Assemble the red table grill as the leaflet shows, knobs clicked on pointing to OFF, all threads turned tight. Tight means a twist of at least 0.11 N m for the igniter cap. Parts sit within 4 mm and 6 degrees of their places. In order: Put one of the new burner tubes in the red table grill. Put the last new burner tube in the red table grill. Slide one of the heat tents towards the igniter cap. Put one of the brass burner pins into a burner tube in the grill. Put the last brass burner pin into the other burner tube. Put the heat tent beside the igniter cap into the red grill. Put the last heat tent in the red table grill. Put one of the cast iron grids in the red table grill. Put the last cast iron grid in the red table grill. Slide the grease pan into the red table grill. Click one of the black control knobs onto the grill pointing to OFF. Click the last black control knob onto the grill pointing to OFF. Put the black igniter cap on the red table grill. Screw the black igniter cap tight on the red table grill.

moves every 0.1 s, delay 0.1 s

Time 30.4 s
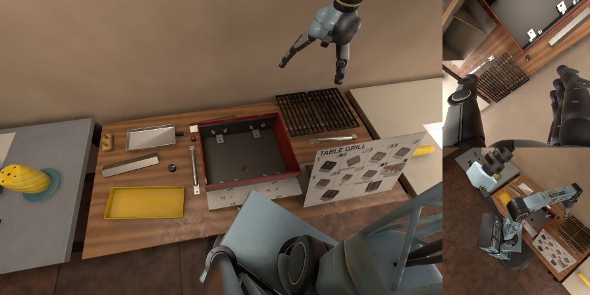C563 R575603375500600500417500555152t500408676i530590678m500590678r470590678e569503265

hold
B500500504
B500500514
B500500527
R498500500 B500500540
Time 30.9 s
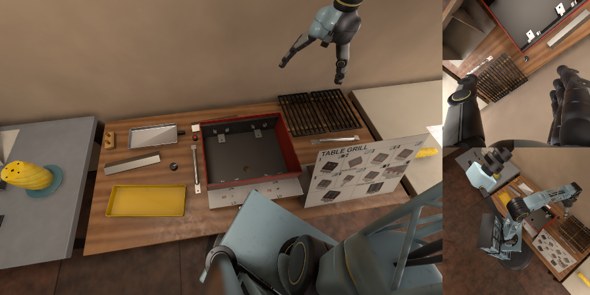C563 R575603375500600501417499555152t500408676i530590678m500590678r470590678e569503265

B500500552
B500500562
R499500500 B500500568
B500500572
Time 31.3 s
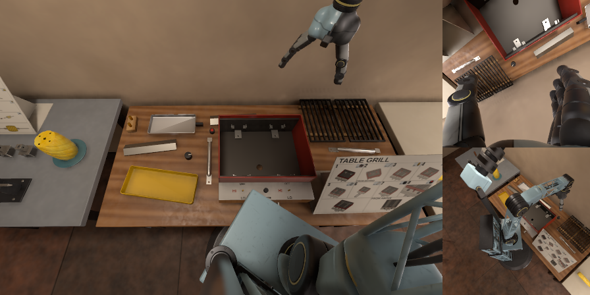C563 R574603375500600500417500555152t500408676i530590678m500590678r470590678e569503265

B500500573
B500500571
B500500565
B500500557
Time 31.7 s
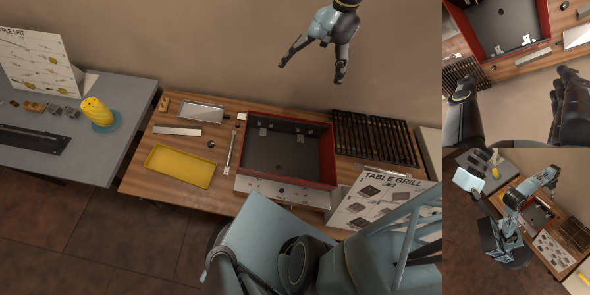C563 R574603375500600500417500555152t500408676i530590678m500590678r470590678e570503265

B500500547
B500500536
B500500522
R502500500
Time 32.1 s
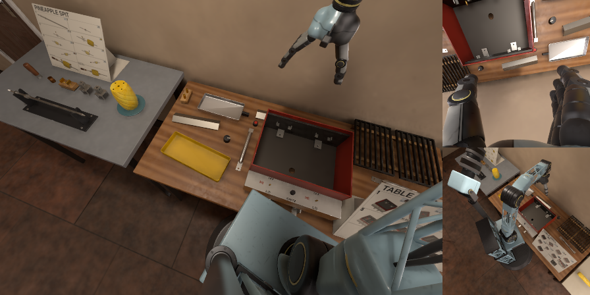C563 R574603375500600500417500555152t500408676i530590678m500590678r470590678e570503265

hold
hold
R500499499
hold
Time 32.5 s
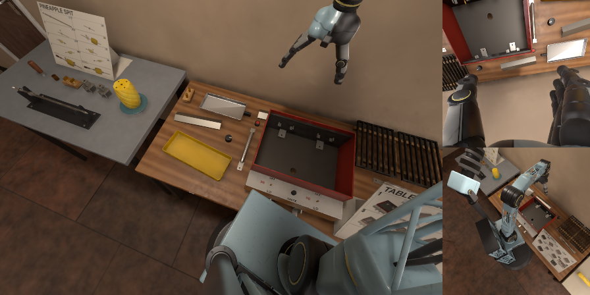C563 R575603375500600500417500555152t500408676i530590678m500590678r470590678e570503265

hold
hold
hold
R492506497500511500500t500502500i500498500m500498500r500498500
R484513494500523500500t500506500i500494500m500494500r500494500
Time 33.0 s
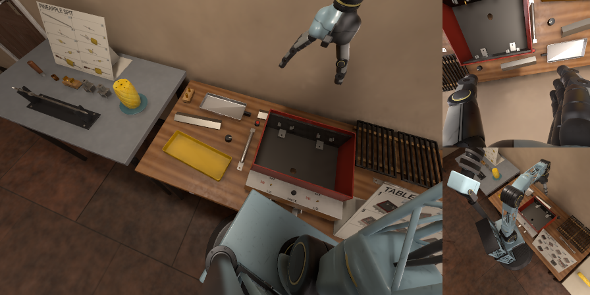C563 R575603375500600501418500557152t500408676i530590678m500590678r470590678e569503264

R476518491500531500500t500509500i500491500m500491500r500491500
R474521490500535500500t500510500i500490500m500490500r500490500
R473521490500536500500t500510499i500490499m500490499r500490499
R473521490500536500500t500508499i500496499m500496499r500496499
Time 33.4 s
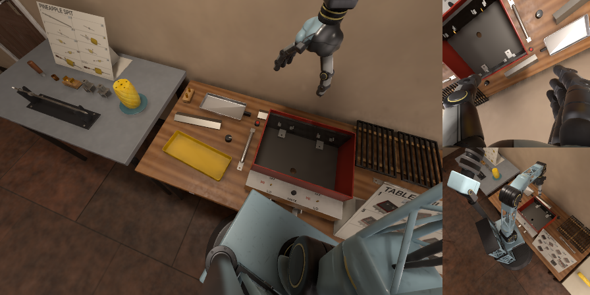C563 R565611372500600500452500588138t500418676i530579679m500579679r470579679e566502264

R473520490500536500500t500506500i500496500m500496500r500496500
R474520490500536500500t500497500i500499500m500499500r500499500
R474520490500535500500t500507502i500492501m500492501r500492501
R474521490500535500500t500499500i500498500m500498500r500498500
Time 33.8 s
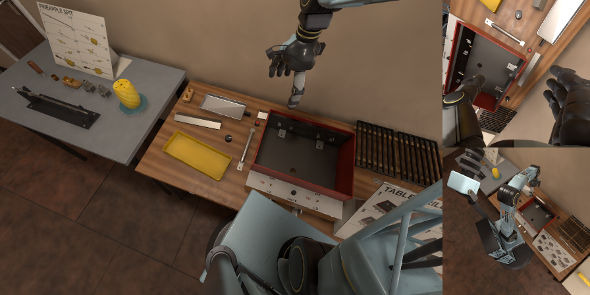C563 R554619368500600500503500600129t500422676i530575678m500575678r470575678e563502264

R474521490501536500500t500503499i500499500m500499500r500499500
R474521491501536500500t500508500i500496500m500496500r500496500
R474520490500535500500t500500499i500501500m500501500r500501500
R474521490500535500500t500502500i500499500m500499500r500499500
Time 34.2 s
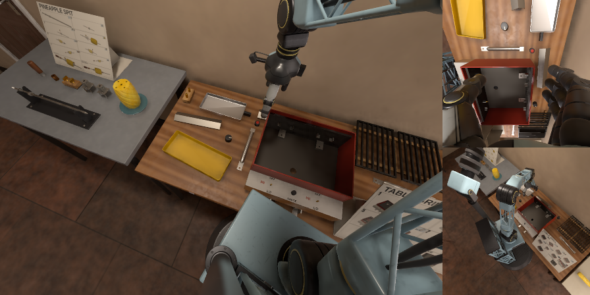C563 R543628364501600500552500585120t500427677i530570678m500570678r470570678e559503266

R474521490501536500500t500497500i500503500m500503500r500503500
R473521490501536500500t500498500
R474520490500535501500
R474521490500535501500
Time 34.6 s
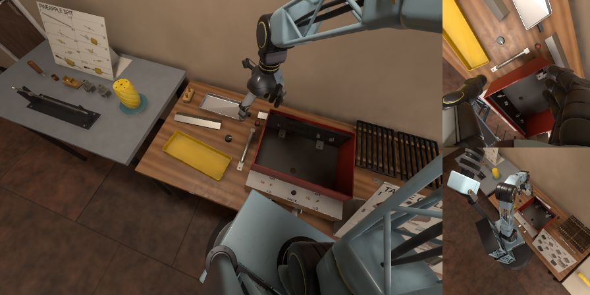C563 R532637360501600500588499548123t500426676i530572678m500572678r470572678e555504269

R474521490501536500500
R474523490501536500500
R474529490500535500500
R476537491500532500500
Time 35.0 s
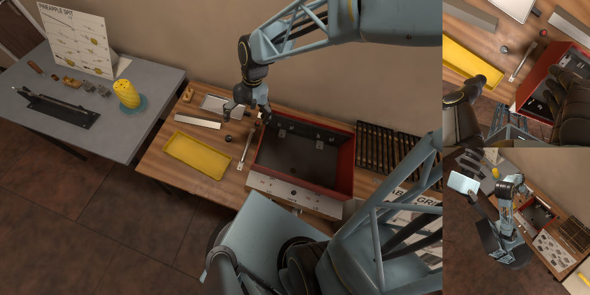C563 R521647356500600500600500497124t500425676i530572678m500572678r470572678e550505273

R481549493500525500500
R488554495501516500500
R496551498501508500500
R499542499
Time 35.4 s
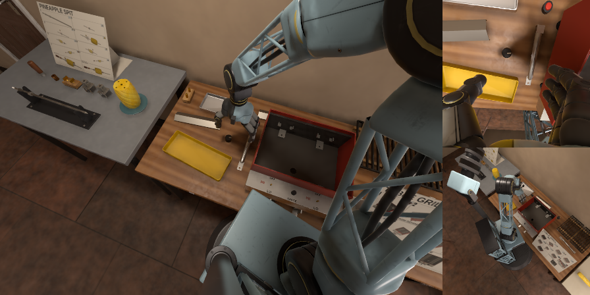C563 R514667353501600500594499466124t500425676i530572678m500572678r470572678e542512286

R501530500
R500518500
R500508499
hold
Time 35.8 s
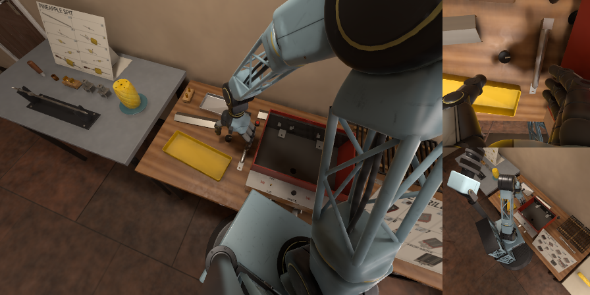C563 R514678353500600500594500465124t500425676i530572678m500572678r470572678e540516292

hold
hold
hold
R506511497
R512523495
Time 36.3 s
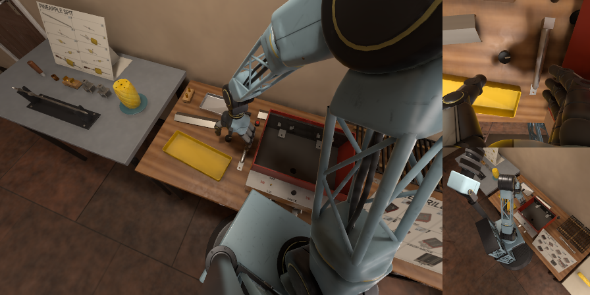C563 R514679353500600500594500465124t500425676i530572678m500572678r470572678e540516293

R512528496
R508525498
R504523498
R502522499
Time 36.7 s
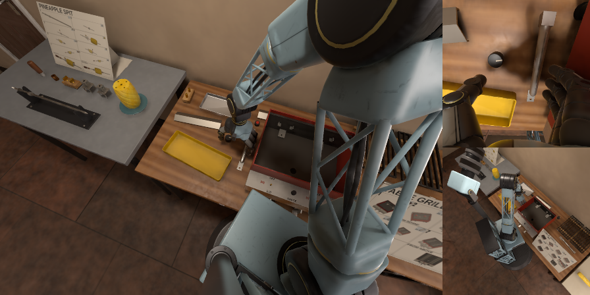C563 R518690352500600500594500465124t500425676i530572678m500572678r470572678e538521301

R501520499
R500516499
R500509500
R500503500
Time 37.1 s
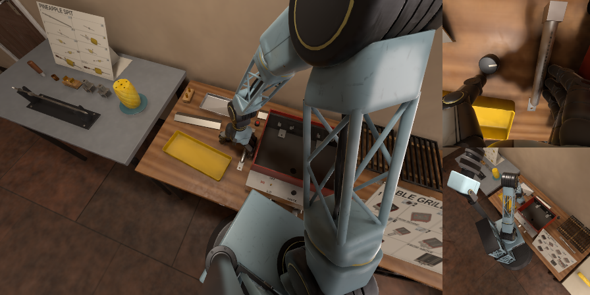C563 R519698351500600500594500465124t500425676i530572678m500572678r470572678e536525306

hold
hold
Rt500503500i500499500m500499500r500499500
R501500499t500506500i500496500m500496500r500496500
R502500499e506500501
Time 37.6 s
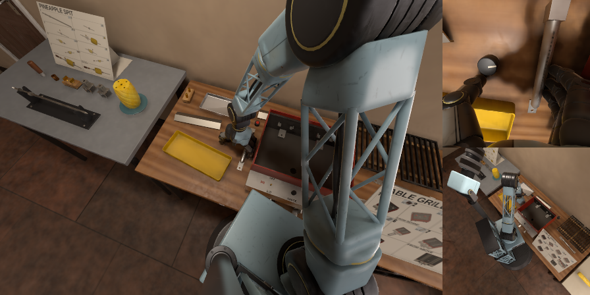C563 R519698351500600500594500465123t500426676i530572678m500572678r470572678e536525305

R502500499i500496500m500496500r500496500e506500502
Ri500496500m500496500r500496500e503500501
R501500499t500502500i500496500m500496500r500496500
R501500499i500496500m500496500r500496500
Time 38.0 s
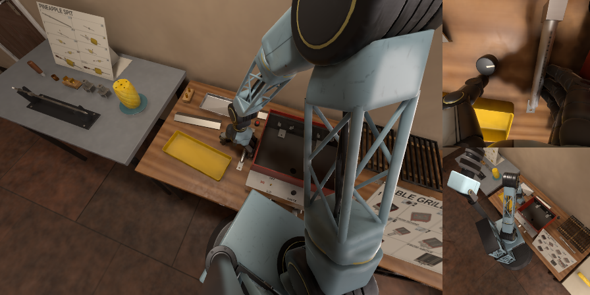C563 R519698351500600500594500465114t500430676i530568678m500567678r470567678e538525306

R502500500t500503500i500495500m500496500r500496500
R501500500i500495500m500495500r500495500
R501500499t500504500i500495500m500495500
R501500499i500495500m500495500r500495500
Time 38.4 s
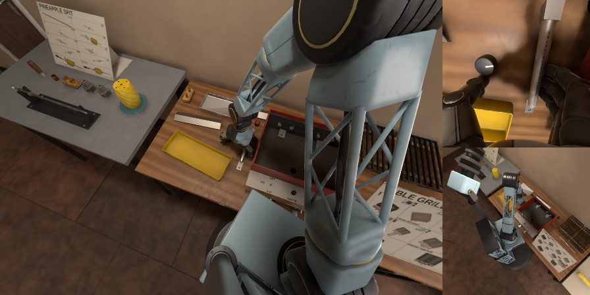C563 R520698351500600500594500465107t500432676i530563678m500563678r470563678e539525306

R502500499t500504500i500495500m500495500r500495500
Rt500504500i500495500m500495500r500495500
R502500500t500504500i500495500m500495500r500495500
Rt500504500i500495500m500495500r500495500
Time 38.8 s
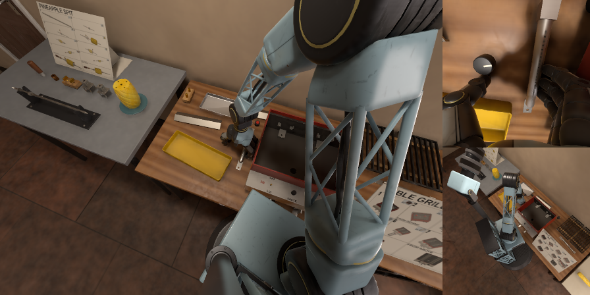C563 R520698351500600500594500465099t500436676i530558678m500558678r470558678e539525306

R501500500t500504500i500495500m500495500r500495500
R501500499t500505500i500495500m500495500r500495500
R502500499t500505500i500495500m500495500r500495500
Ri500495500m500495500r500495500
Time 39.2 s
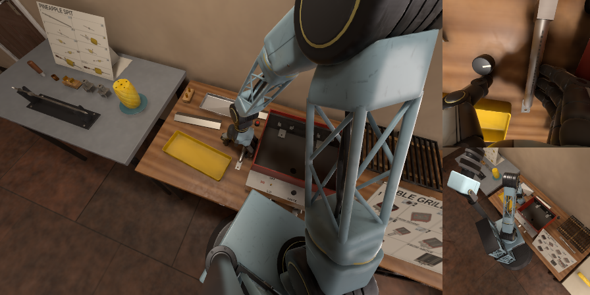C563 R521698350501600500594499465090t500440676i530553678m500553678r470553678e539525306

R501500500t500504500i500495500m500495500r500495500
R501500499t500504500i500495500m500495500r500495500
R502500499t500504500i500495500m500495500r500495500
Rt500504500i500495500m500495500r500495500
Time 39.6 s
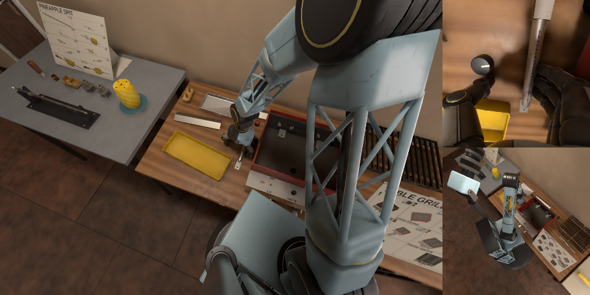C563 R521698350501600500594499465081t500444676i530548678m500548678r470547678e539524305

Rt500505500i500495500m500495500r500495500
R501500499t500505500i500495500m500495500r500495500
R502500499t500505500i500495500m500495500r500495500
Rt500505500i500495500m500495500r500495500
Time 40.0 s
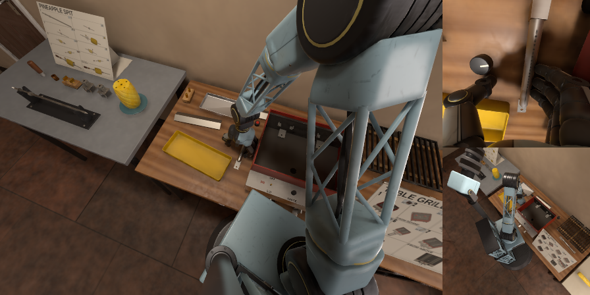C563 R522698350501600500594500465071t500448676i530544678m500543678r470542678e540524305

R502500499t500505500i500495500m500495500r500495500
Rt500505500i500495500m500495500r500495500
R502501499t500505500i500495500m500495500r500495500
Rt500505500i500495500m500495500r500495500
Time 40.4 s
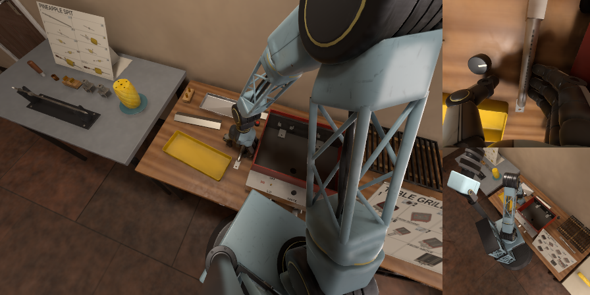C563 R523698350500600500594500465061t500453676i530539678m500538678r470537678e540524305

R502501499t500505500i500495500m500495500r500495500
Rt500505500i500495500m500495500r500495500
R502501499t500505500i500494500m500495500r500495500
Rt500505500i500494500m500495500r500495500
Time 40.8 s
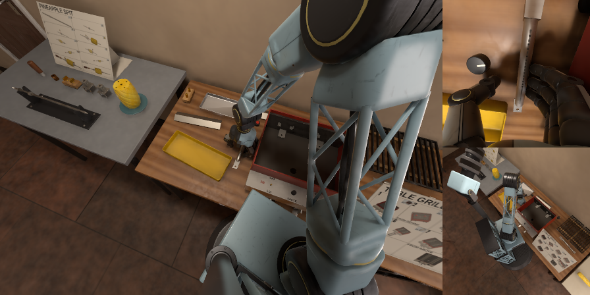C563 R523698350500600500594500465053t500456676i530534678m500533678r470532678e541524305

R502501499t500506500i500494500m500495500r500495500
Ri500494500m500495500r500495500
Rt500506500i500494500m500495500r500495500
Rt500506500i500494500m500495500r500495500
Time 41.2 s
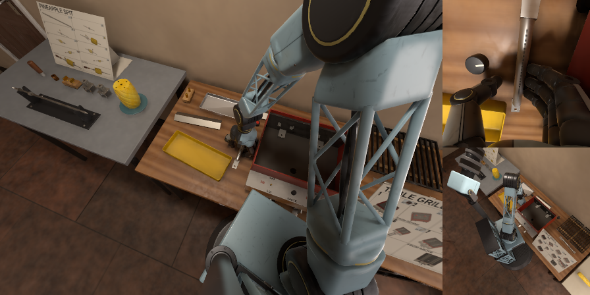C563 R524698349500600500594500465044t500460676i530528678m500527678r470526678e541524305

R501502500t500506500i500494500m500495500r500495500
Rt500506500i500498500m500494500r500495500
Rt500506500m500495500r500495500
Rt500506500m500494500r500495500
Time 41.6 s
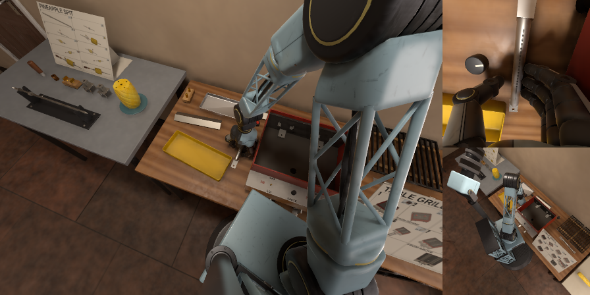C563 R524698350500600501594500465034t500464676i530524679m500521678r470520678e541524305

Rt500507500m500494500r500495500
Rm500494500r500495500
Rt500507499m500500499r500495499
R500502499t500507499r500494499
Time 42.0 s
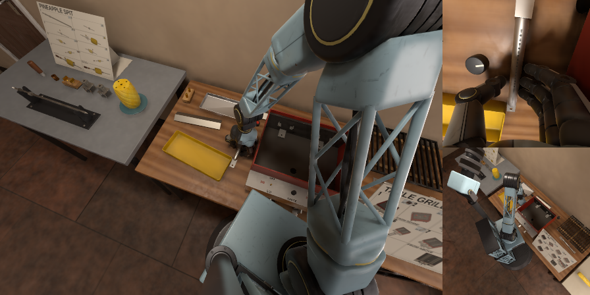C563 R524698350500600501594500465025t500468677i530524679m500516679r470515678e541524305

Rt500507499r500499499
Rm500501500
Rt500505499i500497499m500498500r500498500
Rt500515495i500490497m500492498r500491497
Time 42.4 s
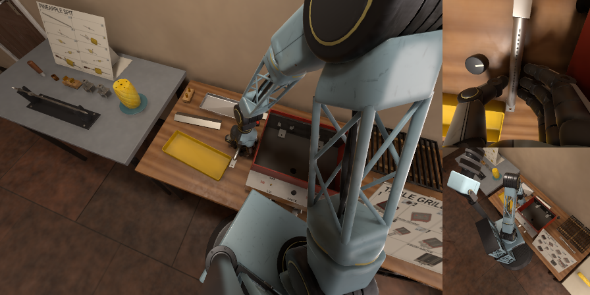C563 R524698349500600501594500465022t500473676i530524679m500518678r470514678e541524305

Rt500526489i500485495m500486495r500484494
R501500500t500529486i500485494m500485494r500482492
R500498500t500529487i500487495m500484494r500481492
hold
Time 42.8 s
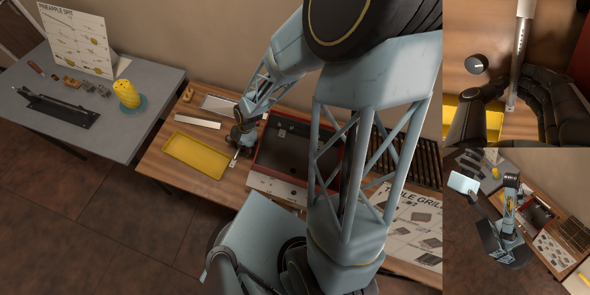C563 R524698349500600500594500465016t500476675i530518677m500515677r470512678e541524305

hold
hold
hold
R500496500e501496500
R500491500e501491500
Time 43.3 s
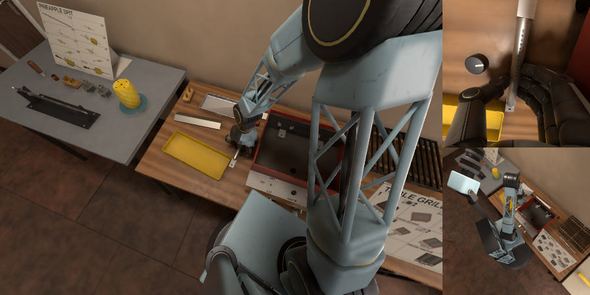C563 R524697349501600500594500465016t500476675i530518677m500515677r470512678e541523305

R500484500e500484500
R500478499e500479498
R500472500e501475495
R501473500e501475495
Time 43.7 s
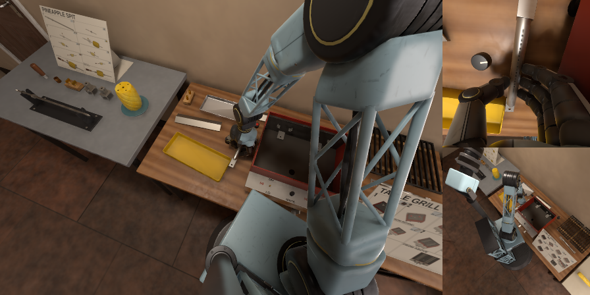C563 R524697349501600500594500465016t500476675i530518677m500515677r470512678e541522304

R500476500e500477498
R500480499e500479501
R500479500e500479501
R500478500e500479500
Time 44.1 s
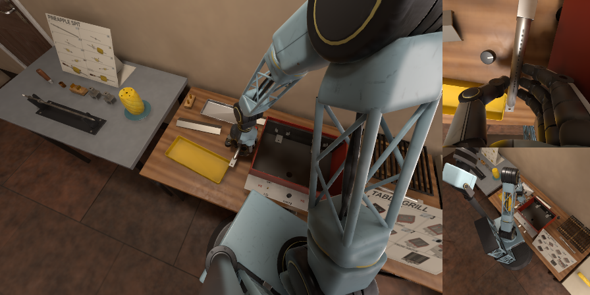C563 R524696349501600500594500465016t500476675i530518677m500515677r470512678e542521304

R500478500e499479499
R500479500e499479500
R500480500e499479501
R500478500e500478500
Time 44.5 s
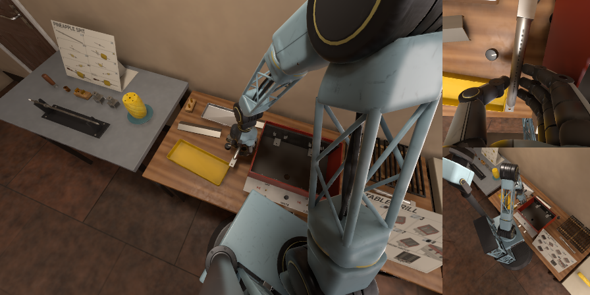C563 R524696349500600500594500465016t500476675i530518677m500515677r470512678e541521304

R501478500e500478500
R501478500t500527488m500484493e500478500
R500482499e499480502
R500487500e498484505
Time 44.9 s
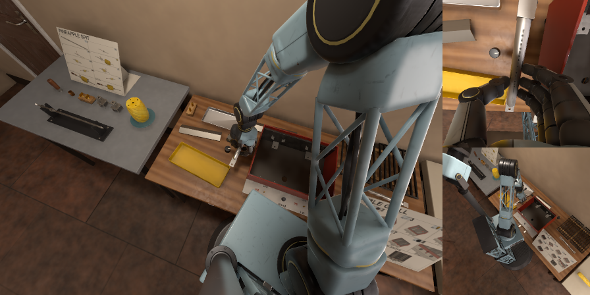C563 R524696349500600500594500465016t500476675i530518677m500515677r470512678e541522304

R500493500e498492504
Re499498501
hold
hold
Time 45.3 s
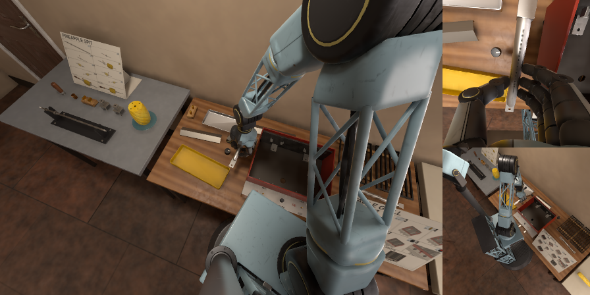C563 R524698349500600500594500465016t500476675i530518677m500515677r470512678e541524305

R500499499
R500497499
R502483499500497500500
R505468500500491501500
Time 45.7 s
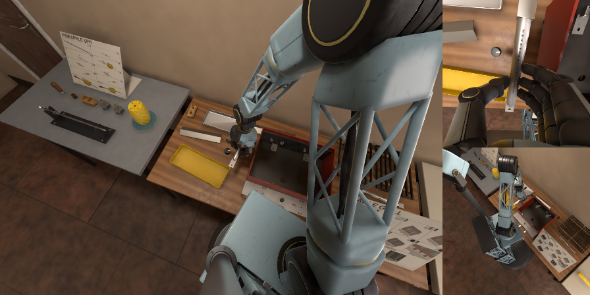C563 R524697349501600500594499465016t500476675i530518677m500515677r470512678e542522303

R510469499500479501500
R515483498500468500500
R517494498500462500500
R518498498500460500500
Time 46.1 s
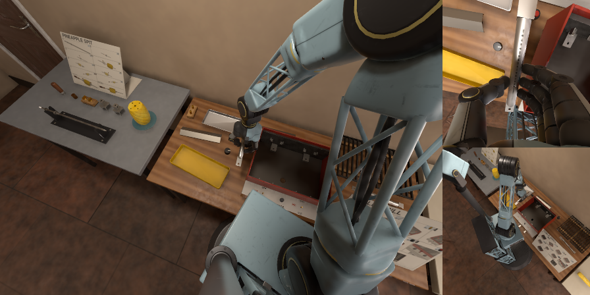C563 R528687349500600500600500499016t500476675i530518677m500515677r470512678e552517297

R519499497500460500500t500527489m500483493r500481491
R518500497500461501500
R517500497500461501500
R518499497501460501500
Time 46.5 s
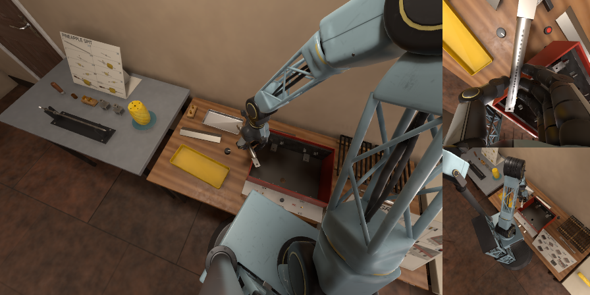C563 R536687347500600501584500554016t500476675i530518677m500515677r470512678e563517297

R518499496501460500500e530502498
R517500497500461500500e531503499
R518500498500461501500
R518499498500460501500
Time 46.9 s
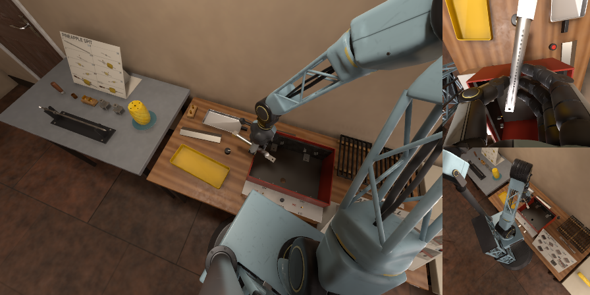C563 R543687346499600501540499592016t500476675i530518677m500515677r470512678e575518297

R518499497501460501500
R517499497501461500500
R518500497500461500500
R518500497500460500500e535508497
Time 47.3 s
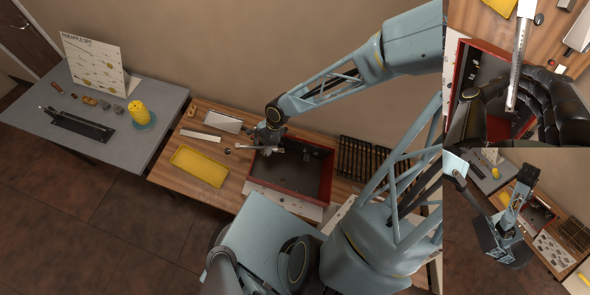C563 R550687345499600501483498599016t500476675i530518677m500515677r470512678e587519295

R518500497500460501500
R518499497500461501500
R517500497500461501500
R517500498500462500500
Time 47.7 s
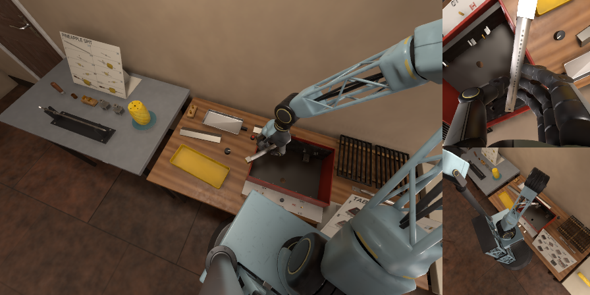C563 R558687344498600500432498573016t500476675i530518677m500515677r470512678e602523293

R515500498500466500500
R513500498500471500500
R509503498500480500500e519509498
R505507499500488500500
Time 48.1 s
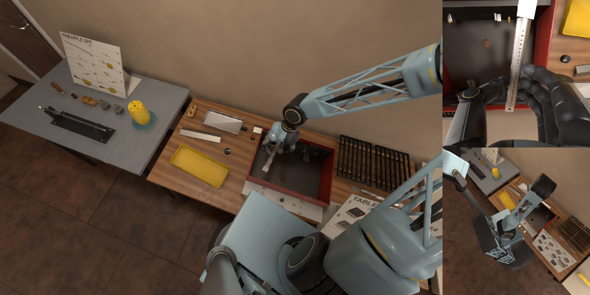C563 R564687343498600499406498534016t500476675i530518677m500515677r470512678e612527291

R502506500500494500500
hold
hold
hold
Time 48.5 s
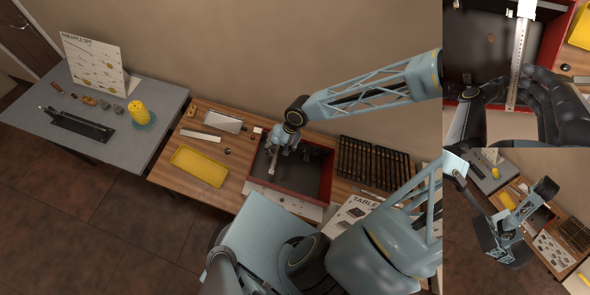C563 R565689343498600499403498526016t500476675i530518677m500515677r470512678e613528292

R500500500
hold
hold
hold
R501515501
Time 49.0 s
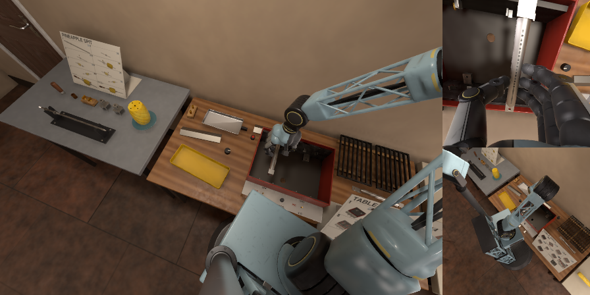C563 R565689343498600499404498526016t500476675i530518677m500515677r470512678e613528292

R502531501
R502541502500499500500
R502541502e497525533
R501538500
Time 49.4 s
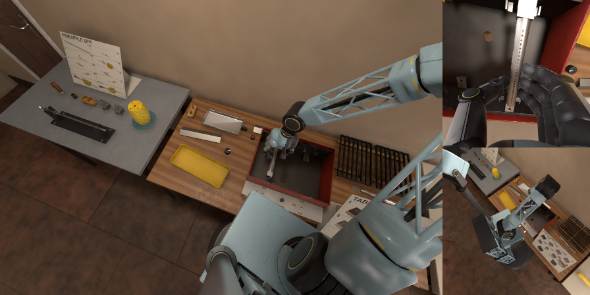C563 R565702344498600499403498526016t500476675i530518677m500515677r470512678e612537304

R501534500
R500526500
R500520499
R501515499
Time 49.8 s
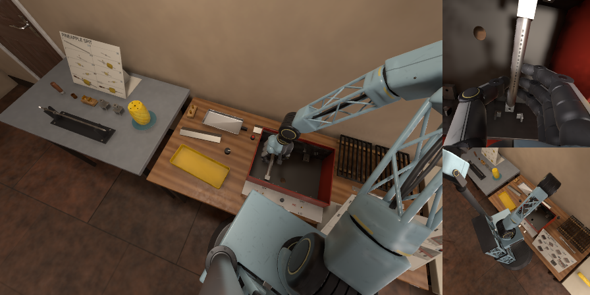C563 R566715344498600499403498526016t500476675i530518677m500515677r470512678e610544314

R500512500t500526489r500480491
R500507500
R499502499
R499499496
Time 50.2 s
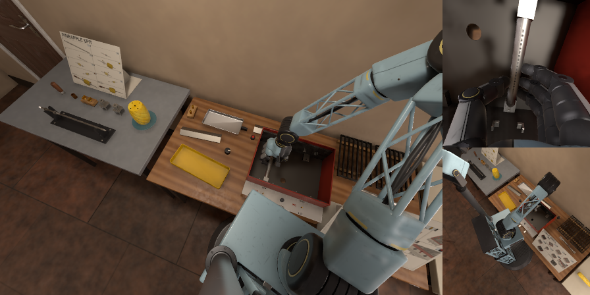C563 R566720344498600499403498526016t500476675i530518677m500514677r470511678e608546317

R498499494
R497500492
R497500492
R497500493
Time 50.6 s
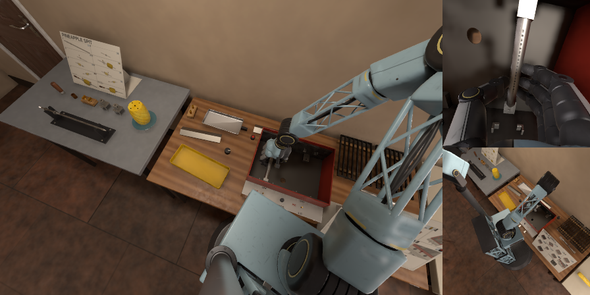C563 R565720342498600500403498526016t500476675i530518677m500514677r470511678e606545317

R498499494499500500500
hold
hold
hold
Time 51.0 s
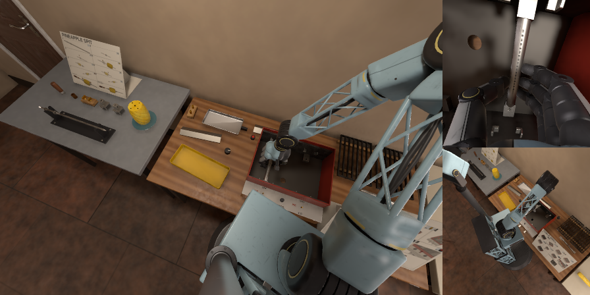C563 R564720340498600499403498526016t500476675i530518677m500514677r470511678e605545317

R500500500500500500500t500520492i500491497m500487494r500485493
Rt500507498i500497499m500495498r500495498
Rt500499500i500501500m500501500r500501500
hold
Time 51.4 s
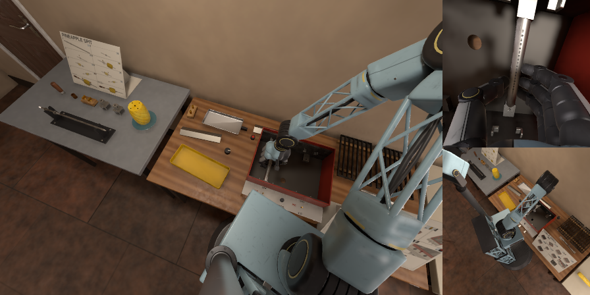C563 R564720340498600499403498526018t500474676i530518677m500515677r470512678e605545317

Ri500501500m500501500r500501500
Rt500500499i500501500m500501500r500501500
Rt500498500i500503500m500503500r500503500
Rt500495500i500506500m500508500r500508500
Rt500493500m500509500r500510500
Rt500496500i500504501r500511500
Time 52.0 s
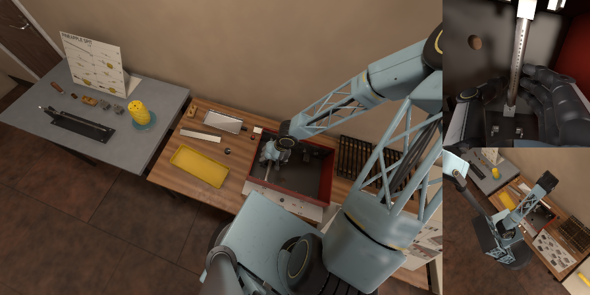C563 R564720340498600499403498526026t500471675i530523677m500521678r470517678e606545317

Rt500499500i500502501
Rt500502500
Ri500501500
Rt500503500m500501500
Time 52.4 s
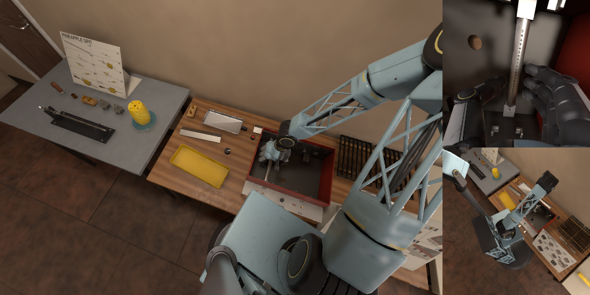C563 R564720340498600499403498526033t500470675i530526678m500526678r470527678e606545317

hold
R500497500t500501500i500501500m500502500r500501500
R500482500m500501500e507488485
R501464500e511477470
R503450499500501500500e514468457
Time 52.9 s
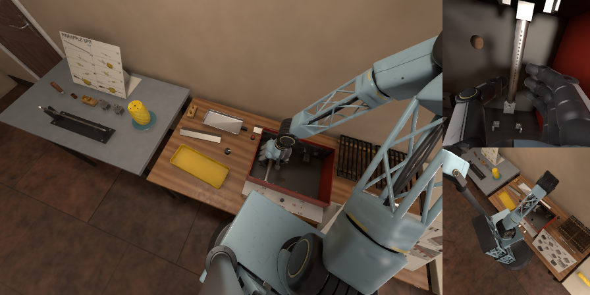C563 R564712340498600499403498526033t500471675i530527678m500527678r470527678e608540311

R507444497500502500500e515465449
R518450494500506500500
R531461490499511501500
R543474486499515501500e506476454
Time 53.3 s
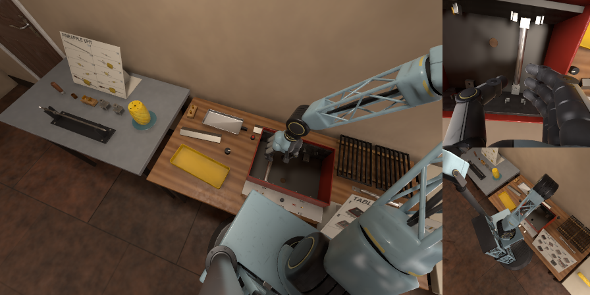C563 R572692338499600500406499534033t500471675i530527678m500527678r470527678e613526290

R554486483499519501500e504481461
R559495481500522500500e510489466
R562500481500522500500
R563501480499522500500
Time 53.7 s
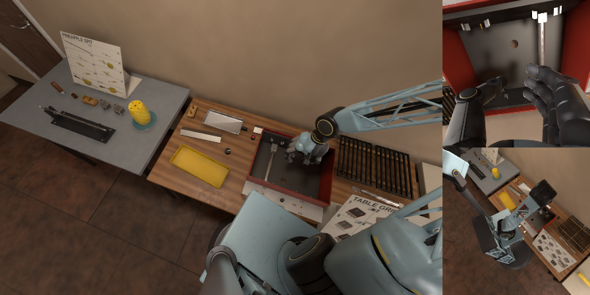C563 R595689330498600500420498560033t500471675i530527678m500527678r470528678e617521274

R561500480499522499500
R561500480499522499500
R561501480500522499500
R562501480500522499500
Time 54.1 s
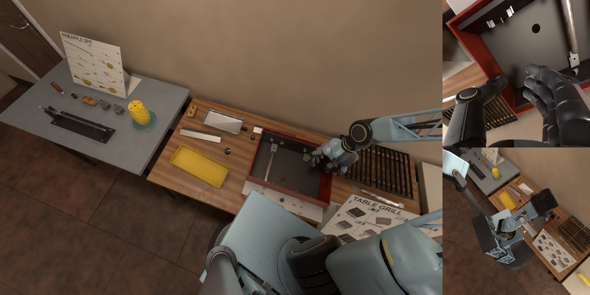C563 R621689322498600500443498582033t500471675i530527678m500527678r470528678e624521263

R561500480499522499500e516504477
R561500480499522499500e517506478
R561501480499522499500e516507480
R561500481500522499500e515507483
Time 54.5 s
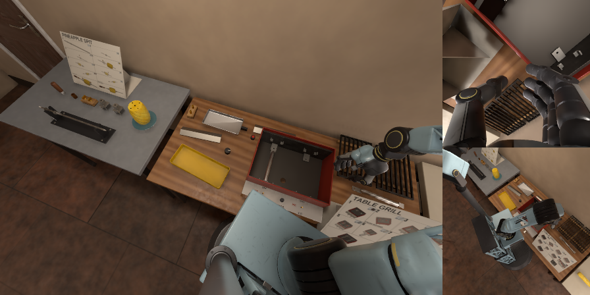C563 R646689314498600500472499596033t500471675i530527678m500527678r470528678e631523253

R561500480500522499500e515508484
R561500480499522499500e516509486
R561501480499522499500e516511487
R561501481499521499500e517512489
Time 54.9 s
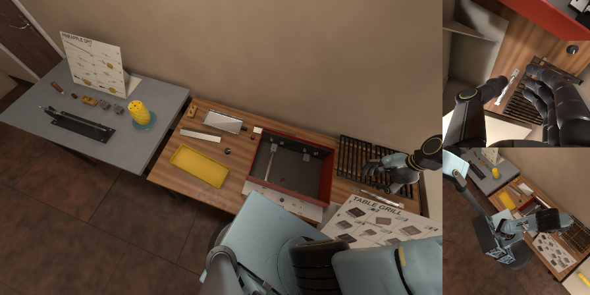C563 R672689305498600500504500600033t500471675i530527678m500527678r470528678e638528246

R561501480499521499500e517513490
R559508481500521499500
R555519482500520499500
R543534486499516499500
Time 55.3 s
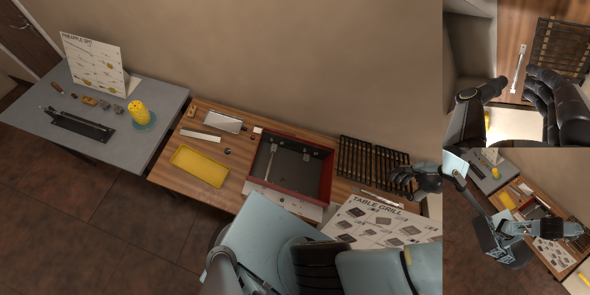C563 R697692297498600500534500594033t500471675i530527678m500527678r470528678e648536243

R527548492499510499500
R512554496500505498500
R503550499
R499539500
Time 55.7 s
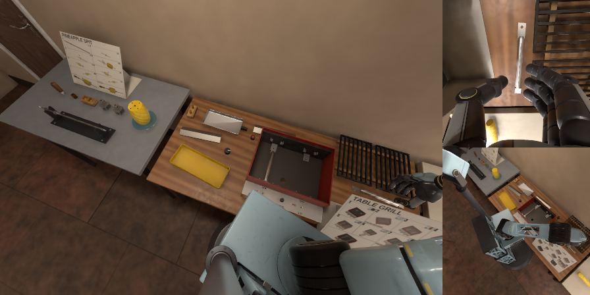C563 R705713295499600500544501590033t500471675i530527678m500527678r470528678e659550248

R498528502
R499516501e507511504
R499507500e503505500
R499501500
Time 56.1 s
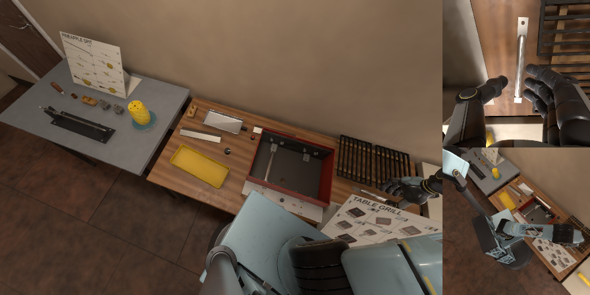C563 R704721295499600500543500590033t500471675i530527678m500527678r470528678e662555250

hold
hold
hold
R501512502
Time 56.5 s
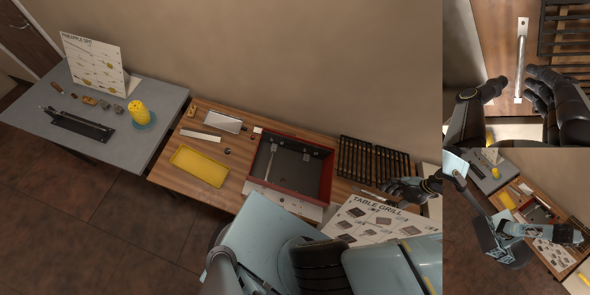C563 R704721295500600500543500590033t500471675i530527678m500527678r470528678e662555250

R502523505500499500500
R502527504
R501521501
R498515497
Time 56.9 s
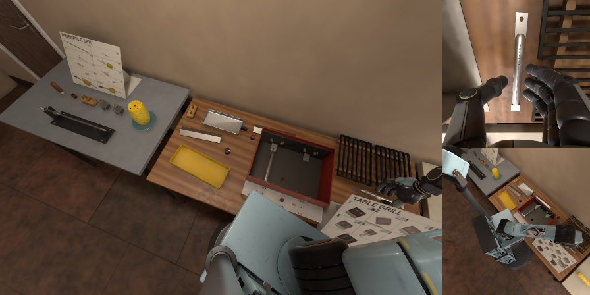C563 R705730296499600500542500591033t500471675i530527678m500527678r470528678e666562254

R498511496
R498509496
R497507495
hold
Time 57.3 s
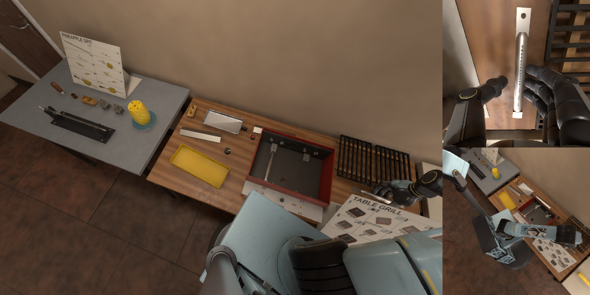C563 R704734295500600500542500591033t500471675i530527678m500527678r470528678e667564254

hold
R500500500
hold
Rt500501500i500499500m500499500r500498500
Rt500504500i500495500m500496500r500495500
hold
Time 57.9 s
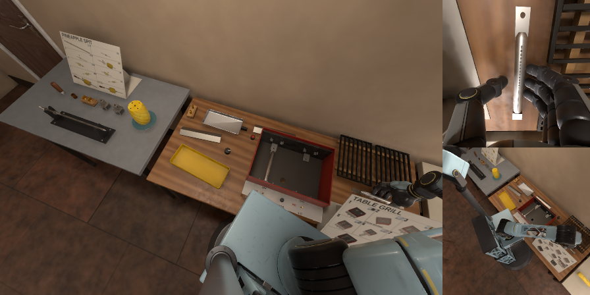C563 R704734294500600500542500591032t500472675i530526678m500527678r470527678e667564255

Ri500495500m500496500r500495500
Rt500504501i500495500m500496500r500495500
Ri500495500m500496500r500495500
Rt500504500i500495500m500496500r500494500
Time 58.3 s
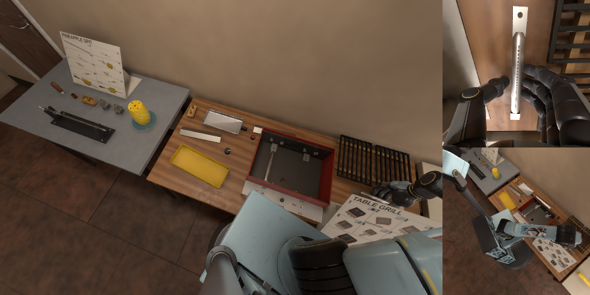C563 R704734294500600500542500591023t500476676i530521678m500522678r470521678e667564255

Rt500505500i500495500m500496500r500494500
Rt500501500i500499500m500496500r500499500
Rm500496500
Rt500506498i500496499m500498499r500495498
Rt500518493i500490496m500493497r500488496
Rt500529487i500484494m500487495r500483494
Rt500531484i500483493m500485494r500482493
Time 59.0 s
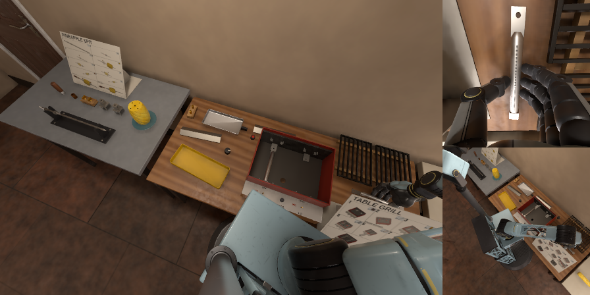C563 R704734294500600500542500591016t500478676i530517678m500518678r470518678e667564255

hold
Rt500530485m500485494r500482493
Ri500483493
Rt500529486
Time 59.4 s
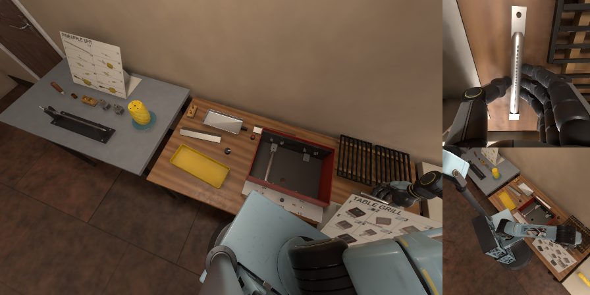C563 R704734294500600500542500591015t500479675i530517678m500518678r470518678e667564255

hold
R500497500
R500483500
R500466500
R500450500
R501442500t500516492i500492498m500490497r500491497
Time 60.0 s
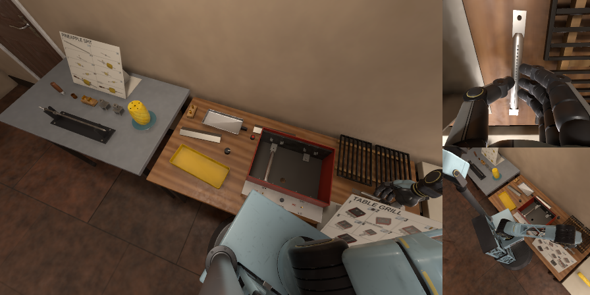C563 R704725294500600500542500591000t500495669i530504673m500512675r470504673e662555251

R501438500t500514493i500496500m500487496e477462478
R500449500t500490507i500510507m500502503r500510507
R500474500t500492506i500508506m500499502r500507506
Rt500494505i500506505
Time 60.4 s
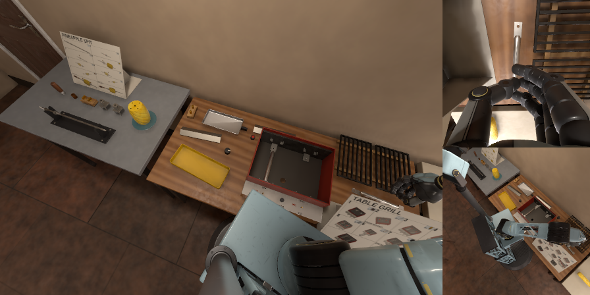C563 R704703294501600500542499591000t500494672i530504675m500514677r470503675e654543245

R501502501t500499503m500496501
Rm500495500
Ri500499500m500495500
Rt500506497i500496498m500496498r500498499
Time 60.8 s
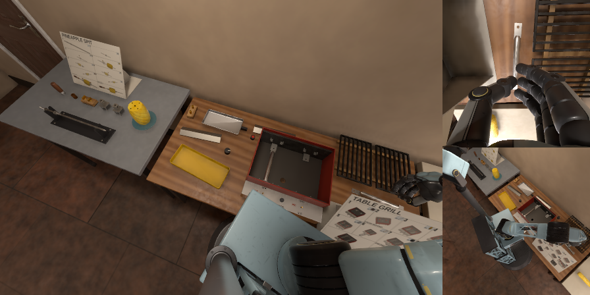C563 R704703294500600500542500591000t500490676i530507678m500511679r470506678e654543245

R500504500t500508496i500496498m500496498r500497499
R500515500t500500498i500504500m500502499r500504500
R500527500t500486500i500516501m500511499r500516501
R500537500t500479501i500520501m500512499r500519501
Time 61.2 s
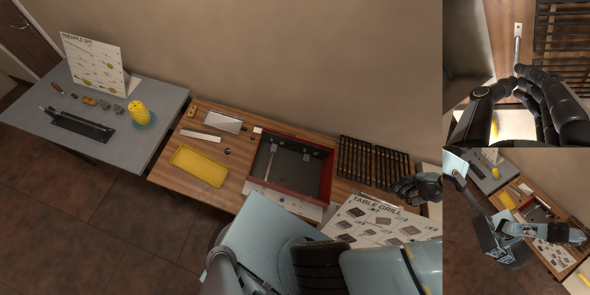C563 R704707294500600500542500591000t500491675i530506677m500512678r470506677e657547246

R500539500t500481501i500518501m500514500r500518501
R499535500
R499528500500501499500t500494500r500506500
R500520499
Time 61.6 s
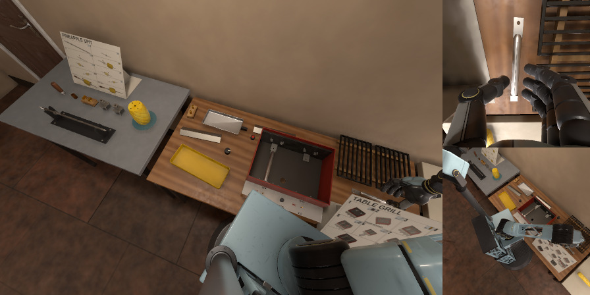C563 R704722294499600500543500590031t500472676i530526678m500526678r470526678e663556251

R500513500
R500506500i500501500
hold
hold
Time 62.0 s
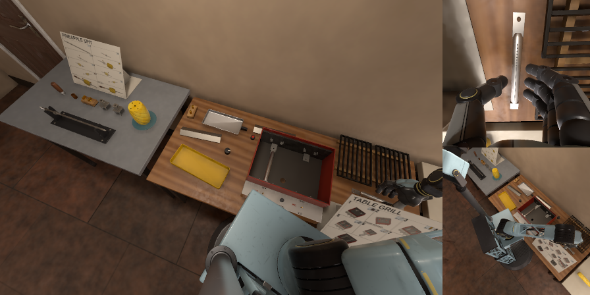C563 R704727294500600500543500590033t500470676i530527678m500527678r470527678e664559253

hold
R500509500
R500518500
R499522500
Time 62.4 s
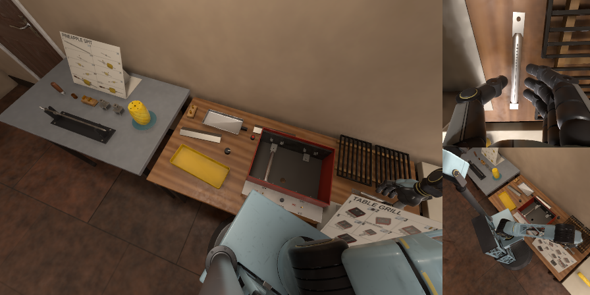C563 R705729294500600500543500590034t500470676i530528678m500527678r470527678e666561254

R500517500
R499510500
hold
hold
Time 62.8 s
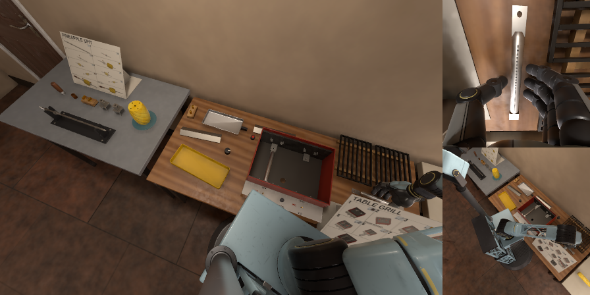C563 R704735294500600500543500590033t500470676i530527678m500526678r470527678e667565256

R500500500t500501500i500499500m500499500r500499500
Rt500505500i500495500m500496500r500496500
hold
Ri500495500m500496500r500496500
Rt500505500i500495500m500496500r500496500
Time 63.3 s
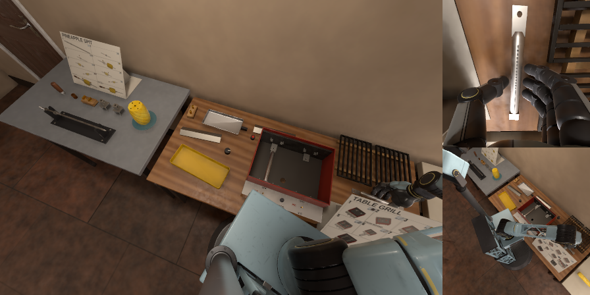C563 R704735294500600500543500590025t500474676i530523678m500523678r470524678e667565256

Ri500495500m500496500r500496500
Rt500504500i500495500m500496500r500496500
Rt500505500i500499500m500496500r500496500
R500500500t500499500m500499500r500496500
Rt500501500i500499500r500501500
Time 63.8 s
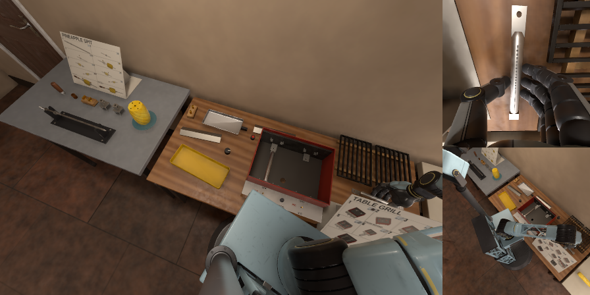C563 R704735294500600500543500590020t500476676i530520678m500519678r470519678e667565256

Rt500512495i500492497m500494498r500495498
Rt500524490i500487496m500488496r500489496
Rt500531485i500483494m500484494r500484494
R500497500t500528486i500484494m500485494r500486494
R500486500t500525489i500486495m500487495r500487495
R500472500t500522490e492480487
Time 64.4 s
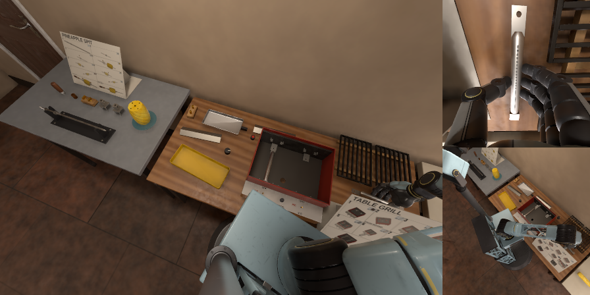C563 R704734294500600500543500590016t500480675i530518678m500518678r470519678e666563255

R500457500t500521491i500487495m500488496r500488496e486471483
R501448500t500520492i500488496m500489496r500489496
R501442500t500519492
R499439501
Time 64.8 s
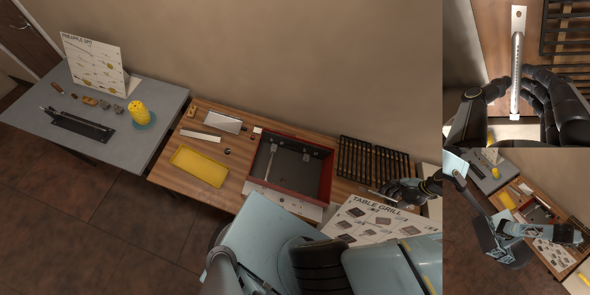C563 R704716294501600500543500590016t500479675i530518678m500518678r470519678e658549248

R495439505500503501500i500489496m500490496r500490496
R488443512500507501500
R474459524500513501500t500518493e471471509
R462476534500519500500e473478523
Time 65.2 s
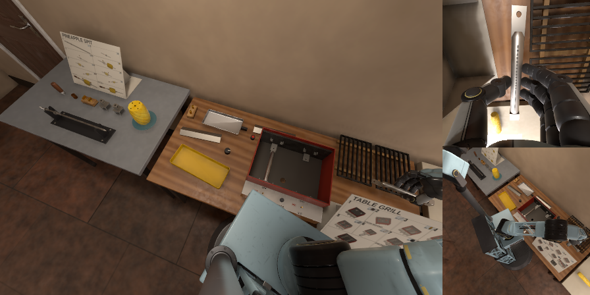C563 R701692297501600500549499587016t500479675i530518678m500518678r470519678e646534247

R455491539499523500500r500490497
R452497538499524500500
R449499535500524501500
R447499532500525501500
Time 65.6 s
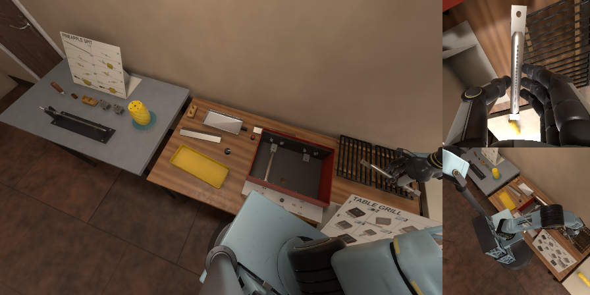C563 R682689313501600500575500566016t500479675i530518678m500518678r470519678e634528261

R445499527500525500500
R442499524500525500500
R440498517500526500500
R439499511500526501500e464487520
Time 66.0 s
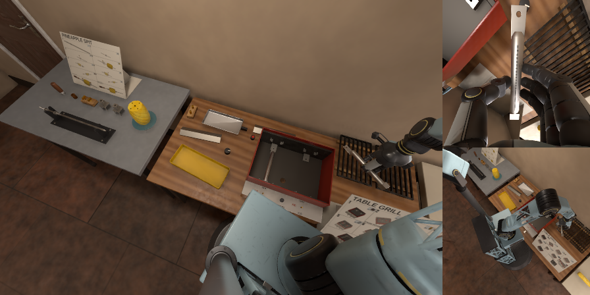C563 R658688324500600500594500535016t500479675i530518678m500518678r470519678e619522274

R439499505500525501500e464487515
R440499501499524500500e463488513
R443499497499522500500
R448499495500520500500
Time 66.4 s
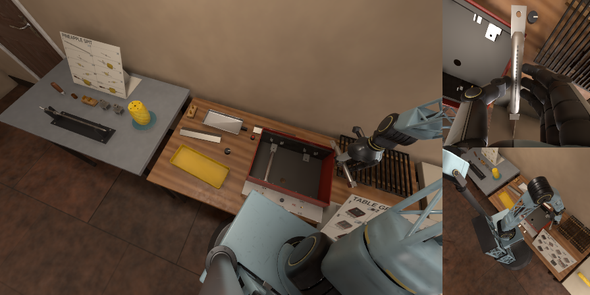C563 R633688326500600500600500499016t500479675i530518678m500518678r470519678e604517280

R455500493500518501500
R461499493500515501500
R467499494500513501500
R473500495500510500500
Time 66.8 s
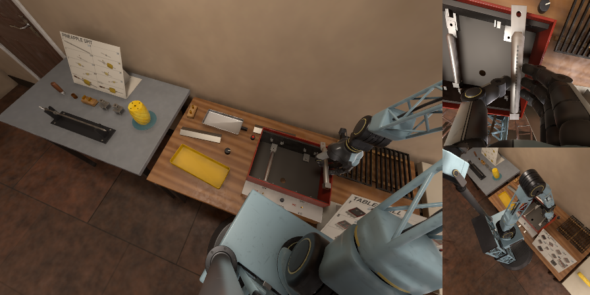C563 R615688323500600500597500474016t500479675i530518678m500518678r470519678e592514282

R481502496499507500500
R488504498499505501500
R494503499
hold
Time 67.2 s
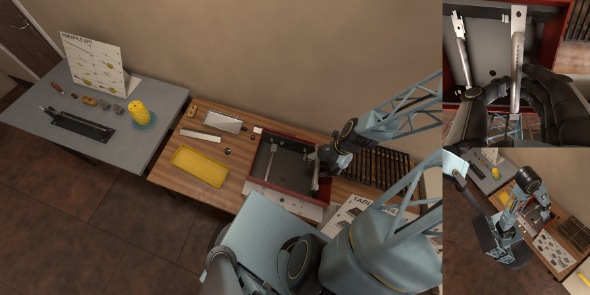C563 R607689321499600500593500464016t500479675i530518678m500518678r470519678e589514283

hold
hold
hold
R500515501500500499500
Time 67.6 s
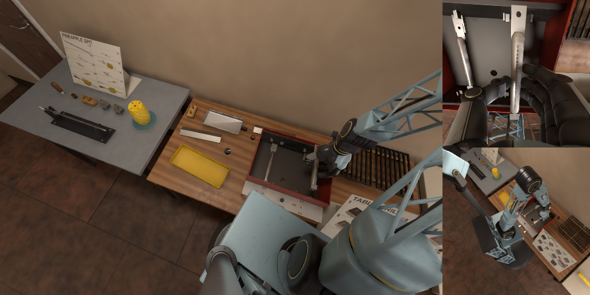C563 R607690322499600500593501464016t500479675i530518678m500518678r470519678e589514283

R499530502
R499541504
R500541503500501499500
R499538501
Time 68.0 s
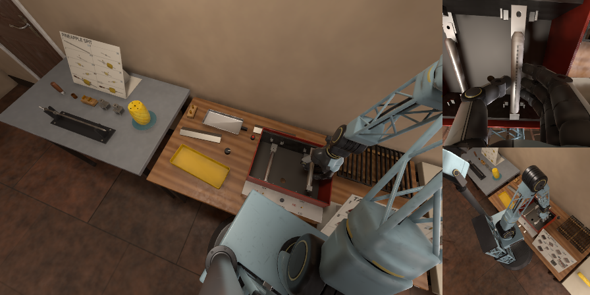C563 R607704323500600499593500464016t500479675i530518678m500518678r470519678e594524298

R499533501
R500526500
R501519499
R500515499
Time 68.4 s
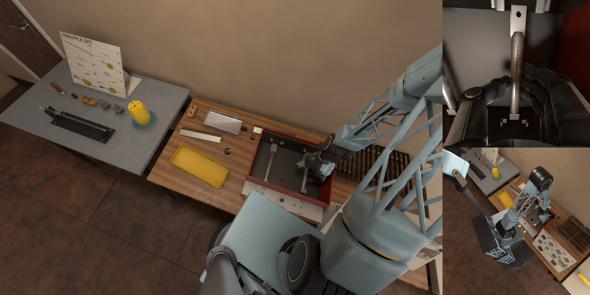C563 R607716323501600499593499464016t500479675i530518678m500518678r470519678e598533309

R500512500
R500507500
R500502499
R498499496
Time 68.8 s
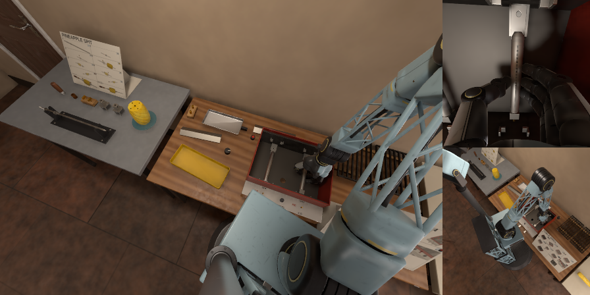C563 R607720323501600500593499464016t500479675i530518678m500518678r470519678e600536312

R497499494
R497500493
R497500492
R498500493
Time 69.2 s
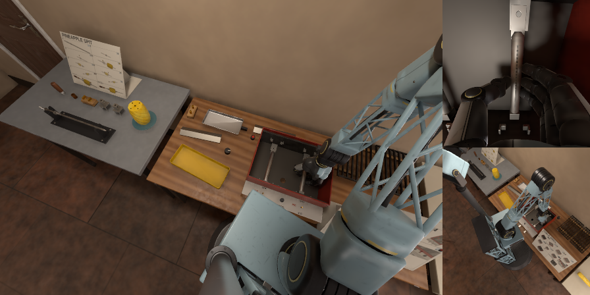C563 R606720320501600500593499464016t500479675i530518678m500518678r470519678e600536311

R498499495
R499499497
hold
Rt500517493r500489496
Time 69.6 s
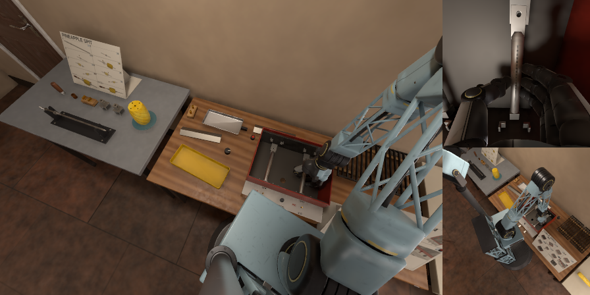C563 R605720319501600500593499464016t500479675i530518678m500518678r470519678e600536311

R500500500
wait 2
Rt500513495i500492497m500492497r500492497
Rt500504499i500497499m500497499r500497499
Rt500499500i500501500m500501500r500501500
hold
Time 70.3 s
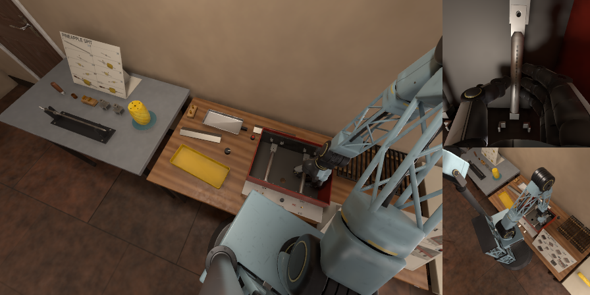C563 R605720319501600500593499464019t500477676i530519678m500519678r470520678e600536311

Ri500501500m500501500r500501500
Rt500500499i500501500m500501500r500501500
Rt500497500i500503500m500503500r500503500
Rt500494500i500507500m500506500r500506500
Rt500493500
Rt500496500
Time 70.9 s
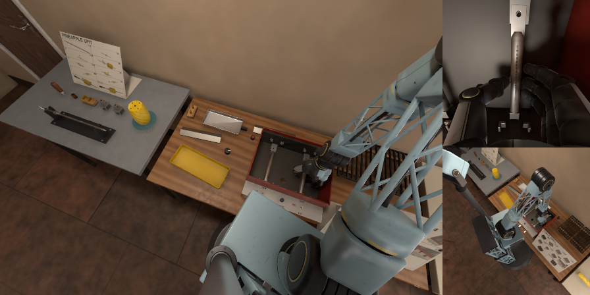C563 R605720319501600500593499464029t500473676i530525678m500525678r470525678e600536311

Rt500499500
Rm500501500
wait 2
R500482500t500497500i500503500m500504500r500504500
R500463500t500493500i500507500m500507500r500507500
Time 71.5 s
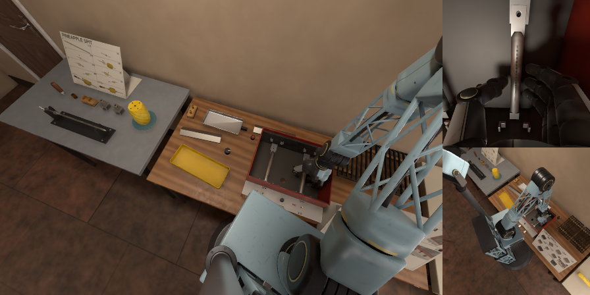C563 R605717318501600499593499464033t500471676i530527678m500527678r470527678e598534309

R500450502501499500500t500490500i500510500m500510500r500510500
R499448504500497500500t500488500i500511500m500511500r500511500
R496451517499490501500t500487500i500512500m500512500r500512500e480467457
R491456533499480501500m500509500e485477467
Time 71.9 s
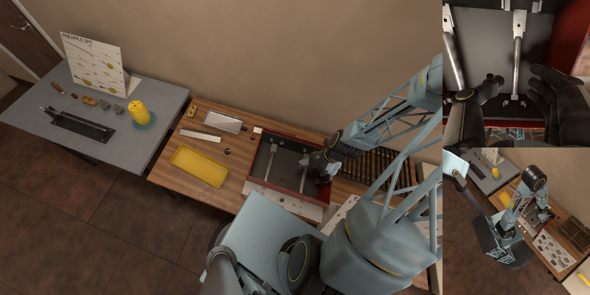C563 R604697322501600500595500470056t500460676i530539679m500539678r470539678e590518291

R487469548499471501500e492490487
R484484558499466501500e500504508
R482496563499463501500
R482500564500462501500
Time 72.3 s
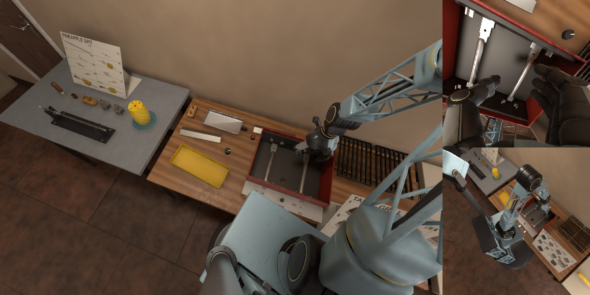C563 R598688344500600499599500516067t500454676i530544678m500544678r470544678e588517291

R482501563500462501500
R482500563500463502500
R482501563500463502500
R483501562501463501500
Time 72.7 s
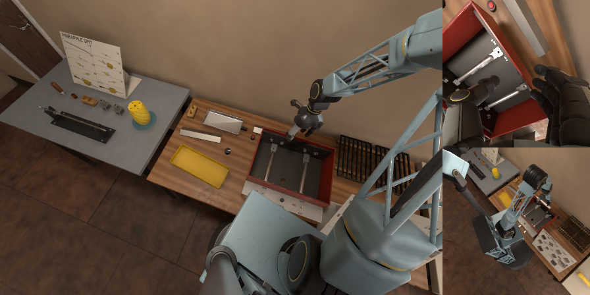C563 R590688370499600498576502565067t500454676i530544678m500544678r470544678e593527303

R483508560501464501500
R483518558501466501500e515539536
R487534545500473501500
R492549528501483501500
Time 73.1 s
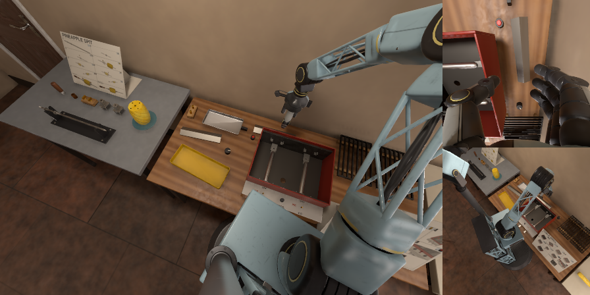C563 R584695393499600496537504593067t500454676i530544678m500544678r470544678e598542318

R495554513501492500500
R498550504502497500500
R500539499
R501528497
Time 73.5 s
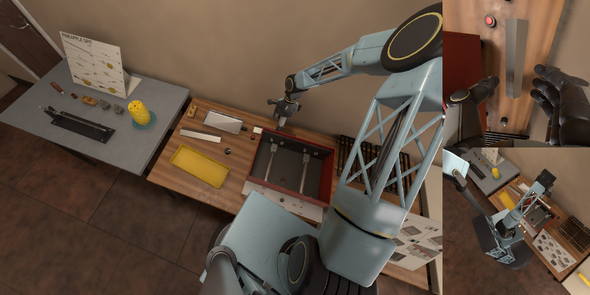C563 R583715397499600497529503596067t500454676i530544678m500544678r470544678e599557329

R501516498
hold
R500501499
hold
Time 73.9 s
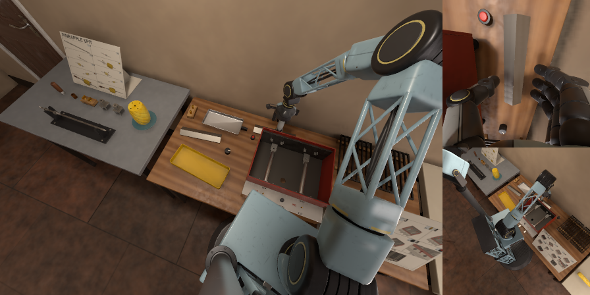C563 R583719397499600498529502596067t500454676i530544678m500544678r470544678e598559331

hold
R500502499
R499512498
R499524496
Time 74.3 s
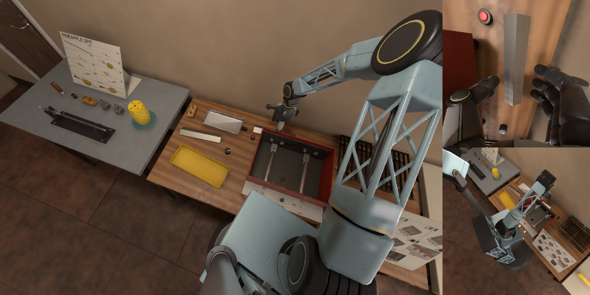C563 R583721397499600498529502596067t500454676i530544678m500544678r470544678e598560332

R499529496e500519511
R500525498e501518510
R500520499e500515509
R500516500e498512507
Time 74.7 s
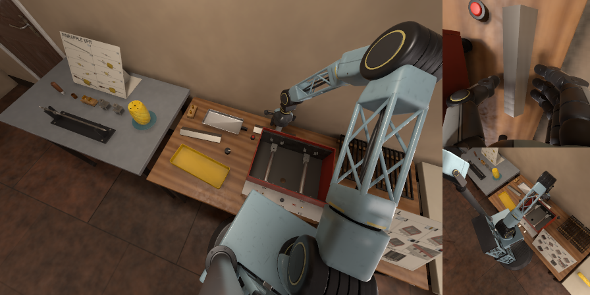C563 R582732396499600498529502596067t500454676i530544678m500544678r470544678e598567336

R500510499e499507504
hold
Ri500501500r500501500
hold
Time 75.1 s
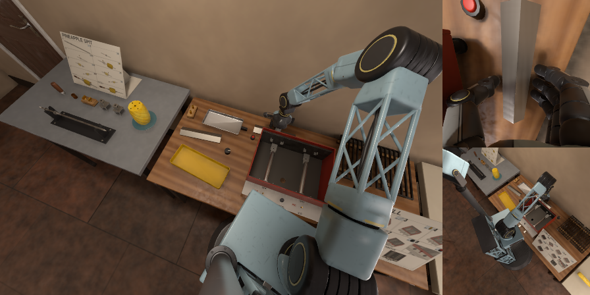C563 R582735396499600498529502596067t500454676i530544678m500544678r470544678e598569337

R500500501
R500501500
R500503500
R500500500
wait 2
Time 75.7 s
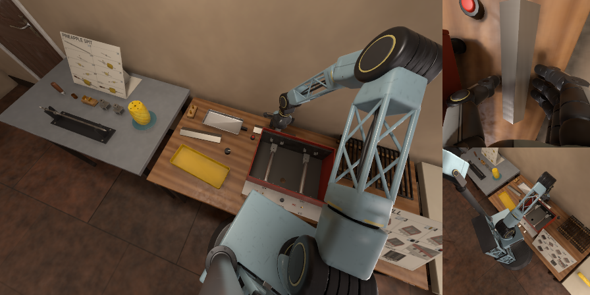C563 R582735396499600498529502596067t500454676i530544678m500544678r470544678e598569337

hold
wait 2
R501500499499501500500t500501500i500499500m500499500r500499500
Rt500504500i500496500m500496500r500496500
R500500499t500505500i500495500m500495500r500495500
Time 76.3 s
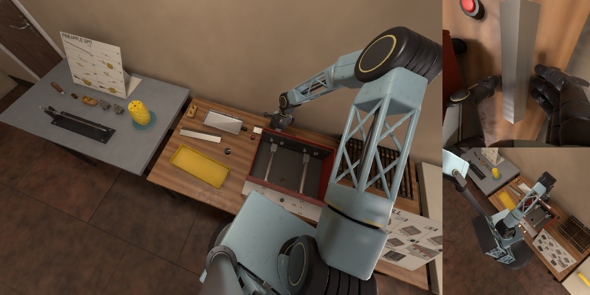C563 R583735396499600498530503595066t500454676i530544678m500543678r470544678e598569337

Rt500505500i500495500m500495500r500495500
Rt500505500i500495500m500495500r500495500
Rt500505500i500495500m500495500r500495500
Rt500505500i500495500m500495500r500495500
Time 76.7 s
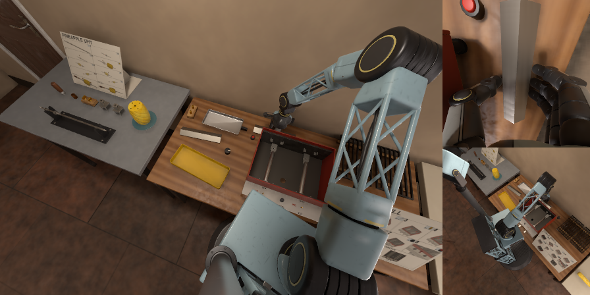C563 R582735396499600497530503595055t500460676i530539678m500538678r470538678e598569337

Rt500502500i500499500m500499500r500499500
Rt500503499i500499499m500499499r500499499
hold
Rt500506499i500497499m500496499r500496499
R498501501500505499500
R495501502500510499500
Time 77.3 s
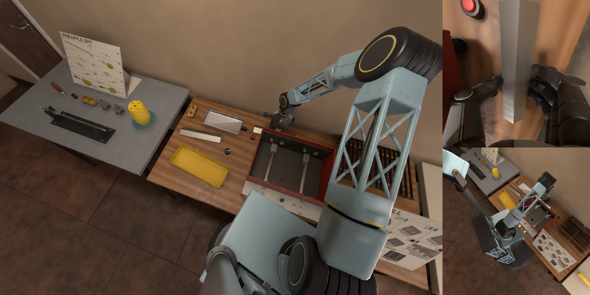C563 R582735396499600497532503595051t500462675i530536678m500537678r470537678e597569337

R493501504500513500500i500498500
R493501504500513500500
R492502504500513500500i500499500
R491502504500513500500
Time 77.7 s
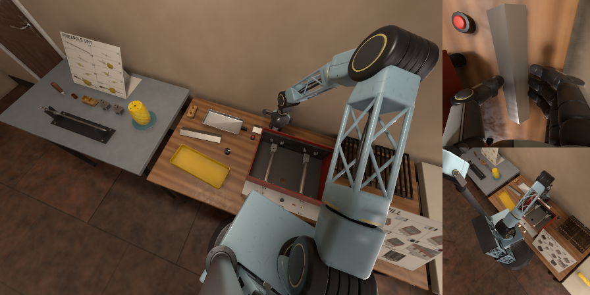C563 R579734397499600497549503587048t500463675i530535677m500534677r470538678e593569339

R491502505501514500500
R491502505501514500500
R489503506501514500500
R487503506500514500500
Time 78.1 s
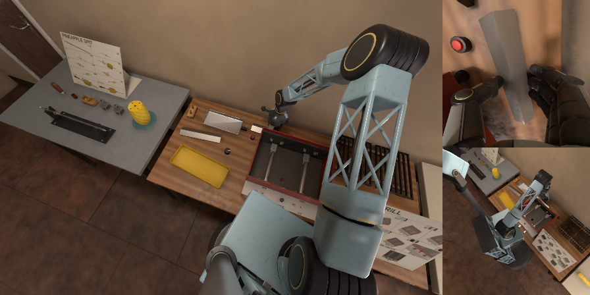C563 R576734399498600497564503577047t500463675i530534677m500534677r470540678e588569340

R486503506500513500500
R484504507501512500500
R483504507501509500500
R482504507t500505499i500499500m500499500r500492499
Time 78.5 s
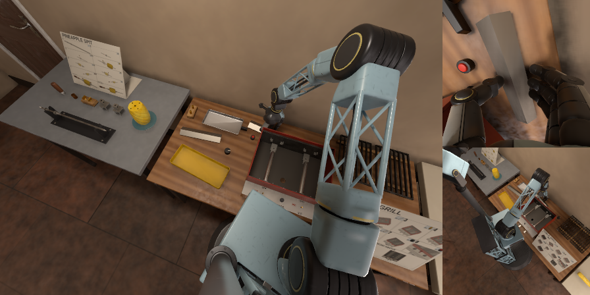C563 R570734402498600498575503566047t500464675i530534677m500534677r470540678e582569342

R482504507500503500500
R482504506t500506499i500498500m500498500r500492499
R484504505
R487504504
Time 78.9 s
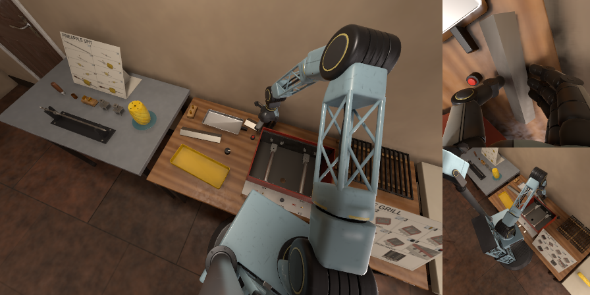C563 R564734405499600497576503564044t500466675i530533677m500533677r470539677e577570343

R491504503t500502500r500493500
hold
hold
hold
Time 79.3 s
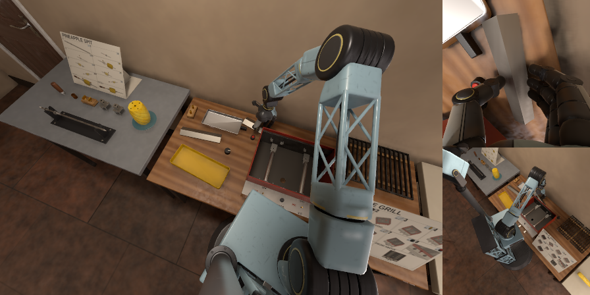C563 R562734405499600497576502565043t500466675i530532677m500532677r470538678e575570343

R500504499501500500500t500499500i500502500m500501500r500496500
Rt500489502i500512501m500511501r500506501
R500503499t500477502i500523501m500523501r500518501
R501503500t500472501i500526500m500526500r500522500
Rt500475500m500519500r500520500
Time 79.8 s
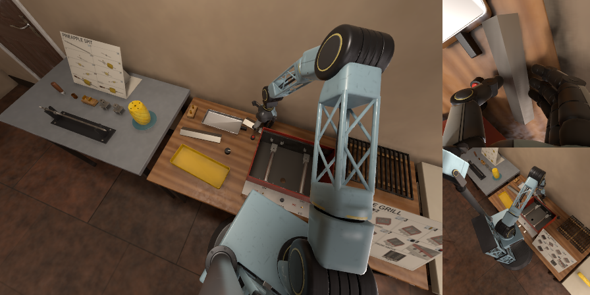C563 R562734405499600498576502565069t500454677i530547679m500546679r470547679e575570343

Rt500487499r500510499
Rt500495499m500504500
R501500501500501500500
R501500500500503500500
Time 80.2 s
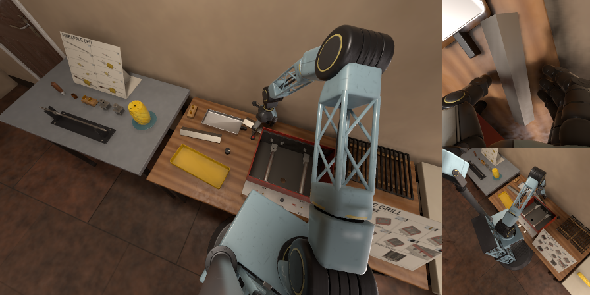C563 R562735405499600498576502564100t500437676i530560678m500560678r470561678e575571343

R501500500500506500500
R501500500500508500500r500499500
R501500501501509500500e500500500
R501500501501509500500
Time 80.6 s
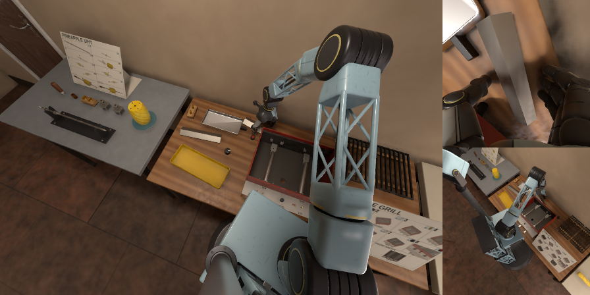C563 R563735405499600498582502557100t500437676i530560678m500560678r470561678e575570343

R501499500502509500500
R501499500502509500500
R500499500503509501500
R501500500503510501500
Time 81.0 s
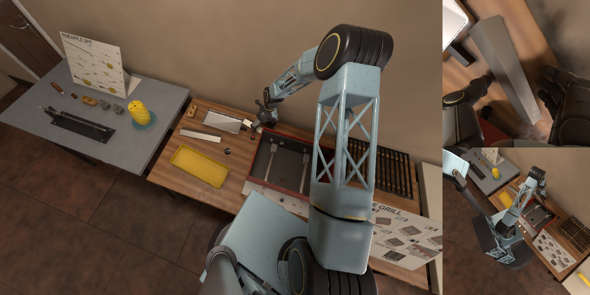C563 R563735406499600501589501546100t500437676i530560678m500560678r470561678e574569343

R502500500502510500500
R501499500502510500500
R500499500503509500500
R501499500503508500500
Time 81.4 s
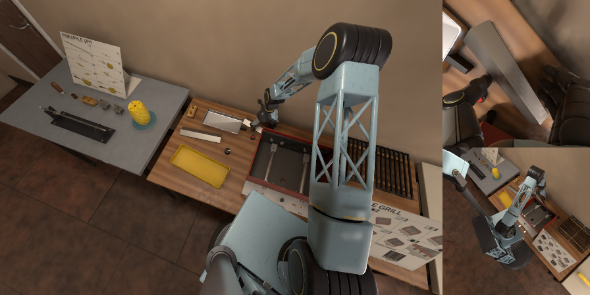C563 R564734406498600505595500532100t500437676i530560678m500560678r470560678e571568342

R501500500502507500500
R500500501502506500500
R500500501503506500500
R499500501503507500500
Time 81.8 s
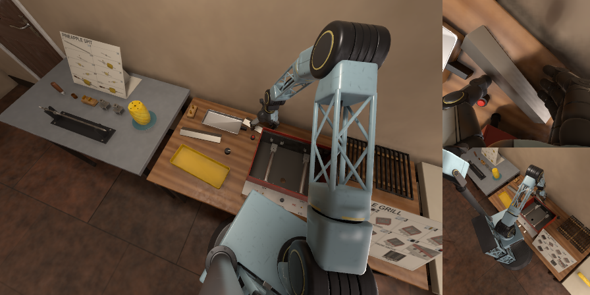C563 R563734406499600508597499523100t500437675i530560678m500560678r470561678e569566342

R499501502502507500500t500501501
R498501502501507499500
R497501503501507499500
R497502503501507499500t500502501r500497501
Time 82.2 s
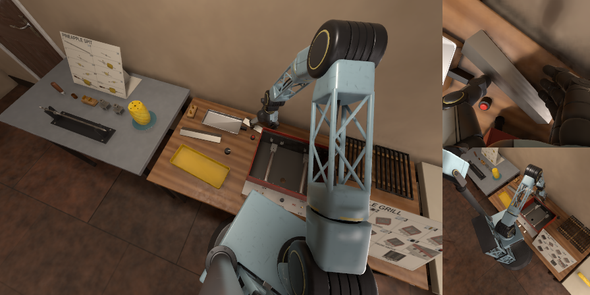C563 R563734407500599511599499514101t500436676i530560678m500560678r470562678e566566342

R498502502500507500500
R498502502500506500500r500496501
R498502502500505499500t500502500
R498502501r500495501
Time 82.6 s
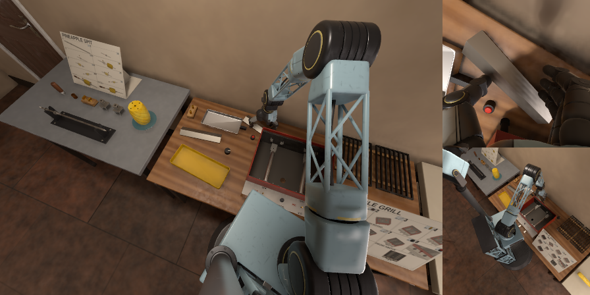C563 R562734408500599511600499505101t500437676i530560678m500560678r470563678e563566342

hold
Rt500502500r500494500
hold
Rr500494500
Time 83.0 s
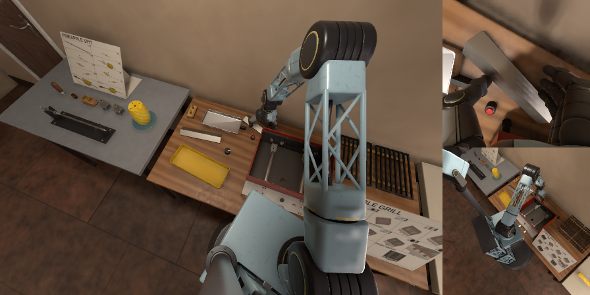C563 R562734408501599511600498504100t500437676i530560678m500560678r470562678e563566342

Rt500502500r500493500
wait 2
R500502500500502500500
R500502500500504500500
R500502501500505500500r500494500
R500503501500506500500
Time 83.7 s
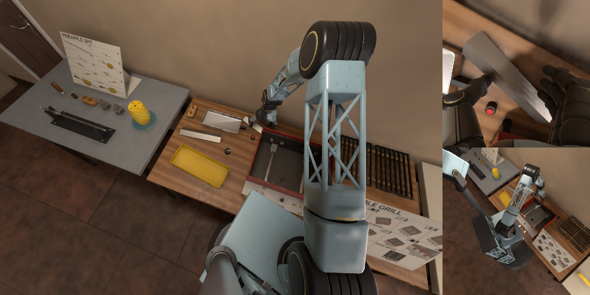C563 R562734408501599511600498502100t500437676i530560678m500560678r470561678e562566342

R500503502500507500500
R500503502500507500500t500503500
R499503502500506500500r500495501
R499503501501506499500
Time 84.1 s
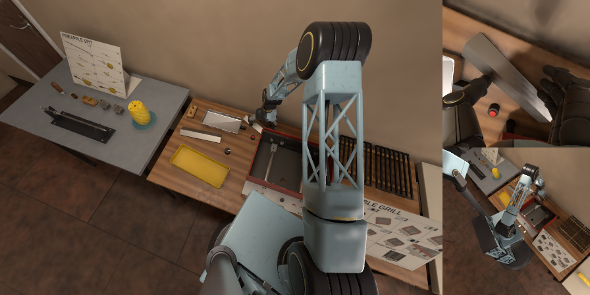C563 R562734409502599511600499494100t500437676i530560678m500560678r470560677e560567343

Rr500495501
R499503500500502500500
hold
Rr500495501
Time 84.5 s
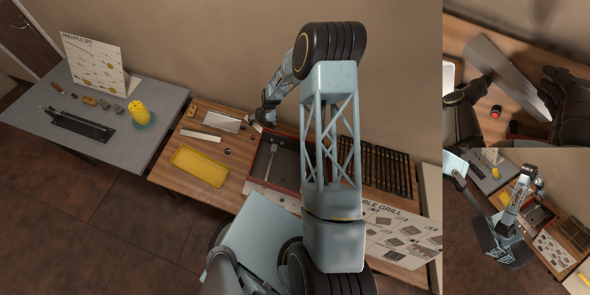C563 R562733409503599511600498491100t500437675i530560678m500560678r470560678e559567343

hold
hold
Rt500502501
hold
R499501499r500496501
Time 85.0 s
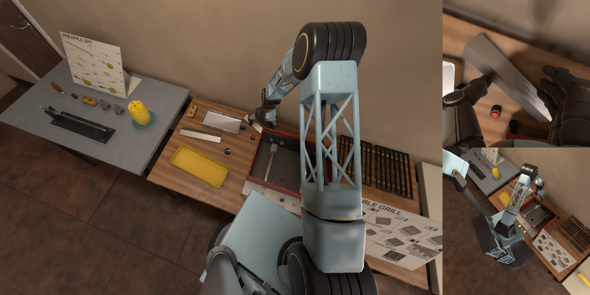C563 R562733410503599511600498490100t500437676i530560678m500560678r470560678e558567343

R497489499499498500500
R494475499498495501500
R486468498495494501500t500501500r500499500
R481472496492495501500t500499500r500503499e500486492
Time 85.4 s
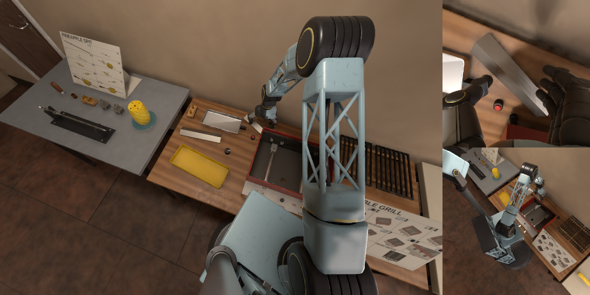C563 R559725409502600508600499496098t500439676i530561678m500560678r470557679e558561340

R481480498493497501500
R487487498494498501500
R494492498r500502500
Rr500501500
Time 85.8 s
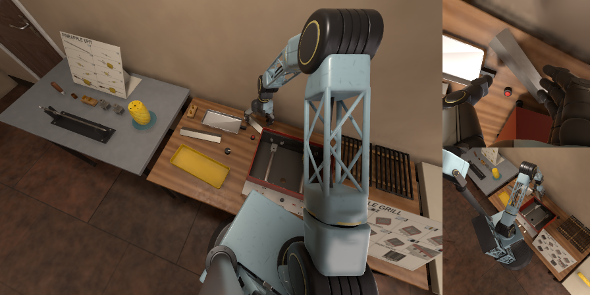C563 R553719408501600500600499500099t500438676i530560678m500560678r470560678e558558338

R499500500
hold
Rt500499500r500501500
Rt500494501i500508501m500505501r500510500
Rt500488503i500528498m500514502r500526498
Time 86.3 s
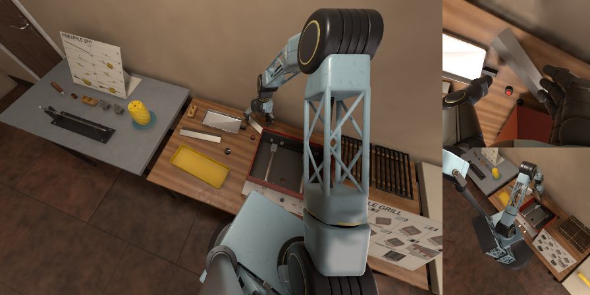C563 R553719407500600500600500500101t500437677i530562678m500561678r470562678e558559338

Rt500479502i500546491m500524501r500547490
Rt500476499i500549484m500524499r500548484
Rt500482498i500536483m500517498
Ri500520487r500518488
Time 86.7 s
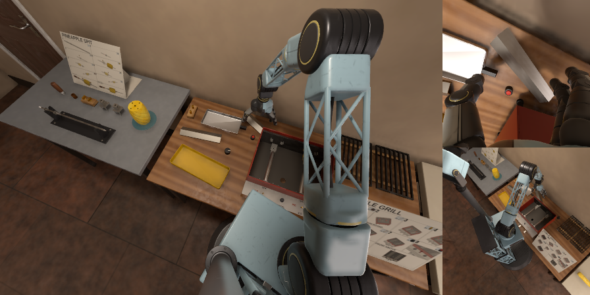C563 R553719407500600500600500500151t500414678i530615665m500588679r470613666e558559338

Rt500494498i500510492r500511491
Rt500496499
R500498500t500500499m500498500
R496491499t500505500i500501499m500494500
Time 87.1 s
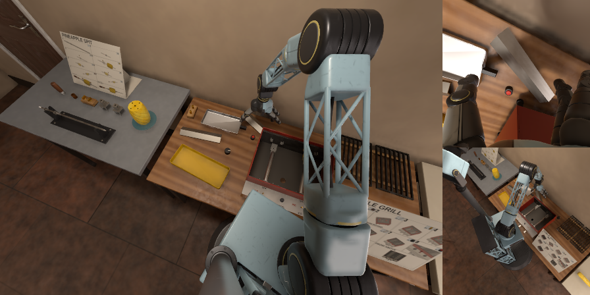C563 R553719407500600500600500500152t500408676i530624657m500591678r470624657e558558338

R491485498t500509500m500491500
R484487496501500500500t500510500m500490500
R479494495502500500500t500510499m500490499
R477499495502500499500t500509499m500490499
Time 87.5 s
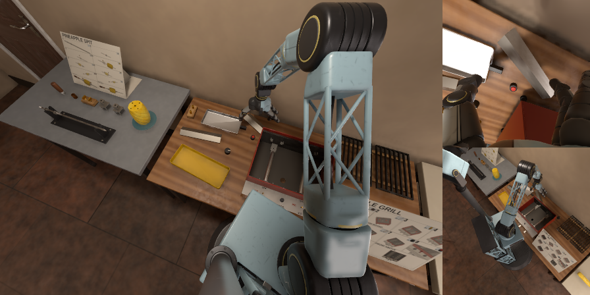C563 R547714406500600501600500500136t500419676i530625657m500578678r470624657e554554335

R476500494502501499500t500507500m500489500
R476500494502501499500t500506500m500489500
R476500494502500500500t500506500m500489500
R475500494502500500500t500507499m500488500
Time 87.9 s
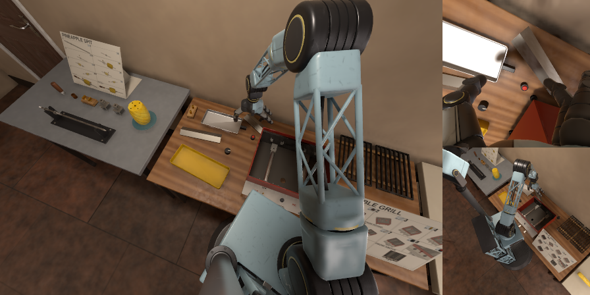C563 R537714404501600504600499499115t500427676i530625657m500565678r470624657e546553334

R475500495502500499500t500507499m500488500
R474500496502500499500t500508499m500488500
R475501497502501500500t500508500m500488500
R476501497502501500500t500509500m500488500
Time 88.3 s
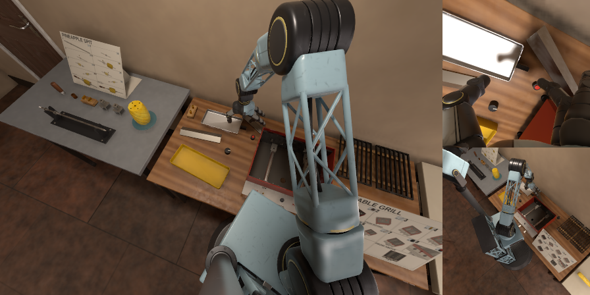C563 R527714402502600507600498498093t500435676i530625657m500551678r470624657e538552332

R476500497502500499500t500509500m500488500
R474500498502500499500t500510500m500488500
R475500499502500499500t500510500m500488500
R476501499502501500500t500510500m500488500
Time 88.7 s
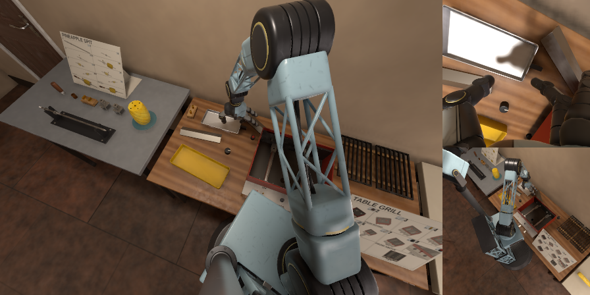C563 R516715402503600509600497497069t500445676i530625657m500538678r470624657e528553330

R475500500503501500500t500510500m500488500
R474500501t500511500m500490500
R475500501502500499500t500512500m500495500
R475501502502500499500t500512500m500496500
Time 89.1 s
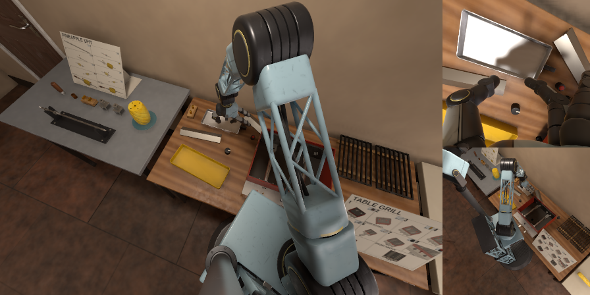C563 R506715402504599512600497496045t500457676i530625657m500526678r470624657e520554327

R475501503503500499500t500512500
R476500505t500512500
R476500506503501499500t500501500e484506497
R476500507t500507498i500497502m500487496r500497503e484507497
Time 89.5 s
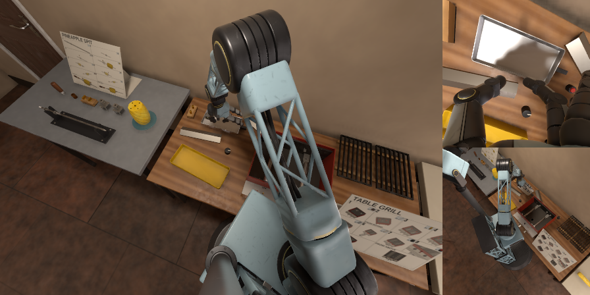C563 R495715404505599516600496496032t500469676i530625657m500524678r470624657e512556326

R476501506502500500500t500501500i500499500m500500501r500501500
R476501508503500500500t500504500i500501499m500502500
R477500509t500503501m500506502
R477500510503501499500t500504500
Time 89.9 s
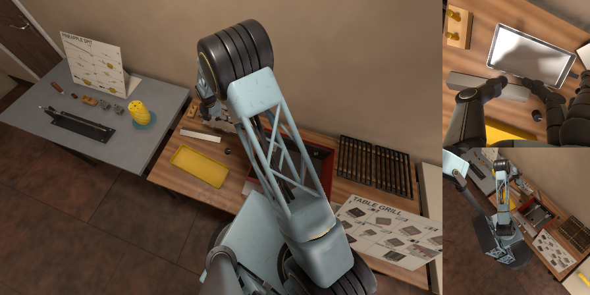C563 R485715407505598518600496495028t500471676i530625656m500522678r470625657e505560324

R477501510t500506498i500497503m500489496r500497502
R477501511502500499500t500501500i500499501m500501500r500499500
R479500512503500500500t500501500
R479501512503500500500t500499501i500501499r500502498
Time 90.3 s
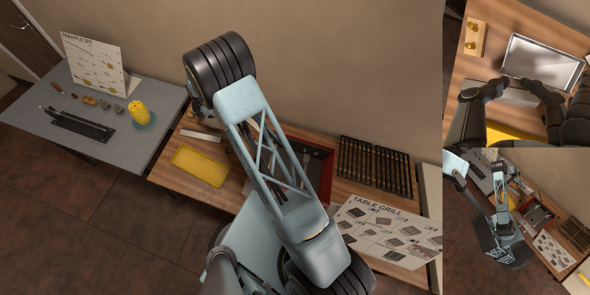C563 R476716412507597521600494494023t500474675i530624658m500521677r470623658e498565323

R478500512503501500500m500503501
R479500513502501499500r500501500
R480501513502500499500
R480500514503500500500
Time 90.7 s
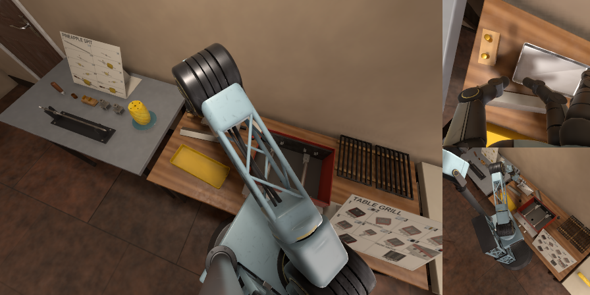C563 R467716418508597524600494493026t500474676i530624657m500523678r470626656e492571323

R480500515503500500500
R480500515
R480501514502501499500
R481501515503501499500
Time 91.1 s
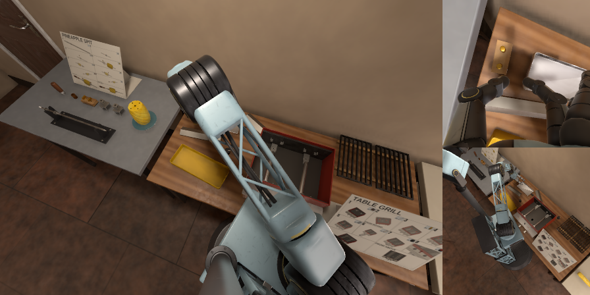C563 R458716424509596526599493492026t500474676i530624657m500523678r470625657e487578323

R480501514
R483500513502500500500
R486500511502500500500
R492499506
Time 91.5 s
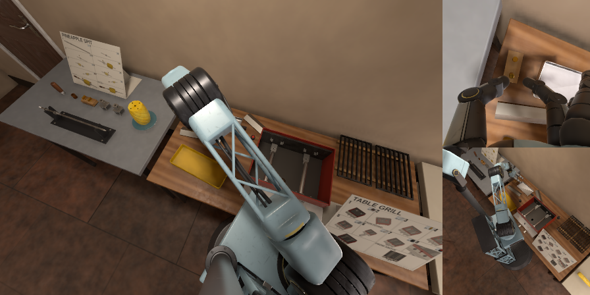C563 R451716429510595529599493492026t500474676i530624657m500523678r470625657e484585323

R497500502
hold
hold
hold
R502508500501500500500
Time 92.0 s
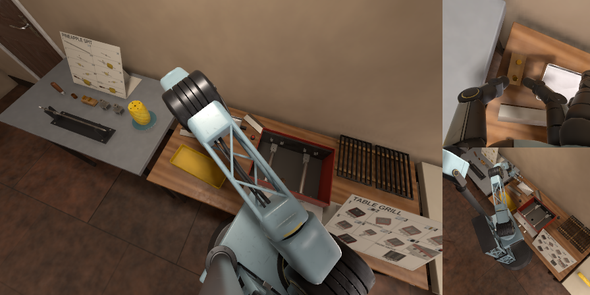C563 R450717430509595529599493492026t500474676i530624657m500523678r470625657e484586324

R502517500502500500500
R502522499
R500520500e501512504
R501517500
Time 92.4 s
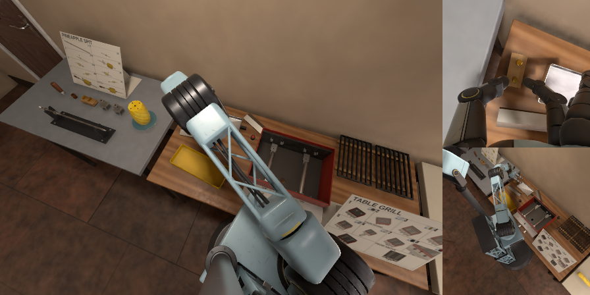C563 R451723430510595531599493491026t500474676i530625657m500523678r470625657e483591325

R501513500
R500507499
R500502499
hold
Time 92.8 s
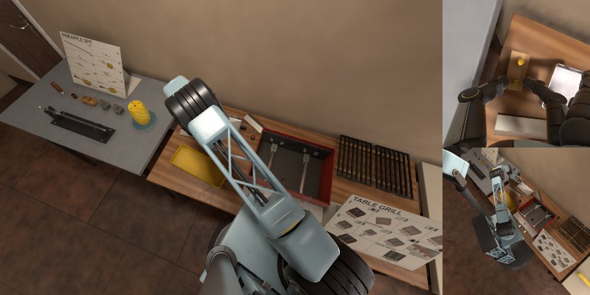C563 R451728430510595531599493491026t500474676i530625657m500523678r470625657e483593325

hold
Rt500501500m500498500
Rt500505500m500495500
Rt500508500
Rt500509500m500495500
Rt500504500m500495500
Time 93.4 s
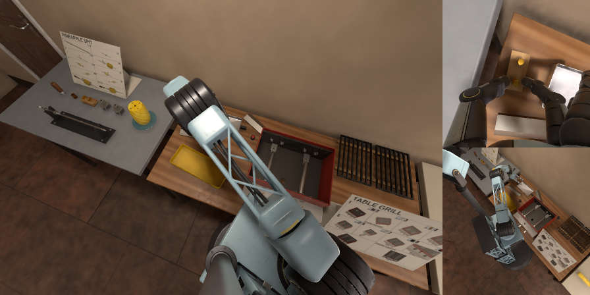C563 R451728430510595531599493491018t500479676i530625657m500519678r470625657e483593325

Rt500504500m500495500
Rt500502499m500495498
Rt500511496i500495504m500484493r500497503
Rt500518491i500493506m500473486r500493506
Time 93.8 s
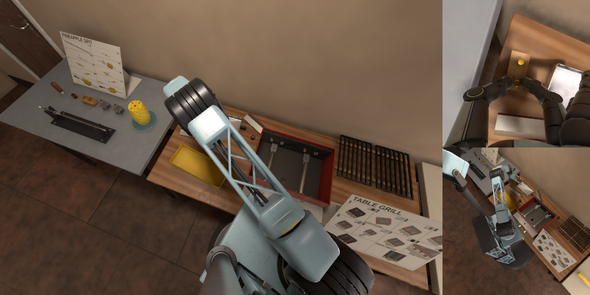C563 R451728430510595531599493491011t500482676i530624657m500516678r470625657e483593325

Rt500519491i500493506m500473486r500491508
Rt500519492i500492506m500473487r500492507
Rt500519492i500492506m500472486r500492506
Rt500520491i500492506m500471485r500492506
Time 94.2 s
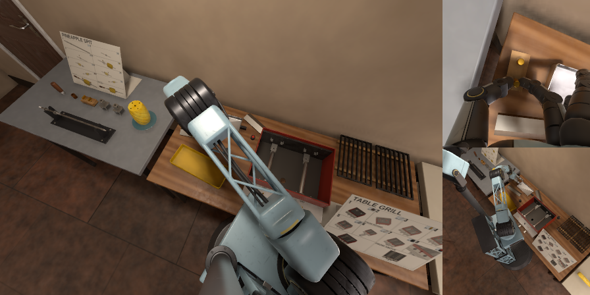C563 R451728430509595531599493491007t500484675i530616664m500514677r470616665e483593325

Rt500519491i500492505r500494504
Ri500492505m500472486r500495504
Ri500492505r500497502
Ri500492505r500498501
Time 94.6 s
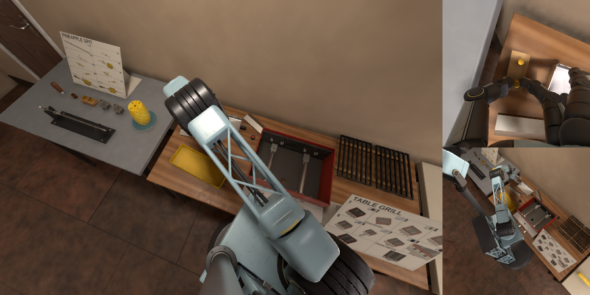C563 R451728430509595531599493491007t500484675i530606671m500514677r470609670e483593325

hold
hold
R500481500
R500461500
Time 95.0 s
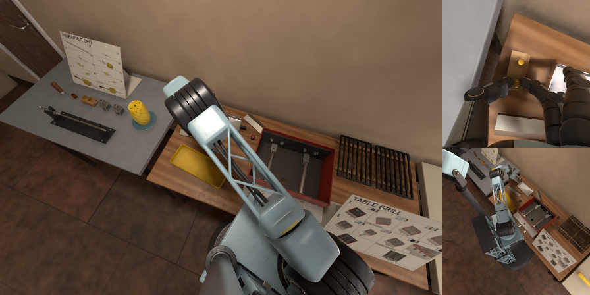C563 R451728430510595531599493491007t500484675i530600675m500514677r470602674e483592325

R500442500
R502437499
R505434498
R511437493499501500500
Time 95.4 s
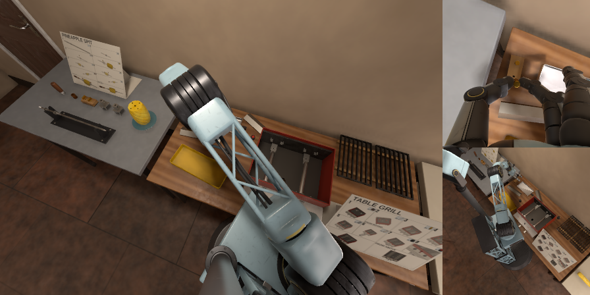C563 R451704430509594531599493492007t500484675i530599675m500514677r470602674e486574320

R526448485499503500500
R542463477499504500500
R552480471499505500500
R557492468500506499500
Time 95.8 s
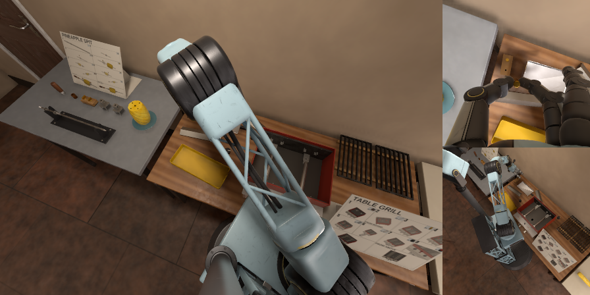C563 R464685423510595531599494488007t500484675i530599675m500514677r470601674e493554312

R558499467500506499500e519467485
R558500467499506499500e521470487
R559499468499506500500
R558499467499506500500
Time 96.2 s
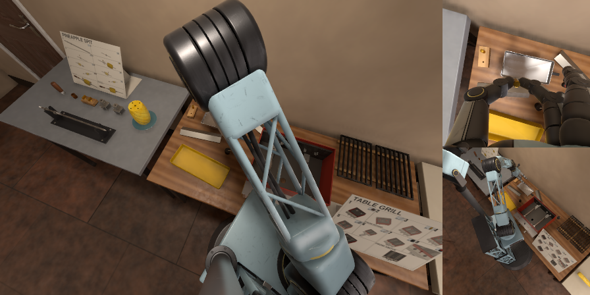C563 R488685409513595530598494479007t500484675i530599675m500514677r470601674e501541305

R557499467499506499500
R558500467499506499500
R558500468499506499500
R558500468499506500500
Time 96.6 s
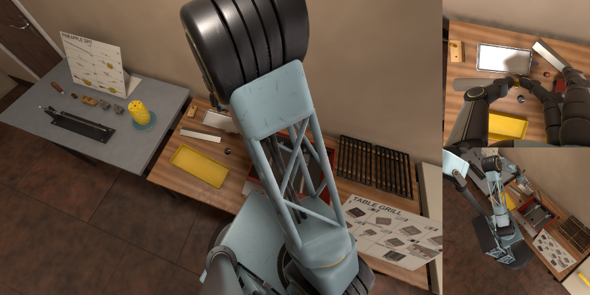C563 R512685395515595529596494471007t500484675i530599675m500514677r470601674e510531300

R558499467499506500500
R558499467500506499500
R558499467500506499500m500473487r500506496
R558500467499506500500
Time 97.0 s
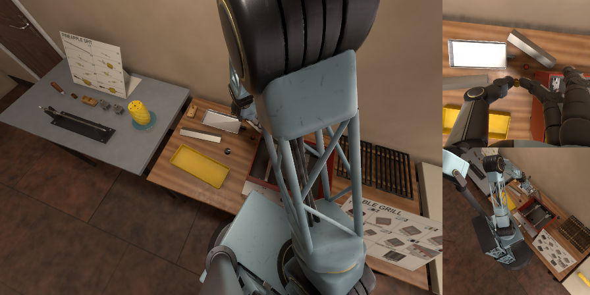C563 R536685382517595528593494464007t500484675i530599675m500514677r470601674e519524297

R558500468499506500500
R558502468499506500500
R554511469499505499500
R549521473500505499500
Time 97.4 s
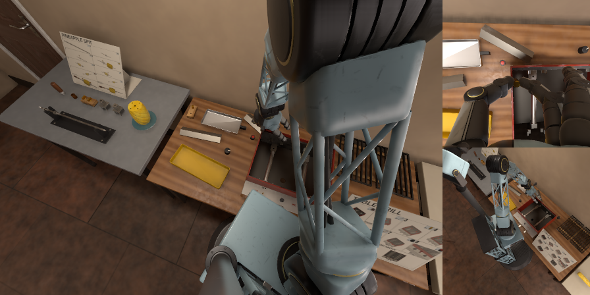C563 R560685368519595526590494456007t500484675i530599675m500514677r470602674e531520297

R534532481
R519537489499502500500
R508533495499501500500
R502524499
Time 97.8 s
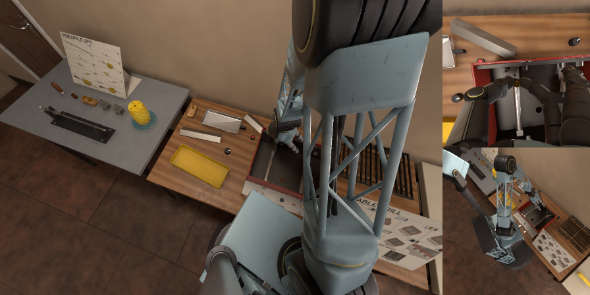C563 R573699361520595524588493452007t500484675i530599675m500514677r470602674e536528309

R500512499
hold
hold
hold
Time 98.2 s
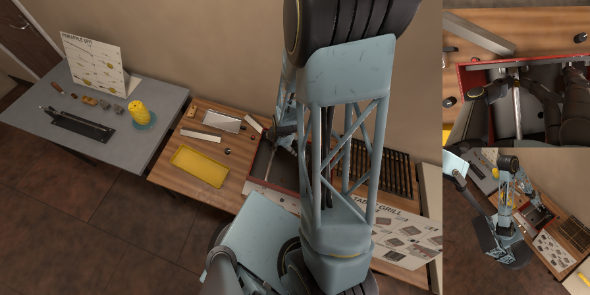C563 R573704361521595524588493452007t500484675i530599675m500514677r470602674e535530312

hold
R500511501
R500523502500500499500
R499526502e487523521
R499520501
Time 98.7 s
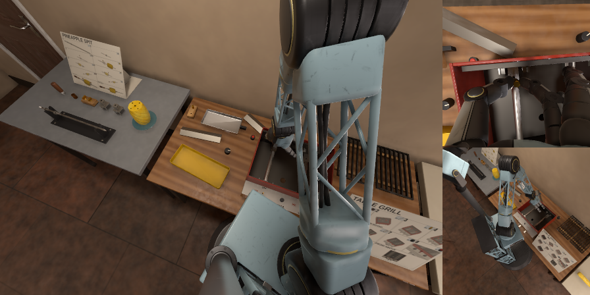C563 R573710362521595524588492452007t500484675i530599675m500514677r470602674e533537318

R500510499
hold
R500500500
hold
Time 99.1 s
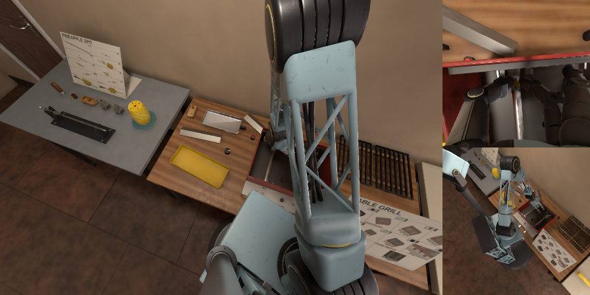C563 R573714362521595524588492452007t500484675i530599675m500514677r470602674e532539320

hold
R500502500
R500504499
R500506500
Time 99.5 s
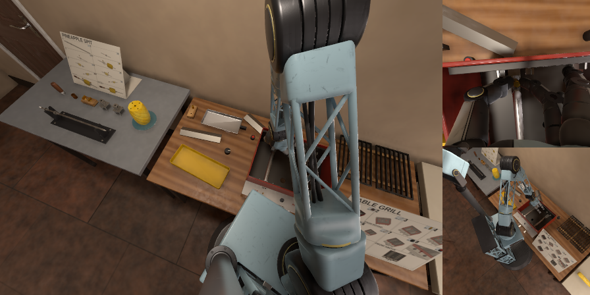C563 R573714362521595524588492452007t500484675i530599675m500514677r470602674e532540321

R500506500
R500506499
R500505499
R501505500
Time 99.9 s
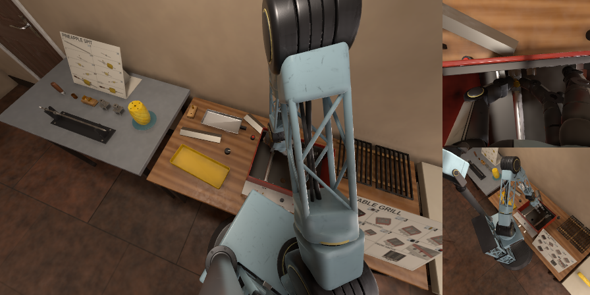C563 R573717362521595524588492452007t500484675i530599675m500514677r470602674e532542322

R501505500
hold
hold
hold
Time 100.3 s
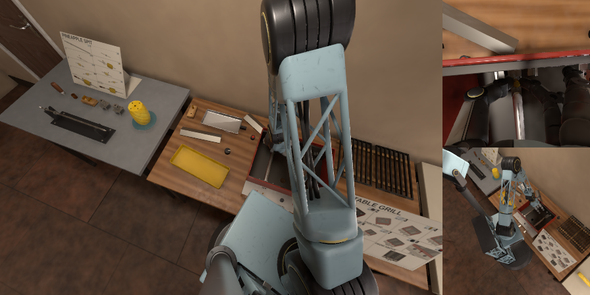C563 R573719362521595524588492452007t500484675i530599675m500514677r470602674e532543323

R500500500t500510496m500486495r500503498
Rt500501500m500499500r500501500
Rt500499500m500501500
hold
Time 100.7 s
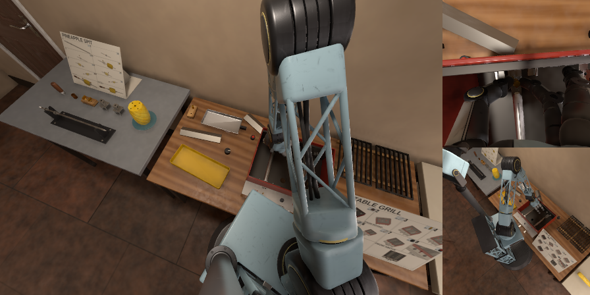C563 R573718362521595524588492452010t500483675i530599675m500516678r470602674e532543324

Rt500499499m500500499
Rt500499500i500502499
Rt500496500i500505497m500503500r500503498
Rt500495500m500504500
Rt500496500i500503498r500502499
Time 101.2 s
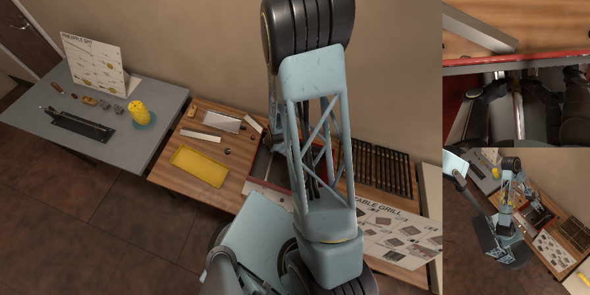C563 R573719362521595524588492452014t500480675i530602673m500518677r470604673e532543324

Ri500510494r500510494
Ri500515490m500501501r500513491
Rt500499501i500515490r500513490
Ri500510492r500507494
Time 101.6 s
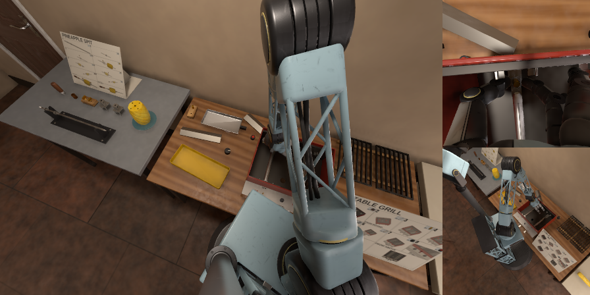C563 R573719362521595524588492452020t500477675i530614666m500521678r470614666e532543324

Ri500508493r500505496
Rr500505496
R500490500t500498500i500505496m500502500
R500473500i500505496r500505496
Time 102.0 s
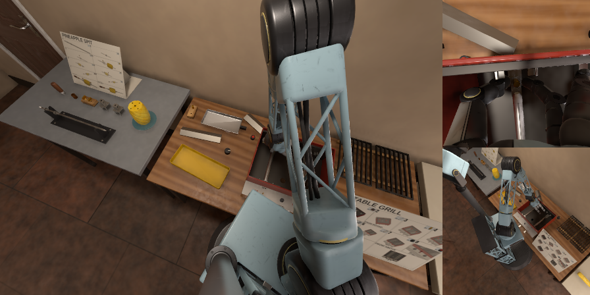C563 R573718362521595524588492452021t500477676i530620661m500521678r470619662e532542323

R499456500500499500500t500498500i500505496r500505496
R496446502499496500500
R490446508498490500500t500499500
R479456515496478500500
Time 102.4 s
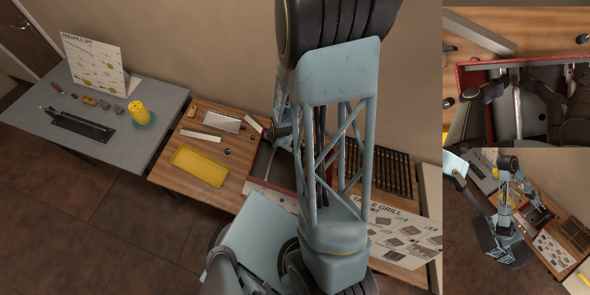C563 R572700362520595525589492456025t500475676i530624657m500523678r470624658e536526306

R470469521495469500500
R468484524495466500500
R468495523495466500500
R466500523495465500500e539504511
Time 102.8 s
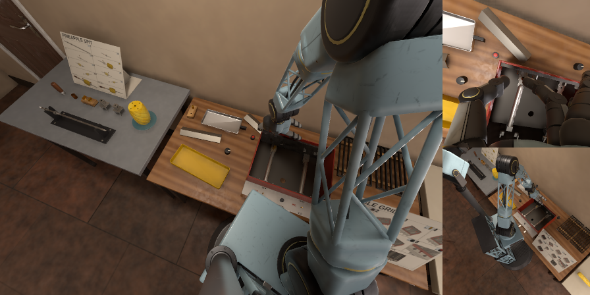C563 R560689371511596525599490498026t500474676i530625656m500523678r470624657e547520302

R464501525495463500500
R463500526495462500500
R462500526495461499500
R461500527495461498500
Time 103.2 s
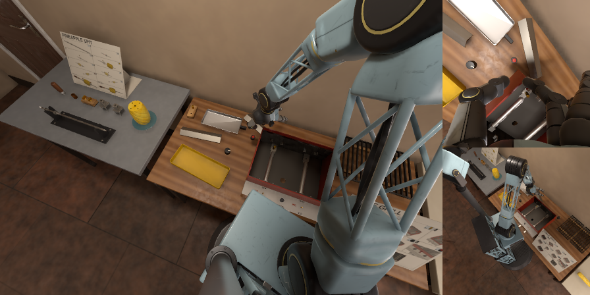C563 R544689381501598521586489550026t500474676i530625656m500523678r470624657e560525308

R460500527496461498500
R461500527497461497500
R461500526497461496500
R460500527498461496500e509527527
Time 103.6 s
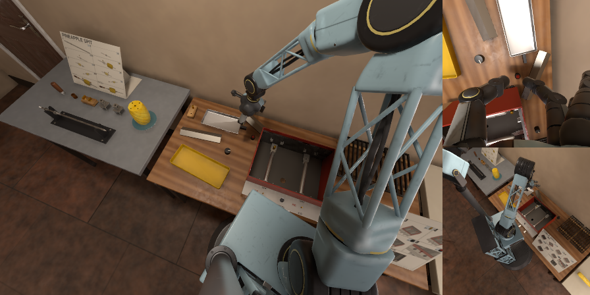C563 R528689392497599514544489589026t500474676i530625656m500523678r470624657e566534318

R461501527499461496500e506529526
R462501526500461495500e500528525
R461500525500461495500e494528523
R460499525501461495500e491527522
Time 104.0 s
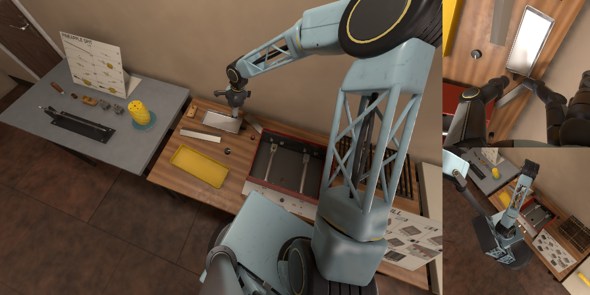C563 R512689402497599510488490599026t500474676i530625656m500523678r470624657e567546329

R461501525502461495500
R461500526504461496500
R460500525504462496500
R462500525505462496500
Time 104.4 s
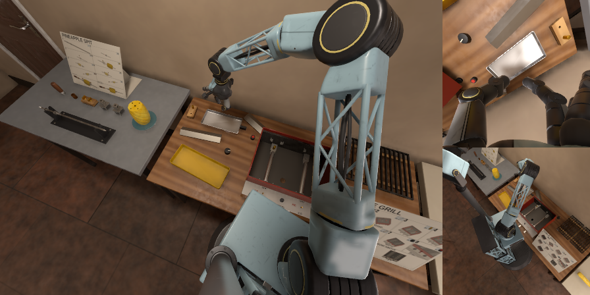C563 R495689413498599511435490576026t500474676i530625656m500523678r470625657e562557337

R462500525505461497500
R462500525505461498500e492530516
R462500525506461499500e493530515
R462501525506461499500e492531514
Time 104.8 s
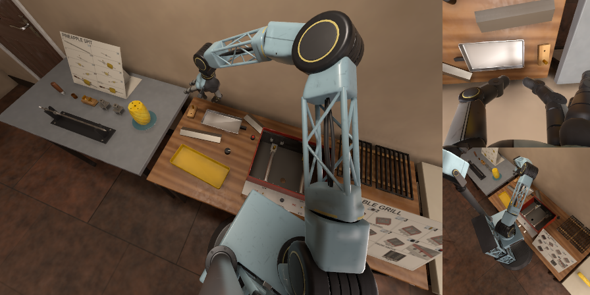C563 R479689424495599515404491528026t500474676i530625656m500523678r470625657e557570344

R462500525506461500500
R464503525506463501500
R466507524506464501500
R469521520506468501500
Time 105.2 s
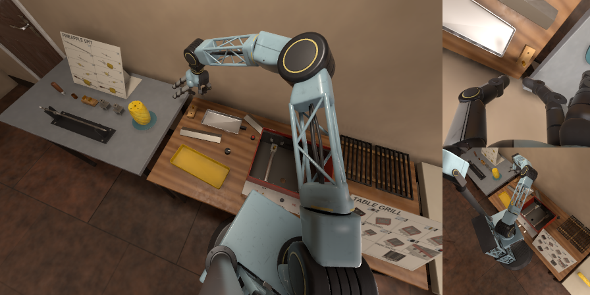C563 R463689435486597518404491473026t500474676i530625656m500523678r470625657e552585350

R474540517505474501500
R484551511504484501500e488546510
R493549505502493501500e493536506
R499538500e498523503
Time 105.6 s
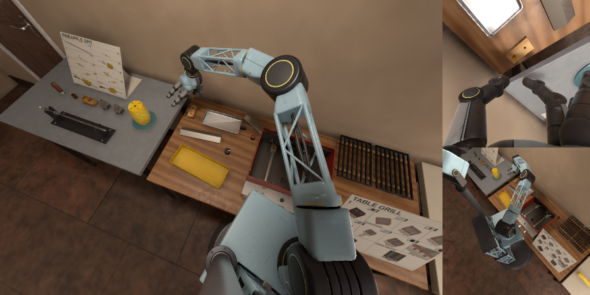C563 R454705441480597517418493443026t500474676i530625656m500523678r470625657e547604353

R501526499e500515502
R501516499501500500500
hold
hold
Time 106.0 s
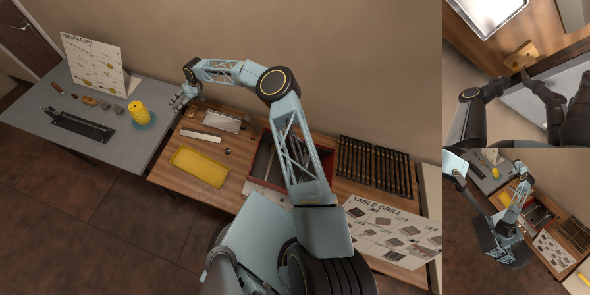C563 R454716441480596517419493442026t500474676i530625656m500523678r470625657e546608354

hold
hold
R500501500
R500509499
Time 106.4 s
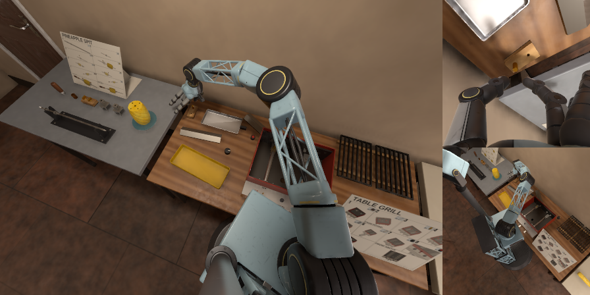C563 R454716441480596518419493442026t500474676i530625656m500523678r470625657e546608354

R499518499500499500500
R499522499
R500520500
R501517499
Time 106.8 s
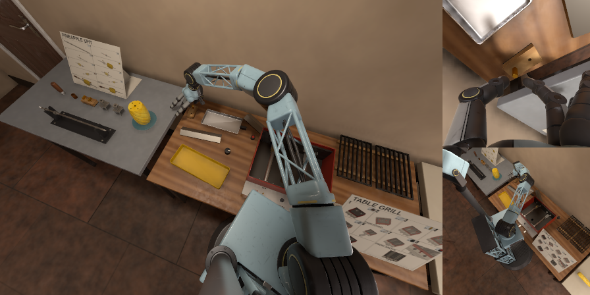C563 R453724441480596517419493442026t500474676i530625656m500523678r470625657e544613355

R501514500
R500507500
hold
hold
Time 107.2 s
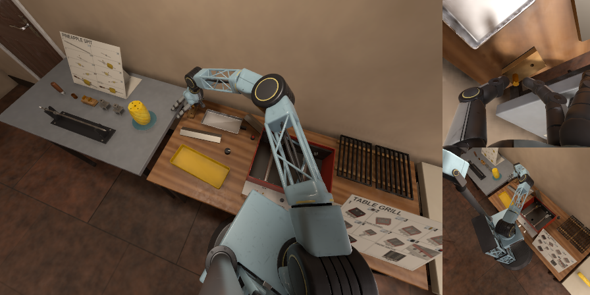C563 R453728441479596517419493442026t500474676i530625656m500523678r470625657e544616355

R501500500
hold
hold
Rt500504500m500496500
Rt500505500m500495500
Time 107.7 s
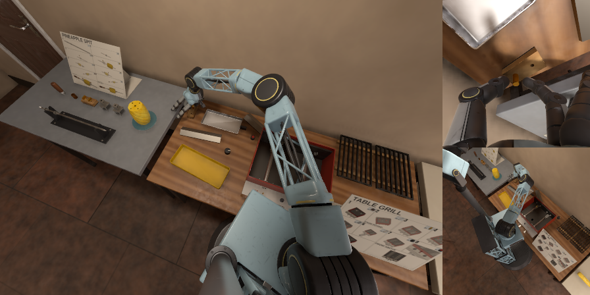C563 R453728441479596517419493442025t500475676i530625656m500523678r470625657e544616355

Rt500505500m500495500
Rt500505500m500495500
Rt500505500m500495500
Rt500502500m500499500
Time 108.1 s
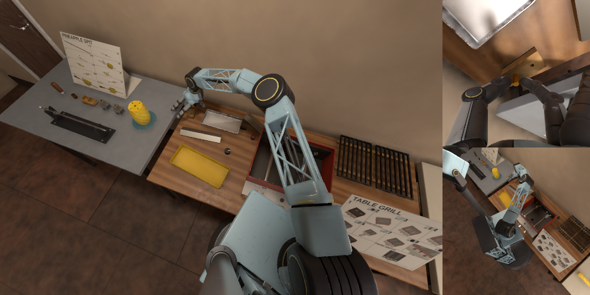C563 R453728441479596517419493442013t500480676i530625656m500517678r470625657e544616355

Rt500507498i500497503m500490496r500498502
Rt500513495i500493506m500480491r500494505
Rt500517492i500493506m500473487r500493506
Ri500493506m500476488r500492506
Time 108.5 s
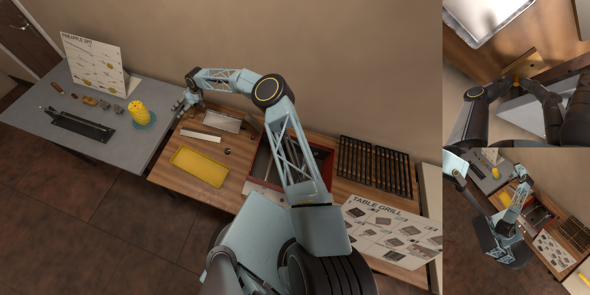C563 R453728441479596517419493442008t500483676i530620661m500514677r470620661e544616355

Rt500516493i500492506m500476489r500492506
Ri500492506r500492506
Ri500492506r500492505
Ri500492505r500492505
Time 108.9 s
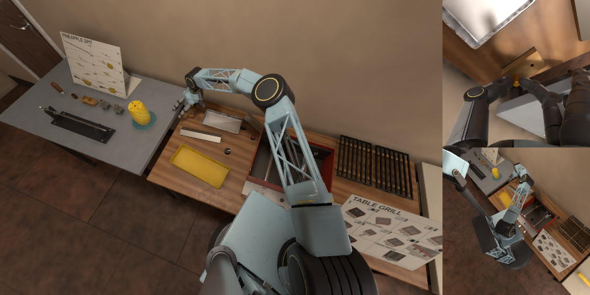C563 R453728441479596517419493442008t500483675i530612668m500514677r470614666e544616355

Ri500493504r500492505
Ri500497502r500492505
Ri500495502r500492505
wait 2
R500483500i500495503r500492505
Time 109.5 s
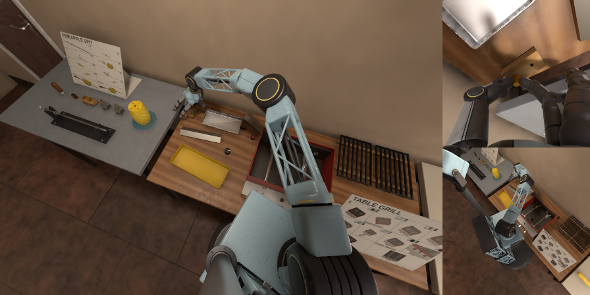C563 R453727441478596517419492442008t500483675i530601673m500514677r470610668e544616355

R500464500i500494503e504478499
R500445500t500515494r500492505e508467497
R500439499i500497501r500493504e508463495
R503435499e511459493
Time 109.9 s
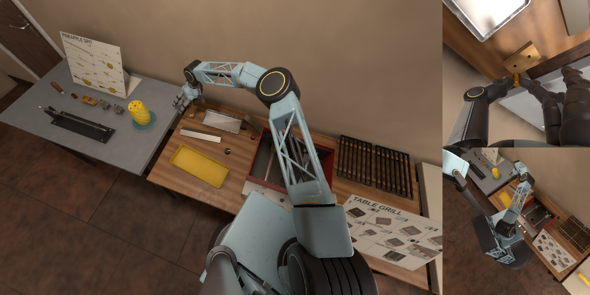C563 R454711441479596518419493442008t500483675i530596676m500514677r470602673e547603354

R508437494500501500500e515458493
R523446487500504500500e529455491
R537459478499506500500i500499500m500477490r500499500
R549477472499507500500
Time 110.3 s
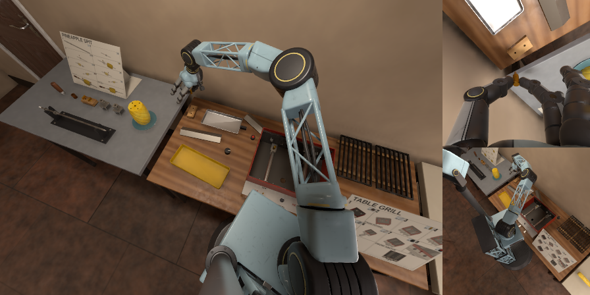C563 R460688437480596519417494445008t500483675i530595676m500514677r470598675e559584350

R553490468499508500500r500499500
R555498466499509500500t500514494r500498501e545463480
R556500467499509500500
R557500467499509500500m500478490
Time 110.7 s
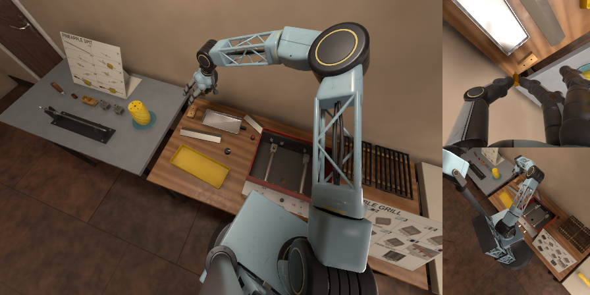C563 R482684424482596522411494455008t500483675i530594676m500514677r470596676e577567341

R556499467499509500500
R555500466499509500500e535470473
R556500466498508500500e533473473
R557500467498508500500e530473471
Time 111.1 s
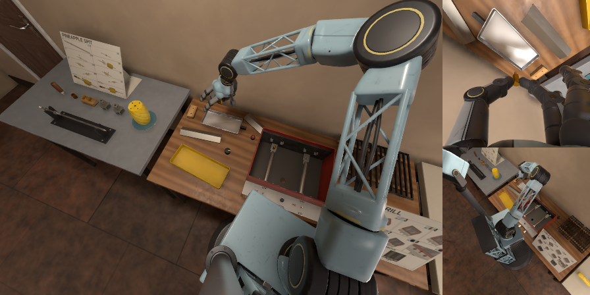C563 R505684410485596524406494467008t500483675i530594676m500514677r470595677e591553330

R555499467499509500500e526472469
R555500467499509500500
R555500467499509500500m500479491
R556500468499509500500
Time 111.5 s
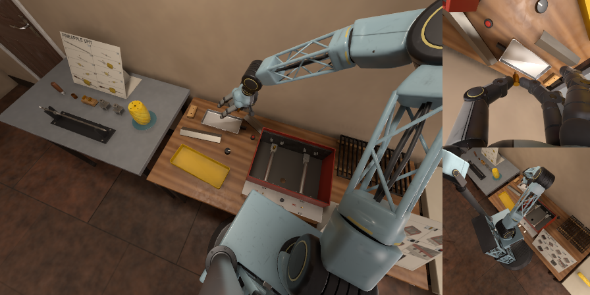C563 R528684396488596525402493479008t500483675i530594676m500514677r470595677e600541316

R555500467499509500500
R555500467499509500500e518480467
R556500467499509500500t500513495e517482467
R556500467500509499500e515483467
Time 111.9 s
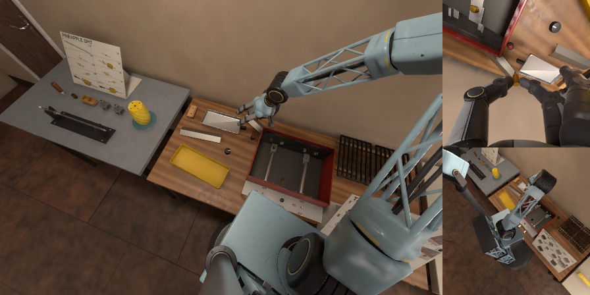C563 R552684382491596526401492493008t500483675i530594676m500514678r470595677e607531302

R555500467500508499500e514484467
R555500467499508500500m500480491e513486468
R555500468499509500500e513487468
R556500468499509500500
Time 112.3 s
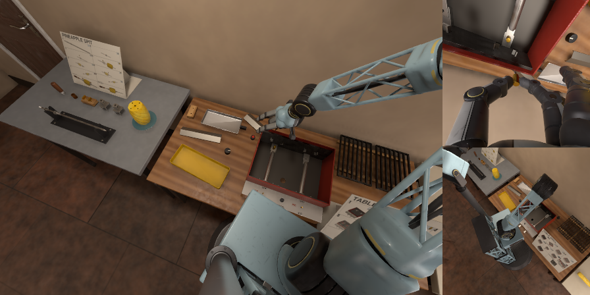C563 R575684369494596527400493505008t500483675i530594676m500514678r470595677e612525288

R555501467499509500500
R555501467500509500500
R554503468500509499500
R551513470499508499500
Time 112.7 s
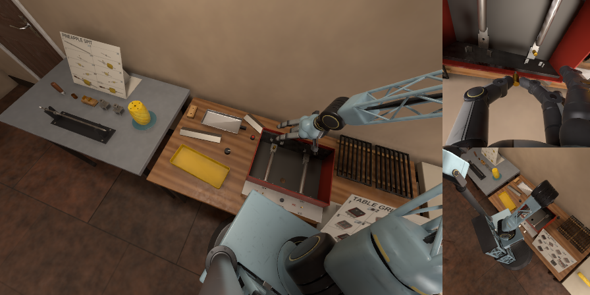C563 R598685355497596528402492518008t500483675i530594676m500514678r470595677e618521275

R544524474499507500500e507505502
R528526483500505500500e500507515
R513520493e492505521
R504517497e490505523
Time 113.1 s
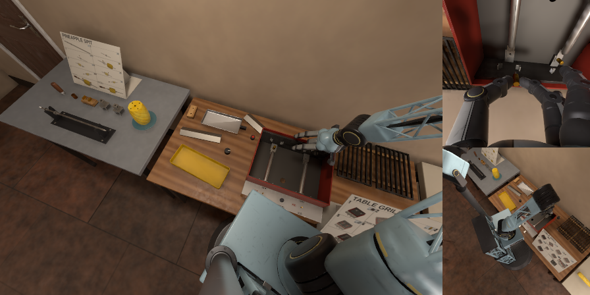C563 R613694346499596528404492526008t500483675i530594676m500514678r470595677e619524278

R503517498499501499500e503510515
R503518498e521516505
R503517498e532521498
R501514500e528518497
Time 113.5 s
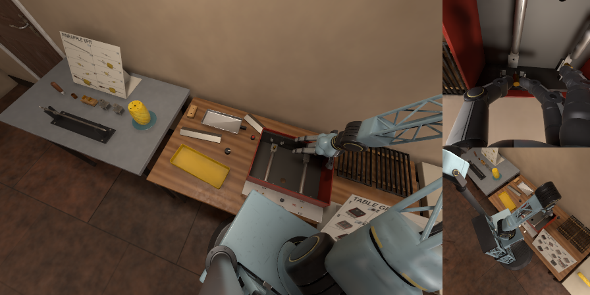C563 R615701345500596527404493527008t500483675i530594676m500514678r470595677e625530281

R499507501e516511498
Re505503499
hold
hold
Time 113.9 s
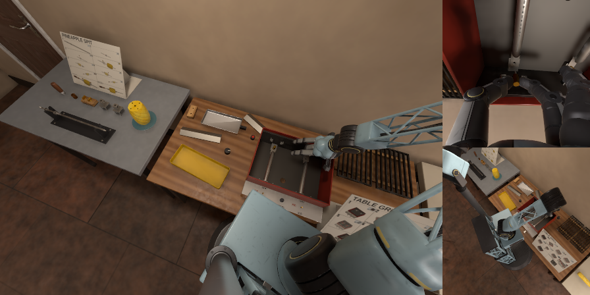C563 R615704345501596527404493527008t500483675i530594676m500514678r470595677e630533281

hold
R501512500
R501523501501500501500
R502526502
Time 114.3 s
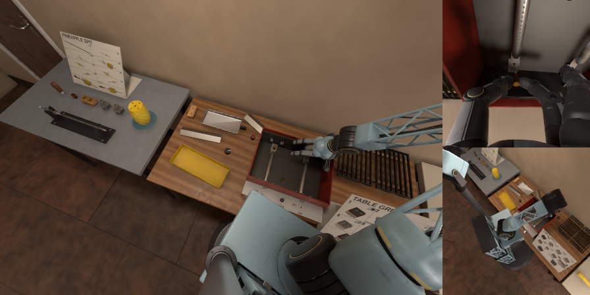C563 R615708345500596527404492527008t500483675i530594676m500514678r470595677e637538281

R501520501
R498511500
hold
R501500500
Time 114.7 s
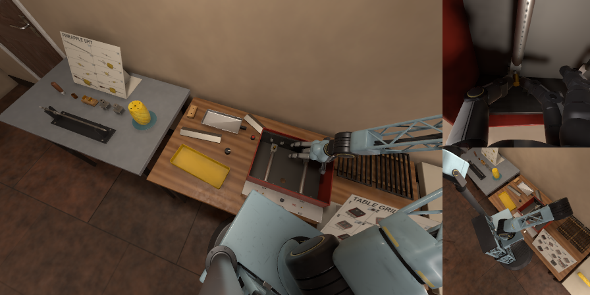C563 R615714346500596528404492527008t500483675i530594676m500514678r470595677e644546281

hold
R500500500
R500502500
R500504500
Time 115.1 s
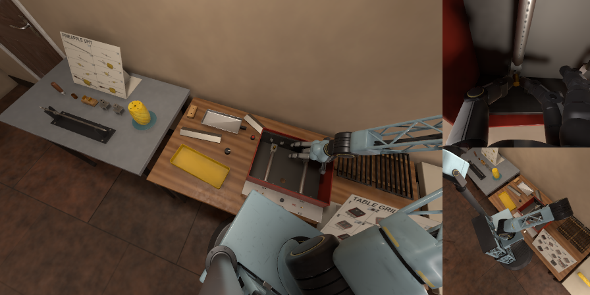C563 R615714346500596528404492527008t500483675i530594676m500514678r470595677e644546281

R500505500
R500506500
R500506500
R500506500
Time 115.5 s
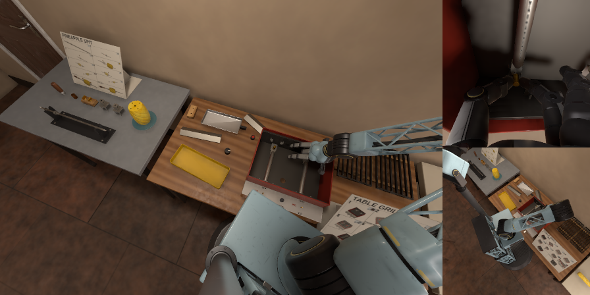C563 R615717346500596528404492527008t500483675i530594676m500514678r470595677e647549281

R500505500
R500505500
hold
hold
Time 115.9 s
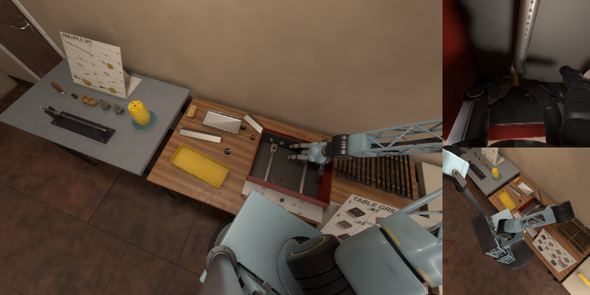C563 R615718346500596528404492527008t500483675i530594676m500514677r470595677e648551281

R500500500
R500500500
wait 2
Rt500511495m500483493
Rt500505498m500493497
Rt500499500m500500501
Rm500501500
Rt500499500
Rt500499500m500500499
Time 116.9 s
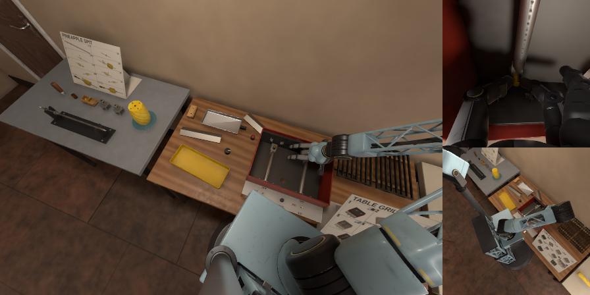C563 R615718346500596528404492527012t500481676i530594676m500516678r470595677e648551281

Rt500498500m500502499
Rt500495500i500507497m500505500r500506497
Rt500494500i500516492m500506500r500520488
Rt500496500i500517491m500504500r500521487
R500499500t500499500i500516490m500502500r500518489
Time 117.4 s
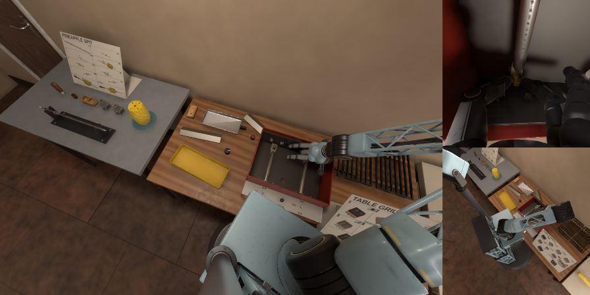C563 R615718346500596528404492527022t500476676i530607670m500521678r470610668e649551281

R500488500i500515489r500513490
R500475500i500513490r500509493
R500465500r500506495e469461491
R500462500e470462486
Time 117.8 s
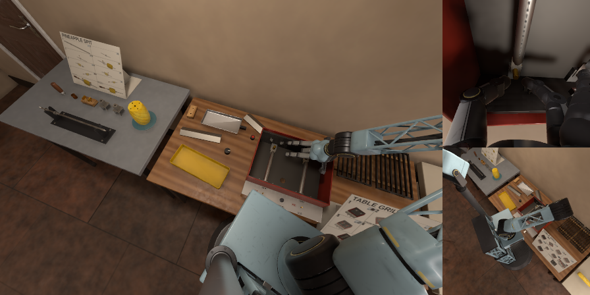C563 R615710346500596528404492527022t500476676i530623659m500522678r470623658e641541279

R501462500i500502498r500501499e470464483
R500464500e474469481
R499468500e487478476
R499475500e497487477
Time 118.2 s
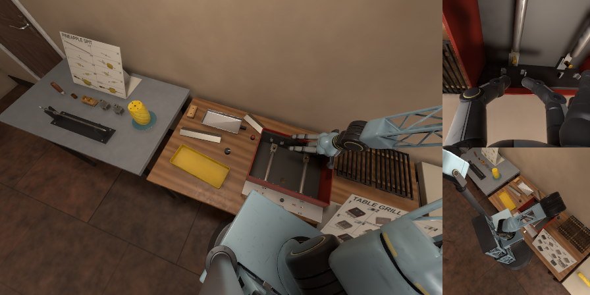C563 R615694346500596528404492527022t500476676i530624657m500522678r470624657e631528270

R501483499
R500492500
hold
hold
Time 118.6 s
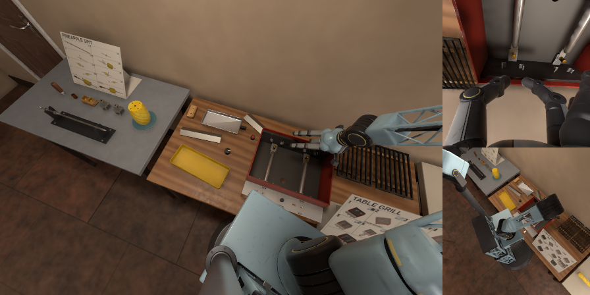C563 R615690346500596528404492527022t500476676i530625657m500522678r470624657e631527266

hold
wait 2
Rt500495502m500504502
Rt500479506m500522506
Rt500457507m500545506
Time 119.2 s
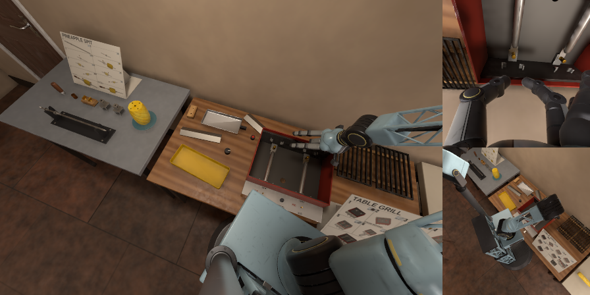C563 R615690346500596528404492527026t500475676i530625657m500524679r470624657e631527266

Rt500441500m500555500
Rt500446495m500550495
Rt500465493
Rm500514496
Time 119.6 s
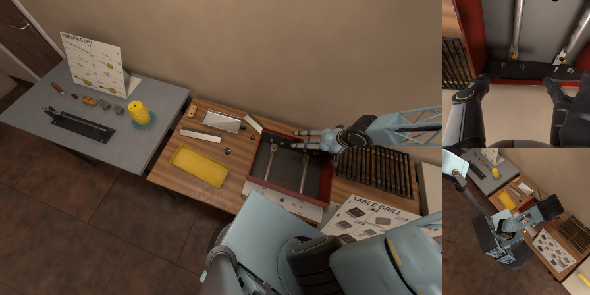C563 R615690346500596528404492527141t500418680i530625657m500582681r470624657e631527266

Rm500504498
hold
R497494503500498500500t500502499m500497499
R492484509499496499500t500506499m500493500
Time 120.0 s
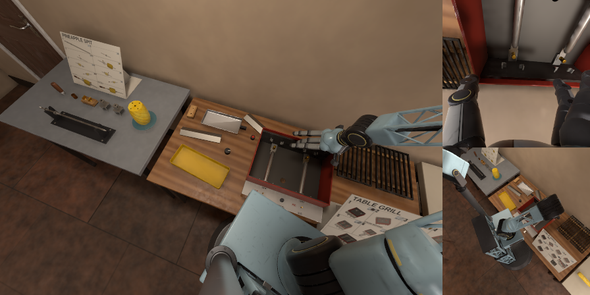C563 R615690346500596528404492527152t500409677i530625657m500590678r470624657e631527265

R485484517498492498500t500509499m500490500
R479492524497489498500t500510499m500490500
R476500528497487498500t500510500m500490500
R476501529497487498500t500508500m500490500e511519523
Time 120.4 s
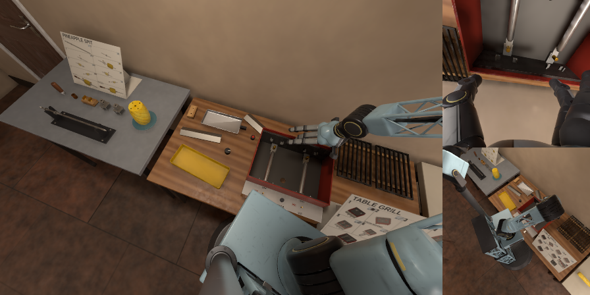C563 R608685353499597525401495515136t500419676i530625657m500578679r470624657e633530269

R475500528497487498500t500507500m500489500
R475500528497487498500t500506500m500489500
R475501528497487498500t500506500m500489500
R475501528497487498500t500507500m500489500
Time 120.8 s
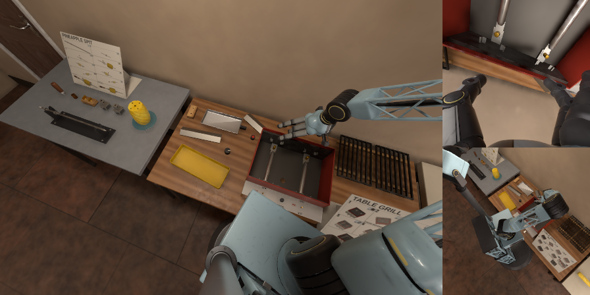C563 R598685365498598520400499495115t500427676i530625657m500565678r470624657e636537280

R475501528497487498500t500508500m500489500e501519529
R475500528497487497500t500508500m500489500e500520530
R475501527497487497500t500509499m500489499e497519530
R475501527497487498500t500509500m500489494
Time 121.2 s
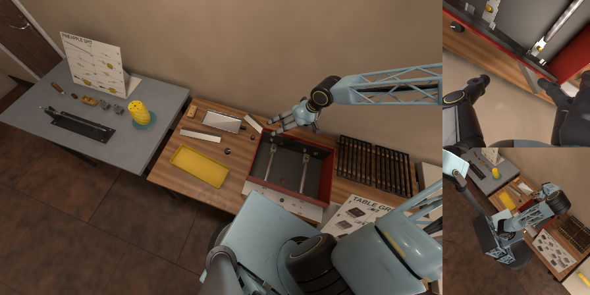C563 R587686376498599514403501476094t500435676i530625657m500553678r470624657e636546292

R475501528497487498500t500509500m500491494
R476500528497487497500t500509500m500496495
R475501528497487497500t500509500m500498496
R475502527497488498500t500509498m500499497e489521530
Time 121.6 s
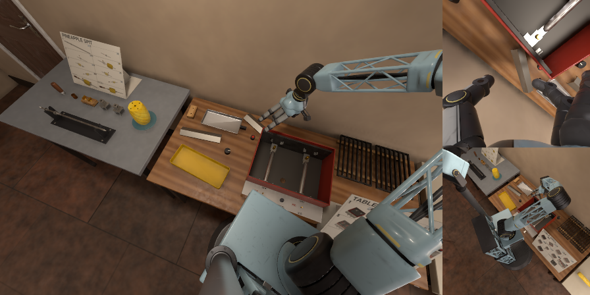C563 R577686388499600509409503458074t500445676i530625657m500542672r470624657e632553305

R476506527497488498500t500510493e488523531
R477510526498488498500t500503499i500499501m500495498e485523531
R478516524498489498500t500511500i500495505m500483496r500495504e485524530
R482523519498491498500t500502497i500501500m500501500r500501500e486526528
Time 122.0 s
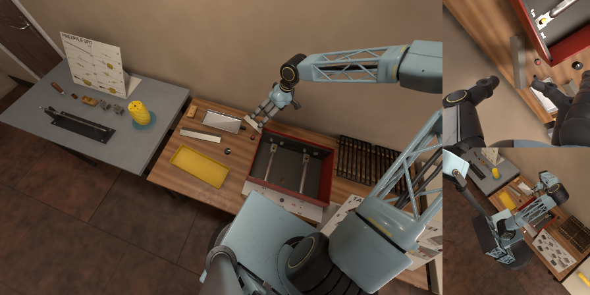C563 R567689399501600504419503442063t500453673i530624657m500539669r470624657e626564318

R488530514499493498500t500505498i500499500m500498500r500501500e489525524
R492534509500495499500t500508497i500498502m500494499r500496503e492524519
R496535504t500498497i500501499m500505501r500501499e495522515
R499536501t500498496i500505496e497521512
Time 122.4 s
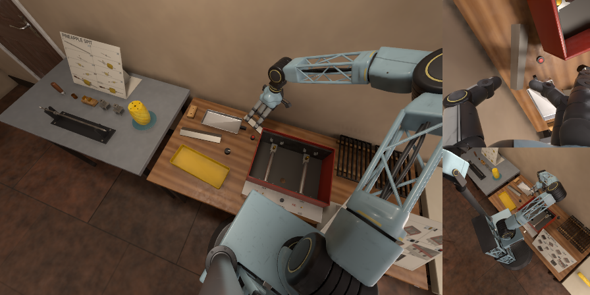C563 R562702405502600502424503435048t500461671i530620661m500532668r470621660e623574327

R500536500i500505496m500510502r500505496e498520511
R500536499r500505496e498521511
R500532499r500505496e498518509
R500525499i500501499e498515507
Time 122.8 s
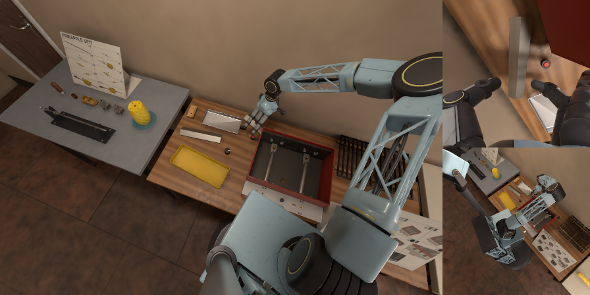C563 R562717405502600502424503435059t500458667i530624658m500540670r470623659e622583331

R500515500
R500506500
hold
hold
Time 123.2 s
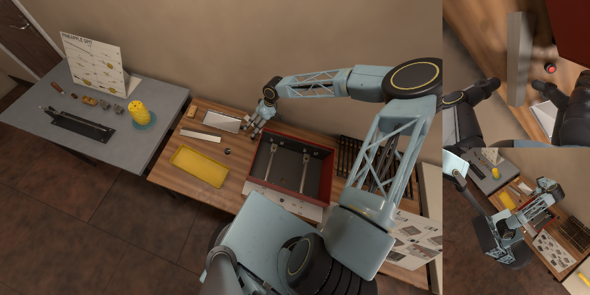C563 R562722405502600503424503435060t500457667i530623659m500541670r470625657e622585332

hold
R500502500
R499510499
R499519499
R499524499
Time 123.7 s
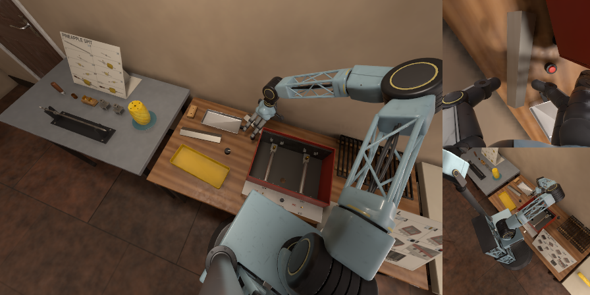C563 R562725405502600503424503435060t500457667i530623659m500541670r470625657e621588334

R500522499
R500518499e499513505
R500513500e500510503
R500508500e500507502
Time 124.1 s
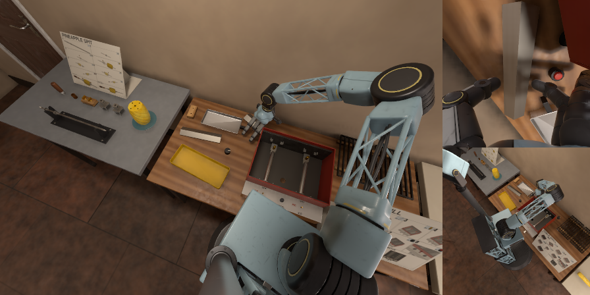C563 R562734405502600503424503435060t500457667i530623659m500541670r470625657e620593336

hold
hold
hold
hold
R500502500
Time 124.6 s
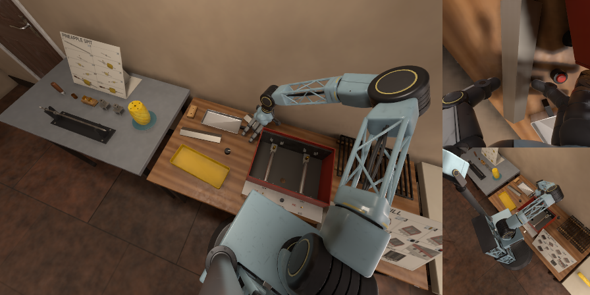C563 R562735405502600503424503435060t500457667i530623659m500541670r470625657e620594336

R500504500
R500505499
R501505500
R501505500
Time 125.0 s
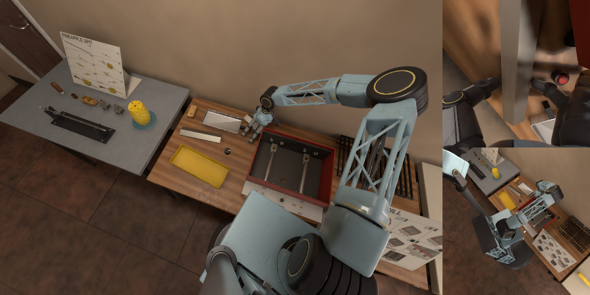C563 R562737405502600503424503435060t500457667i530623659m500541670r470625657e620595336

R500504500
R500499500
hold
hold
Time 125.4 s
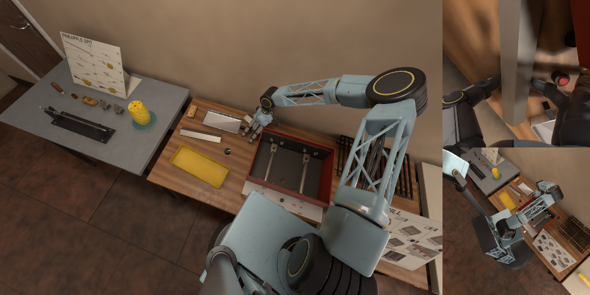C563 R562737405502600503424503435061t500457667i530623659m500541670r470625657e620595336

hold
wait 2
R500503500500500499500t500504495m500497495
R500505500499500499500t500507490m500493490
R500505500t500510491m500490491
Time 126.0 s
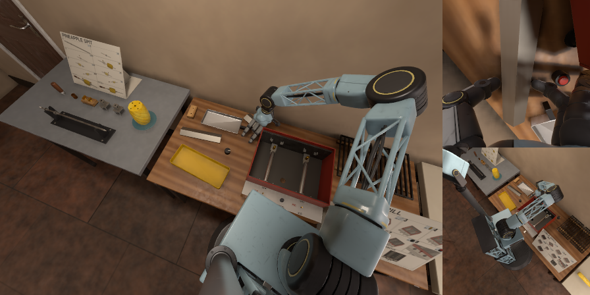C563 R562738405503600503424504435057t500459665i530623659m500539667r470625657e619595337

R501503500t500507497m500500501
Rt500499506i500500499m500496503r500497502
Rt500497506i500499501m500495500r500496503
Rt500498503i500499501r500495504
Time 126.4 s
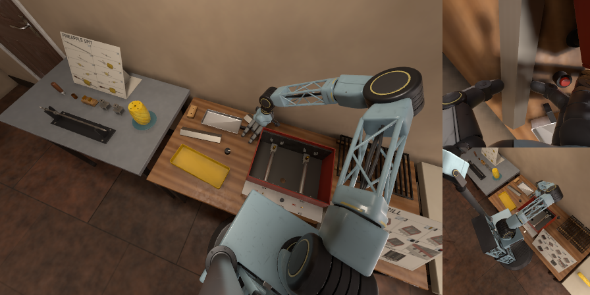C563 R562738405503600502424504435050t500464661i530622660m500538665r470623658e619595337

Rr500496503
R500503500
R500502500
Rt500501501i500499501m500496500r500499501
R501502500
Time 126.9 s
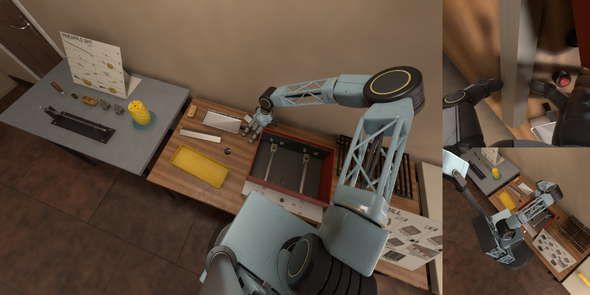C563 R562738405503600502424504435049t500463663i530621661m500535663r470618662e619595337

R501501500
hold
Rt500502499m500496498r500499501
R501501500
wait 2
R500500500
hold
Rt500502498
R500499500
Rt500503498
Rt500504498m500495498r500499501
Ri500499501m500494498r500498501
R500498500t500505498r500498502
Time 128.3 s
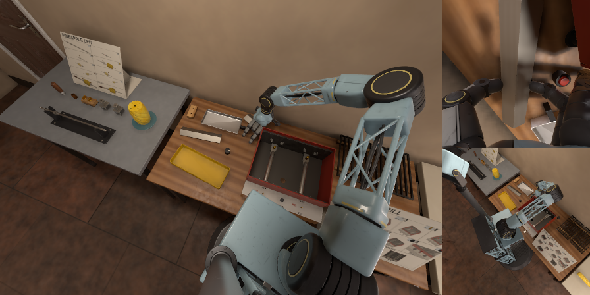C563 R562738405503600502424503435049t500463661i530620661m500535662r470616664e619595337

Rt500506498i500498501m500492497r500498502
Ri500498501m500491497r500498501
R500498500t500507497i500499501r500499501
Ri500495503m500490496
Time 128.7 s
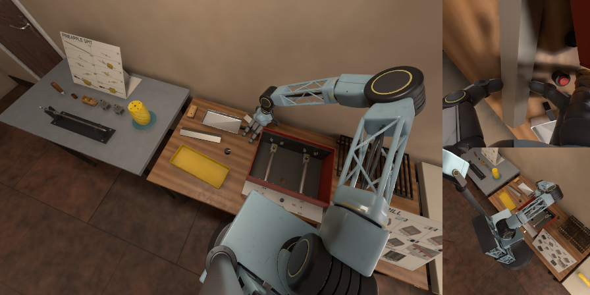C563 R562737405503600502424503435049t500463661i530618662m500535662r470614666e619595337

R500497500t500508497i500494504m500489496r500498501
R501497499i500497502m500488496r500501499
R501496500t500509496i500497502m500487495r500501499
R500496500t500510496i500497502m500486495r500498501
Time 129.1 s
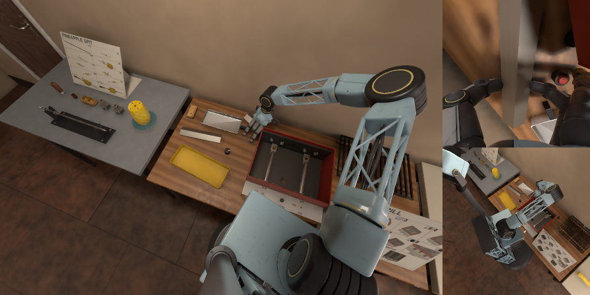C563 R562736405503600502424503435049t500463661i530614666m500535662r470615665e619594337

hold
R500498499i500497502m500485494
R500498499t500511495i500497502m500484494r500496502
hold
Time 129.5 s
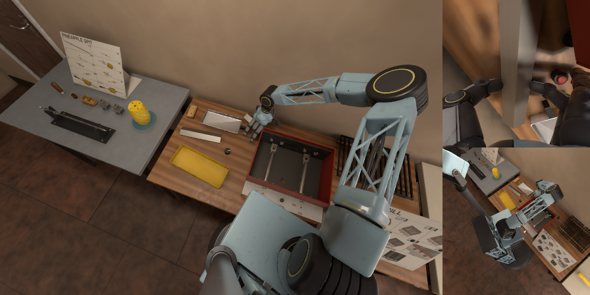C563 R562736405503600502424503435049t500463661i530610668m500535662r470610668e619593336

Rt500512495i500497502m500482493r500497502
hold
R500491500t500513494i500498501m500481492r500498502
R500477501t500514494i500498501m500480492r500497502
R500460502e504476490
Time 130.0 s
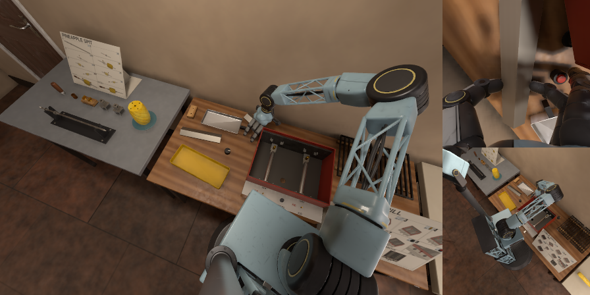C563 R562733405503600502424503435049t500463661i530606670m500535662r470607670e619590335

R500447502t500515493i500498501m500478491r500497501e506470486
R499439501e505466484
R499436502t500516493i500497502m500477490r500498501e503463482
R499436501500501500500e501464482
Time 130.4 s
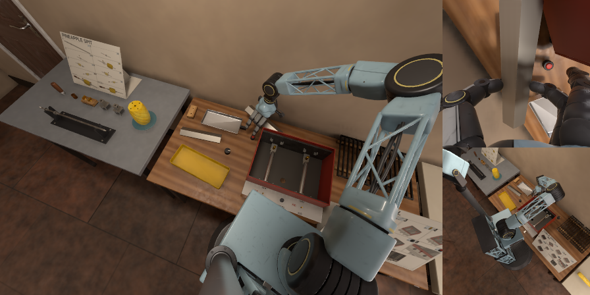C563 R562711405503600502424504435049t500463661i530605671m500535662r470604672e621576329

R501436500t500517493i500497502m500475490r500498501e502466480
R508449487499505500500e506466476
R519472466499513500500t500518492i500497501m500474489r500497501e513466469
R528491450499519501500t500519491m500473488r500498501
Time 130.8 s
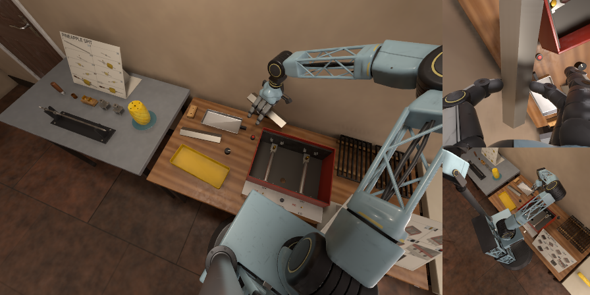C563 R564688402503600502421504439048t500463661i530602673m500535663r470602673e624561318

R532498444499521501500
R531499443499521500500i500498501m500471487r500498501
R530499443499521500500e511470460
R531499443499521500500t500521490i500498501m500470486r500497502e511472459
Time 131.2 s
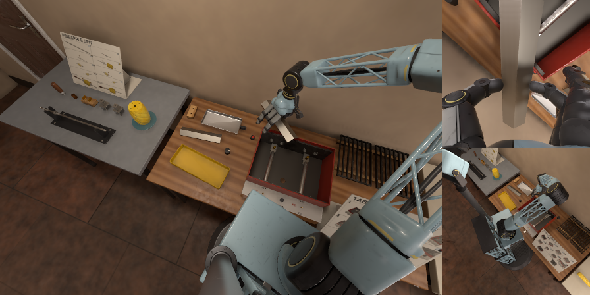C563 R576688379504600501406504466048t500463661i530599674m500535663r470600674e629547302

R532499444499520501500
R532498444499520500500i500498501m500468485r500497502
R531498444499521500500
R531499444499521500500t500522489i500497502r500498501e500475459
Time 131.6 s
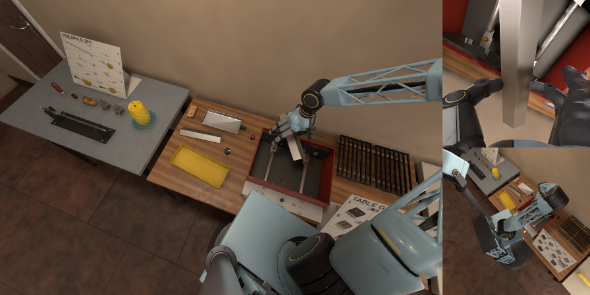C563 R589688355504600501400504495048t500463661i530597675m500535663r470597675e630535284

R530499446499520501500
R528500449499518500500
R525501454499516500500
R519507464499513500500
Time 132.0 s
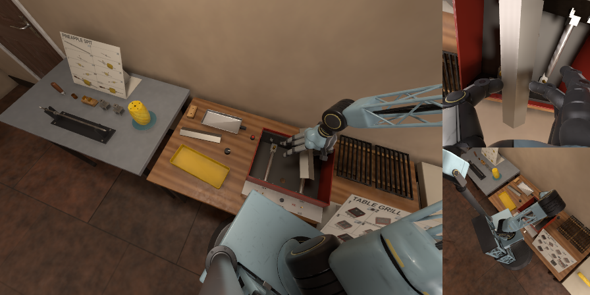C563 R601688333503600500403503523048t500463661i530595676m500535663r470596676e628526269

R515516475499509500500
R508520486499505500500e507508507
R503518494e508510511
R501512498500501500500e504507510
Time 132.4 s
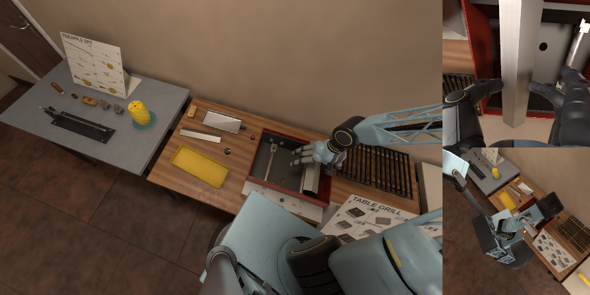C563 R606694324502600499406503535048t500463661i530595677m500535663r470596676e631528270

Re501504505
hold
hold
hold
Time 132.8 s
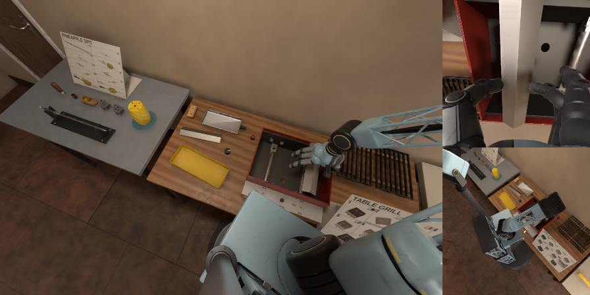C563 R607697324502600499406503535048t500463661i530595677m500535663r470596676e631529271

hold
R500502499497500499500
R500505498494500499500
R500506499495499500500
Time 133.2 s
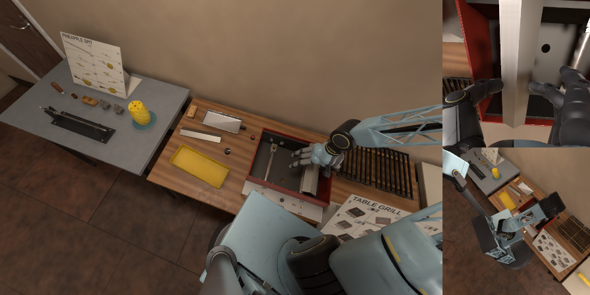C563 R607698323503600495406505535048t500463661i530595677m500535663r470596676e632530273

R500506499
R500505499
R500505500
R500504502
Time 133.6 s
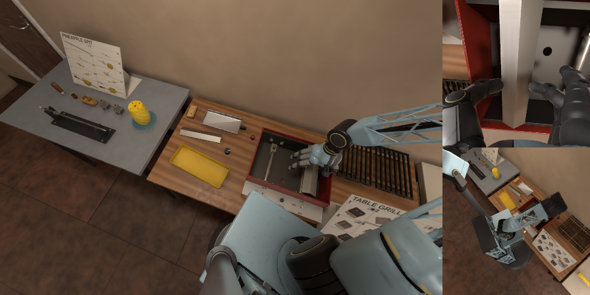C563 R607700323503600493406505534048t500463661i530595676m500535663r470596676e633533275

R501503502
R501504501
R500507500
R499511499501500499500
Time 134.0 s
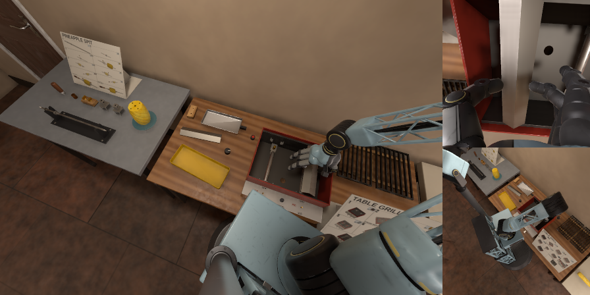C563 R607703323503600493406505534048t500463661i530595676m500535663r470596676e634535278

R499513499503500498500
R499513499504500498500
R500510499503500499500
R500506499
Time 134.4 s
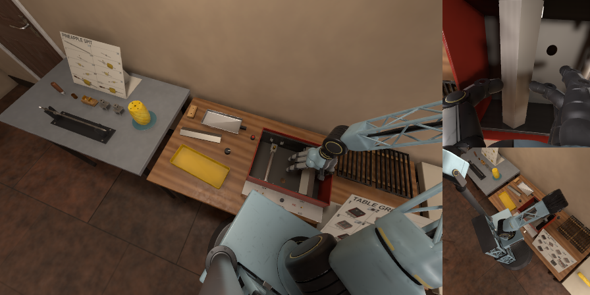C563 R607708323505600497406506535048t500463661i530595677m500535663r470596676e632536283

hold
hold
Rt500522488m500469486r500499500
hold
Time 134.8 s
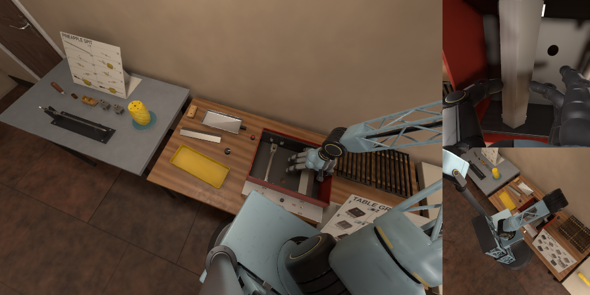C563 R607709323505600497406505535048t500464661i530595676m500535663r470595676e632536284

R500501500
R500503500
R500505500
R500505499m500467484
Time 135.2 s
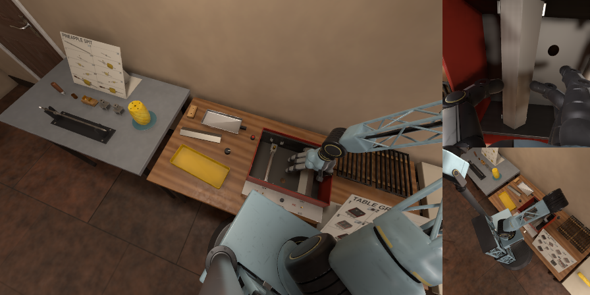C563 R607710323505600497406505535048t500465660i530595677m500536664r470594676e632537285

R500505499e504505503
R500499500e499500500
hold
hold
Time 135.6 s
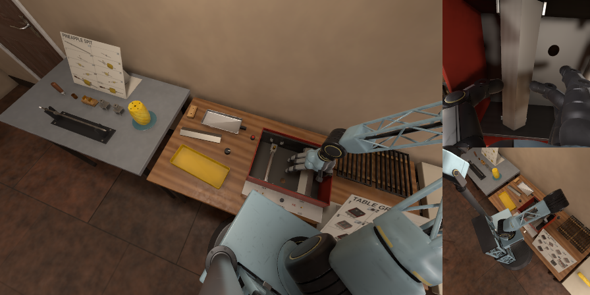C563 R607710323505600497406505535048t500464660i530595677m500536663r470594676e632537285

hold
hold
hold
R500497499
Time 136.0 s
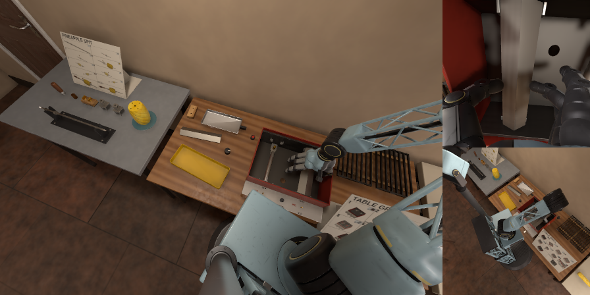C563 R607710323505600497406505535048t500464660i530595676m500536663r470594676e632537285

R500496499
hold
R499498500
hold
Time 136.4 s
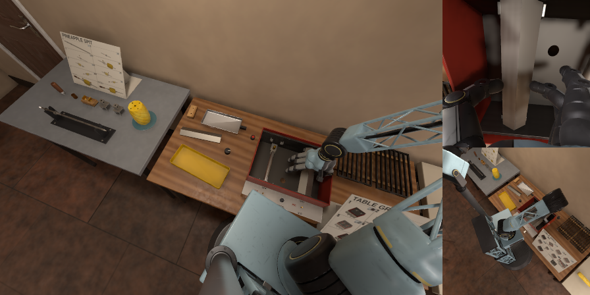C563 R607709323505600497406506535048t500464660i530595677m500536663r470594676e632536284

hold
hold
R500502500
R500504500
R500504500
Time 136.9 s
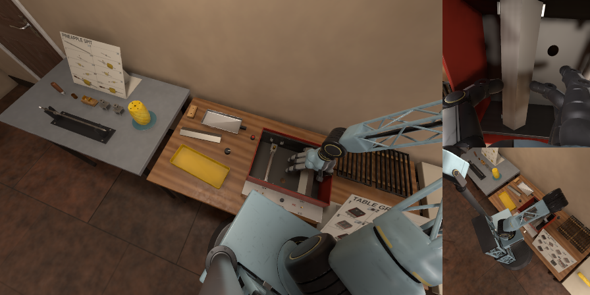C563 R607710323505600497406505535048t500464660i530595677m500536663r470594676e632537285

R500504500
R500499500
Rm500468486
hold
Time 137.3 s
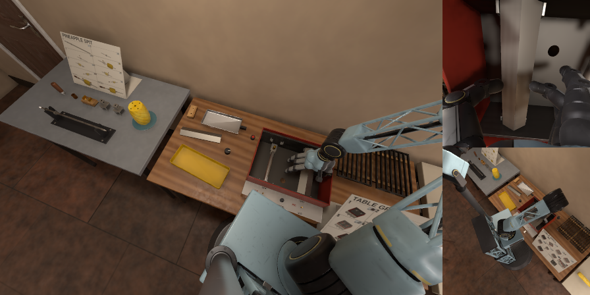C563 R607710323505600497406505535048t500464660i530595677m500536663r470594676e632537285

hold
hold
hold
R502498499
R503496499501500500500
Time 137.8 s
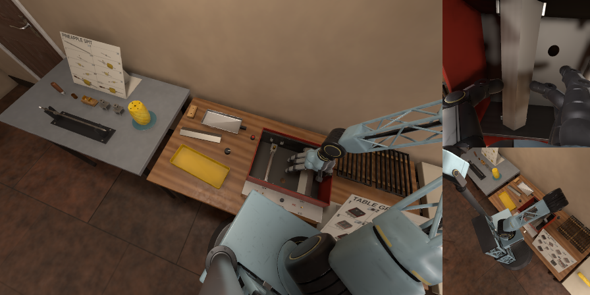C563 R607710323505600497406505535048t500464660i530595676m500536663r470594676e632537285

hold
hold
hold
hold
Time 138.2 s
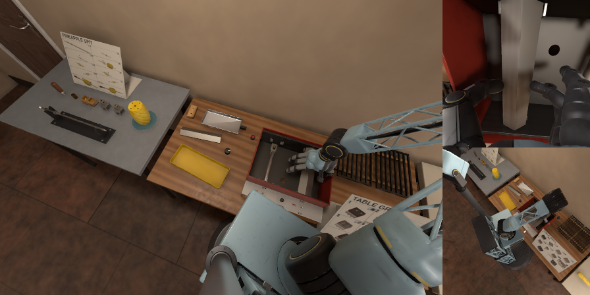C563 R607709323505600498406505535048t500465660i530595677m500536664r470594676e632536284

R500501500
R500503500
R500504500
R500504500t500520490m500466484
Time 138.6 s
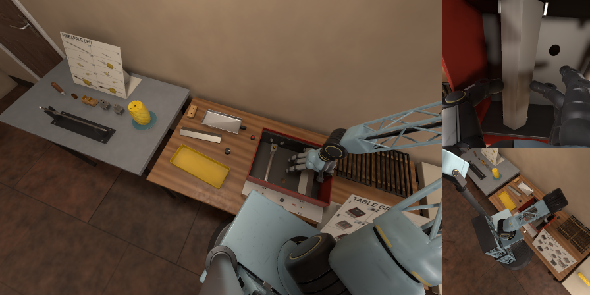C563 R607710323505600498406505535048t500465660i530595676m500536664r470594676e632537285

R500504500
R500505500
R500499500
hold
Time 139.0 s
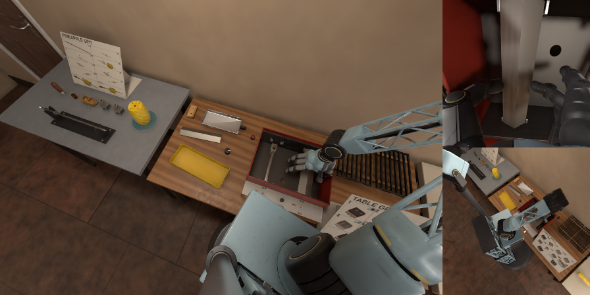C563 R607712323504600498406504535048t500464660i530595677m500536663r470594676e633538285

hold
hold
hold
hold
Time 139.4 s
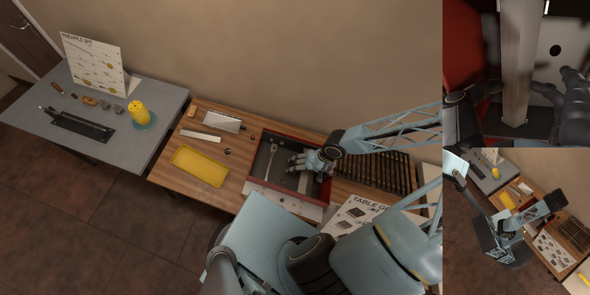C563 R607711323505600498406505535048t500464660i530595677m500536663r470594676e632538286

R501500500500500500500t500514493m500478491
Rt500503499m500494499
Rt500499501m500500501
Rm500501502
Rt500499502m500501503
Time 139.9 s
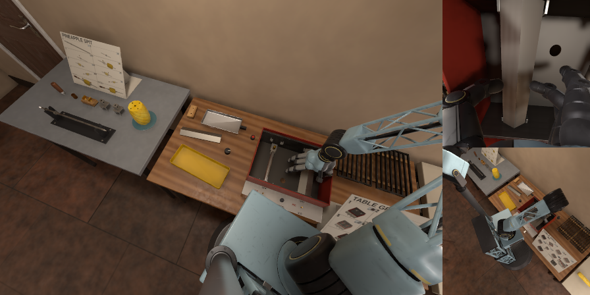C563 R608711323504600498406505535049t500464661i530595677m500536664r470594676e633538285

hold
Rm500501502
Rm500501502
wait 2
Rt500499501
R500494500t500497504m500501503
R500478500t500493510i500509496m500505510r500509496
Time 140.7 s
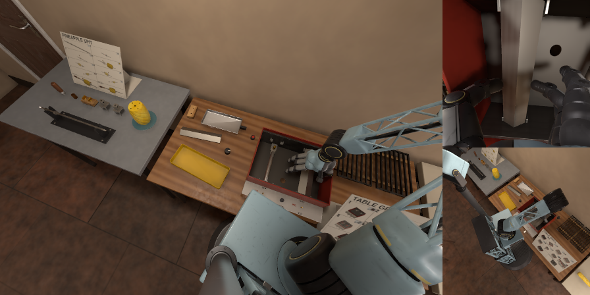C563 R608711323504600498406505535053t500463663i530595677m500539668r470594676e632537285

R497460501500501500500t500490512i500517491m500509512r500519490
R488448505500504500500t500488509i500518489m500511507r500520489e482467463
R475449512500507500500t500488505i500514491m500510502r500517489
R459464520500512501500i500512491r500512490
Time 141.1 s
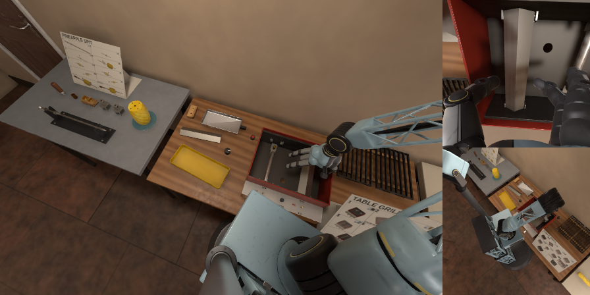C563 R604694325505600498408505539075t500451675i530611668m500549679r470613667e624524272

R448481526499515501500i500511491r500509492e477494517
R444493528499516501500t500498500i500508493m500501500r500507494e483504530
R447498526500516501500e482506534
R447500525500515501500e478506535
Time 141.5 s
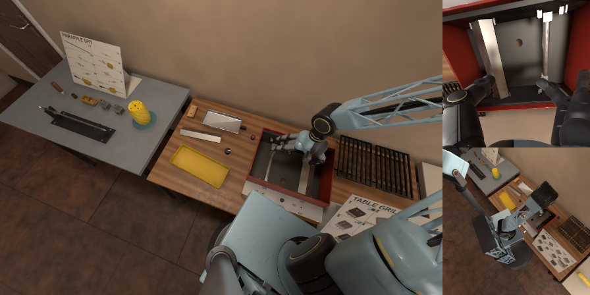C563 R584686335504600497418505557086t500444676i530623659m500554678r470624658e614523282

R446500526500515500500e474507535
R444500527500516500500i500501499e472507534
R444500527501516501500e471508533
R443500527501516501500e469509533
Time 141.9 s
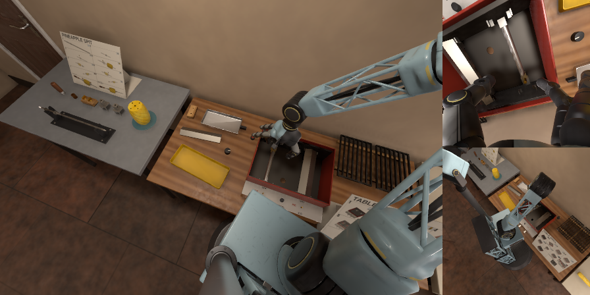C563 R561686346504600496434505575087t500444676i530624657m500554678r470625657e602526297

R441500528500517501500e467510532
R441500528500517500500e465511531
R441501528501517500500e465513529
R441500529501517500500e464513527
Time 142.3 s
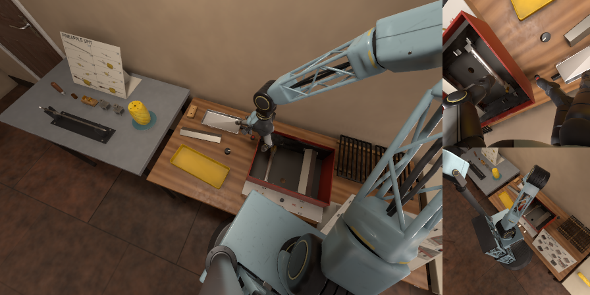C563 R536687357503600496454505589087t500444676i530625657m500554678r470625657e588531311

R441500528501517501500e463514526
R440500529501517501500e462514524
R441500528501517500500e460516523
R441500528501517500500e460517521
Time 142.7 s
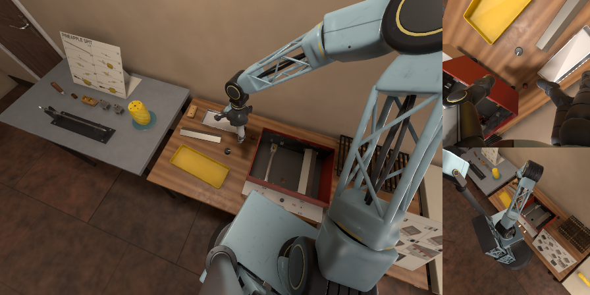C563 R511687370501600495479505598087t500444676i530625657m500554678r470625657e571538322

R441500529502517500500e459518519
R441501528502517500500
R441502528501517500500
R445512526501516501500
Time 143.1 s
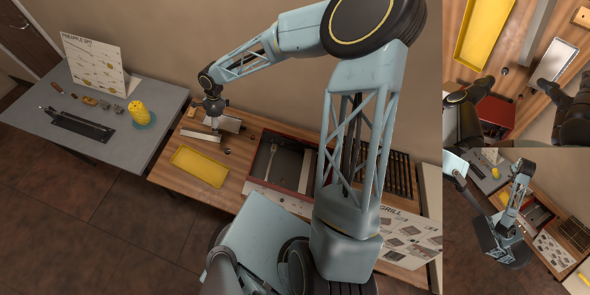C563 R486687382501600496504504600087t500444676i530625657m500554678r470625657e553547330

R451528523501514501500
R466545517502510500500e467538521
R482557509502506500500e477539520
R495558502
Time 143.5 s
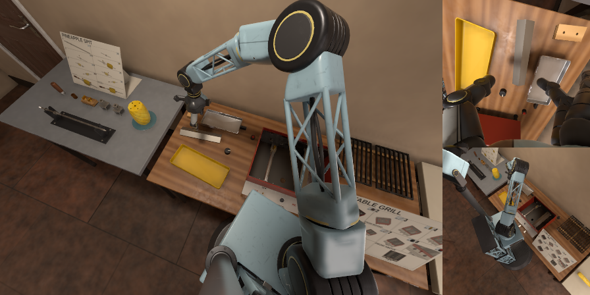C563 R468700390500600496522504597087t500444676i530625657m500554678r470625657e539563339

R501552500
R501539499
R501528499
R501516499
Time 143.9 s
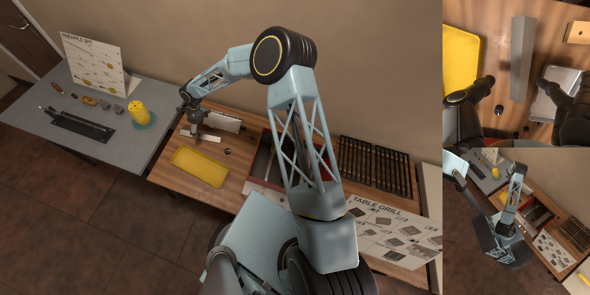C563 R467720391500600496523504597087t500444676i530625657m500554678r470625657e535573343

hold
hold
R501499500
hold
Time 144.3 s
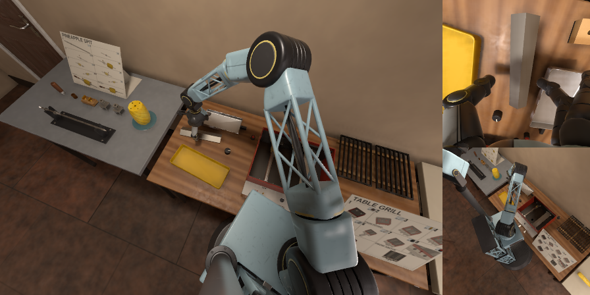C563 R467723391499600497523503597087t500444676i530625657m500554678r470625657e534574343

hold
hold
R500501503t500501500m500498500
R500504506t500505500m500494500
R500505507t500508498m500491497
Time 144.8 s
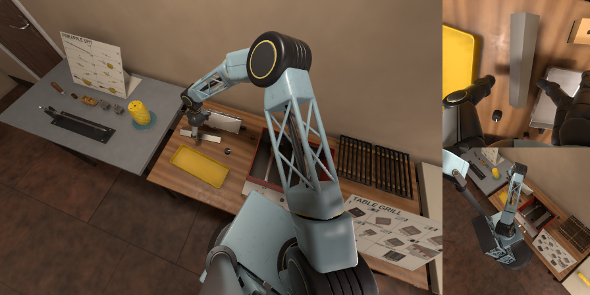C563 R467723392499600497523503597086t500444676i530625657m500553678r470625657e534575344

R500504506t500511493m500489492
Rt500503499m500495500
R500501501t500514499i500495504m500481495r500496504
Rt500502497i500500501m500498497r500500499
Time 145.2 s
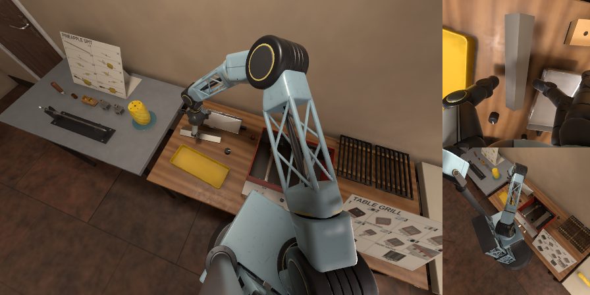C563 R467724394499600497523503597067t500453673i530625657m500543675r470625657e534577344

Rt500505499m500495499r500499500
Rt500496499m500509500r500502498
Rt500499496i500502499m500505498
Rt500506498i500498502m500491496r500499502
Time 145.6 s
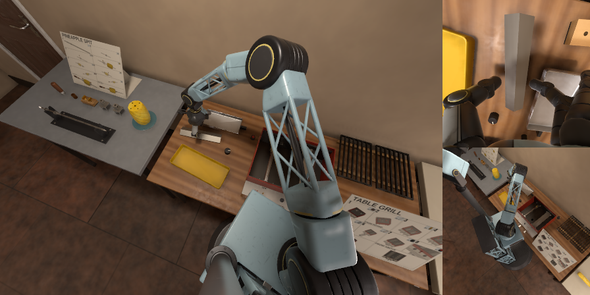C563 R467725394499600497523503597059t500457672i530624658m500539673r470624657e534577344

Rt500499498i500501500m500502499r500501500
Rt500499498m500502500
Rm500506500
hold
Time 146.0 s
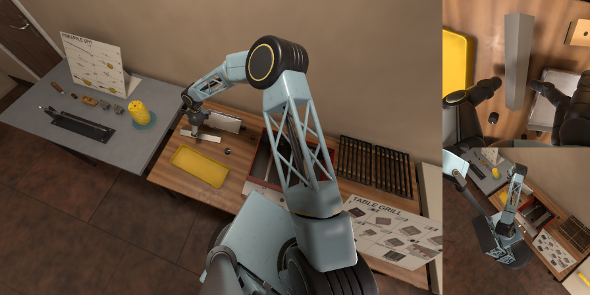C563 R467725394499600497523503597058t500458669i530624657m500539670r470624658e534577344

R500501500
R500511500
R500522499
R500525499e498518506
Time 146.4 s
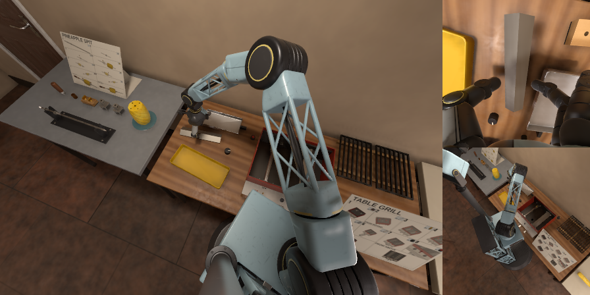C563 R467728394499600497523503597060t500457668i530624658m500541670r470623658e533580346

R500520500
R501511500
R500504500
hold
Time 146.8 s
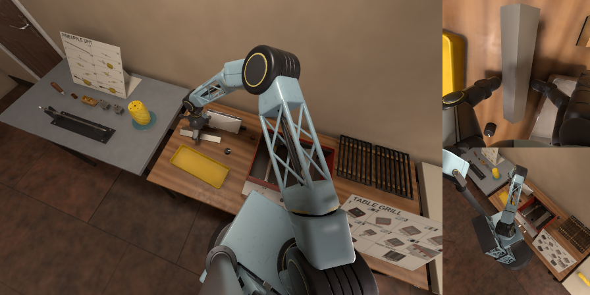C563 R467735394499600497523503597060t500457668i530624658m500541670r470623658e532584347

hold
hold
R501501500
R501503500
R500505499
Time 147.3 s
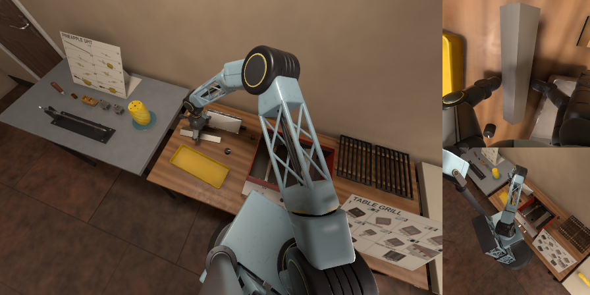C563 R467735394499600497523503597060t500457668i530624658m500541670r470623658e532585347

R500505499
R500505500
R500504500
R500499499
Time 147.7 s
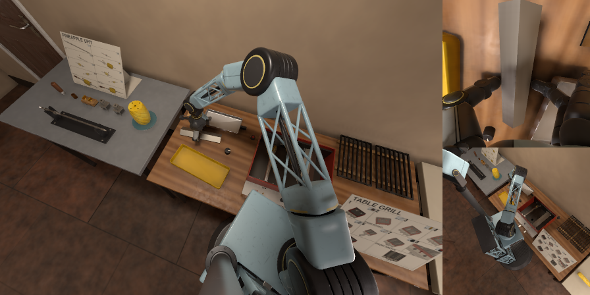C563 R467737394499600497523503597059t500457668i530624658m500540669r470623658e531586347

R500499499m500502501
hold
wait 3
R500502500t500501497m500499498
R500505500t500505492m500495493
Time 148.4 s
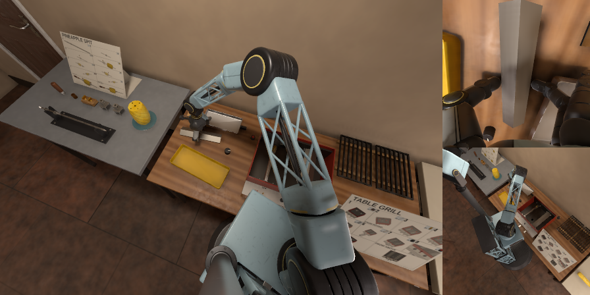C563 R467737394499600497523503597061t500457668i530624658m500541670r470623658e532586347

R500506500t500508490m500492491
Rt500510493m500490493
R500501500t500504502m500495501r500501499
Rt500499506i500499501r500499500
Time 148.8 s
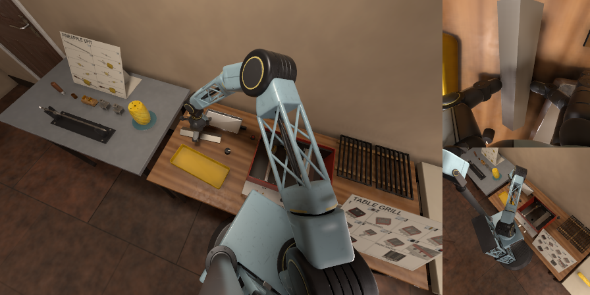C563 R467738394499600497523503597049t500463659i530624658m500536662r470623658e531587347

Rt500498506i500498502r500499501
R500502500r500499501
hold
hold
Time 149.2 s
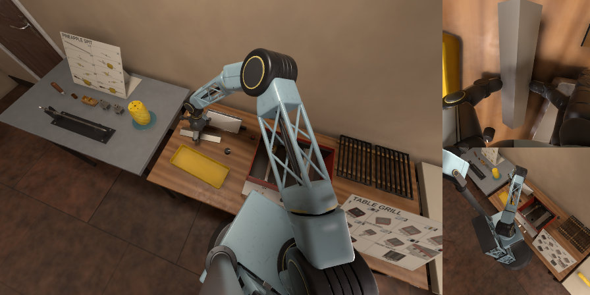C563 R467738394499600497523503597051t500461664i530622659m500535665r470621661e531586348

R501503499500500500500t500502501i500498501m500498500
R501502499
hold
Ri500498502
R500501500
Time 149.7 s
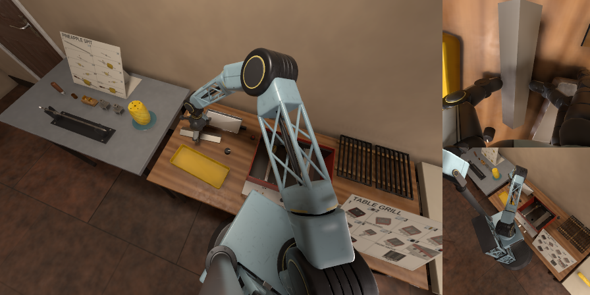C563 R467738394499600497523504597051t500461665i530620661m500536665r470621660e532586348

hold
hold
R501501500i500501499
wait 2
R500500500i500499500m500498500r500499500
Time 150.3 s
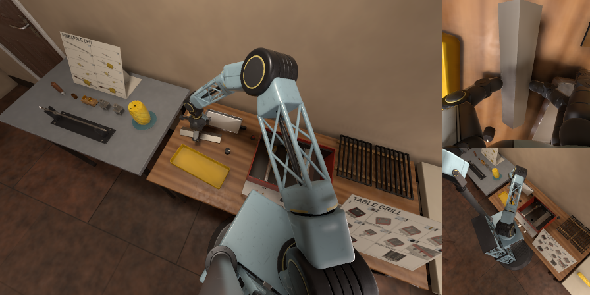C563 R467737394499600497523504597051t500461665i530619662m500536665r470621660e532586347

Ri500498501
Rt500503497m500496498
R501500499m500497498r500498502
hold
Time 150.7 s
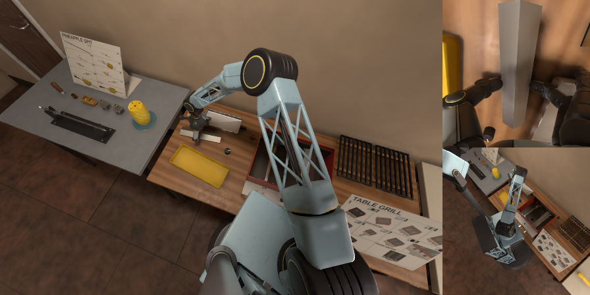C563 R467737394499600497523503597049t500463664i530617663m500535664r470620661e532586347

R501499500
R500499500t500500499m500497498
Rr500500499
Rm500496498r500501499
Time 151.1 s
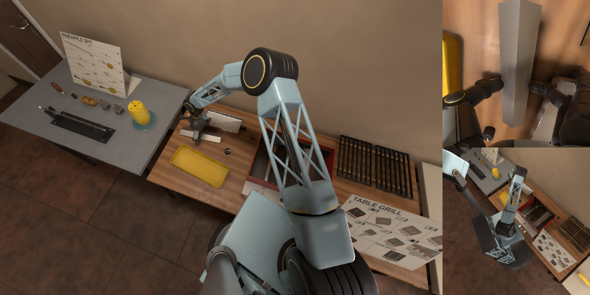C563 R467737394499600497523503597047t500463662i530617663m500534663r470617663e532586347

R500498500t500502499i500499501m500495497r500499500
R500497500t500504498m500494496r500498501
R500497500t500505498i500498502m500494496r500497502
R500496500t500506497i500497502m500493496r500498502
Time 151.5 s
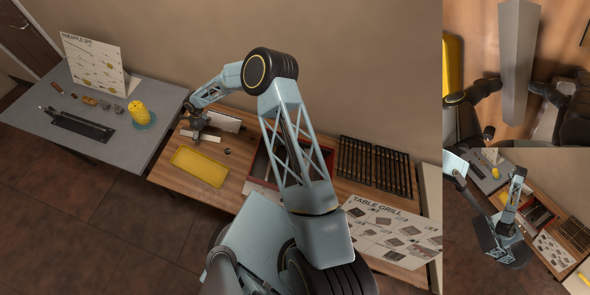C563 R467736394499600497523503597047t500462662i530616664m500533661r470615664e532585347

R501495500t500506497m500491496r500498502
Rt500507497i500497502m500490496
Rt500507497m500489495r500497502
Rt500508497i500498501m500488495
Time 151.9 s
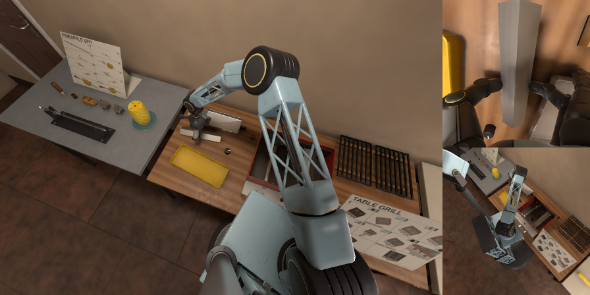C563 R467735394499600497523503597048t500462662i530613666m500533661r470613666e532584347

R500499499
R500496499t500509496i500498501m500487494r500498501
R500483500
R500467500t500511495i500498502m500485493r500498502
R500451500
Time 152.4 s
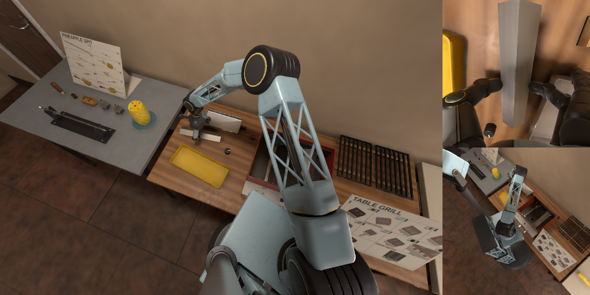C563 R467731393499600497523503597048t500462662i530611667m500533661r470611667e533580345

R500441501t500512495i500497502m500484492r500497502e514464488
R500436501m500483492r500499501e516463486
R502435500499501500500e516463484
R510437495499505500500t500514492i500498501m500480491r500499500e518459480
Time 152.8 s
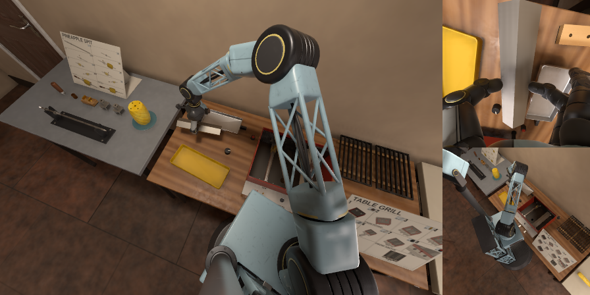C563 R467707394499600497523503597048t500462662i530608669m500533661r470609669e539564339

R520443489499510500500t500515491m500479490r500500499e521456477
R536458481499518500500e525456474
R548475474499524500500t500516492i500498502m500477490r500497502
R556489470499527500500
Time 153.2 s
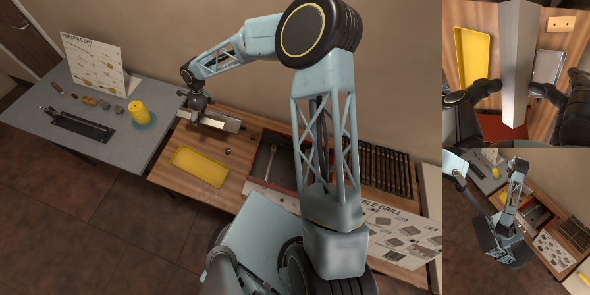C563 R478687388498600498541503591048t500462661i530606670m500533661r470609668e548545328

R557496469499527500500t500517492i500497502m500476489r500494503
R558499468498528500500
R558499469498528500500t500518491m500475488r500497502e523473474
R558498469499528500500i500498501m500474487r500498501e522475474
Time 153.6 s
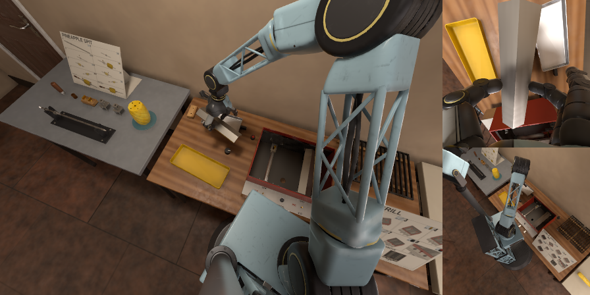C563 R502686375496600498574504567048t500462661i530603672m500533661r470603672e558531316

R558499468499528500500e519477473
R557499468499527500500t500519490i500497501m500472486r500497501e517479473
R557499469499527500500e517481474
R557499469499527499500t500520489i500497501m500471485r500498501e516482475
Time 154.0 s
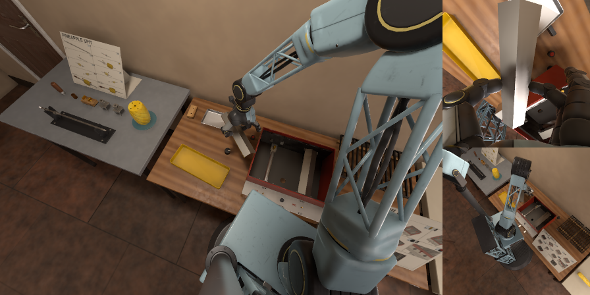C563 R526686362495600499594505532048t500462661i530601673m500533661r470600673e565522305

R557499468499528499500
R556499469499527500500t500521489i500498501m500470484r500498501
R555499470499526500500
R549503473499524500500t500522488i500497502m500468483r500497502
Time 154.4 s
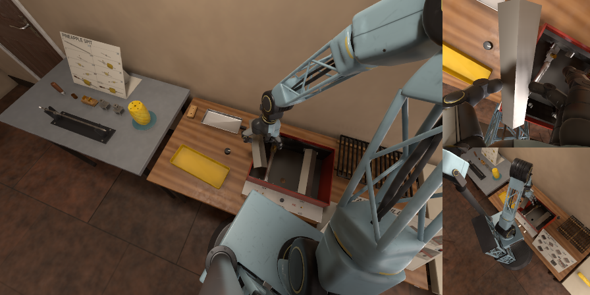C563 R549686349494600500600506492048t500462661i530599674m500533661r470599674e572516294

R541507477499520499500
R529516483499514499500
R518522490499508499500
R508522495t500523488i500498501r500498501
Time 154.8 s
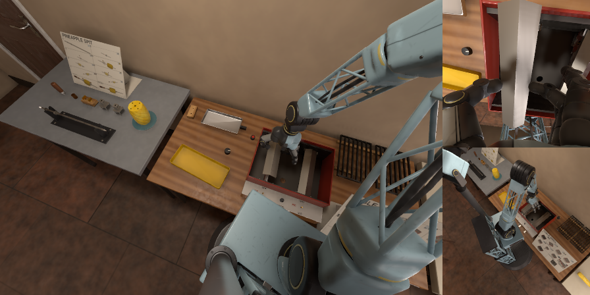C563 R565691340494600501594506466048t500462661i530596676m500533661r470596676e577517295

R502516499500501499500
R500508499
R500502500500500500500
hold
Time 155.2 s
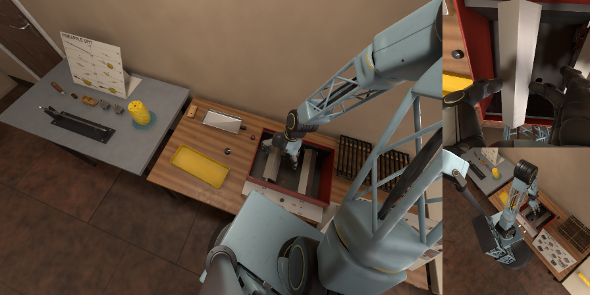C563 R566697340495600501593505464048t500462661i530595676m500533661r470595676e576520300

hold
hold
R499502500503500499500
R499505500506500498500
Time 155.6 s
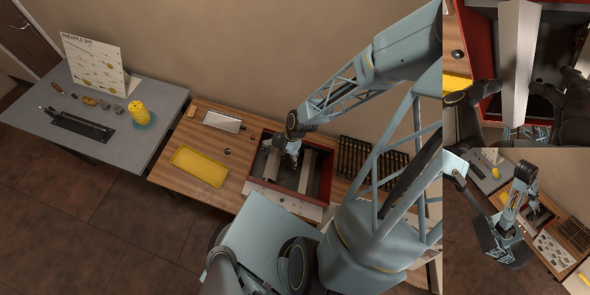C563 R566697340495600501593505465048t500462661i530595676m500533661r470595676e576520300

R498505500
R499505500502500499500
R501505500
R500507498t500496504i500530481m500516510r500530481
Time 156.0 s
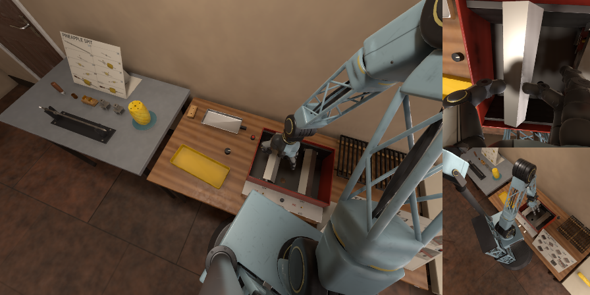C563 R566699340497600506593505465005t500479652i530595676m500507647r470595676e572521302

R499505498t500488507m500524514
R500503498
R500501499
Rm500504501
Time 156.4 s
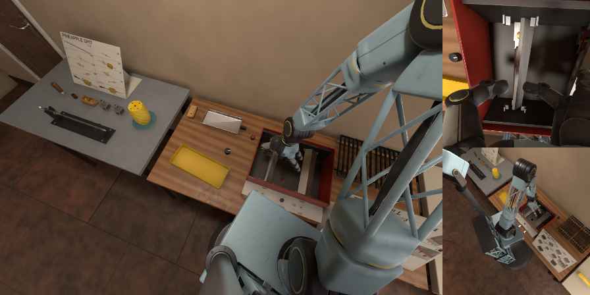C563 R565701339497600506593505465032t500471658i530623658m500526659r470623658e572522303

hold
Rt500498505i500497503m500493503r500497503
Rt500501507i500485511m500493503r500485512
Ri500484512m500494503r500484512
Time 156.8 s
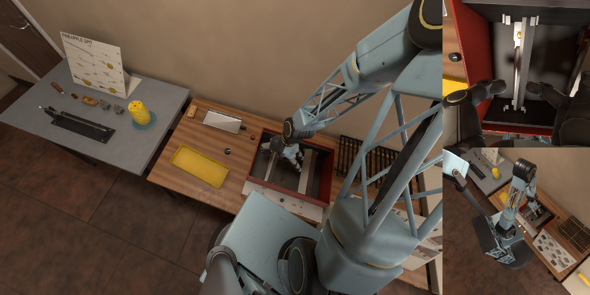C563 R565701339497600506593505465034t500468659i530623658m500526661r470623658e572522303

Rt500502504i500485511m500499504r500486510
Ri500482510m500502504r500483511
Rt500501502i500482510m500503504r500482510
Ri500482509m500504504r500482509
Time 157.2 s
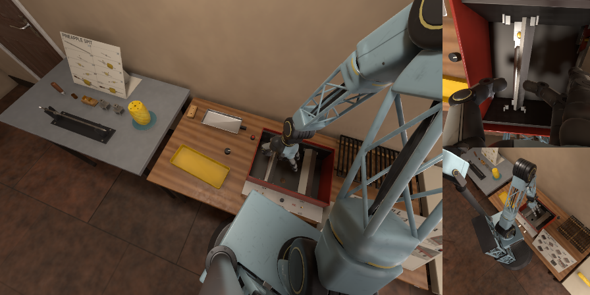C563 R565701339497600506593505465031t500470665i530602673m500524666r470604673e572522303

Rt500500501i500481508m500504504r500486507
Rt500499501i500482506m500504504r500487505
Ri500486504m500504504r500488504
Ri500490502m500505504r500494502
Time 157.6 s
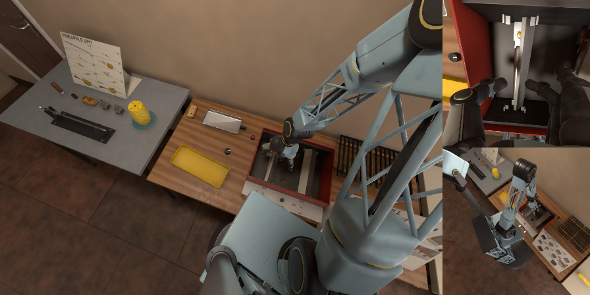C563 R565701339497600506593505465036t500470666i530580682m500529671r470585682e572522303

Rt500500501i500491501m500505504r500495501
Rt500497502i500492501m500505503r500495501
R501500500t500490506i500492501m500505503r500495501
R508502497498500498500t500490507i500493500m500506503r500495500
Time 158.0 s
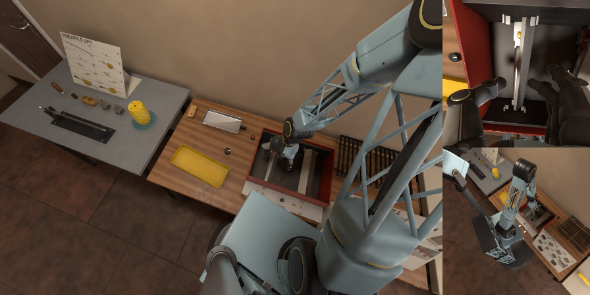C563 R565701339497600506593505465044t500468669i530569684m500535675r470577684e572522303

R516505493496500495500t500491506i500494500r500495500
R520507491495500493500i500494499r500495500
R521507491495500493500i500494499r500493500
R520506492495500493500i500494499r500493500
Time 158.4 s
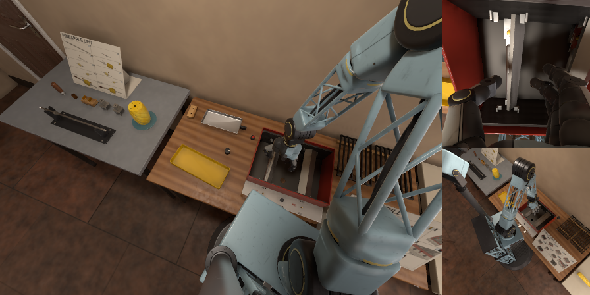C563 R572703336503600501594497465059t500457676i530561684m500540678r470571684e567524307

R517505494496500494500i500494499r500493500
R510503496i500493499r500493500
R504501498499500498500i500494499r500493500
Ri500494498r500493499
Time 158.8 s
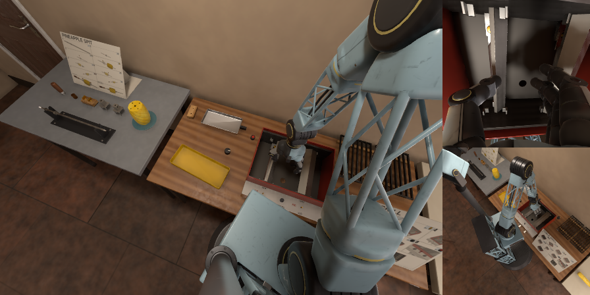C563 R578705334509600497593490465060t500457676i530553683m500540678r470562684e563525309

Ri500494498r500494499
Ri500494498r500494499
Ri500494498r500494499
Ri500494498r500494499
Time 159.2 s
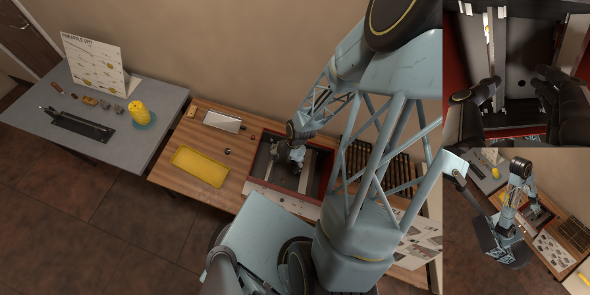C563 R578705334510599496593490465060t500457676i530546680m500540678r470554683e562525309

R504504498i500495498r500494498
R510509496r500495498
R510513496r500495498
R505513497r500495498
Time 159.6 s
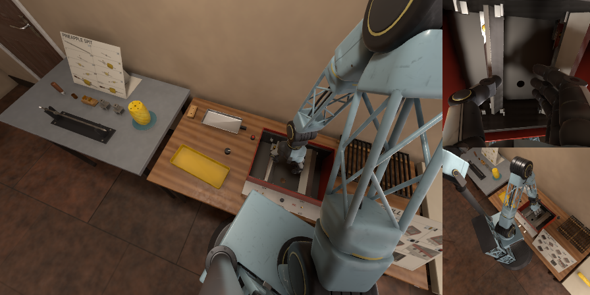C563 R580708333510599496593489465060t500457676i530541678m500540678r470547681e564528312

R499509499r500494498
R495504502
R494501503
R493500503r500499499
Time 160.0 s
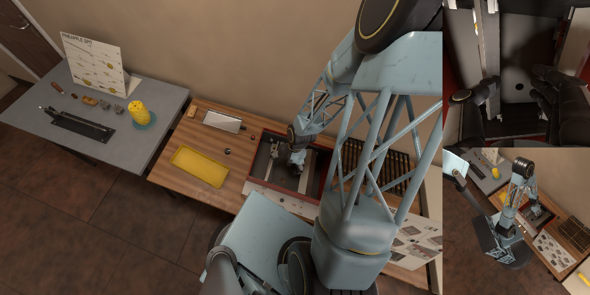C563 R580711334510599496593490465060t500457676i530540678m500540678r470541679e562530314

R492500502
R492499502
R492495503
R490492504
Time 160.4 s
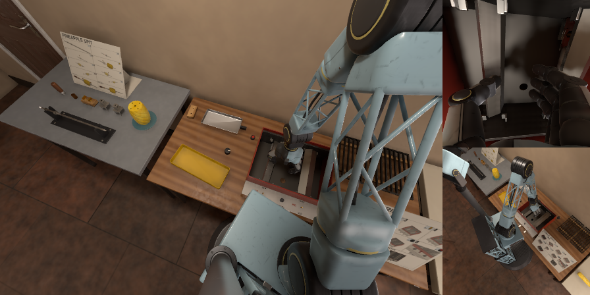C563 R577711334510599496593489465060t500457676i530540678m500540678r470540678e560529314

R488491505
R486493506
R485496506
R485498505
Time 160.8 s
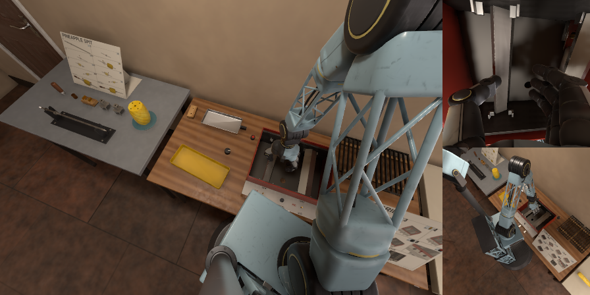C563 R571707337510599496593489465060t500457676i530540678m500540678r470540678e556527311

R490499504
hold
hold
hold
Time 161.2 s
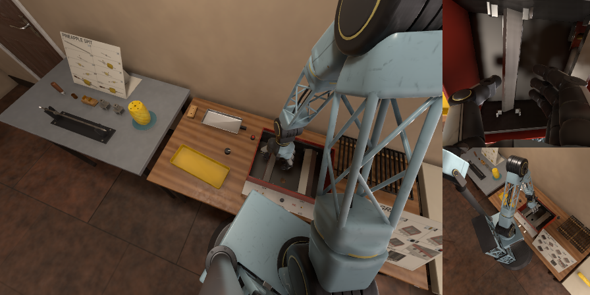C563 R568707338510599496593489465060t500457676i530540678m500540678r470540678e554527311

hold
hold
R500501498
R500503496
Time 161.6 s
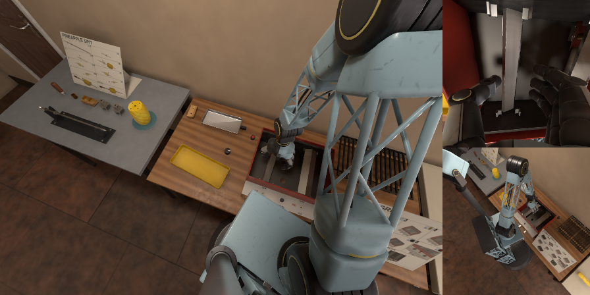C563 R568707338510599496593490465060t500457676i530540678m500540678r470540678e554527311

R500504495
R500504495
R500503495
R500503496
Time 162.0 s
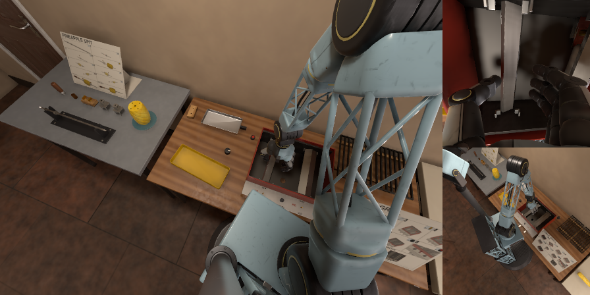C563 R568709336510599496593490465060t500457676i530540678m500540678r470540678e553528313

R500503496
R501504496
R502504496
R503504497
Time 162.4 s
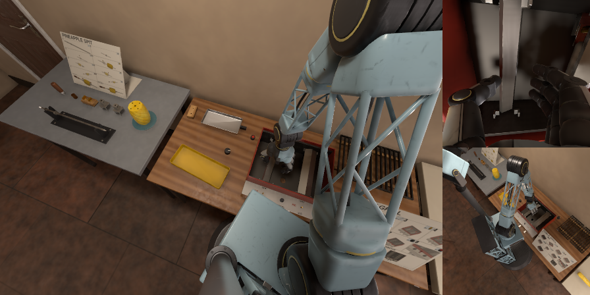C563 R568710334510599496593490465060t500457676i530540678m500540678r470540678e553529314

R504504498
R504504498
R504503498
R505501498t500501499
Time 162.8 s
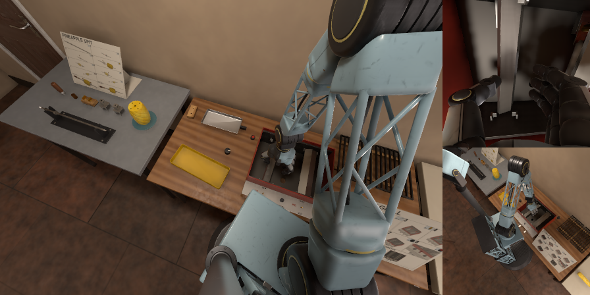C563 R570712333510599496593490465060t500457676i530540678m500540678r470540678e554530315

R506500498t500502499
R506501498
R505501498t500502500
R505500498
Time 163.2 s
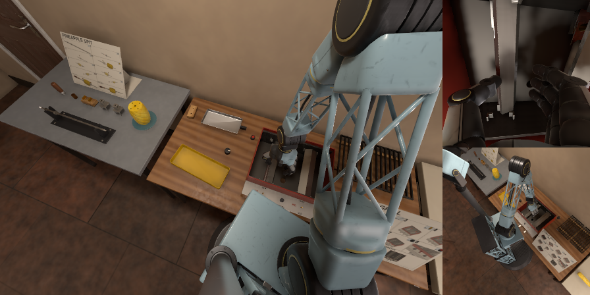C563 R572712332510599496593490465059t500458675i530540678m500540678r470540678e556530315

R506500498t500501501
R506501498
R505501498t500501501
R505501499t500500501
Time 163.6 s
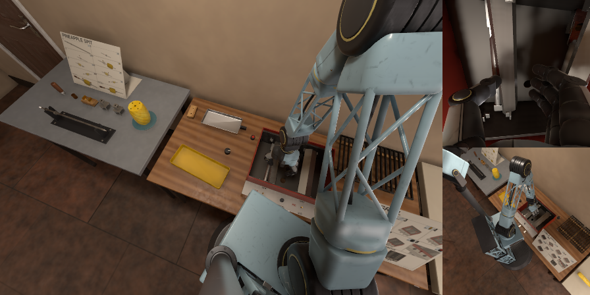C563 R574712332509599496593490465059t500457676i530540678m500540678r470540678e558530315

R504501499
hold
hold
R498497501t500502499
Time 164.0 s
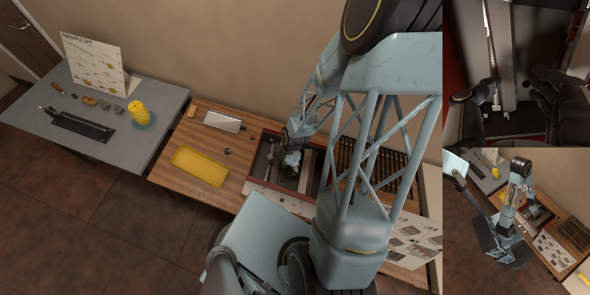C563 R575712332509600497593490465061t500456677i530540678m500540678r470540678e559530315

R496491502t500503498
R496481502500497500500t500504498e501485482
R497475502500491500500t500500499e508480475
R499481501500479501500t500499500e513484481
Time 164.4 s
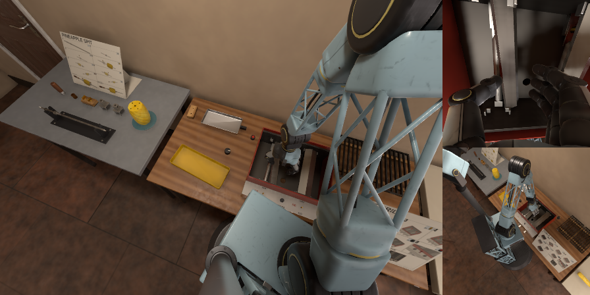C563 R573705332510599497595490470057t500460675i530540678m500540678r470540678e559524308

R500493502500468502500t500498501e517493491
R500500503499462503500e520498497
R500501503499461503500
R500500502499462503500
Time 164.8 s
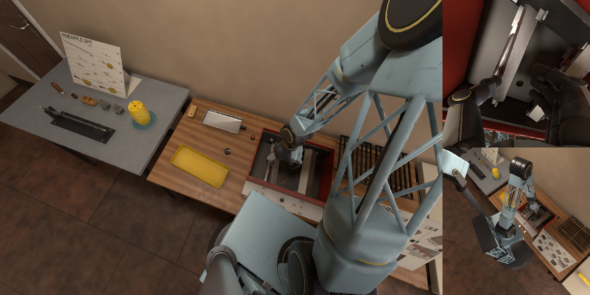C563 R573703333507600501597493521059t500458676i530540678m500540678r470540678e566523306

R500500502499462503500
R500500503499462503500
R500500503498462503500
R500500502498462503500
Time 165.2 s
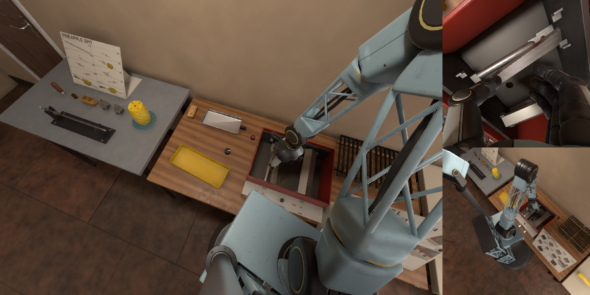C563 R573703334503600502571497570059t500457676i530540678m500540678r470540678e577523304

R500500503498462503500
R500500503498462502500e538507496
R500500503497462501500
R500500503497462501500
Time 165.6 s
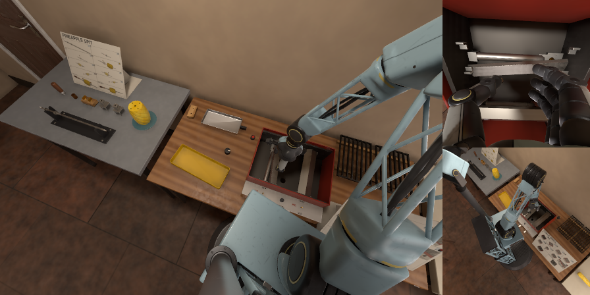C563 R573703336501600499523501597059t500457676i530540678m500540678r470540678e592526303

R500500503497462501500
R499500502498462501500
R499500503498462500500
R499500503498462499500
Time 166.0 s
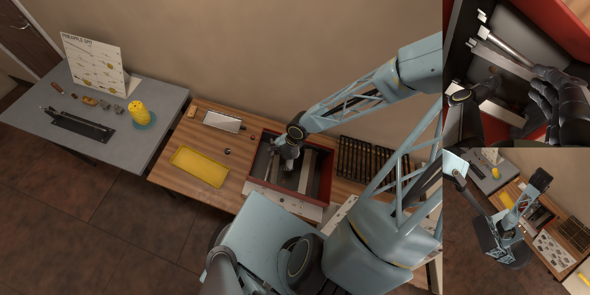C563 R572703337502600496467504594059t500457676i530540678m500540678r470540678e601529303

R499500503497462499500e516510502
R500500502498462499500
R500501502498463498500
R499500502499468498500e506505503
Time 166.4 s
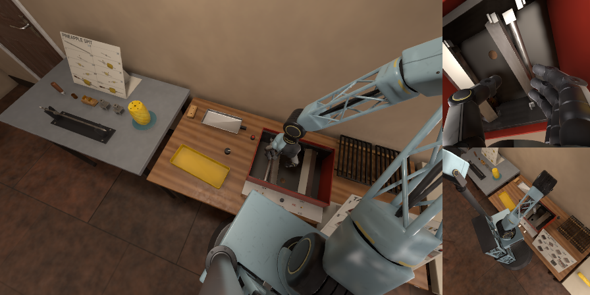C563 R572703338507600495422508563059t500457676i530540678m500540678r470540678e606533304

R498500502499474499500
R500502500499481499500
R500504500499488499500
R499503501500494499500
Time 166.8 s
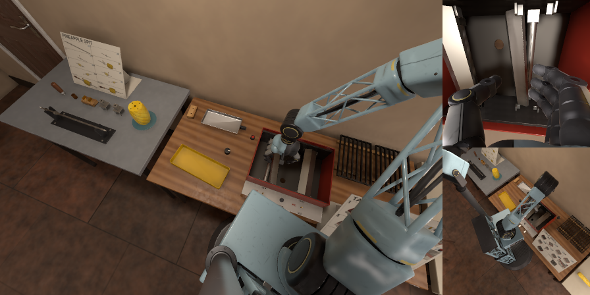C563 R572704338510599496408510537059t500457676i530540678m500540678r470540678e608535305

R500500501500498500500
hold
hold
hold
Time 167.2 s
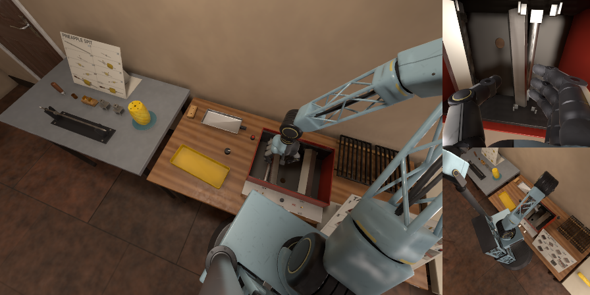C563 R572704338510599496407510535059t500457676i530540678m500540678r470540678e608535305

R500502500
R501504500
R501505501
R501505502
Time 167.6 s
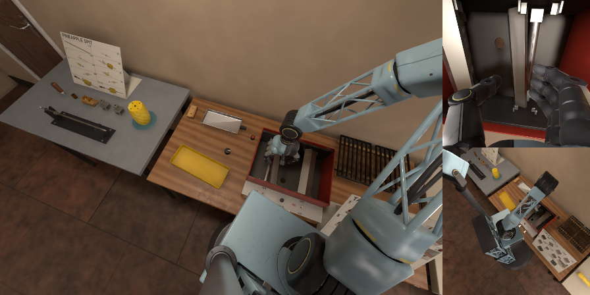C563 R572706339510599496407510535059t500457676i530540678m500540678r470540678e608536306

R501505502
R501506502
R501506502
R501505501
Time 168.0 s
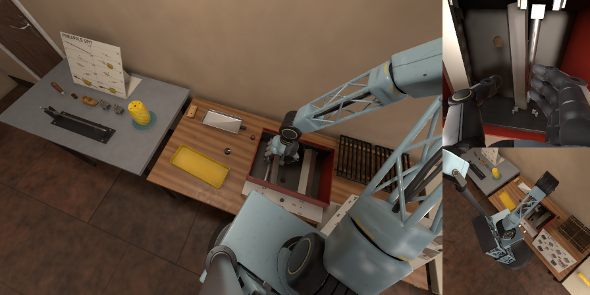C563 R573708339510599496407511535059t500457676i530540678m500540678r470540678e608538308

R501505501
R501505501
R502505501
R502505500
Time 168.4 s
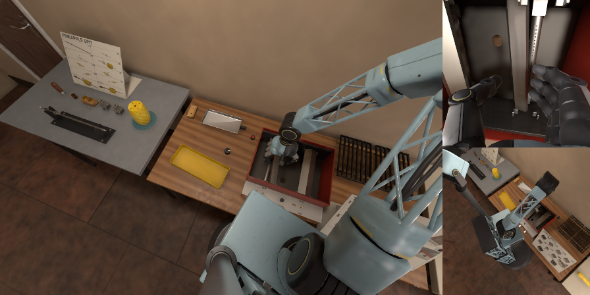C563 R573710340510599496407510535059t500457676i530540678m500540678r470540678e608539310

R503505498
R504503498
R504502498
R504500497
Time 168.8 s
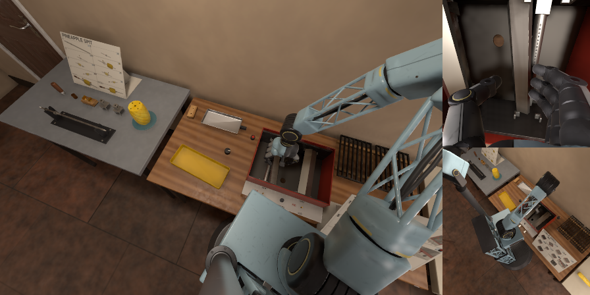C563 R575712339510599496407510535059t500457676i530540678m500540678r470540678e609540310

R505500497
R505500497
R505500496
R504501496r500497500
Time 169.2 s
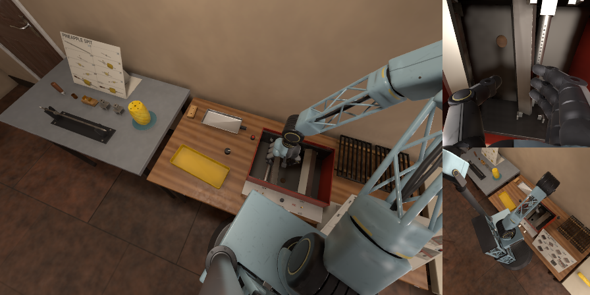C563 R576712338510599496407510535060t500457676i530540678m500540678r470543678e609539309

R504501495r500495501
R504502495r500492500
R505502494r500489500
R505503494r500486499
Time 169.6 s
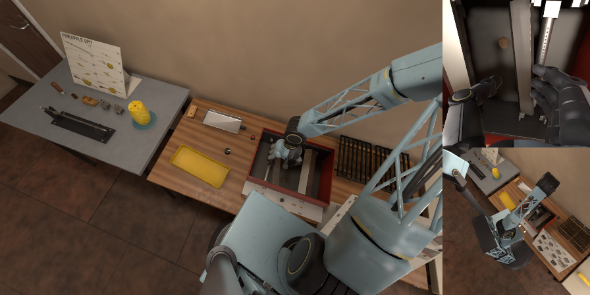C563 R578712337509600497407509535060t500457676i530540678m500541678r470544679e610539308

R505503494r500484498
R505503495m500498501r500482497
R500501501499500499500
Rr500484497
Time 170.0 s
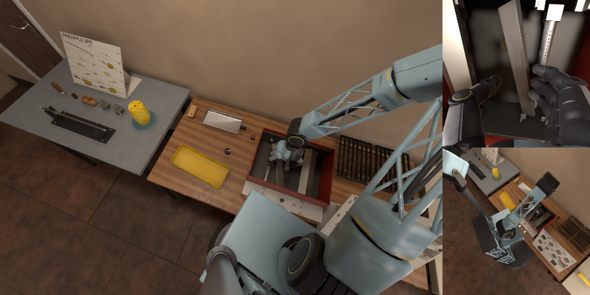C563 R578712336509600497407509535059t500457676i530540678m500540679r470532677e609538308

Rr500497500
Rm500501499r500510502
R501499500500501500500r500518503
Rr500518502
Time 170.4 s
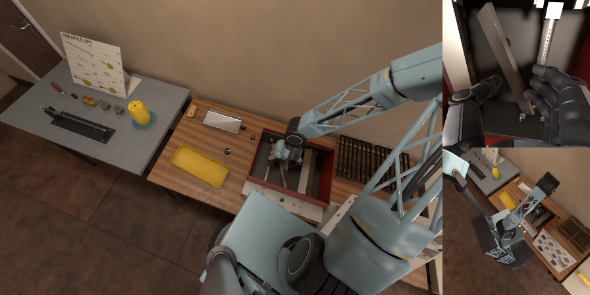C563 R578712337509600497407510535059t500457676i530540678m500540678r470536678e609539309

R500500500i500494500m500495500r500504502
R500501500499500499500i500490500m500490500r500492500
Rr500487500
Rr500490499
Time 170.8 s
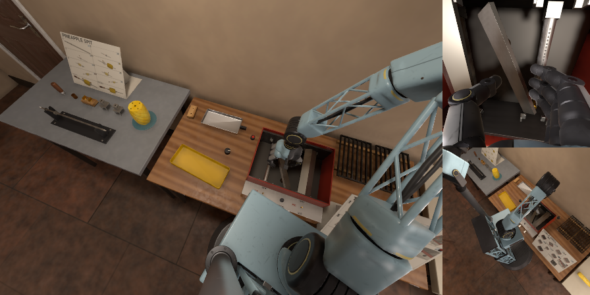C563 R578712337510599496407511535052t500457676i530533678m500533678r470537679e609539309

Rr500494499
Rr500492498
Rr500490498
Rr500490498
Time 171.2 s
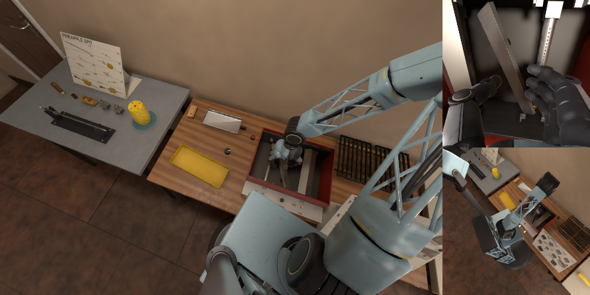C563 R578712337510599496407511535050t500457676i530531678m500530678r470529678e609539309

hold
Rr500499500
Rr500506501
Rr500512502
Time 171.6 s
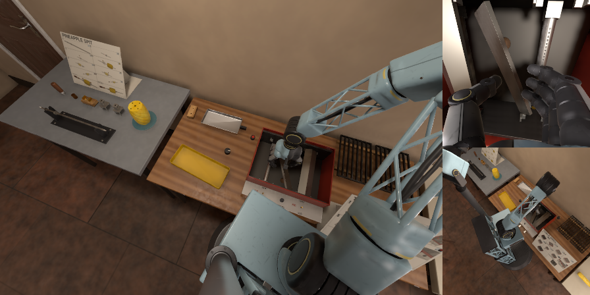C563 R578712337510599496407511535050t500457676i530531678m500530678r470525677e609539309

Rr500517503
Rr500513502
R500500498500498500500r500501500
R502500496500493500500r500493499
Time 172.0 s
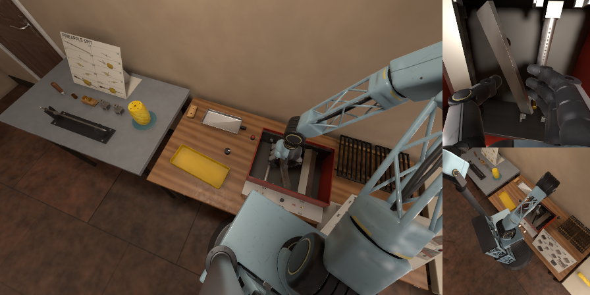C563 R578712337510599496407511534050t500457676i530531678m500530678r470540680e609539309

R503500494500489499500r500491499
R503499493500488499500r500494499
R503499493500488499500
R503499493500488499500
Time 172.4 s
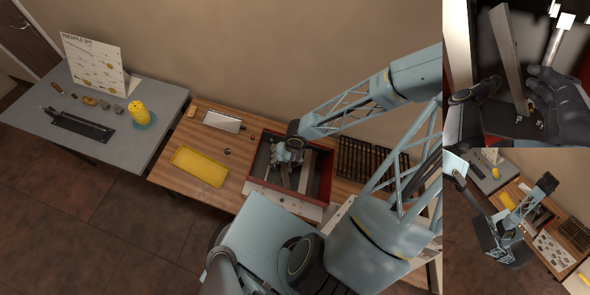C563 R579712334512599498402512518050t500457676i530531678m500530678r470531678e609538308

R504500493500488499500
R503500493500487499500
R503501493500488499500
R501502493500491498500
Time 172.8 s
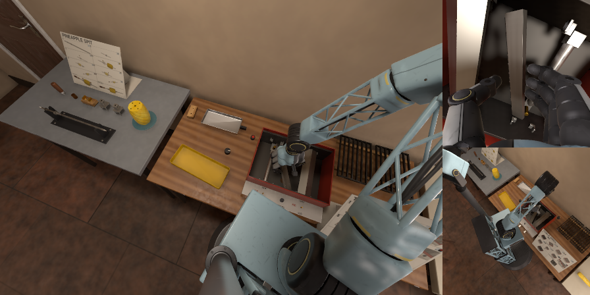C563 R580712331513599500401513500050t500457676i530531678m500530678r470531678e608537308

R500504495500495497500
R498507496500498496500
R499508497500499496500
R500508498500500495500
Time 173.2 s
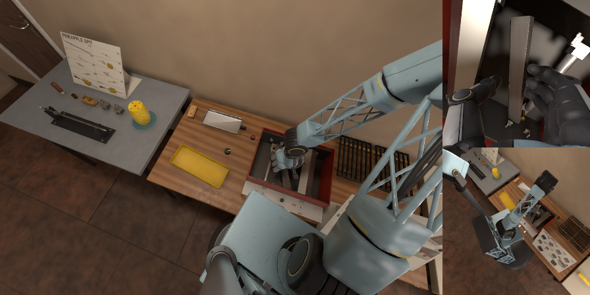C563 R580715329518598501402518495050t500457676i530531678m500530678r470531678e605539311

R501506499500500495500
R500504500
hold
hold
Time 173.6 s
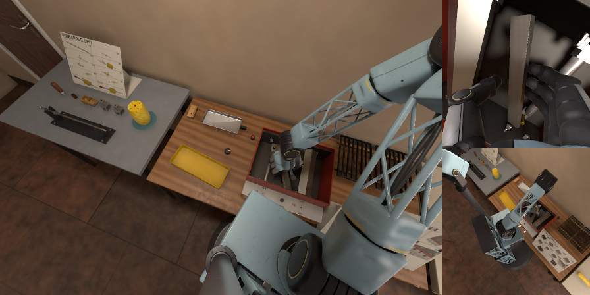C563 R581716329522598501403522495050t500457676i530531678m500530678r470531678e604541315

hold
hold
R501500500500500499500
R502502499500501498500
R503503499500502497500
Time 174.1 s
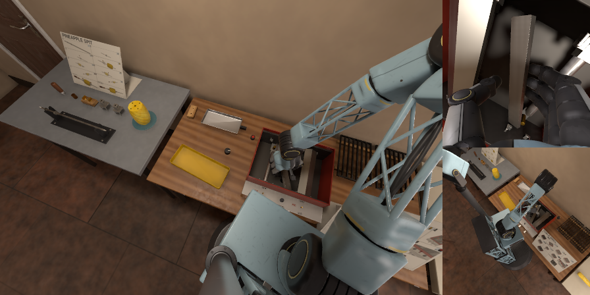C563 R581717329523597501403523496050t500457676i530531678m500530678r470531678e603542315

R504503499500502496500
R504503499500501496500
R503504499500500496500
R504504500500500495500e498508508
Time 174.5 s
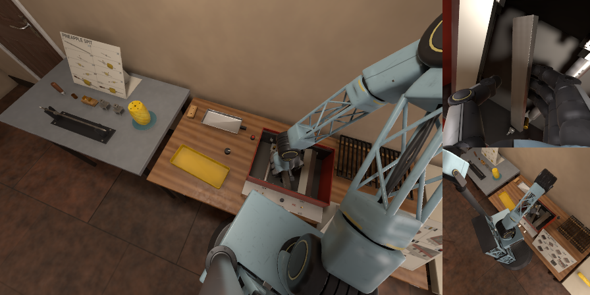C563 R583718329529596500404529497050t500457676i530531678m500530678r470531678e602544318

R504503500501500495500e498507507
R505502500501500496500e496505507
R505502500500500496500e494505507
R503502500500500496500e495505506
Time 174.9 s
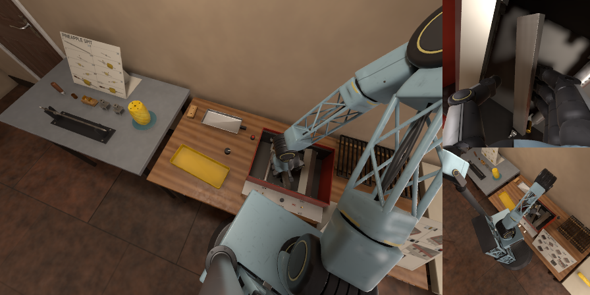C563 R585719329535594501406535498050t500457676i530531678m500530678r470531678e600547321

Re497503503
hold
hold
hold
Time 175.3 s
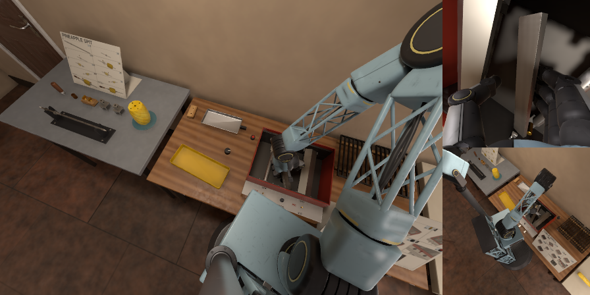C563 R585719329536593501407536498050t500457676i530531678m500530678r470531678e600547322

Rt500511500i500495501m500495501r500495501
R501500500
Rt500511501i500495501m500495501r500495501
Rt500511500i500493500m500493500r500493500
Rt500509500i500493499m500493499r500493499
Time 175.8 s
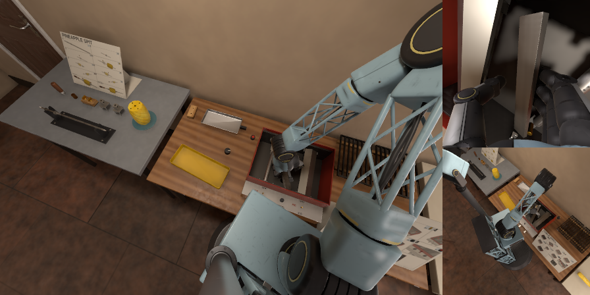C563 R585719329536593501407537498033t500469676i530525679m500525679r470526679e600547322

Ri500494499m500494499r500493499
Ri500496499
hold
hold
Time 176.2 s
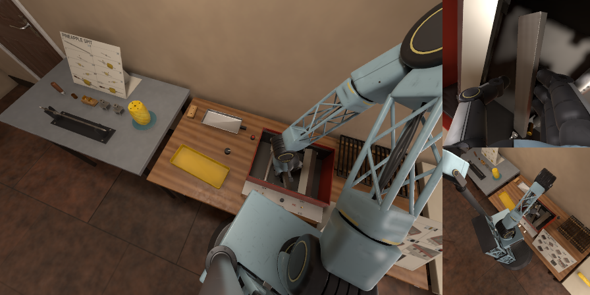C563 R585719329537593501407537498021t500475676i530519678m500520678r470519678e600547322

R500503500500500499500m500499500
R500505500
R500504500500500499500
hold
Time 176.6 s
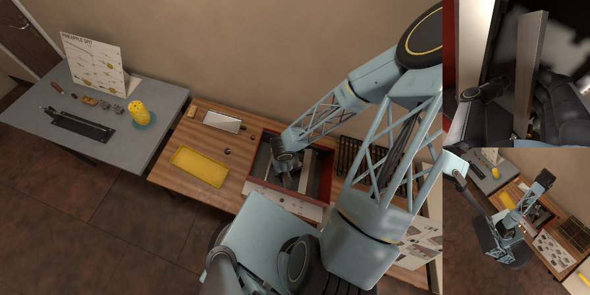C563 R585721329538593501407538498020t500475676i530519678m500519678r470519678e599549323

hold
hold
Rt500515496i500490496m500490496r500490496
Rt500516495
Rt500516495i500490496m500490496r500490496
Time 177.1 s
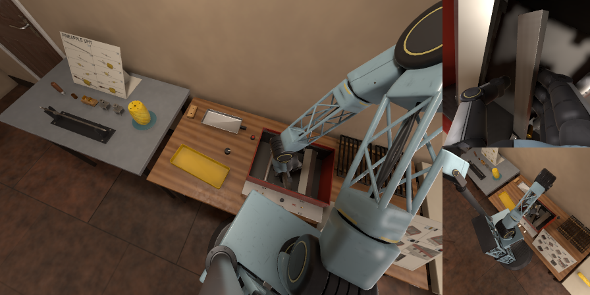C563 R585721329538593501407538498005t500484674i530512675m500512676r470512676e599549323

Rt500514495i500490496m500490496r500490496
Rt500514495i500490495m500490496r500490496
hold
Rt500514494i500492496m500492496
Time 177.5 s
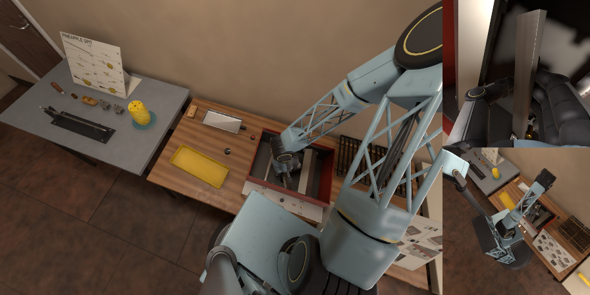C563 R585721329538593501407538498000t500488673i530509674m500509674r470509674e599549323

Rr500492496
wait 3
R500499500499499500500
R500499499499498500500
R499498499499498500500
R499498499499498500500
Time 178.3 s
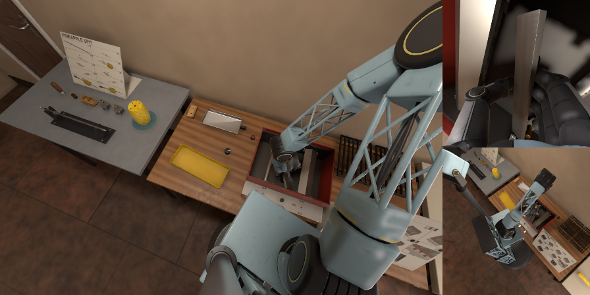C563 R585721329538593501408538495000t500488673i530509674m500509674r470509674e599549323

R499498500499497501500
hold
R500498499500498500500
R499498499499498500500
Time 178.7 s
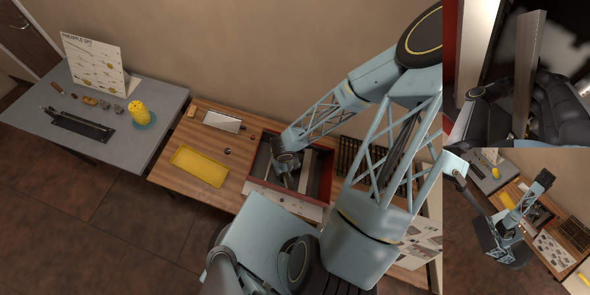C563 R585720329537593501408537492000t500488673i530509674m500509674r470509674e599548323

R499497500
R500497500498499500500
R500497500498499499500
R499496501498500499500
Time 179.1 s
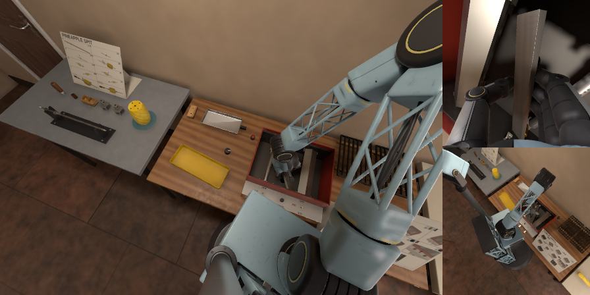C563 R585719328538593500408537489000t500488673i530509674m500509674r470509674e598547323

R499496501498500499500
R499496500498500499500
R499497500498500499500
R499497501498500499500
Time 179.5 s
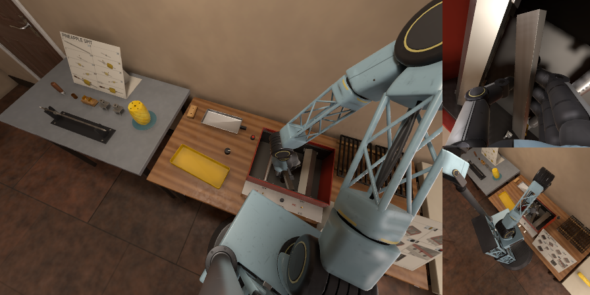C563 R584718329539592497408538488000t500488673i530509674m500509674r470509674e596546322

R499497501498500499500
R499497500498500499500
R499496500498500499500
R500496501498500499500
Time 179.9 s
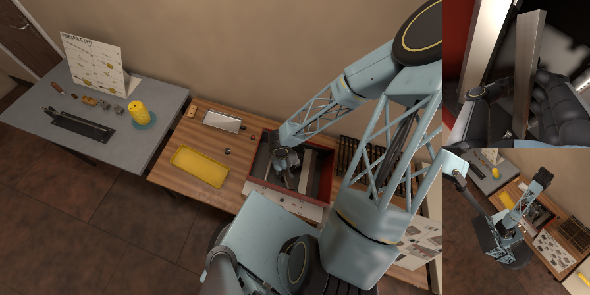C563 R584717329540591494409539487000t500488673i530509674m500509674r470509674e595546322

R500497501498500499500
R500498501
R499498500
hold
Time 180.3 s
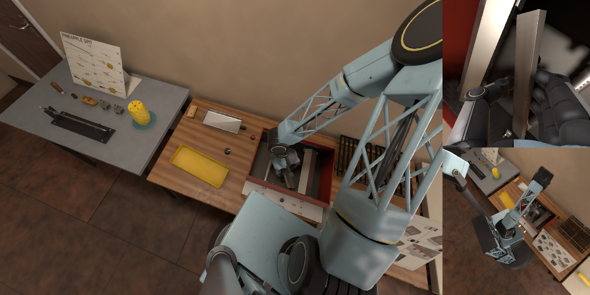C563 R584716329541591492409540486000t500488673i530509674m500509674r470509674e595546322

hold
hold
R500496499498500499500
R499493498496500499500
R498491498495500499500
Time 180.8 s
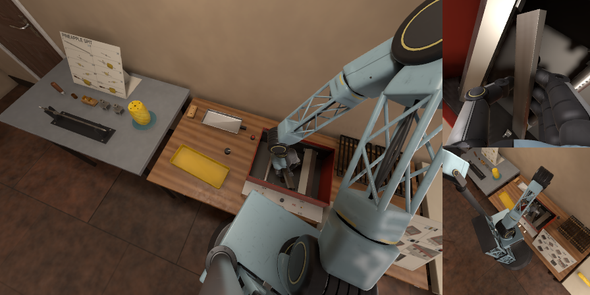C563 R584715329542590491410541485000t500488673i530509674m500509674r470509674e594545322

R498491498495500500500
R498491499495500500500
R498489499495500500500
R498484498496500500500
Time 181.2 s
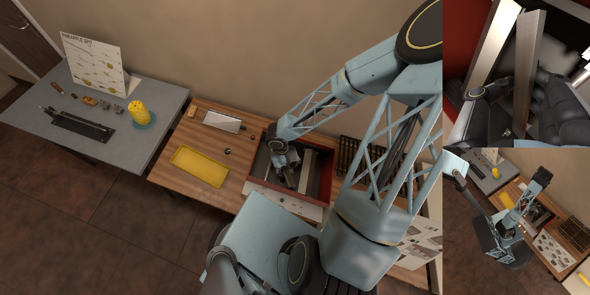C563 R583711328542589484410540482000t500488673i530509674m500509674r470509674e594543321

R499479498497499499500
R499476498499498500500
R499474498500498500500
R500471498502499500500e498475474
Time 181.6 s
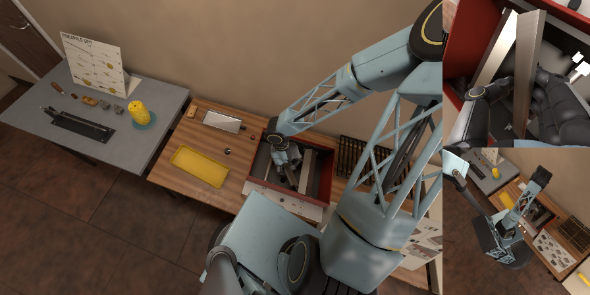C563 R582703327543589482410539479000t500488673i530509674m500509674r470509674e593535313

R500468499504501500500e497471469
R500465500506502501500e494467463
R500464499507502501500e490467459
R500469499507501501500
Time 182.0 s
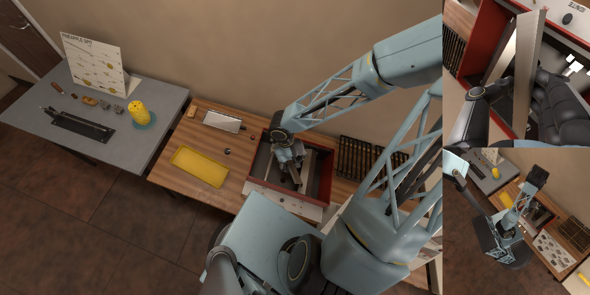C563 R582689327542590488410540483000t500488673i530509674m500509674r470509674e591523298

R500478499505501500500
R500488501
hold
hold
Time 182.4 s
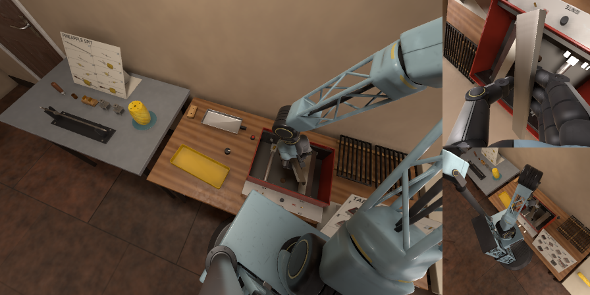C563 R582682327542590493410541486000t500488673i530509674m500509674r470509674e588517291

hold
hold
R499499500501509501500
R498498501503518502500
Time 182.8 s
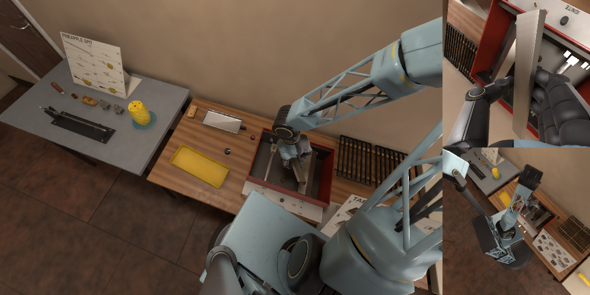C563 R582682327541591491409541490000t500488673i530509674m500509674r470509674e588517291

R497497502504525502500
R496497503504530502500
R495497503504533502500
R495498503503533502500
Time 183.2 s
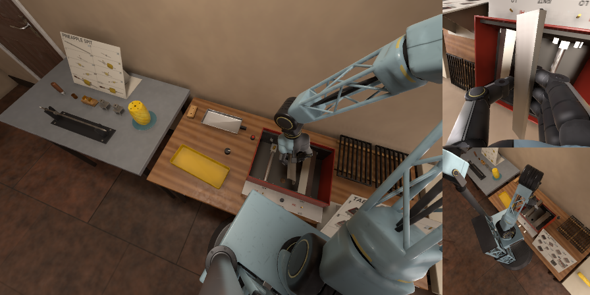C563 R580681327533592481412537530000t500488673i530509674m500509674r470509674e589518291

R495498503503533501500e509504502
R495498504503533500500
R495498506503533500500
R494498506503533500500
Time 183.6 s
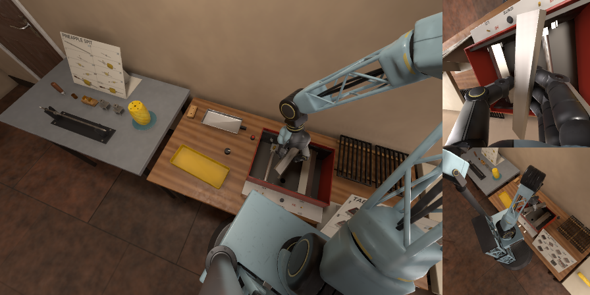C563 R577680329521594472437535569000t500488673i530509674m500509674r470509674e592519292

R494499506503533499500
R495499507502533499500
R494499508501533499500
R494499508500533500500
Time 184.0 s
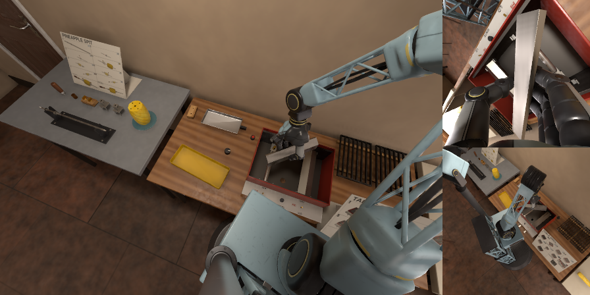C563 R575680332508594468477533592000t500488673i530509674m500509674r470509674e593520293

R494500508500533500500
R495500509499533500500e509505503
R494500510498533500500e511506503
R494501510497533501500e511506503
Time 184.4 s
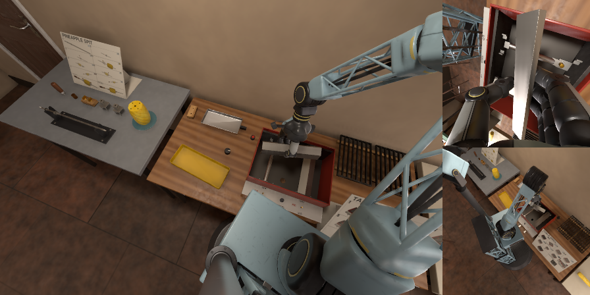C563 R572680336492594466523535591000t500488673i530509674m500509674r470509674e596522295

R495502509497533502500
R496502508496533503500
R496503508496533504500
R496504507496533505500
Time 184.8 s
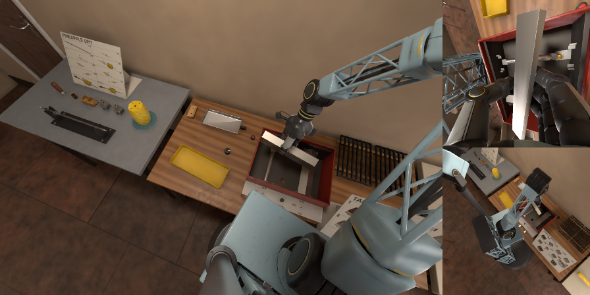C563 R569681340473591470561541568000t500488673i530509674m500509674r470509674e600524296

R497504506496533506500
R497504506496533506500
R497506505497532507500
R497507504498532508500
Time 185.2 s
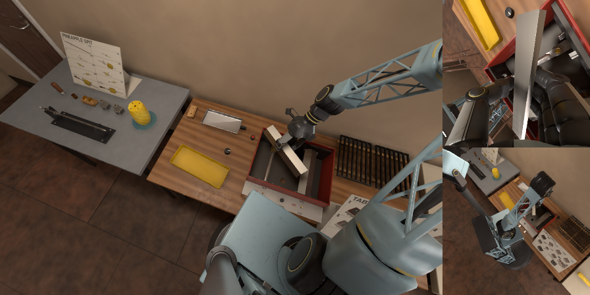C563 R567683343453587483581550531000t500488673i530509674m500509674r470509674e608527294

R498508501498532510500
R498508500499532511500
R497508499501530511500
R497508499502527510500
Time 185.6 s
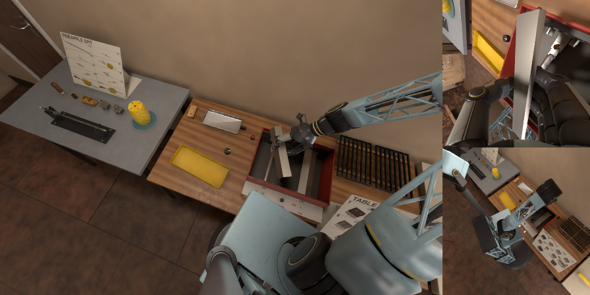C563 R565687345439579506578562493000t500488673i530509674m500509674r470509674e623532287

R498508498501523509500
R499508498501518508500
R499510498502511507500
R498511498502505506500
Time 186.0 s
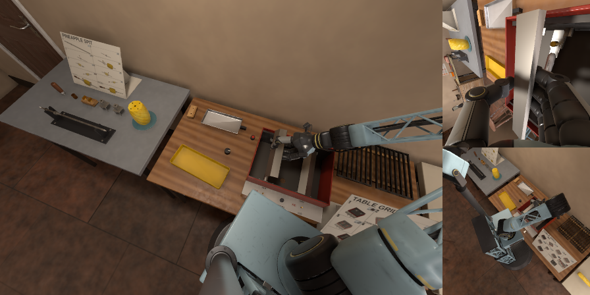C563 R565691345434571524567570474000t500488673i530509674m500509674r470509674e642542279

R498508499
R499503500501501501500
hold
hold
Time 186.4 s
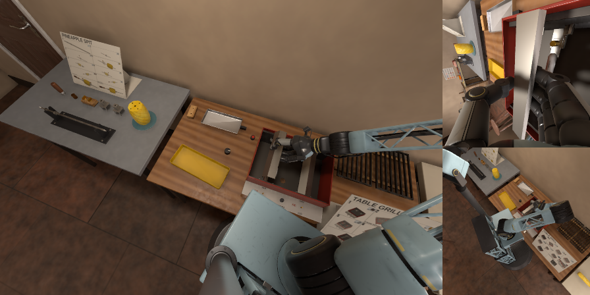C563 R564693345433569526564572474000t500488673i530509674m500509674r470509674e648548277

hold
hold
hold
hold
R500500500
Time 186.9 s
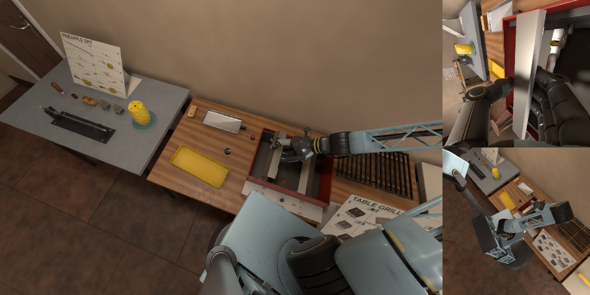C563 R564693345433569526564572474000t500488673i530509674m500509674r470509674e647548277

R500502499500499501500
R501504499500499502500
R501505499500499503500
R501505499500499503500
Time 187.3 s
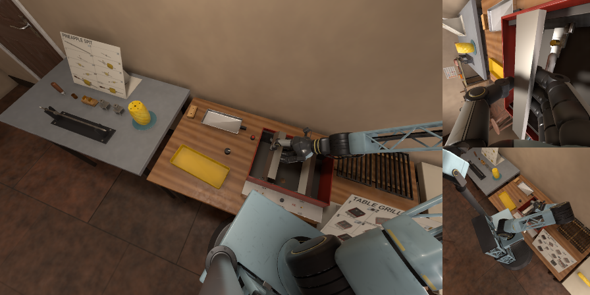C563 R564695344430567525562574475000t500488673i530509674m500509674r470509674e649550278

R501505499500499502500
R501505500500499502500
R500505500500500502500
R500505499501500502500
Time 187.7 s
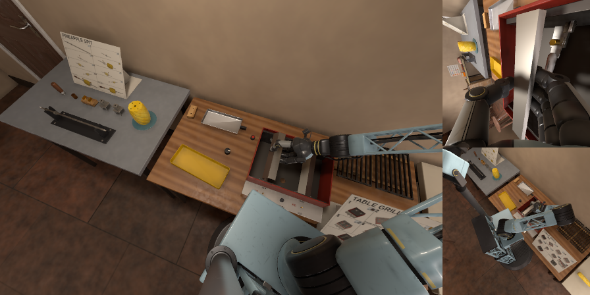C563 R565697344428565525560576476000t500488673i530509674m500509674r470509674e652555279

R501505499501500502500
R502505499501500503500
R501505500501500503500
R501505500501500503500
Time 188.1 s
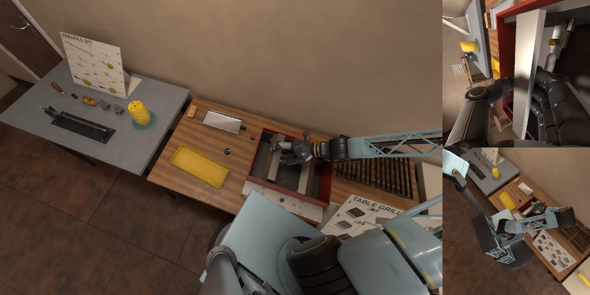C563 R565699344426562526557579477000t500488673i530509674m500509674r470509674e657560278

R501504500
R500504499500500502500
R500504499501500503500
R501503499
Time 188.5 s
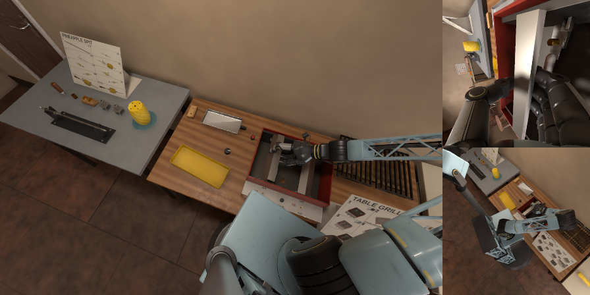C563 R565701344423559526555581478000t500488673i530509674m500509674r470509674e660565277

R501503499501500502500
R500503500501500502500
R501504500501500503500
R501503499501500503500
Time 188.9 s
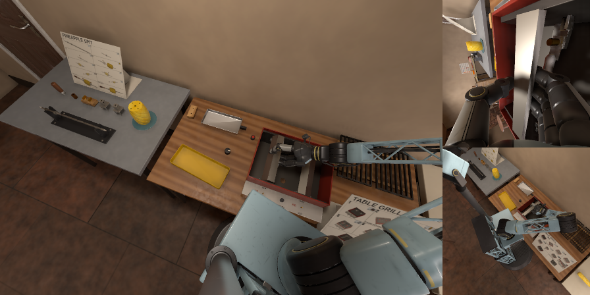C563 R565703344421556527552583479000t500488673i530509674m500509674r470509674e663569276

R500503499500500503500
R500503500500500502500
R501503500501500502500
R501503499501501503500
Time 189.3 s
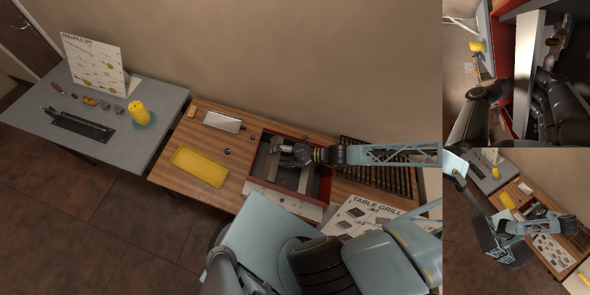C563 R565704344420553528549585480000t500488673i530509674m500509674r470509674e665573275

R501503499501501503500
R501504500501500502500
R500504500501500502500
R500504499501500502500
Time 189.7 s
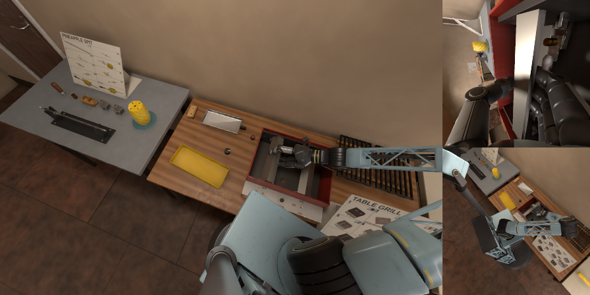C563 R566706344418549529545587481000t500488673i530509674m500509674r470509674e668578274

R501505499501500503500
R501505500
R501506500500500502500
R500505499500500502500
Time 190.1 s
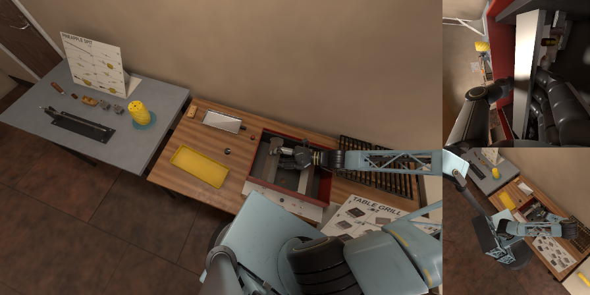C563 R566708344416546529543589482000t500488673i530509674m500509674r470509674e670583273

R500505499501500502500
R500504500501500502500
R500503500
hold
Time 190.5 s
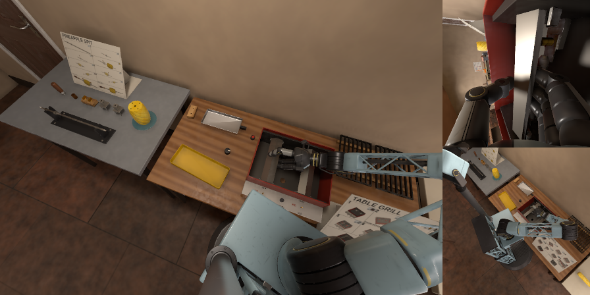C563 R566710343415543530540590483000t500488673i530509674m500509674r470509674e671587273

hold
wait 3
R499500501
R499500501500501501500
R499500501
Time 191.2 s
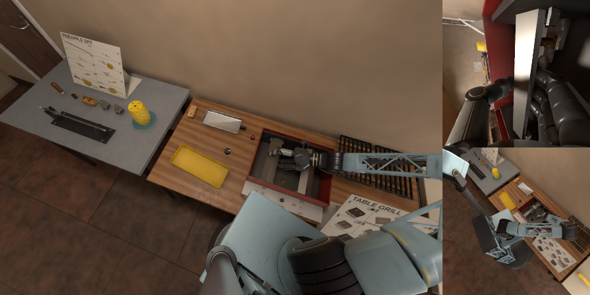C563 R565710344415543530540590483000t500488673i530508673m500509674r470510674e672588273

R499500500500500501500
R499501501
hold
hold
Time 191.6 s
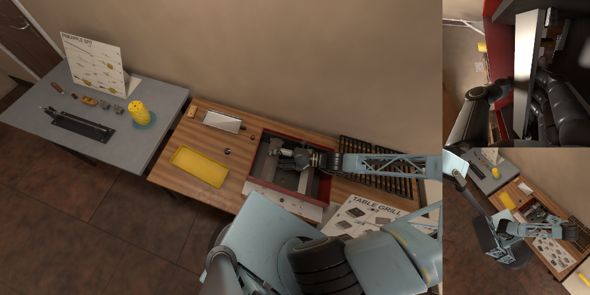C563 R565710344415542531539591483000t500488673i530508673m500509674r470509674e672589273

R500499500
hold
hold
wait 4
R499500499500499501500
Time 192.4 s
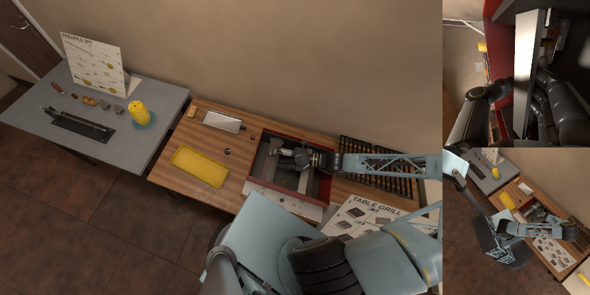C563 R566710344415542531539591483000t500488673i530508673m500509674r470509674e672589272

R499501499500499502500
R500501500501500503500
R500501500501500503500
R500501500501500503500
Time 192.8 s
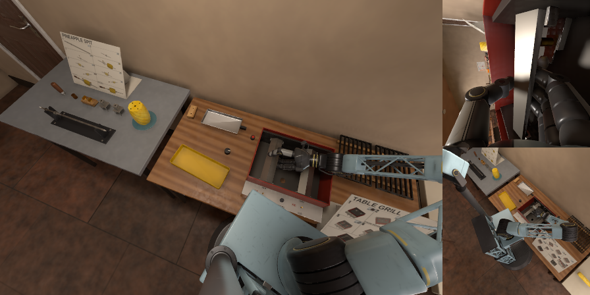C563 R566710344413539531536592485000t500488673i530508673m500509674r470509674e673592272

hold
R499500500500500501500
hold
hold
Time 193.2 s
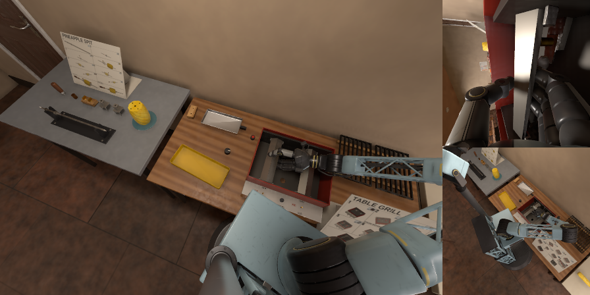C563 R565710344412537531534593485000t500488673i530508673m500509674r470509674e673593271

Rt500491500i500505500m500505500r500505500
Rt500486503m500505499r500504499
Rt500484504i500505499r500505499
Rt500484504i500506500m500506500r500505500
Rt500485503i500507501m500508502r500507501
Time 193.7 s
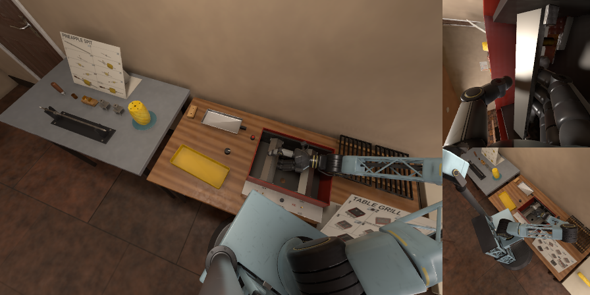C563 R565710344412537531534593485015t500476676i530513673m500514673r470514674e674593271

Rt500487501i500505502m500510503r500509503
Rt500488500m500506503r500509503
Rt500488500i500500502m500500502r500501502
Rt500487500m500495501r500497501
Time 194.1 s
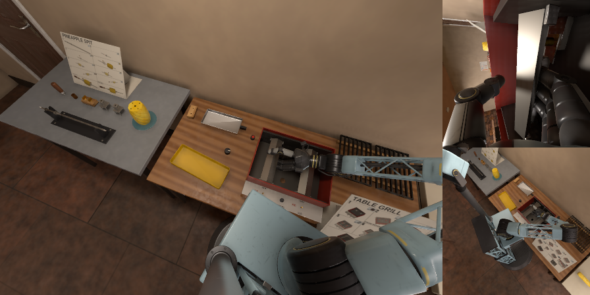C563 R565710344412537531534593485038t500461678i530519674m500522676r470524676e673593272

Rt500487499i500500502m500495501
Rt500488499i500500501r500497500
Rt500489498i500500501m500499500
Rt500491498i500500501m500501499
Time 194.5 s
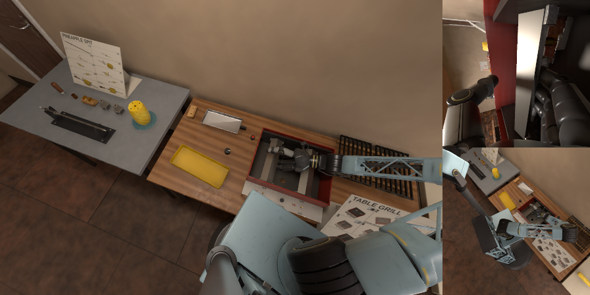C563 R565710344412537531534593485047t500448677i530518676m500518677r470520677e673593272

R502501500500500499500m500502499
R504502499499500497500m500502499
R505502499498500496500t500498500m500501500
R505502498498500495500t500498500m500500501r500499501
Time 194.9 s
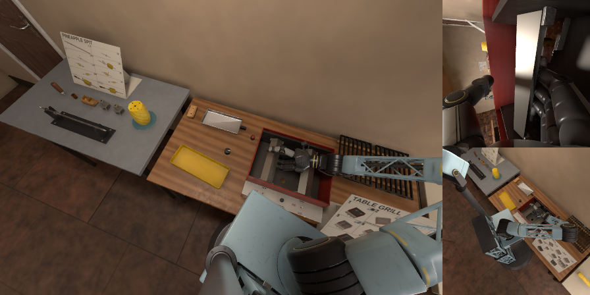C563 R566711343413540531536592484055t500440675i530518677m500519676r470520677e672590272

R504502498498500495500t500497500
R504502498498500495500i500500501m500499501
R504502499498500495500m500499501
R504502498498500495500
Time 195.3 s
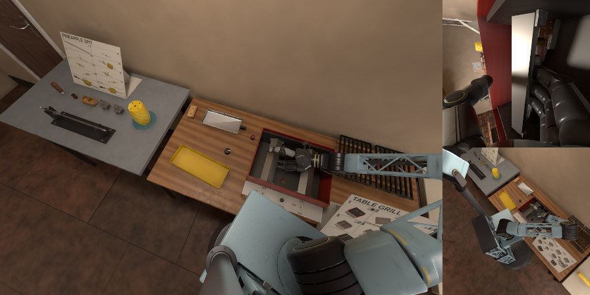C563 R568712343416546529543589482058t500438676i530519678m500519677r470519678e670585274

R505502498498499495500
R505502498498499494500
R505502499498500494500
R506501498498500494500
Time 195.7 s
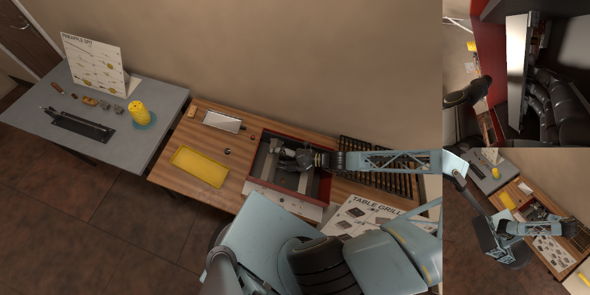C563 R570713342420554527549584479057t500438676i530519678m500519678r470519678e667579276

R507501497498500493500
R507500498497500492500
R507499497497500492500
R508498497497500492500
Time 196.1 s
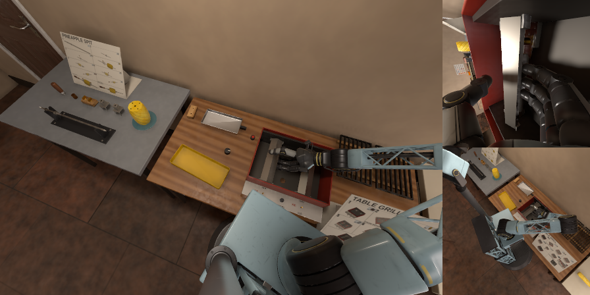C563 R573714341426562526558578476057t500438676i530519678m500519678r470519678e662571278

R508494497496500490500
R507489497495500488500
R506483498495499486500e459450513
R505480498494499485500e453448511
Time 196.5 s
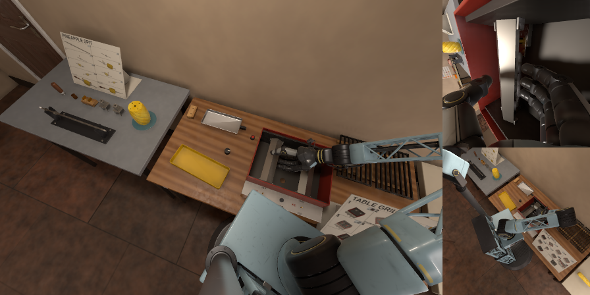C563 R577711339436574522568567472057t500438676i530519678m500519678r470519678e650555282

R504477499494500485500e445446511
R502475499494500485500e438447510
R502473499494499485500e433448508
R502474499495499486500e433455506
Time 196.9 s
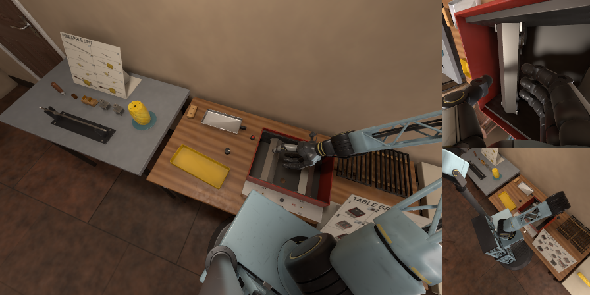C563 R579701339453587516581549467057t500438676i530519678m500519678r470519678e627533286

R501477500495499487500e436462505
R500479500495500488500e439469503
R501480500495500488500e441473501
R501480500495500488500e446477498
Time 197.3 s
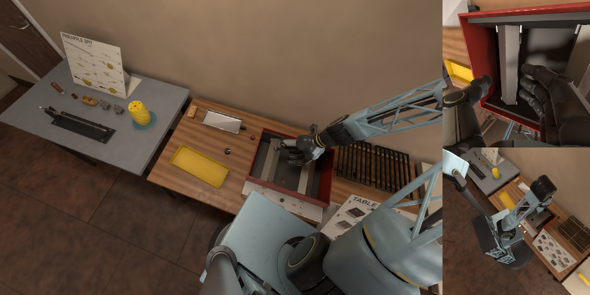C563 R580692338469595510588532465057t500438676i530519678m500519678r470519678e602519286

R501481500495499489500e454481496
R501487500497499492500e469488497
Re485495499
R501500500499500499500
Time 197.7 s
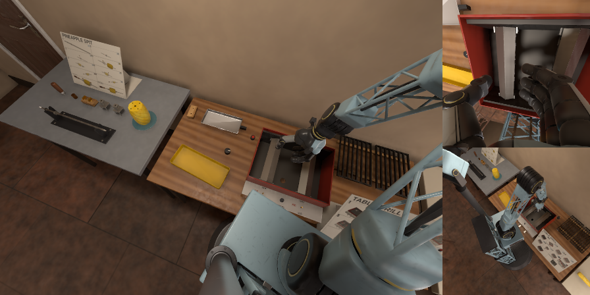C563 R581685338482598506591519464057t500438676i530519678m500518678r470519678e590514285

hold
hold
R512493499t500503500i500517505m500509500r500517505
R526487499500500499500t500507501i500602482m500524494r500602482
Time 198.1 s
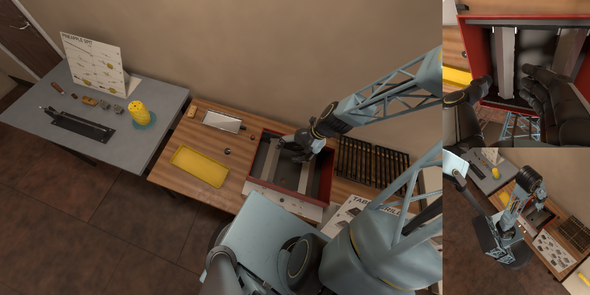C563 R581685338482598505591519464058t500438676i530519678m500519678r470519678e589514284

R539489498t500510500i500604478m500519488r500604478
R546497498499500499500t500512500m500510484
R550501499499500498500t500512495m500498487
R550501499t500512490m500493493
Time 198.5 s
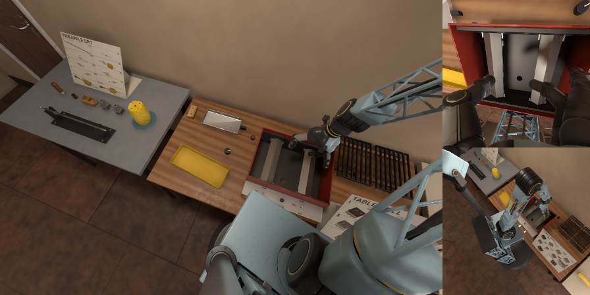C563 R598682338483599504592517464064t500448676i530621661m500535665r470621660e594514281

R549500498500500498500t500512485m500496497
R550500498t500511485m500497499
R550500498499500498500t500510490m500496500
R550500498499500498500t500508495e520508498
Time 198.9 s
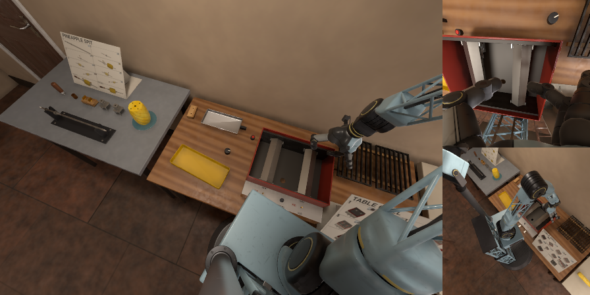C563 R619682337485599504592515464044t500463660i530624657m500530660r470625657e603516280

R549500498t500506499m500497500e521508498
R550500498500500498500t500497505m500497499e520509499
R550500498t500501502i500497502m500487494r500497502e519509500
R549500499500500497500t500496500i500500499m500499500r500500499e519510500
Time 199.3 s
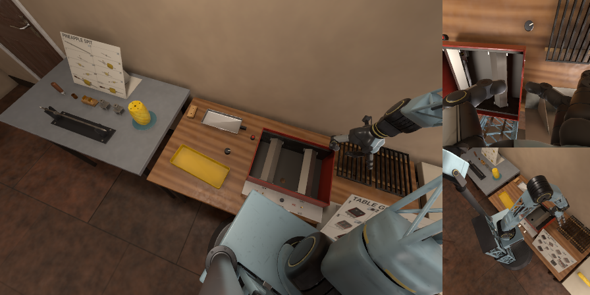C563 R639682337487599503592513464035t500468659i530624657m500526660r470625657e611520279

R549501498t500501498i500501499m500502501r500501499
R550500498499500498500t500504499
R549500498499500498500
R550500499
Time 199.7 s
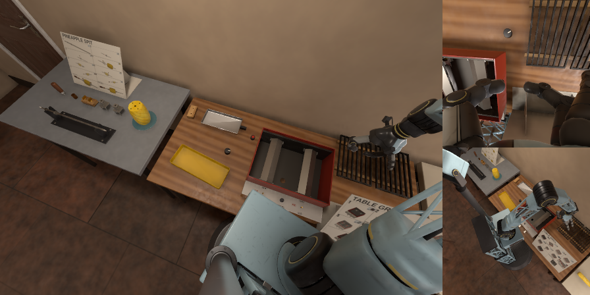C563 R660682336489599503593511464034t500469658i530625657m500525660r470625656e620525280

R549501498500500498500
R550501498500500498500
R549500499500500498500
R549500498500500498500
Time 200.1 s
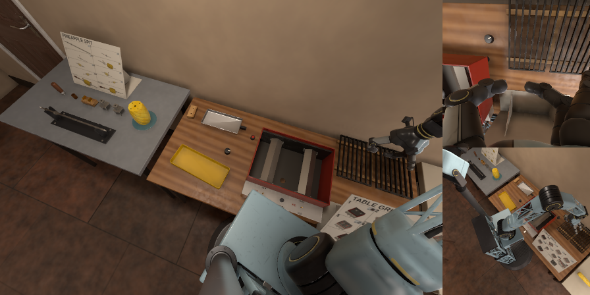C563 R681682335491600502593509465031t500471658i530625657m500526660r470625657e629532280

R549500498500500497500
R549501498
R549500499500500498500
R550500498500500498500e523521499
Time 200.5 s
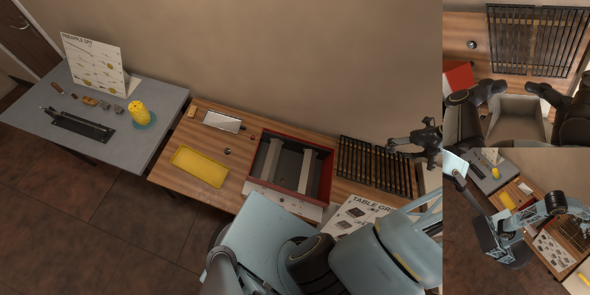C563 R702682334494600502593507465031t500471658i530625657m500526660r470625657e638540281

R550500498499499498500e523523499
R549502498499500498500
R547508499500500498500
R545516498500500497500
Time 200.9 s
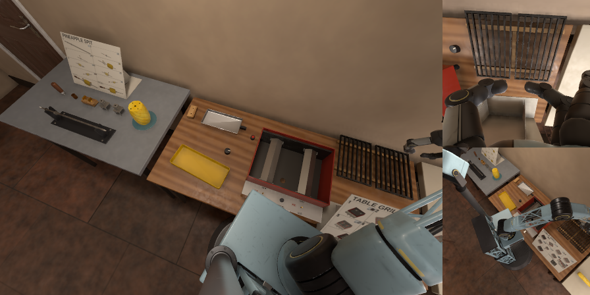C563 R723682334495600501593505465031t500471658i530625657m500526660r470625657e648551281

R537528498
R526538499
R513546500
R505548500
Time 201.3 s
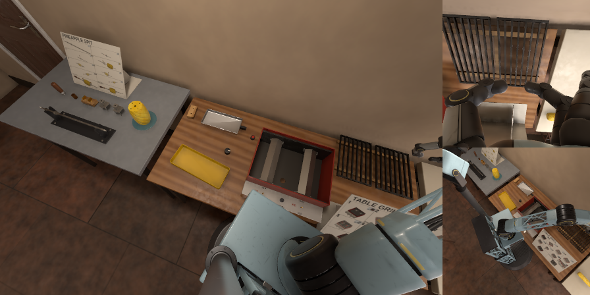C563 R737695333497600500594503465031t500471658i530625657m500526660r470625657e657566284

R500547501
R498543500
R498534500
R499523500
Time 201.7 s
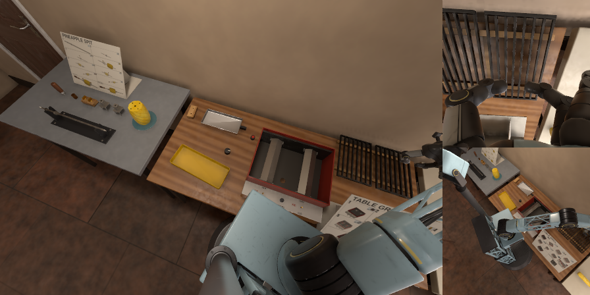C563 R737714333497600500594503465031t500471658i530625657m500526660r470625657e661576286

R500511500
hold
hold
hold
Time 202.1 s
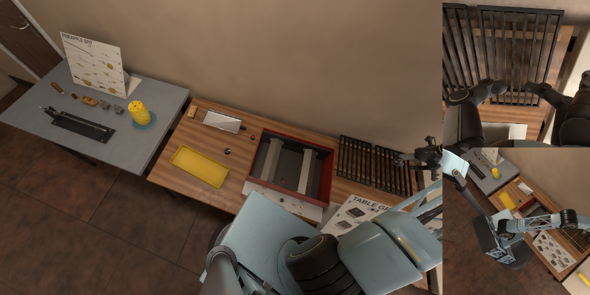C563 R738718333498600501594503465031t500471658i530625657m500526660r470625657e661578287

hold
R500512501
R501525501
R501531501
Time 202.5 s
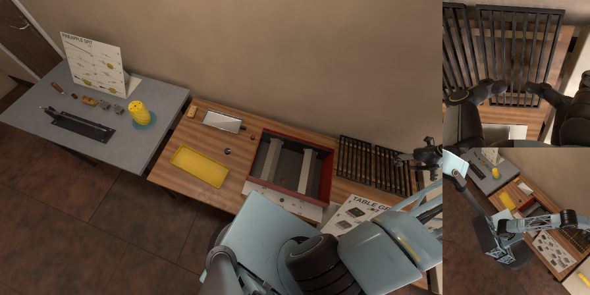C563 R738723334498600501594503465031t500471658i530625657m500526660r470625657e663582288

R501526500
R499520500e505514499
R499516500
R500509500
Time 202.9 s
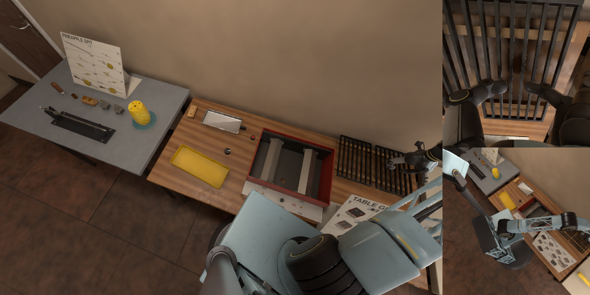C563 R738732334498600501594503465031t500471658i530625657m500526660r470625657e665589288

R500503500
hold
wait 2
R499501500
R499503500
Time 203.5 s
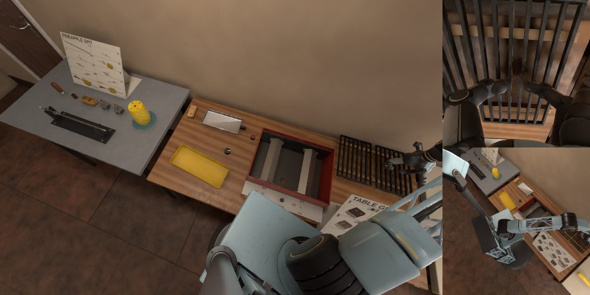C563 R738733334498600501594502465031t500471658i530625657m500526660r470625657e665589288

R500505500
R500505500
R500500500
Rm500502501
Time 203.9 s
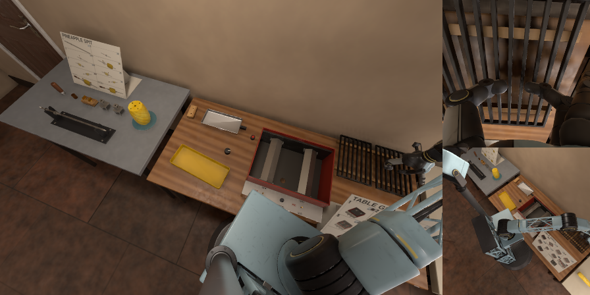C563 R738734334498600501594502465030t500472658i530625657m500525659r470625657e665590288

hold
Rm500502501
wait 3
R500499499500501500500
R499498499
hold
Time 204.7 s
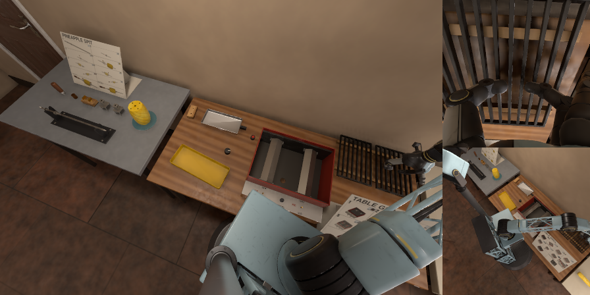C563 R738734334498600501593502464032t500471658i530625657m500527660r470625657e665589288

hold
Rm500499500
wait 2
R500501500
R500502500
R500503500
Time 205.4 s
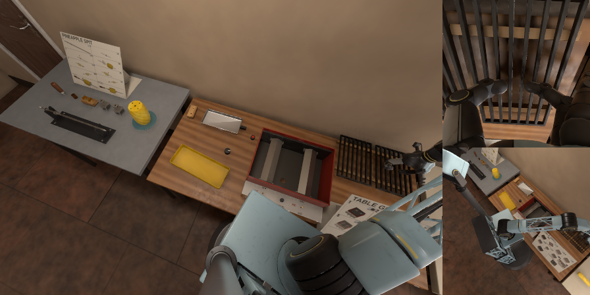C563 R738734334498600501593502464032t500471658i530625657m500526660r470625657e665590288

R500504500m500501500
R499505500
R500500500
Rt500499500
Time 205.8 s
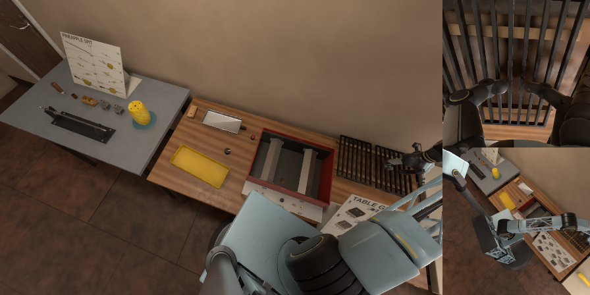C563 R738734334498600501593502464031t500472658i530625657m500526659r470625657e665590288

R500500500m500502501
hold
Rm500502501
hold
R500501500t500503500m500499501
R500504500t500505500m500496500
R499507500
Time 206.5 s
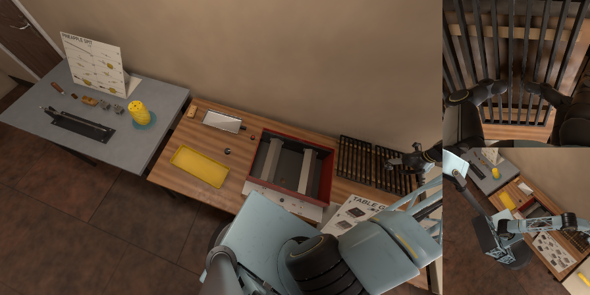C563 R738734334498600501593502464029t500473658i530625657m500525659r470625657e665590289

Rt500504500m500496501
Rt500498501m500497502
Rt500502499i500498502m500494498r500498502
Rt500509495i500494505m500483491r500494505
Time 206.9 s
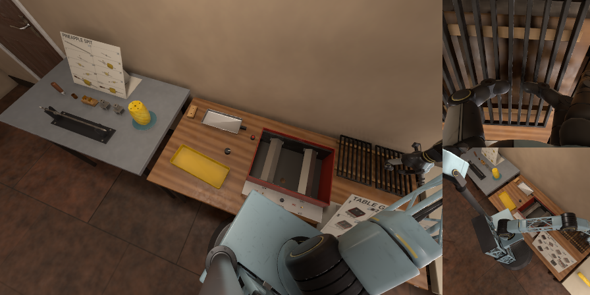C563 R738734334498600501593502464024t500474657i530625657m500522659r470625657e665590289

Rt500517491i500493506m500474484r500493506
Rt500517491i500493506m500473484r500493506
Rt500519490i500492506m500471483r500492506
Ri500492506r500492506
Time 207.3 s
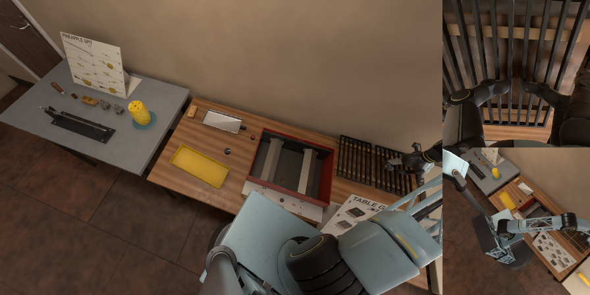C563 R738735334498600501593502464024t500475657i530617664m500522659r470617664e665590289

Ri500492506r500492506
Ri500492505r500492505
R499505500i500492505r500492505
R499503500i500495503r500495503
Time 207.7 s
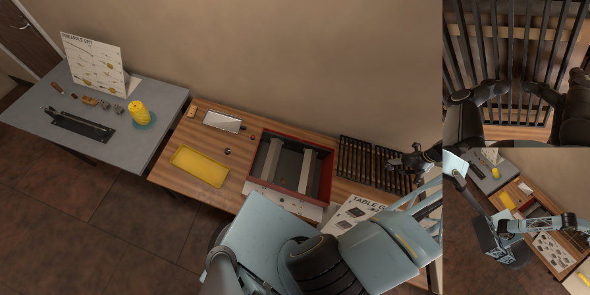C563 R738734334498600501593502464023t500475657i530606671m500522659r470606671e665590289

R499502500i500494503r500495503
R499501500
R499500500
Ri500496502r500498501
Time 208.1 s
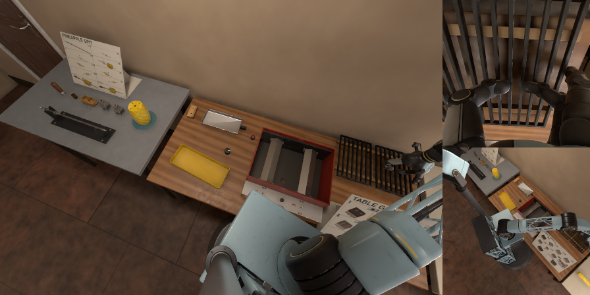C563 R738734334498600501593502464023t500476658i530600674m500522660r470602674e665590289

R499499500i500495502r500498501
hold
R499498500
R499497500i500495502r500498501
hold
R500496500
R500495500
R500494500
R500493500
R500491500
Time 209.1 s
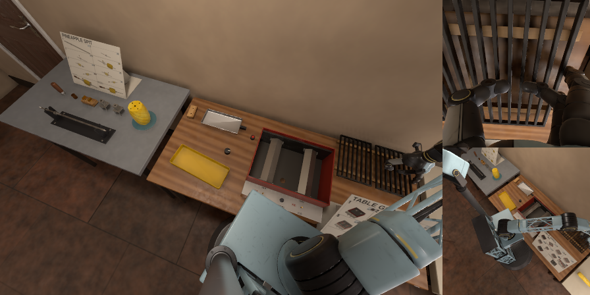C563 R737734333497600501593503464022t500475659i530598674m500520661r470600674e665589288

R500490500
R500489500
R500486500
R500485500
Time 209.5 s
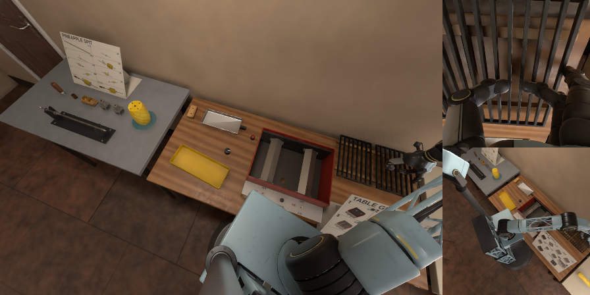C563 R737732333498600501593502464022t500475659i530598674m500520661r470600674e664587288

R499484499
R497479497
R494472496
R489466495
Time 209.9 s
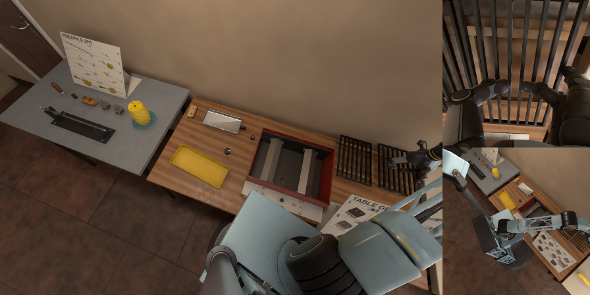C563 R736726333498600501593502464022t500474659i530598675m500520661r470600674e662581287

R484465496
R478466498t500520487r500498500
R473467500
R467468501
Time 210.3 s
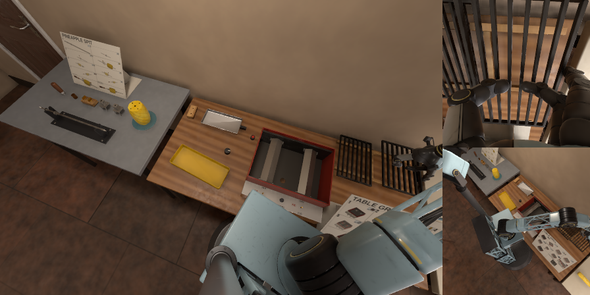C563 R729713332498600501593502464022t500474660i530598675m500520661r470599675e655566286

R464468502r500496502
R463468502
R462468503
R461470504e476468496
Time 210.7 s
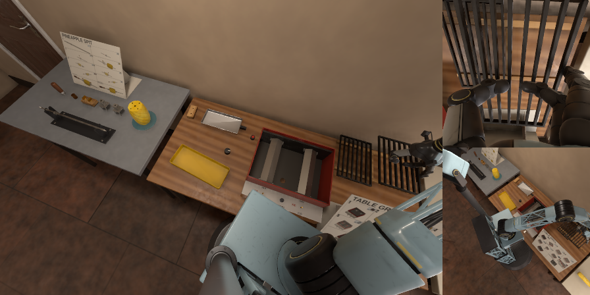C563 R715701332499600501593502464022t500474660i530598675m500520661r470598675e645551285

R459473504
R459475505
R457478506
R456480506
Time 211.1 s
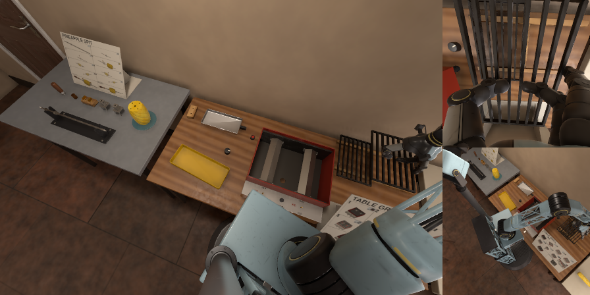C563 R698692334499600501593502464022t500474660i530598675m500520661r470598675e634539285

R455483506
R455486507
R455490508
R455493509
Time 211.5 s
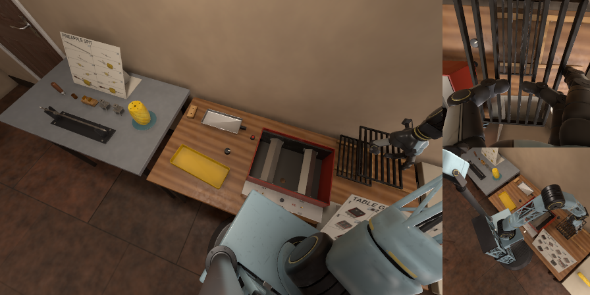C563 R679687337498600501593502464022t500474660i530597675m500520661r470598675e623531286

R454494509
R454495509
R454495510
R454496509e480491504
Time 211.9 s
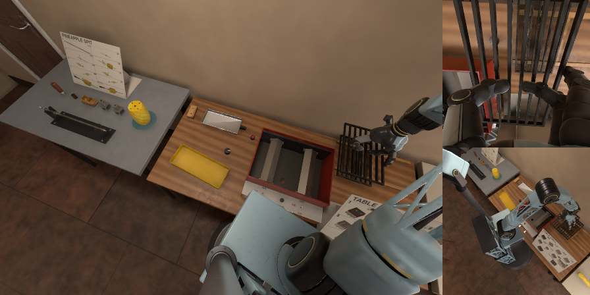C563 R660686341498600501593502464022t500474660i530597675m500520661r470598675e613526288

R454496508e480491503
R454496507e478492504
R453496506e477493503
R453496504
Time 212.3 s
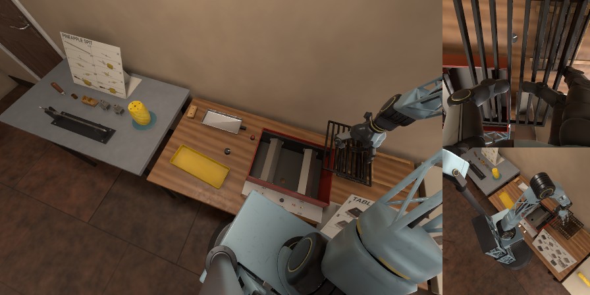C563 R641687344498600501593502464022t500474660i530597675m500520661r470598675e604523291

R454496502
R454496501
R454496501
R455496499
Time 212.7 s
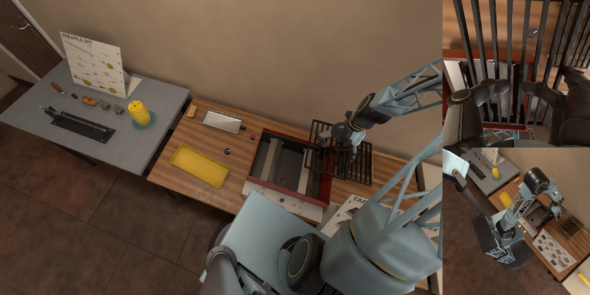C563 R621687345498600501593502464022t500474660i530597675m500520661r470598675e593519292

R457496497
R460496497
R461497496
R463497495
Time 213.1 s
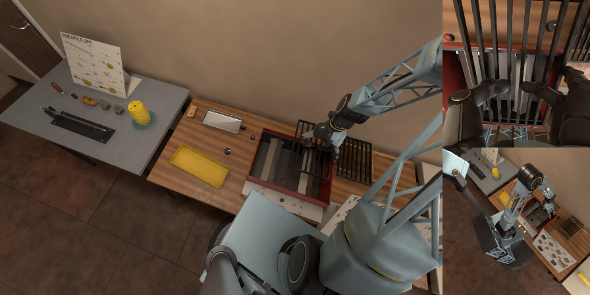C563 R604687344498600501593502464022t500474660i530597675m500520661r470598675e584517292

R465496494t500521486m500473482
R466496494
R468497495
R470497495
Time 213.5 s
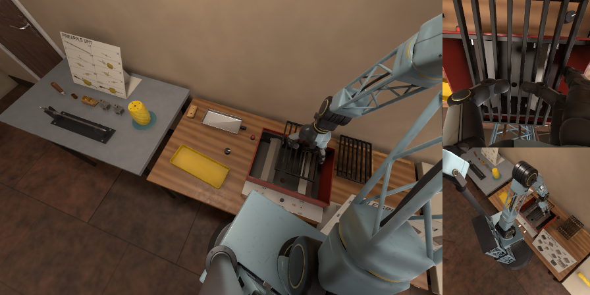C563 R589687342498600501593502464022t500474660i530597675m500520661r470598675e576515292

R472496495
R474496495
R475496496
R477497496
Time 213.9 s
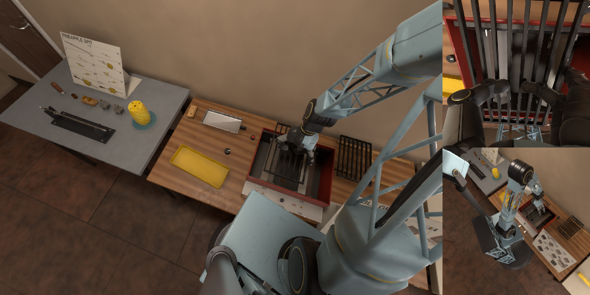C563 R577687340498600501593502464022t500474660i530597675m500520661r470598675e570514292

R479497496
R482499496
R484502497
R489505498
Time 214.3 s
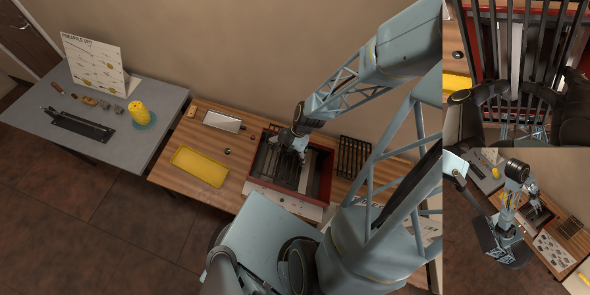C563 R569688339498600501593502464022t500474660i530597675m500520661r470598675e566514292

R493507498
R497508498
R498506499
R499501500
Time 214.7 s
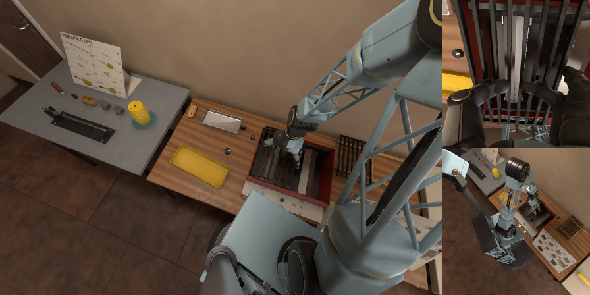C563 R566693338498600501593502464022t500474660i530597675m500520661r470598675e565517297

R500497500
hold
hold
hold
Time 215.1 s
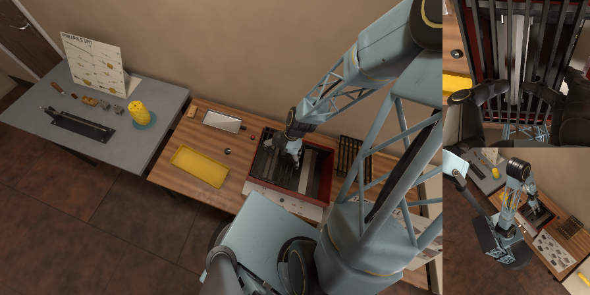C563 R566694339497600501593503464022t500474660i530597675m500520661r470598675e565517297

R500496499
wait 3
R500495500501500499500
R500495500503500499500
hold
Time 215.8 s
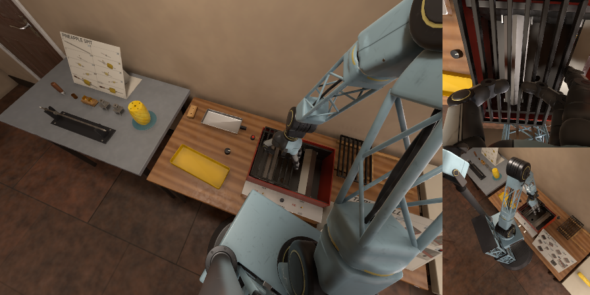C563 R566693339498600502593502464022t500474660i530597675m500520661r470598675e564517296

R501495499503500500500t500521485m500474483
R501494500503499500500
R500494500503499500500
R500498499
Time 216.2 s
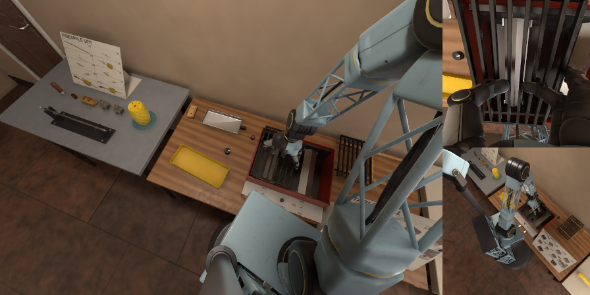C563 R566693339499600506594503465022t500474660i530597675m500520661r470598675e565516295

R500502499
R500504499
R499503498
R499502498
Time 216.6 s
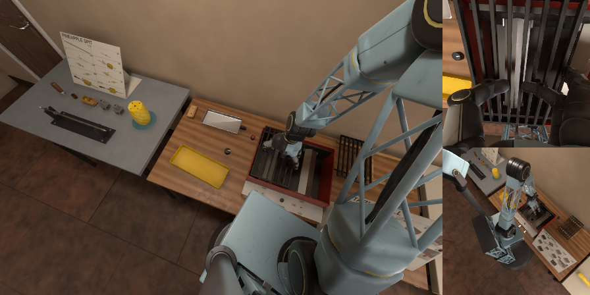C563 R566695339499600507594504465022t500474660i530597675m500520661r470598675e565517297

R500502498
R500502499499500500500
R500502499
R500501500498500501500
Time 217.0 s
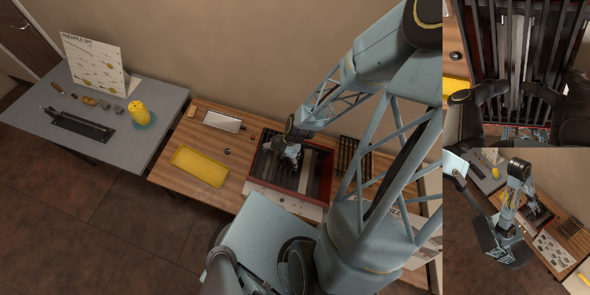C563 R566698338499600506594503465022t500474660i530597675m500520661r470598675e565519300

R499500500497500501500
R499500501497500501500
R499500501498500501500
hold
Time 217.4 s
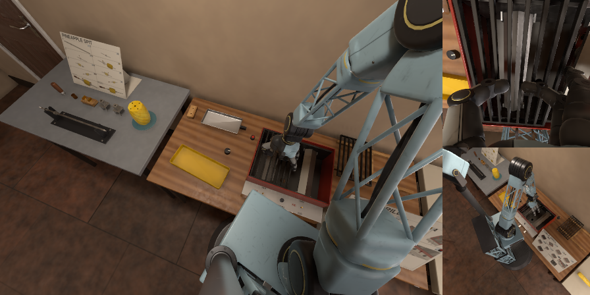C563 R565699338497600502594503465022t500474660i530597675m500520661r470598675e566521303

hold
hold
hold
R500497500
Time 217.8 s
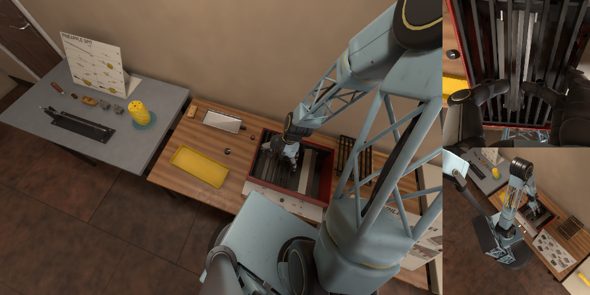C563 R566700339497600502594503465022t500474660i530597675m500520661r470598675e567521303

R500498500
R500500500499500501500
R500501500
R501502500
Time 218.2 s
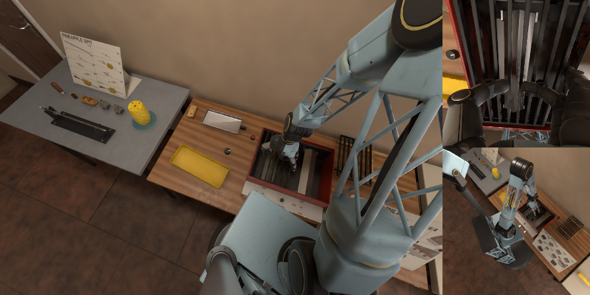C563 R566701339496600501594504465022t500474660i530597675m500520661r470598675e568522304

R500496499
hold
hold
hold
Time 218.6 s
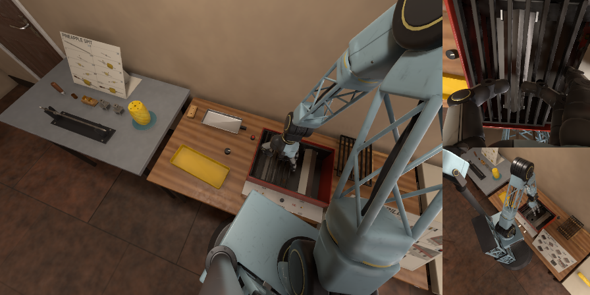C563 R565701339496600501594504465022t500474660i530597675m500520661r470598675e567522304

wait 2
R500500500t500516490i500498501m500481490r500498501
Rt500505497i500499500m500494497r500499500
Rt500499500i500499500m500500501r500499500
Ri500499500m500501500r500499500
Rt500499500i500500501m500502500r500500501
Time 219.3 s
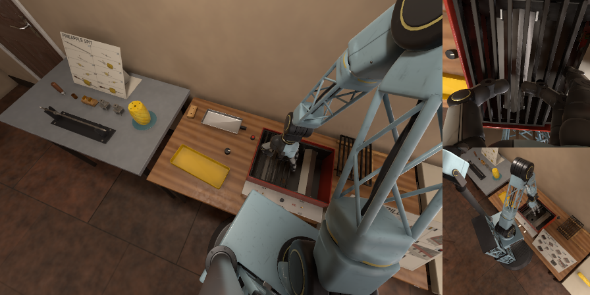C563 R565701339496600501594504465023t500474660i530597674m500520661r470598675e567522304

Rt500498500
Rt500496500m500504500
Rt500496499i500506497m500505500r500509495
Rt500498499i500512493r500513492
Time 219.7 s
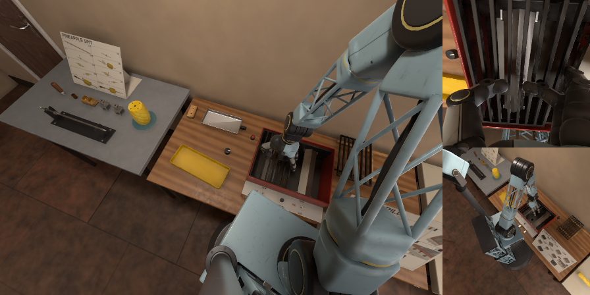C563 R565701339496600501594504465029t500471659i530599674m500523661r470600675e567522304

Rt500500499i500522485r500522485
Rt500502499i500517489m500502500r500518487
Ri500514490r500513490
Ri500507494m500501500
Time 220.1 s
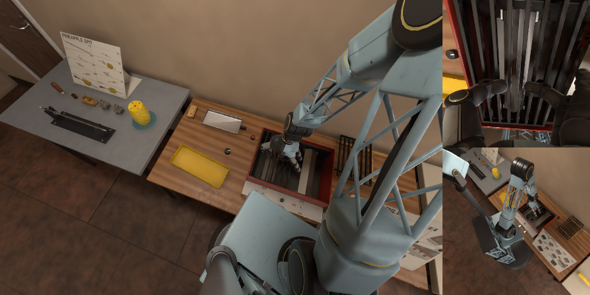C563 R565701339496600501594504465031t500471658i530621661m500525660r470622660e567522304

hold
Ri500502498m500501500r500501499
R501496500t500499500i500505496m500502500r500501499
R506481500500496500500i500505496
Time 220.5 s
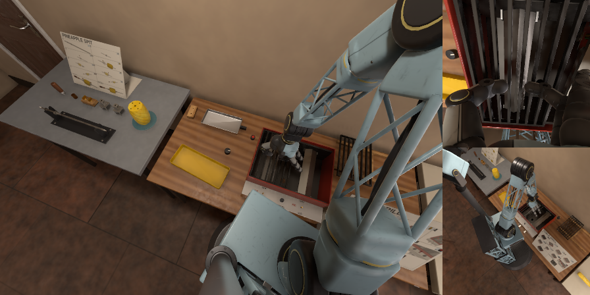C563 R566700339496600501594504465031t500472658i530621660m500526660r470623658e567522304

R513469501500491500500i500504496m500501500r500502498
R526474502500482500500i500501499
R536487504499475500500i500501499
R543496506499471500500i500503497
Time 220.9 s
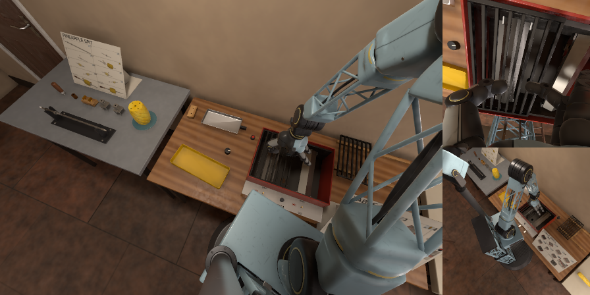C563 R575691340497600500599503488033t500471658i530622659m500527660r470623659e574516295

R544498505500469500500i500503497
R544499503500468500500
R546500504500467500500i500503497
R548500505500467500500
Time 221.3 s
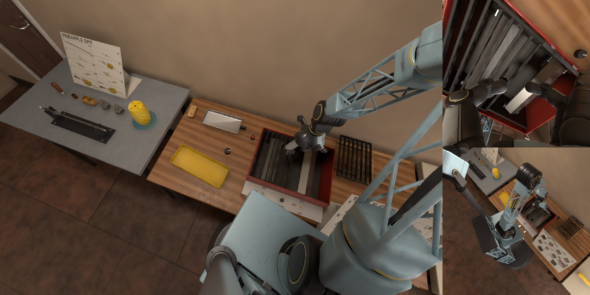C563 R594690342497600498594503534033t500471658i530622659m500527660r470623659e589518293

R550500505500465500500
R551500505500464500500
R553500505500462500500e545512487
R555500505501461500500e546513484
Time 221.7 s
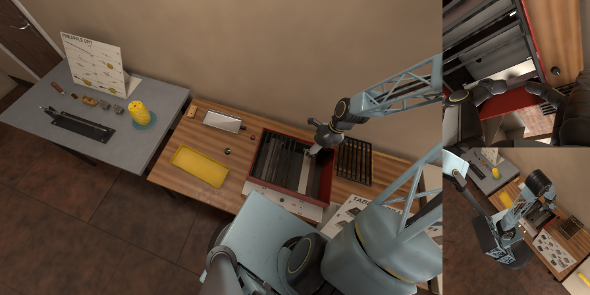C563 R615690344499600497564503577033t500471658i530622659m500527660r470623659e606522288

R556500505501461501500
R556500505500461500500
R555500505500460500500
R555500505500460500500
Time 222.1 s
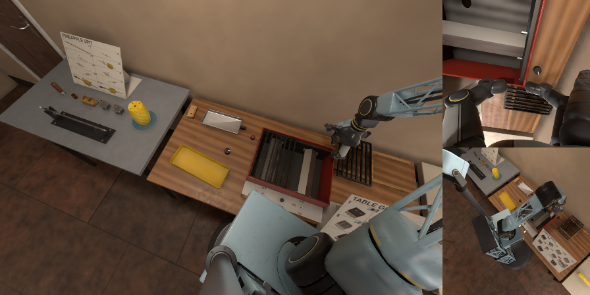C563 R638690346500600496510504599033t500471658i530622659m500527660r470623659e625529281

R556500505501461500500
R555501505501461500500
R554501505501461500500
R553500505501462500500
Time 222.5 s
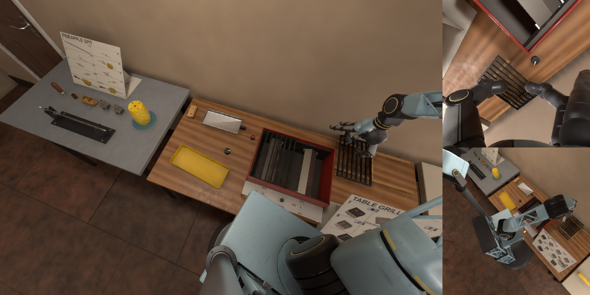C563 R661690348501600497454503589033t500471658i530622659m500527660r470623659e641538273

R553502505500462500500e536529480
R553506505500462500500
R549516504501465500500
R540534503501472499500
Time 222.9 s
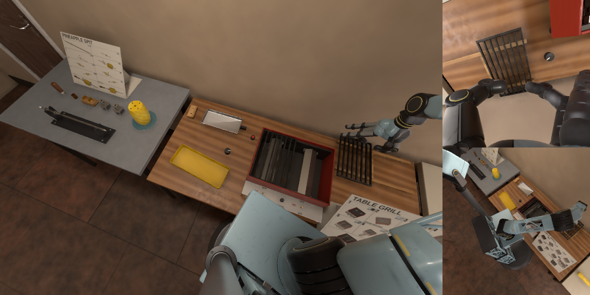C563 R683693350501600498415502552033t500471658i530622659m500527660r470623659e656552265

R526548503501481499500
R512551502500490499500
R503543501e511527511
R499531500
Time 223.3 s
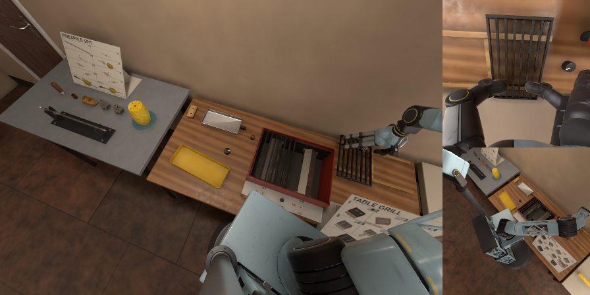C563 R691712351501600498406502535033t500471658i530622659m500527660r470623659e664568269

R498520500
hold
R499502500
hold
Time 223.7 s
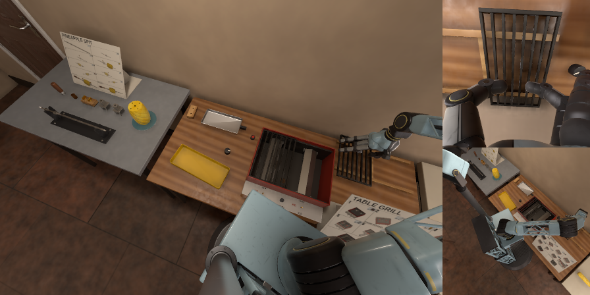C563 R691717351502600499407503536033t500471658i530622659m500527660r470623659e665570270

hold
hold
hold
R499512500
R499525500
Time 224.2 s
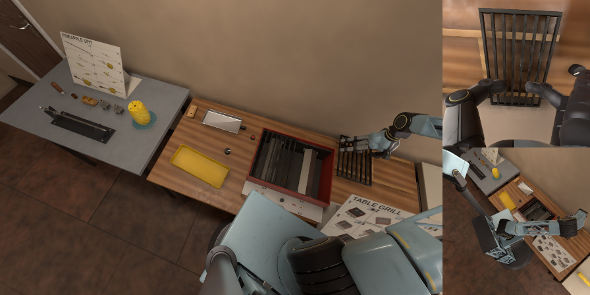C563 R691717351502600499407503536033t500471658i530622659m500527660r470623659e666571271

R499531500
R500528500
R500522499
R499517500
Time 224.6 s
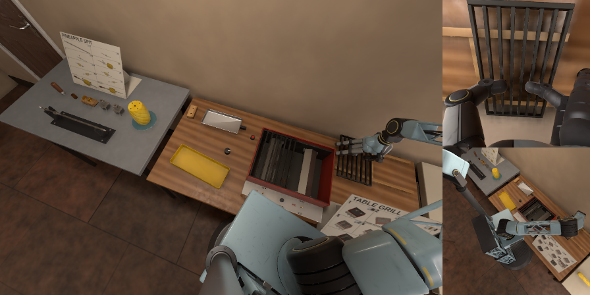C563 R691730351502600499407502536033t500471658i530622659m500527660r470623659e668579275

R500509500
hold
hold
hold
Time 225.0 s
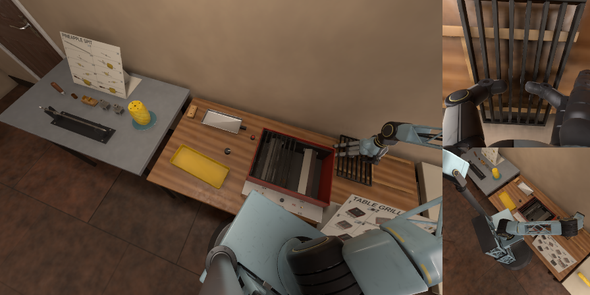C563 R691733351502600499407503536033t500471658i530622659m500527660r470623659e668580276

R500501500
R500502500
R499504500
R499504500
R500504500
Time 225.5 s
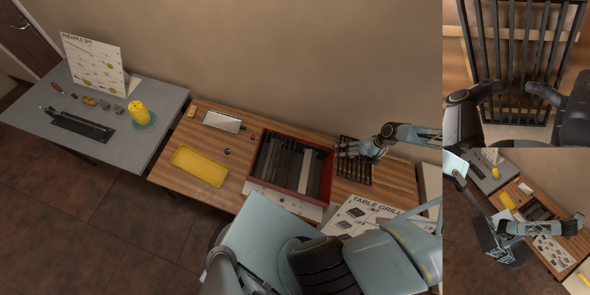C563 R690734351502600499407503536032t500471658i530622659m500527660r470623659e668581276

R500505500
R500500500
hold
Rm500501502
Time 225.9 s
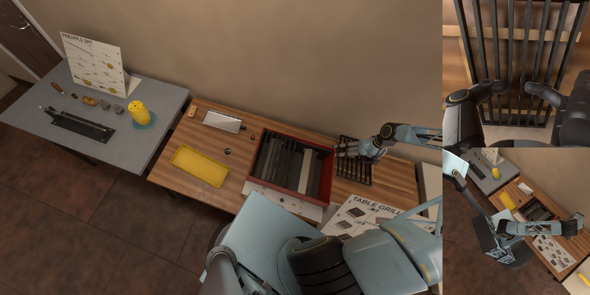C563 R690734351502600499407503536032t500471658i530622659m500526659r470623659e668581276

hold
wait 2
R501499501500499500500
R501498501m500502501
hold
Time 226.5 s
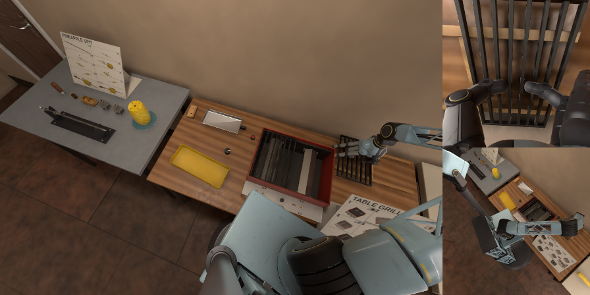C563 R691734351502600499406502535032t500471658i530622659m500526661r470623659e668581276

Rm500501500
Rm500500499
Rm500499499
hold
R500501500
R500503500
R500504500
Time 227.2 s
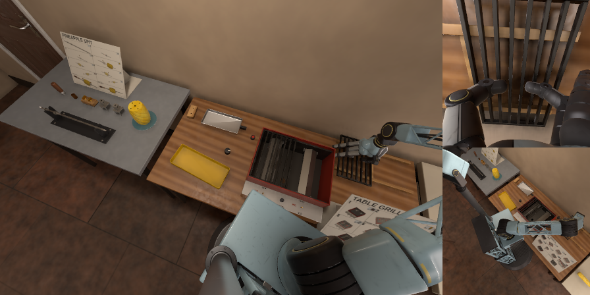C563 R691734351502600499406502535032t500471658i530622659m500527660r470623659e668581276

R500504500
R500500500
Rm500501501
hold
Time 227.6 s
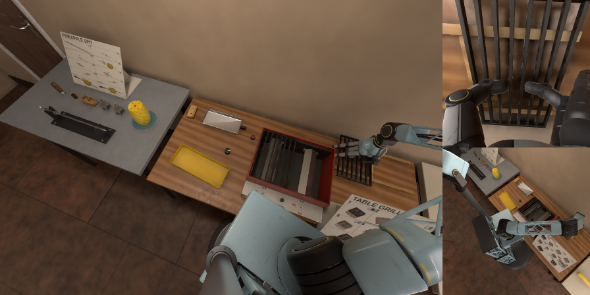C563 R691734351502600499406502535032t500471658i530622659m500526660r470623659e668581276

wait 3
R500504500501500500500t500503500i500502498m500497500r500502498
R500507500t500505500m500496500
Rm500496501
Ri500503497m500496501
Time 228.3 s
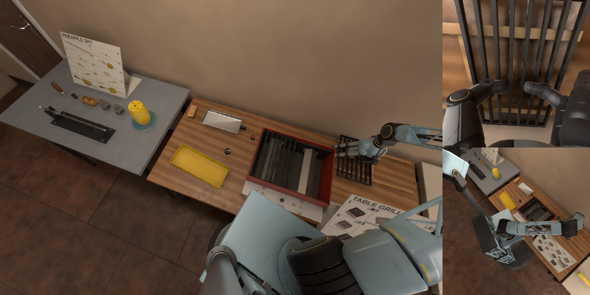C563 R691735352502600500406502535025t500475657i530621660m500523659r470622659e668582276

Rt500497501m500501501
Rt500504498i500502498m500490496r500501499
Rt500511494i500499501m500480489r500497502
Rt500517491i500495504m500473484r500494505
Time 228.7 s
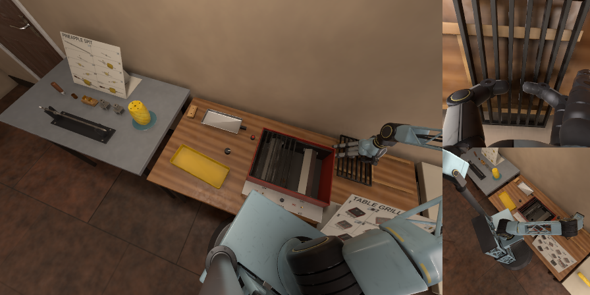C563 R691735352502600500406502535024t500475657i530620661m500522659r470620661e668582276

Ri500493506r500492506
Rt500518491i500492506m500471484r500494504
Ri500493505r500495503
Ri500495503r500499501
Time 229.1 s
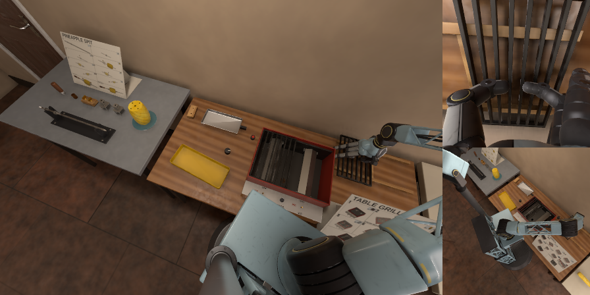C563 R691735352502600500406502535024t500475657i530610669m500522659r470606671e668582276

hold
R500503500
R500502500
R500501499i500503498r500501499
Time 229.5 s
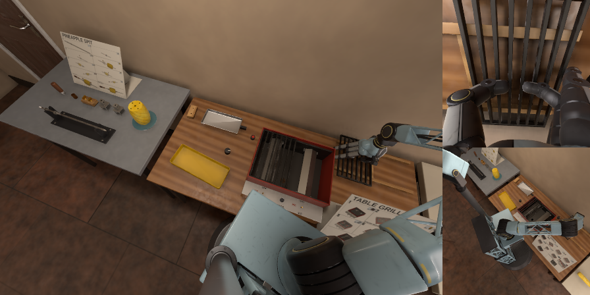C563 R691734352502600500406502535023t500475657i530604672m500522659r470608671e668582276

hold
R501500499
R501499499
hold
R500498500
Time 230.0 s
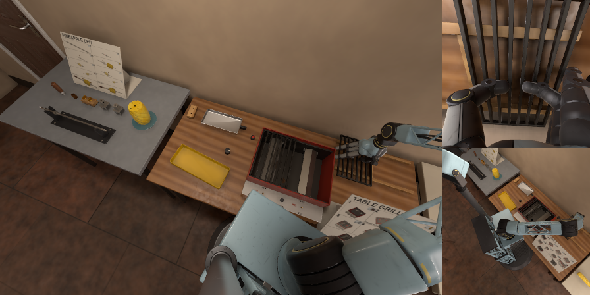C563 R691734351502600500406502535023t500475658i530604673m500521660r470604673e668581276

hold
R501497500
R501496499
Rt500518489m500471481
R500495500t500521488m500469480
R499494500
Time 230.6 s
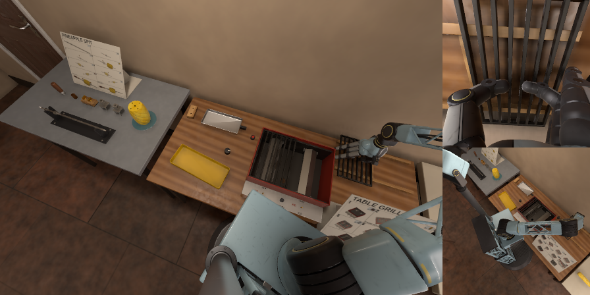C563 R691734351502600500406502535023t500475659i530604673m500521661r470604673e668581276

R499492500
R500491500t500522486m500468478
R500490500
R500490500
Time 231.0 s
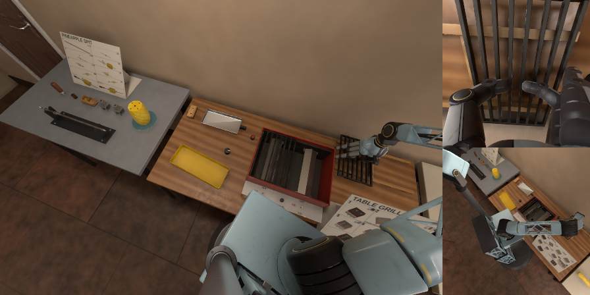C563 R691732351502600500406502535022t500476660i530604673m500521662r470604673e667580275

R499486500
R499484500
R498478498
R496473496
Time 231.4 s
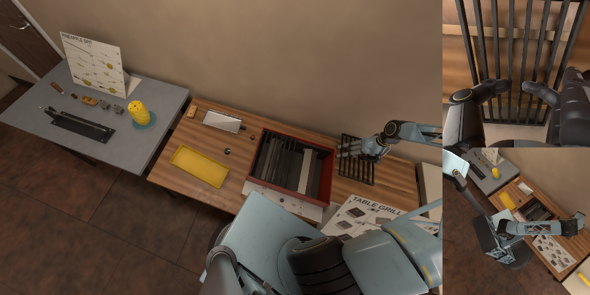C563 R690728351502600500406502535022t500476660i530604673m500521662r470604673e666576274

R495467495
R493464495
R492462495e492475486
R489460494
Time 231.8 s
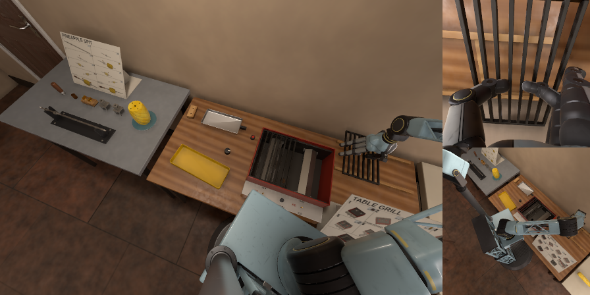C563 R688716349502600500406502535022t500476660i530604673m500521662r470604673e663565269

R488457493
R485455493
R482455494
R478458495
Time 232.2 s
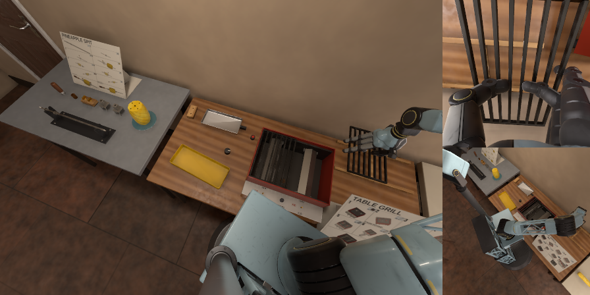C563 R683700346503600500406502535022t500476660i530604673m500521662r470604673e657552263

R471463498
R465470500e482476495
R459479503
R456487504
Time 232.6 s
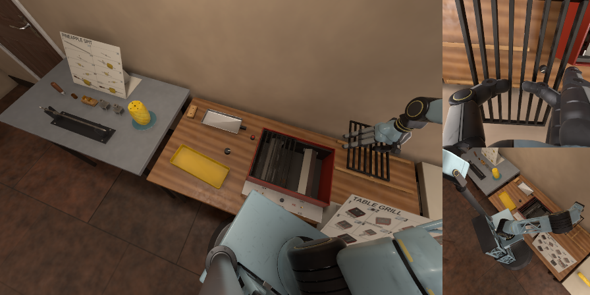C563 R670687345503600500406503535022t500476660i530604673m500521662r470604673e649541261

R454493507
R454495508
R456497507
R457496506
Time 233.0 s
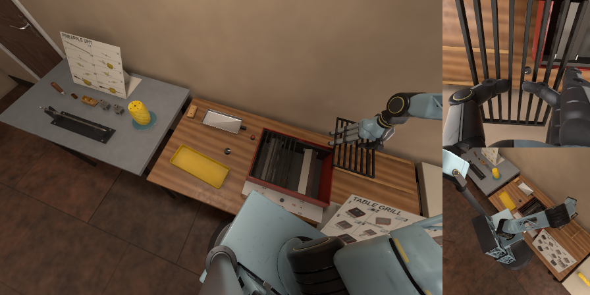C563 R651686348503600500406503535022t500476660i530604673m500521662r470604673e641536267

R457496506
R458496505e486493512
R461497501
R463498495
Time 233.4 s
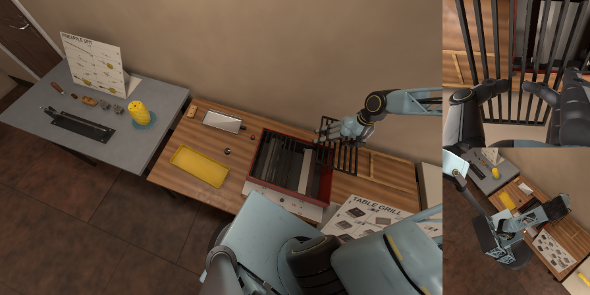C563 R634686350503600499406503535022t500476660i530604673m500521662r470604673e635532272

R466497488
R470496484
R475497480
R479497478
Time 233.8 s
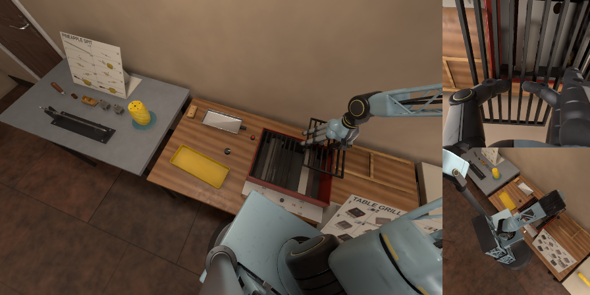C563 R620687345503600500406503535022t500476660i530604673m500521662r470604673e628527273

R482497476
R485496475
R488497476
R489497478
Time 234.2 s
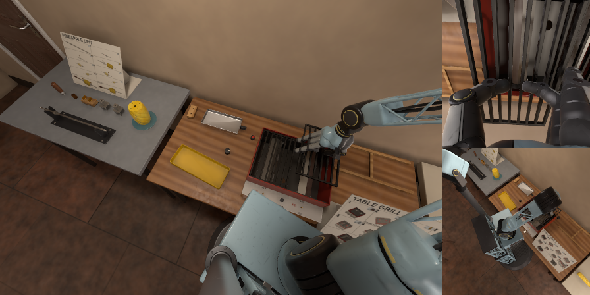C563 R613687335503600500406502535022t500476660i530604673m500521662r470604673e622523271

R489497480
R490497481e494495492
R491500484e496497495
R493503486
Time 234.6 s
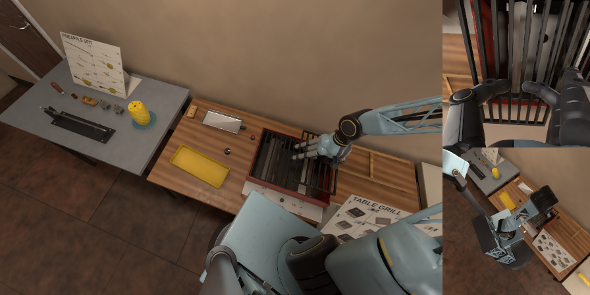C563 R609687327502600500406502535022t500476660i530604673m500521662r470604673e620520269

R494505489
R496506492
R498507494
R498506496
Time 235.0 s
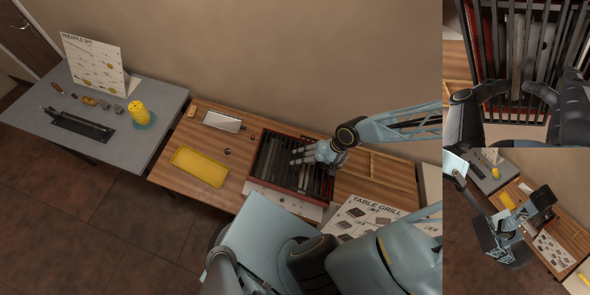C563 R607691323502600500406502535022t500476660i530604673m500521662r470604673e619521271

R499502498
R499498499
hold
hold
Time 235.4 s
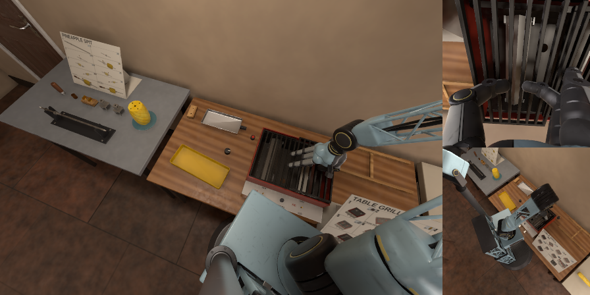C563 R607693323502600500406502535022t500476660i530605672m500521662r470604673e619521273

Rt500521486i500507495m500468477r500507495
hold
hold
Ri500507495r500507495
hold
Ri500507495
Ri500507495r500507495
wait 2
R500496500499500501500
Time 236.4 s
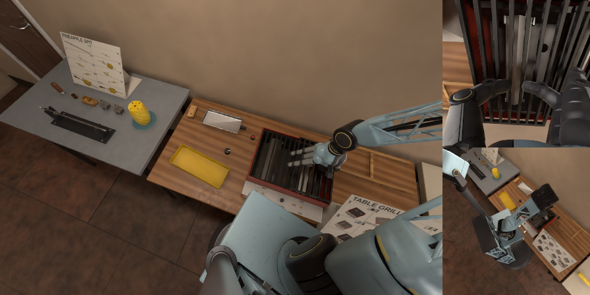C563 R607693323502600500406502535022t500476660i530609669m500521662r470607671e619521272

R500496500498500502500
R500496500497500502500
R500495500497500502500
R499495501497500503500
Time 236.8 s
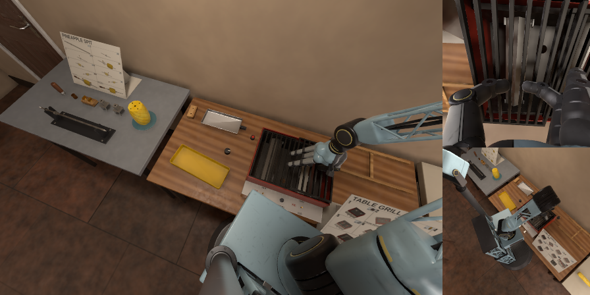C563 R607693322500600496406501535022t500476660i530610669m500521662r470607671e623523271

R499496501497501503500
R501499500
R500502500
R500504500
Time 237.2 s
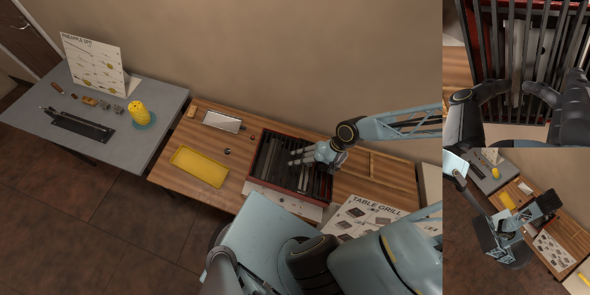C563 R606694323497600493407500536022t500476660i530610669m500521662r470607671e626526272

R500504501
R501503502
R500502502501500499500
R500501501
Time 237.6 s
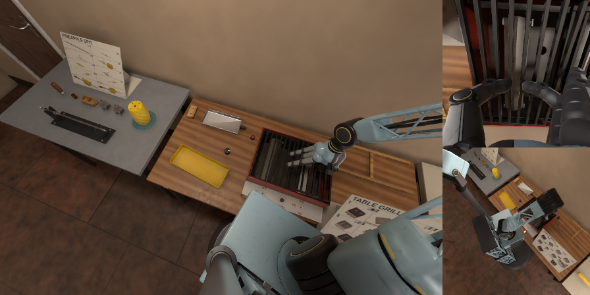C563 R607697324497600494407500536022t500476660i530610669m500521662r470607671e627527275

R500501499502500499500
R500501499
R499500499503500499500
R499500499503500499500
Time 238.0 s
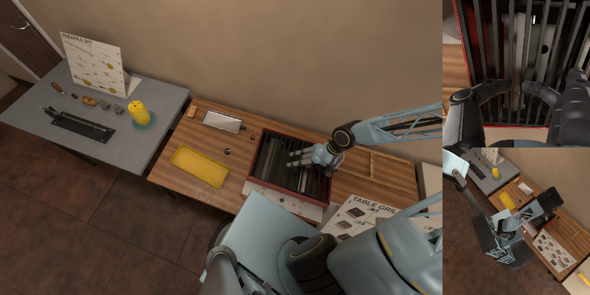C563 R607699323498600496407500536022t500476660i530610669m500521662r470607671e625527276

R499499498
R500498499501500499500i500507495r500507495
hold
R499497500i500507495r500507495
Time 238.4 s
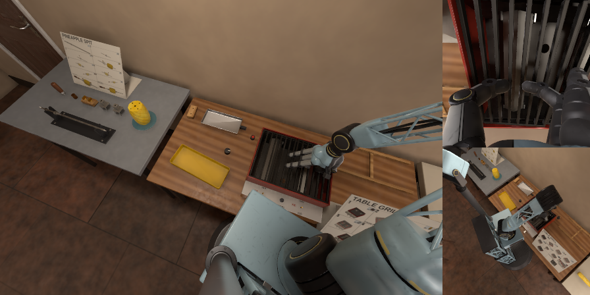C563 R607700323499600499407500536022t500476660i530614666m500521662r470608670e623526277

Ri500506495r500507495
Ri500506495
R499499500i500506495
R499501500i500506495r500506495
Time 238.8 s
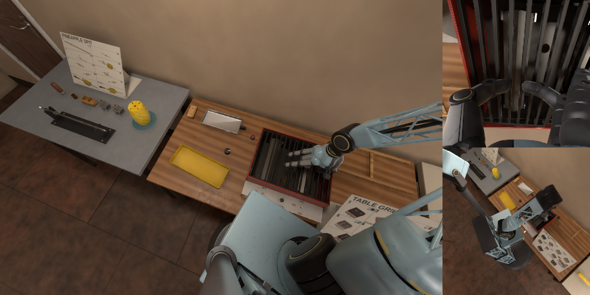C563 R607700323499600499407499536022t500476660i530619662m500521662r470614666e623527278

R499503499
R500503499501500499500i500506495r500506495
R500496500500500500500r500507495
hold
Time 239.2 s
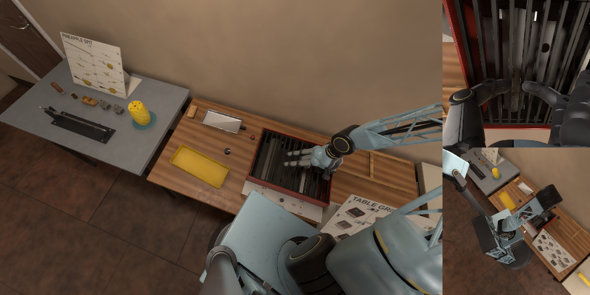C563 R607701323498600500407498536022t500476660i530624658m500521662r470618663e624527278

R500497500i500503497r500506495
Rr500507493
R499496499500500499500r500505496
Ri500503497
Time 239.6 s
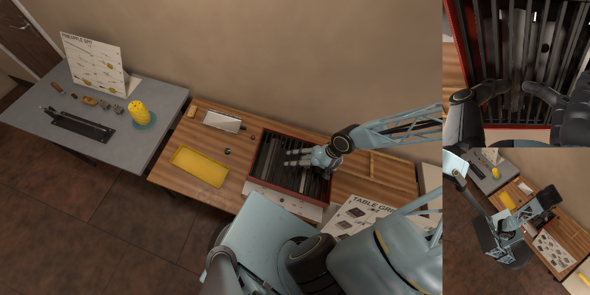C563 R607701323499600500407499536022t500476660i530624657m500521662r470626656e623527278

R500500499t500519488m500470480
Rt500509495i500501499m500485492r500499501
Rt500500501i500501500m500500501
Rt500499500m500501500
Rt500499500
Rt500498500m500502500
Rt500497499m500503499
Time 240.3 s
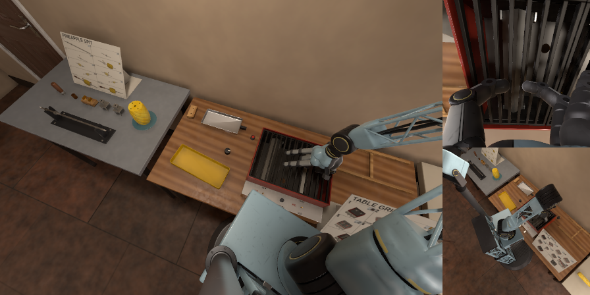C563 R607701323499600500407499536024t500475660i530624658m500522662r470626656e623527279

Rt500496499m500504499r500499501
Rt500497498m500503498
hold
Rt500500499
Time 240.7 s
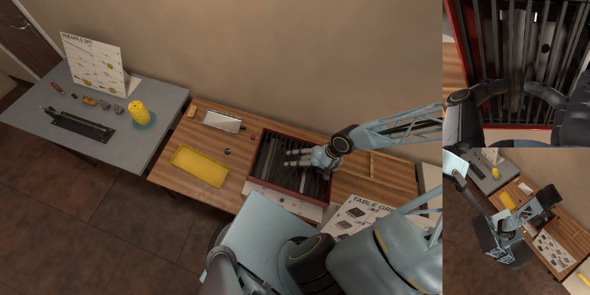C563 R607701323499600500407499536031t500472658i530624658m500526660r470625657e623527279

hold
R500499500
R500490500
R500476500
R500471499
R500476500
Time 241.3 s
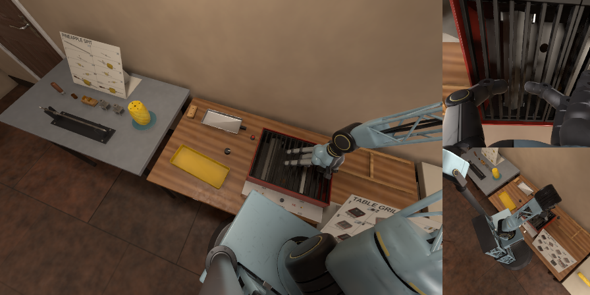C563 R607694323499600500407500536031t500472658i530624658m500526660r470625657e621522271

R500486501500500500500
hold
hold
hold
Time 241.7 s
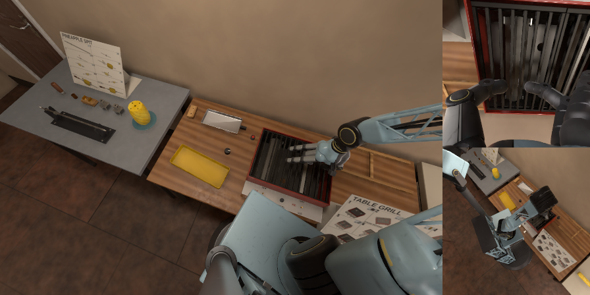C563 R607689323500600500407500536031t500472658i530624658m500526660r470625657e620520268

hold
hold
Rt500499501m500501501r500499501
Rt500490510i500494505m500510509r500493506
Rt500471519i500483513m500532519r500482514
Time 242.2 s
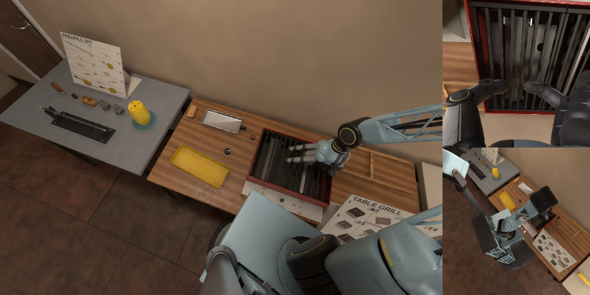C563 R607690323500600500407500536034t500470660i530623658m500528663r470624658e620520268

Rt500450519i500478515m500549518r500476517
Rt500449510i500475514m500553508r500475515
Ri500484507r500481510
Rt500479497r500488505
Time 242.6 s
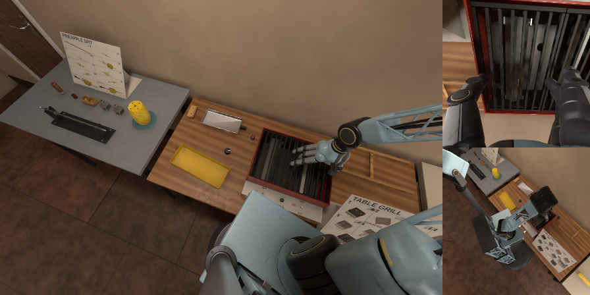C563 R607690323500600500407500536142t500419679i530593678m500584679r470597676e620520268

Rt500489497i500497500m500506499r500494502
hold
R497497502500498500500t500502499i500497500m500497500r500497500
R490489510500495500500t500507500i500494500m500493500r500494500
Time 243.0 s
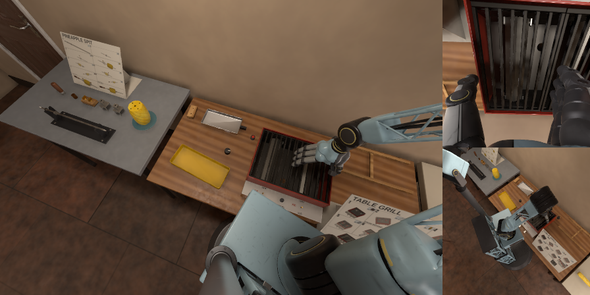C563 R606689323500600500406500535152t500409676i530590678m500590678r470590678e620520268

R479484520500490500500t500511500i500491500m500490500r500491500
R467490533500483500500t500510500i500490500m500490500r500490500
R457500542500478500500t500504500i500501500m500501500r500501500
R453505546500476500500t500507502i500496501m500497501r500497501e503520542
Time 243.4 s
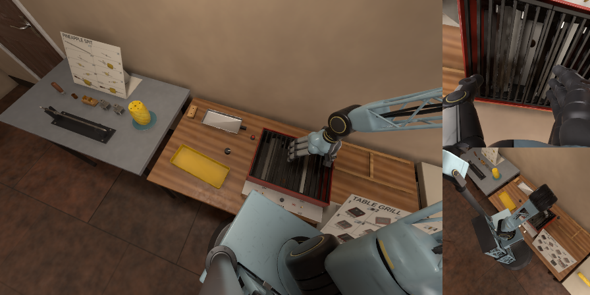C563 R594685336500600500401500513135t500421676i530580678m500579679r470580678e618522275

R453505546500476500500t500496500i500499500m500499500r500499500e502523543
R454504545500477500500t500500499m500497499e499524543
R453504545501477500500t500501499i500497499m500498499r500497499e496525543
R452504545501477500500i500497499m500498499r500497499
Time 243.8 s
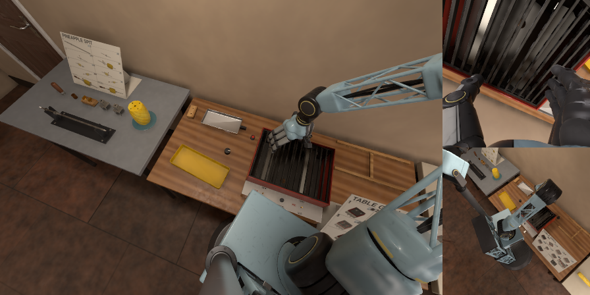C563 R574687355500600499402500479134t500420676i530578679m500577678r470578679e618532293

R453504545501476500500t500507502i500497501m500496501r500497501
R454504545501476500500t500498500i500500499m500499500r500500499
R453504545501476501500t500499500i500499500r500499500
R453504545501477501500t500507501i500494501m500495501r500495501e487533540
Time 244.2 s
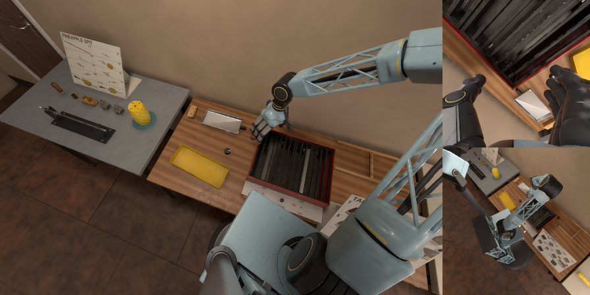C563 R554689374500600499416500446130t500422677i530575678m500575678r470576678e614544311

R453504545501477500500t500500499i500500501m500500499r500499500e484535540
R454505545501477500500i500501500m500501500
R453505545501477500500r500502499
R454506545501477500500
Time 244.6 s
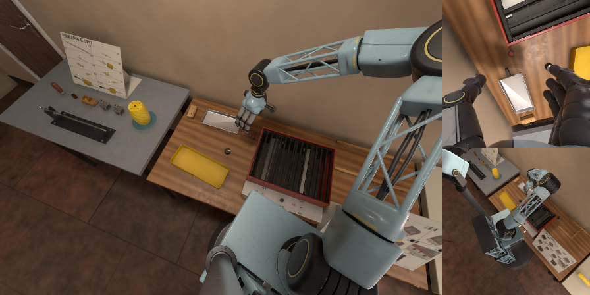C563 R535691393500600499439499421129t500423676i530575679m500575678r470575678e606559328

R456512543501477500500
R462526537501480500500e472543533
R470539528501485500500e476543528
R483544517502492500500e483537521
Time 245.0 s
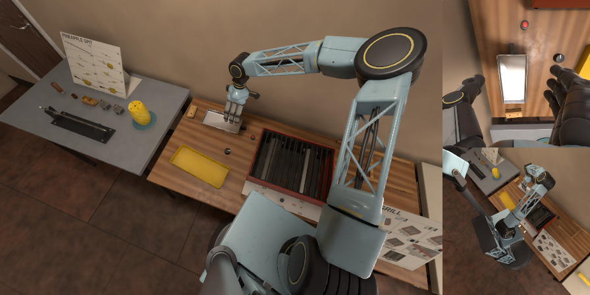C563 R518700408501600498464499407130t500422676i530576678m500576678r470575678e594577342

R493540508502496500500
R500531501
R501520499
R501510499
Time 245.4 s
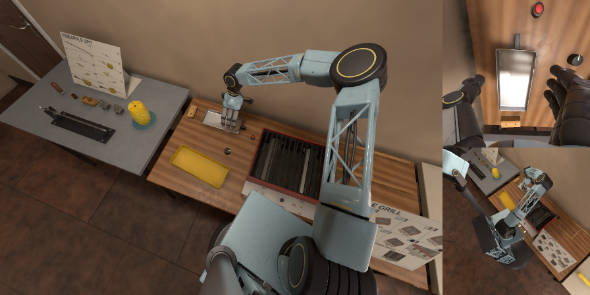C563 R516714411501600499467500405130t500422676i530576678m500576678r470575678e590586346

hold
hold
hold
hold
R500513500
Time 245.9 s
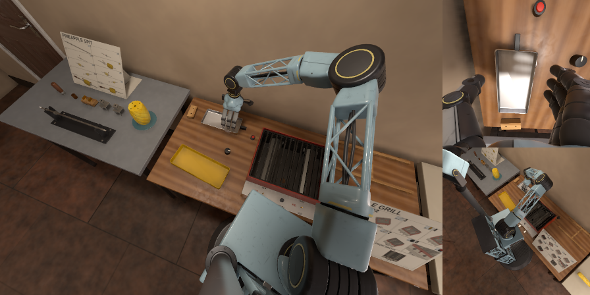C563 R517715411501600500467500405130t500422676i530576678m500576678r470575678e591586346

R500526501500501501500
R499533501
R501530501e498521506
R500526501501500500500e498518505
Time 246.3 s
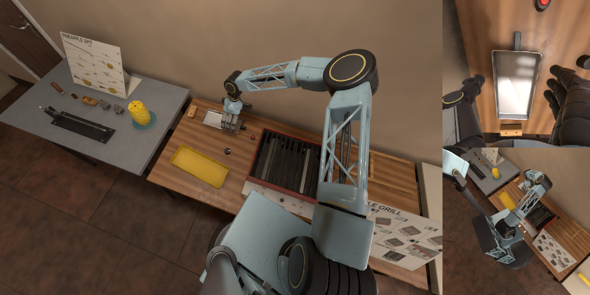C563 R516725411500600499466499406130t500422676i530576678m500576678r470575678e589594349

R501524500e498516504
R500519500
R500515499
R500508500
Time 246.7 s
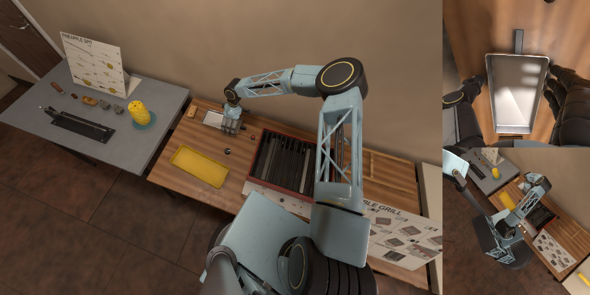C563 R516734411500600500466500406130t500422676i530576678m500576678r470575678e588599350

hold
hold
Rt500503500i500499500m500499500r500498500
Rt500507500i500496500m500496500r500494500
Rt500506500
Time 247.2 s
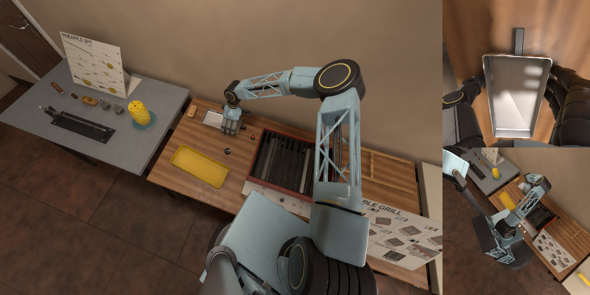C563 R516735411500600500466500406129t500424676i530575678m500576678r470575678e588600350

Ri500496500m500495500r500494500
Ri500495500m500495500r500494500
R500500500i500495500m500495500r500494500
Rt500502500i500495500m500495500r500499500
Rt500497500i500495500m500495500
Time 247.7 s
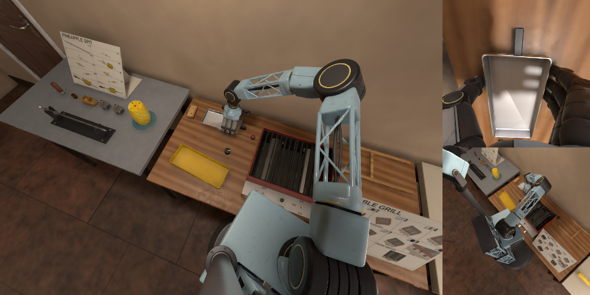C563 R516735411500600500466500406119t500427676i530569678m500570678r470568677e588600350

Ri500495500m500494500
Ri500500501m500494500
Rm500494501
Rt500510501i500496501m500497501r500495501
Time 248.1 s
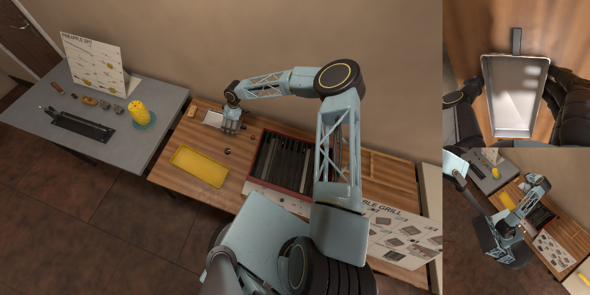C563 R516735411500600500466500406118t500424676i530567678m500566678r470569678e588600350

Rt500524501i500489500m500492501r500488501
Rt500537500i500482500m500485501r500482501
Rt500537499i500480500m500481500r500481501
Rt500537498i500479500m500479500r500480500
hold
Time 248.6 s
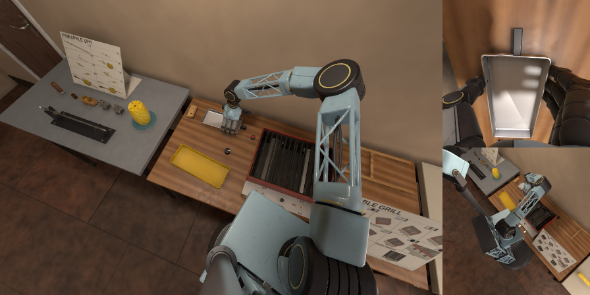C563 R516735411500600500466500406113t500429676i530566678m500566678r470566678e588600350

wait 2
R500482500
R500462500
R500443501e509464489
R500436500e511463487
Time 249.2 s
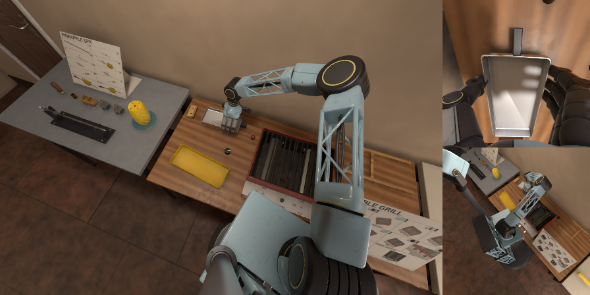C563 R516725411500600500466500406113t500429676i530566678m500566678r470566678e590591348

R501434501e510462485
R500436500e507464485
R500443500e506469486
R500451500e504475488
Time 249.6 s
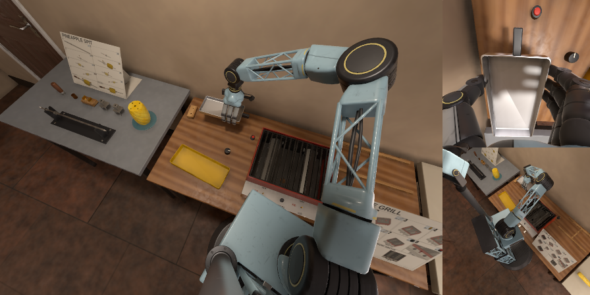C563 R516699411500600501467501406113t500429676i530566678m500566678r470566678e593576342

R500465500
R501476500
R500487500
hold
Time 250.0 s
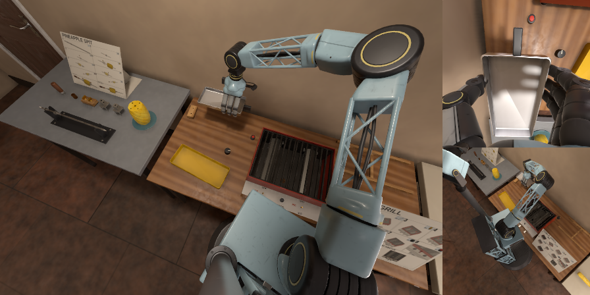C563 R516686411500600500467500406113t500429676i530566678m500566678r470566678e593570339

hold
hold
B498500498
B492500494
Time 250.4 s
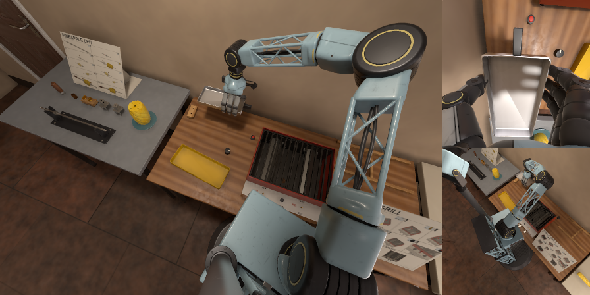C563 R516685411500600500467500406113t500429676i530566678m500566678r470566678e593570339

B482500487
B472500480
B463501474
R502499500501501501500 B455501467
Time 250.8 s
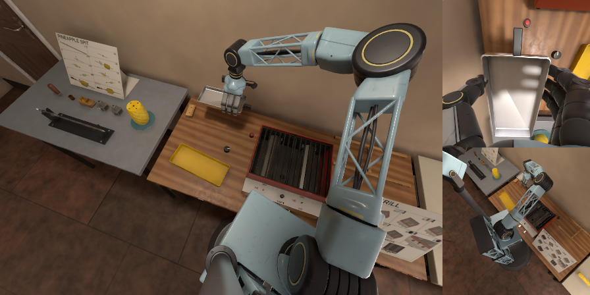C563 R516685411500600500467500406113t500429676i530566678m500566678r470566678e593570337

B448502462
B442502458
B436503455
B432503452
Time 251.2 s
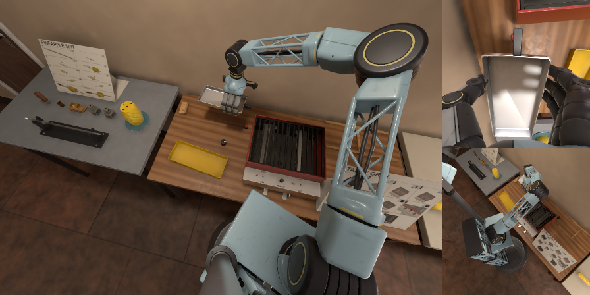C563 R517686411500600501466500406113t500429676i530566678m500566678r470566678e594570335

R501499499 B429503450
B428503449
B428504448
B429503449
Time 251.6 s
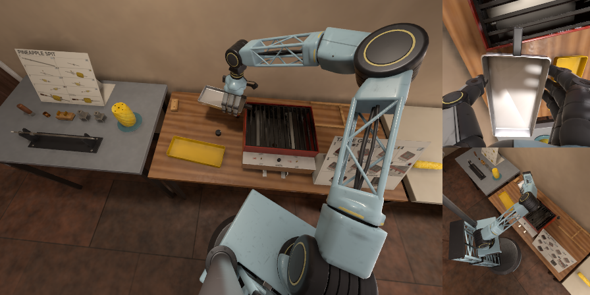C563 R517685411500600501466501406113t500429676i530566678m500566678r470566678e594570335

B432503453
B436503455
B441503458
B448502464
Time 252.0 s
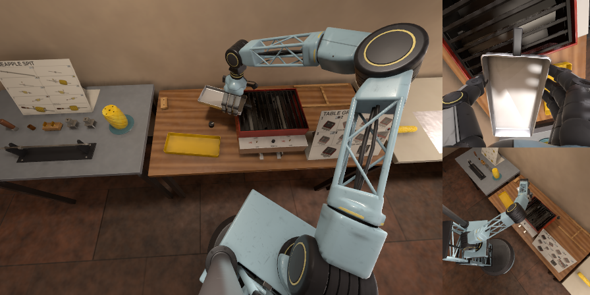C563 R517685411500600501466501406113t500429676i530566678m500566678r470566678e594570336

R499499500 B456502470
B464501475
B473501482
R499500500 B482501488
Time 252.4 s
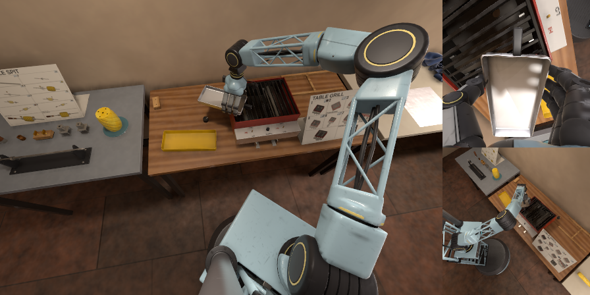C563 R517685411500600501466501406113t500429676i530566678m500566678r470566678e594570338

hold
hold
hold
hold
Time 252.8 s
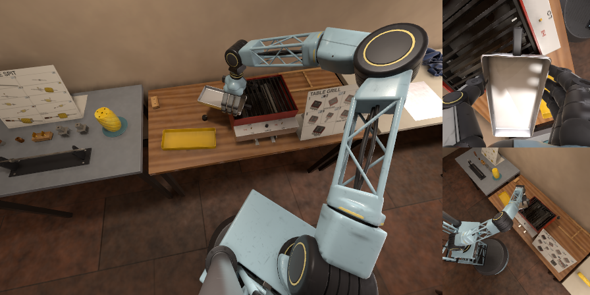C563 R516686411500600501466501406113t500429676i530566678m500566678r470566678e594570338

hold
hold
hold
hold
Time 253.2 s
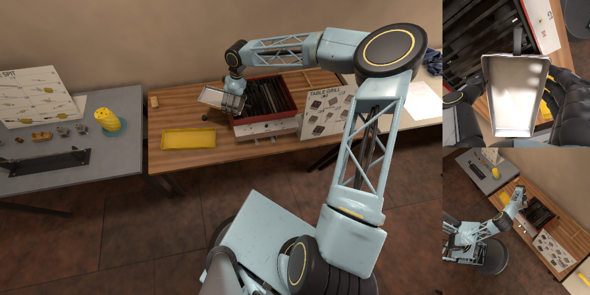C563 R516686411500600501466500406113t500429676i530566678m500566678r470566678e594570339

hold
R506493489500504500500
R514489477500509500500
R523491462500514501500
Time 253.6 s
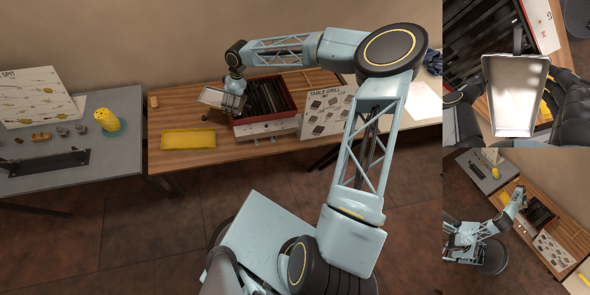C563 R518684408500600500462501408113t500429676i530566678m500566678r470566678e596565335

R528499453500518501500
R531503448500521501500e522468470
R531503447499521500500e520469469
R532504447499520500500e516470468
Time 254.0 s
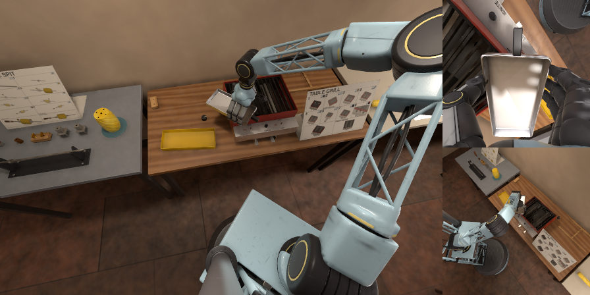C563 R530684389500600501439501421113t500429676i530566678m500566678r470566678e604551323

R531504447499520501500e512470467
R531504447499521501500e510470466
R532503447499521500500e507471467
R532504447499520500500
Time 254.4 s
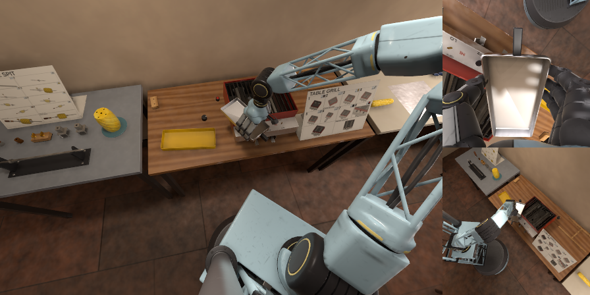C563 R543686367500600501418501443113t500429676i530566678m500566678r470566678e608538309

R531504448499520501500
R531504447499520501500
R531506448499520500500
R530513450499519500500
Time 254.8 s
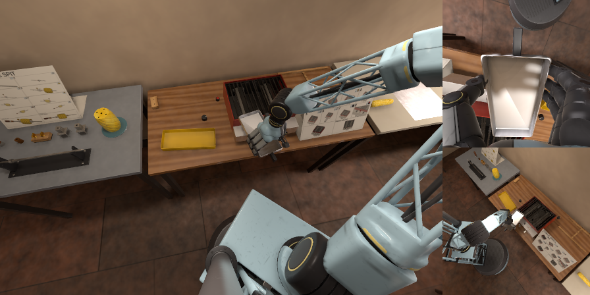C563 R556689345499600501405500470113t500429676i530566678m500566678r470566678e607527295

R527523455499518500500
R520534466499513500500e490506515
R512543479499508499500e487518533
R506545489e484525543
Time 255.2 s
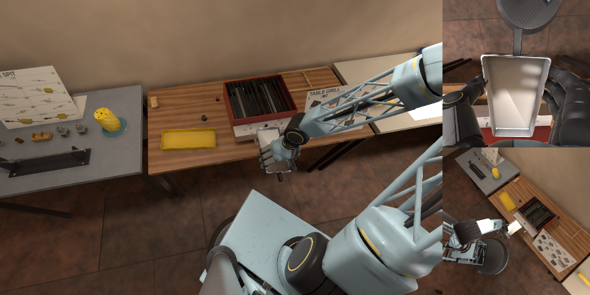C563 R566700328499600500400499493113t500429676i530566678m500566678r470566678e603528300

R502543495500501499500e484528544
R501541498e492533541
R500540500
R500538502
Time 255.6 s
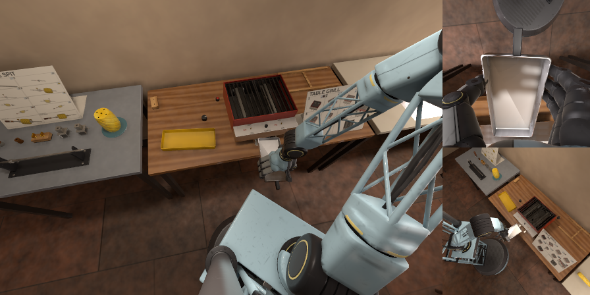C563 R567719326500600499400500495113t500429676i530566678m500566678r470566678e601542316

R500531501
R500522500
R500511501
hold
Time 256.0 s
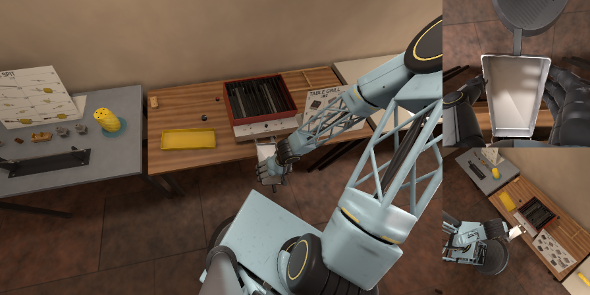C563 R567731326500600499400500495113t500429676i530566678m500566678r470566678e607554323

hold
hold
hold
R504501501502500501500
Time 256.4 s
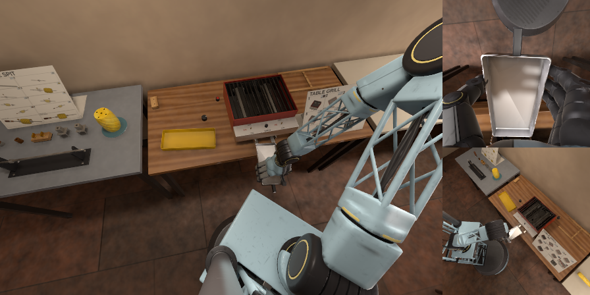C563 R567731326500600500400500495113t500429676i530566678m500566678r470566678e608554323

R508501502
R509501503502501501500
R504501505
R500501507
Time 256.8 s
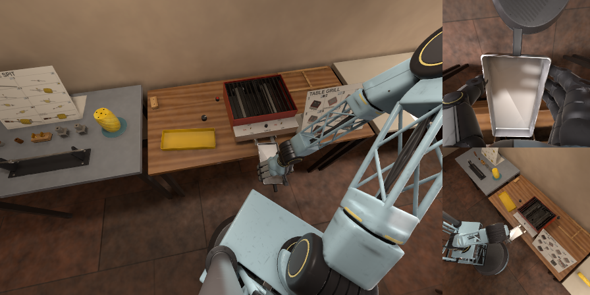C563 R570732328499600502400499496113t500429676i530566678m500566678r470566678e612555322

R499500509
R499499510
R498499510
R497499509
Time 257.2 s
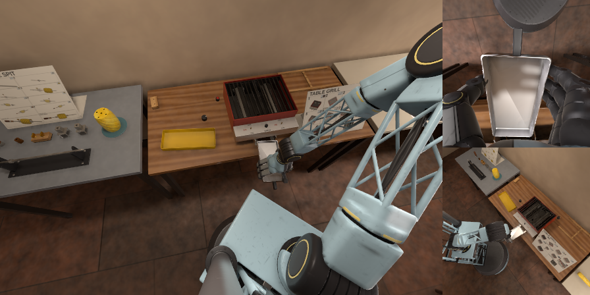C563 R569732332499600502400499496113t500429676i530566678m500566678r470566678e609555323

R497499506
R496499503
R495499501t500538499i500480500m500480500
R497499503500499500500
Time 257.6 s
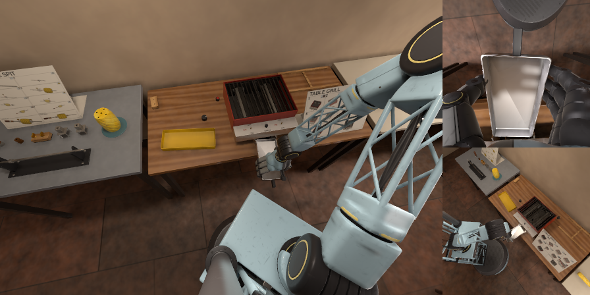C563 R567732333499600502400499496113t500429676i530566678m500566678r470566678e606554324

R499499505
R502499509500497500500
R505500511500495500500
R506500514501494500500
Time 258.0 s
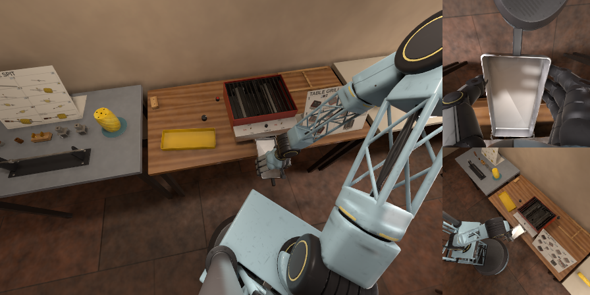C563 R568732337499600501400499493113t500429676i530566678m500566678r470566678e603553325

R507500515501494500500
R504499510500495500500
R502499504
hold
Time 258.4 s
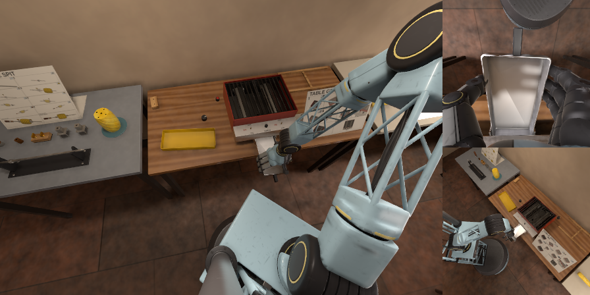C563 R570732341499600501401499487113t500429676i530566678m500566678r470566678e599552326

hold
R503500509500497500500
R506500521500494500500
R502500532
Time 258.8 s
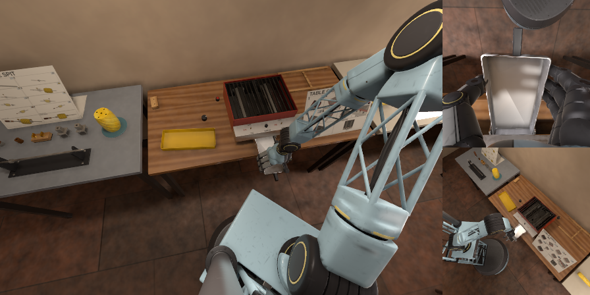C563 R571732345499600501401499483113t500429676i530566678m500566678r470566678e597552327

R496500537
R494500538
R493501536
R494501530
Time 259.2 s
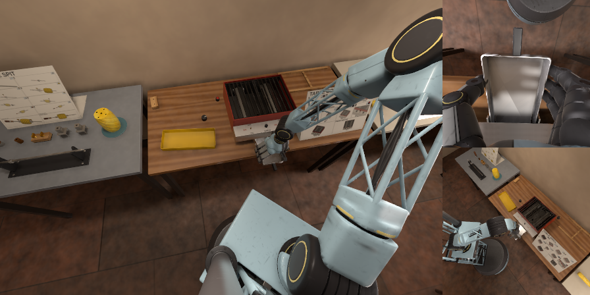C563 R569732360499600501402499482113t500429676i530566678m500566678r470566678e604558328

R495501524
R497500515
R499500508
hold
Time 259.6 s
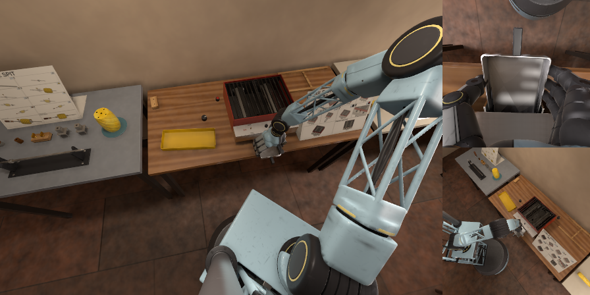C563 R568733367499600501402499482113t500429676i530566678m500566678r470566678e605561329

hold
hold
R500500500t500535501i500487502m500482501r500485502
Rt500520504i500503502m500493503r500502502
Rt500498505i500525498m500504503r500525498
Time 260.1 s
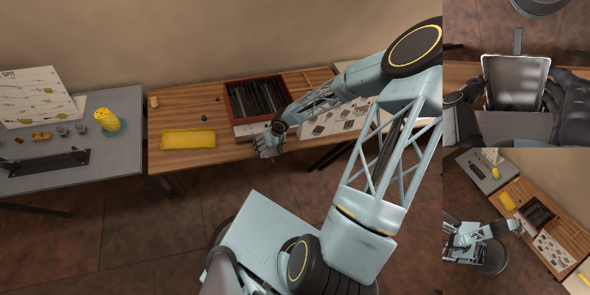C563 R568733368499600501402499482114t500430677i530568679m500567678r470568678e605561330

Rt500478500i500547486m500518501r500547486
Rt500477498i500545483m500521499r500545483
hold
Ri500514490r500513491
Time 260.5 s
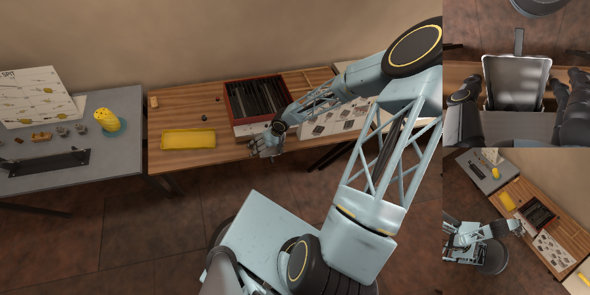C563 R568733368499600501402499482152t500411677i530614665m500589679r470614665e605561329

Rt500496498i500510492r500508494
Rt500498499r500506496
R503491498t500502500i500505496m500496500r500506496
R507476494t500507500m500493500
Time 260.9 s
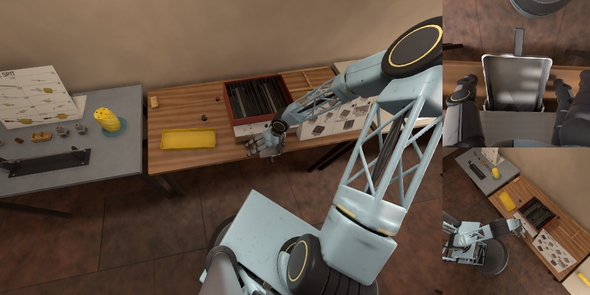C563 R568732367499600501402499482152t500408676i530624657m500590678r470623658e605560328

R517472482t500510500m500490500
R531483466t500511499m500490499e519477473
R541495456499500500500t500510499m500490499e520483475
R545499452498500499500t500501501i500499501m500496501e518485477
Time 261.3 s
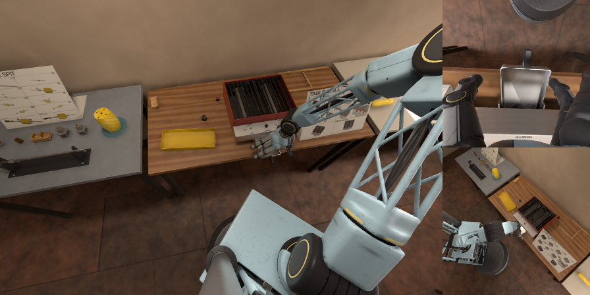C563 R579724355499600501402499482133t500421676i530625657m500577678r470624658e611550318

R538505458t500512503i500494505m500479503r500498502e512491485
R528515469t500497500i500500501m500498500r500501499
R516521484t500501499i500501499
R506520497t500499498m500506498
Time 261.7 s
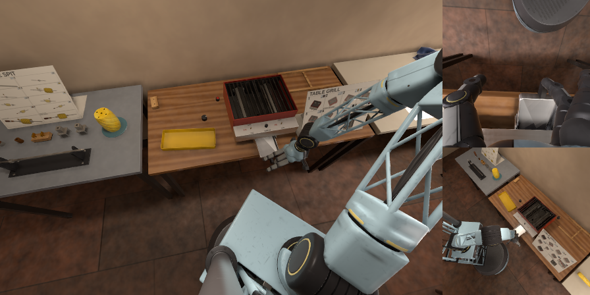C563 R592729342499600500402500482123t500423677i530623658m500569679r470623659e614550316

R499514507t500510501i500498502m500485501r500499501
R498506514t500502499i500501499m500502499r500502498
R496501521
R494500529
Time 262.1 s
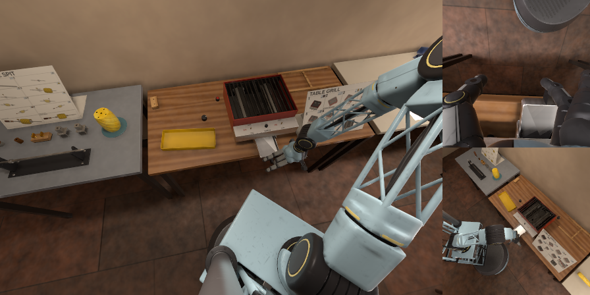C563 R591733347500600500402500482118t500426676i530624658m500568679r470623659e615555320

R493500536i500501499m500507499
R493500539m500505500r500503497
R493500536500500500500
R493500531m500502500
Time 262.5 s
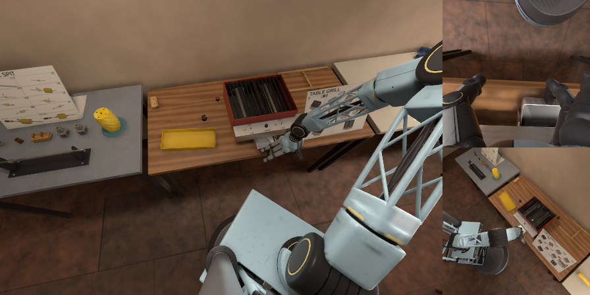C563 R588733362500600500402500481128t500424676i530625657m500575678r470623659e619561322

R495500524
R497500517
R499500510m500499500
hold
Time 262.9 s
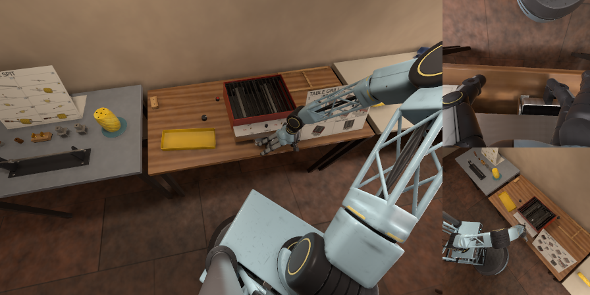C563 R587733370500600499402500481128t500425676i530625657m500576678r470622659e619564323

Rm500498500
hold
hold
hold
R499500502
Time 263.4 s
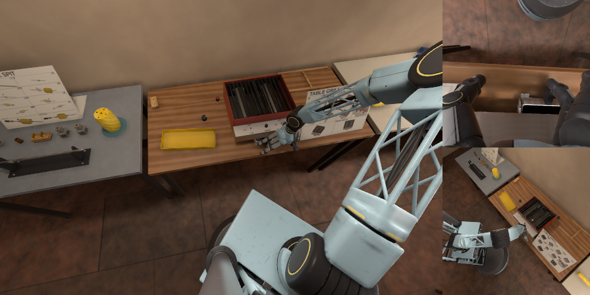C563 R587733370500600500402500481126t500424676i530625657m500574678r470622659e619564323

R499500503
R499500504
R500499503m500499500
R500499503
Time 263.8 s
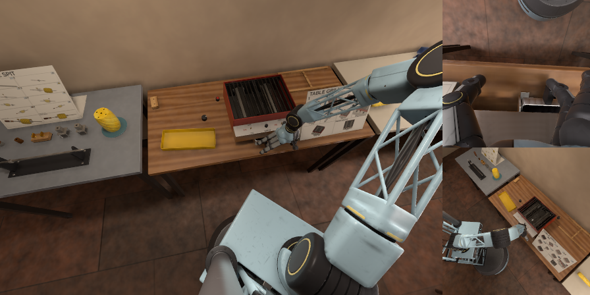C563 R586733372500600500402500481126t500424676i530625657m500574678r470622659e619564324

R499500503
R499501503
R499500503
R500500500
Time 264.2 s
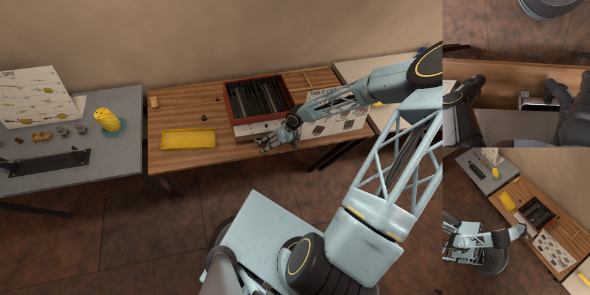C563 R586733373500600500402500480125t500424676i530625657m500573678r470622659e619565324

hold
hold
R500500500m500501500
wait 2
R501500495t500503500m500498500r500502498
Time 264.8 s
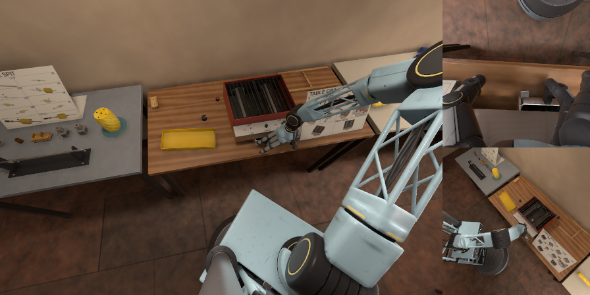C563 R586733372500600500402500481125t500424676i530625657m500573678r470622659e619565324

R501500491t500506500m500494500
R502498488t500509500m500490500
R502493490t500511500m500489500r500503497
R501479494m500488500
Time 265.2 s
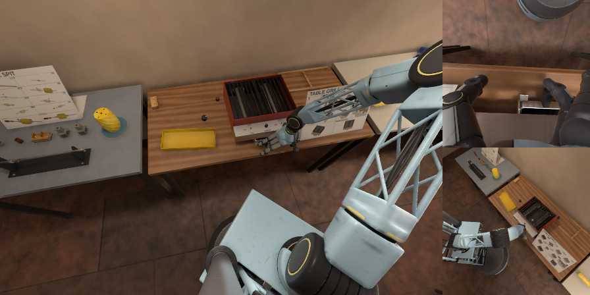C563 R587732368500600500402500481109t500432676i530625657m500564678r470621660e619562322

R497464497500501500500t500507500m500488500
R487451497501503500500t500505500m500488500
R474450494501506500500t500506500m500488500
R457463491501510501500t500508500m500488500
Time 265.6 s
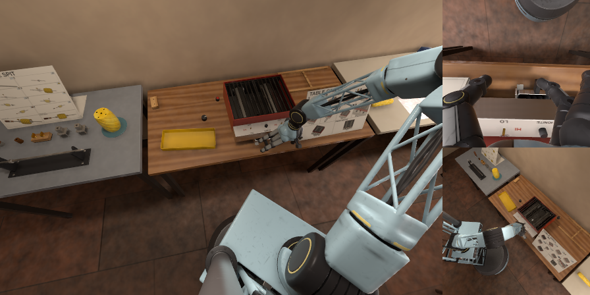C563 R581714367500600502401500486089t500438676i530625657m500550678r470621660e615548314

R444481489501512501500t500509500m500488500
R441494489501513501500t500510500m500488500e454486511
R442498490501513501500t500509500m500495500e453490513
R445499492501513501500t500510500m500495500e457494513
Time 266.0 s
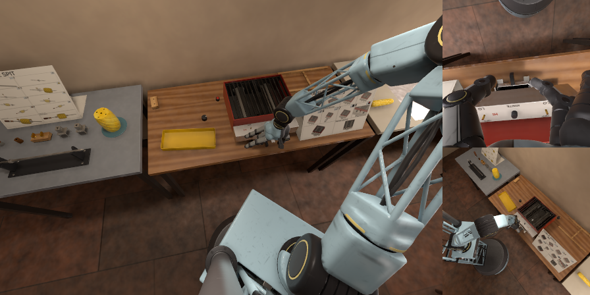C563 R558709362499600504400499504066t500448676i530625657m500537678r470621660e596539316

R445500495501513501500t500511500m500497500e456496513
R445500499502513501500t500512500e453497511
R445500502502513500500t500502500m500497500
R444500506502514500500t500510498i500496504m500482495r500501499
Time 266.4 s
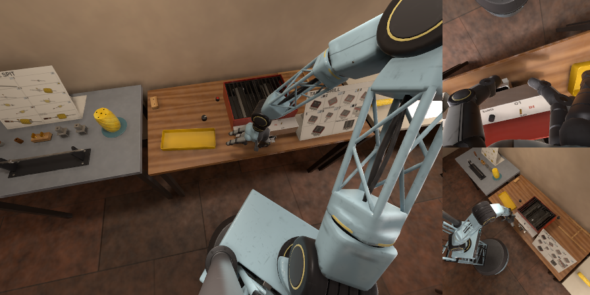C563 R535709361500600507403498524052t500459676i530625657m500535678r470621660e576538321

R442500512503516500500t500502500i500501500m500499500r500504496
R440500519503517500500t500505500r500504496
R441499527503517500500i500501499
R446500534503517500500e463517512
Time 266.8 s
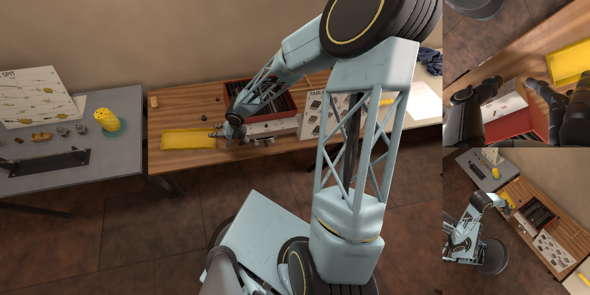C563 R511709369502599510412497547046t500463675i530624658m500532678r470620661e554541325

R451501541503517500500i500501498
R455500545503516500500m500501500
R459500549503516499500i500504497
R462500552504516499500i500503497
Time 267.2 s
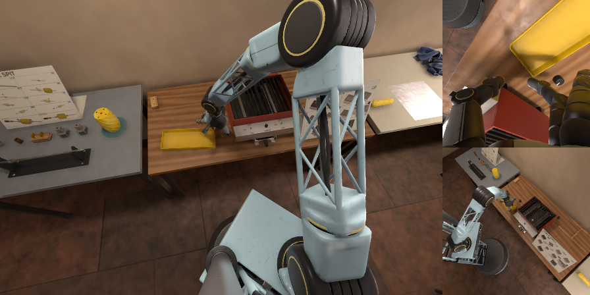C563 R491709388506599512426496567047t500464676i530621660m500534678r470620661e541551332

R466500555504515499500i500505496
R469501556503514499500i500502498
R472504557503513499500i500501499e478541518
R474509554503512499500
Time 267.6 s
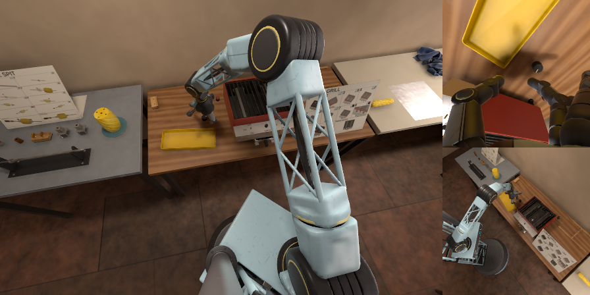C563 R477709411510599513442495581047t500464676i530625657m500534678r470620661e531566339

R481520541503509500500
R488530525503506500500
R496529512
R499521504
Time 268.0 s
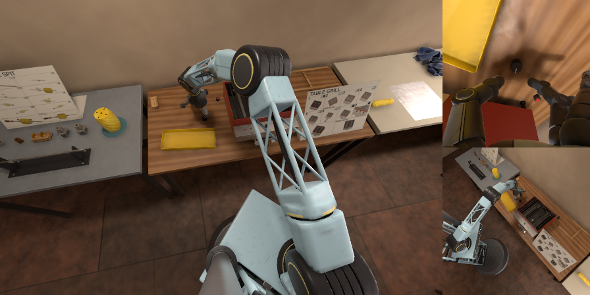C563 R471719423512598514451494587047t500464676i530625657m500534678r470620661e523583344

R502511501
R502504500
hold
hold
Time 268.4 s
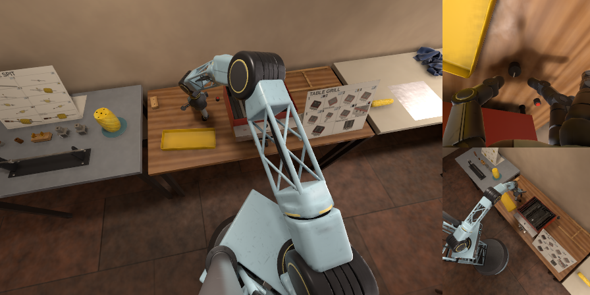C563 R471722424512598515450493586047t500464676i530625657m500534678r470620661e523584344

hold
hold
R502509501500499500500
R503518503
R503523502500499500500
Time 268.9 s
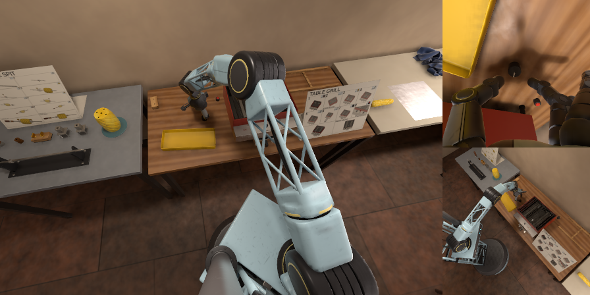C563 R472725424512598515449493586047t500464676i530625657m500534678r470620661e522587345

R501521502500499500500
R500518499
R500514500
R500508500
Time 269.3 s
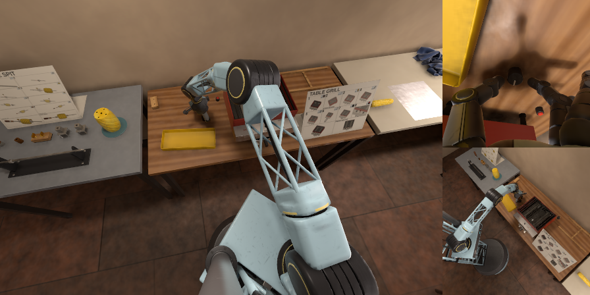C563 R472733424512598515449493586047t500464676i530625657m500534678r470620661e521593346

hold
hold
Rt500501500m500498500
R500500500t500504500m500495500
hold
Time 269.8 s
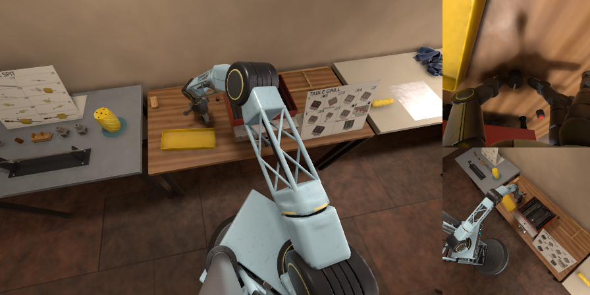C563 R472734424512598514449494586045t500465675i530625657m500532678r470620661e521593346

Rm500495500
Rt500504500m500495500
Rt500504500m500495500
Rm500495500
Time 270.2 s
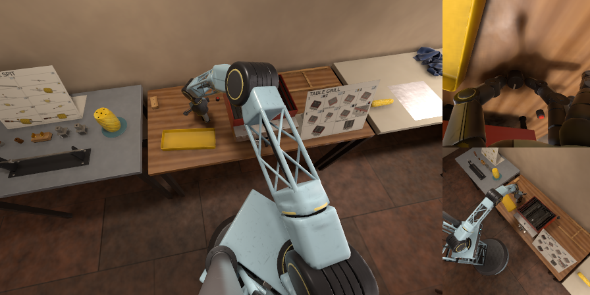C563 R472734425512598515449493586034t500469675i530625657m500526678r470620661e521593346

Rt500504500m500495500
Rt500504499i500499501m500492498r500504496
Rt500516495i500494505m500475490r500501499
Rt500527489i500493506m500460479r500497502
Rt500530487i500492506m500457476r500494504
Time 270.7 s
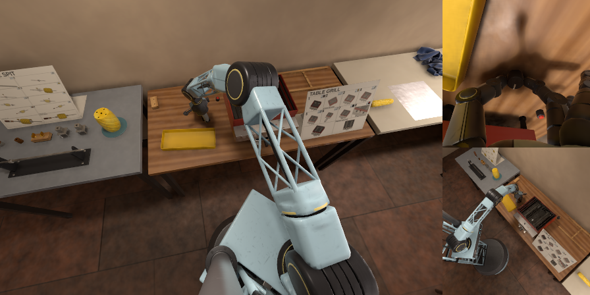C563 R472734425512598515449493586029t500471675i530621660m500523677r470618663e521593346

Rt500531487i500492506m500457477r500494505
Ri500492506r500496503
Ri500492505
Ri500492505r500498501
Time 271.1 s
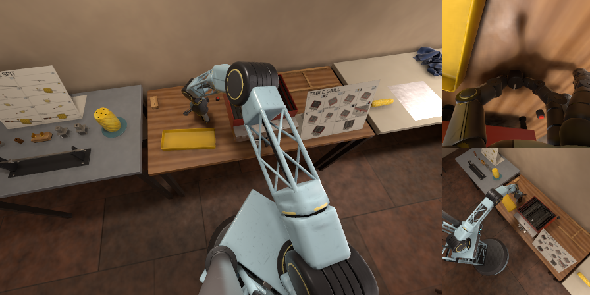C563 R472735425512598515449493586028t500472675i530612667m500523677r470610669e521593346

Ri500492505
Ri500492505
Ri500492505r500496502
Ri500491504r500495503
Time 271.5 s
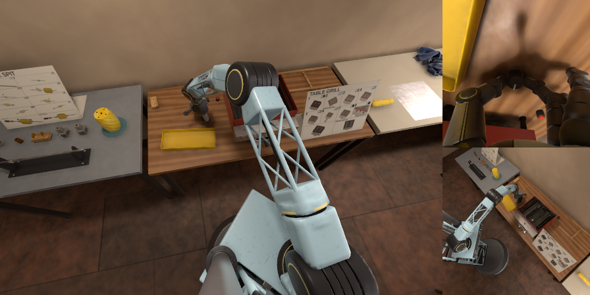C563 R472735425512598515449493586028t500472675i530602673m500523677r470607670e521593346

hold
Ri500495502r500495503
hold
hold
R500481500
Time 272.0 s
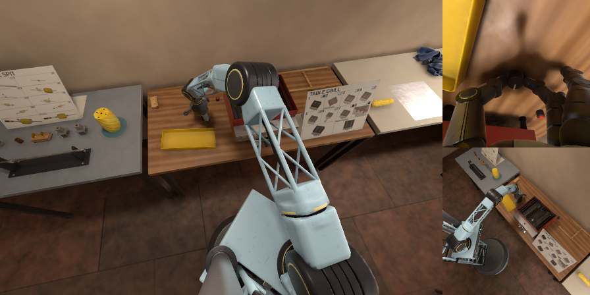C563 R472735425512598515449493586028t500472675i530595676m500523677r470601674e521593346

R500462500
R500444500e511463492
R500439499e514461490
R502435500e514460488
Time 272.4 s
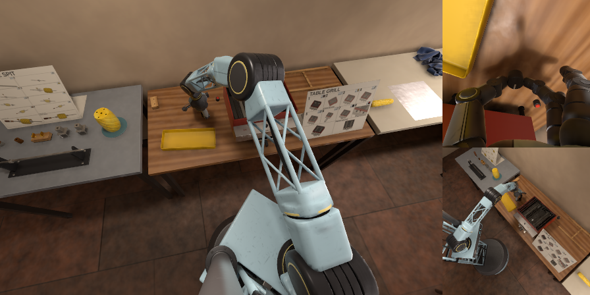C563 R472718424511598515449492585028t500472675i530595676m500523677r470601674e525579343

R506436499499498500500e516460487
R519442495499493500500e526458486
R536453492499488500500e537457486
R552471489499483500500e547461487
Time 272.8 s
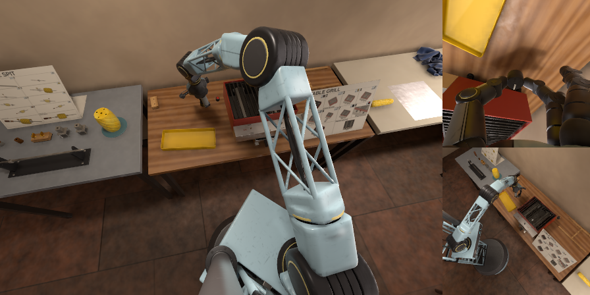C563 R477693423510598516443492582028t500472675i530595676m500523677r470601674e535561337

R560485487499479500500e553468489
R564496485499478500500e556475490
R565499485499478500500e556479489
R564499485499478500500e556483489
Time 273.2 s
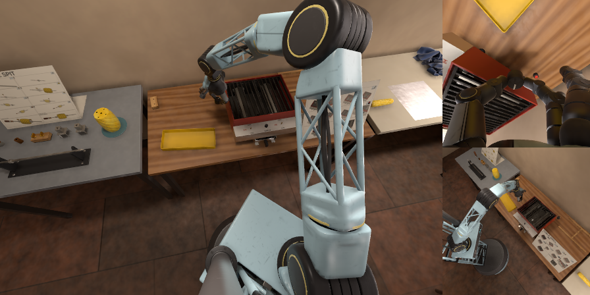C563 R501688417505598519421493561028t500472675i530595676m500523677r470601674e557549332

R561499486499479500500
R560500487499479500500e543486484
R559500487499480500500e530483481
R557499487500480500500e523483481
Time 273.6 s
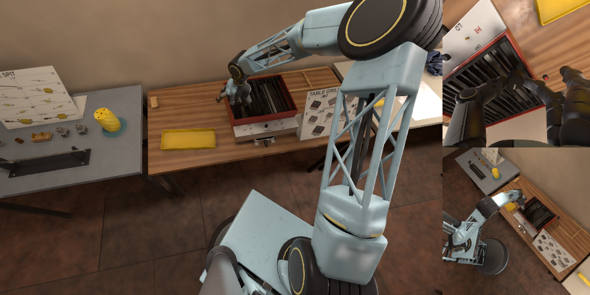C563 R527688412499598519406493533028t500472675i530595676m500523677r470601674e575542325

R556499487500481500500e523485483
R556500488499481500500e524489484
R555500488499481500500e525492486
R553500488499481500500e526494486
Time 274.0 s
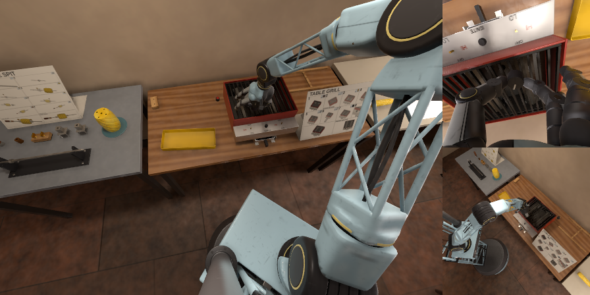C563 R550687407494598518400493506028t500472675i530595676m500523677r470600674e585537318

R554500487499481500500e526496487
R554500488500481500500e526497487
R550500489500483500500e530500487
R545500490500484500500e535504488
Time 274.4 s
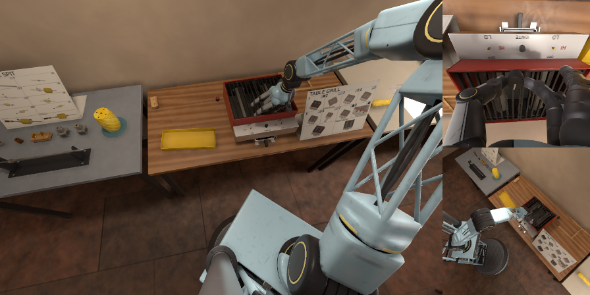C563 R572687401490598516403493479028t500472675i530595676m500523677r470600674e597536312

R533504492500488500500
R520509496500493500500
R507510498
hold
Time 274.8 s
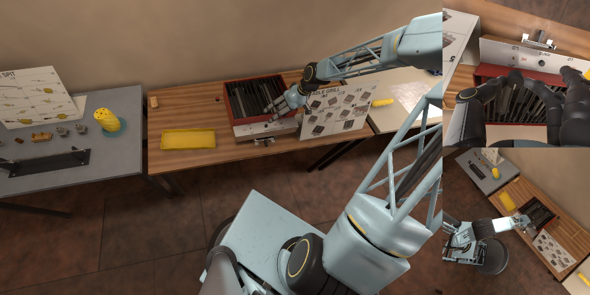C563 R584690399487598514407493464028t500472675i530595676m500523677r470600674e606539311

hold
hold
hold
R502511494501500500500
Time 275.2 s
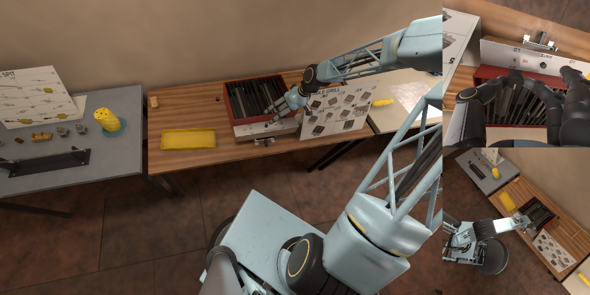C563 R584691399487598514407493465028t500472675i530595676m500523677r470600674e606539311

R503521489503500500500
R503527490
R501525496
R500520499
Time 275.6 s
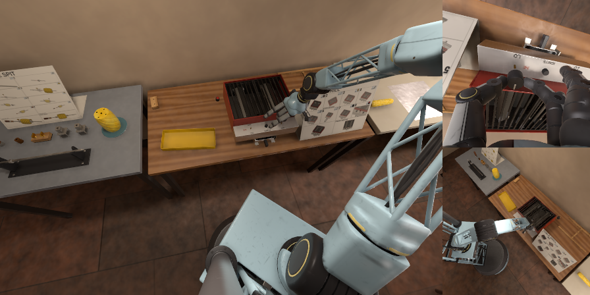C563 R585699396487598517407494465028t500472675i530595676m500523677r470600674e607543314

R500513500
R500508499
R500507499
hold
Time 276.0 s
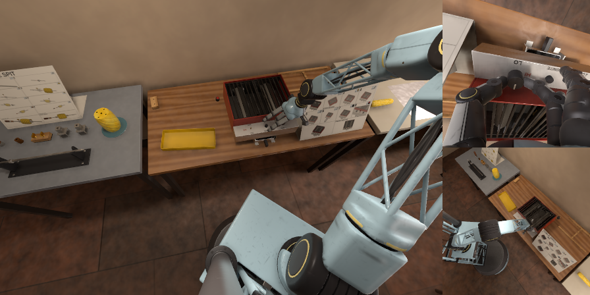C563 R585704396487598517407494464028t500472675i530595676m500523677r470600674e607545316

hold
hold
R500500500
hold
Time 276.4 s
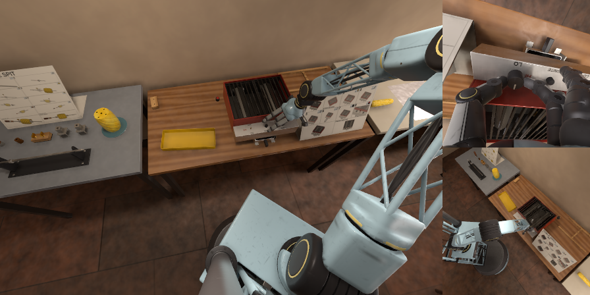C563 R585705396487598517407494465028t500472675i530595676m500523677r470600674e607546316

R500504500
R500507499
R500509500
R500508500
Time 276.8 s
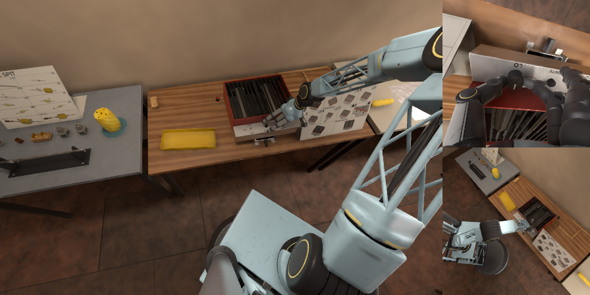C563 R585707396488598517407494464028t500472675i530595676m500523677r470600674e607547318

R500509499
R500512500
hold
hold
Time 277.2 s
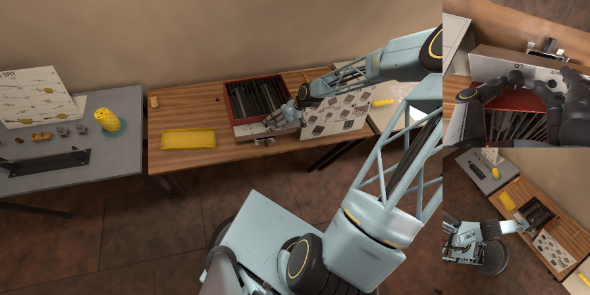C563 R586708396488598517407495465028t500472674i530595676m500523677r470600674e607547319

R500507499
R500503499
R500500499
R500498499500500501500
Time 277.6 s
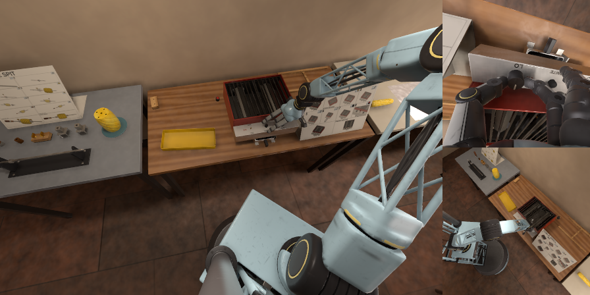C563 R585707396488598517407494464028t500472674i530595676m500523677r470600674e607547318

R500498499
hold
R500498500
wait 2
Rt500515495m500476491
Rt500499500m500499500
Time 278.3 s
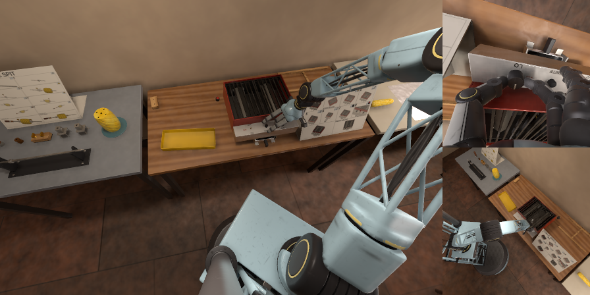C563 R585707396487598517407494464028t500472675i530595676m500523677r470600674e608547317

Rm500501500
hold
Rt500500499m500500499
Rt500499500
Rt500497500m500502500
Rm500502500
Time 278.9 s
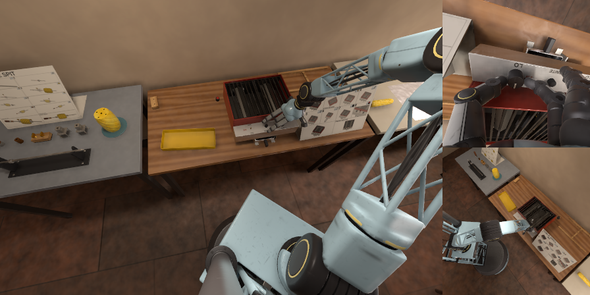C563 R585707396487598517407494464036t500468675i530595676m500527678r470600674e608547317

hold
Ri500511494m500503500r500509495
Ri500520489m500503500r500514491
Rt500500501i500520489r500517488
Ri500515490m500502500r500510492
Rt500500501i500512491r500509493
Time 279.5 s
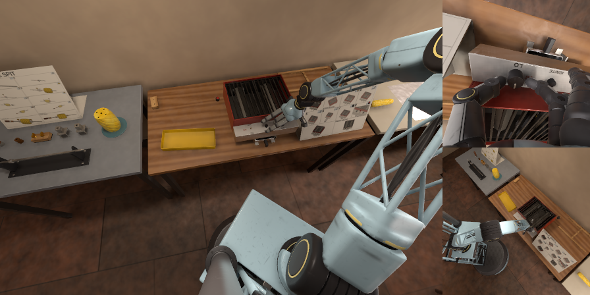C563 R585707396487598517407494464040t500467675i530614666m500530678r470612667e608547317

Ri500509493
R500492499t500497500m500504500
R500480499i500502498r500505496
R500467500i500501499r500505496
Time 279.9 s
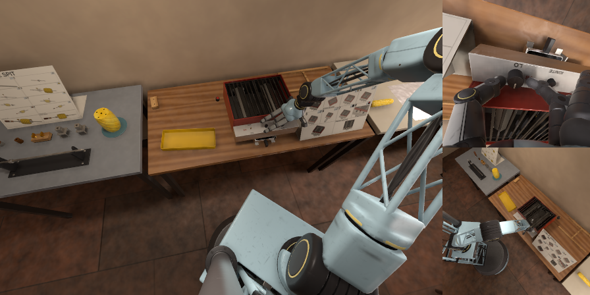C563 R585705395487598517407494464043t500466676i530624658m500532678r470618663e608544315

R500460500r500505496
R500460500i500503497r500505496
R500465500
R501472501
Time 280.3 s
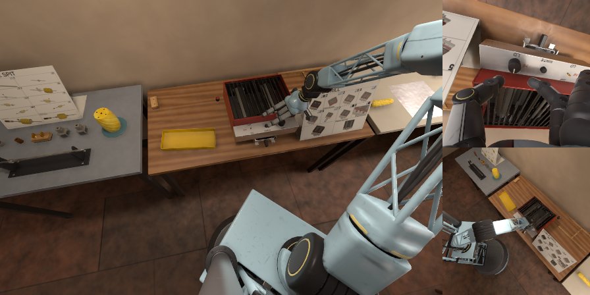C563 R585689395487598517407494464047t500464676i530623659m500534678r470624658e607536307

R500480501
R501488500r500502498
Ri500504496e498498498
hold
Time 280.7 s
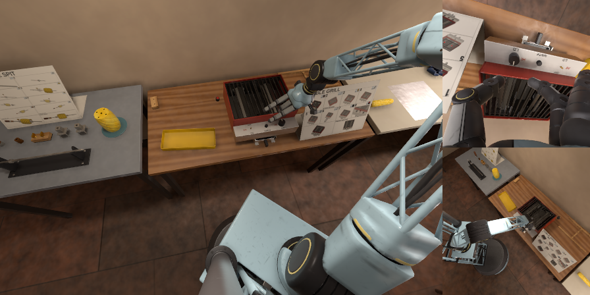C563 R585682395487598517407494464047t500464676i530622659m500534678r470623659e607533303

hold
R500500500
B503500504
B510500515
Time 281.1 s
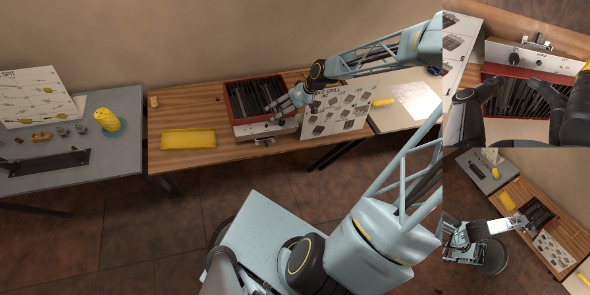C563 R585682395487598517407494464047t500464676i530622659m500534678r470623659e606533304

Rr500503497 B521500528
R498501502 B532501538
B541501544
B546501551
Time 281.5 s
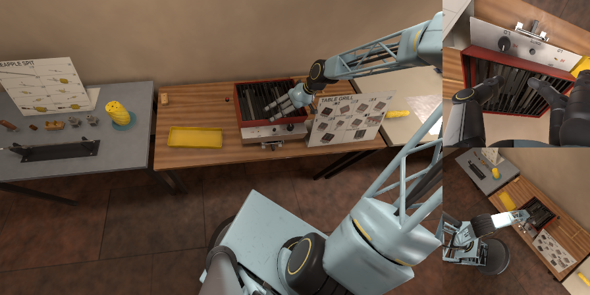C563 R585682396487598517407494464047t500464676i530622659m500534678r470622659e606533307

R500500500 B547501556
B546501557
B542500552
B535500544
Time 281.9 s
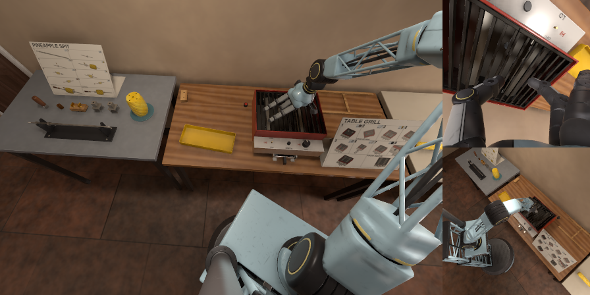C563 R585682395487598517407494464047t500464676i530622659m500534678r470622659e606533306

B525499533
B514499518
hold
R502499498
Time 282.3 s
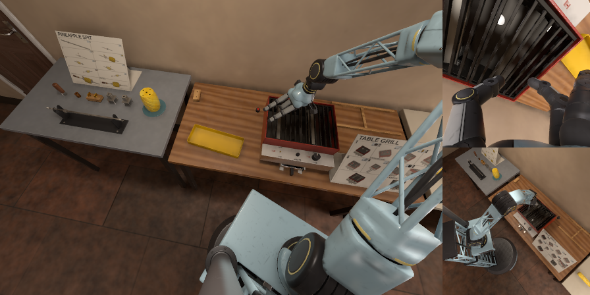C563 R585682395487598517407494464047t500464676i530622659m500534678r470622659e606533303

hold
hold
hold
hold
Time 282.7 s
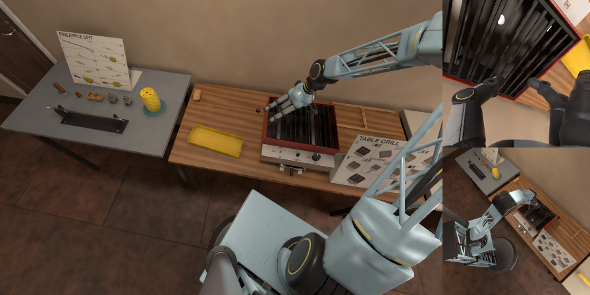C563 R585682395487598517407494464047t500464676i530622659m500534678r470622659e606533303

hold
hold
hold
R506491503500508500500 B500500500
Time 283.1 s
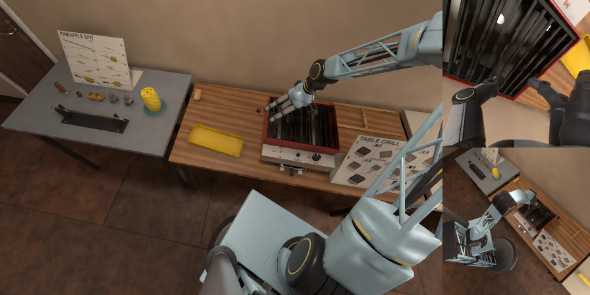C563 R585682395487598517407494464047t500464676i530622659m500534678r470622659e606533303

R513485507499517500500
R522489511498528500500
R527500514497535500500
R531505516497539500500
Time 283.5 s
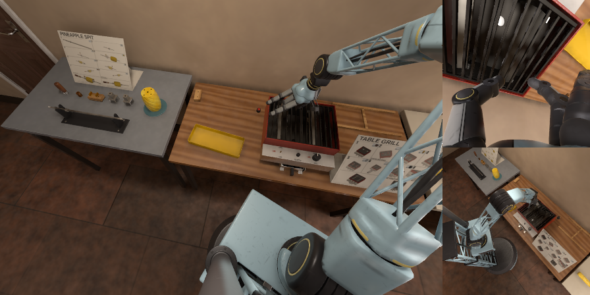C563 R592678399492598518400493494047t500464676i530622659m500534678r470622659e600531305

R531506516498540500500
R531506516498540500500
R531506516498540500500
R531506517498540500500
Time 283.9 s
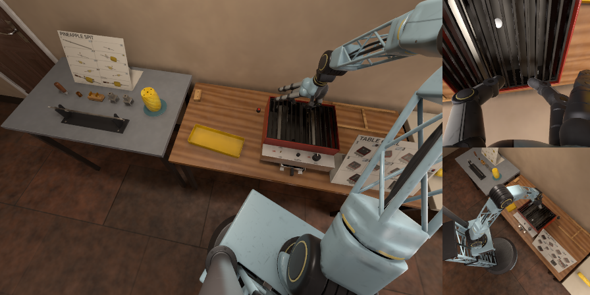C563 R605680406501599517413492550047t500464676i530622659m500534678r470622659e593534313

R532505516498540500500
R532506516499540501500
R532506517499540501500
R531506516499539501500
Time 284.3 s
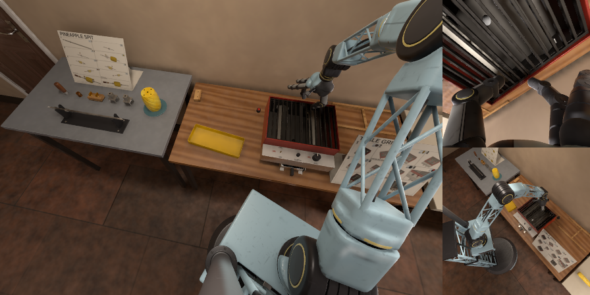C563 R619683412507599512456492590047t500464676i530622659m500534678r470622659e588542321

R531506516500539501500
R532506516500540501500
R532506517500540501500
R532506517501539501500
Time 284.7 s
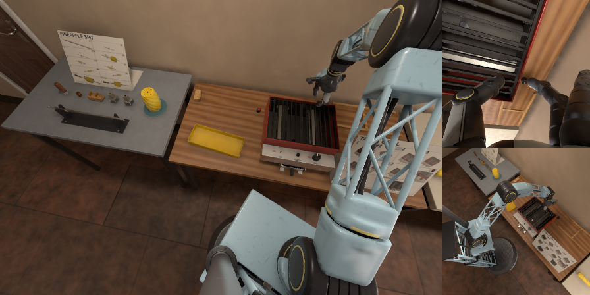C563 R632685419509599506513493599047t500464676i530622659m500534678r470622659e586553331

R532506516502539501500
R532505515502540501500
R532506516502540501500e505534518
R531506517502539501500e507536516
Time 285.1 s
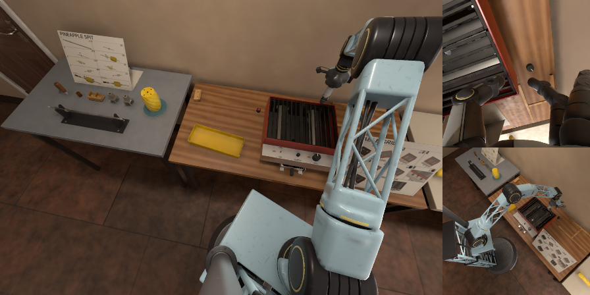C563 R645687426508600502566493575047t500464676i530622659m500534678r470622659e589566339

R531508516503539501500e511537514
R532516515503539500500
R530527514503537500500
R522544511502527500500
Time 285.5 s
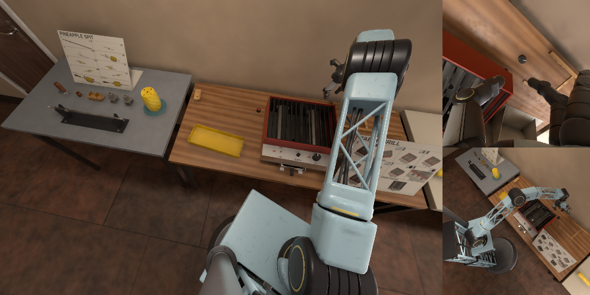C563 R658692433507600500596493527047t500464676i530622659m500534678r470622659e595585345

R514556506502516500500
R505556502501507500500
R501548501
R500535500
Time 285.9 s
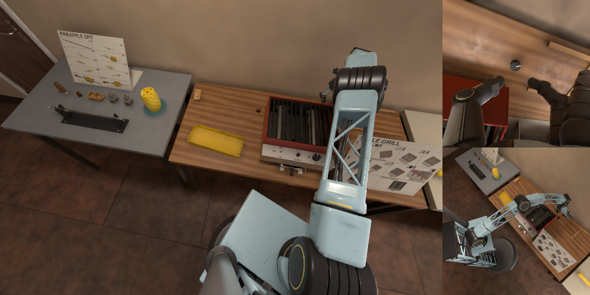C563 R663713435506600499600494505047t500464676i530622659m500534678r470622659e600603347

R500523499
R500511499
hold
R500500500
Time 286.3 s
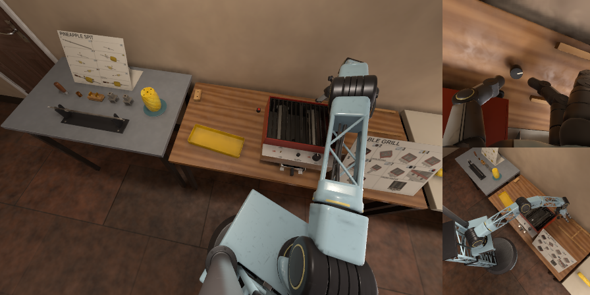C563 R664722435507600500600493505047t500464676i530622659m500534678r470622659e600607348

hold
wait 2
R502509498501502500500
R505518497500505500500
R504524497500504500500
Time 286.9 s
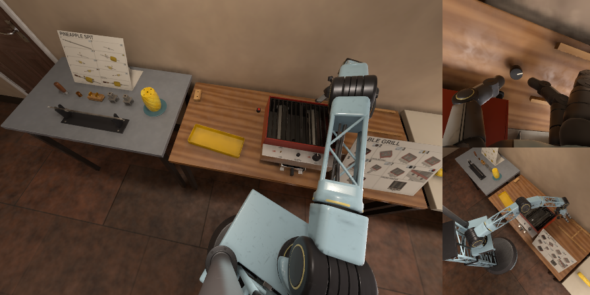C563 R664724435507600500600493503047t500464676i530622659m500534678r470622659e601609348

R502522500
R500518500
R500515500
R500509500
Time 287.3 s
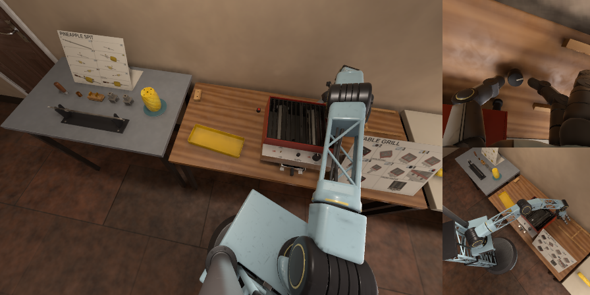C563 R665733435507600500600493501047t500464676i530622659m500534678r470622659e602616348

hold
hold
hold
Rt500503500i500503498m500497500r500502498
Rt500504500m500496500
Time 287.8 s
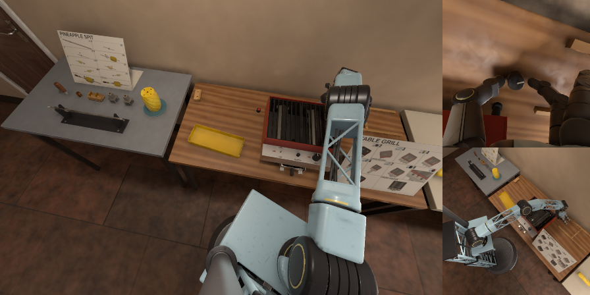C563 R665734435507600500600493501047t500464675i530622659m500534678r470622659e602616348

Rm500496500
Rt500504500m500496500r500503497
Rt500504500m500496500
Rt500504500m500496500
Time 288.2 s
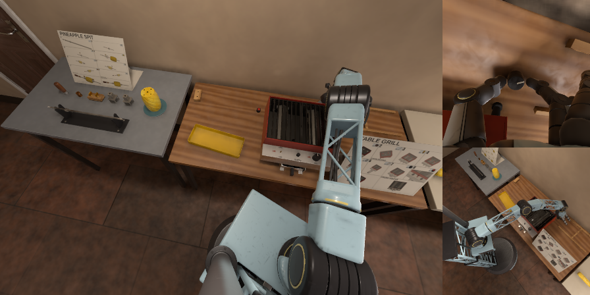C563 R665734435507600500600493501038t500468675i530624657m500530678r470621660e602616348

Rt500504500m500496500
Rt500504500m500496500
Rt500501500m500499500
Rt500503499i500497502m500495498r500502498
Rt500505498i500493506m500490497r500498501
Rt500507498i500493506m500489497r500494505
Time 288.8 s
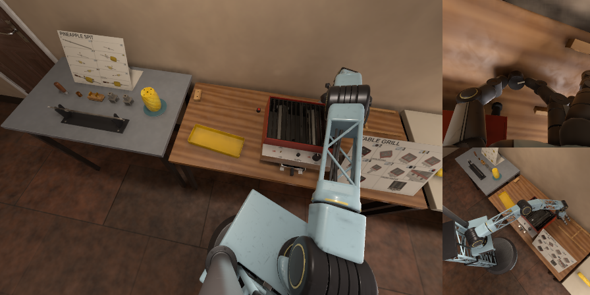C563 R665734435507600500600493501032t500471676i530623658m500526678r470620661e602616348

Rt500507498i500492506m500489497r500493505
Ri500492506r500494504
Rt500507498i500492506r500495503
Ri500492505r500493505
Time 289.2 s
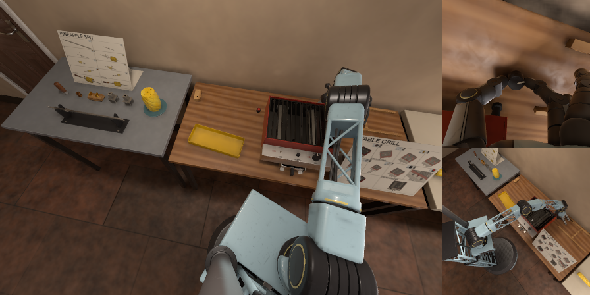C563 R665734435507600500600493501031t500471675i530614665m500525677r470611668e602616348

Ri500492505r500492505
R501491500i500492505
R501475500i500492505r500499500
R510464497500502500500i500492504r500499500
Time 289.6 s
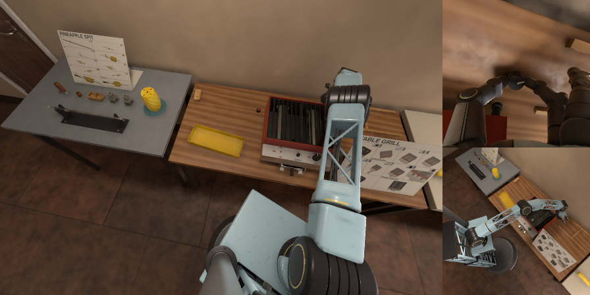C563 R665732435507600500600493501031t500471675i530605671m500525677r470603673e602612348

R525463490500503500500i500493503r500498501
R540474482500505500500i500495502r500495502
R549487476500506500500i500496502r500495502
R548497468499507500500
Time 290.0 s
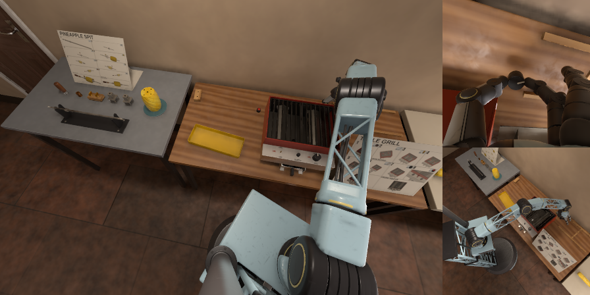C563 R677719430507600500600493495031t500471675i530597675m500525677r470600674e609606344

R544500460500507500500r500496502e519489490
R531499453500507500500
R517498448500507500500
R504499446500507500500
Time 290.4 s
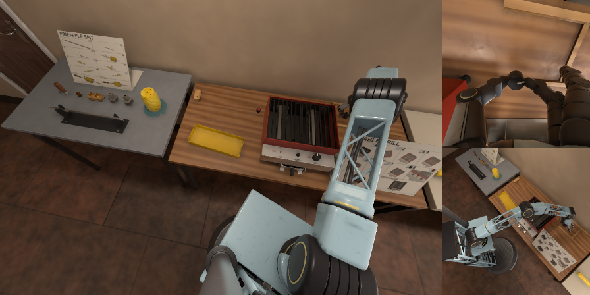C563 R693719412507600499599493485031t500471675i530594677m500525677r470596676e614597340

R495500444499507499500
R489503449499506499500
R489513461499504500500
R493520474499503501500
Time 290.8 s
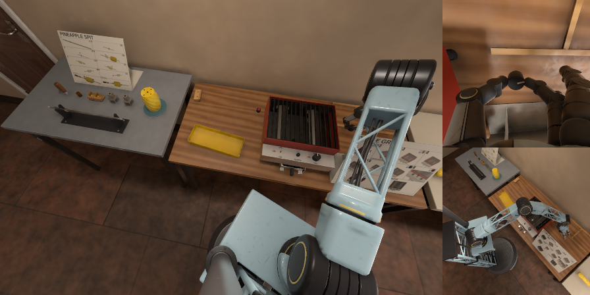C563 R691720391507600499597493476031t500471675i530594677m500525677r470595676e612582337

R497521487
R498515496
R499508500
hold
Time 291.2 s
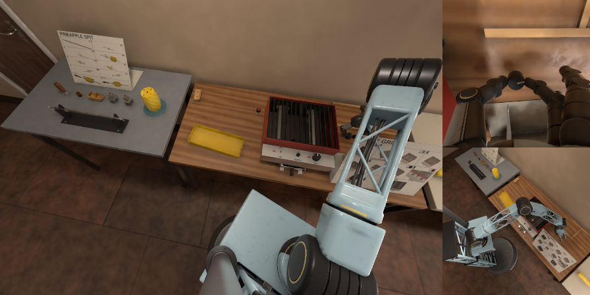C563 R689728385506600498596493474031t500471675i530594677m500525677r470595676e613584337

hold
hold
R500506501
R500512500
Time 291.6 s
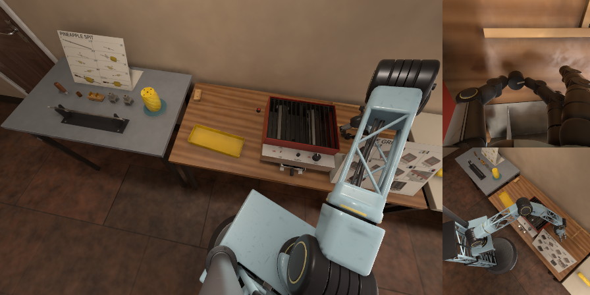C563 R689729386506600498596493474031t500471675i530594677m500525677r470595676e613585337

R500515500
R500513500
R500508500
hold
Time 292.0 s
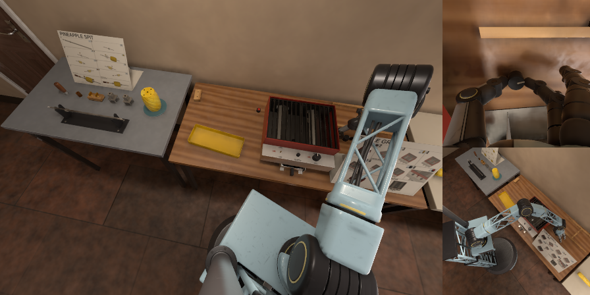C563 R689734386506600498596493474031t500471675i530594677m500525677r470595676e614589338

R500499500
hold
Rt500506499m500492498
Rt500502500m500497500
Rt500499500m500501500
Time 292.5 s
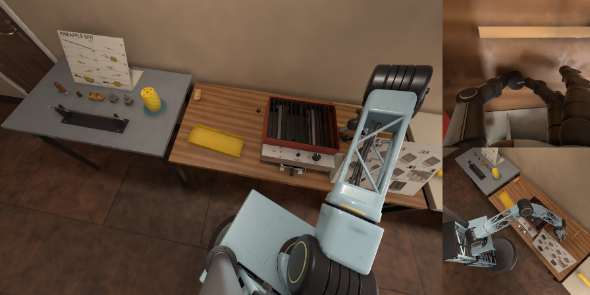C563 R689734386506600498596493474031t500471675i530594677m500526678r470595676e614589338

hold
Rt500499500
Rt500499500m500501500
Rt500497500m500503500
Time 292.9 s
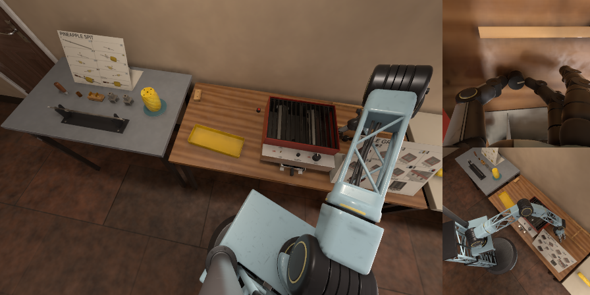C563 R689734386506600498596493474034t500470676i530594677m500527678r470595676e614589338

Rt500495500m500504500
Rt500497500i500506497r500505497
Rt500498500i500517491m500503500r500517491
Rt500499500i500517491r500522486
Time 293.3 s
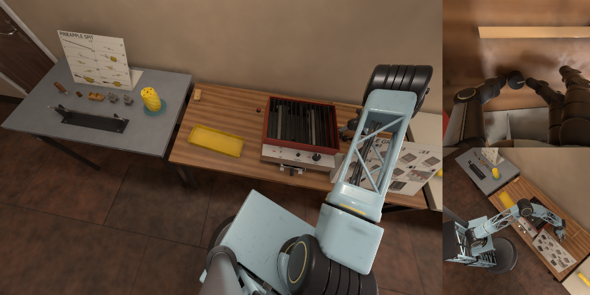C563 R689734386506600498596493474041t500466676i530597675m500531678r470597675e614589338

Ri500516490r500518488
Ri500515489r500513490
Ri500513490r500510493
hold
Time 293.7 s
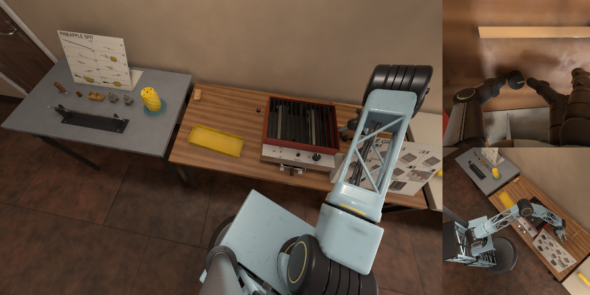C563 R689734386506600498596493474043t500466676i530617663m500532678r470619661e614589338

R500497500500499500500t500498500i500505496m500502500r500503497
R500484500500496500500
R500470500500490500500r500502498
R500473499500479500500r500503497
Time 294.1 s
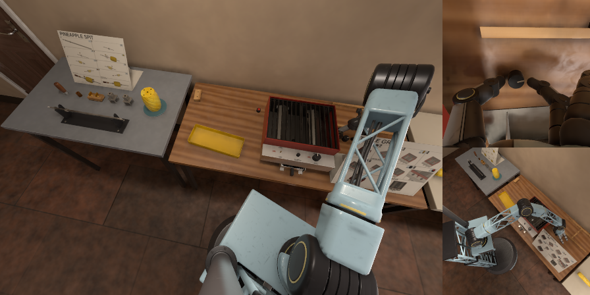C563 R689730386507600499597493478046t500464676i530625657m500534678r470620661e613584336

R500485499500468500500r500503497
R500496500500463501500r500505496
R500497500500462501500
R500497500500462500500r500505496
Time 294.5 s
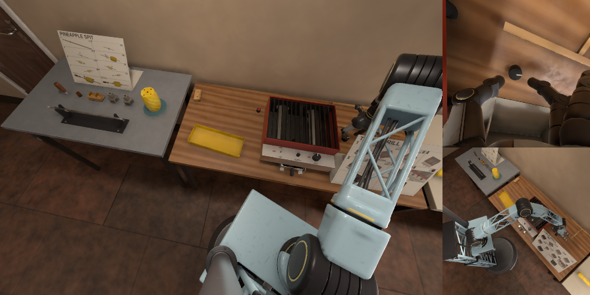C563 R689724386507600502597493524047t500464676i530624657m500534678r470620661e619577330

R500498500500462500500r500504496
R500498500500462501500r500502498
R501498499500462501500
R501498499500463501500e517496485
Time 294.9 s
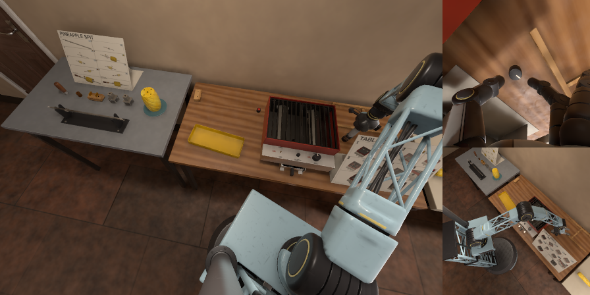C563 R689723386505600505569493572047t500464676i530624657m500534678r470624657e627574324

R500498500500463501500
R500498500500463501500
R501498499501464501500
R501498499501468500500
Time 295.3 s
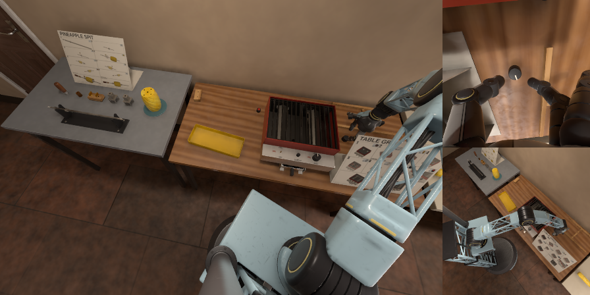C563 R689723386502600506521493598047t500464676i530624657m500534678r470625657e635574318

R500499500500474500500
R499499501500481500500
R500500500500488501500
R501499500500494500500
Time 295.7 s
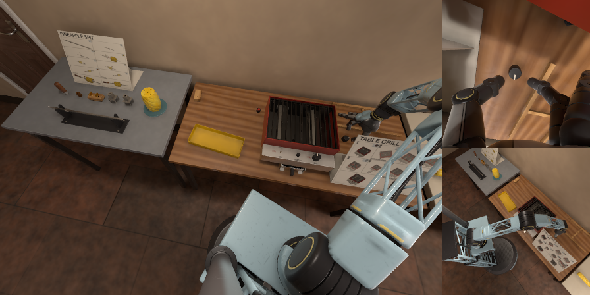C563 R689722386499600507486493599047t500464676i530624657m500534678r470625657e639575314

R501500500500498500500
hold
hold
hold
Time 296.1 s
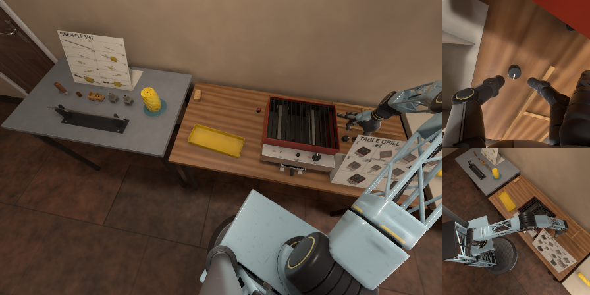C563 R689722386499600507482493598047t500464676i530624657m500534678r470625657e639575314

R500509501
R500518502
R501523501500499500500
R501521501
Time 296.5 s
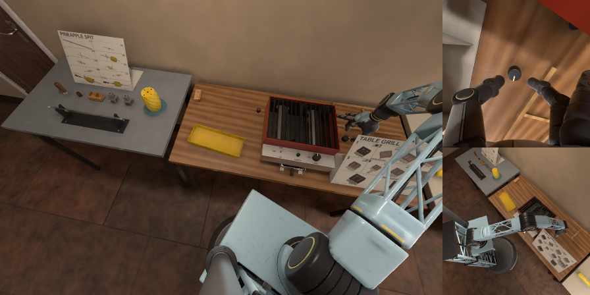C563 R689727386499600507482493598047t500464676i530624657m500534678r470625657e640580315

R500518500
R499515500
hold
R500502500
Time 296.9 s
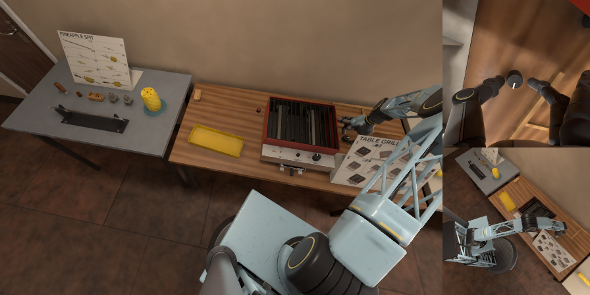C563 R689734386499600507481493598047t500464676i530624657m500534678r470625657e641584316

hold
hold
Rt500503500m500497500
Rt500505500m500495500
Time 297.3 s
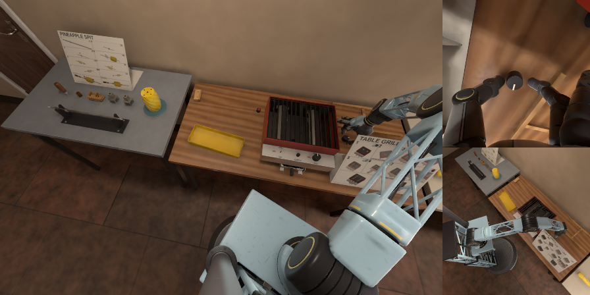C563 R689734387499600507481493598047t500464676i530624657m500534678r470625657e641584316

hold
Rt500505500m500495500
Rt500505500m500495500
Rt500505500
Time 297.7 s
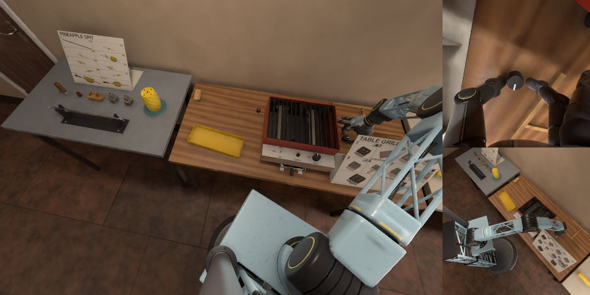C563 R689734387499600507481493598036t500469676i530624657m500529678r470625657e642584317

Rt500505500m500495500
Rt500505499m500492498r500499501
Rt500516494i500497503m500475490r500494505
Rt500526489i500493506m500460480r500493506
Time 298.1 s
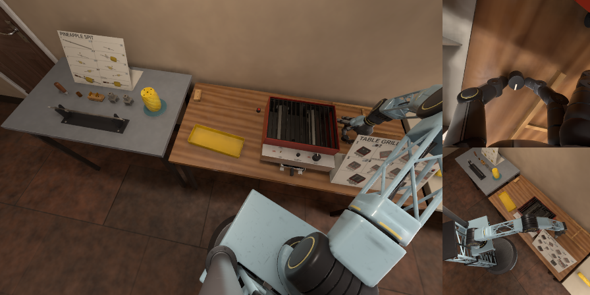C563 R689734387499600507481493598030t500472676i530624658m500525678r470624658e642584316

Rt500530487i500490508m500456477r500493506
Rt500530487i500492507m500456477r500492506
Ri500492506r500492506
Ri500492505r500492506
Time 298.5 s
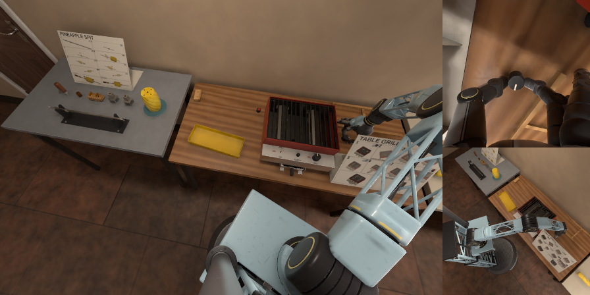C563 R689734387499600507481493598028t500473675i530614666m500524677r470614666e641584316

Ri500492505r500492505
R500490500i500493505r500492505
R500473500i500492505r500493504
R500454500i500494503r500493504
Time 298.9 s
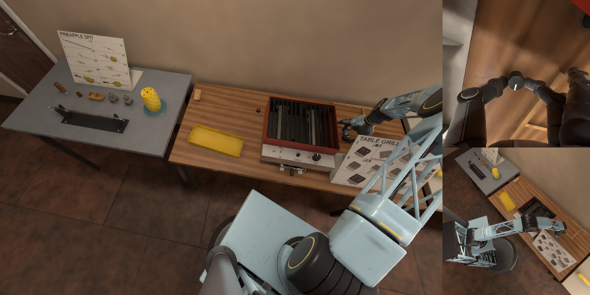C563 R689730386499600507481493598028t500473675i530606672m500524677r470605671e641581315

R500442500i500500499r500494503
R501436500i500499500r500495502
R500435500i500496502r500496502
R495436499499497501500i500494503r500496502
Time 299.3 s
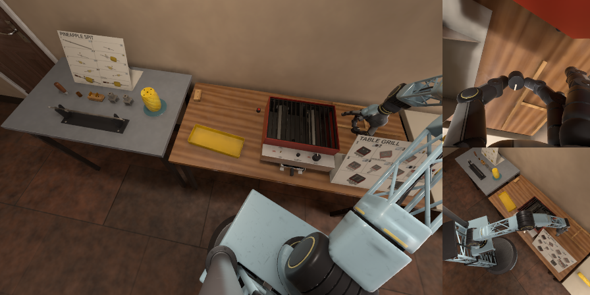C563 R689704386499600508481492598028t500473675i530602673m500524677r470598675e636564310

R486439497499491501500
R473450493499481501500i500497501r500497501
R458469488499470501500i500497501
R449486484499463501500
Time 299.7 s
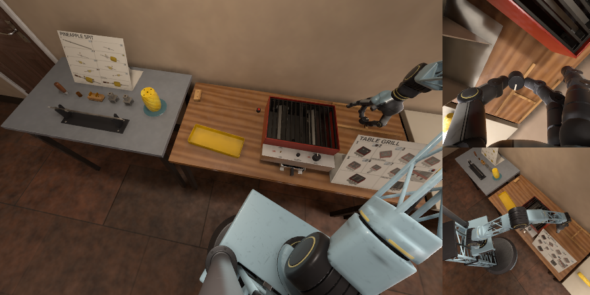C563 R679684384497600507457493590028t500473675i530596676m500524677r470595676e630548301

R445495484500461501500
R444498484500460501500
R444500484499460501500
R443500485499461500500
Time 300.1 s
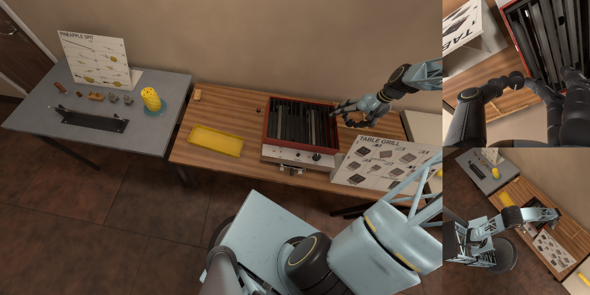C563 R655683377495600504415493552028t500473675i530595676m500524677r470594676e626538294

R441500484500463501500
R439500483500468501500
R439500483500476501500
R438500483499485501500
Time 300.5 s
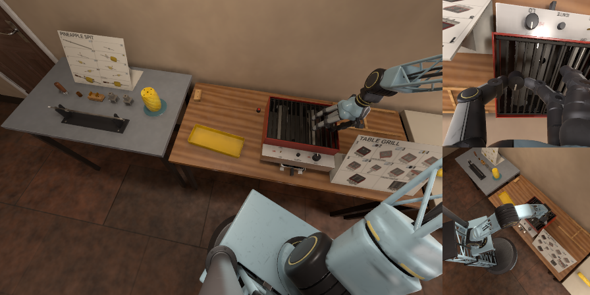C563 R630683370494600501401494508028t500473675i530595676m500524677r470594676e620531290

R437499483499493501500
R438499482
R438499482
R438499482e467485502
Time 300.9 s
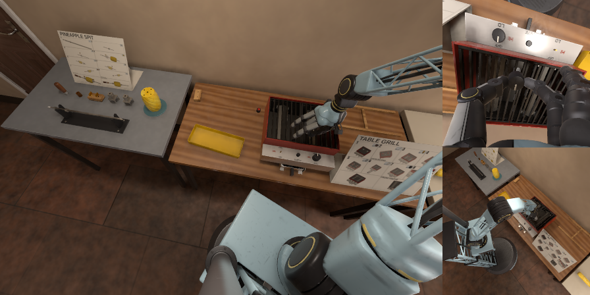C563 R604683362494600500400494502028t500473675i530595676m500524677r470594676e608524290

R439499483
R445503484500499501500
R455509487
R470514491
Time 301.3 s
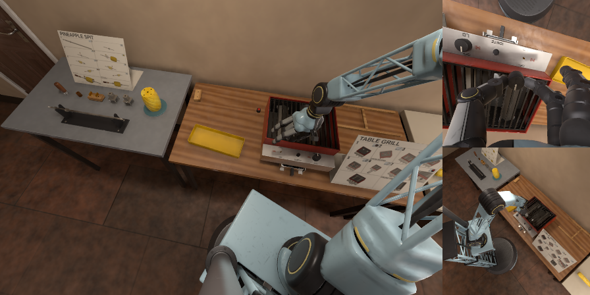C563 R582685356493600501400493501028t500473675i530595676m500524677r470594676e596520292

R485517496
R496514499
R500507499500500500500
hold
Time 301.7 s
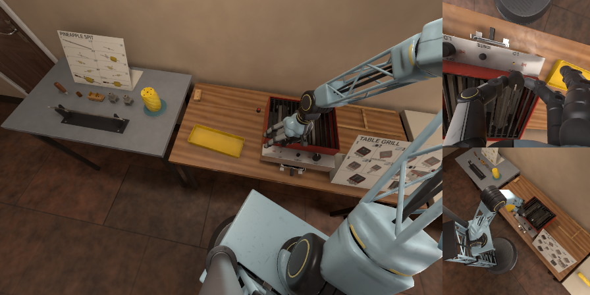C563 R577690354493600500400493501028t500473675i530595676m500524677r470594676e595523296

hold
hold
hold
R501511493
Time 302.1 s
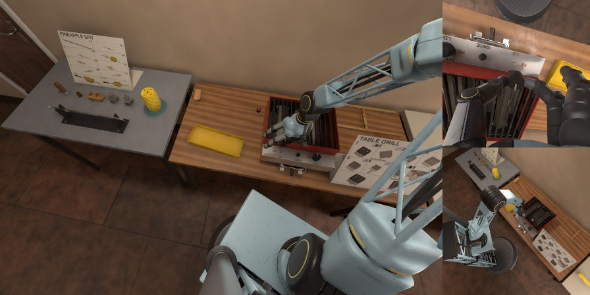C563 R577690354493600500400493501028t500473675i530595676m500524677r470594676e595522296

R501523488500501499500
R501529489
R500526495
R500519498500500499500
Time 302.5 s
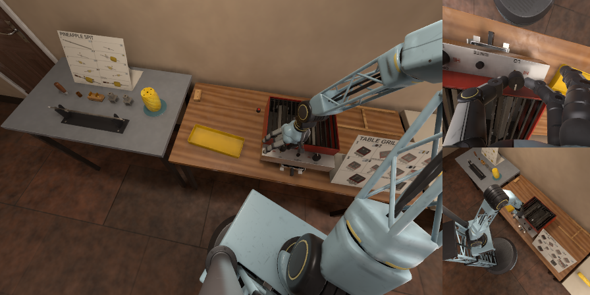C563 R578700351494600500400494502028t500473675i530595676m500524677r470594676e594527303

R500513500
R500509500
R500508500
hold
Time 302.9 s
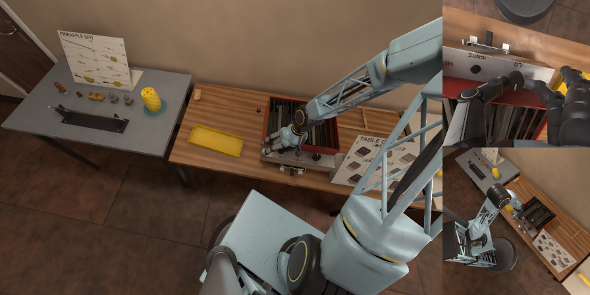C563 R578705351494600500400494502028t500473675i530595676m500524677r470594676e593530307

hold
hold
hold
R500504500
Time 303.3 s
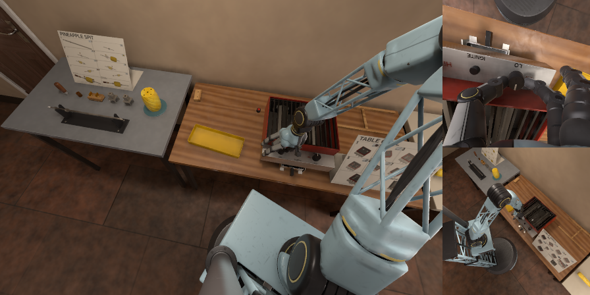C563 R578705351495600500400495502028t500473675i530595676m500524677r470594676e593530308

R500508500
R500509500
R500508500
R500510499
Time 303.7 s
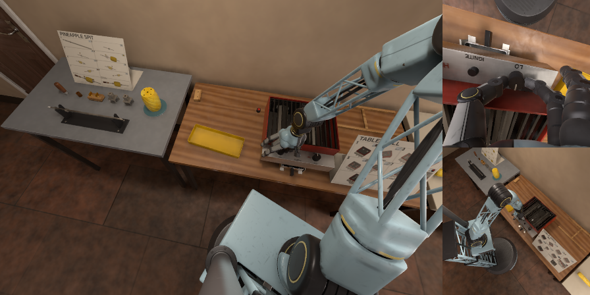C563 R578708351495600501400495502028t500474675i530595676m500525677r470594676e593532310

R500512500
R499511500
hold
R499507500
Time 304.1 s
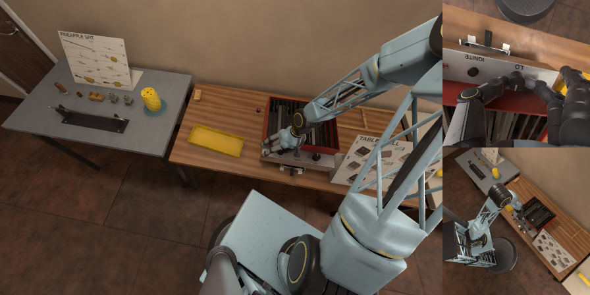C563 R578708351495600501400495502028t500474675i530595676m500525677r470594676e593532311

R499503500
R499500500
R499498500
hold
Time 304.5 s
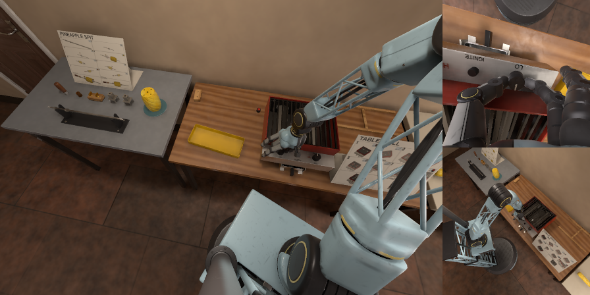C563 R578707351495600500400495502028t500474675i530595676m500525677r470594676e593532309

R500498500
hold
hold
R500500500
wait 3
Rt500518493m500472489
Rt500503499m500495499
Rt500499500m500500501
Rm500501500
Rt500499500
Rm500500499
Rt500498500m500502500
Rt500498500m500502500
Rt500497500m500502500
Rt500498500i500502499r500502499
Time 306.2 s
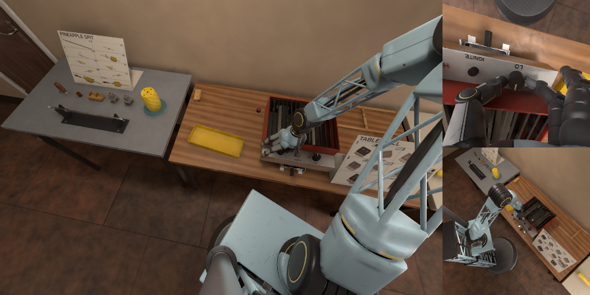C563 R578707351495600500400495502037t500469675i530595676m500529677r470594676e593532309

Ri500515492m500501500r500515492
Rt500499500i500520489m500501500r500520489
Ri500520488m500502500r500520488
Rt500499500i500516489r500516489
Ri500511491r500511491
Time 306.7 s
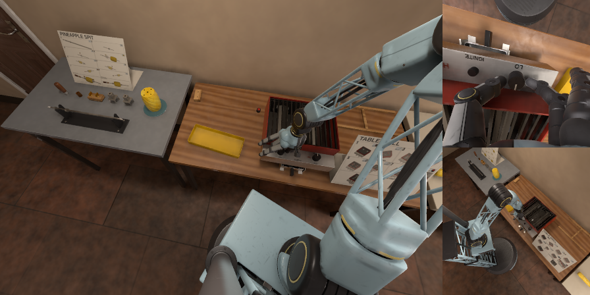C563 R578707351495600500400495502039t500468675i530615665m500530677r470614665e593532309

R500498500r500508494
R500493500e500494500
R500486499i500502498r500504496e499486500
R500479500r500502498e500479499
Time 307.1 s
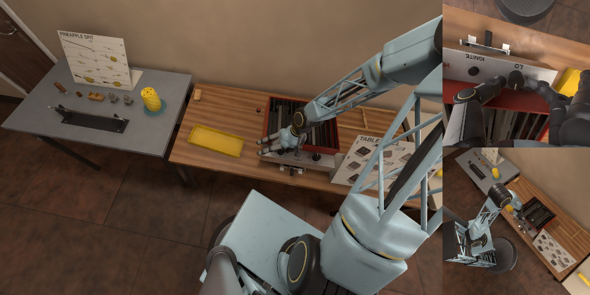C563 R578707351495600500400495502040t500467675i530623658m500531677r470623659e593530309

R500474500i500501499e501476496
R501473500e501475496
R501476500e500477498
R500479500e500479501
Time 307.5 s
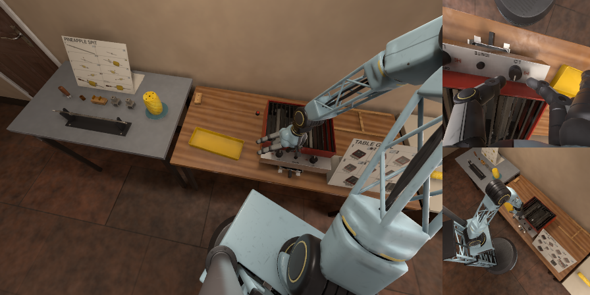C563 R578705351495600500400495502041t500467675i530624657m500531677r470625657e593529308

R500480500e500480502
R500478500e500478501
R500479500e500478501
R500483500e500481504
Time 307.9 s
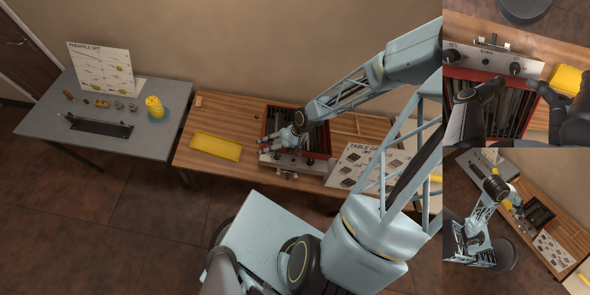C563 R578706351495600500400495502041t500467675i530624657m500531677r470624657e593529308

R500490500e499488505
R500497500e499495503
hold
hold
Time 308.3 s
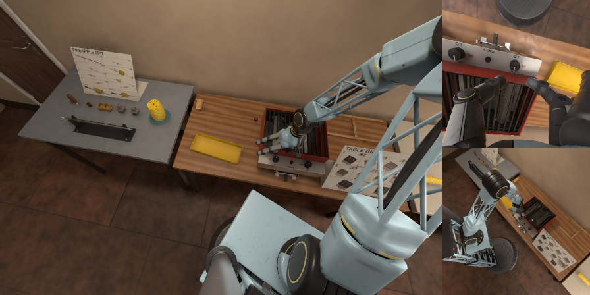C563 R578708351495600500400495502041t500467675i530624657m500531677r470624657e593532309

hold
R500499502500501500500m500501500
R497498515502507498500m500500501
R493497530504514496500t500503499i500498502m500495499r500498502
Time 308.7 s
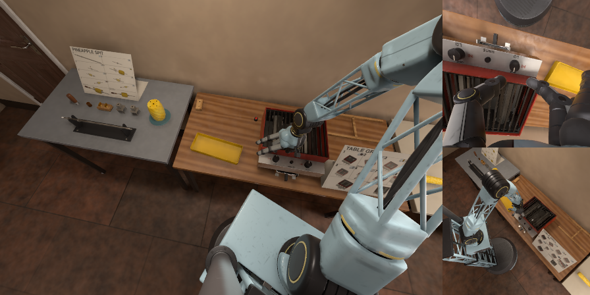C563 R578707352495600501400495504041t500467675i530624657m500531677r470624657e591532310

R489498542505520494500t500501500i500501500m500500501r500501500e461502515
R489499547506522494500t500502500i500500501m500497499r500499500e461506517
R490500548507523493500t500499501i500501499m500501501r500501499e460508518
R490500548507523493500e460510518
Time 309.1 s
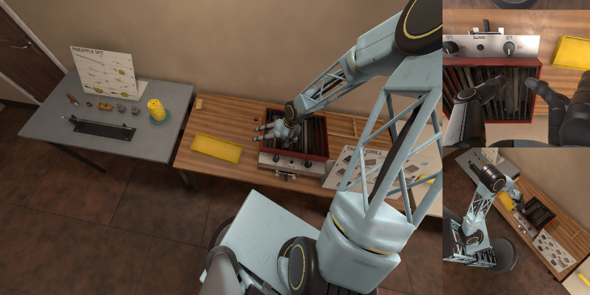C563 R574707369503600508405500532037t500469675i530624657m500529678r470623658e576534317

R488500549508523493500i500501499r500503497e461512518
R488500551508523493500r500504496e462515518
R490500551508523493500e456518518
R489500554508525492500e449522520
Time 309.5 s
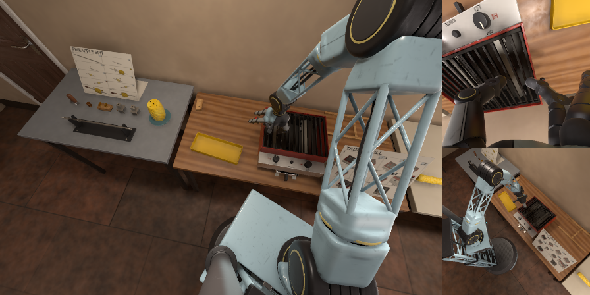C563 R570707390516598514421504562039t500468676i530625657m500530678r470622660e562540325

R486499558508527492500r500505496e444528521
R485500561509528491500e445535522
R486501562509528491500r500503497e449541522
R487504559509527491500e458547523
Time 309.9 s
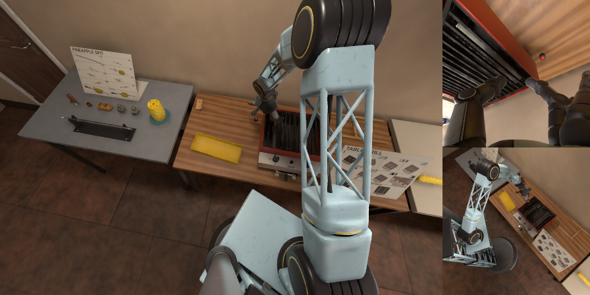C563 R565707414532594515452503588039t500467676i530625657m500530678r470625657e542554334

R488511555508524492500e468553524
R490522547507521493500e474558524
R493537535506516495500e479561523
R495550522505510496500e483560519
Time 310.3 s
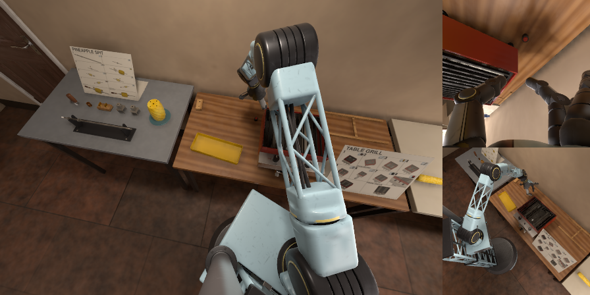C563 R560713435545589510484497599039t500467676i530625657m500530678r470625656e532578344

R499558510
R500557503
R501551499
R501542499
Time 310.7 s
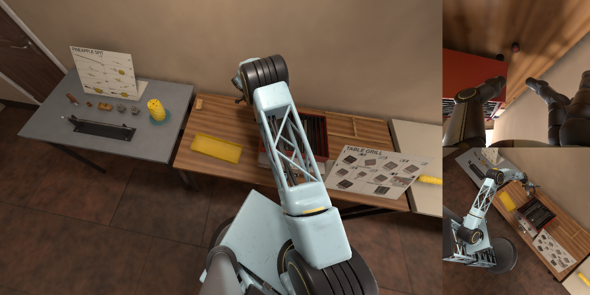C563 R560735440548587509491495599039t500467676i530625657m500530678r470625656e529599350

R501530499
R501519500
R500509499
hold
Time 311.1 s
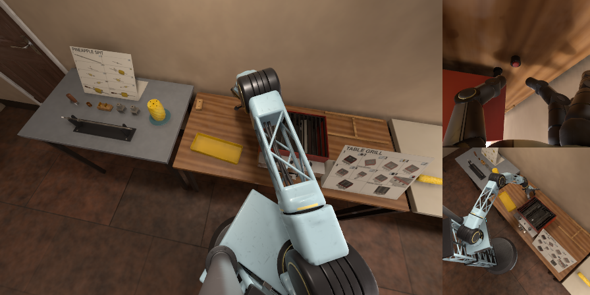C563 R560747440548587509490495599039t500467676i530625657m500530678r470625656e529606351

R500499500
hold
hold
hold
R502505501500506500500
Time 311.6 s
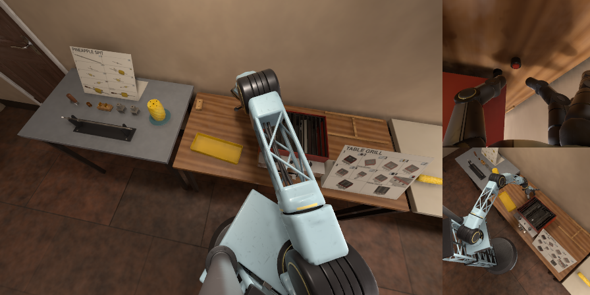C563 R560747440548587510490494599039t500467676i530625657m500530678r470625656e529606351

R504511503500511500500
R505520503500510500500
R503524502500507500500
R501524500
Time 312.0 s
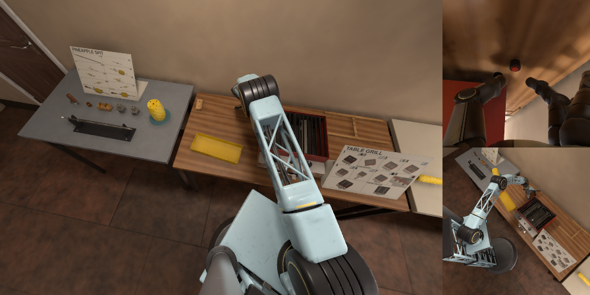C563 R561753441549587504502494600039t500467676i530625657m500530678r470625656e531617353

R501520500
R501512500
hold
hold
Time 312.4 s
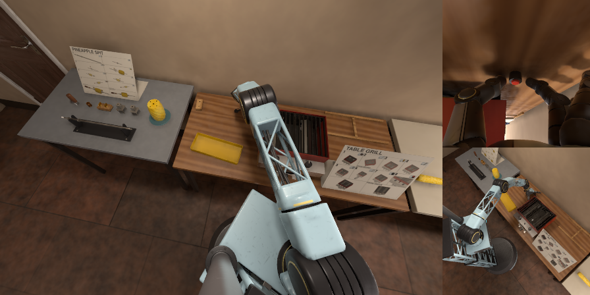C563 R561759441549587503504495600039t500468676i530625657m500530678r470625656e532623353

R500500500t500502500m500498500
R500499500t500505500m500494500
hold
R501499500t500505500m500494500
Rt500505500m500494500
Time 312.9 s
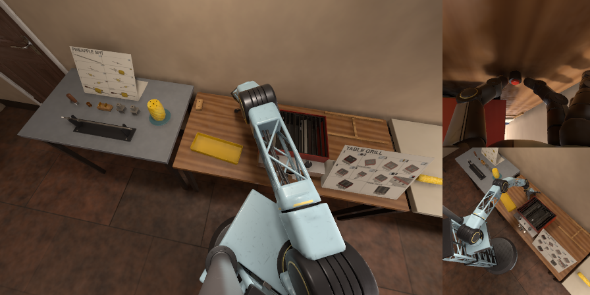C563 R561759441549587503504494600029t500472676i530625657m500524678r470625656e532623353

Rt500505500m500494500
Rt500505500m500494500
Rt500502499i500499501m500496498r500499501
Rt500504498i500495504m500491496r500495505
Rt500507497i500493506m500487495r500493506
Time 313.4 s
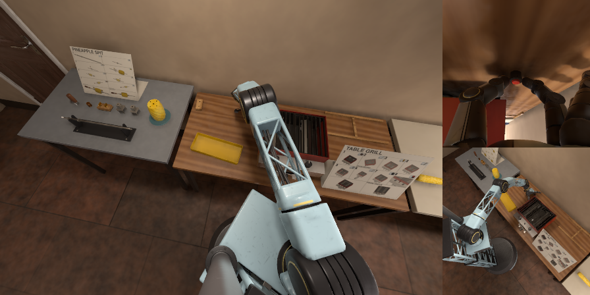C563 R561759441549587503504494600024t500474676i530625657m500522679r470625657e532622353

Ri500493506r500493506
Rt500508497i500492506r500492506
Ri500492506r500492506
R500497500i500492506r500492506
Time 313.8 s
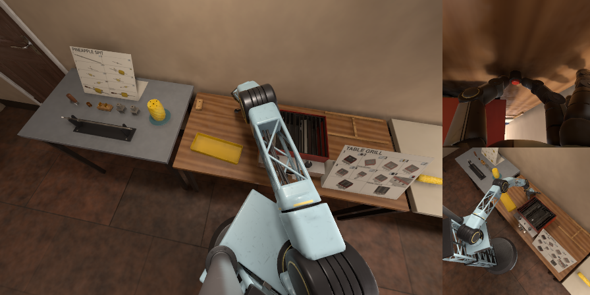C563 R561759441549587503504494600023t500475676i530616664m500520678r470616664e532622353

R500483500i500492505r500492505
R500465500i500492505r500492505
R500447500i500492505r500492505
R500438500i500492505r500492505
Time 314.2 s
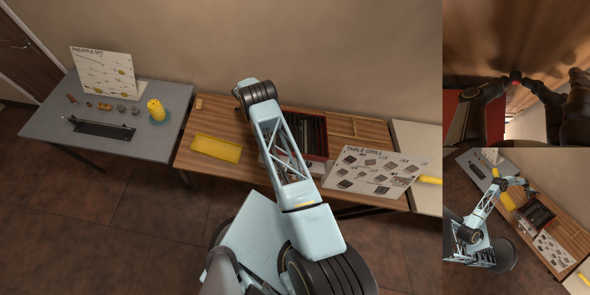C563 R561750441549587503504494600023t500475675i530606671m500521678r470607670e531610352

R500434500
R500434499
R503440490499496500500e492445483
R508447481499491500500e479443476
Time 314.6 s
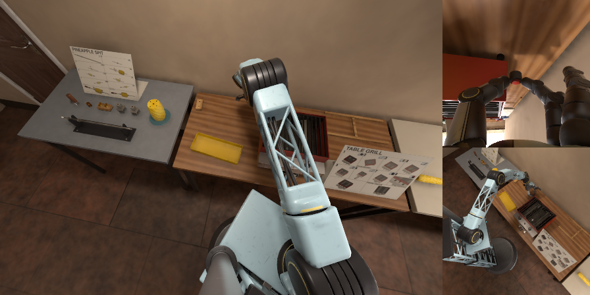C563 R561723440548587504503493600022t500475675i530600675m500521678r470600675e529587347

R512460471499486500500e474446472
R515475465499482499500e482451473
R518488459499480499500e493456475
R520494455499478500500e498459476
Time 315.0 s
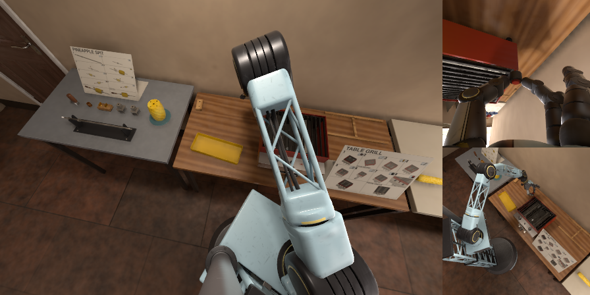C563 R567709428547587515480494598022t500475675i530599675m500521678r470600675e522566336

R521497451499476500500e499463477
R522498448499474500500
R523500447499474500500
R524500446499473500500
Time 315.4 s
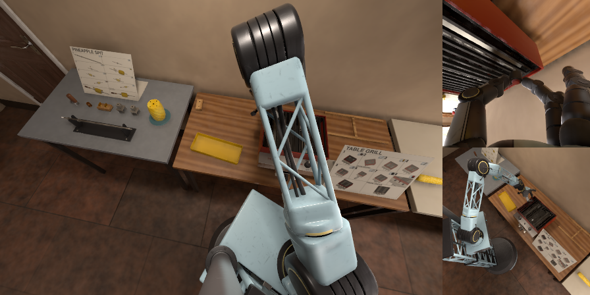C563 R576708408538587530447494584022t500475675i530599675m500521678r470600675e520552327

R524500445499472500500e487491488
R524500444499472500500e492498495
R526500444500472501500e498503502
R526500445500472501500e507508509
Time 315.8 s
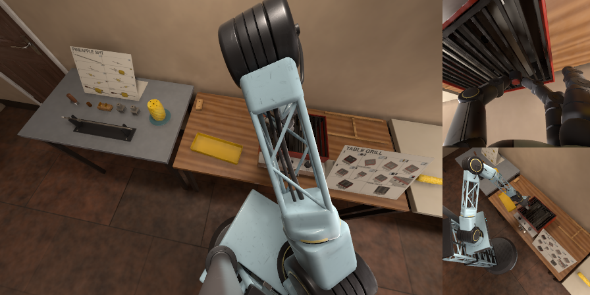C563 R585708385524587543417495556022t500475675i530599675m500521678r470600675e516551324

R526501444499471501500
R528501443499470500500
R526506448499473501500
R521513457500478501500e534529529
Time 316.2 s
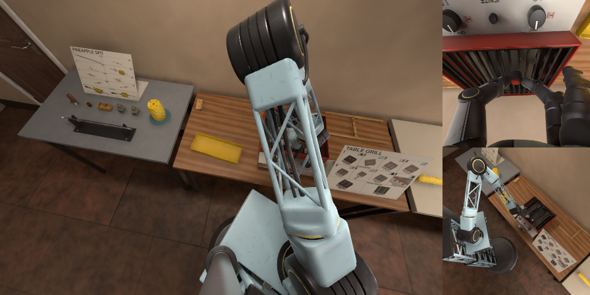C563 R595708361504587548402495517022t500475675i530599675m500521678r470599675e526556331

R513519473500486501500
R506521488500493500500
R503515497
R501507499
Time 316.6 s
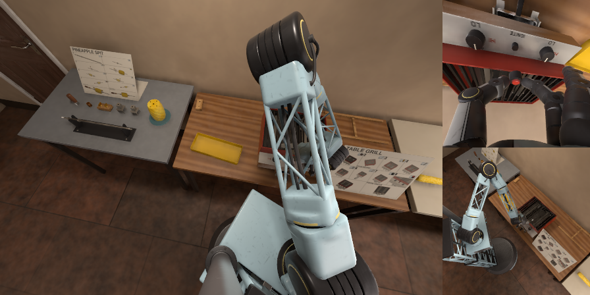C563 R599715351495587548400495499022t500475675i530599675m500521678r470599675e533567340

hold
hold
hold
R501510492498500500500
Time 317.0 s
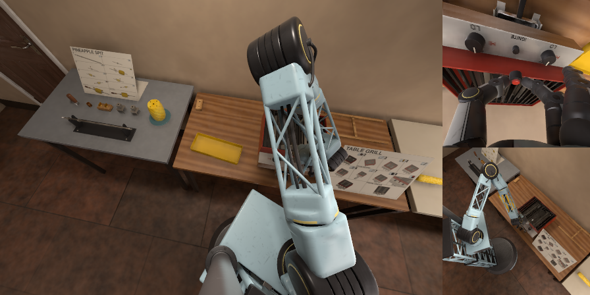C563 R600716351495587548400495499022t500475675i530599675m500521678r470599675e533567340

R500520484497499500500
R500525486
R500524493e502528512
R500519497e500523509
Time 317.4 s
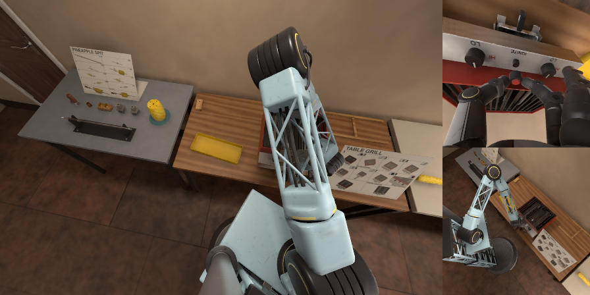C563 R600725346495589546400495498022t500475675i530599675m500521678r470599675e534577344

R500514498e499516507
R500510500
R500508500
R500507500
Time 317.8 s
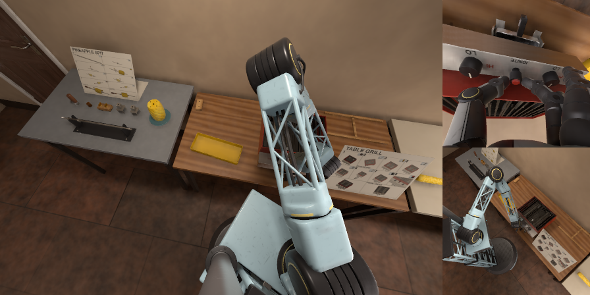C563 R600730346495589546400495498022t500475675i530599675m500521678r470599675e535582347

R500507499
hold
hold
hold
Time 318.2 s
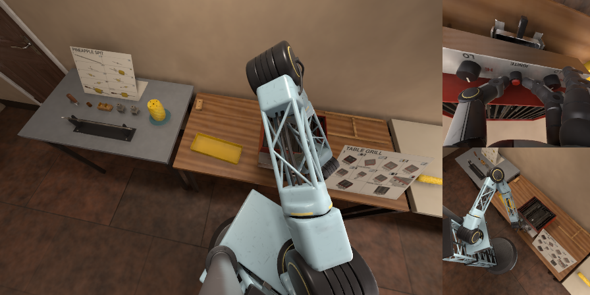C563 R600732346495589546400495498024t500474676i530599675m500522678r470599675e535584347

Rt500505499m500491497
Rt500502500m500497499
Rt500499500m500501500
hold
R500501500t500499500m500501500
Rt500499500
Rt500498500m500502500
Rt500498500
hold
Ri500510494m500502500r500510494
Ri500515491r500517489
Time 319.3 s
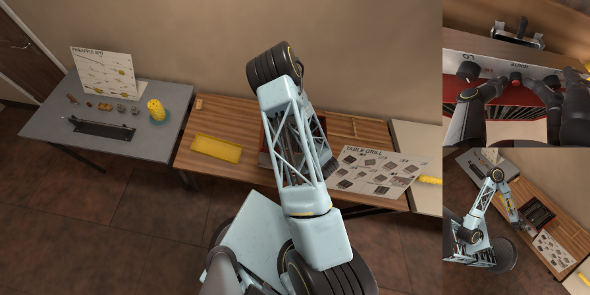C563 R600732346495589546400495498030t500472676i530599675m500524678r470600675e535584347

Ri500515490r500519487
Ri500513491
Rr500510492
Ri500508494r500507494
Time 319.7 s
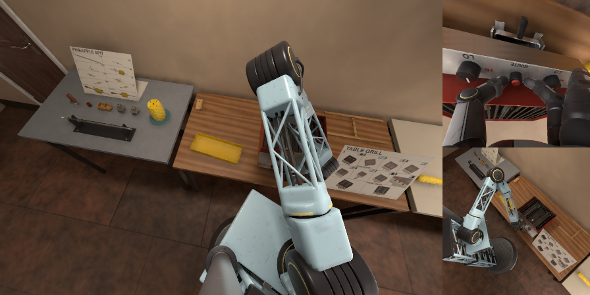C563 R600732346495589546400495498031t500472676i530614666m500526678r470618662e535584347

R501500497i500505496
R508500486501503501500i500505496
R514500477502504501500i500505495
R512500485502503501500
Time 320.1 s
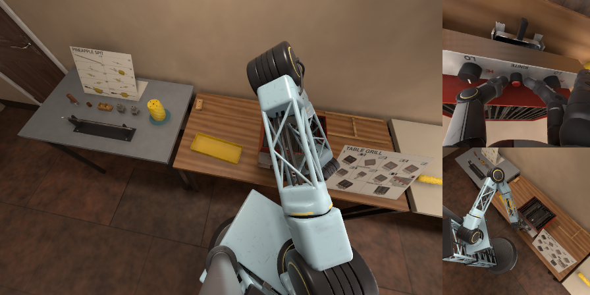C563 R602732343495588547400494501032t500472676i530621660m500527679r470624657e540586349

R506500501i500504496
R498500510
R495500512m500498499e490498497
R496500514m500497499
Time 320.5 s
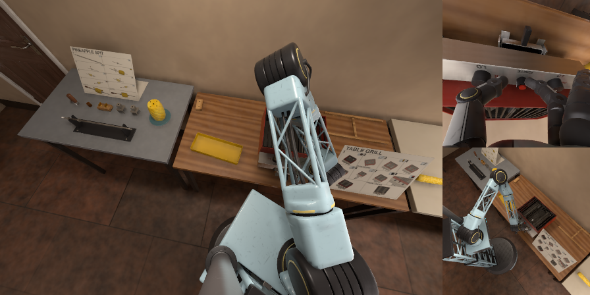C563 R603732342495588548400494502034t500472676i530621660m500529679r470624657e540586349

R498500514i500505496m500495499
R502500514m500494499
R504500512m500493498
R497500509i500501499m500492498
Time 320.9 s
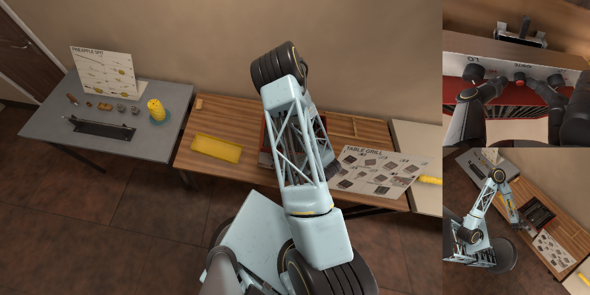C563 R602732347495588548400494502036t500472676i530625657m500531679r470624657e538584348

R488500505m500491498
R485500499
R488500494m500500501
R494500490m500503501
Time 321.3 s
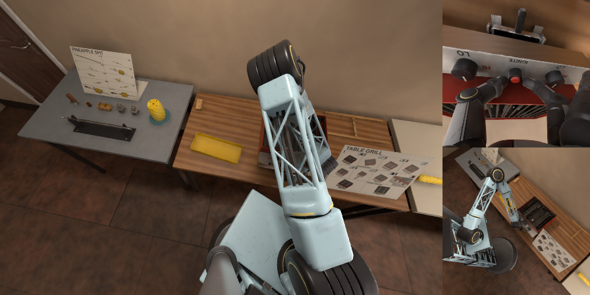C563 R598732348496588548400494502028t500471676i530625656m500522677r470624657e534583347

R497500487500500500500t500503500
R495500485
R492500487t500507499e492505501
R488501491t500508498m500501500e490505499
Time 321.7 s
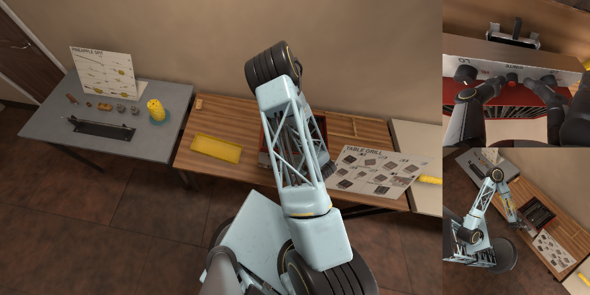C563 R597731344496588548400494503036t500466677i530625656m500525678r470624657e532585347

R489501494t500510498
R510501494t500511497
R531500494t500512497
R531501500t500508498
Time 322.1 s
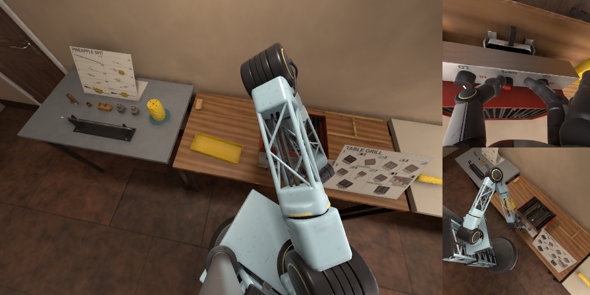C563 R599732340497588548400495503031t500472676i530625656m500526678r470624657e538587349

R515500507t500499500
R498499510t500496501
R494500513
R496500514t500497501m500497500e490498497
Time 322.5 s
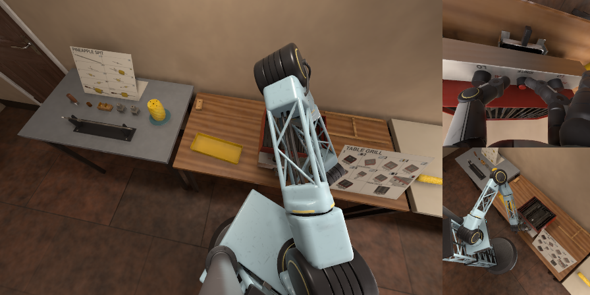C563 R603732342496588548400494502032t500474675i530625656m500529678r470624657e540586349

R498500514m500495500
R502500513m500493499
R503500511m500492498
R497500508m500492498
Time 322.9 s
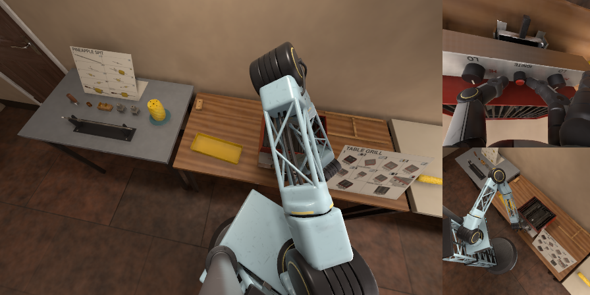C563 R603732347496588548400494502035t500472676i530625656m500531679r470624657e538585348

R488500505m500491497
R485500500m500493498
R488499494m500499500
R494499489m500503501
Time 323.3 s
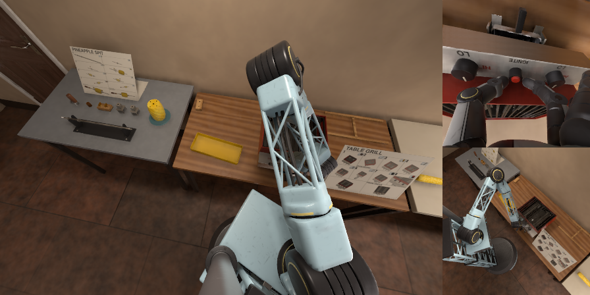C563 R598732348496588548400494502028t500471676i530625656m500522677r470624657e534584347

R497500486m500504501
R495500485t500505499
R491500488t500506499e493505500
R487500492t500508498
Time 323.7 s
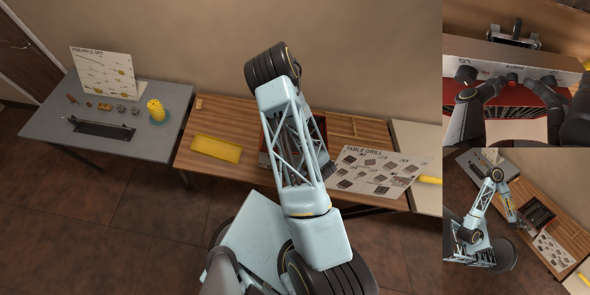C563 R597732343496587548400494503036t500466677i530625656m500525678r470624657e532585347

R489501494t500509498
R510501494t500511497
R531501494t500513497
R531501500t500508498
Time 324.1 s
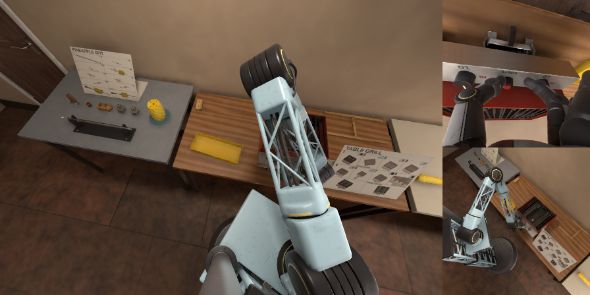C563 R599732340497588548400495503031t500472676i530625656m500526678r470624657e538587349

R515500506t500500501
R498499510t500496501
R494499513
R496500514m500497500e489497497
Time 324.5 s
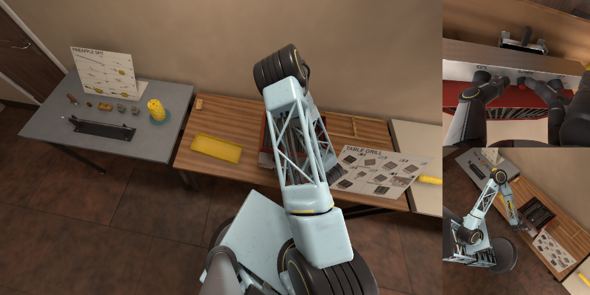C563 R603732342496588548400494502031t500474675i530625656m500529678r470624657e540587349

R498500514m500495500
R502500513m500493499
R504500511m500493499
R497500508m500492498
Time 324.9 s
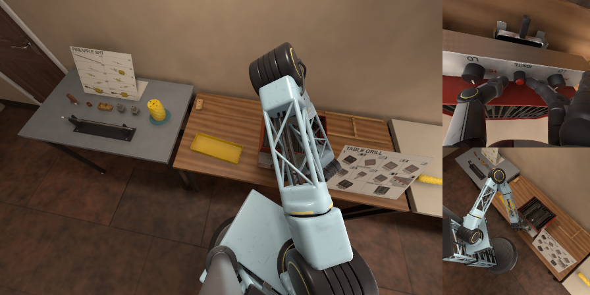C563 R603732347496588548400494502035t500472676i530625656m500530679r470624657e538585348

R487500505m500491498
R484500499m500492498
R488500494m500501500
R495500490
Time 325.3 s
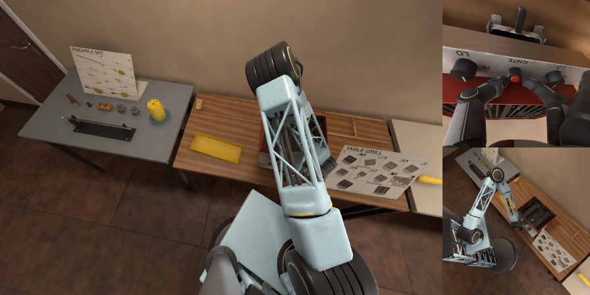C563 R598732348496588548400494502028t500471676i530625656m500522677r470624657e533584347

R497500487m500504501
R494500485t500504499
R491500487t500506499e493505500
R488500491t500508499
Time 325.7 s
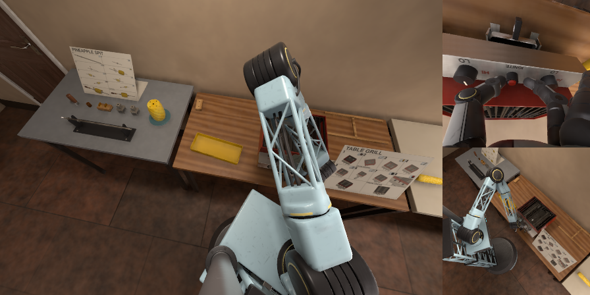C563 R597732344496588548400494503036t500466677i530625656m500525678r470624657e532586347

R490500494t500510498
R510501494t500512498
R531501494t500513497
R531501499t500508498
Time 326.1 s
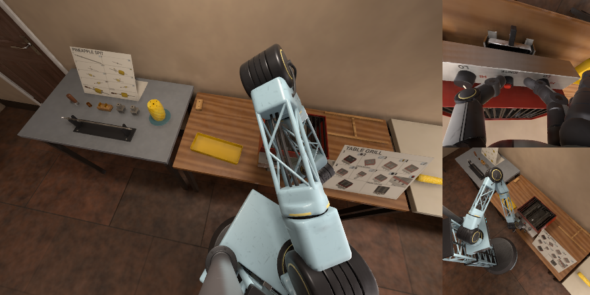C563 R599732340496588548400494503030t500472676i530625656m500526678r470624657e537588349

R514500506t500499500
R498499511t500496501
R494499514
R496500514e489497497
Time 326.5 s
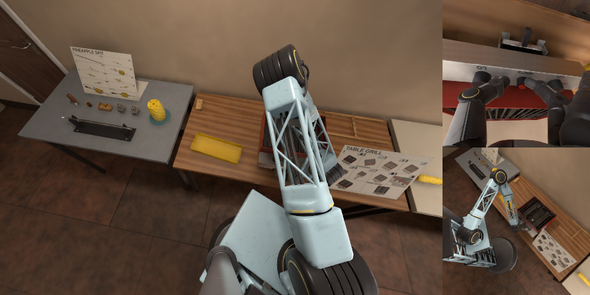C563 R603732342495588548400494502031t500474675i530625656m500528678r470624657e539587349

R499501514m500496499
R502501514m500494499
R503500512m500493499
R497500509m500492498
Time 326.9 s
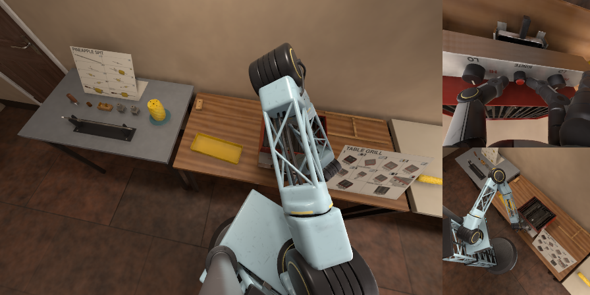C563 R603732347495588548400494502035t500472676i530625656m500531679r470624657e537586348

R488500505m500491498
R488500502
Rm500501500
Rm500503501
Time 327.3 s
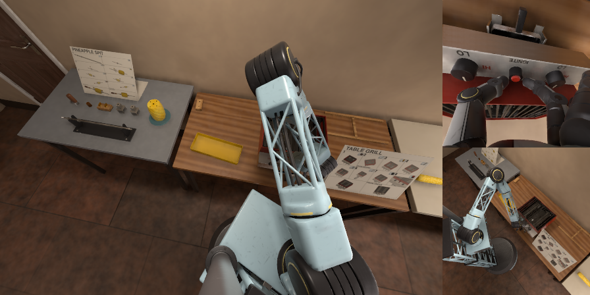C563 R599732349496588548400494502027t500472676i530625656m500522677r470624657e534585347

hold
R499500500
R496500497m500501500
R493500493
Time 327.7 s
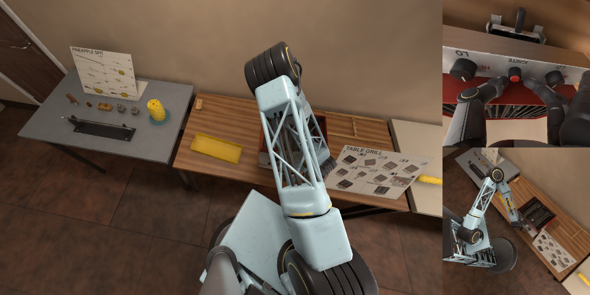C563 R599732349496588548400494502030t500472676i530625656m500525678r470624657e533585347

R494499489
R496500486
R495500485
R492500487t500507498e493505500
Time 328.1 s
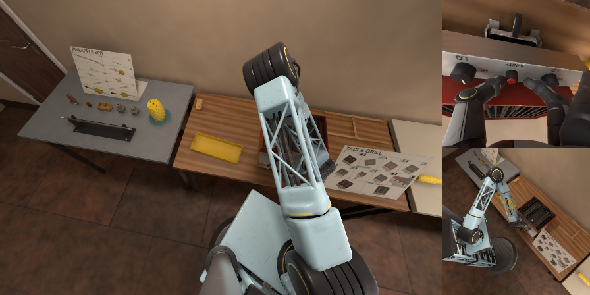C563 R597732345496587548400494502036t500466677i530625656m500526678r470624657e533585347

R488500491t500508498
R489501493t500510497
R510501493t500512497
R531501493t500514497
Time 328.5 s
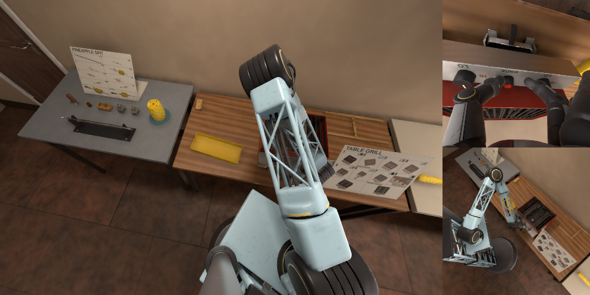C563 R595732341496588548400494503037t500466677i530625656m500526678r470624657e532587348

R531501499t500509498
R514500507t500500501
R498499510t500496501
R494499514
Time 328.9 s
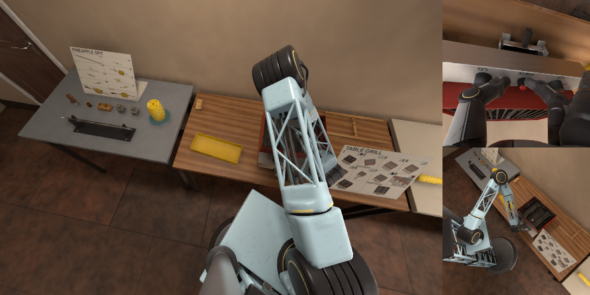C563 R604732341495588548400494502028t500476675i530625656m500528678r470624657e539588350

R496500514m500498500
R499500514e491498498
R502500514m500494499
R503501511m500493499
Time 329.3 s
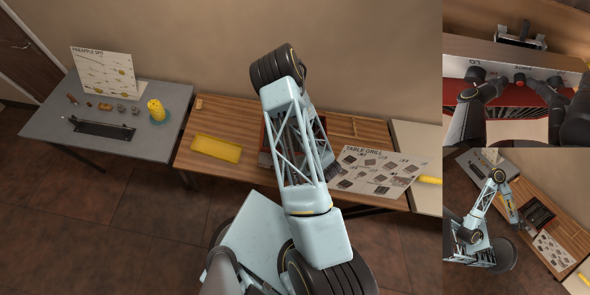C563 R602732346495588548400494502035t500472675i530625656m500531679r470624657e537587349

R498500502m500492499
R490500493m500491498
R490500492
hold
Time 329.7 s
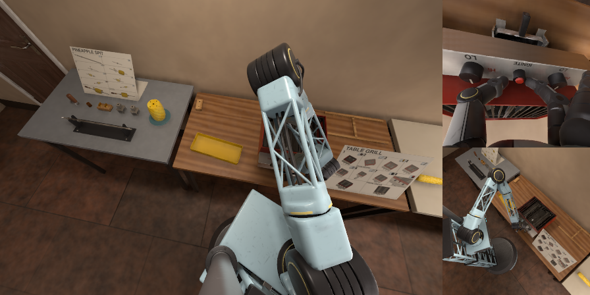C563 R600732346496588548400494502029t500472675i530625656m500525678r470624657e534586348

R500500499m500501500
Rm500503501
Rm500503501
hold
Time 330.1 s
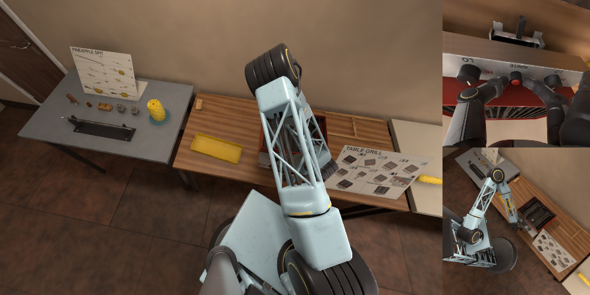C563 R600732346496587548400494502029t500472676i530625656m500524678r470624657e534586348

hold
R500500500500499500500m500501500
hold
R500500500500499500500
R500500499500497500500
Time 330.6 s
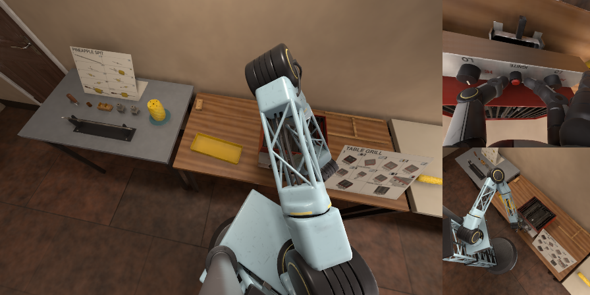C563 R600732346495588548400494501030t500472676i530625656m500526678r470624657e534586348

R501500499500489500500
R502500500500481500500
R503500501500476501500e514514506
R503500501500475501500
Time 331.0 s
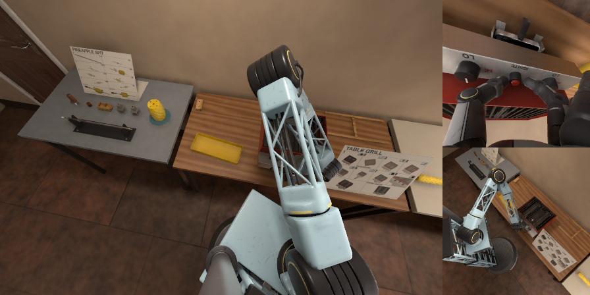C563 R600732346487588546402494482031t500472676i530625656m500526678r470624657e538590350

R502500500500479501500
R501499500500484501500
hold
R501500500500497500500
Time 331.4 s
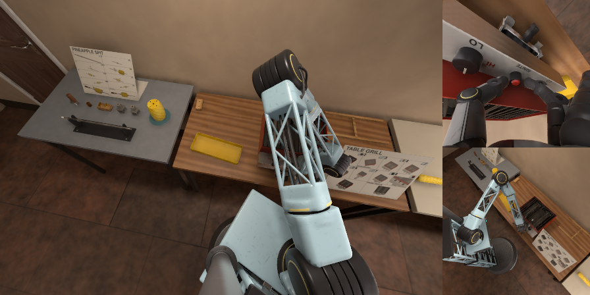C563 R600732346474587541410494456031t500472676i530625656m500526678r470624657e541593351

hold
hold
Rt500501500m500498500
R500500500500501500500t500504500m500495500
hold
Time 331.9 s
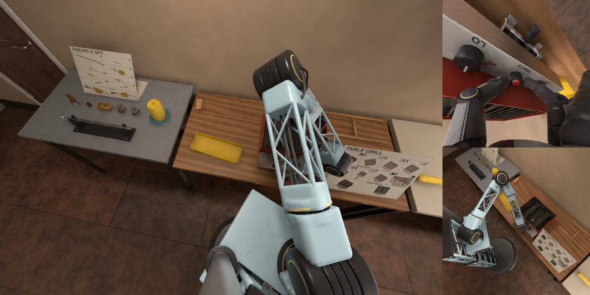C563 R600732346473587541411494455030t500472676i530625656m500525678r470624657e542593351

R500500500500501500500t500504500m500495500
Rt500501500m500498499
R499500499500502500500t500511496i500497503m500482493r500497503
R499500499500505500500t500522491i500493506m500466483r500493506e497500499
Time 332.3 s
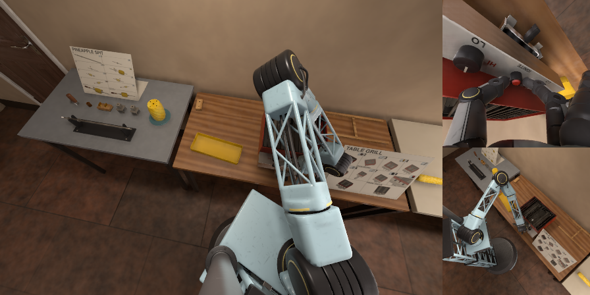C563 R600732346474587541410494456025t500474676i530625657m500523678r470624657e541593351

R499500499500509500500t500530486i500493506m500456475e494499499
R499500499500511500500i500492506m500458476r500492506
R499500499500512500500i500492506m500458477r500492506
R499500499500513499500t500530486i500492506r500492506
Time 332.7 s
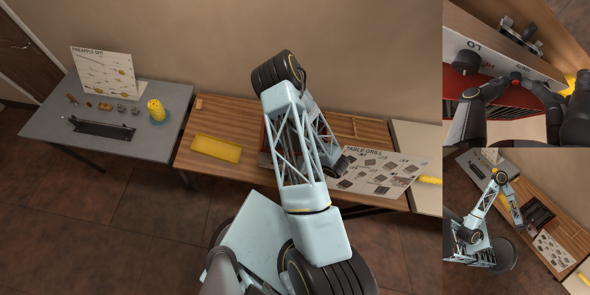C563 R600732346479587544405494468020t500476675i530617664m500520677r470616664e540592350

R499499499500513499500i500492505r500492505
R499499499500513500500i500492505r500492505
R499500500500513500500i500492505r500492505
R499500500500510500500i500492505r500492505
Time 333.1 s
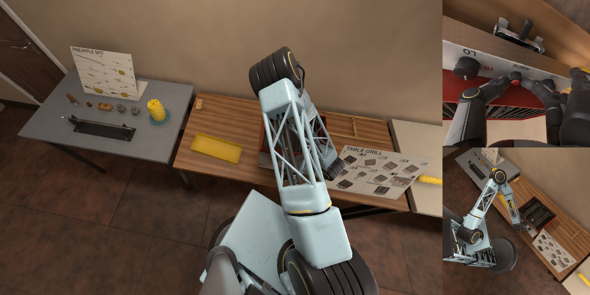C563 R600732346488587547401494486020t500476675i530607670m500520677r470607670e537588349

R500499500500507500500i500492504r500493504
R500499500500505500500
R500500500500505499500
R500500500500505499500i500496502r500498500
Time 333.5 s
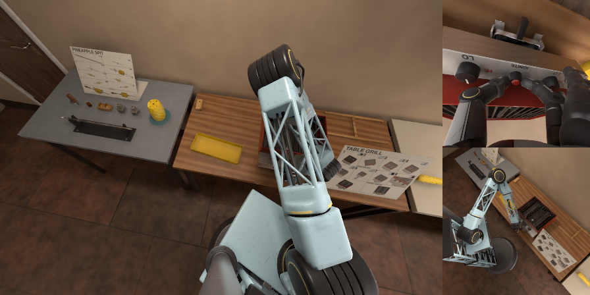C563 R600732346492587548400494496020t500476675i530598675m500520677r470599675e536587348

R500500500500500500500
Rr500498501
Rr500497501
hold
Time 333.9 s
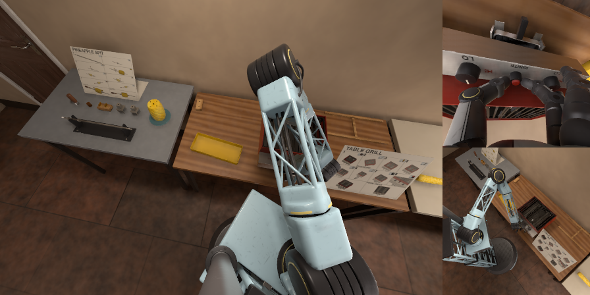C563 R600732346493588548400494496020t500476675i530595676m500520677r470597675e536587348

hold
R500500500500500500500t500527488m500462481
Rt500512495m500482493
Rt500499500m500499500r500501500
R500500500500499500500m500501500
hold
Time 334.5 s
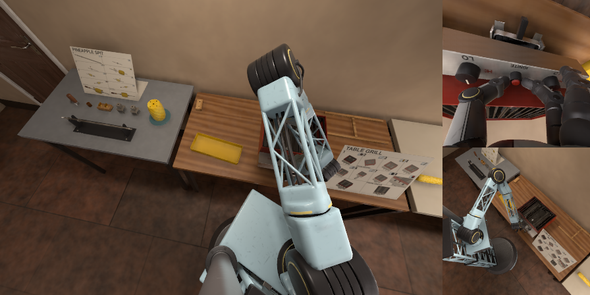C563 R600732346493588548400494496023t500474675i530595676m500521677r470595676e536587349

R500500500500497500500t500500499
R501500500500491500500t500499500m500501500
R502500500500484500500
R502500500500479500500
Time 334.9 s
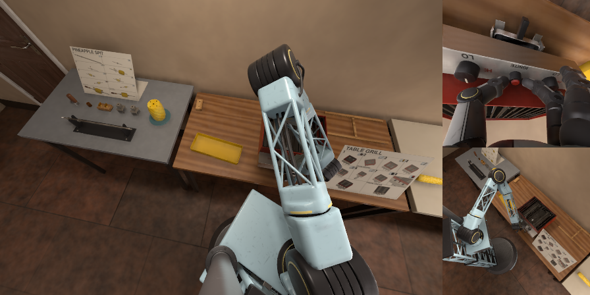C563 R600732346488588547401494487026t500473675i530595676m500522677r470595676e538589349

R502500500500478501500e510514505
R502500500500481501500
R501501500500486501500
R501500500501493500500
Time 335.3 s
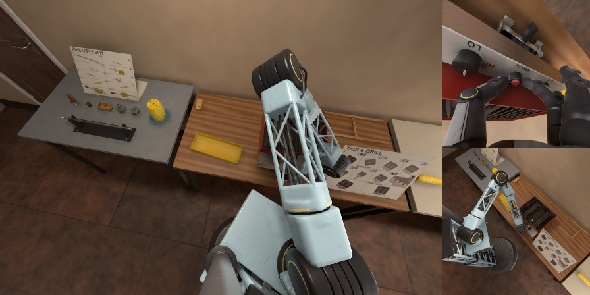C563 R600732346475587542409494459027t500473675i530595676m500523677r470595676e541593351

hold
R500500500500500500500
Rt500501500
hold
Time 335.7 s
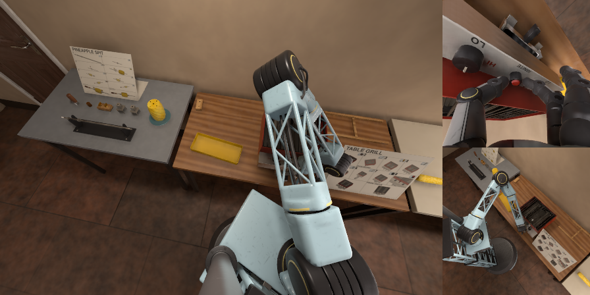C563 R600732346474587541411494455027t500473675i530595676m500523677r470595676e542593351

Ri500530480m500500501r500530481
Rt500504501m500497501
Rt500499501
Rt500499500m500495500
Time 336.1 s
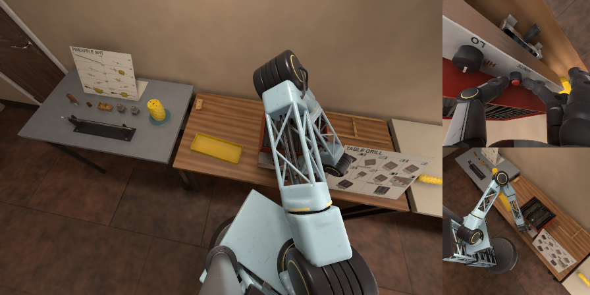C563 R600732346474587541411494455026t500474676i530620661m500523678r470620661e542593351

R500500500500501500500t500506498i500501499m500491497r500501499
Rt500518493i500495505m500474488r500494505
R500500500500502500500t500529488i500493506m500460478r500493506
R500500499500505500500t500524490i500492506m500465482r500492506
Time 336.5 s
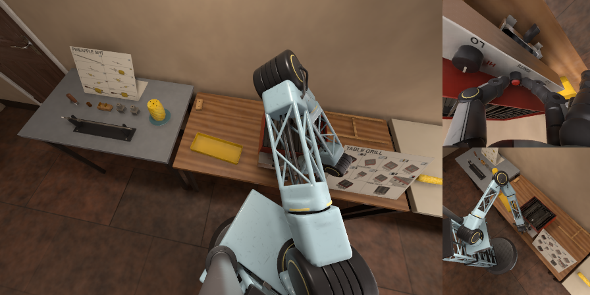C563 R600732346474587541410494456022t500475675i530622659m500520678r470621660e541593351

R499500499500509500500t500517493i500491507m500474488r500492506
R499500499500511500500t500514495i500492506m500478491r500492506
R499500499500512500500t500517493m500474488r500492505
R499500499500513500500t500520492m500470486r500492505
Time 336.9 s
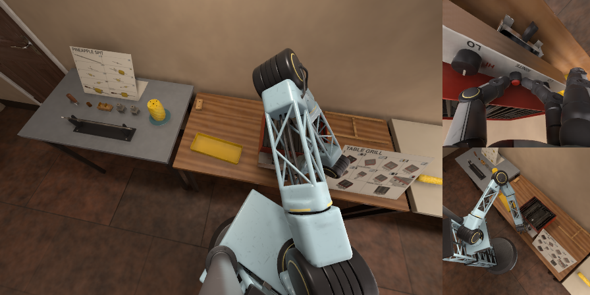C563 R600732346479587544405494468021t500476675i530609670m500520677r470612667e540591350

R499500499500513500500t500523490m500465482r500492505e490495498
R500500499500510500500t500526489m500462480r500492505
R500500499499507500500t500529487m500458477r500492505
R500500498499505500500m500459477r500493503
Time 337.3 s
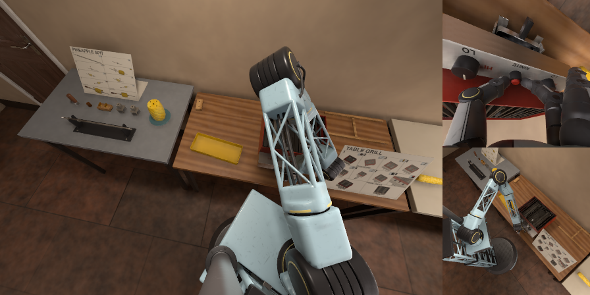C563 R600732346486587547402494483020t500476675i530608670m500519677r470603673e538589349

R500500498500505500500
R500500498500505500500t500529486r500497501
R500500497500505500500m500460478r500497501
R500500497500505499500
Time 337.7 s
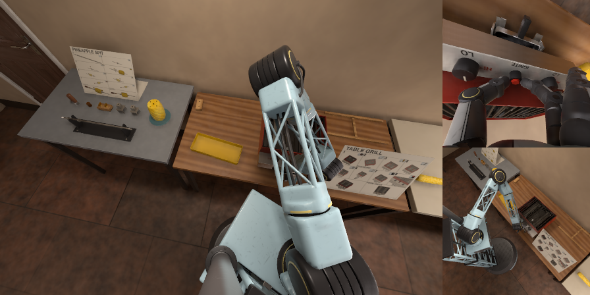C563 R600732346489587548401493489020t500476675i530608670m500519676r470596675e537588349

R500500497499505499500
R500500499500500500500
hold
hold
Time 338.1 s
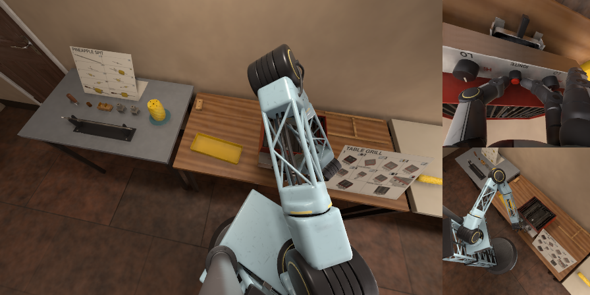C563 R600732347490587548401494491020t500476675i530608670m500518676r470594676e537588349

R500500499
hold
R500500500500500500500
hold
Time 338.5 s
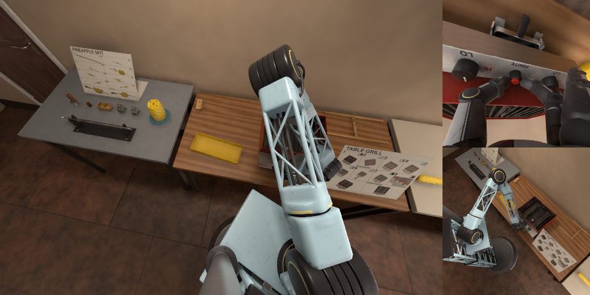C563 R599732347490587548401493490019t500476675i530608670m500518676r470594676e537588349

hold
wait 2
R500500500500500500500
hold
hold
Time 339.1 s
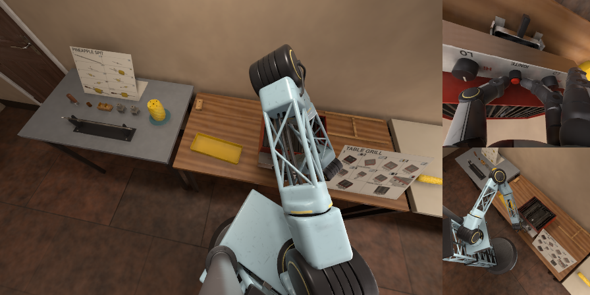C563 R599732347489587548401493490019t500476675i530608670m500518676r470594676e538588349

hold
Rt500519493m500475490
Rt500503499m500495499
Rt500499500m500500501
Rm500501500
Rt500500499
Rt500500499m500500499
Rt500497499m500503499
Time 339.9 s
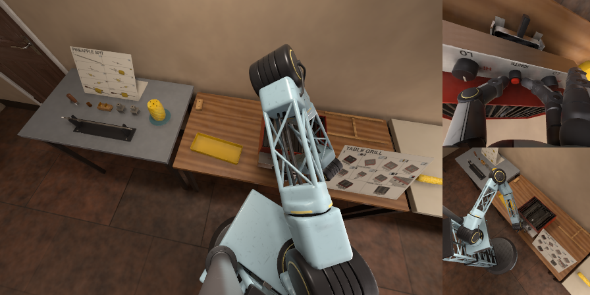C563 R599732347489587548401493490025t500473675i530608670m500521677r470594676e537588349

Rt500494500i500507495m500508500r500513493
Rt500493501m500510501r500520489
Rt500496501i500513490m500507502r500518490
R500495499t500499500m500503501r500515490
R500483499500501499500t500501500i500509492r500512491
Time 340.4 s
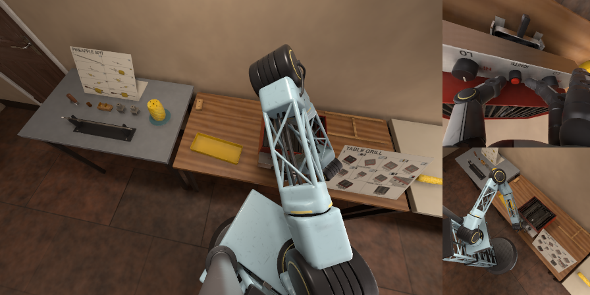C563 R599732347489587548401493490039t500467676i530617663m500530678r470612666e537587349

R500470499r500510492
R500461499r500507494e494459483
R501460500i500505496e494458481
R500464501e495462481
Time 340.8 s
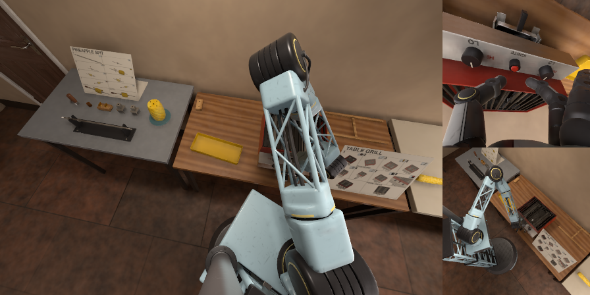C563 R600719346490587548401494491039t500468676i530621661m500530678r470623658e535572342

R500471500e496469484
R500479500i500501499
R501487501
R500494500
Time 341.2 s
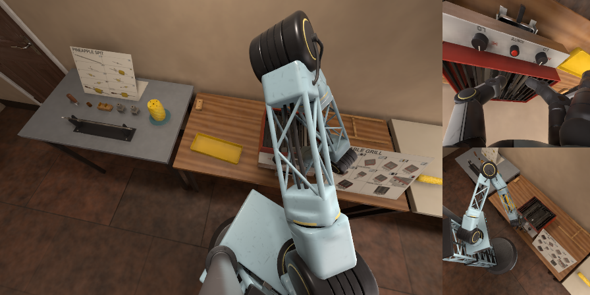C563 R599708346490587548401494491038t500468676i530625656m500530678r470624657e534562337

hold
hold
hold
hold
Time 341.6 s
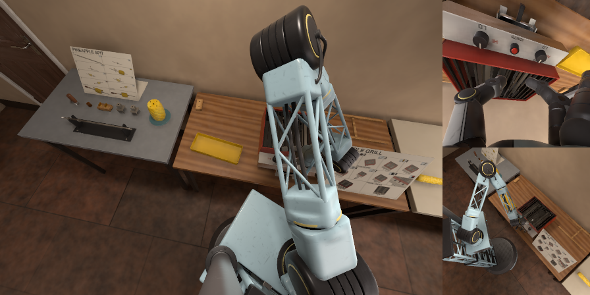C563 R599707346490587548401494491038t500468676i530625657m500530678r470624657e534561337

hold
hold
hold
hold
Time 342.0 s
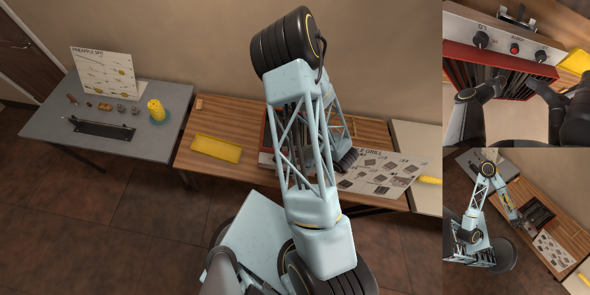C563 R599707346490587548401494491038t500468676i530625657m500530678r470624657e534561337

hold
hold
hold
hold
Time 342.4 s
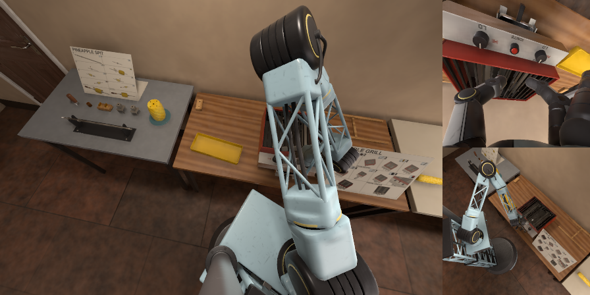C563 R599707346490587548401494491038t500468676i530625657m500530678r470624657e534561337

done
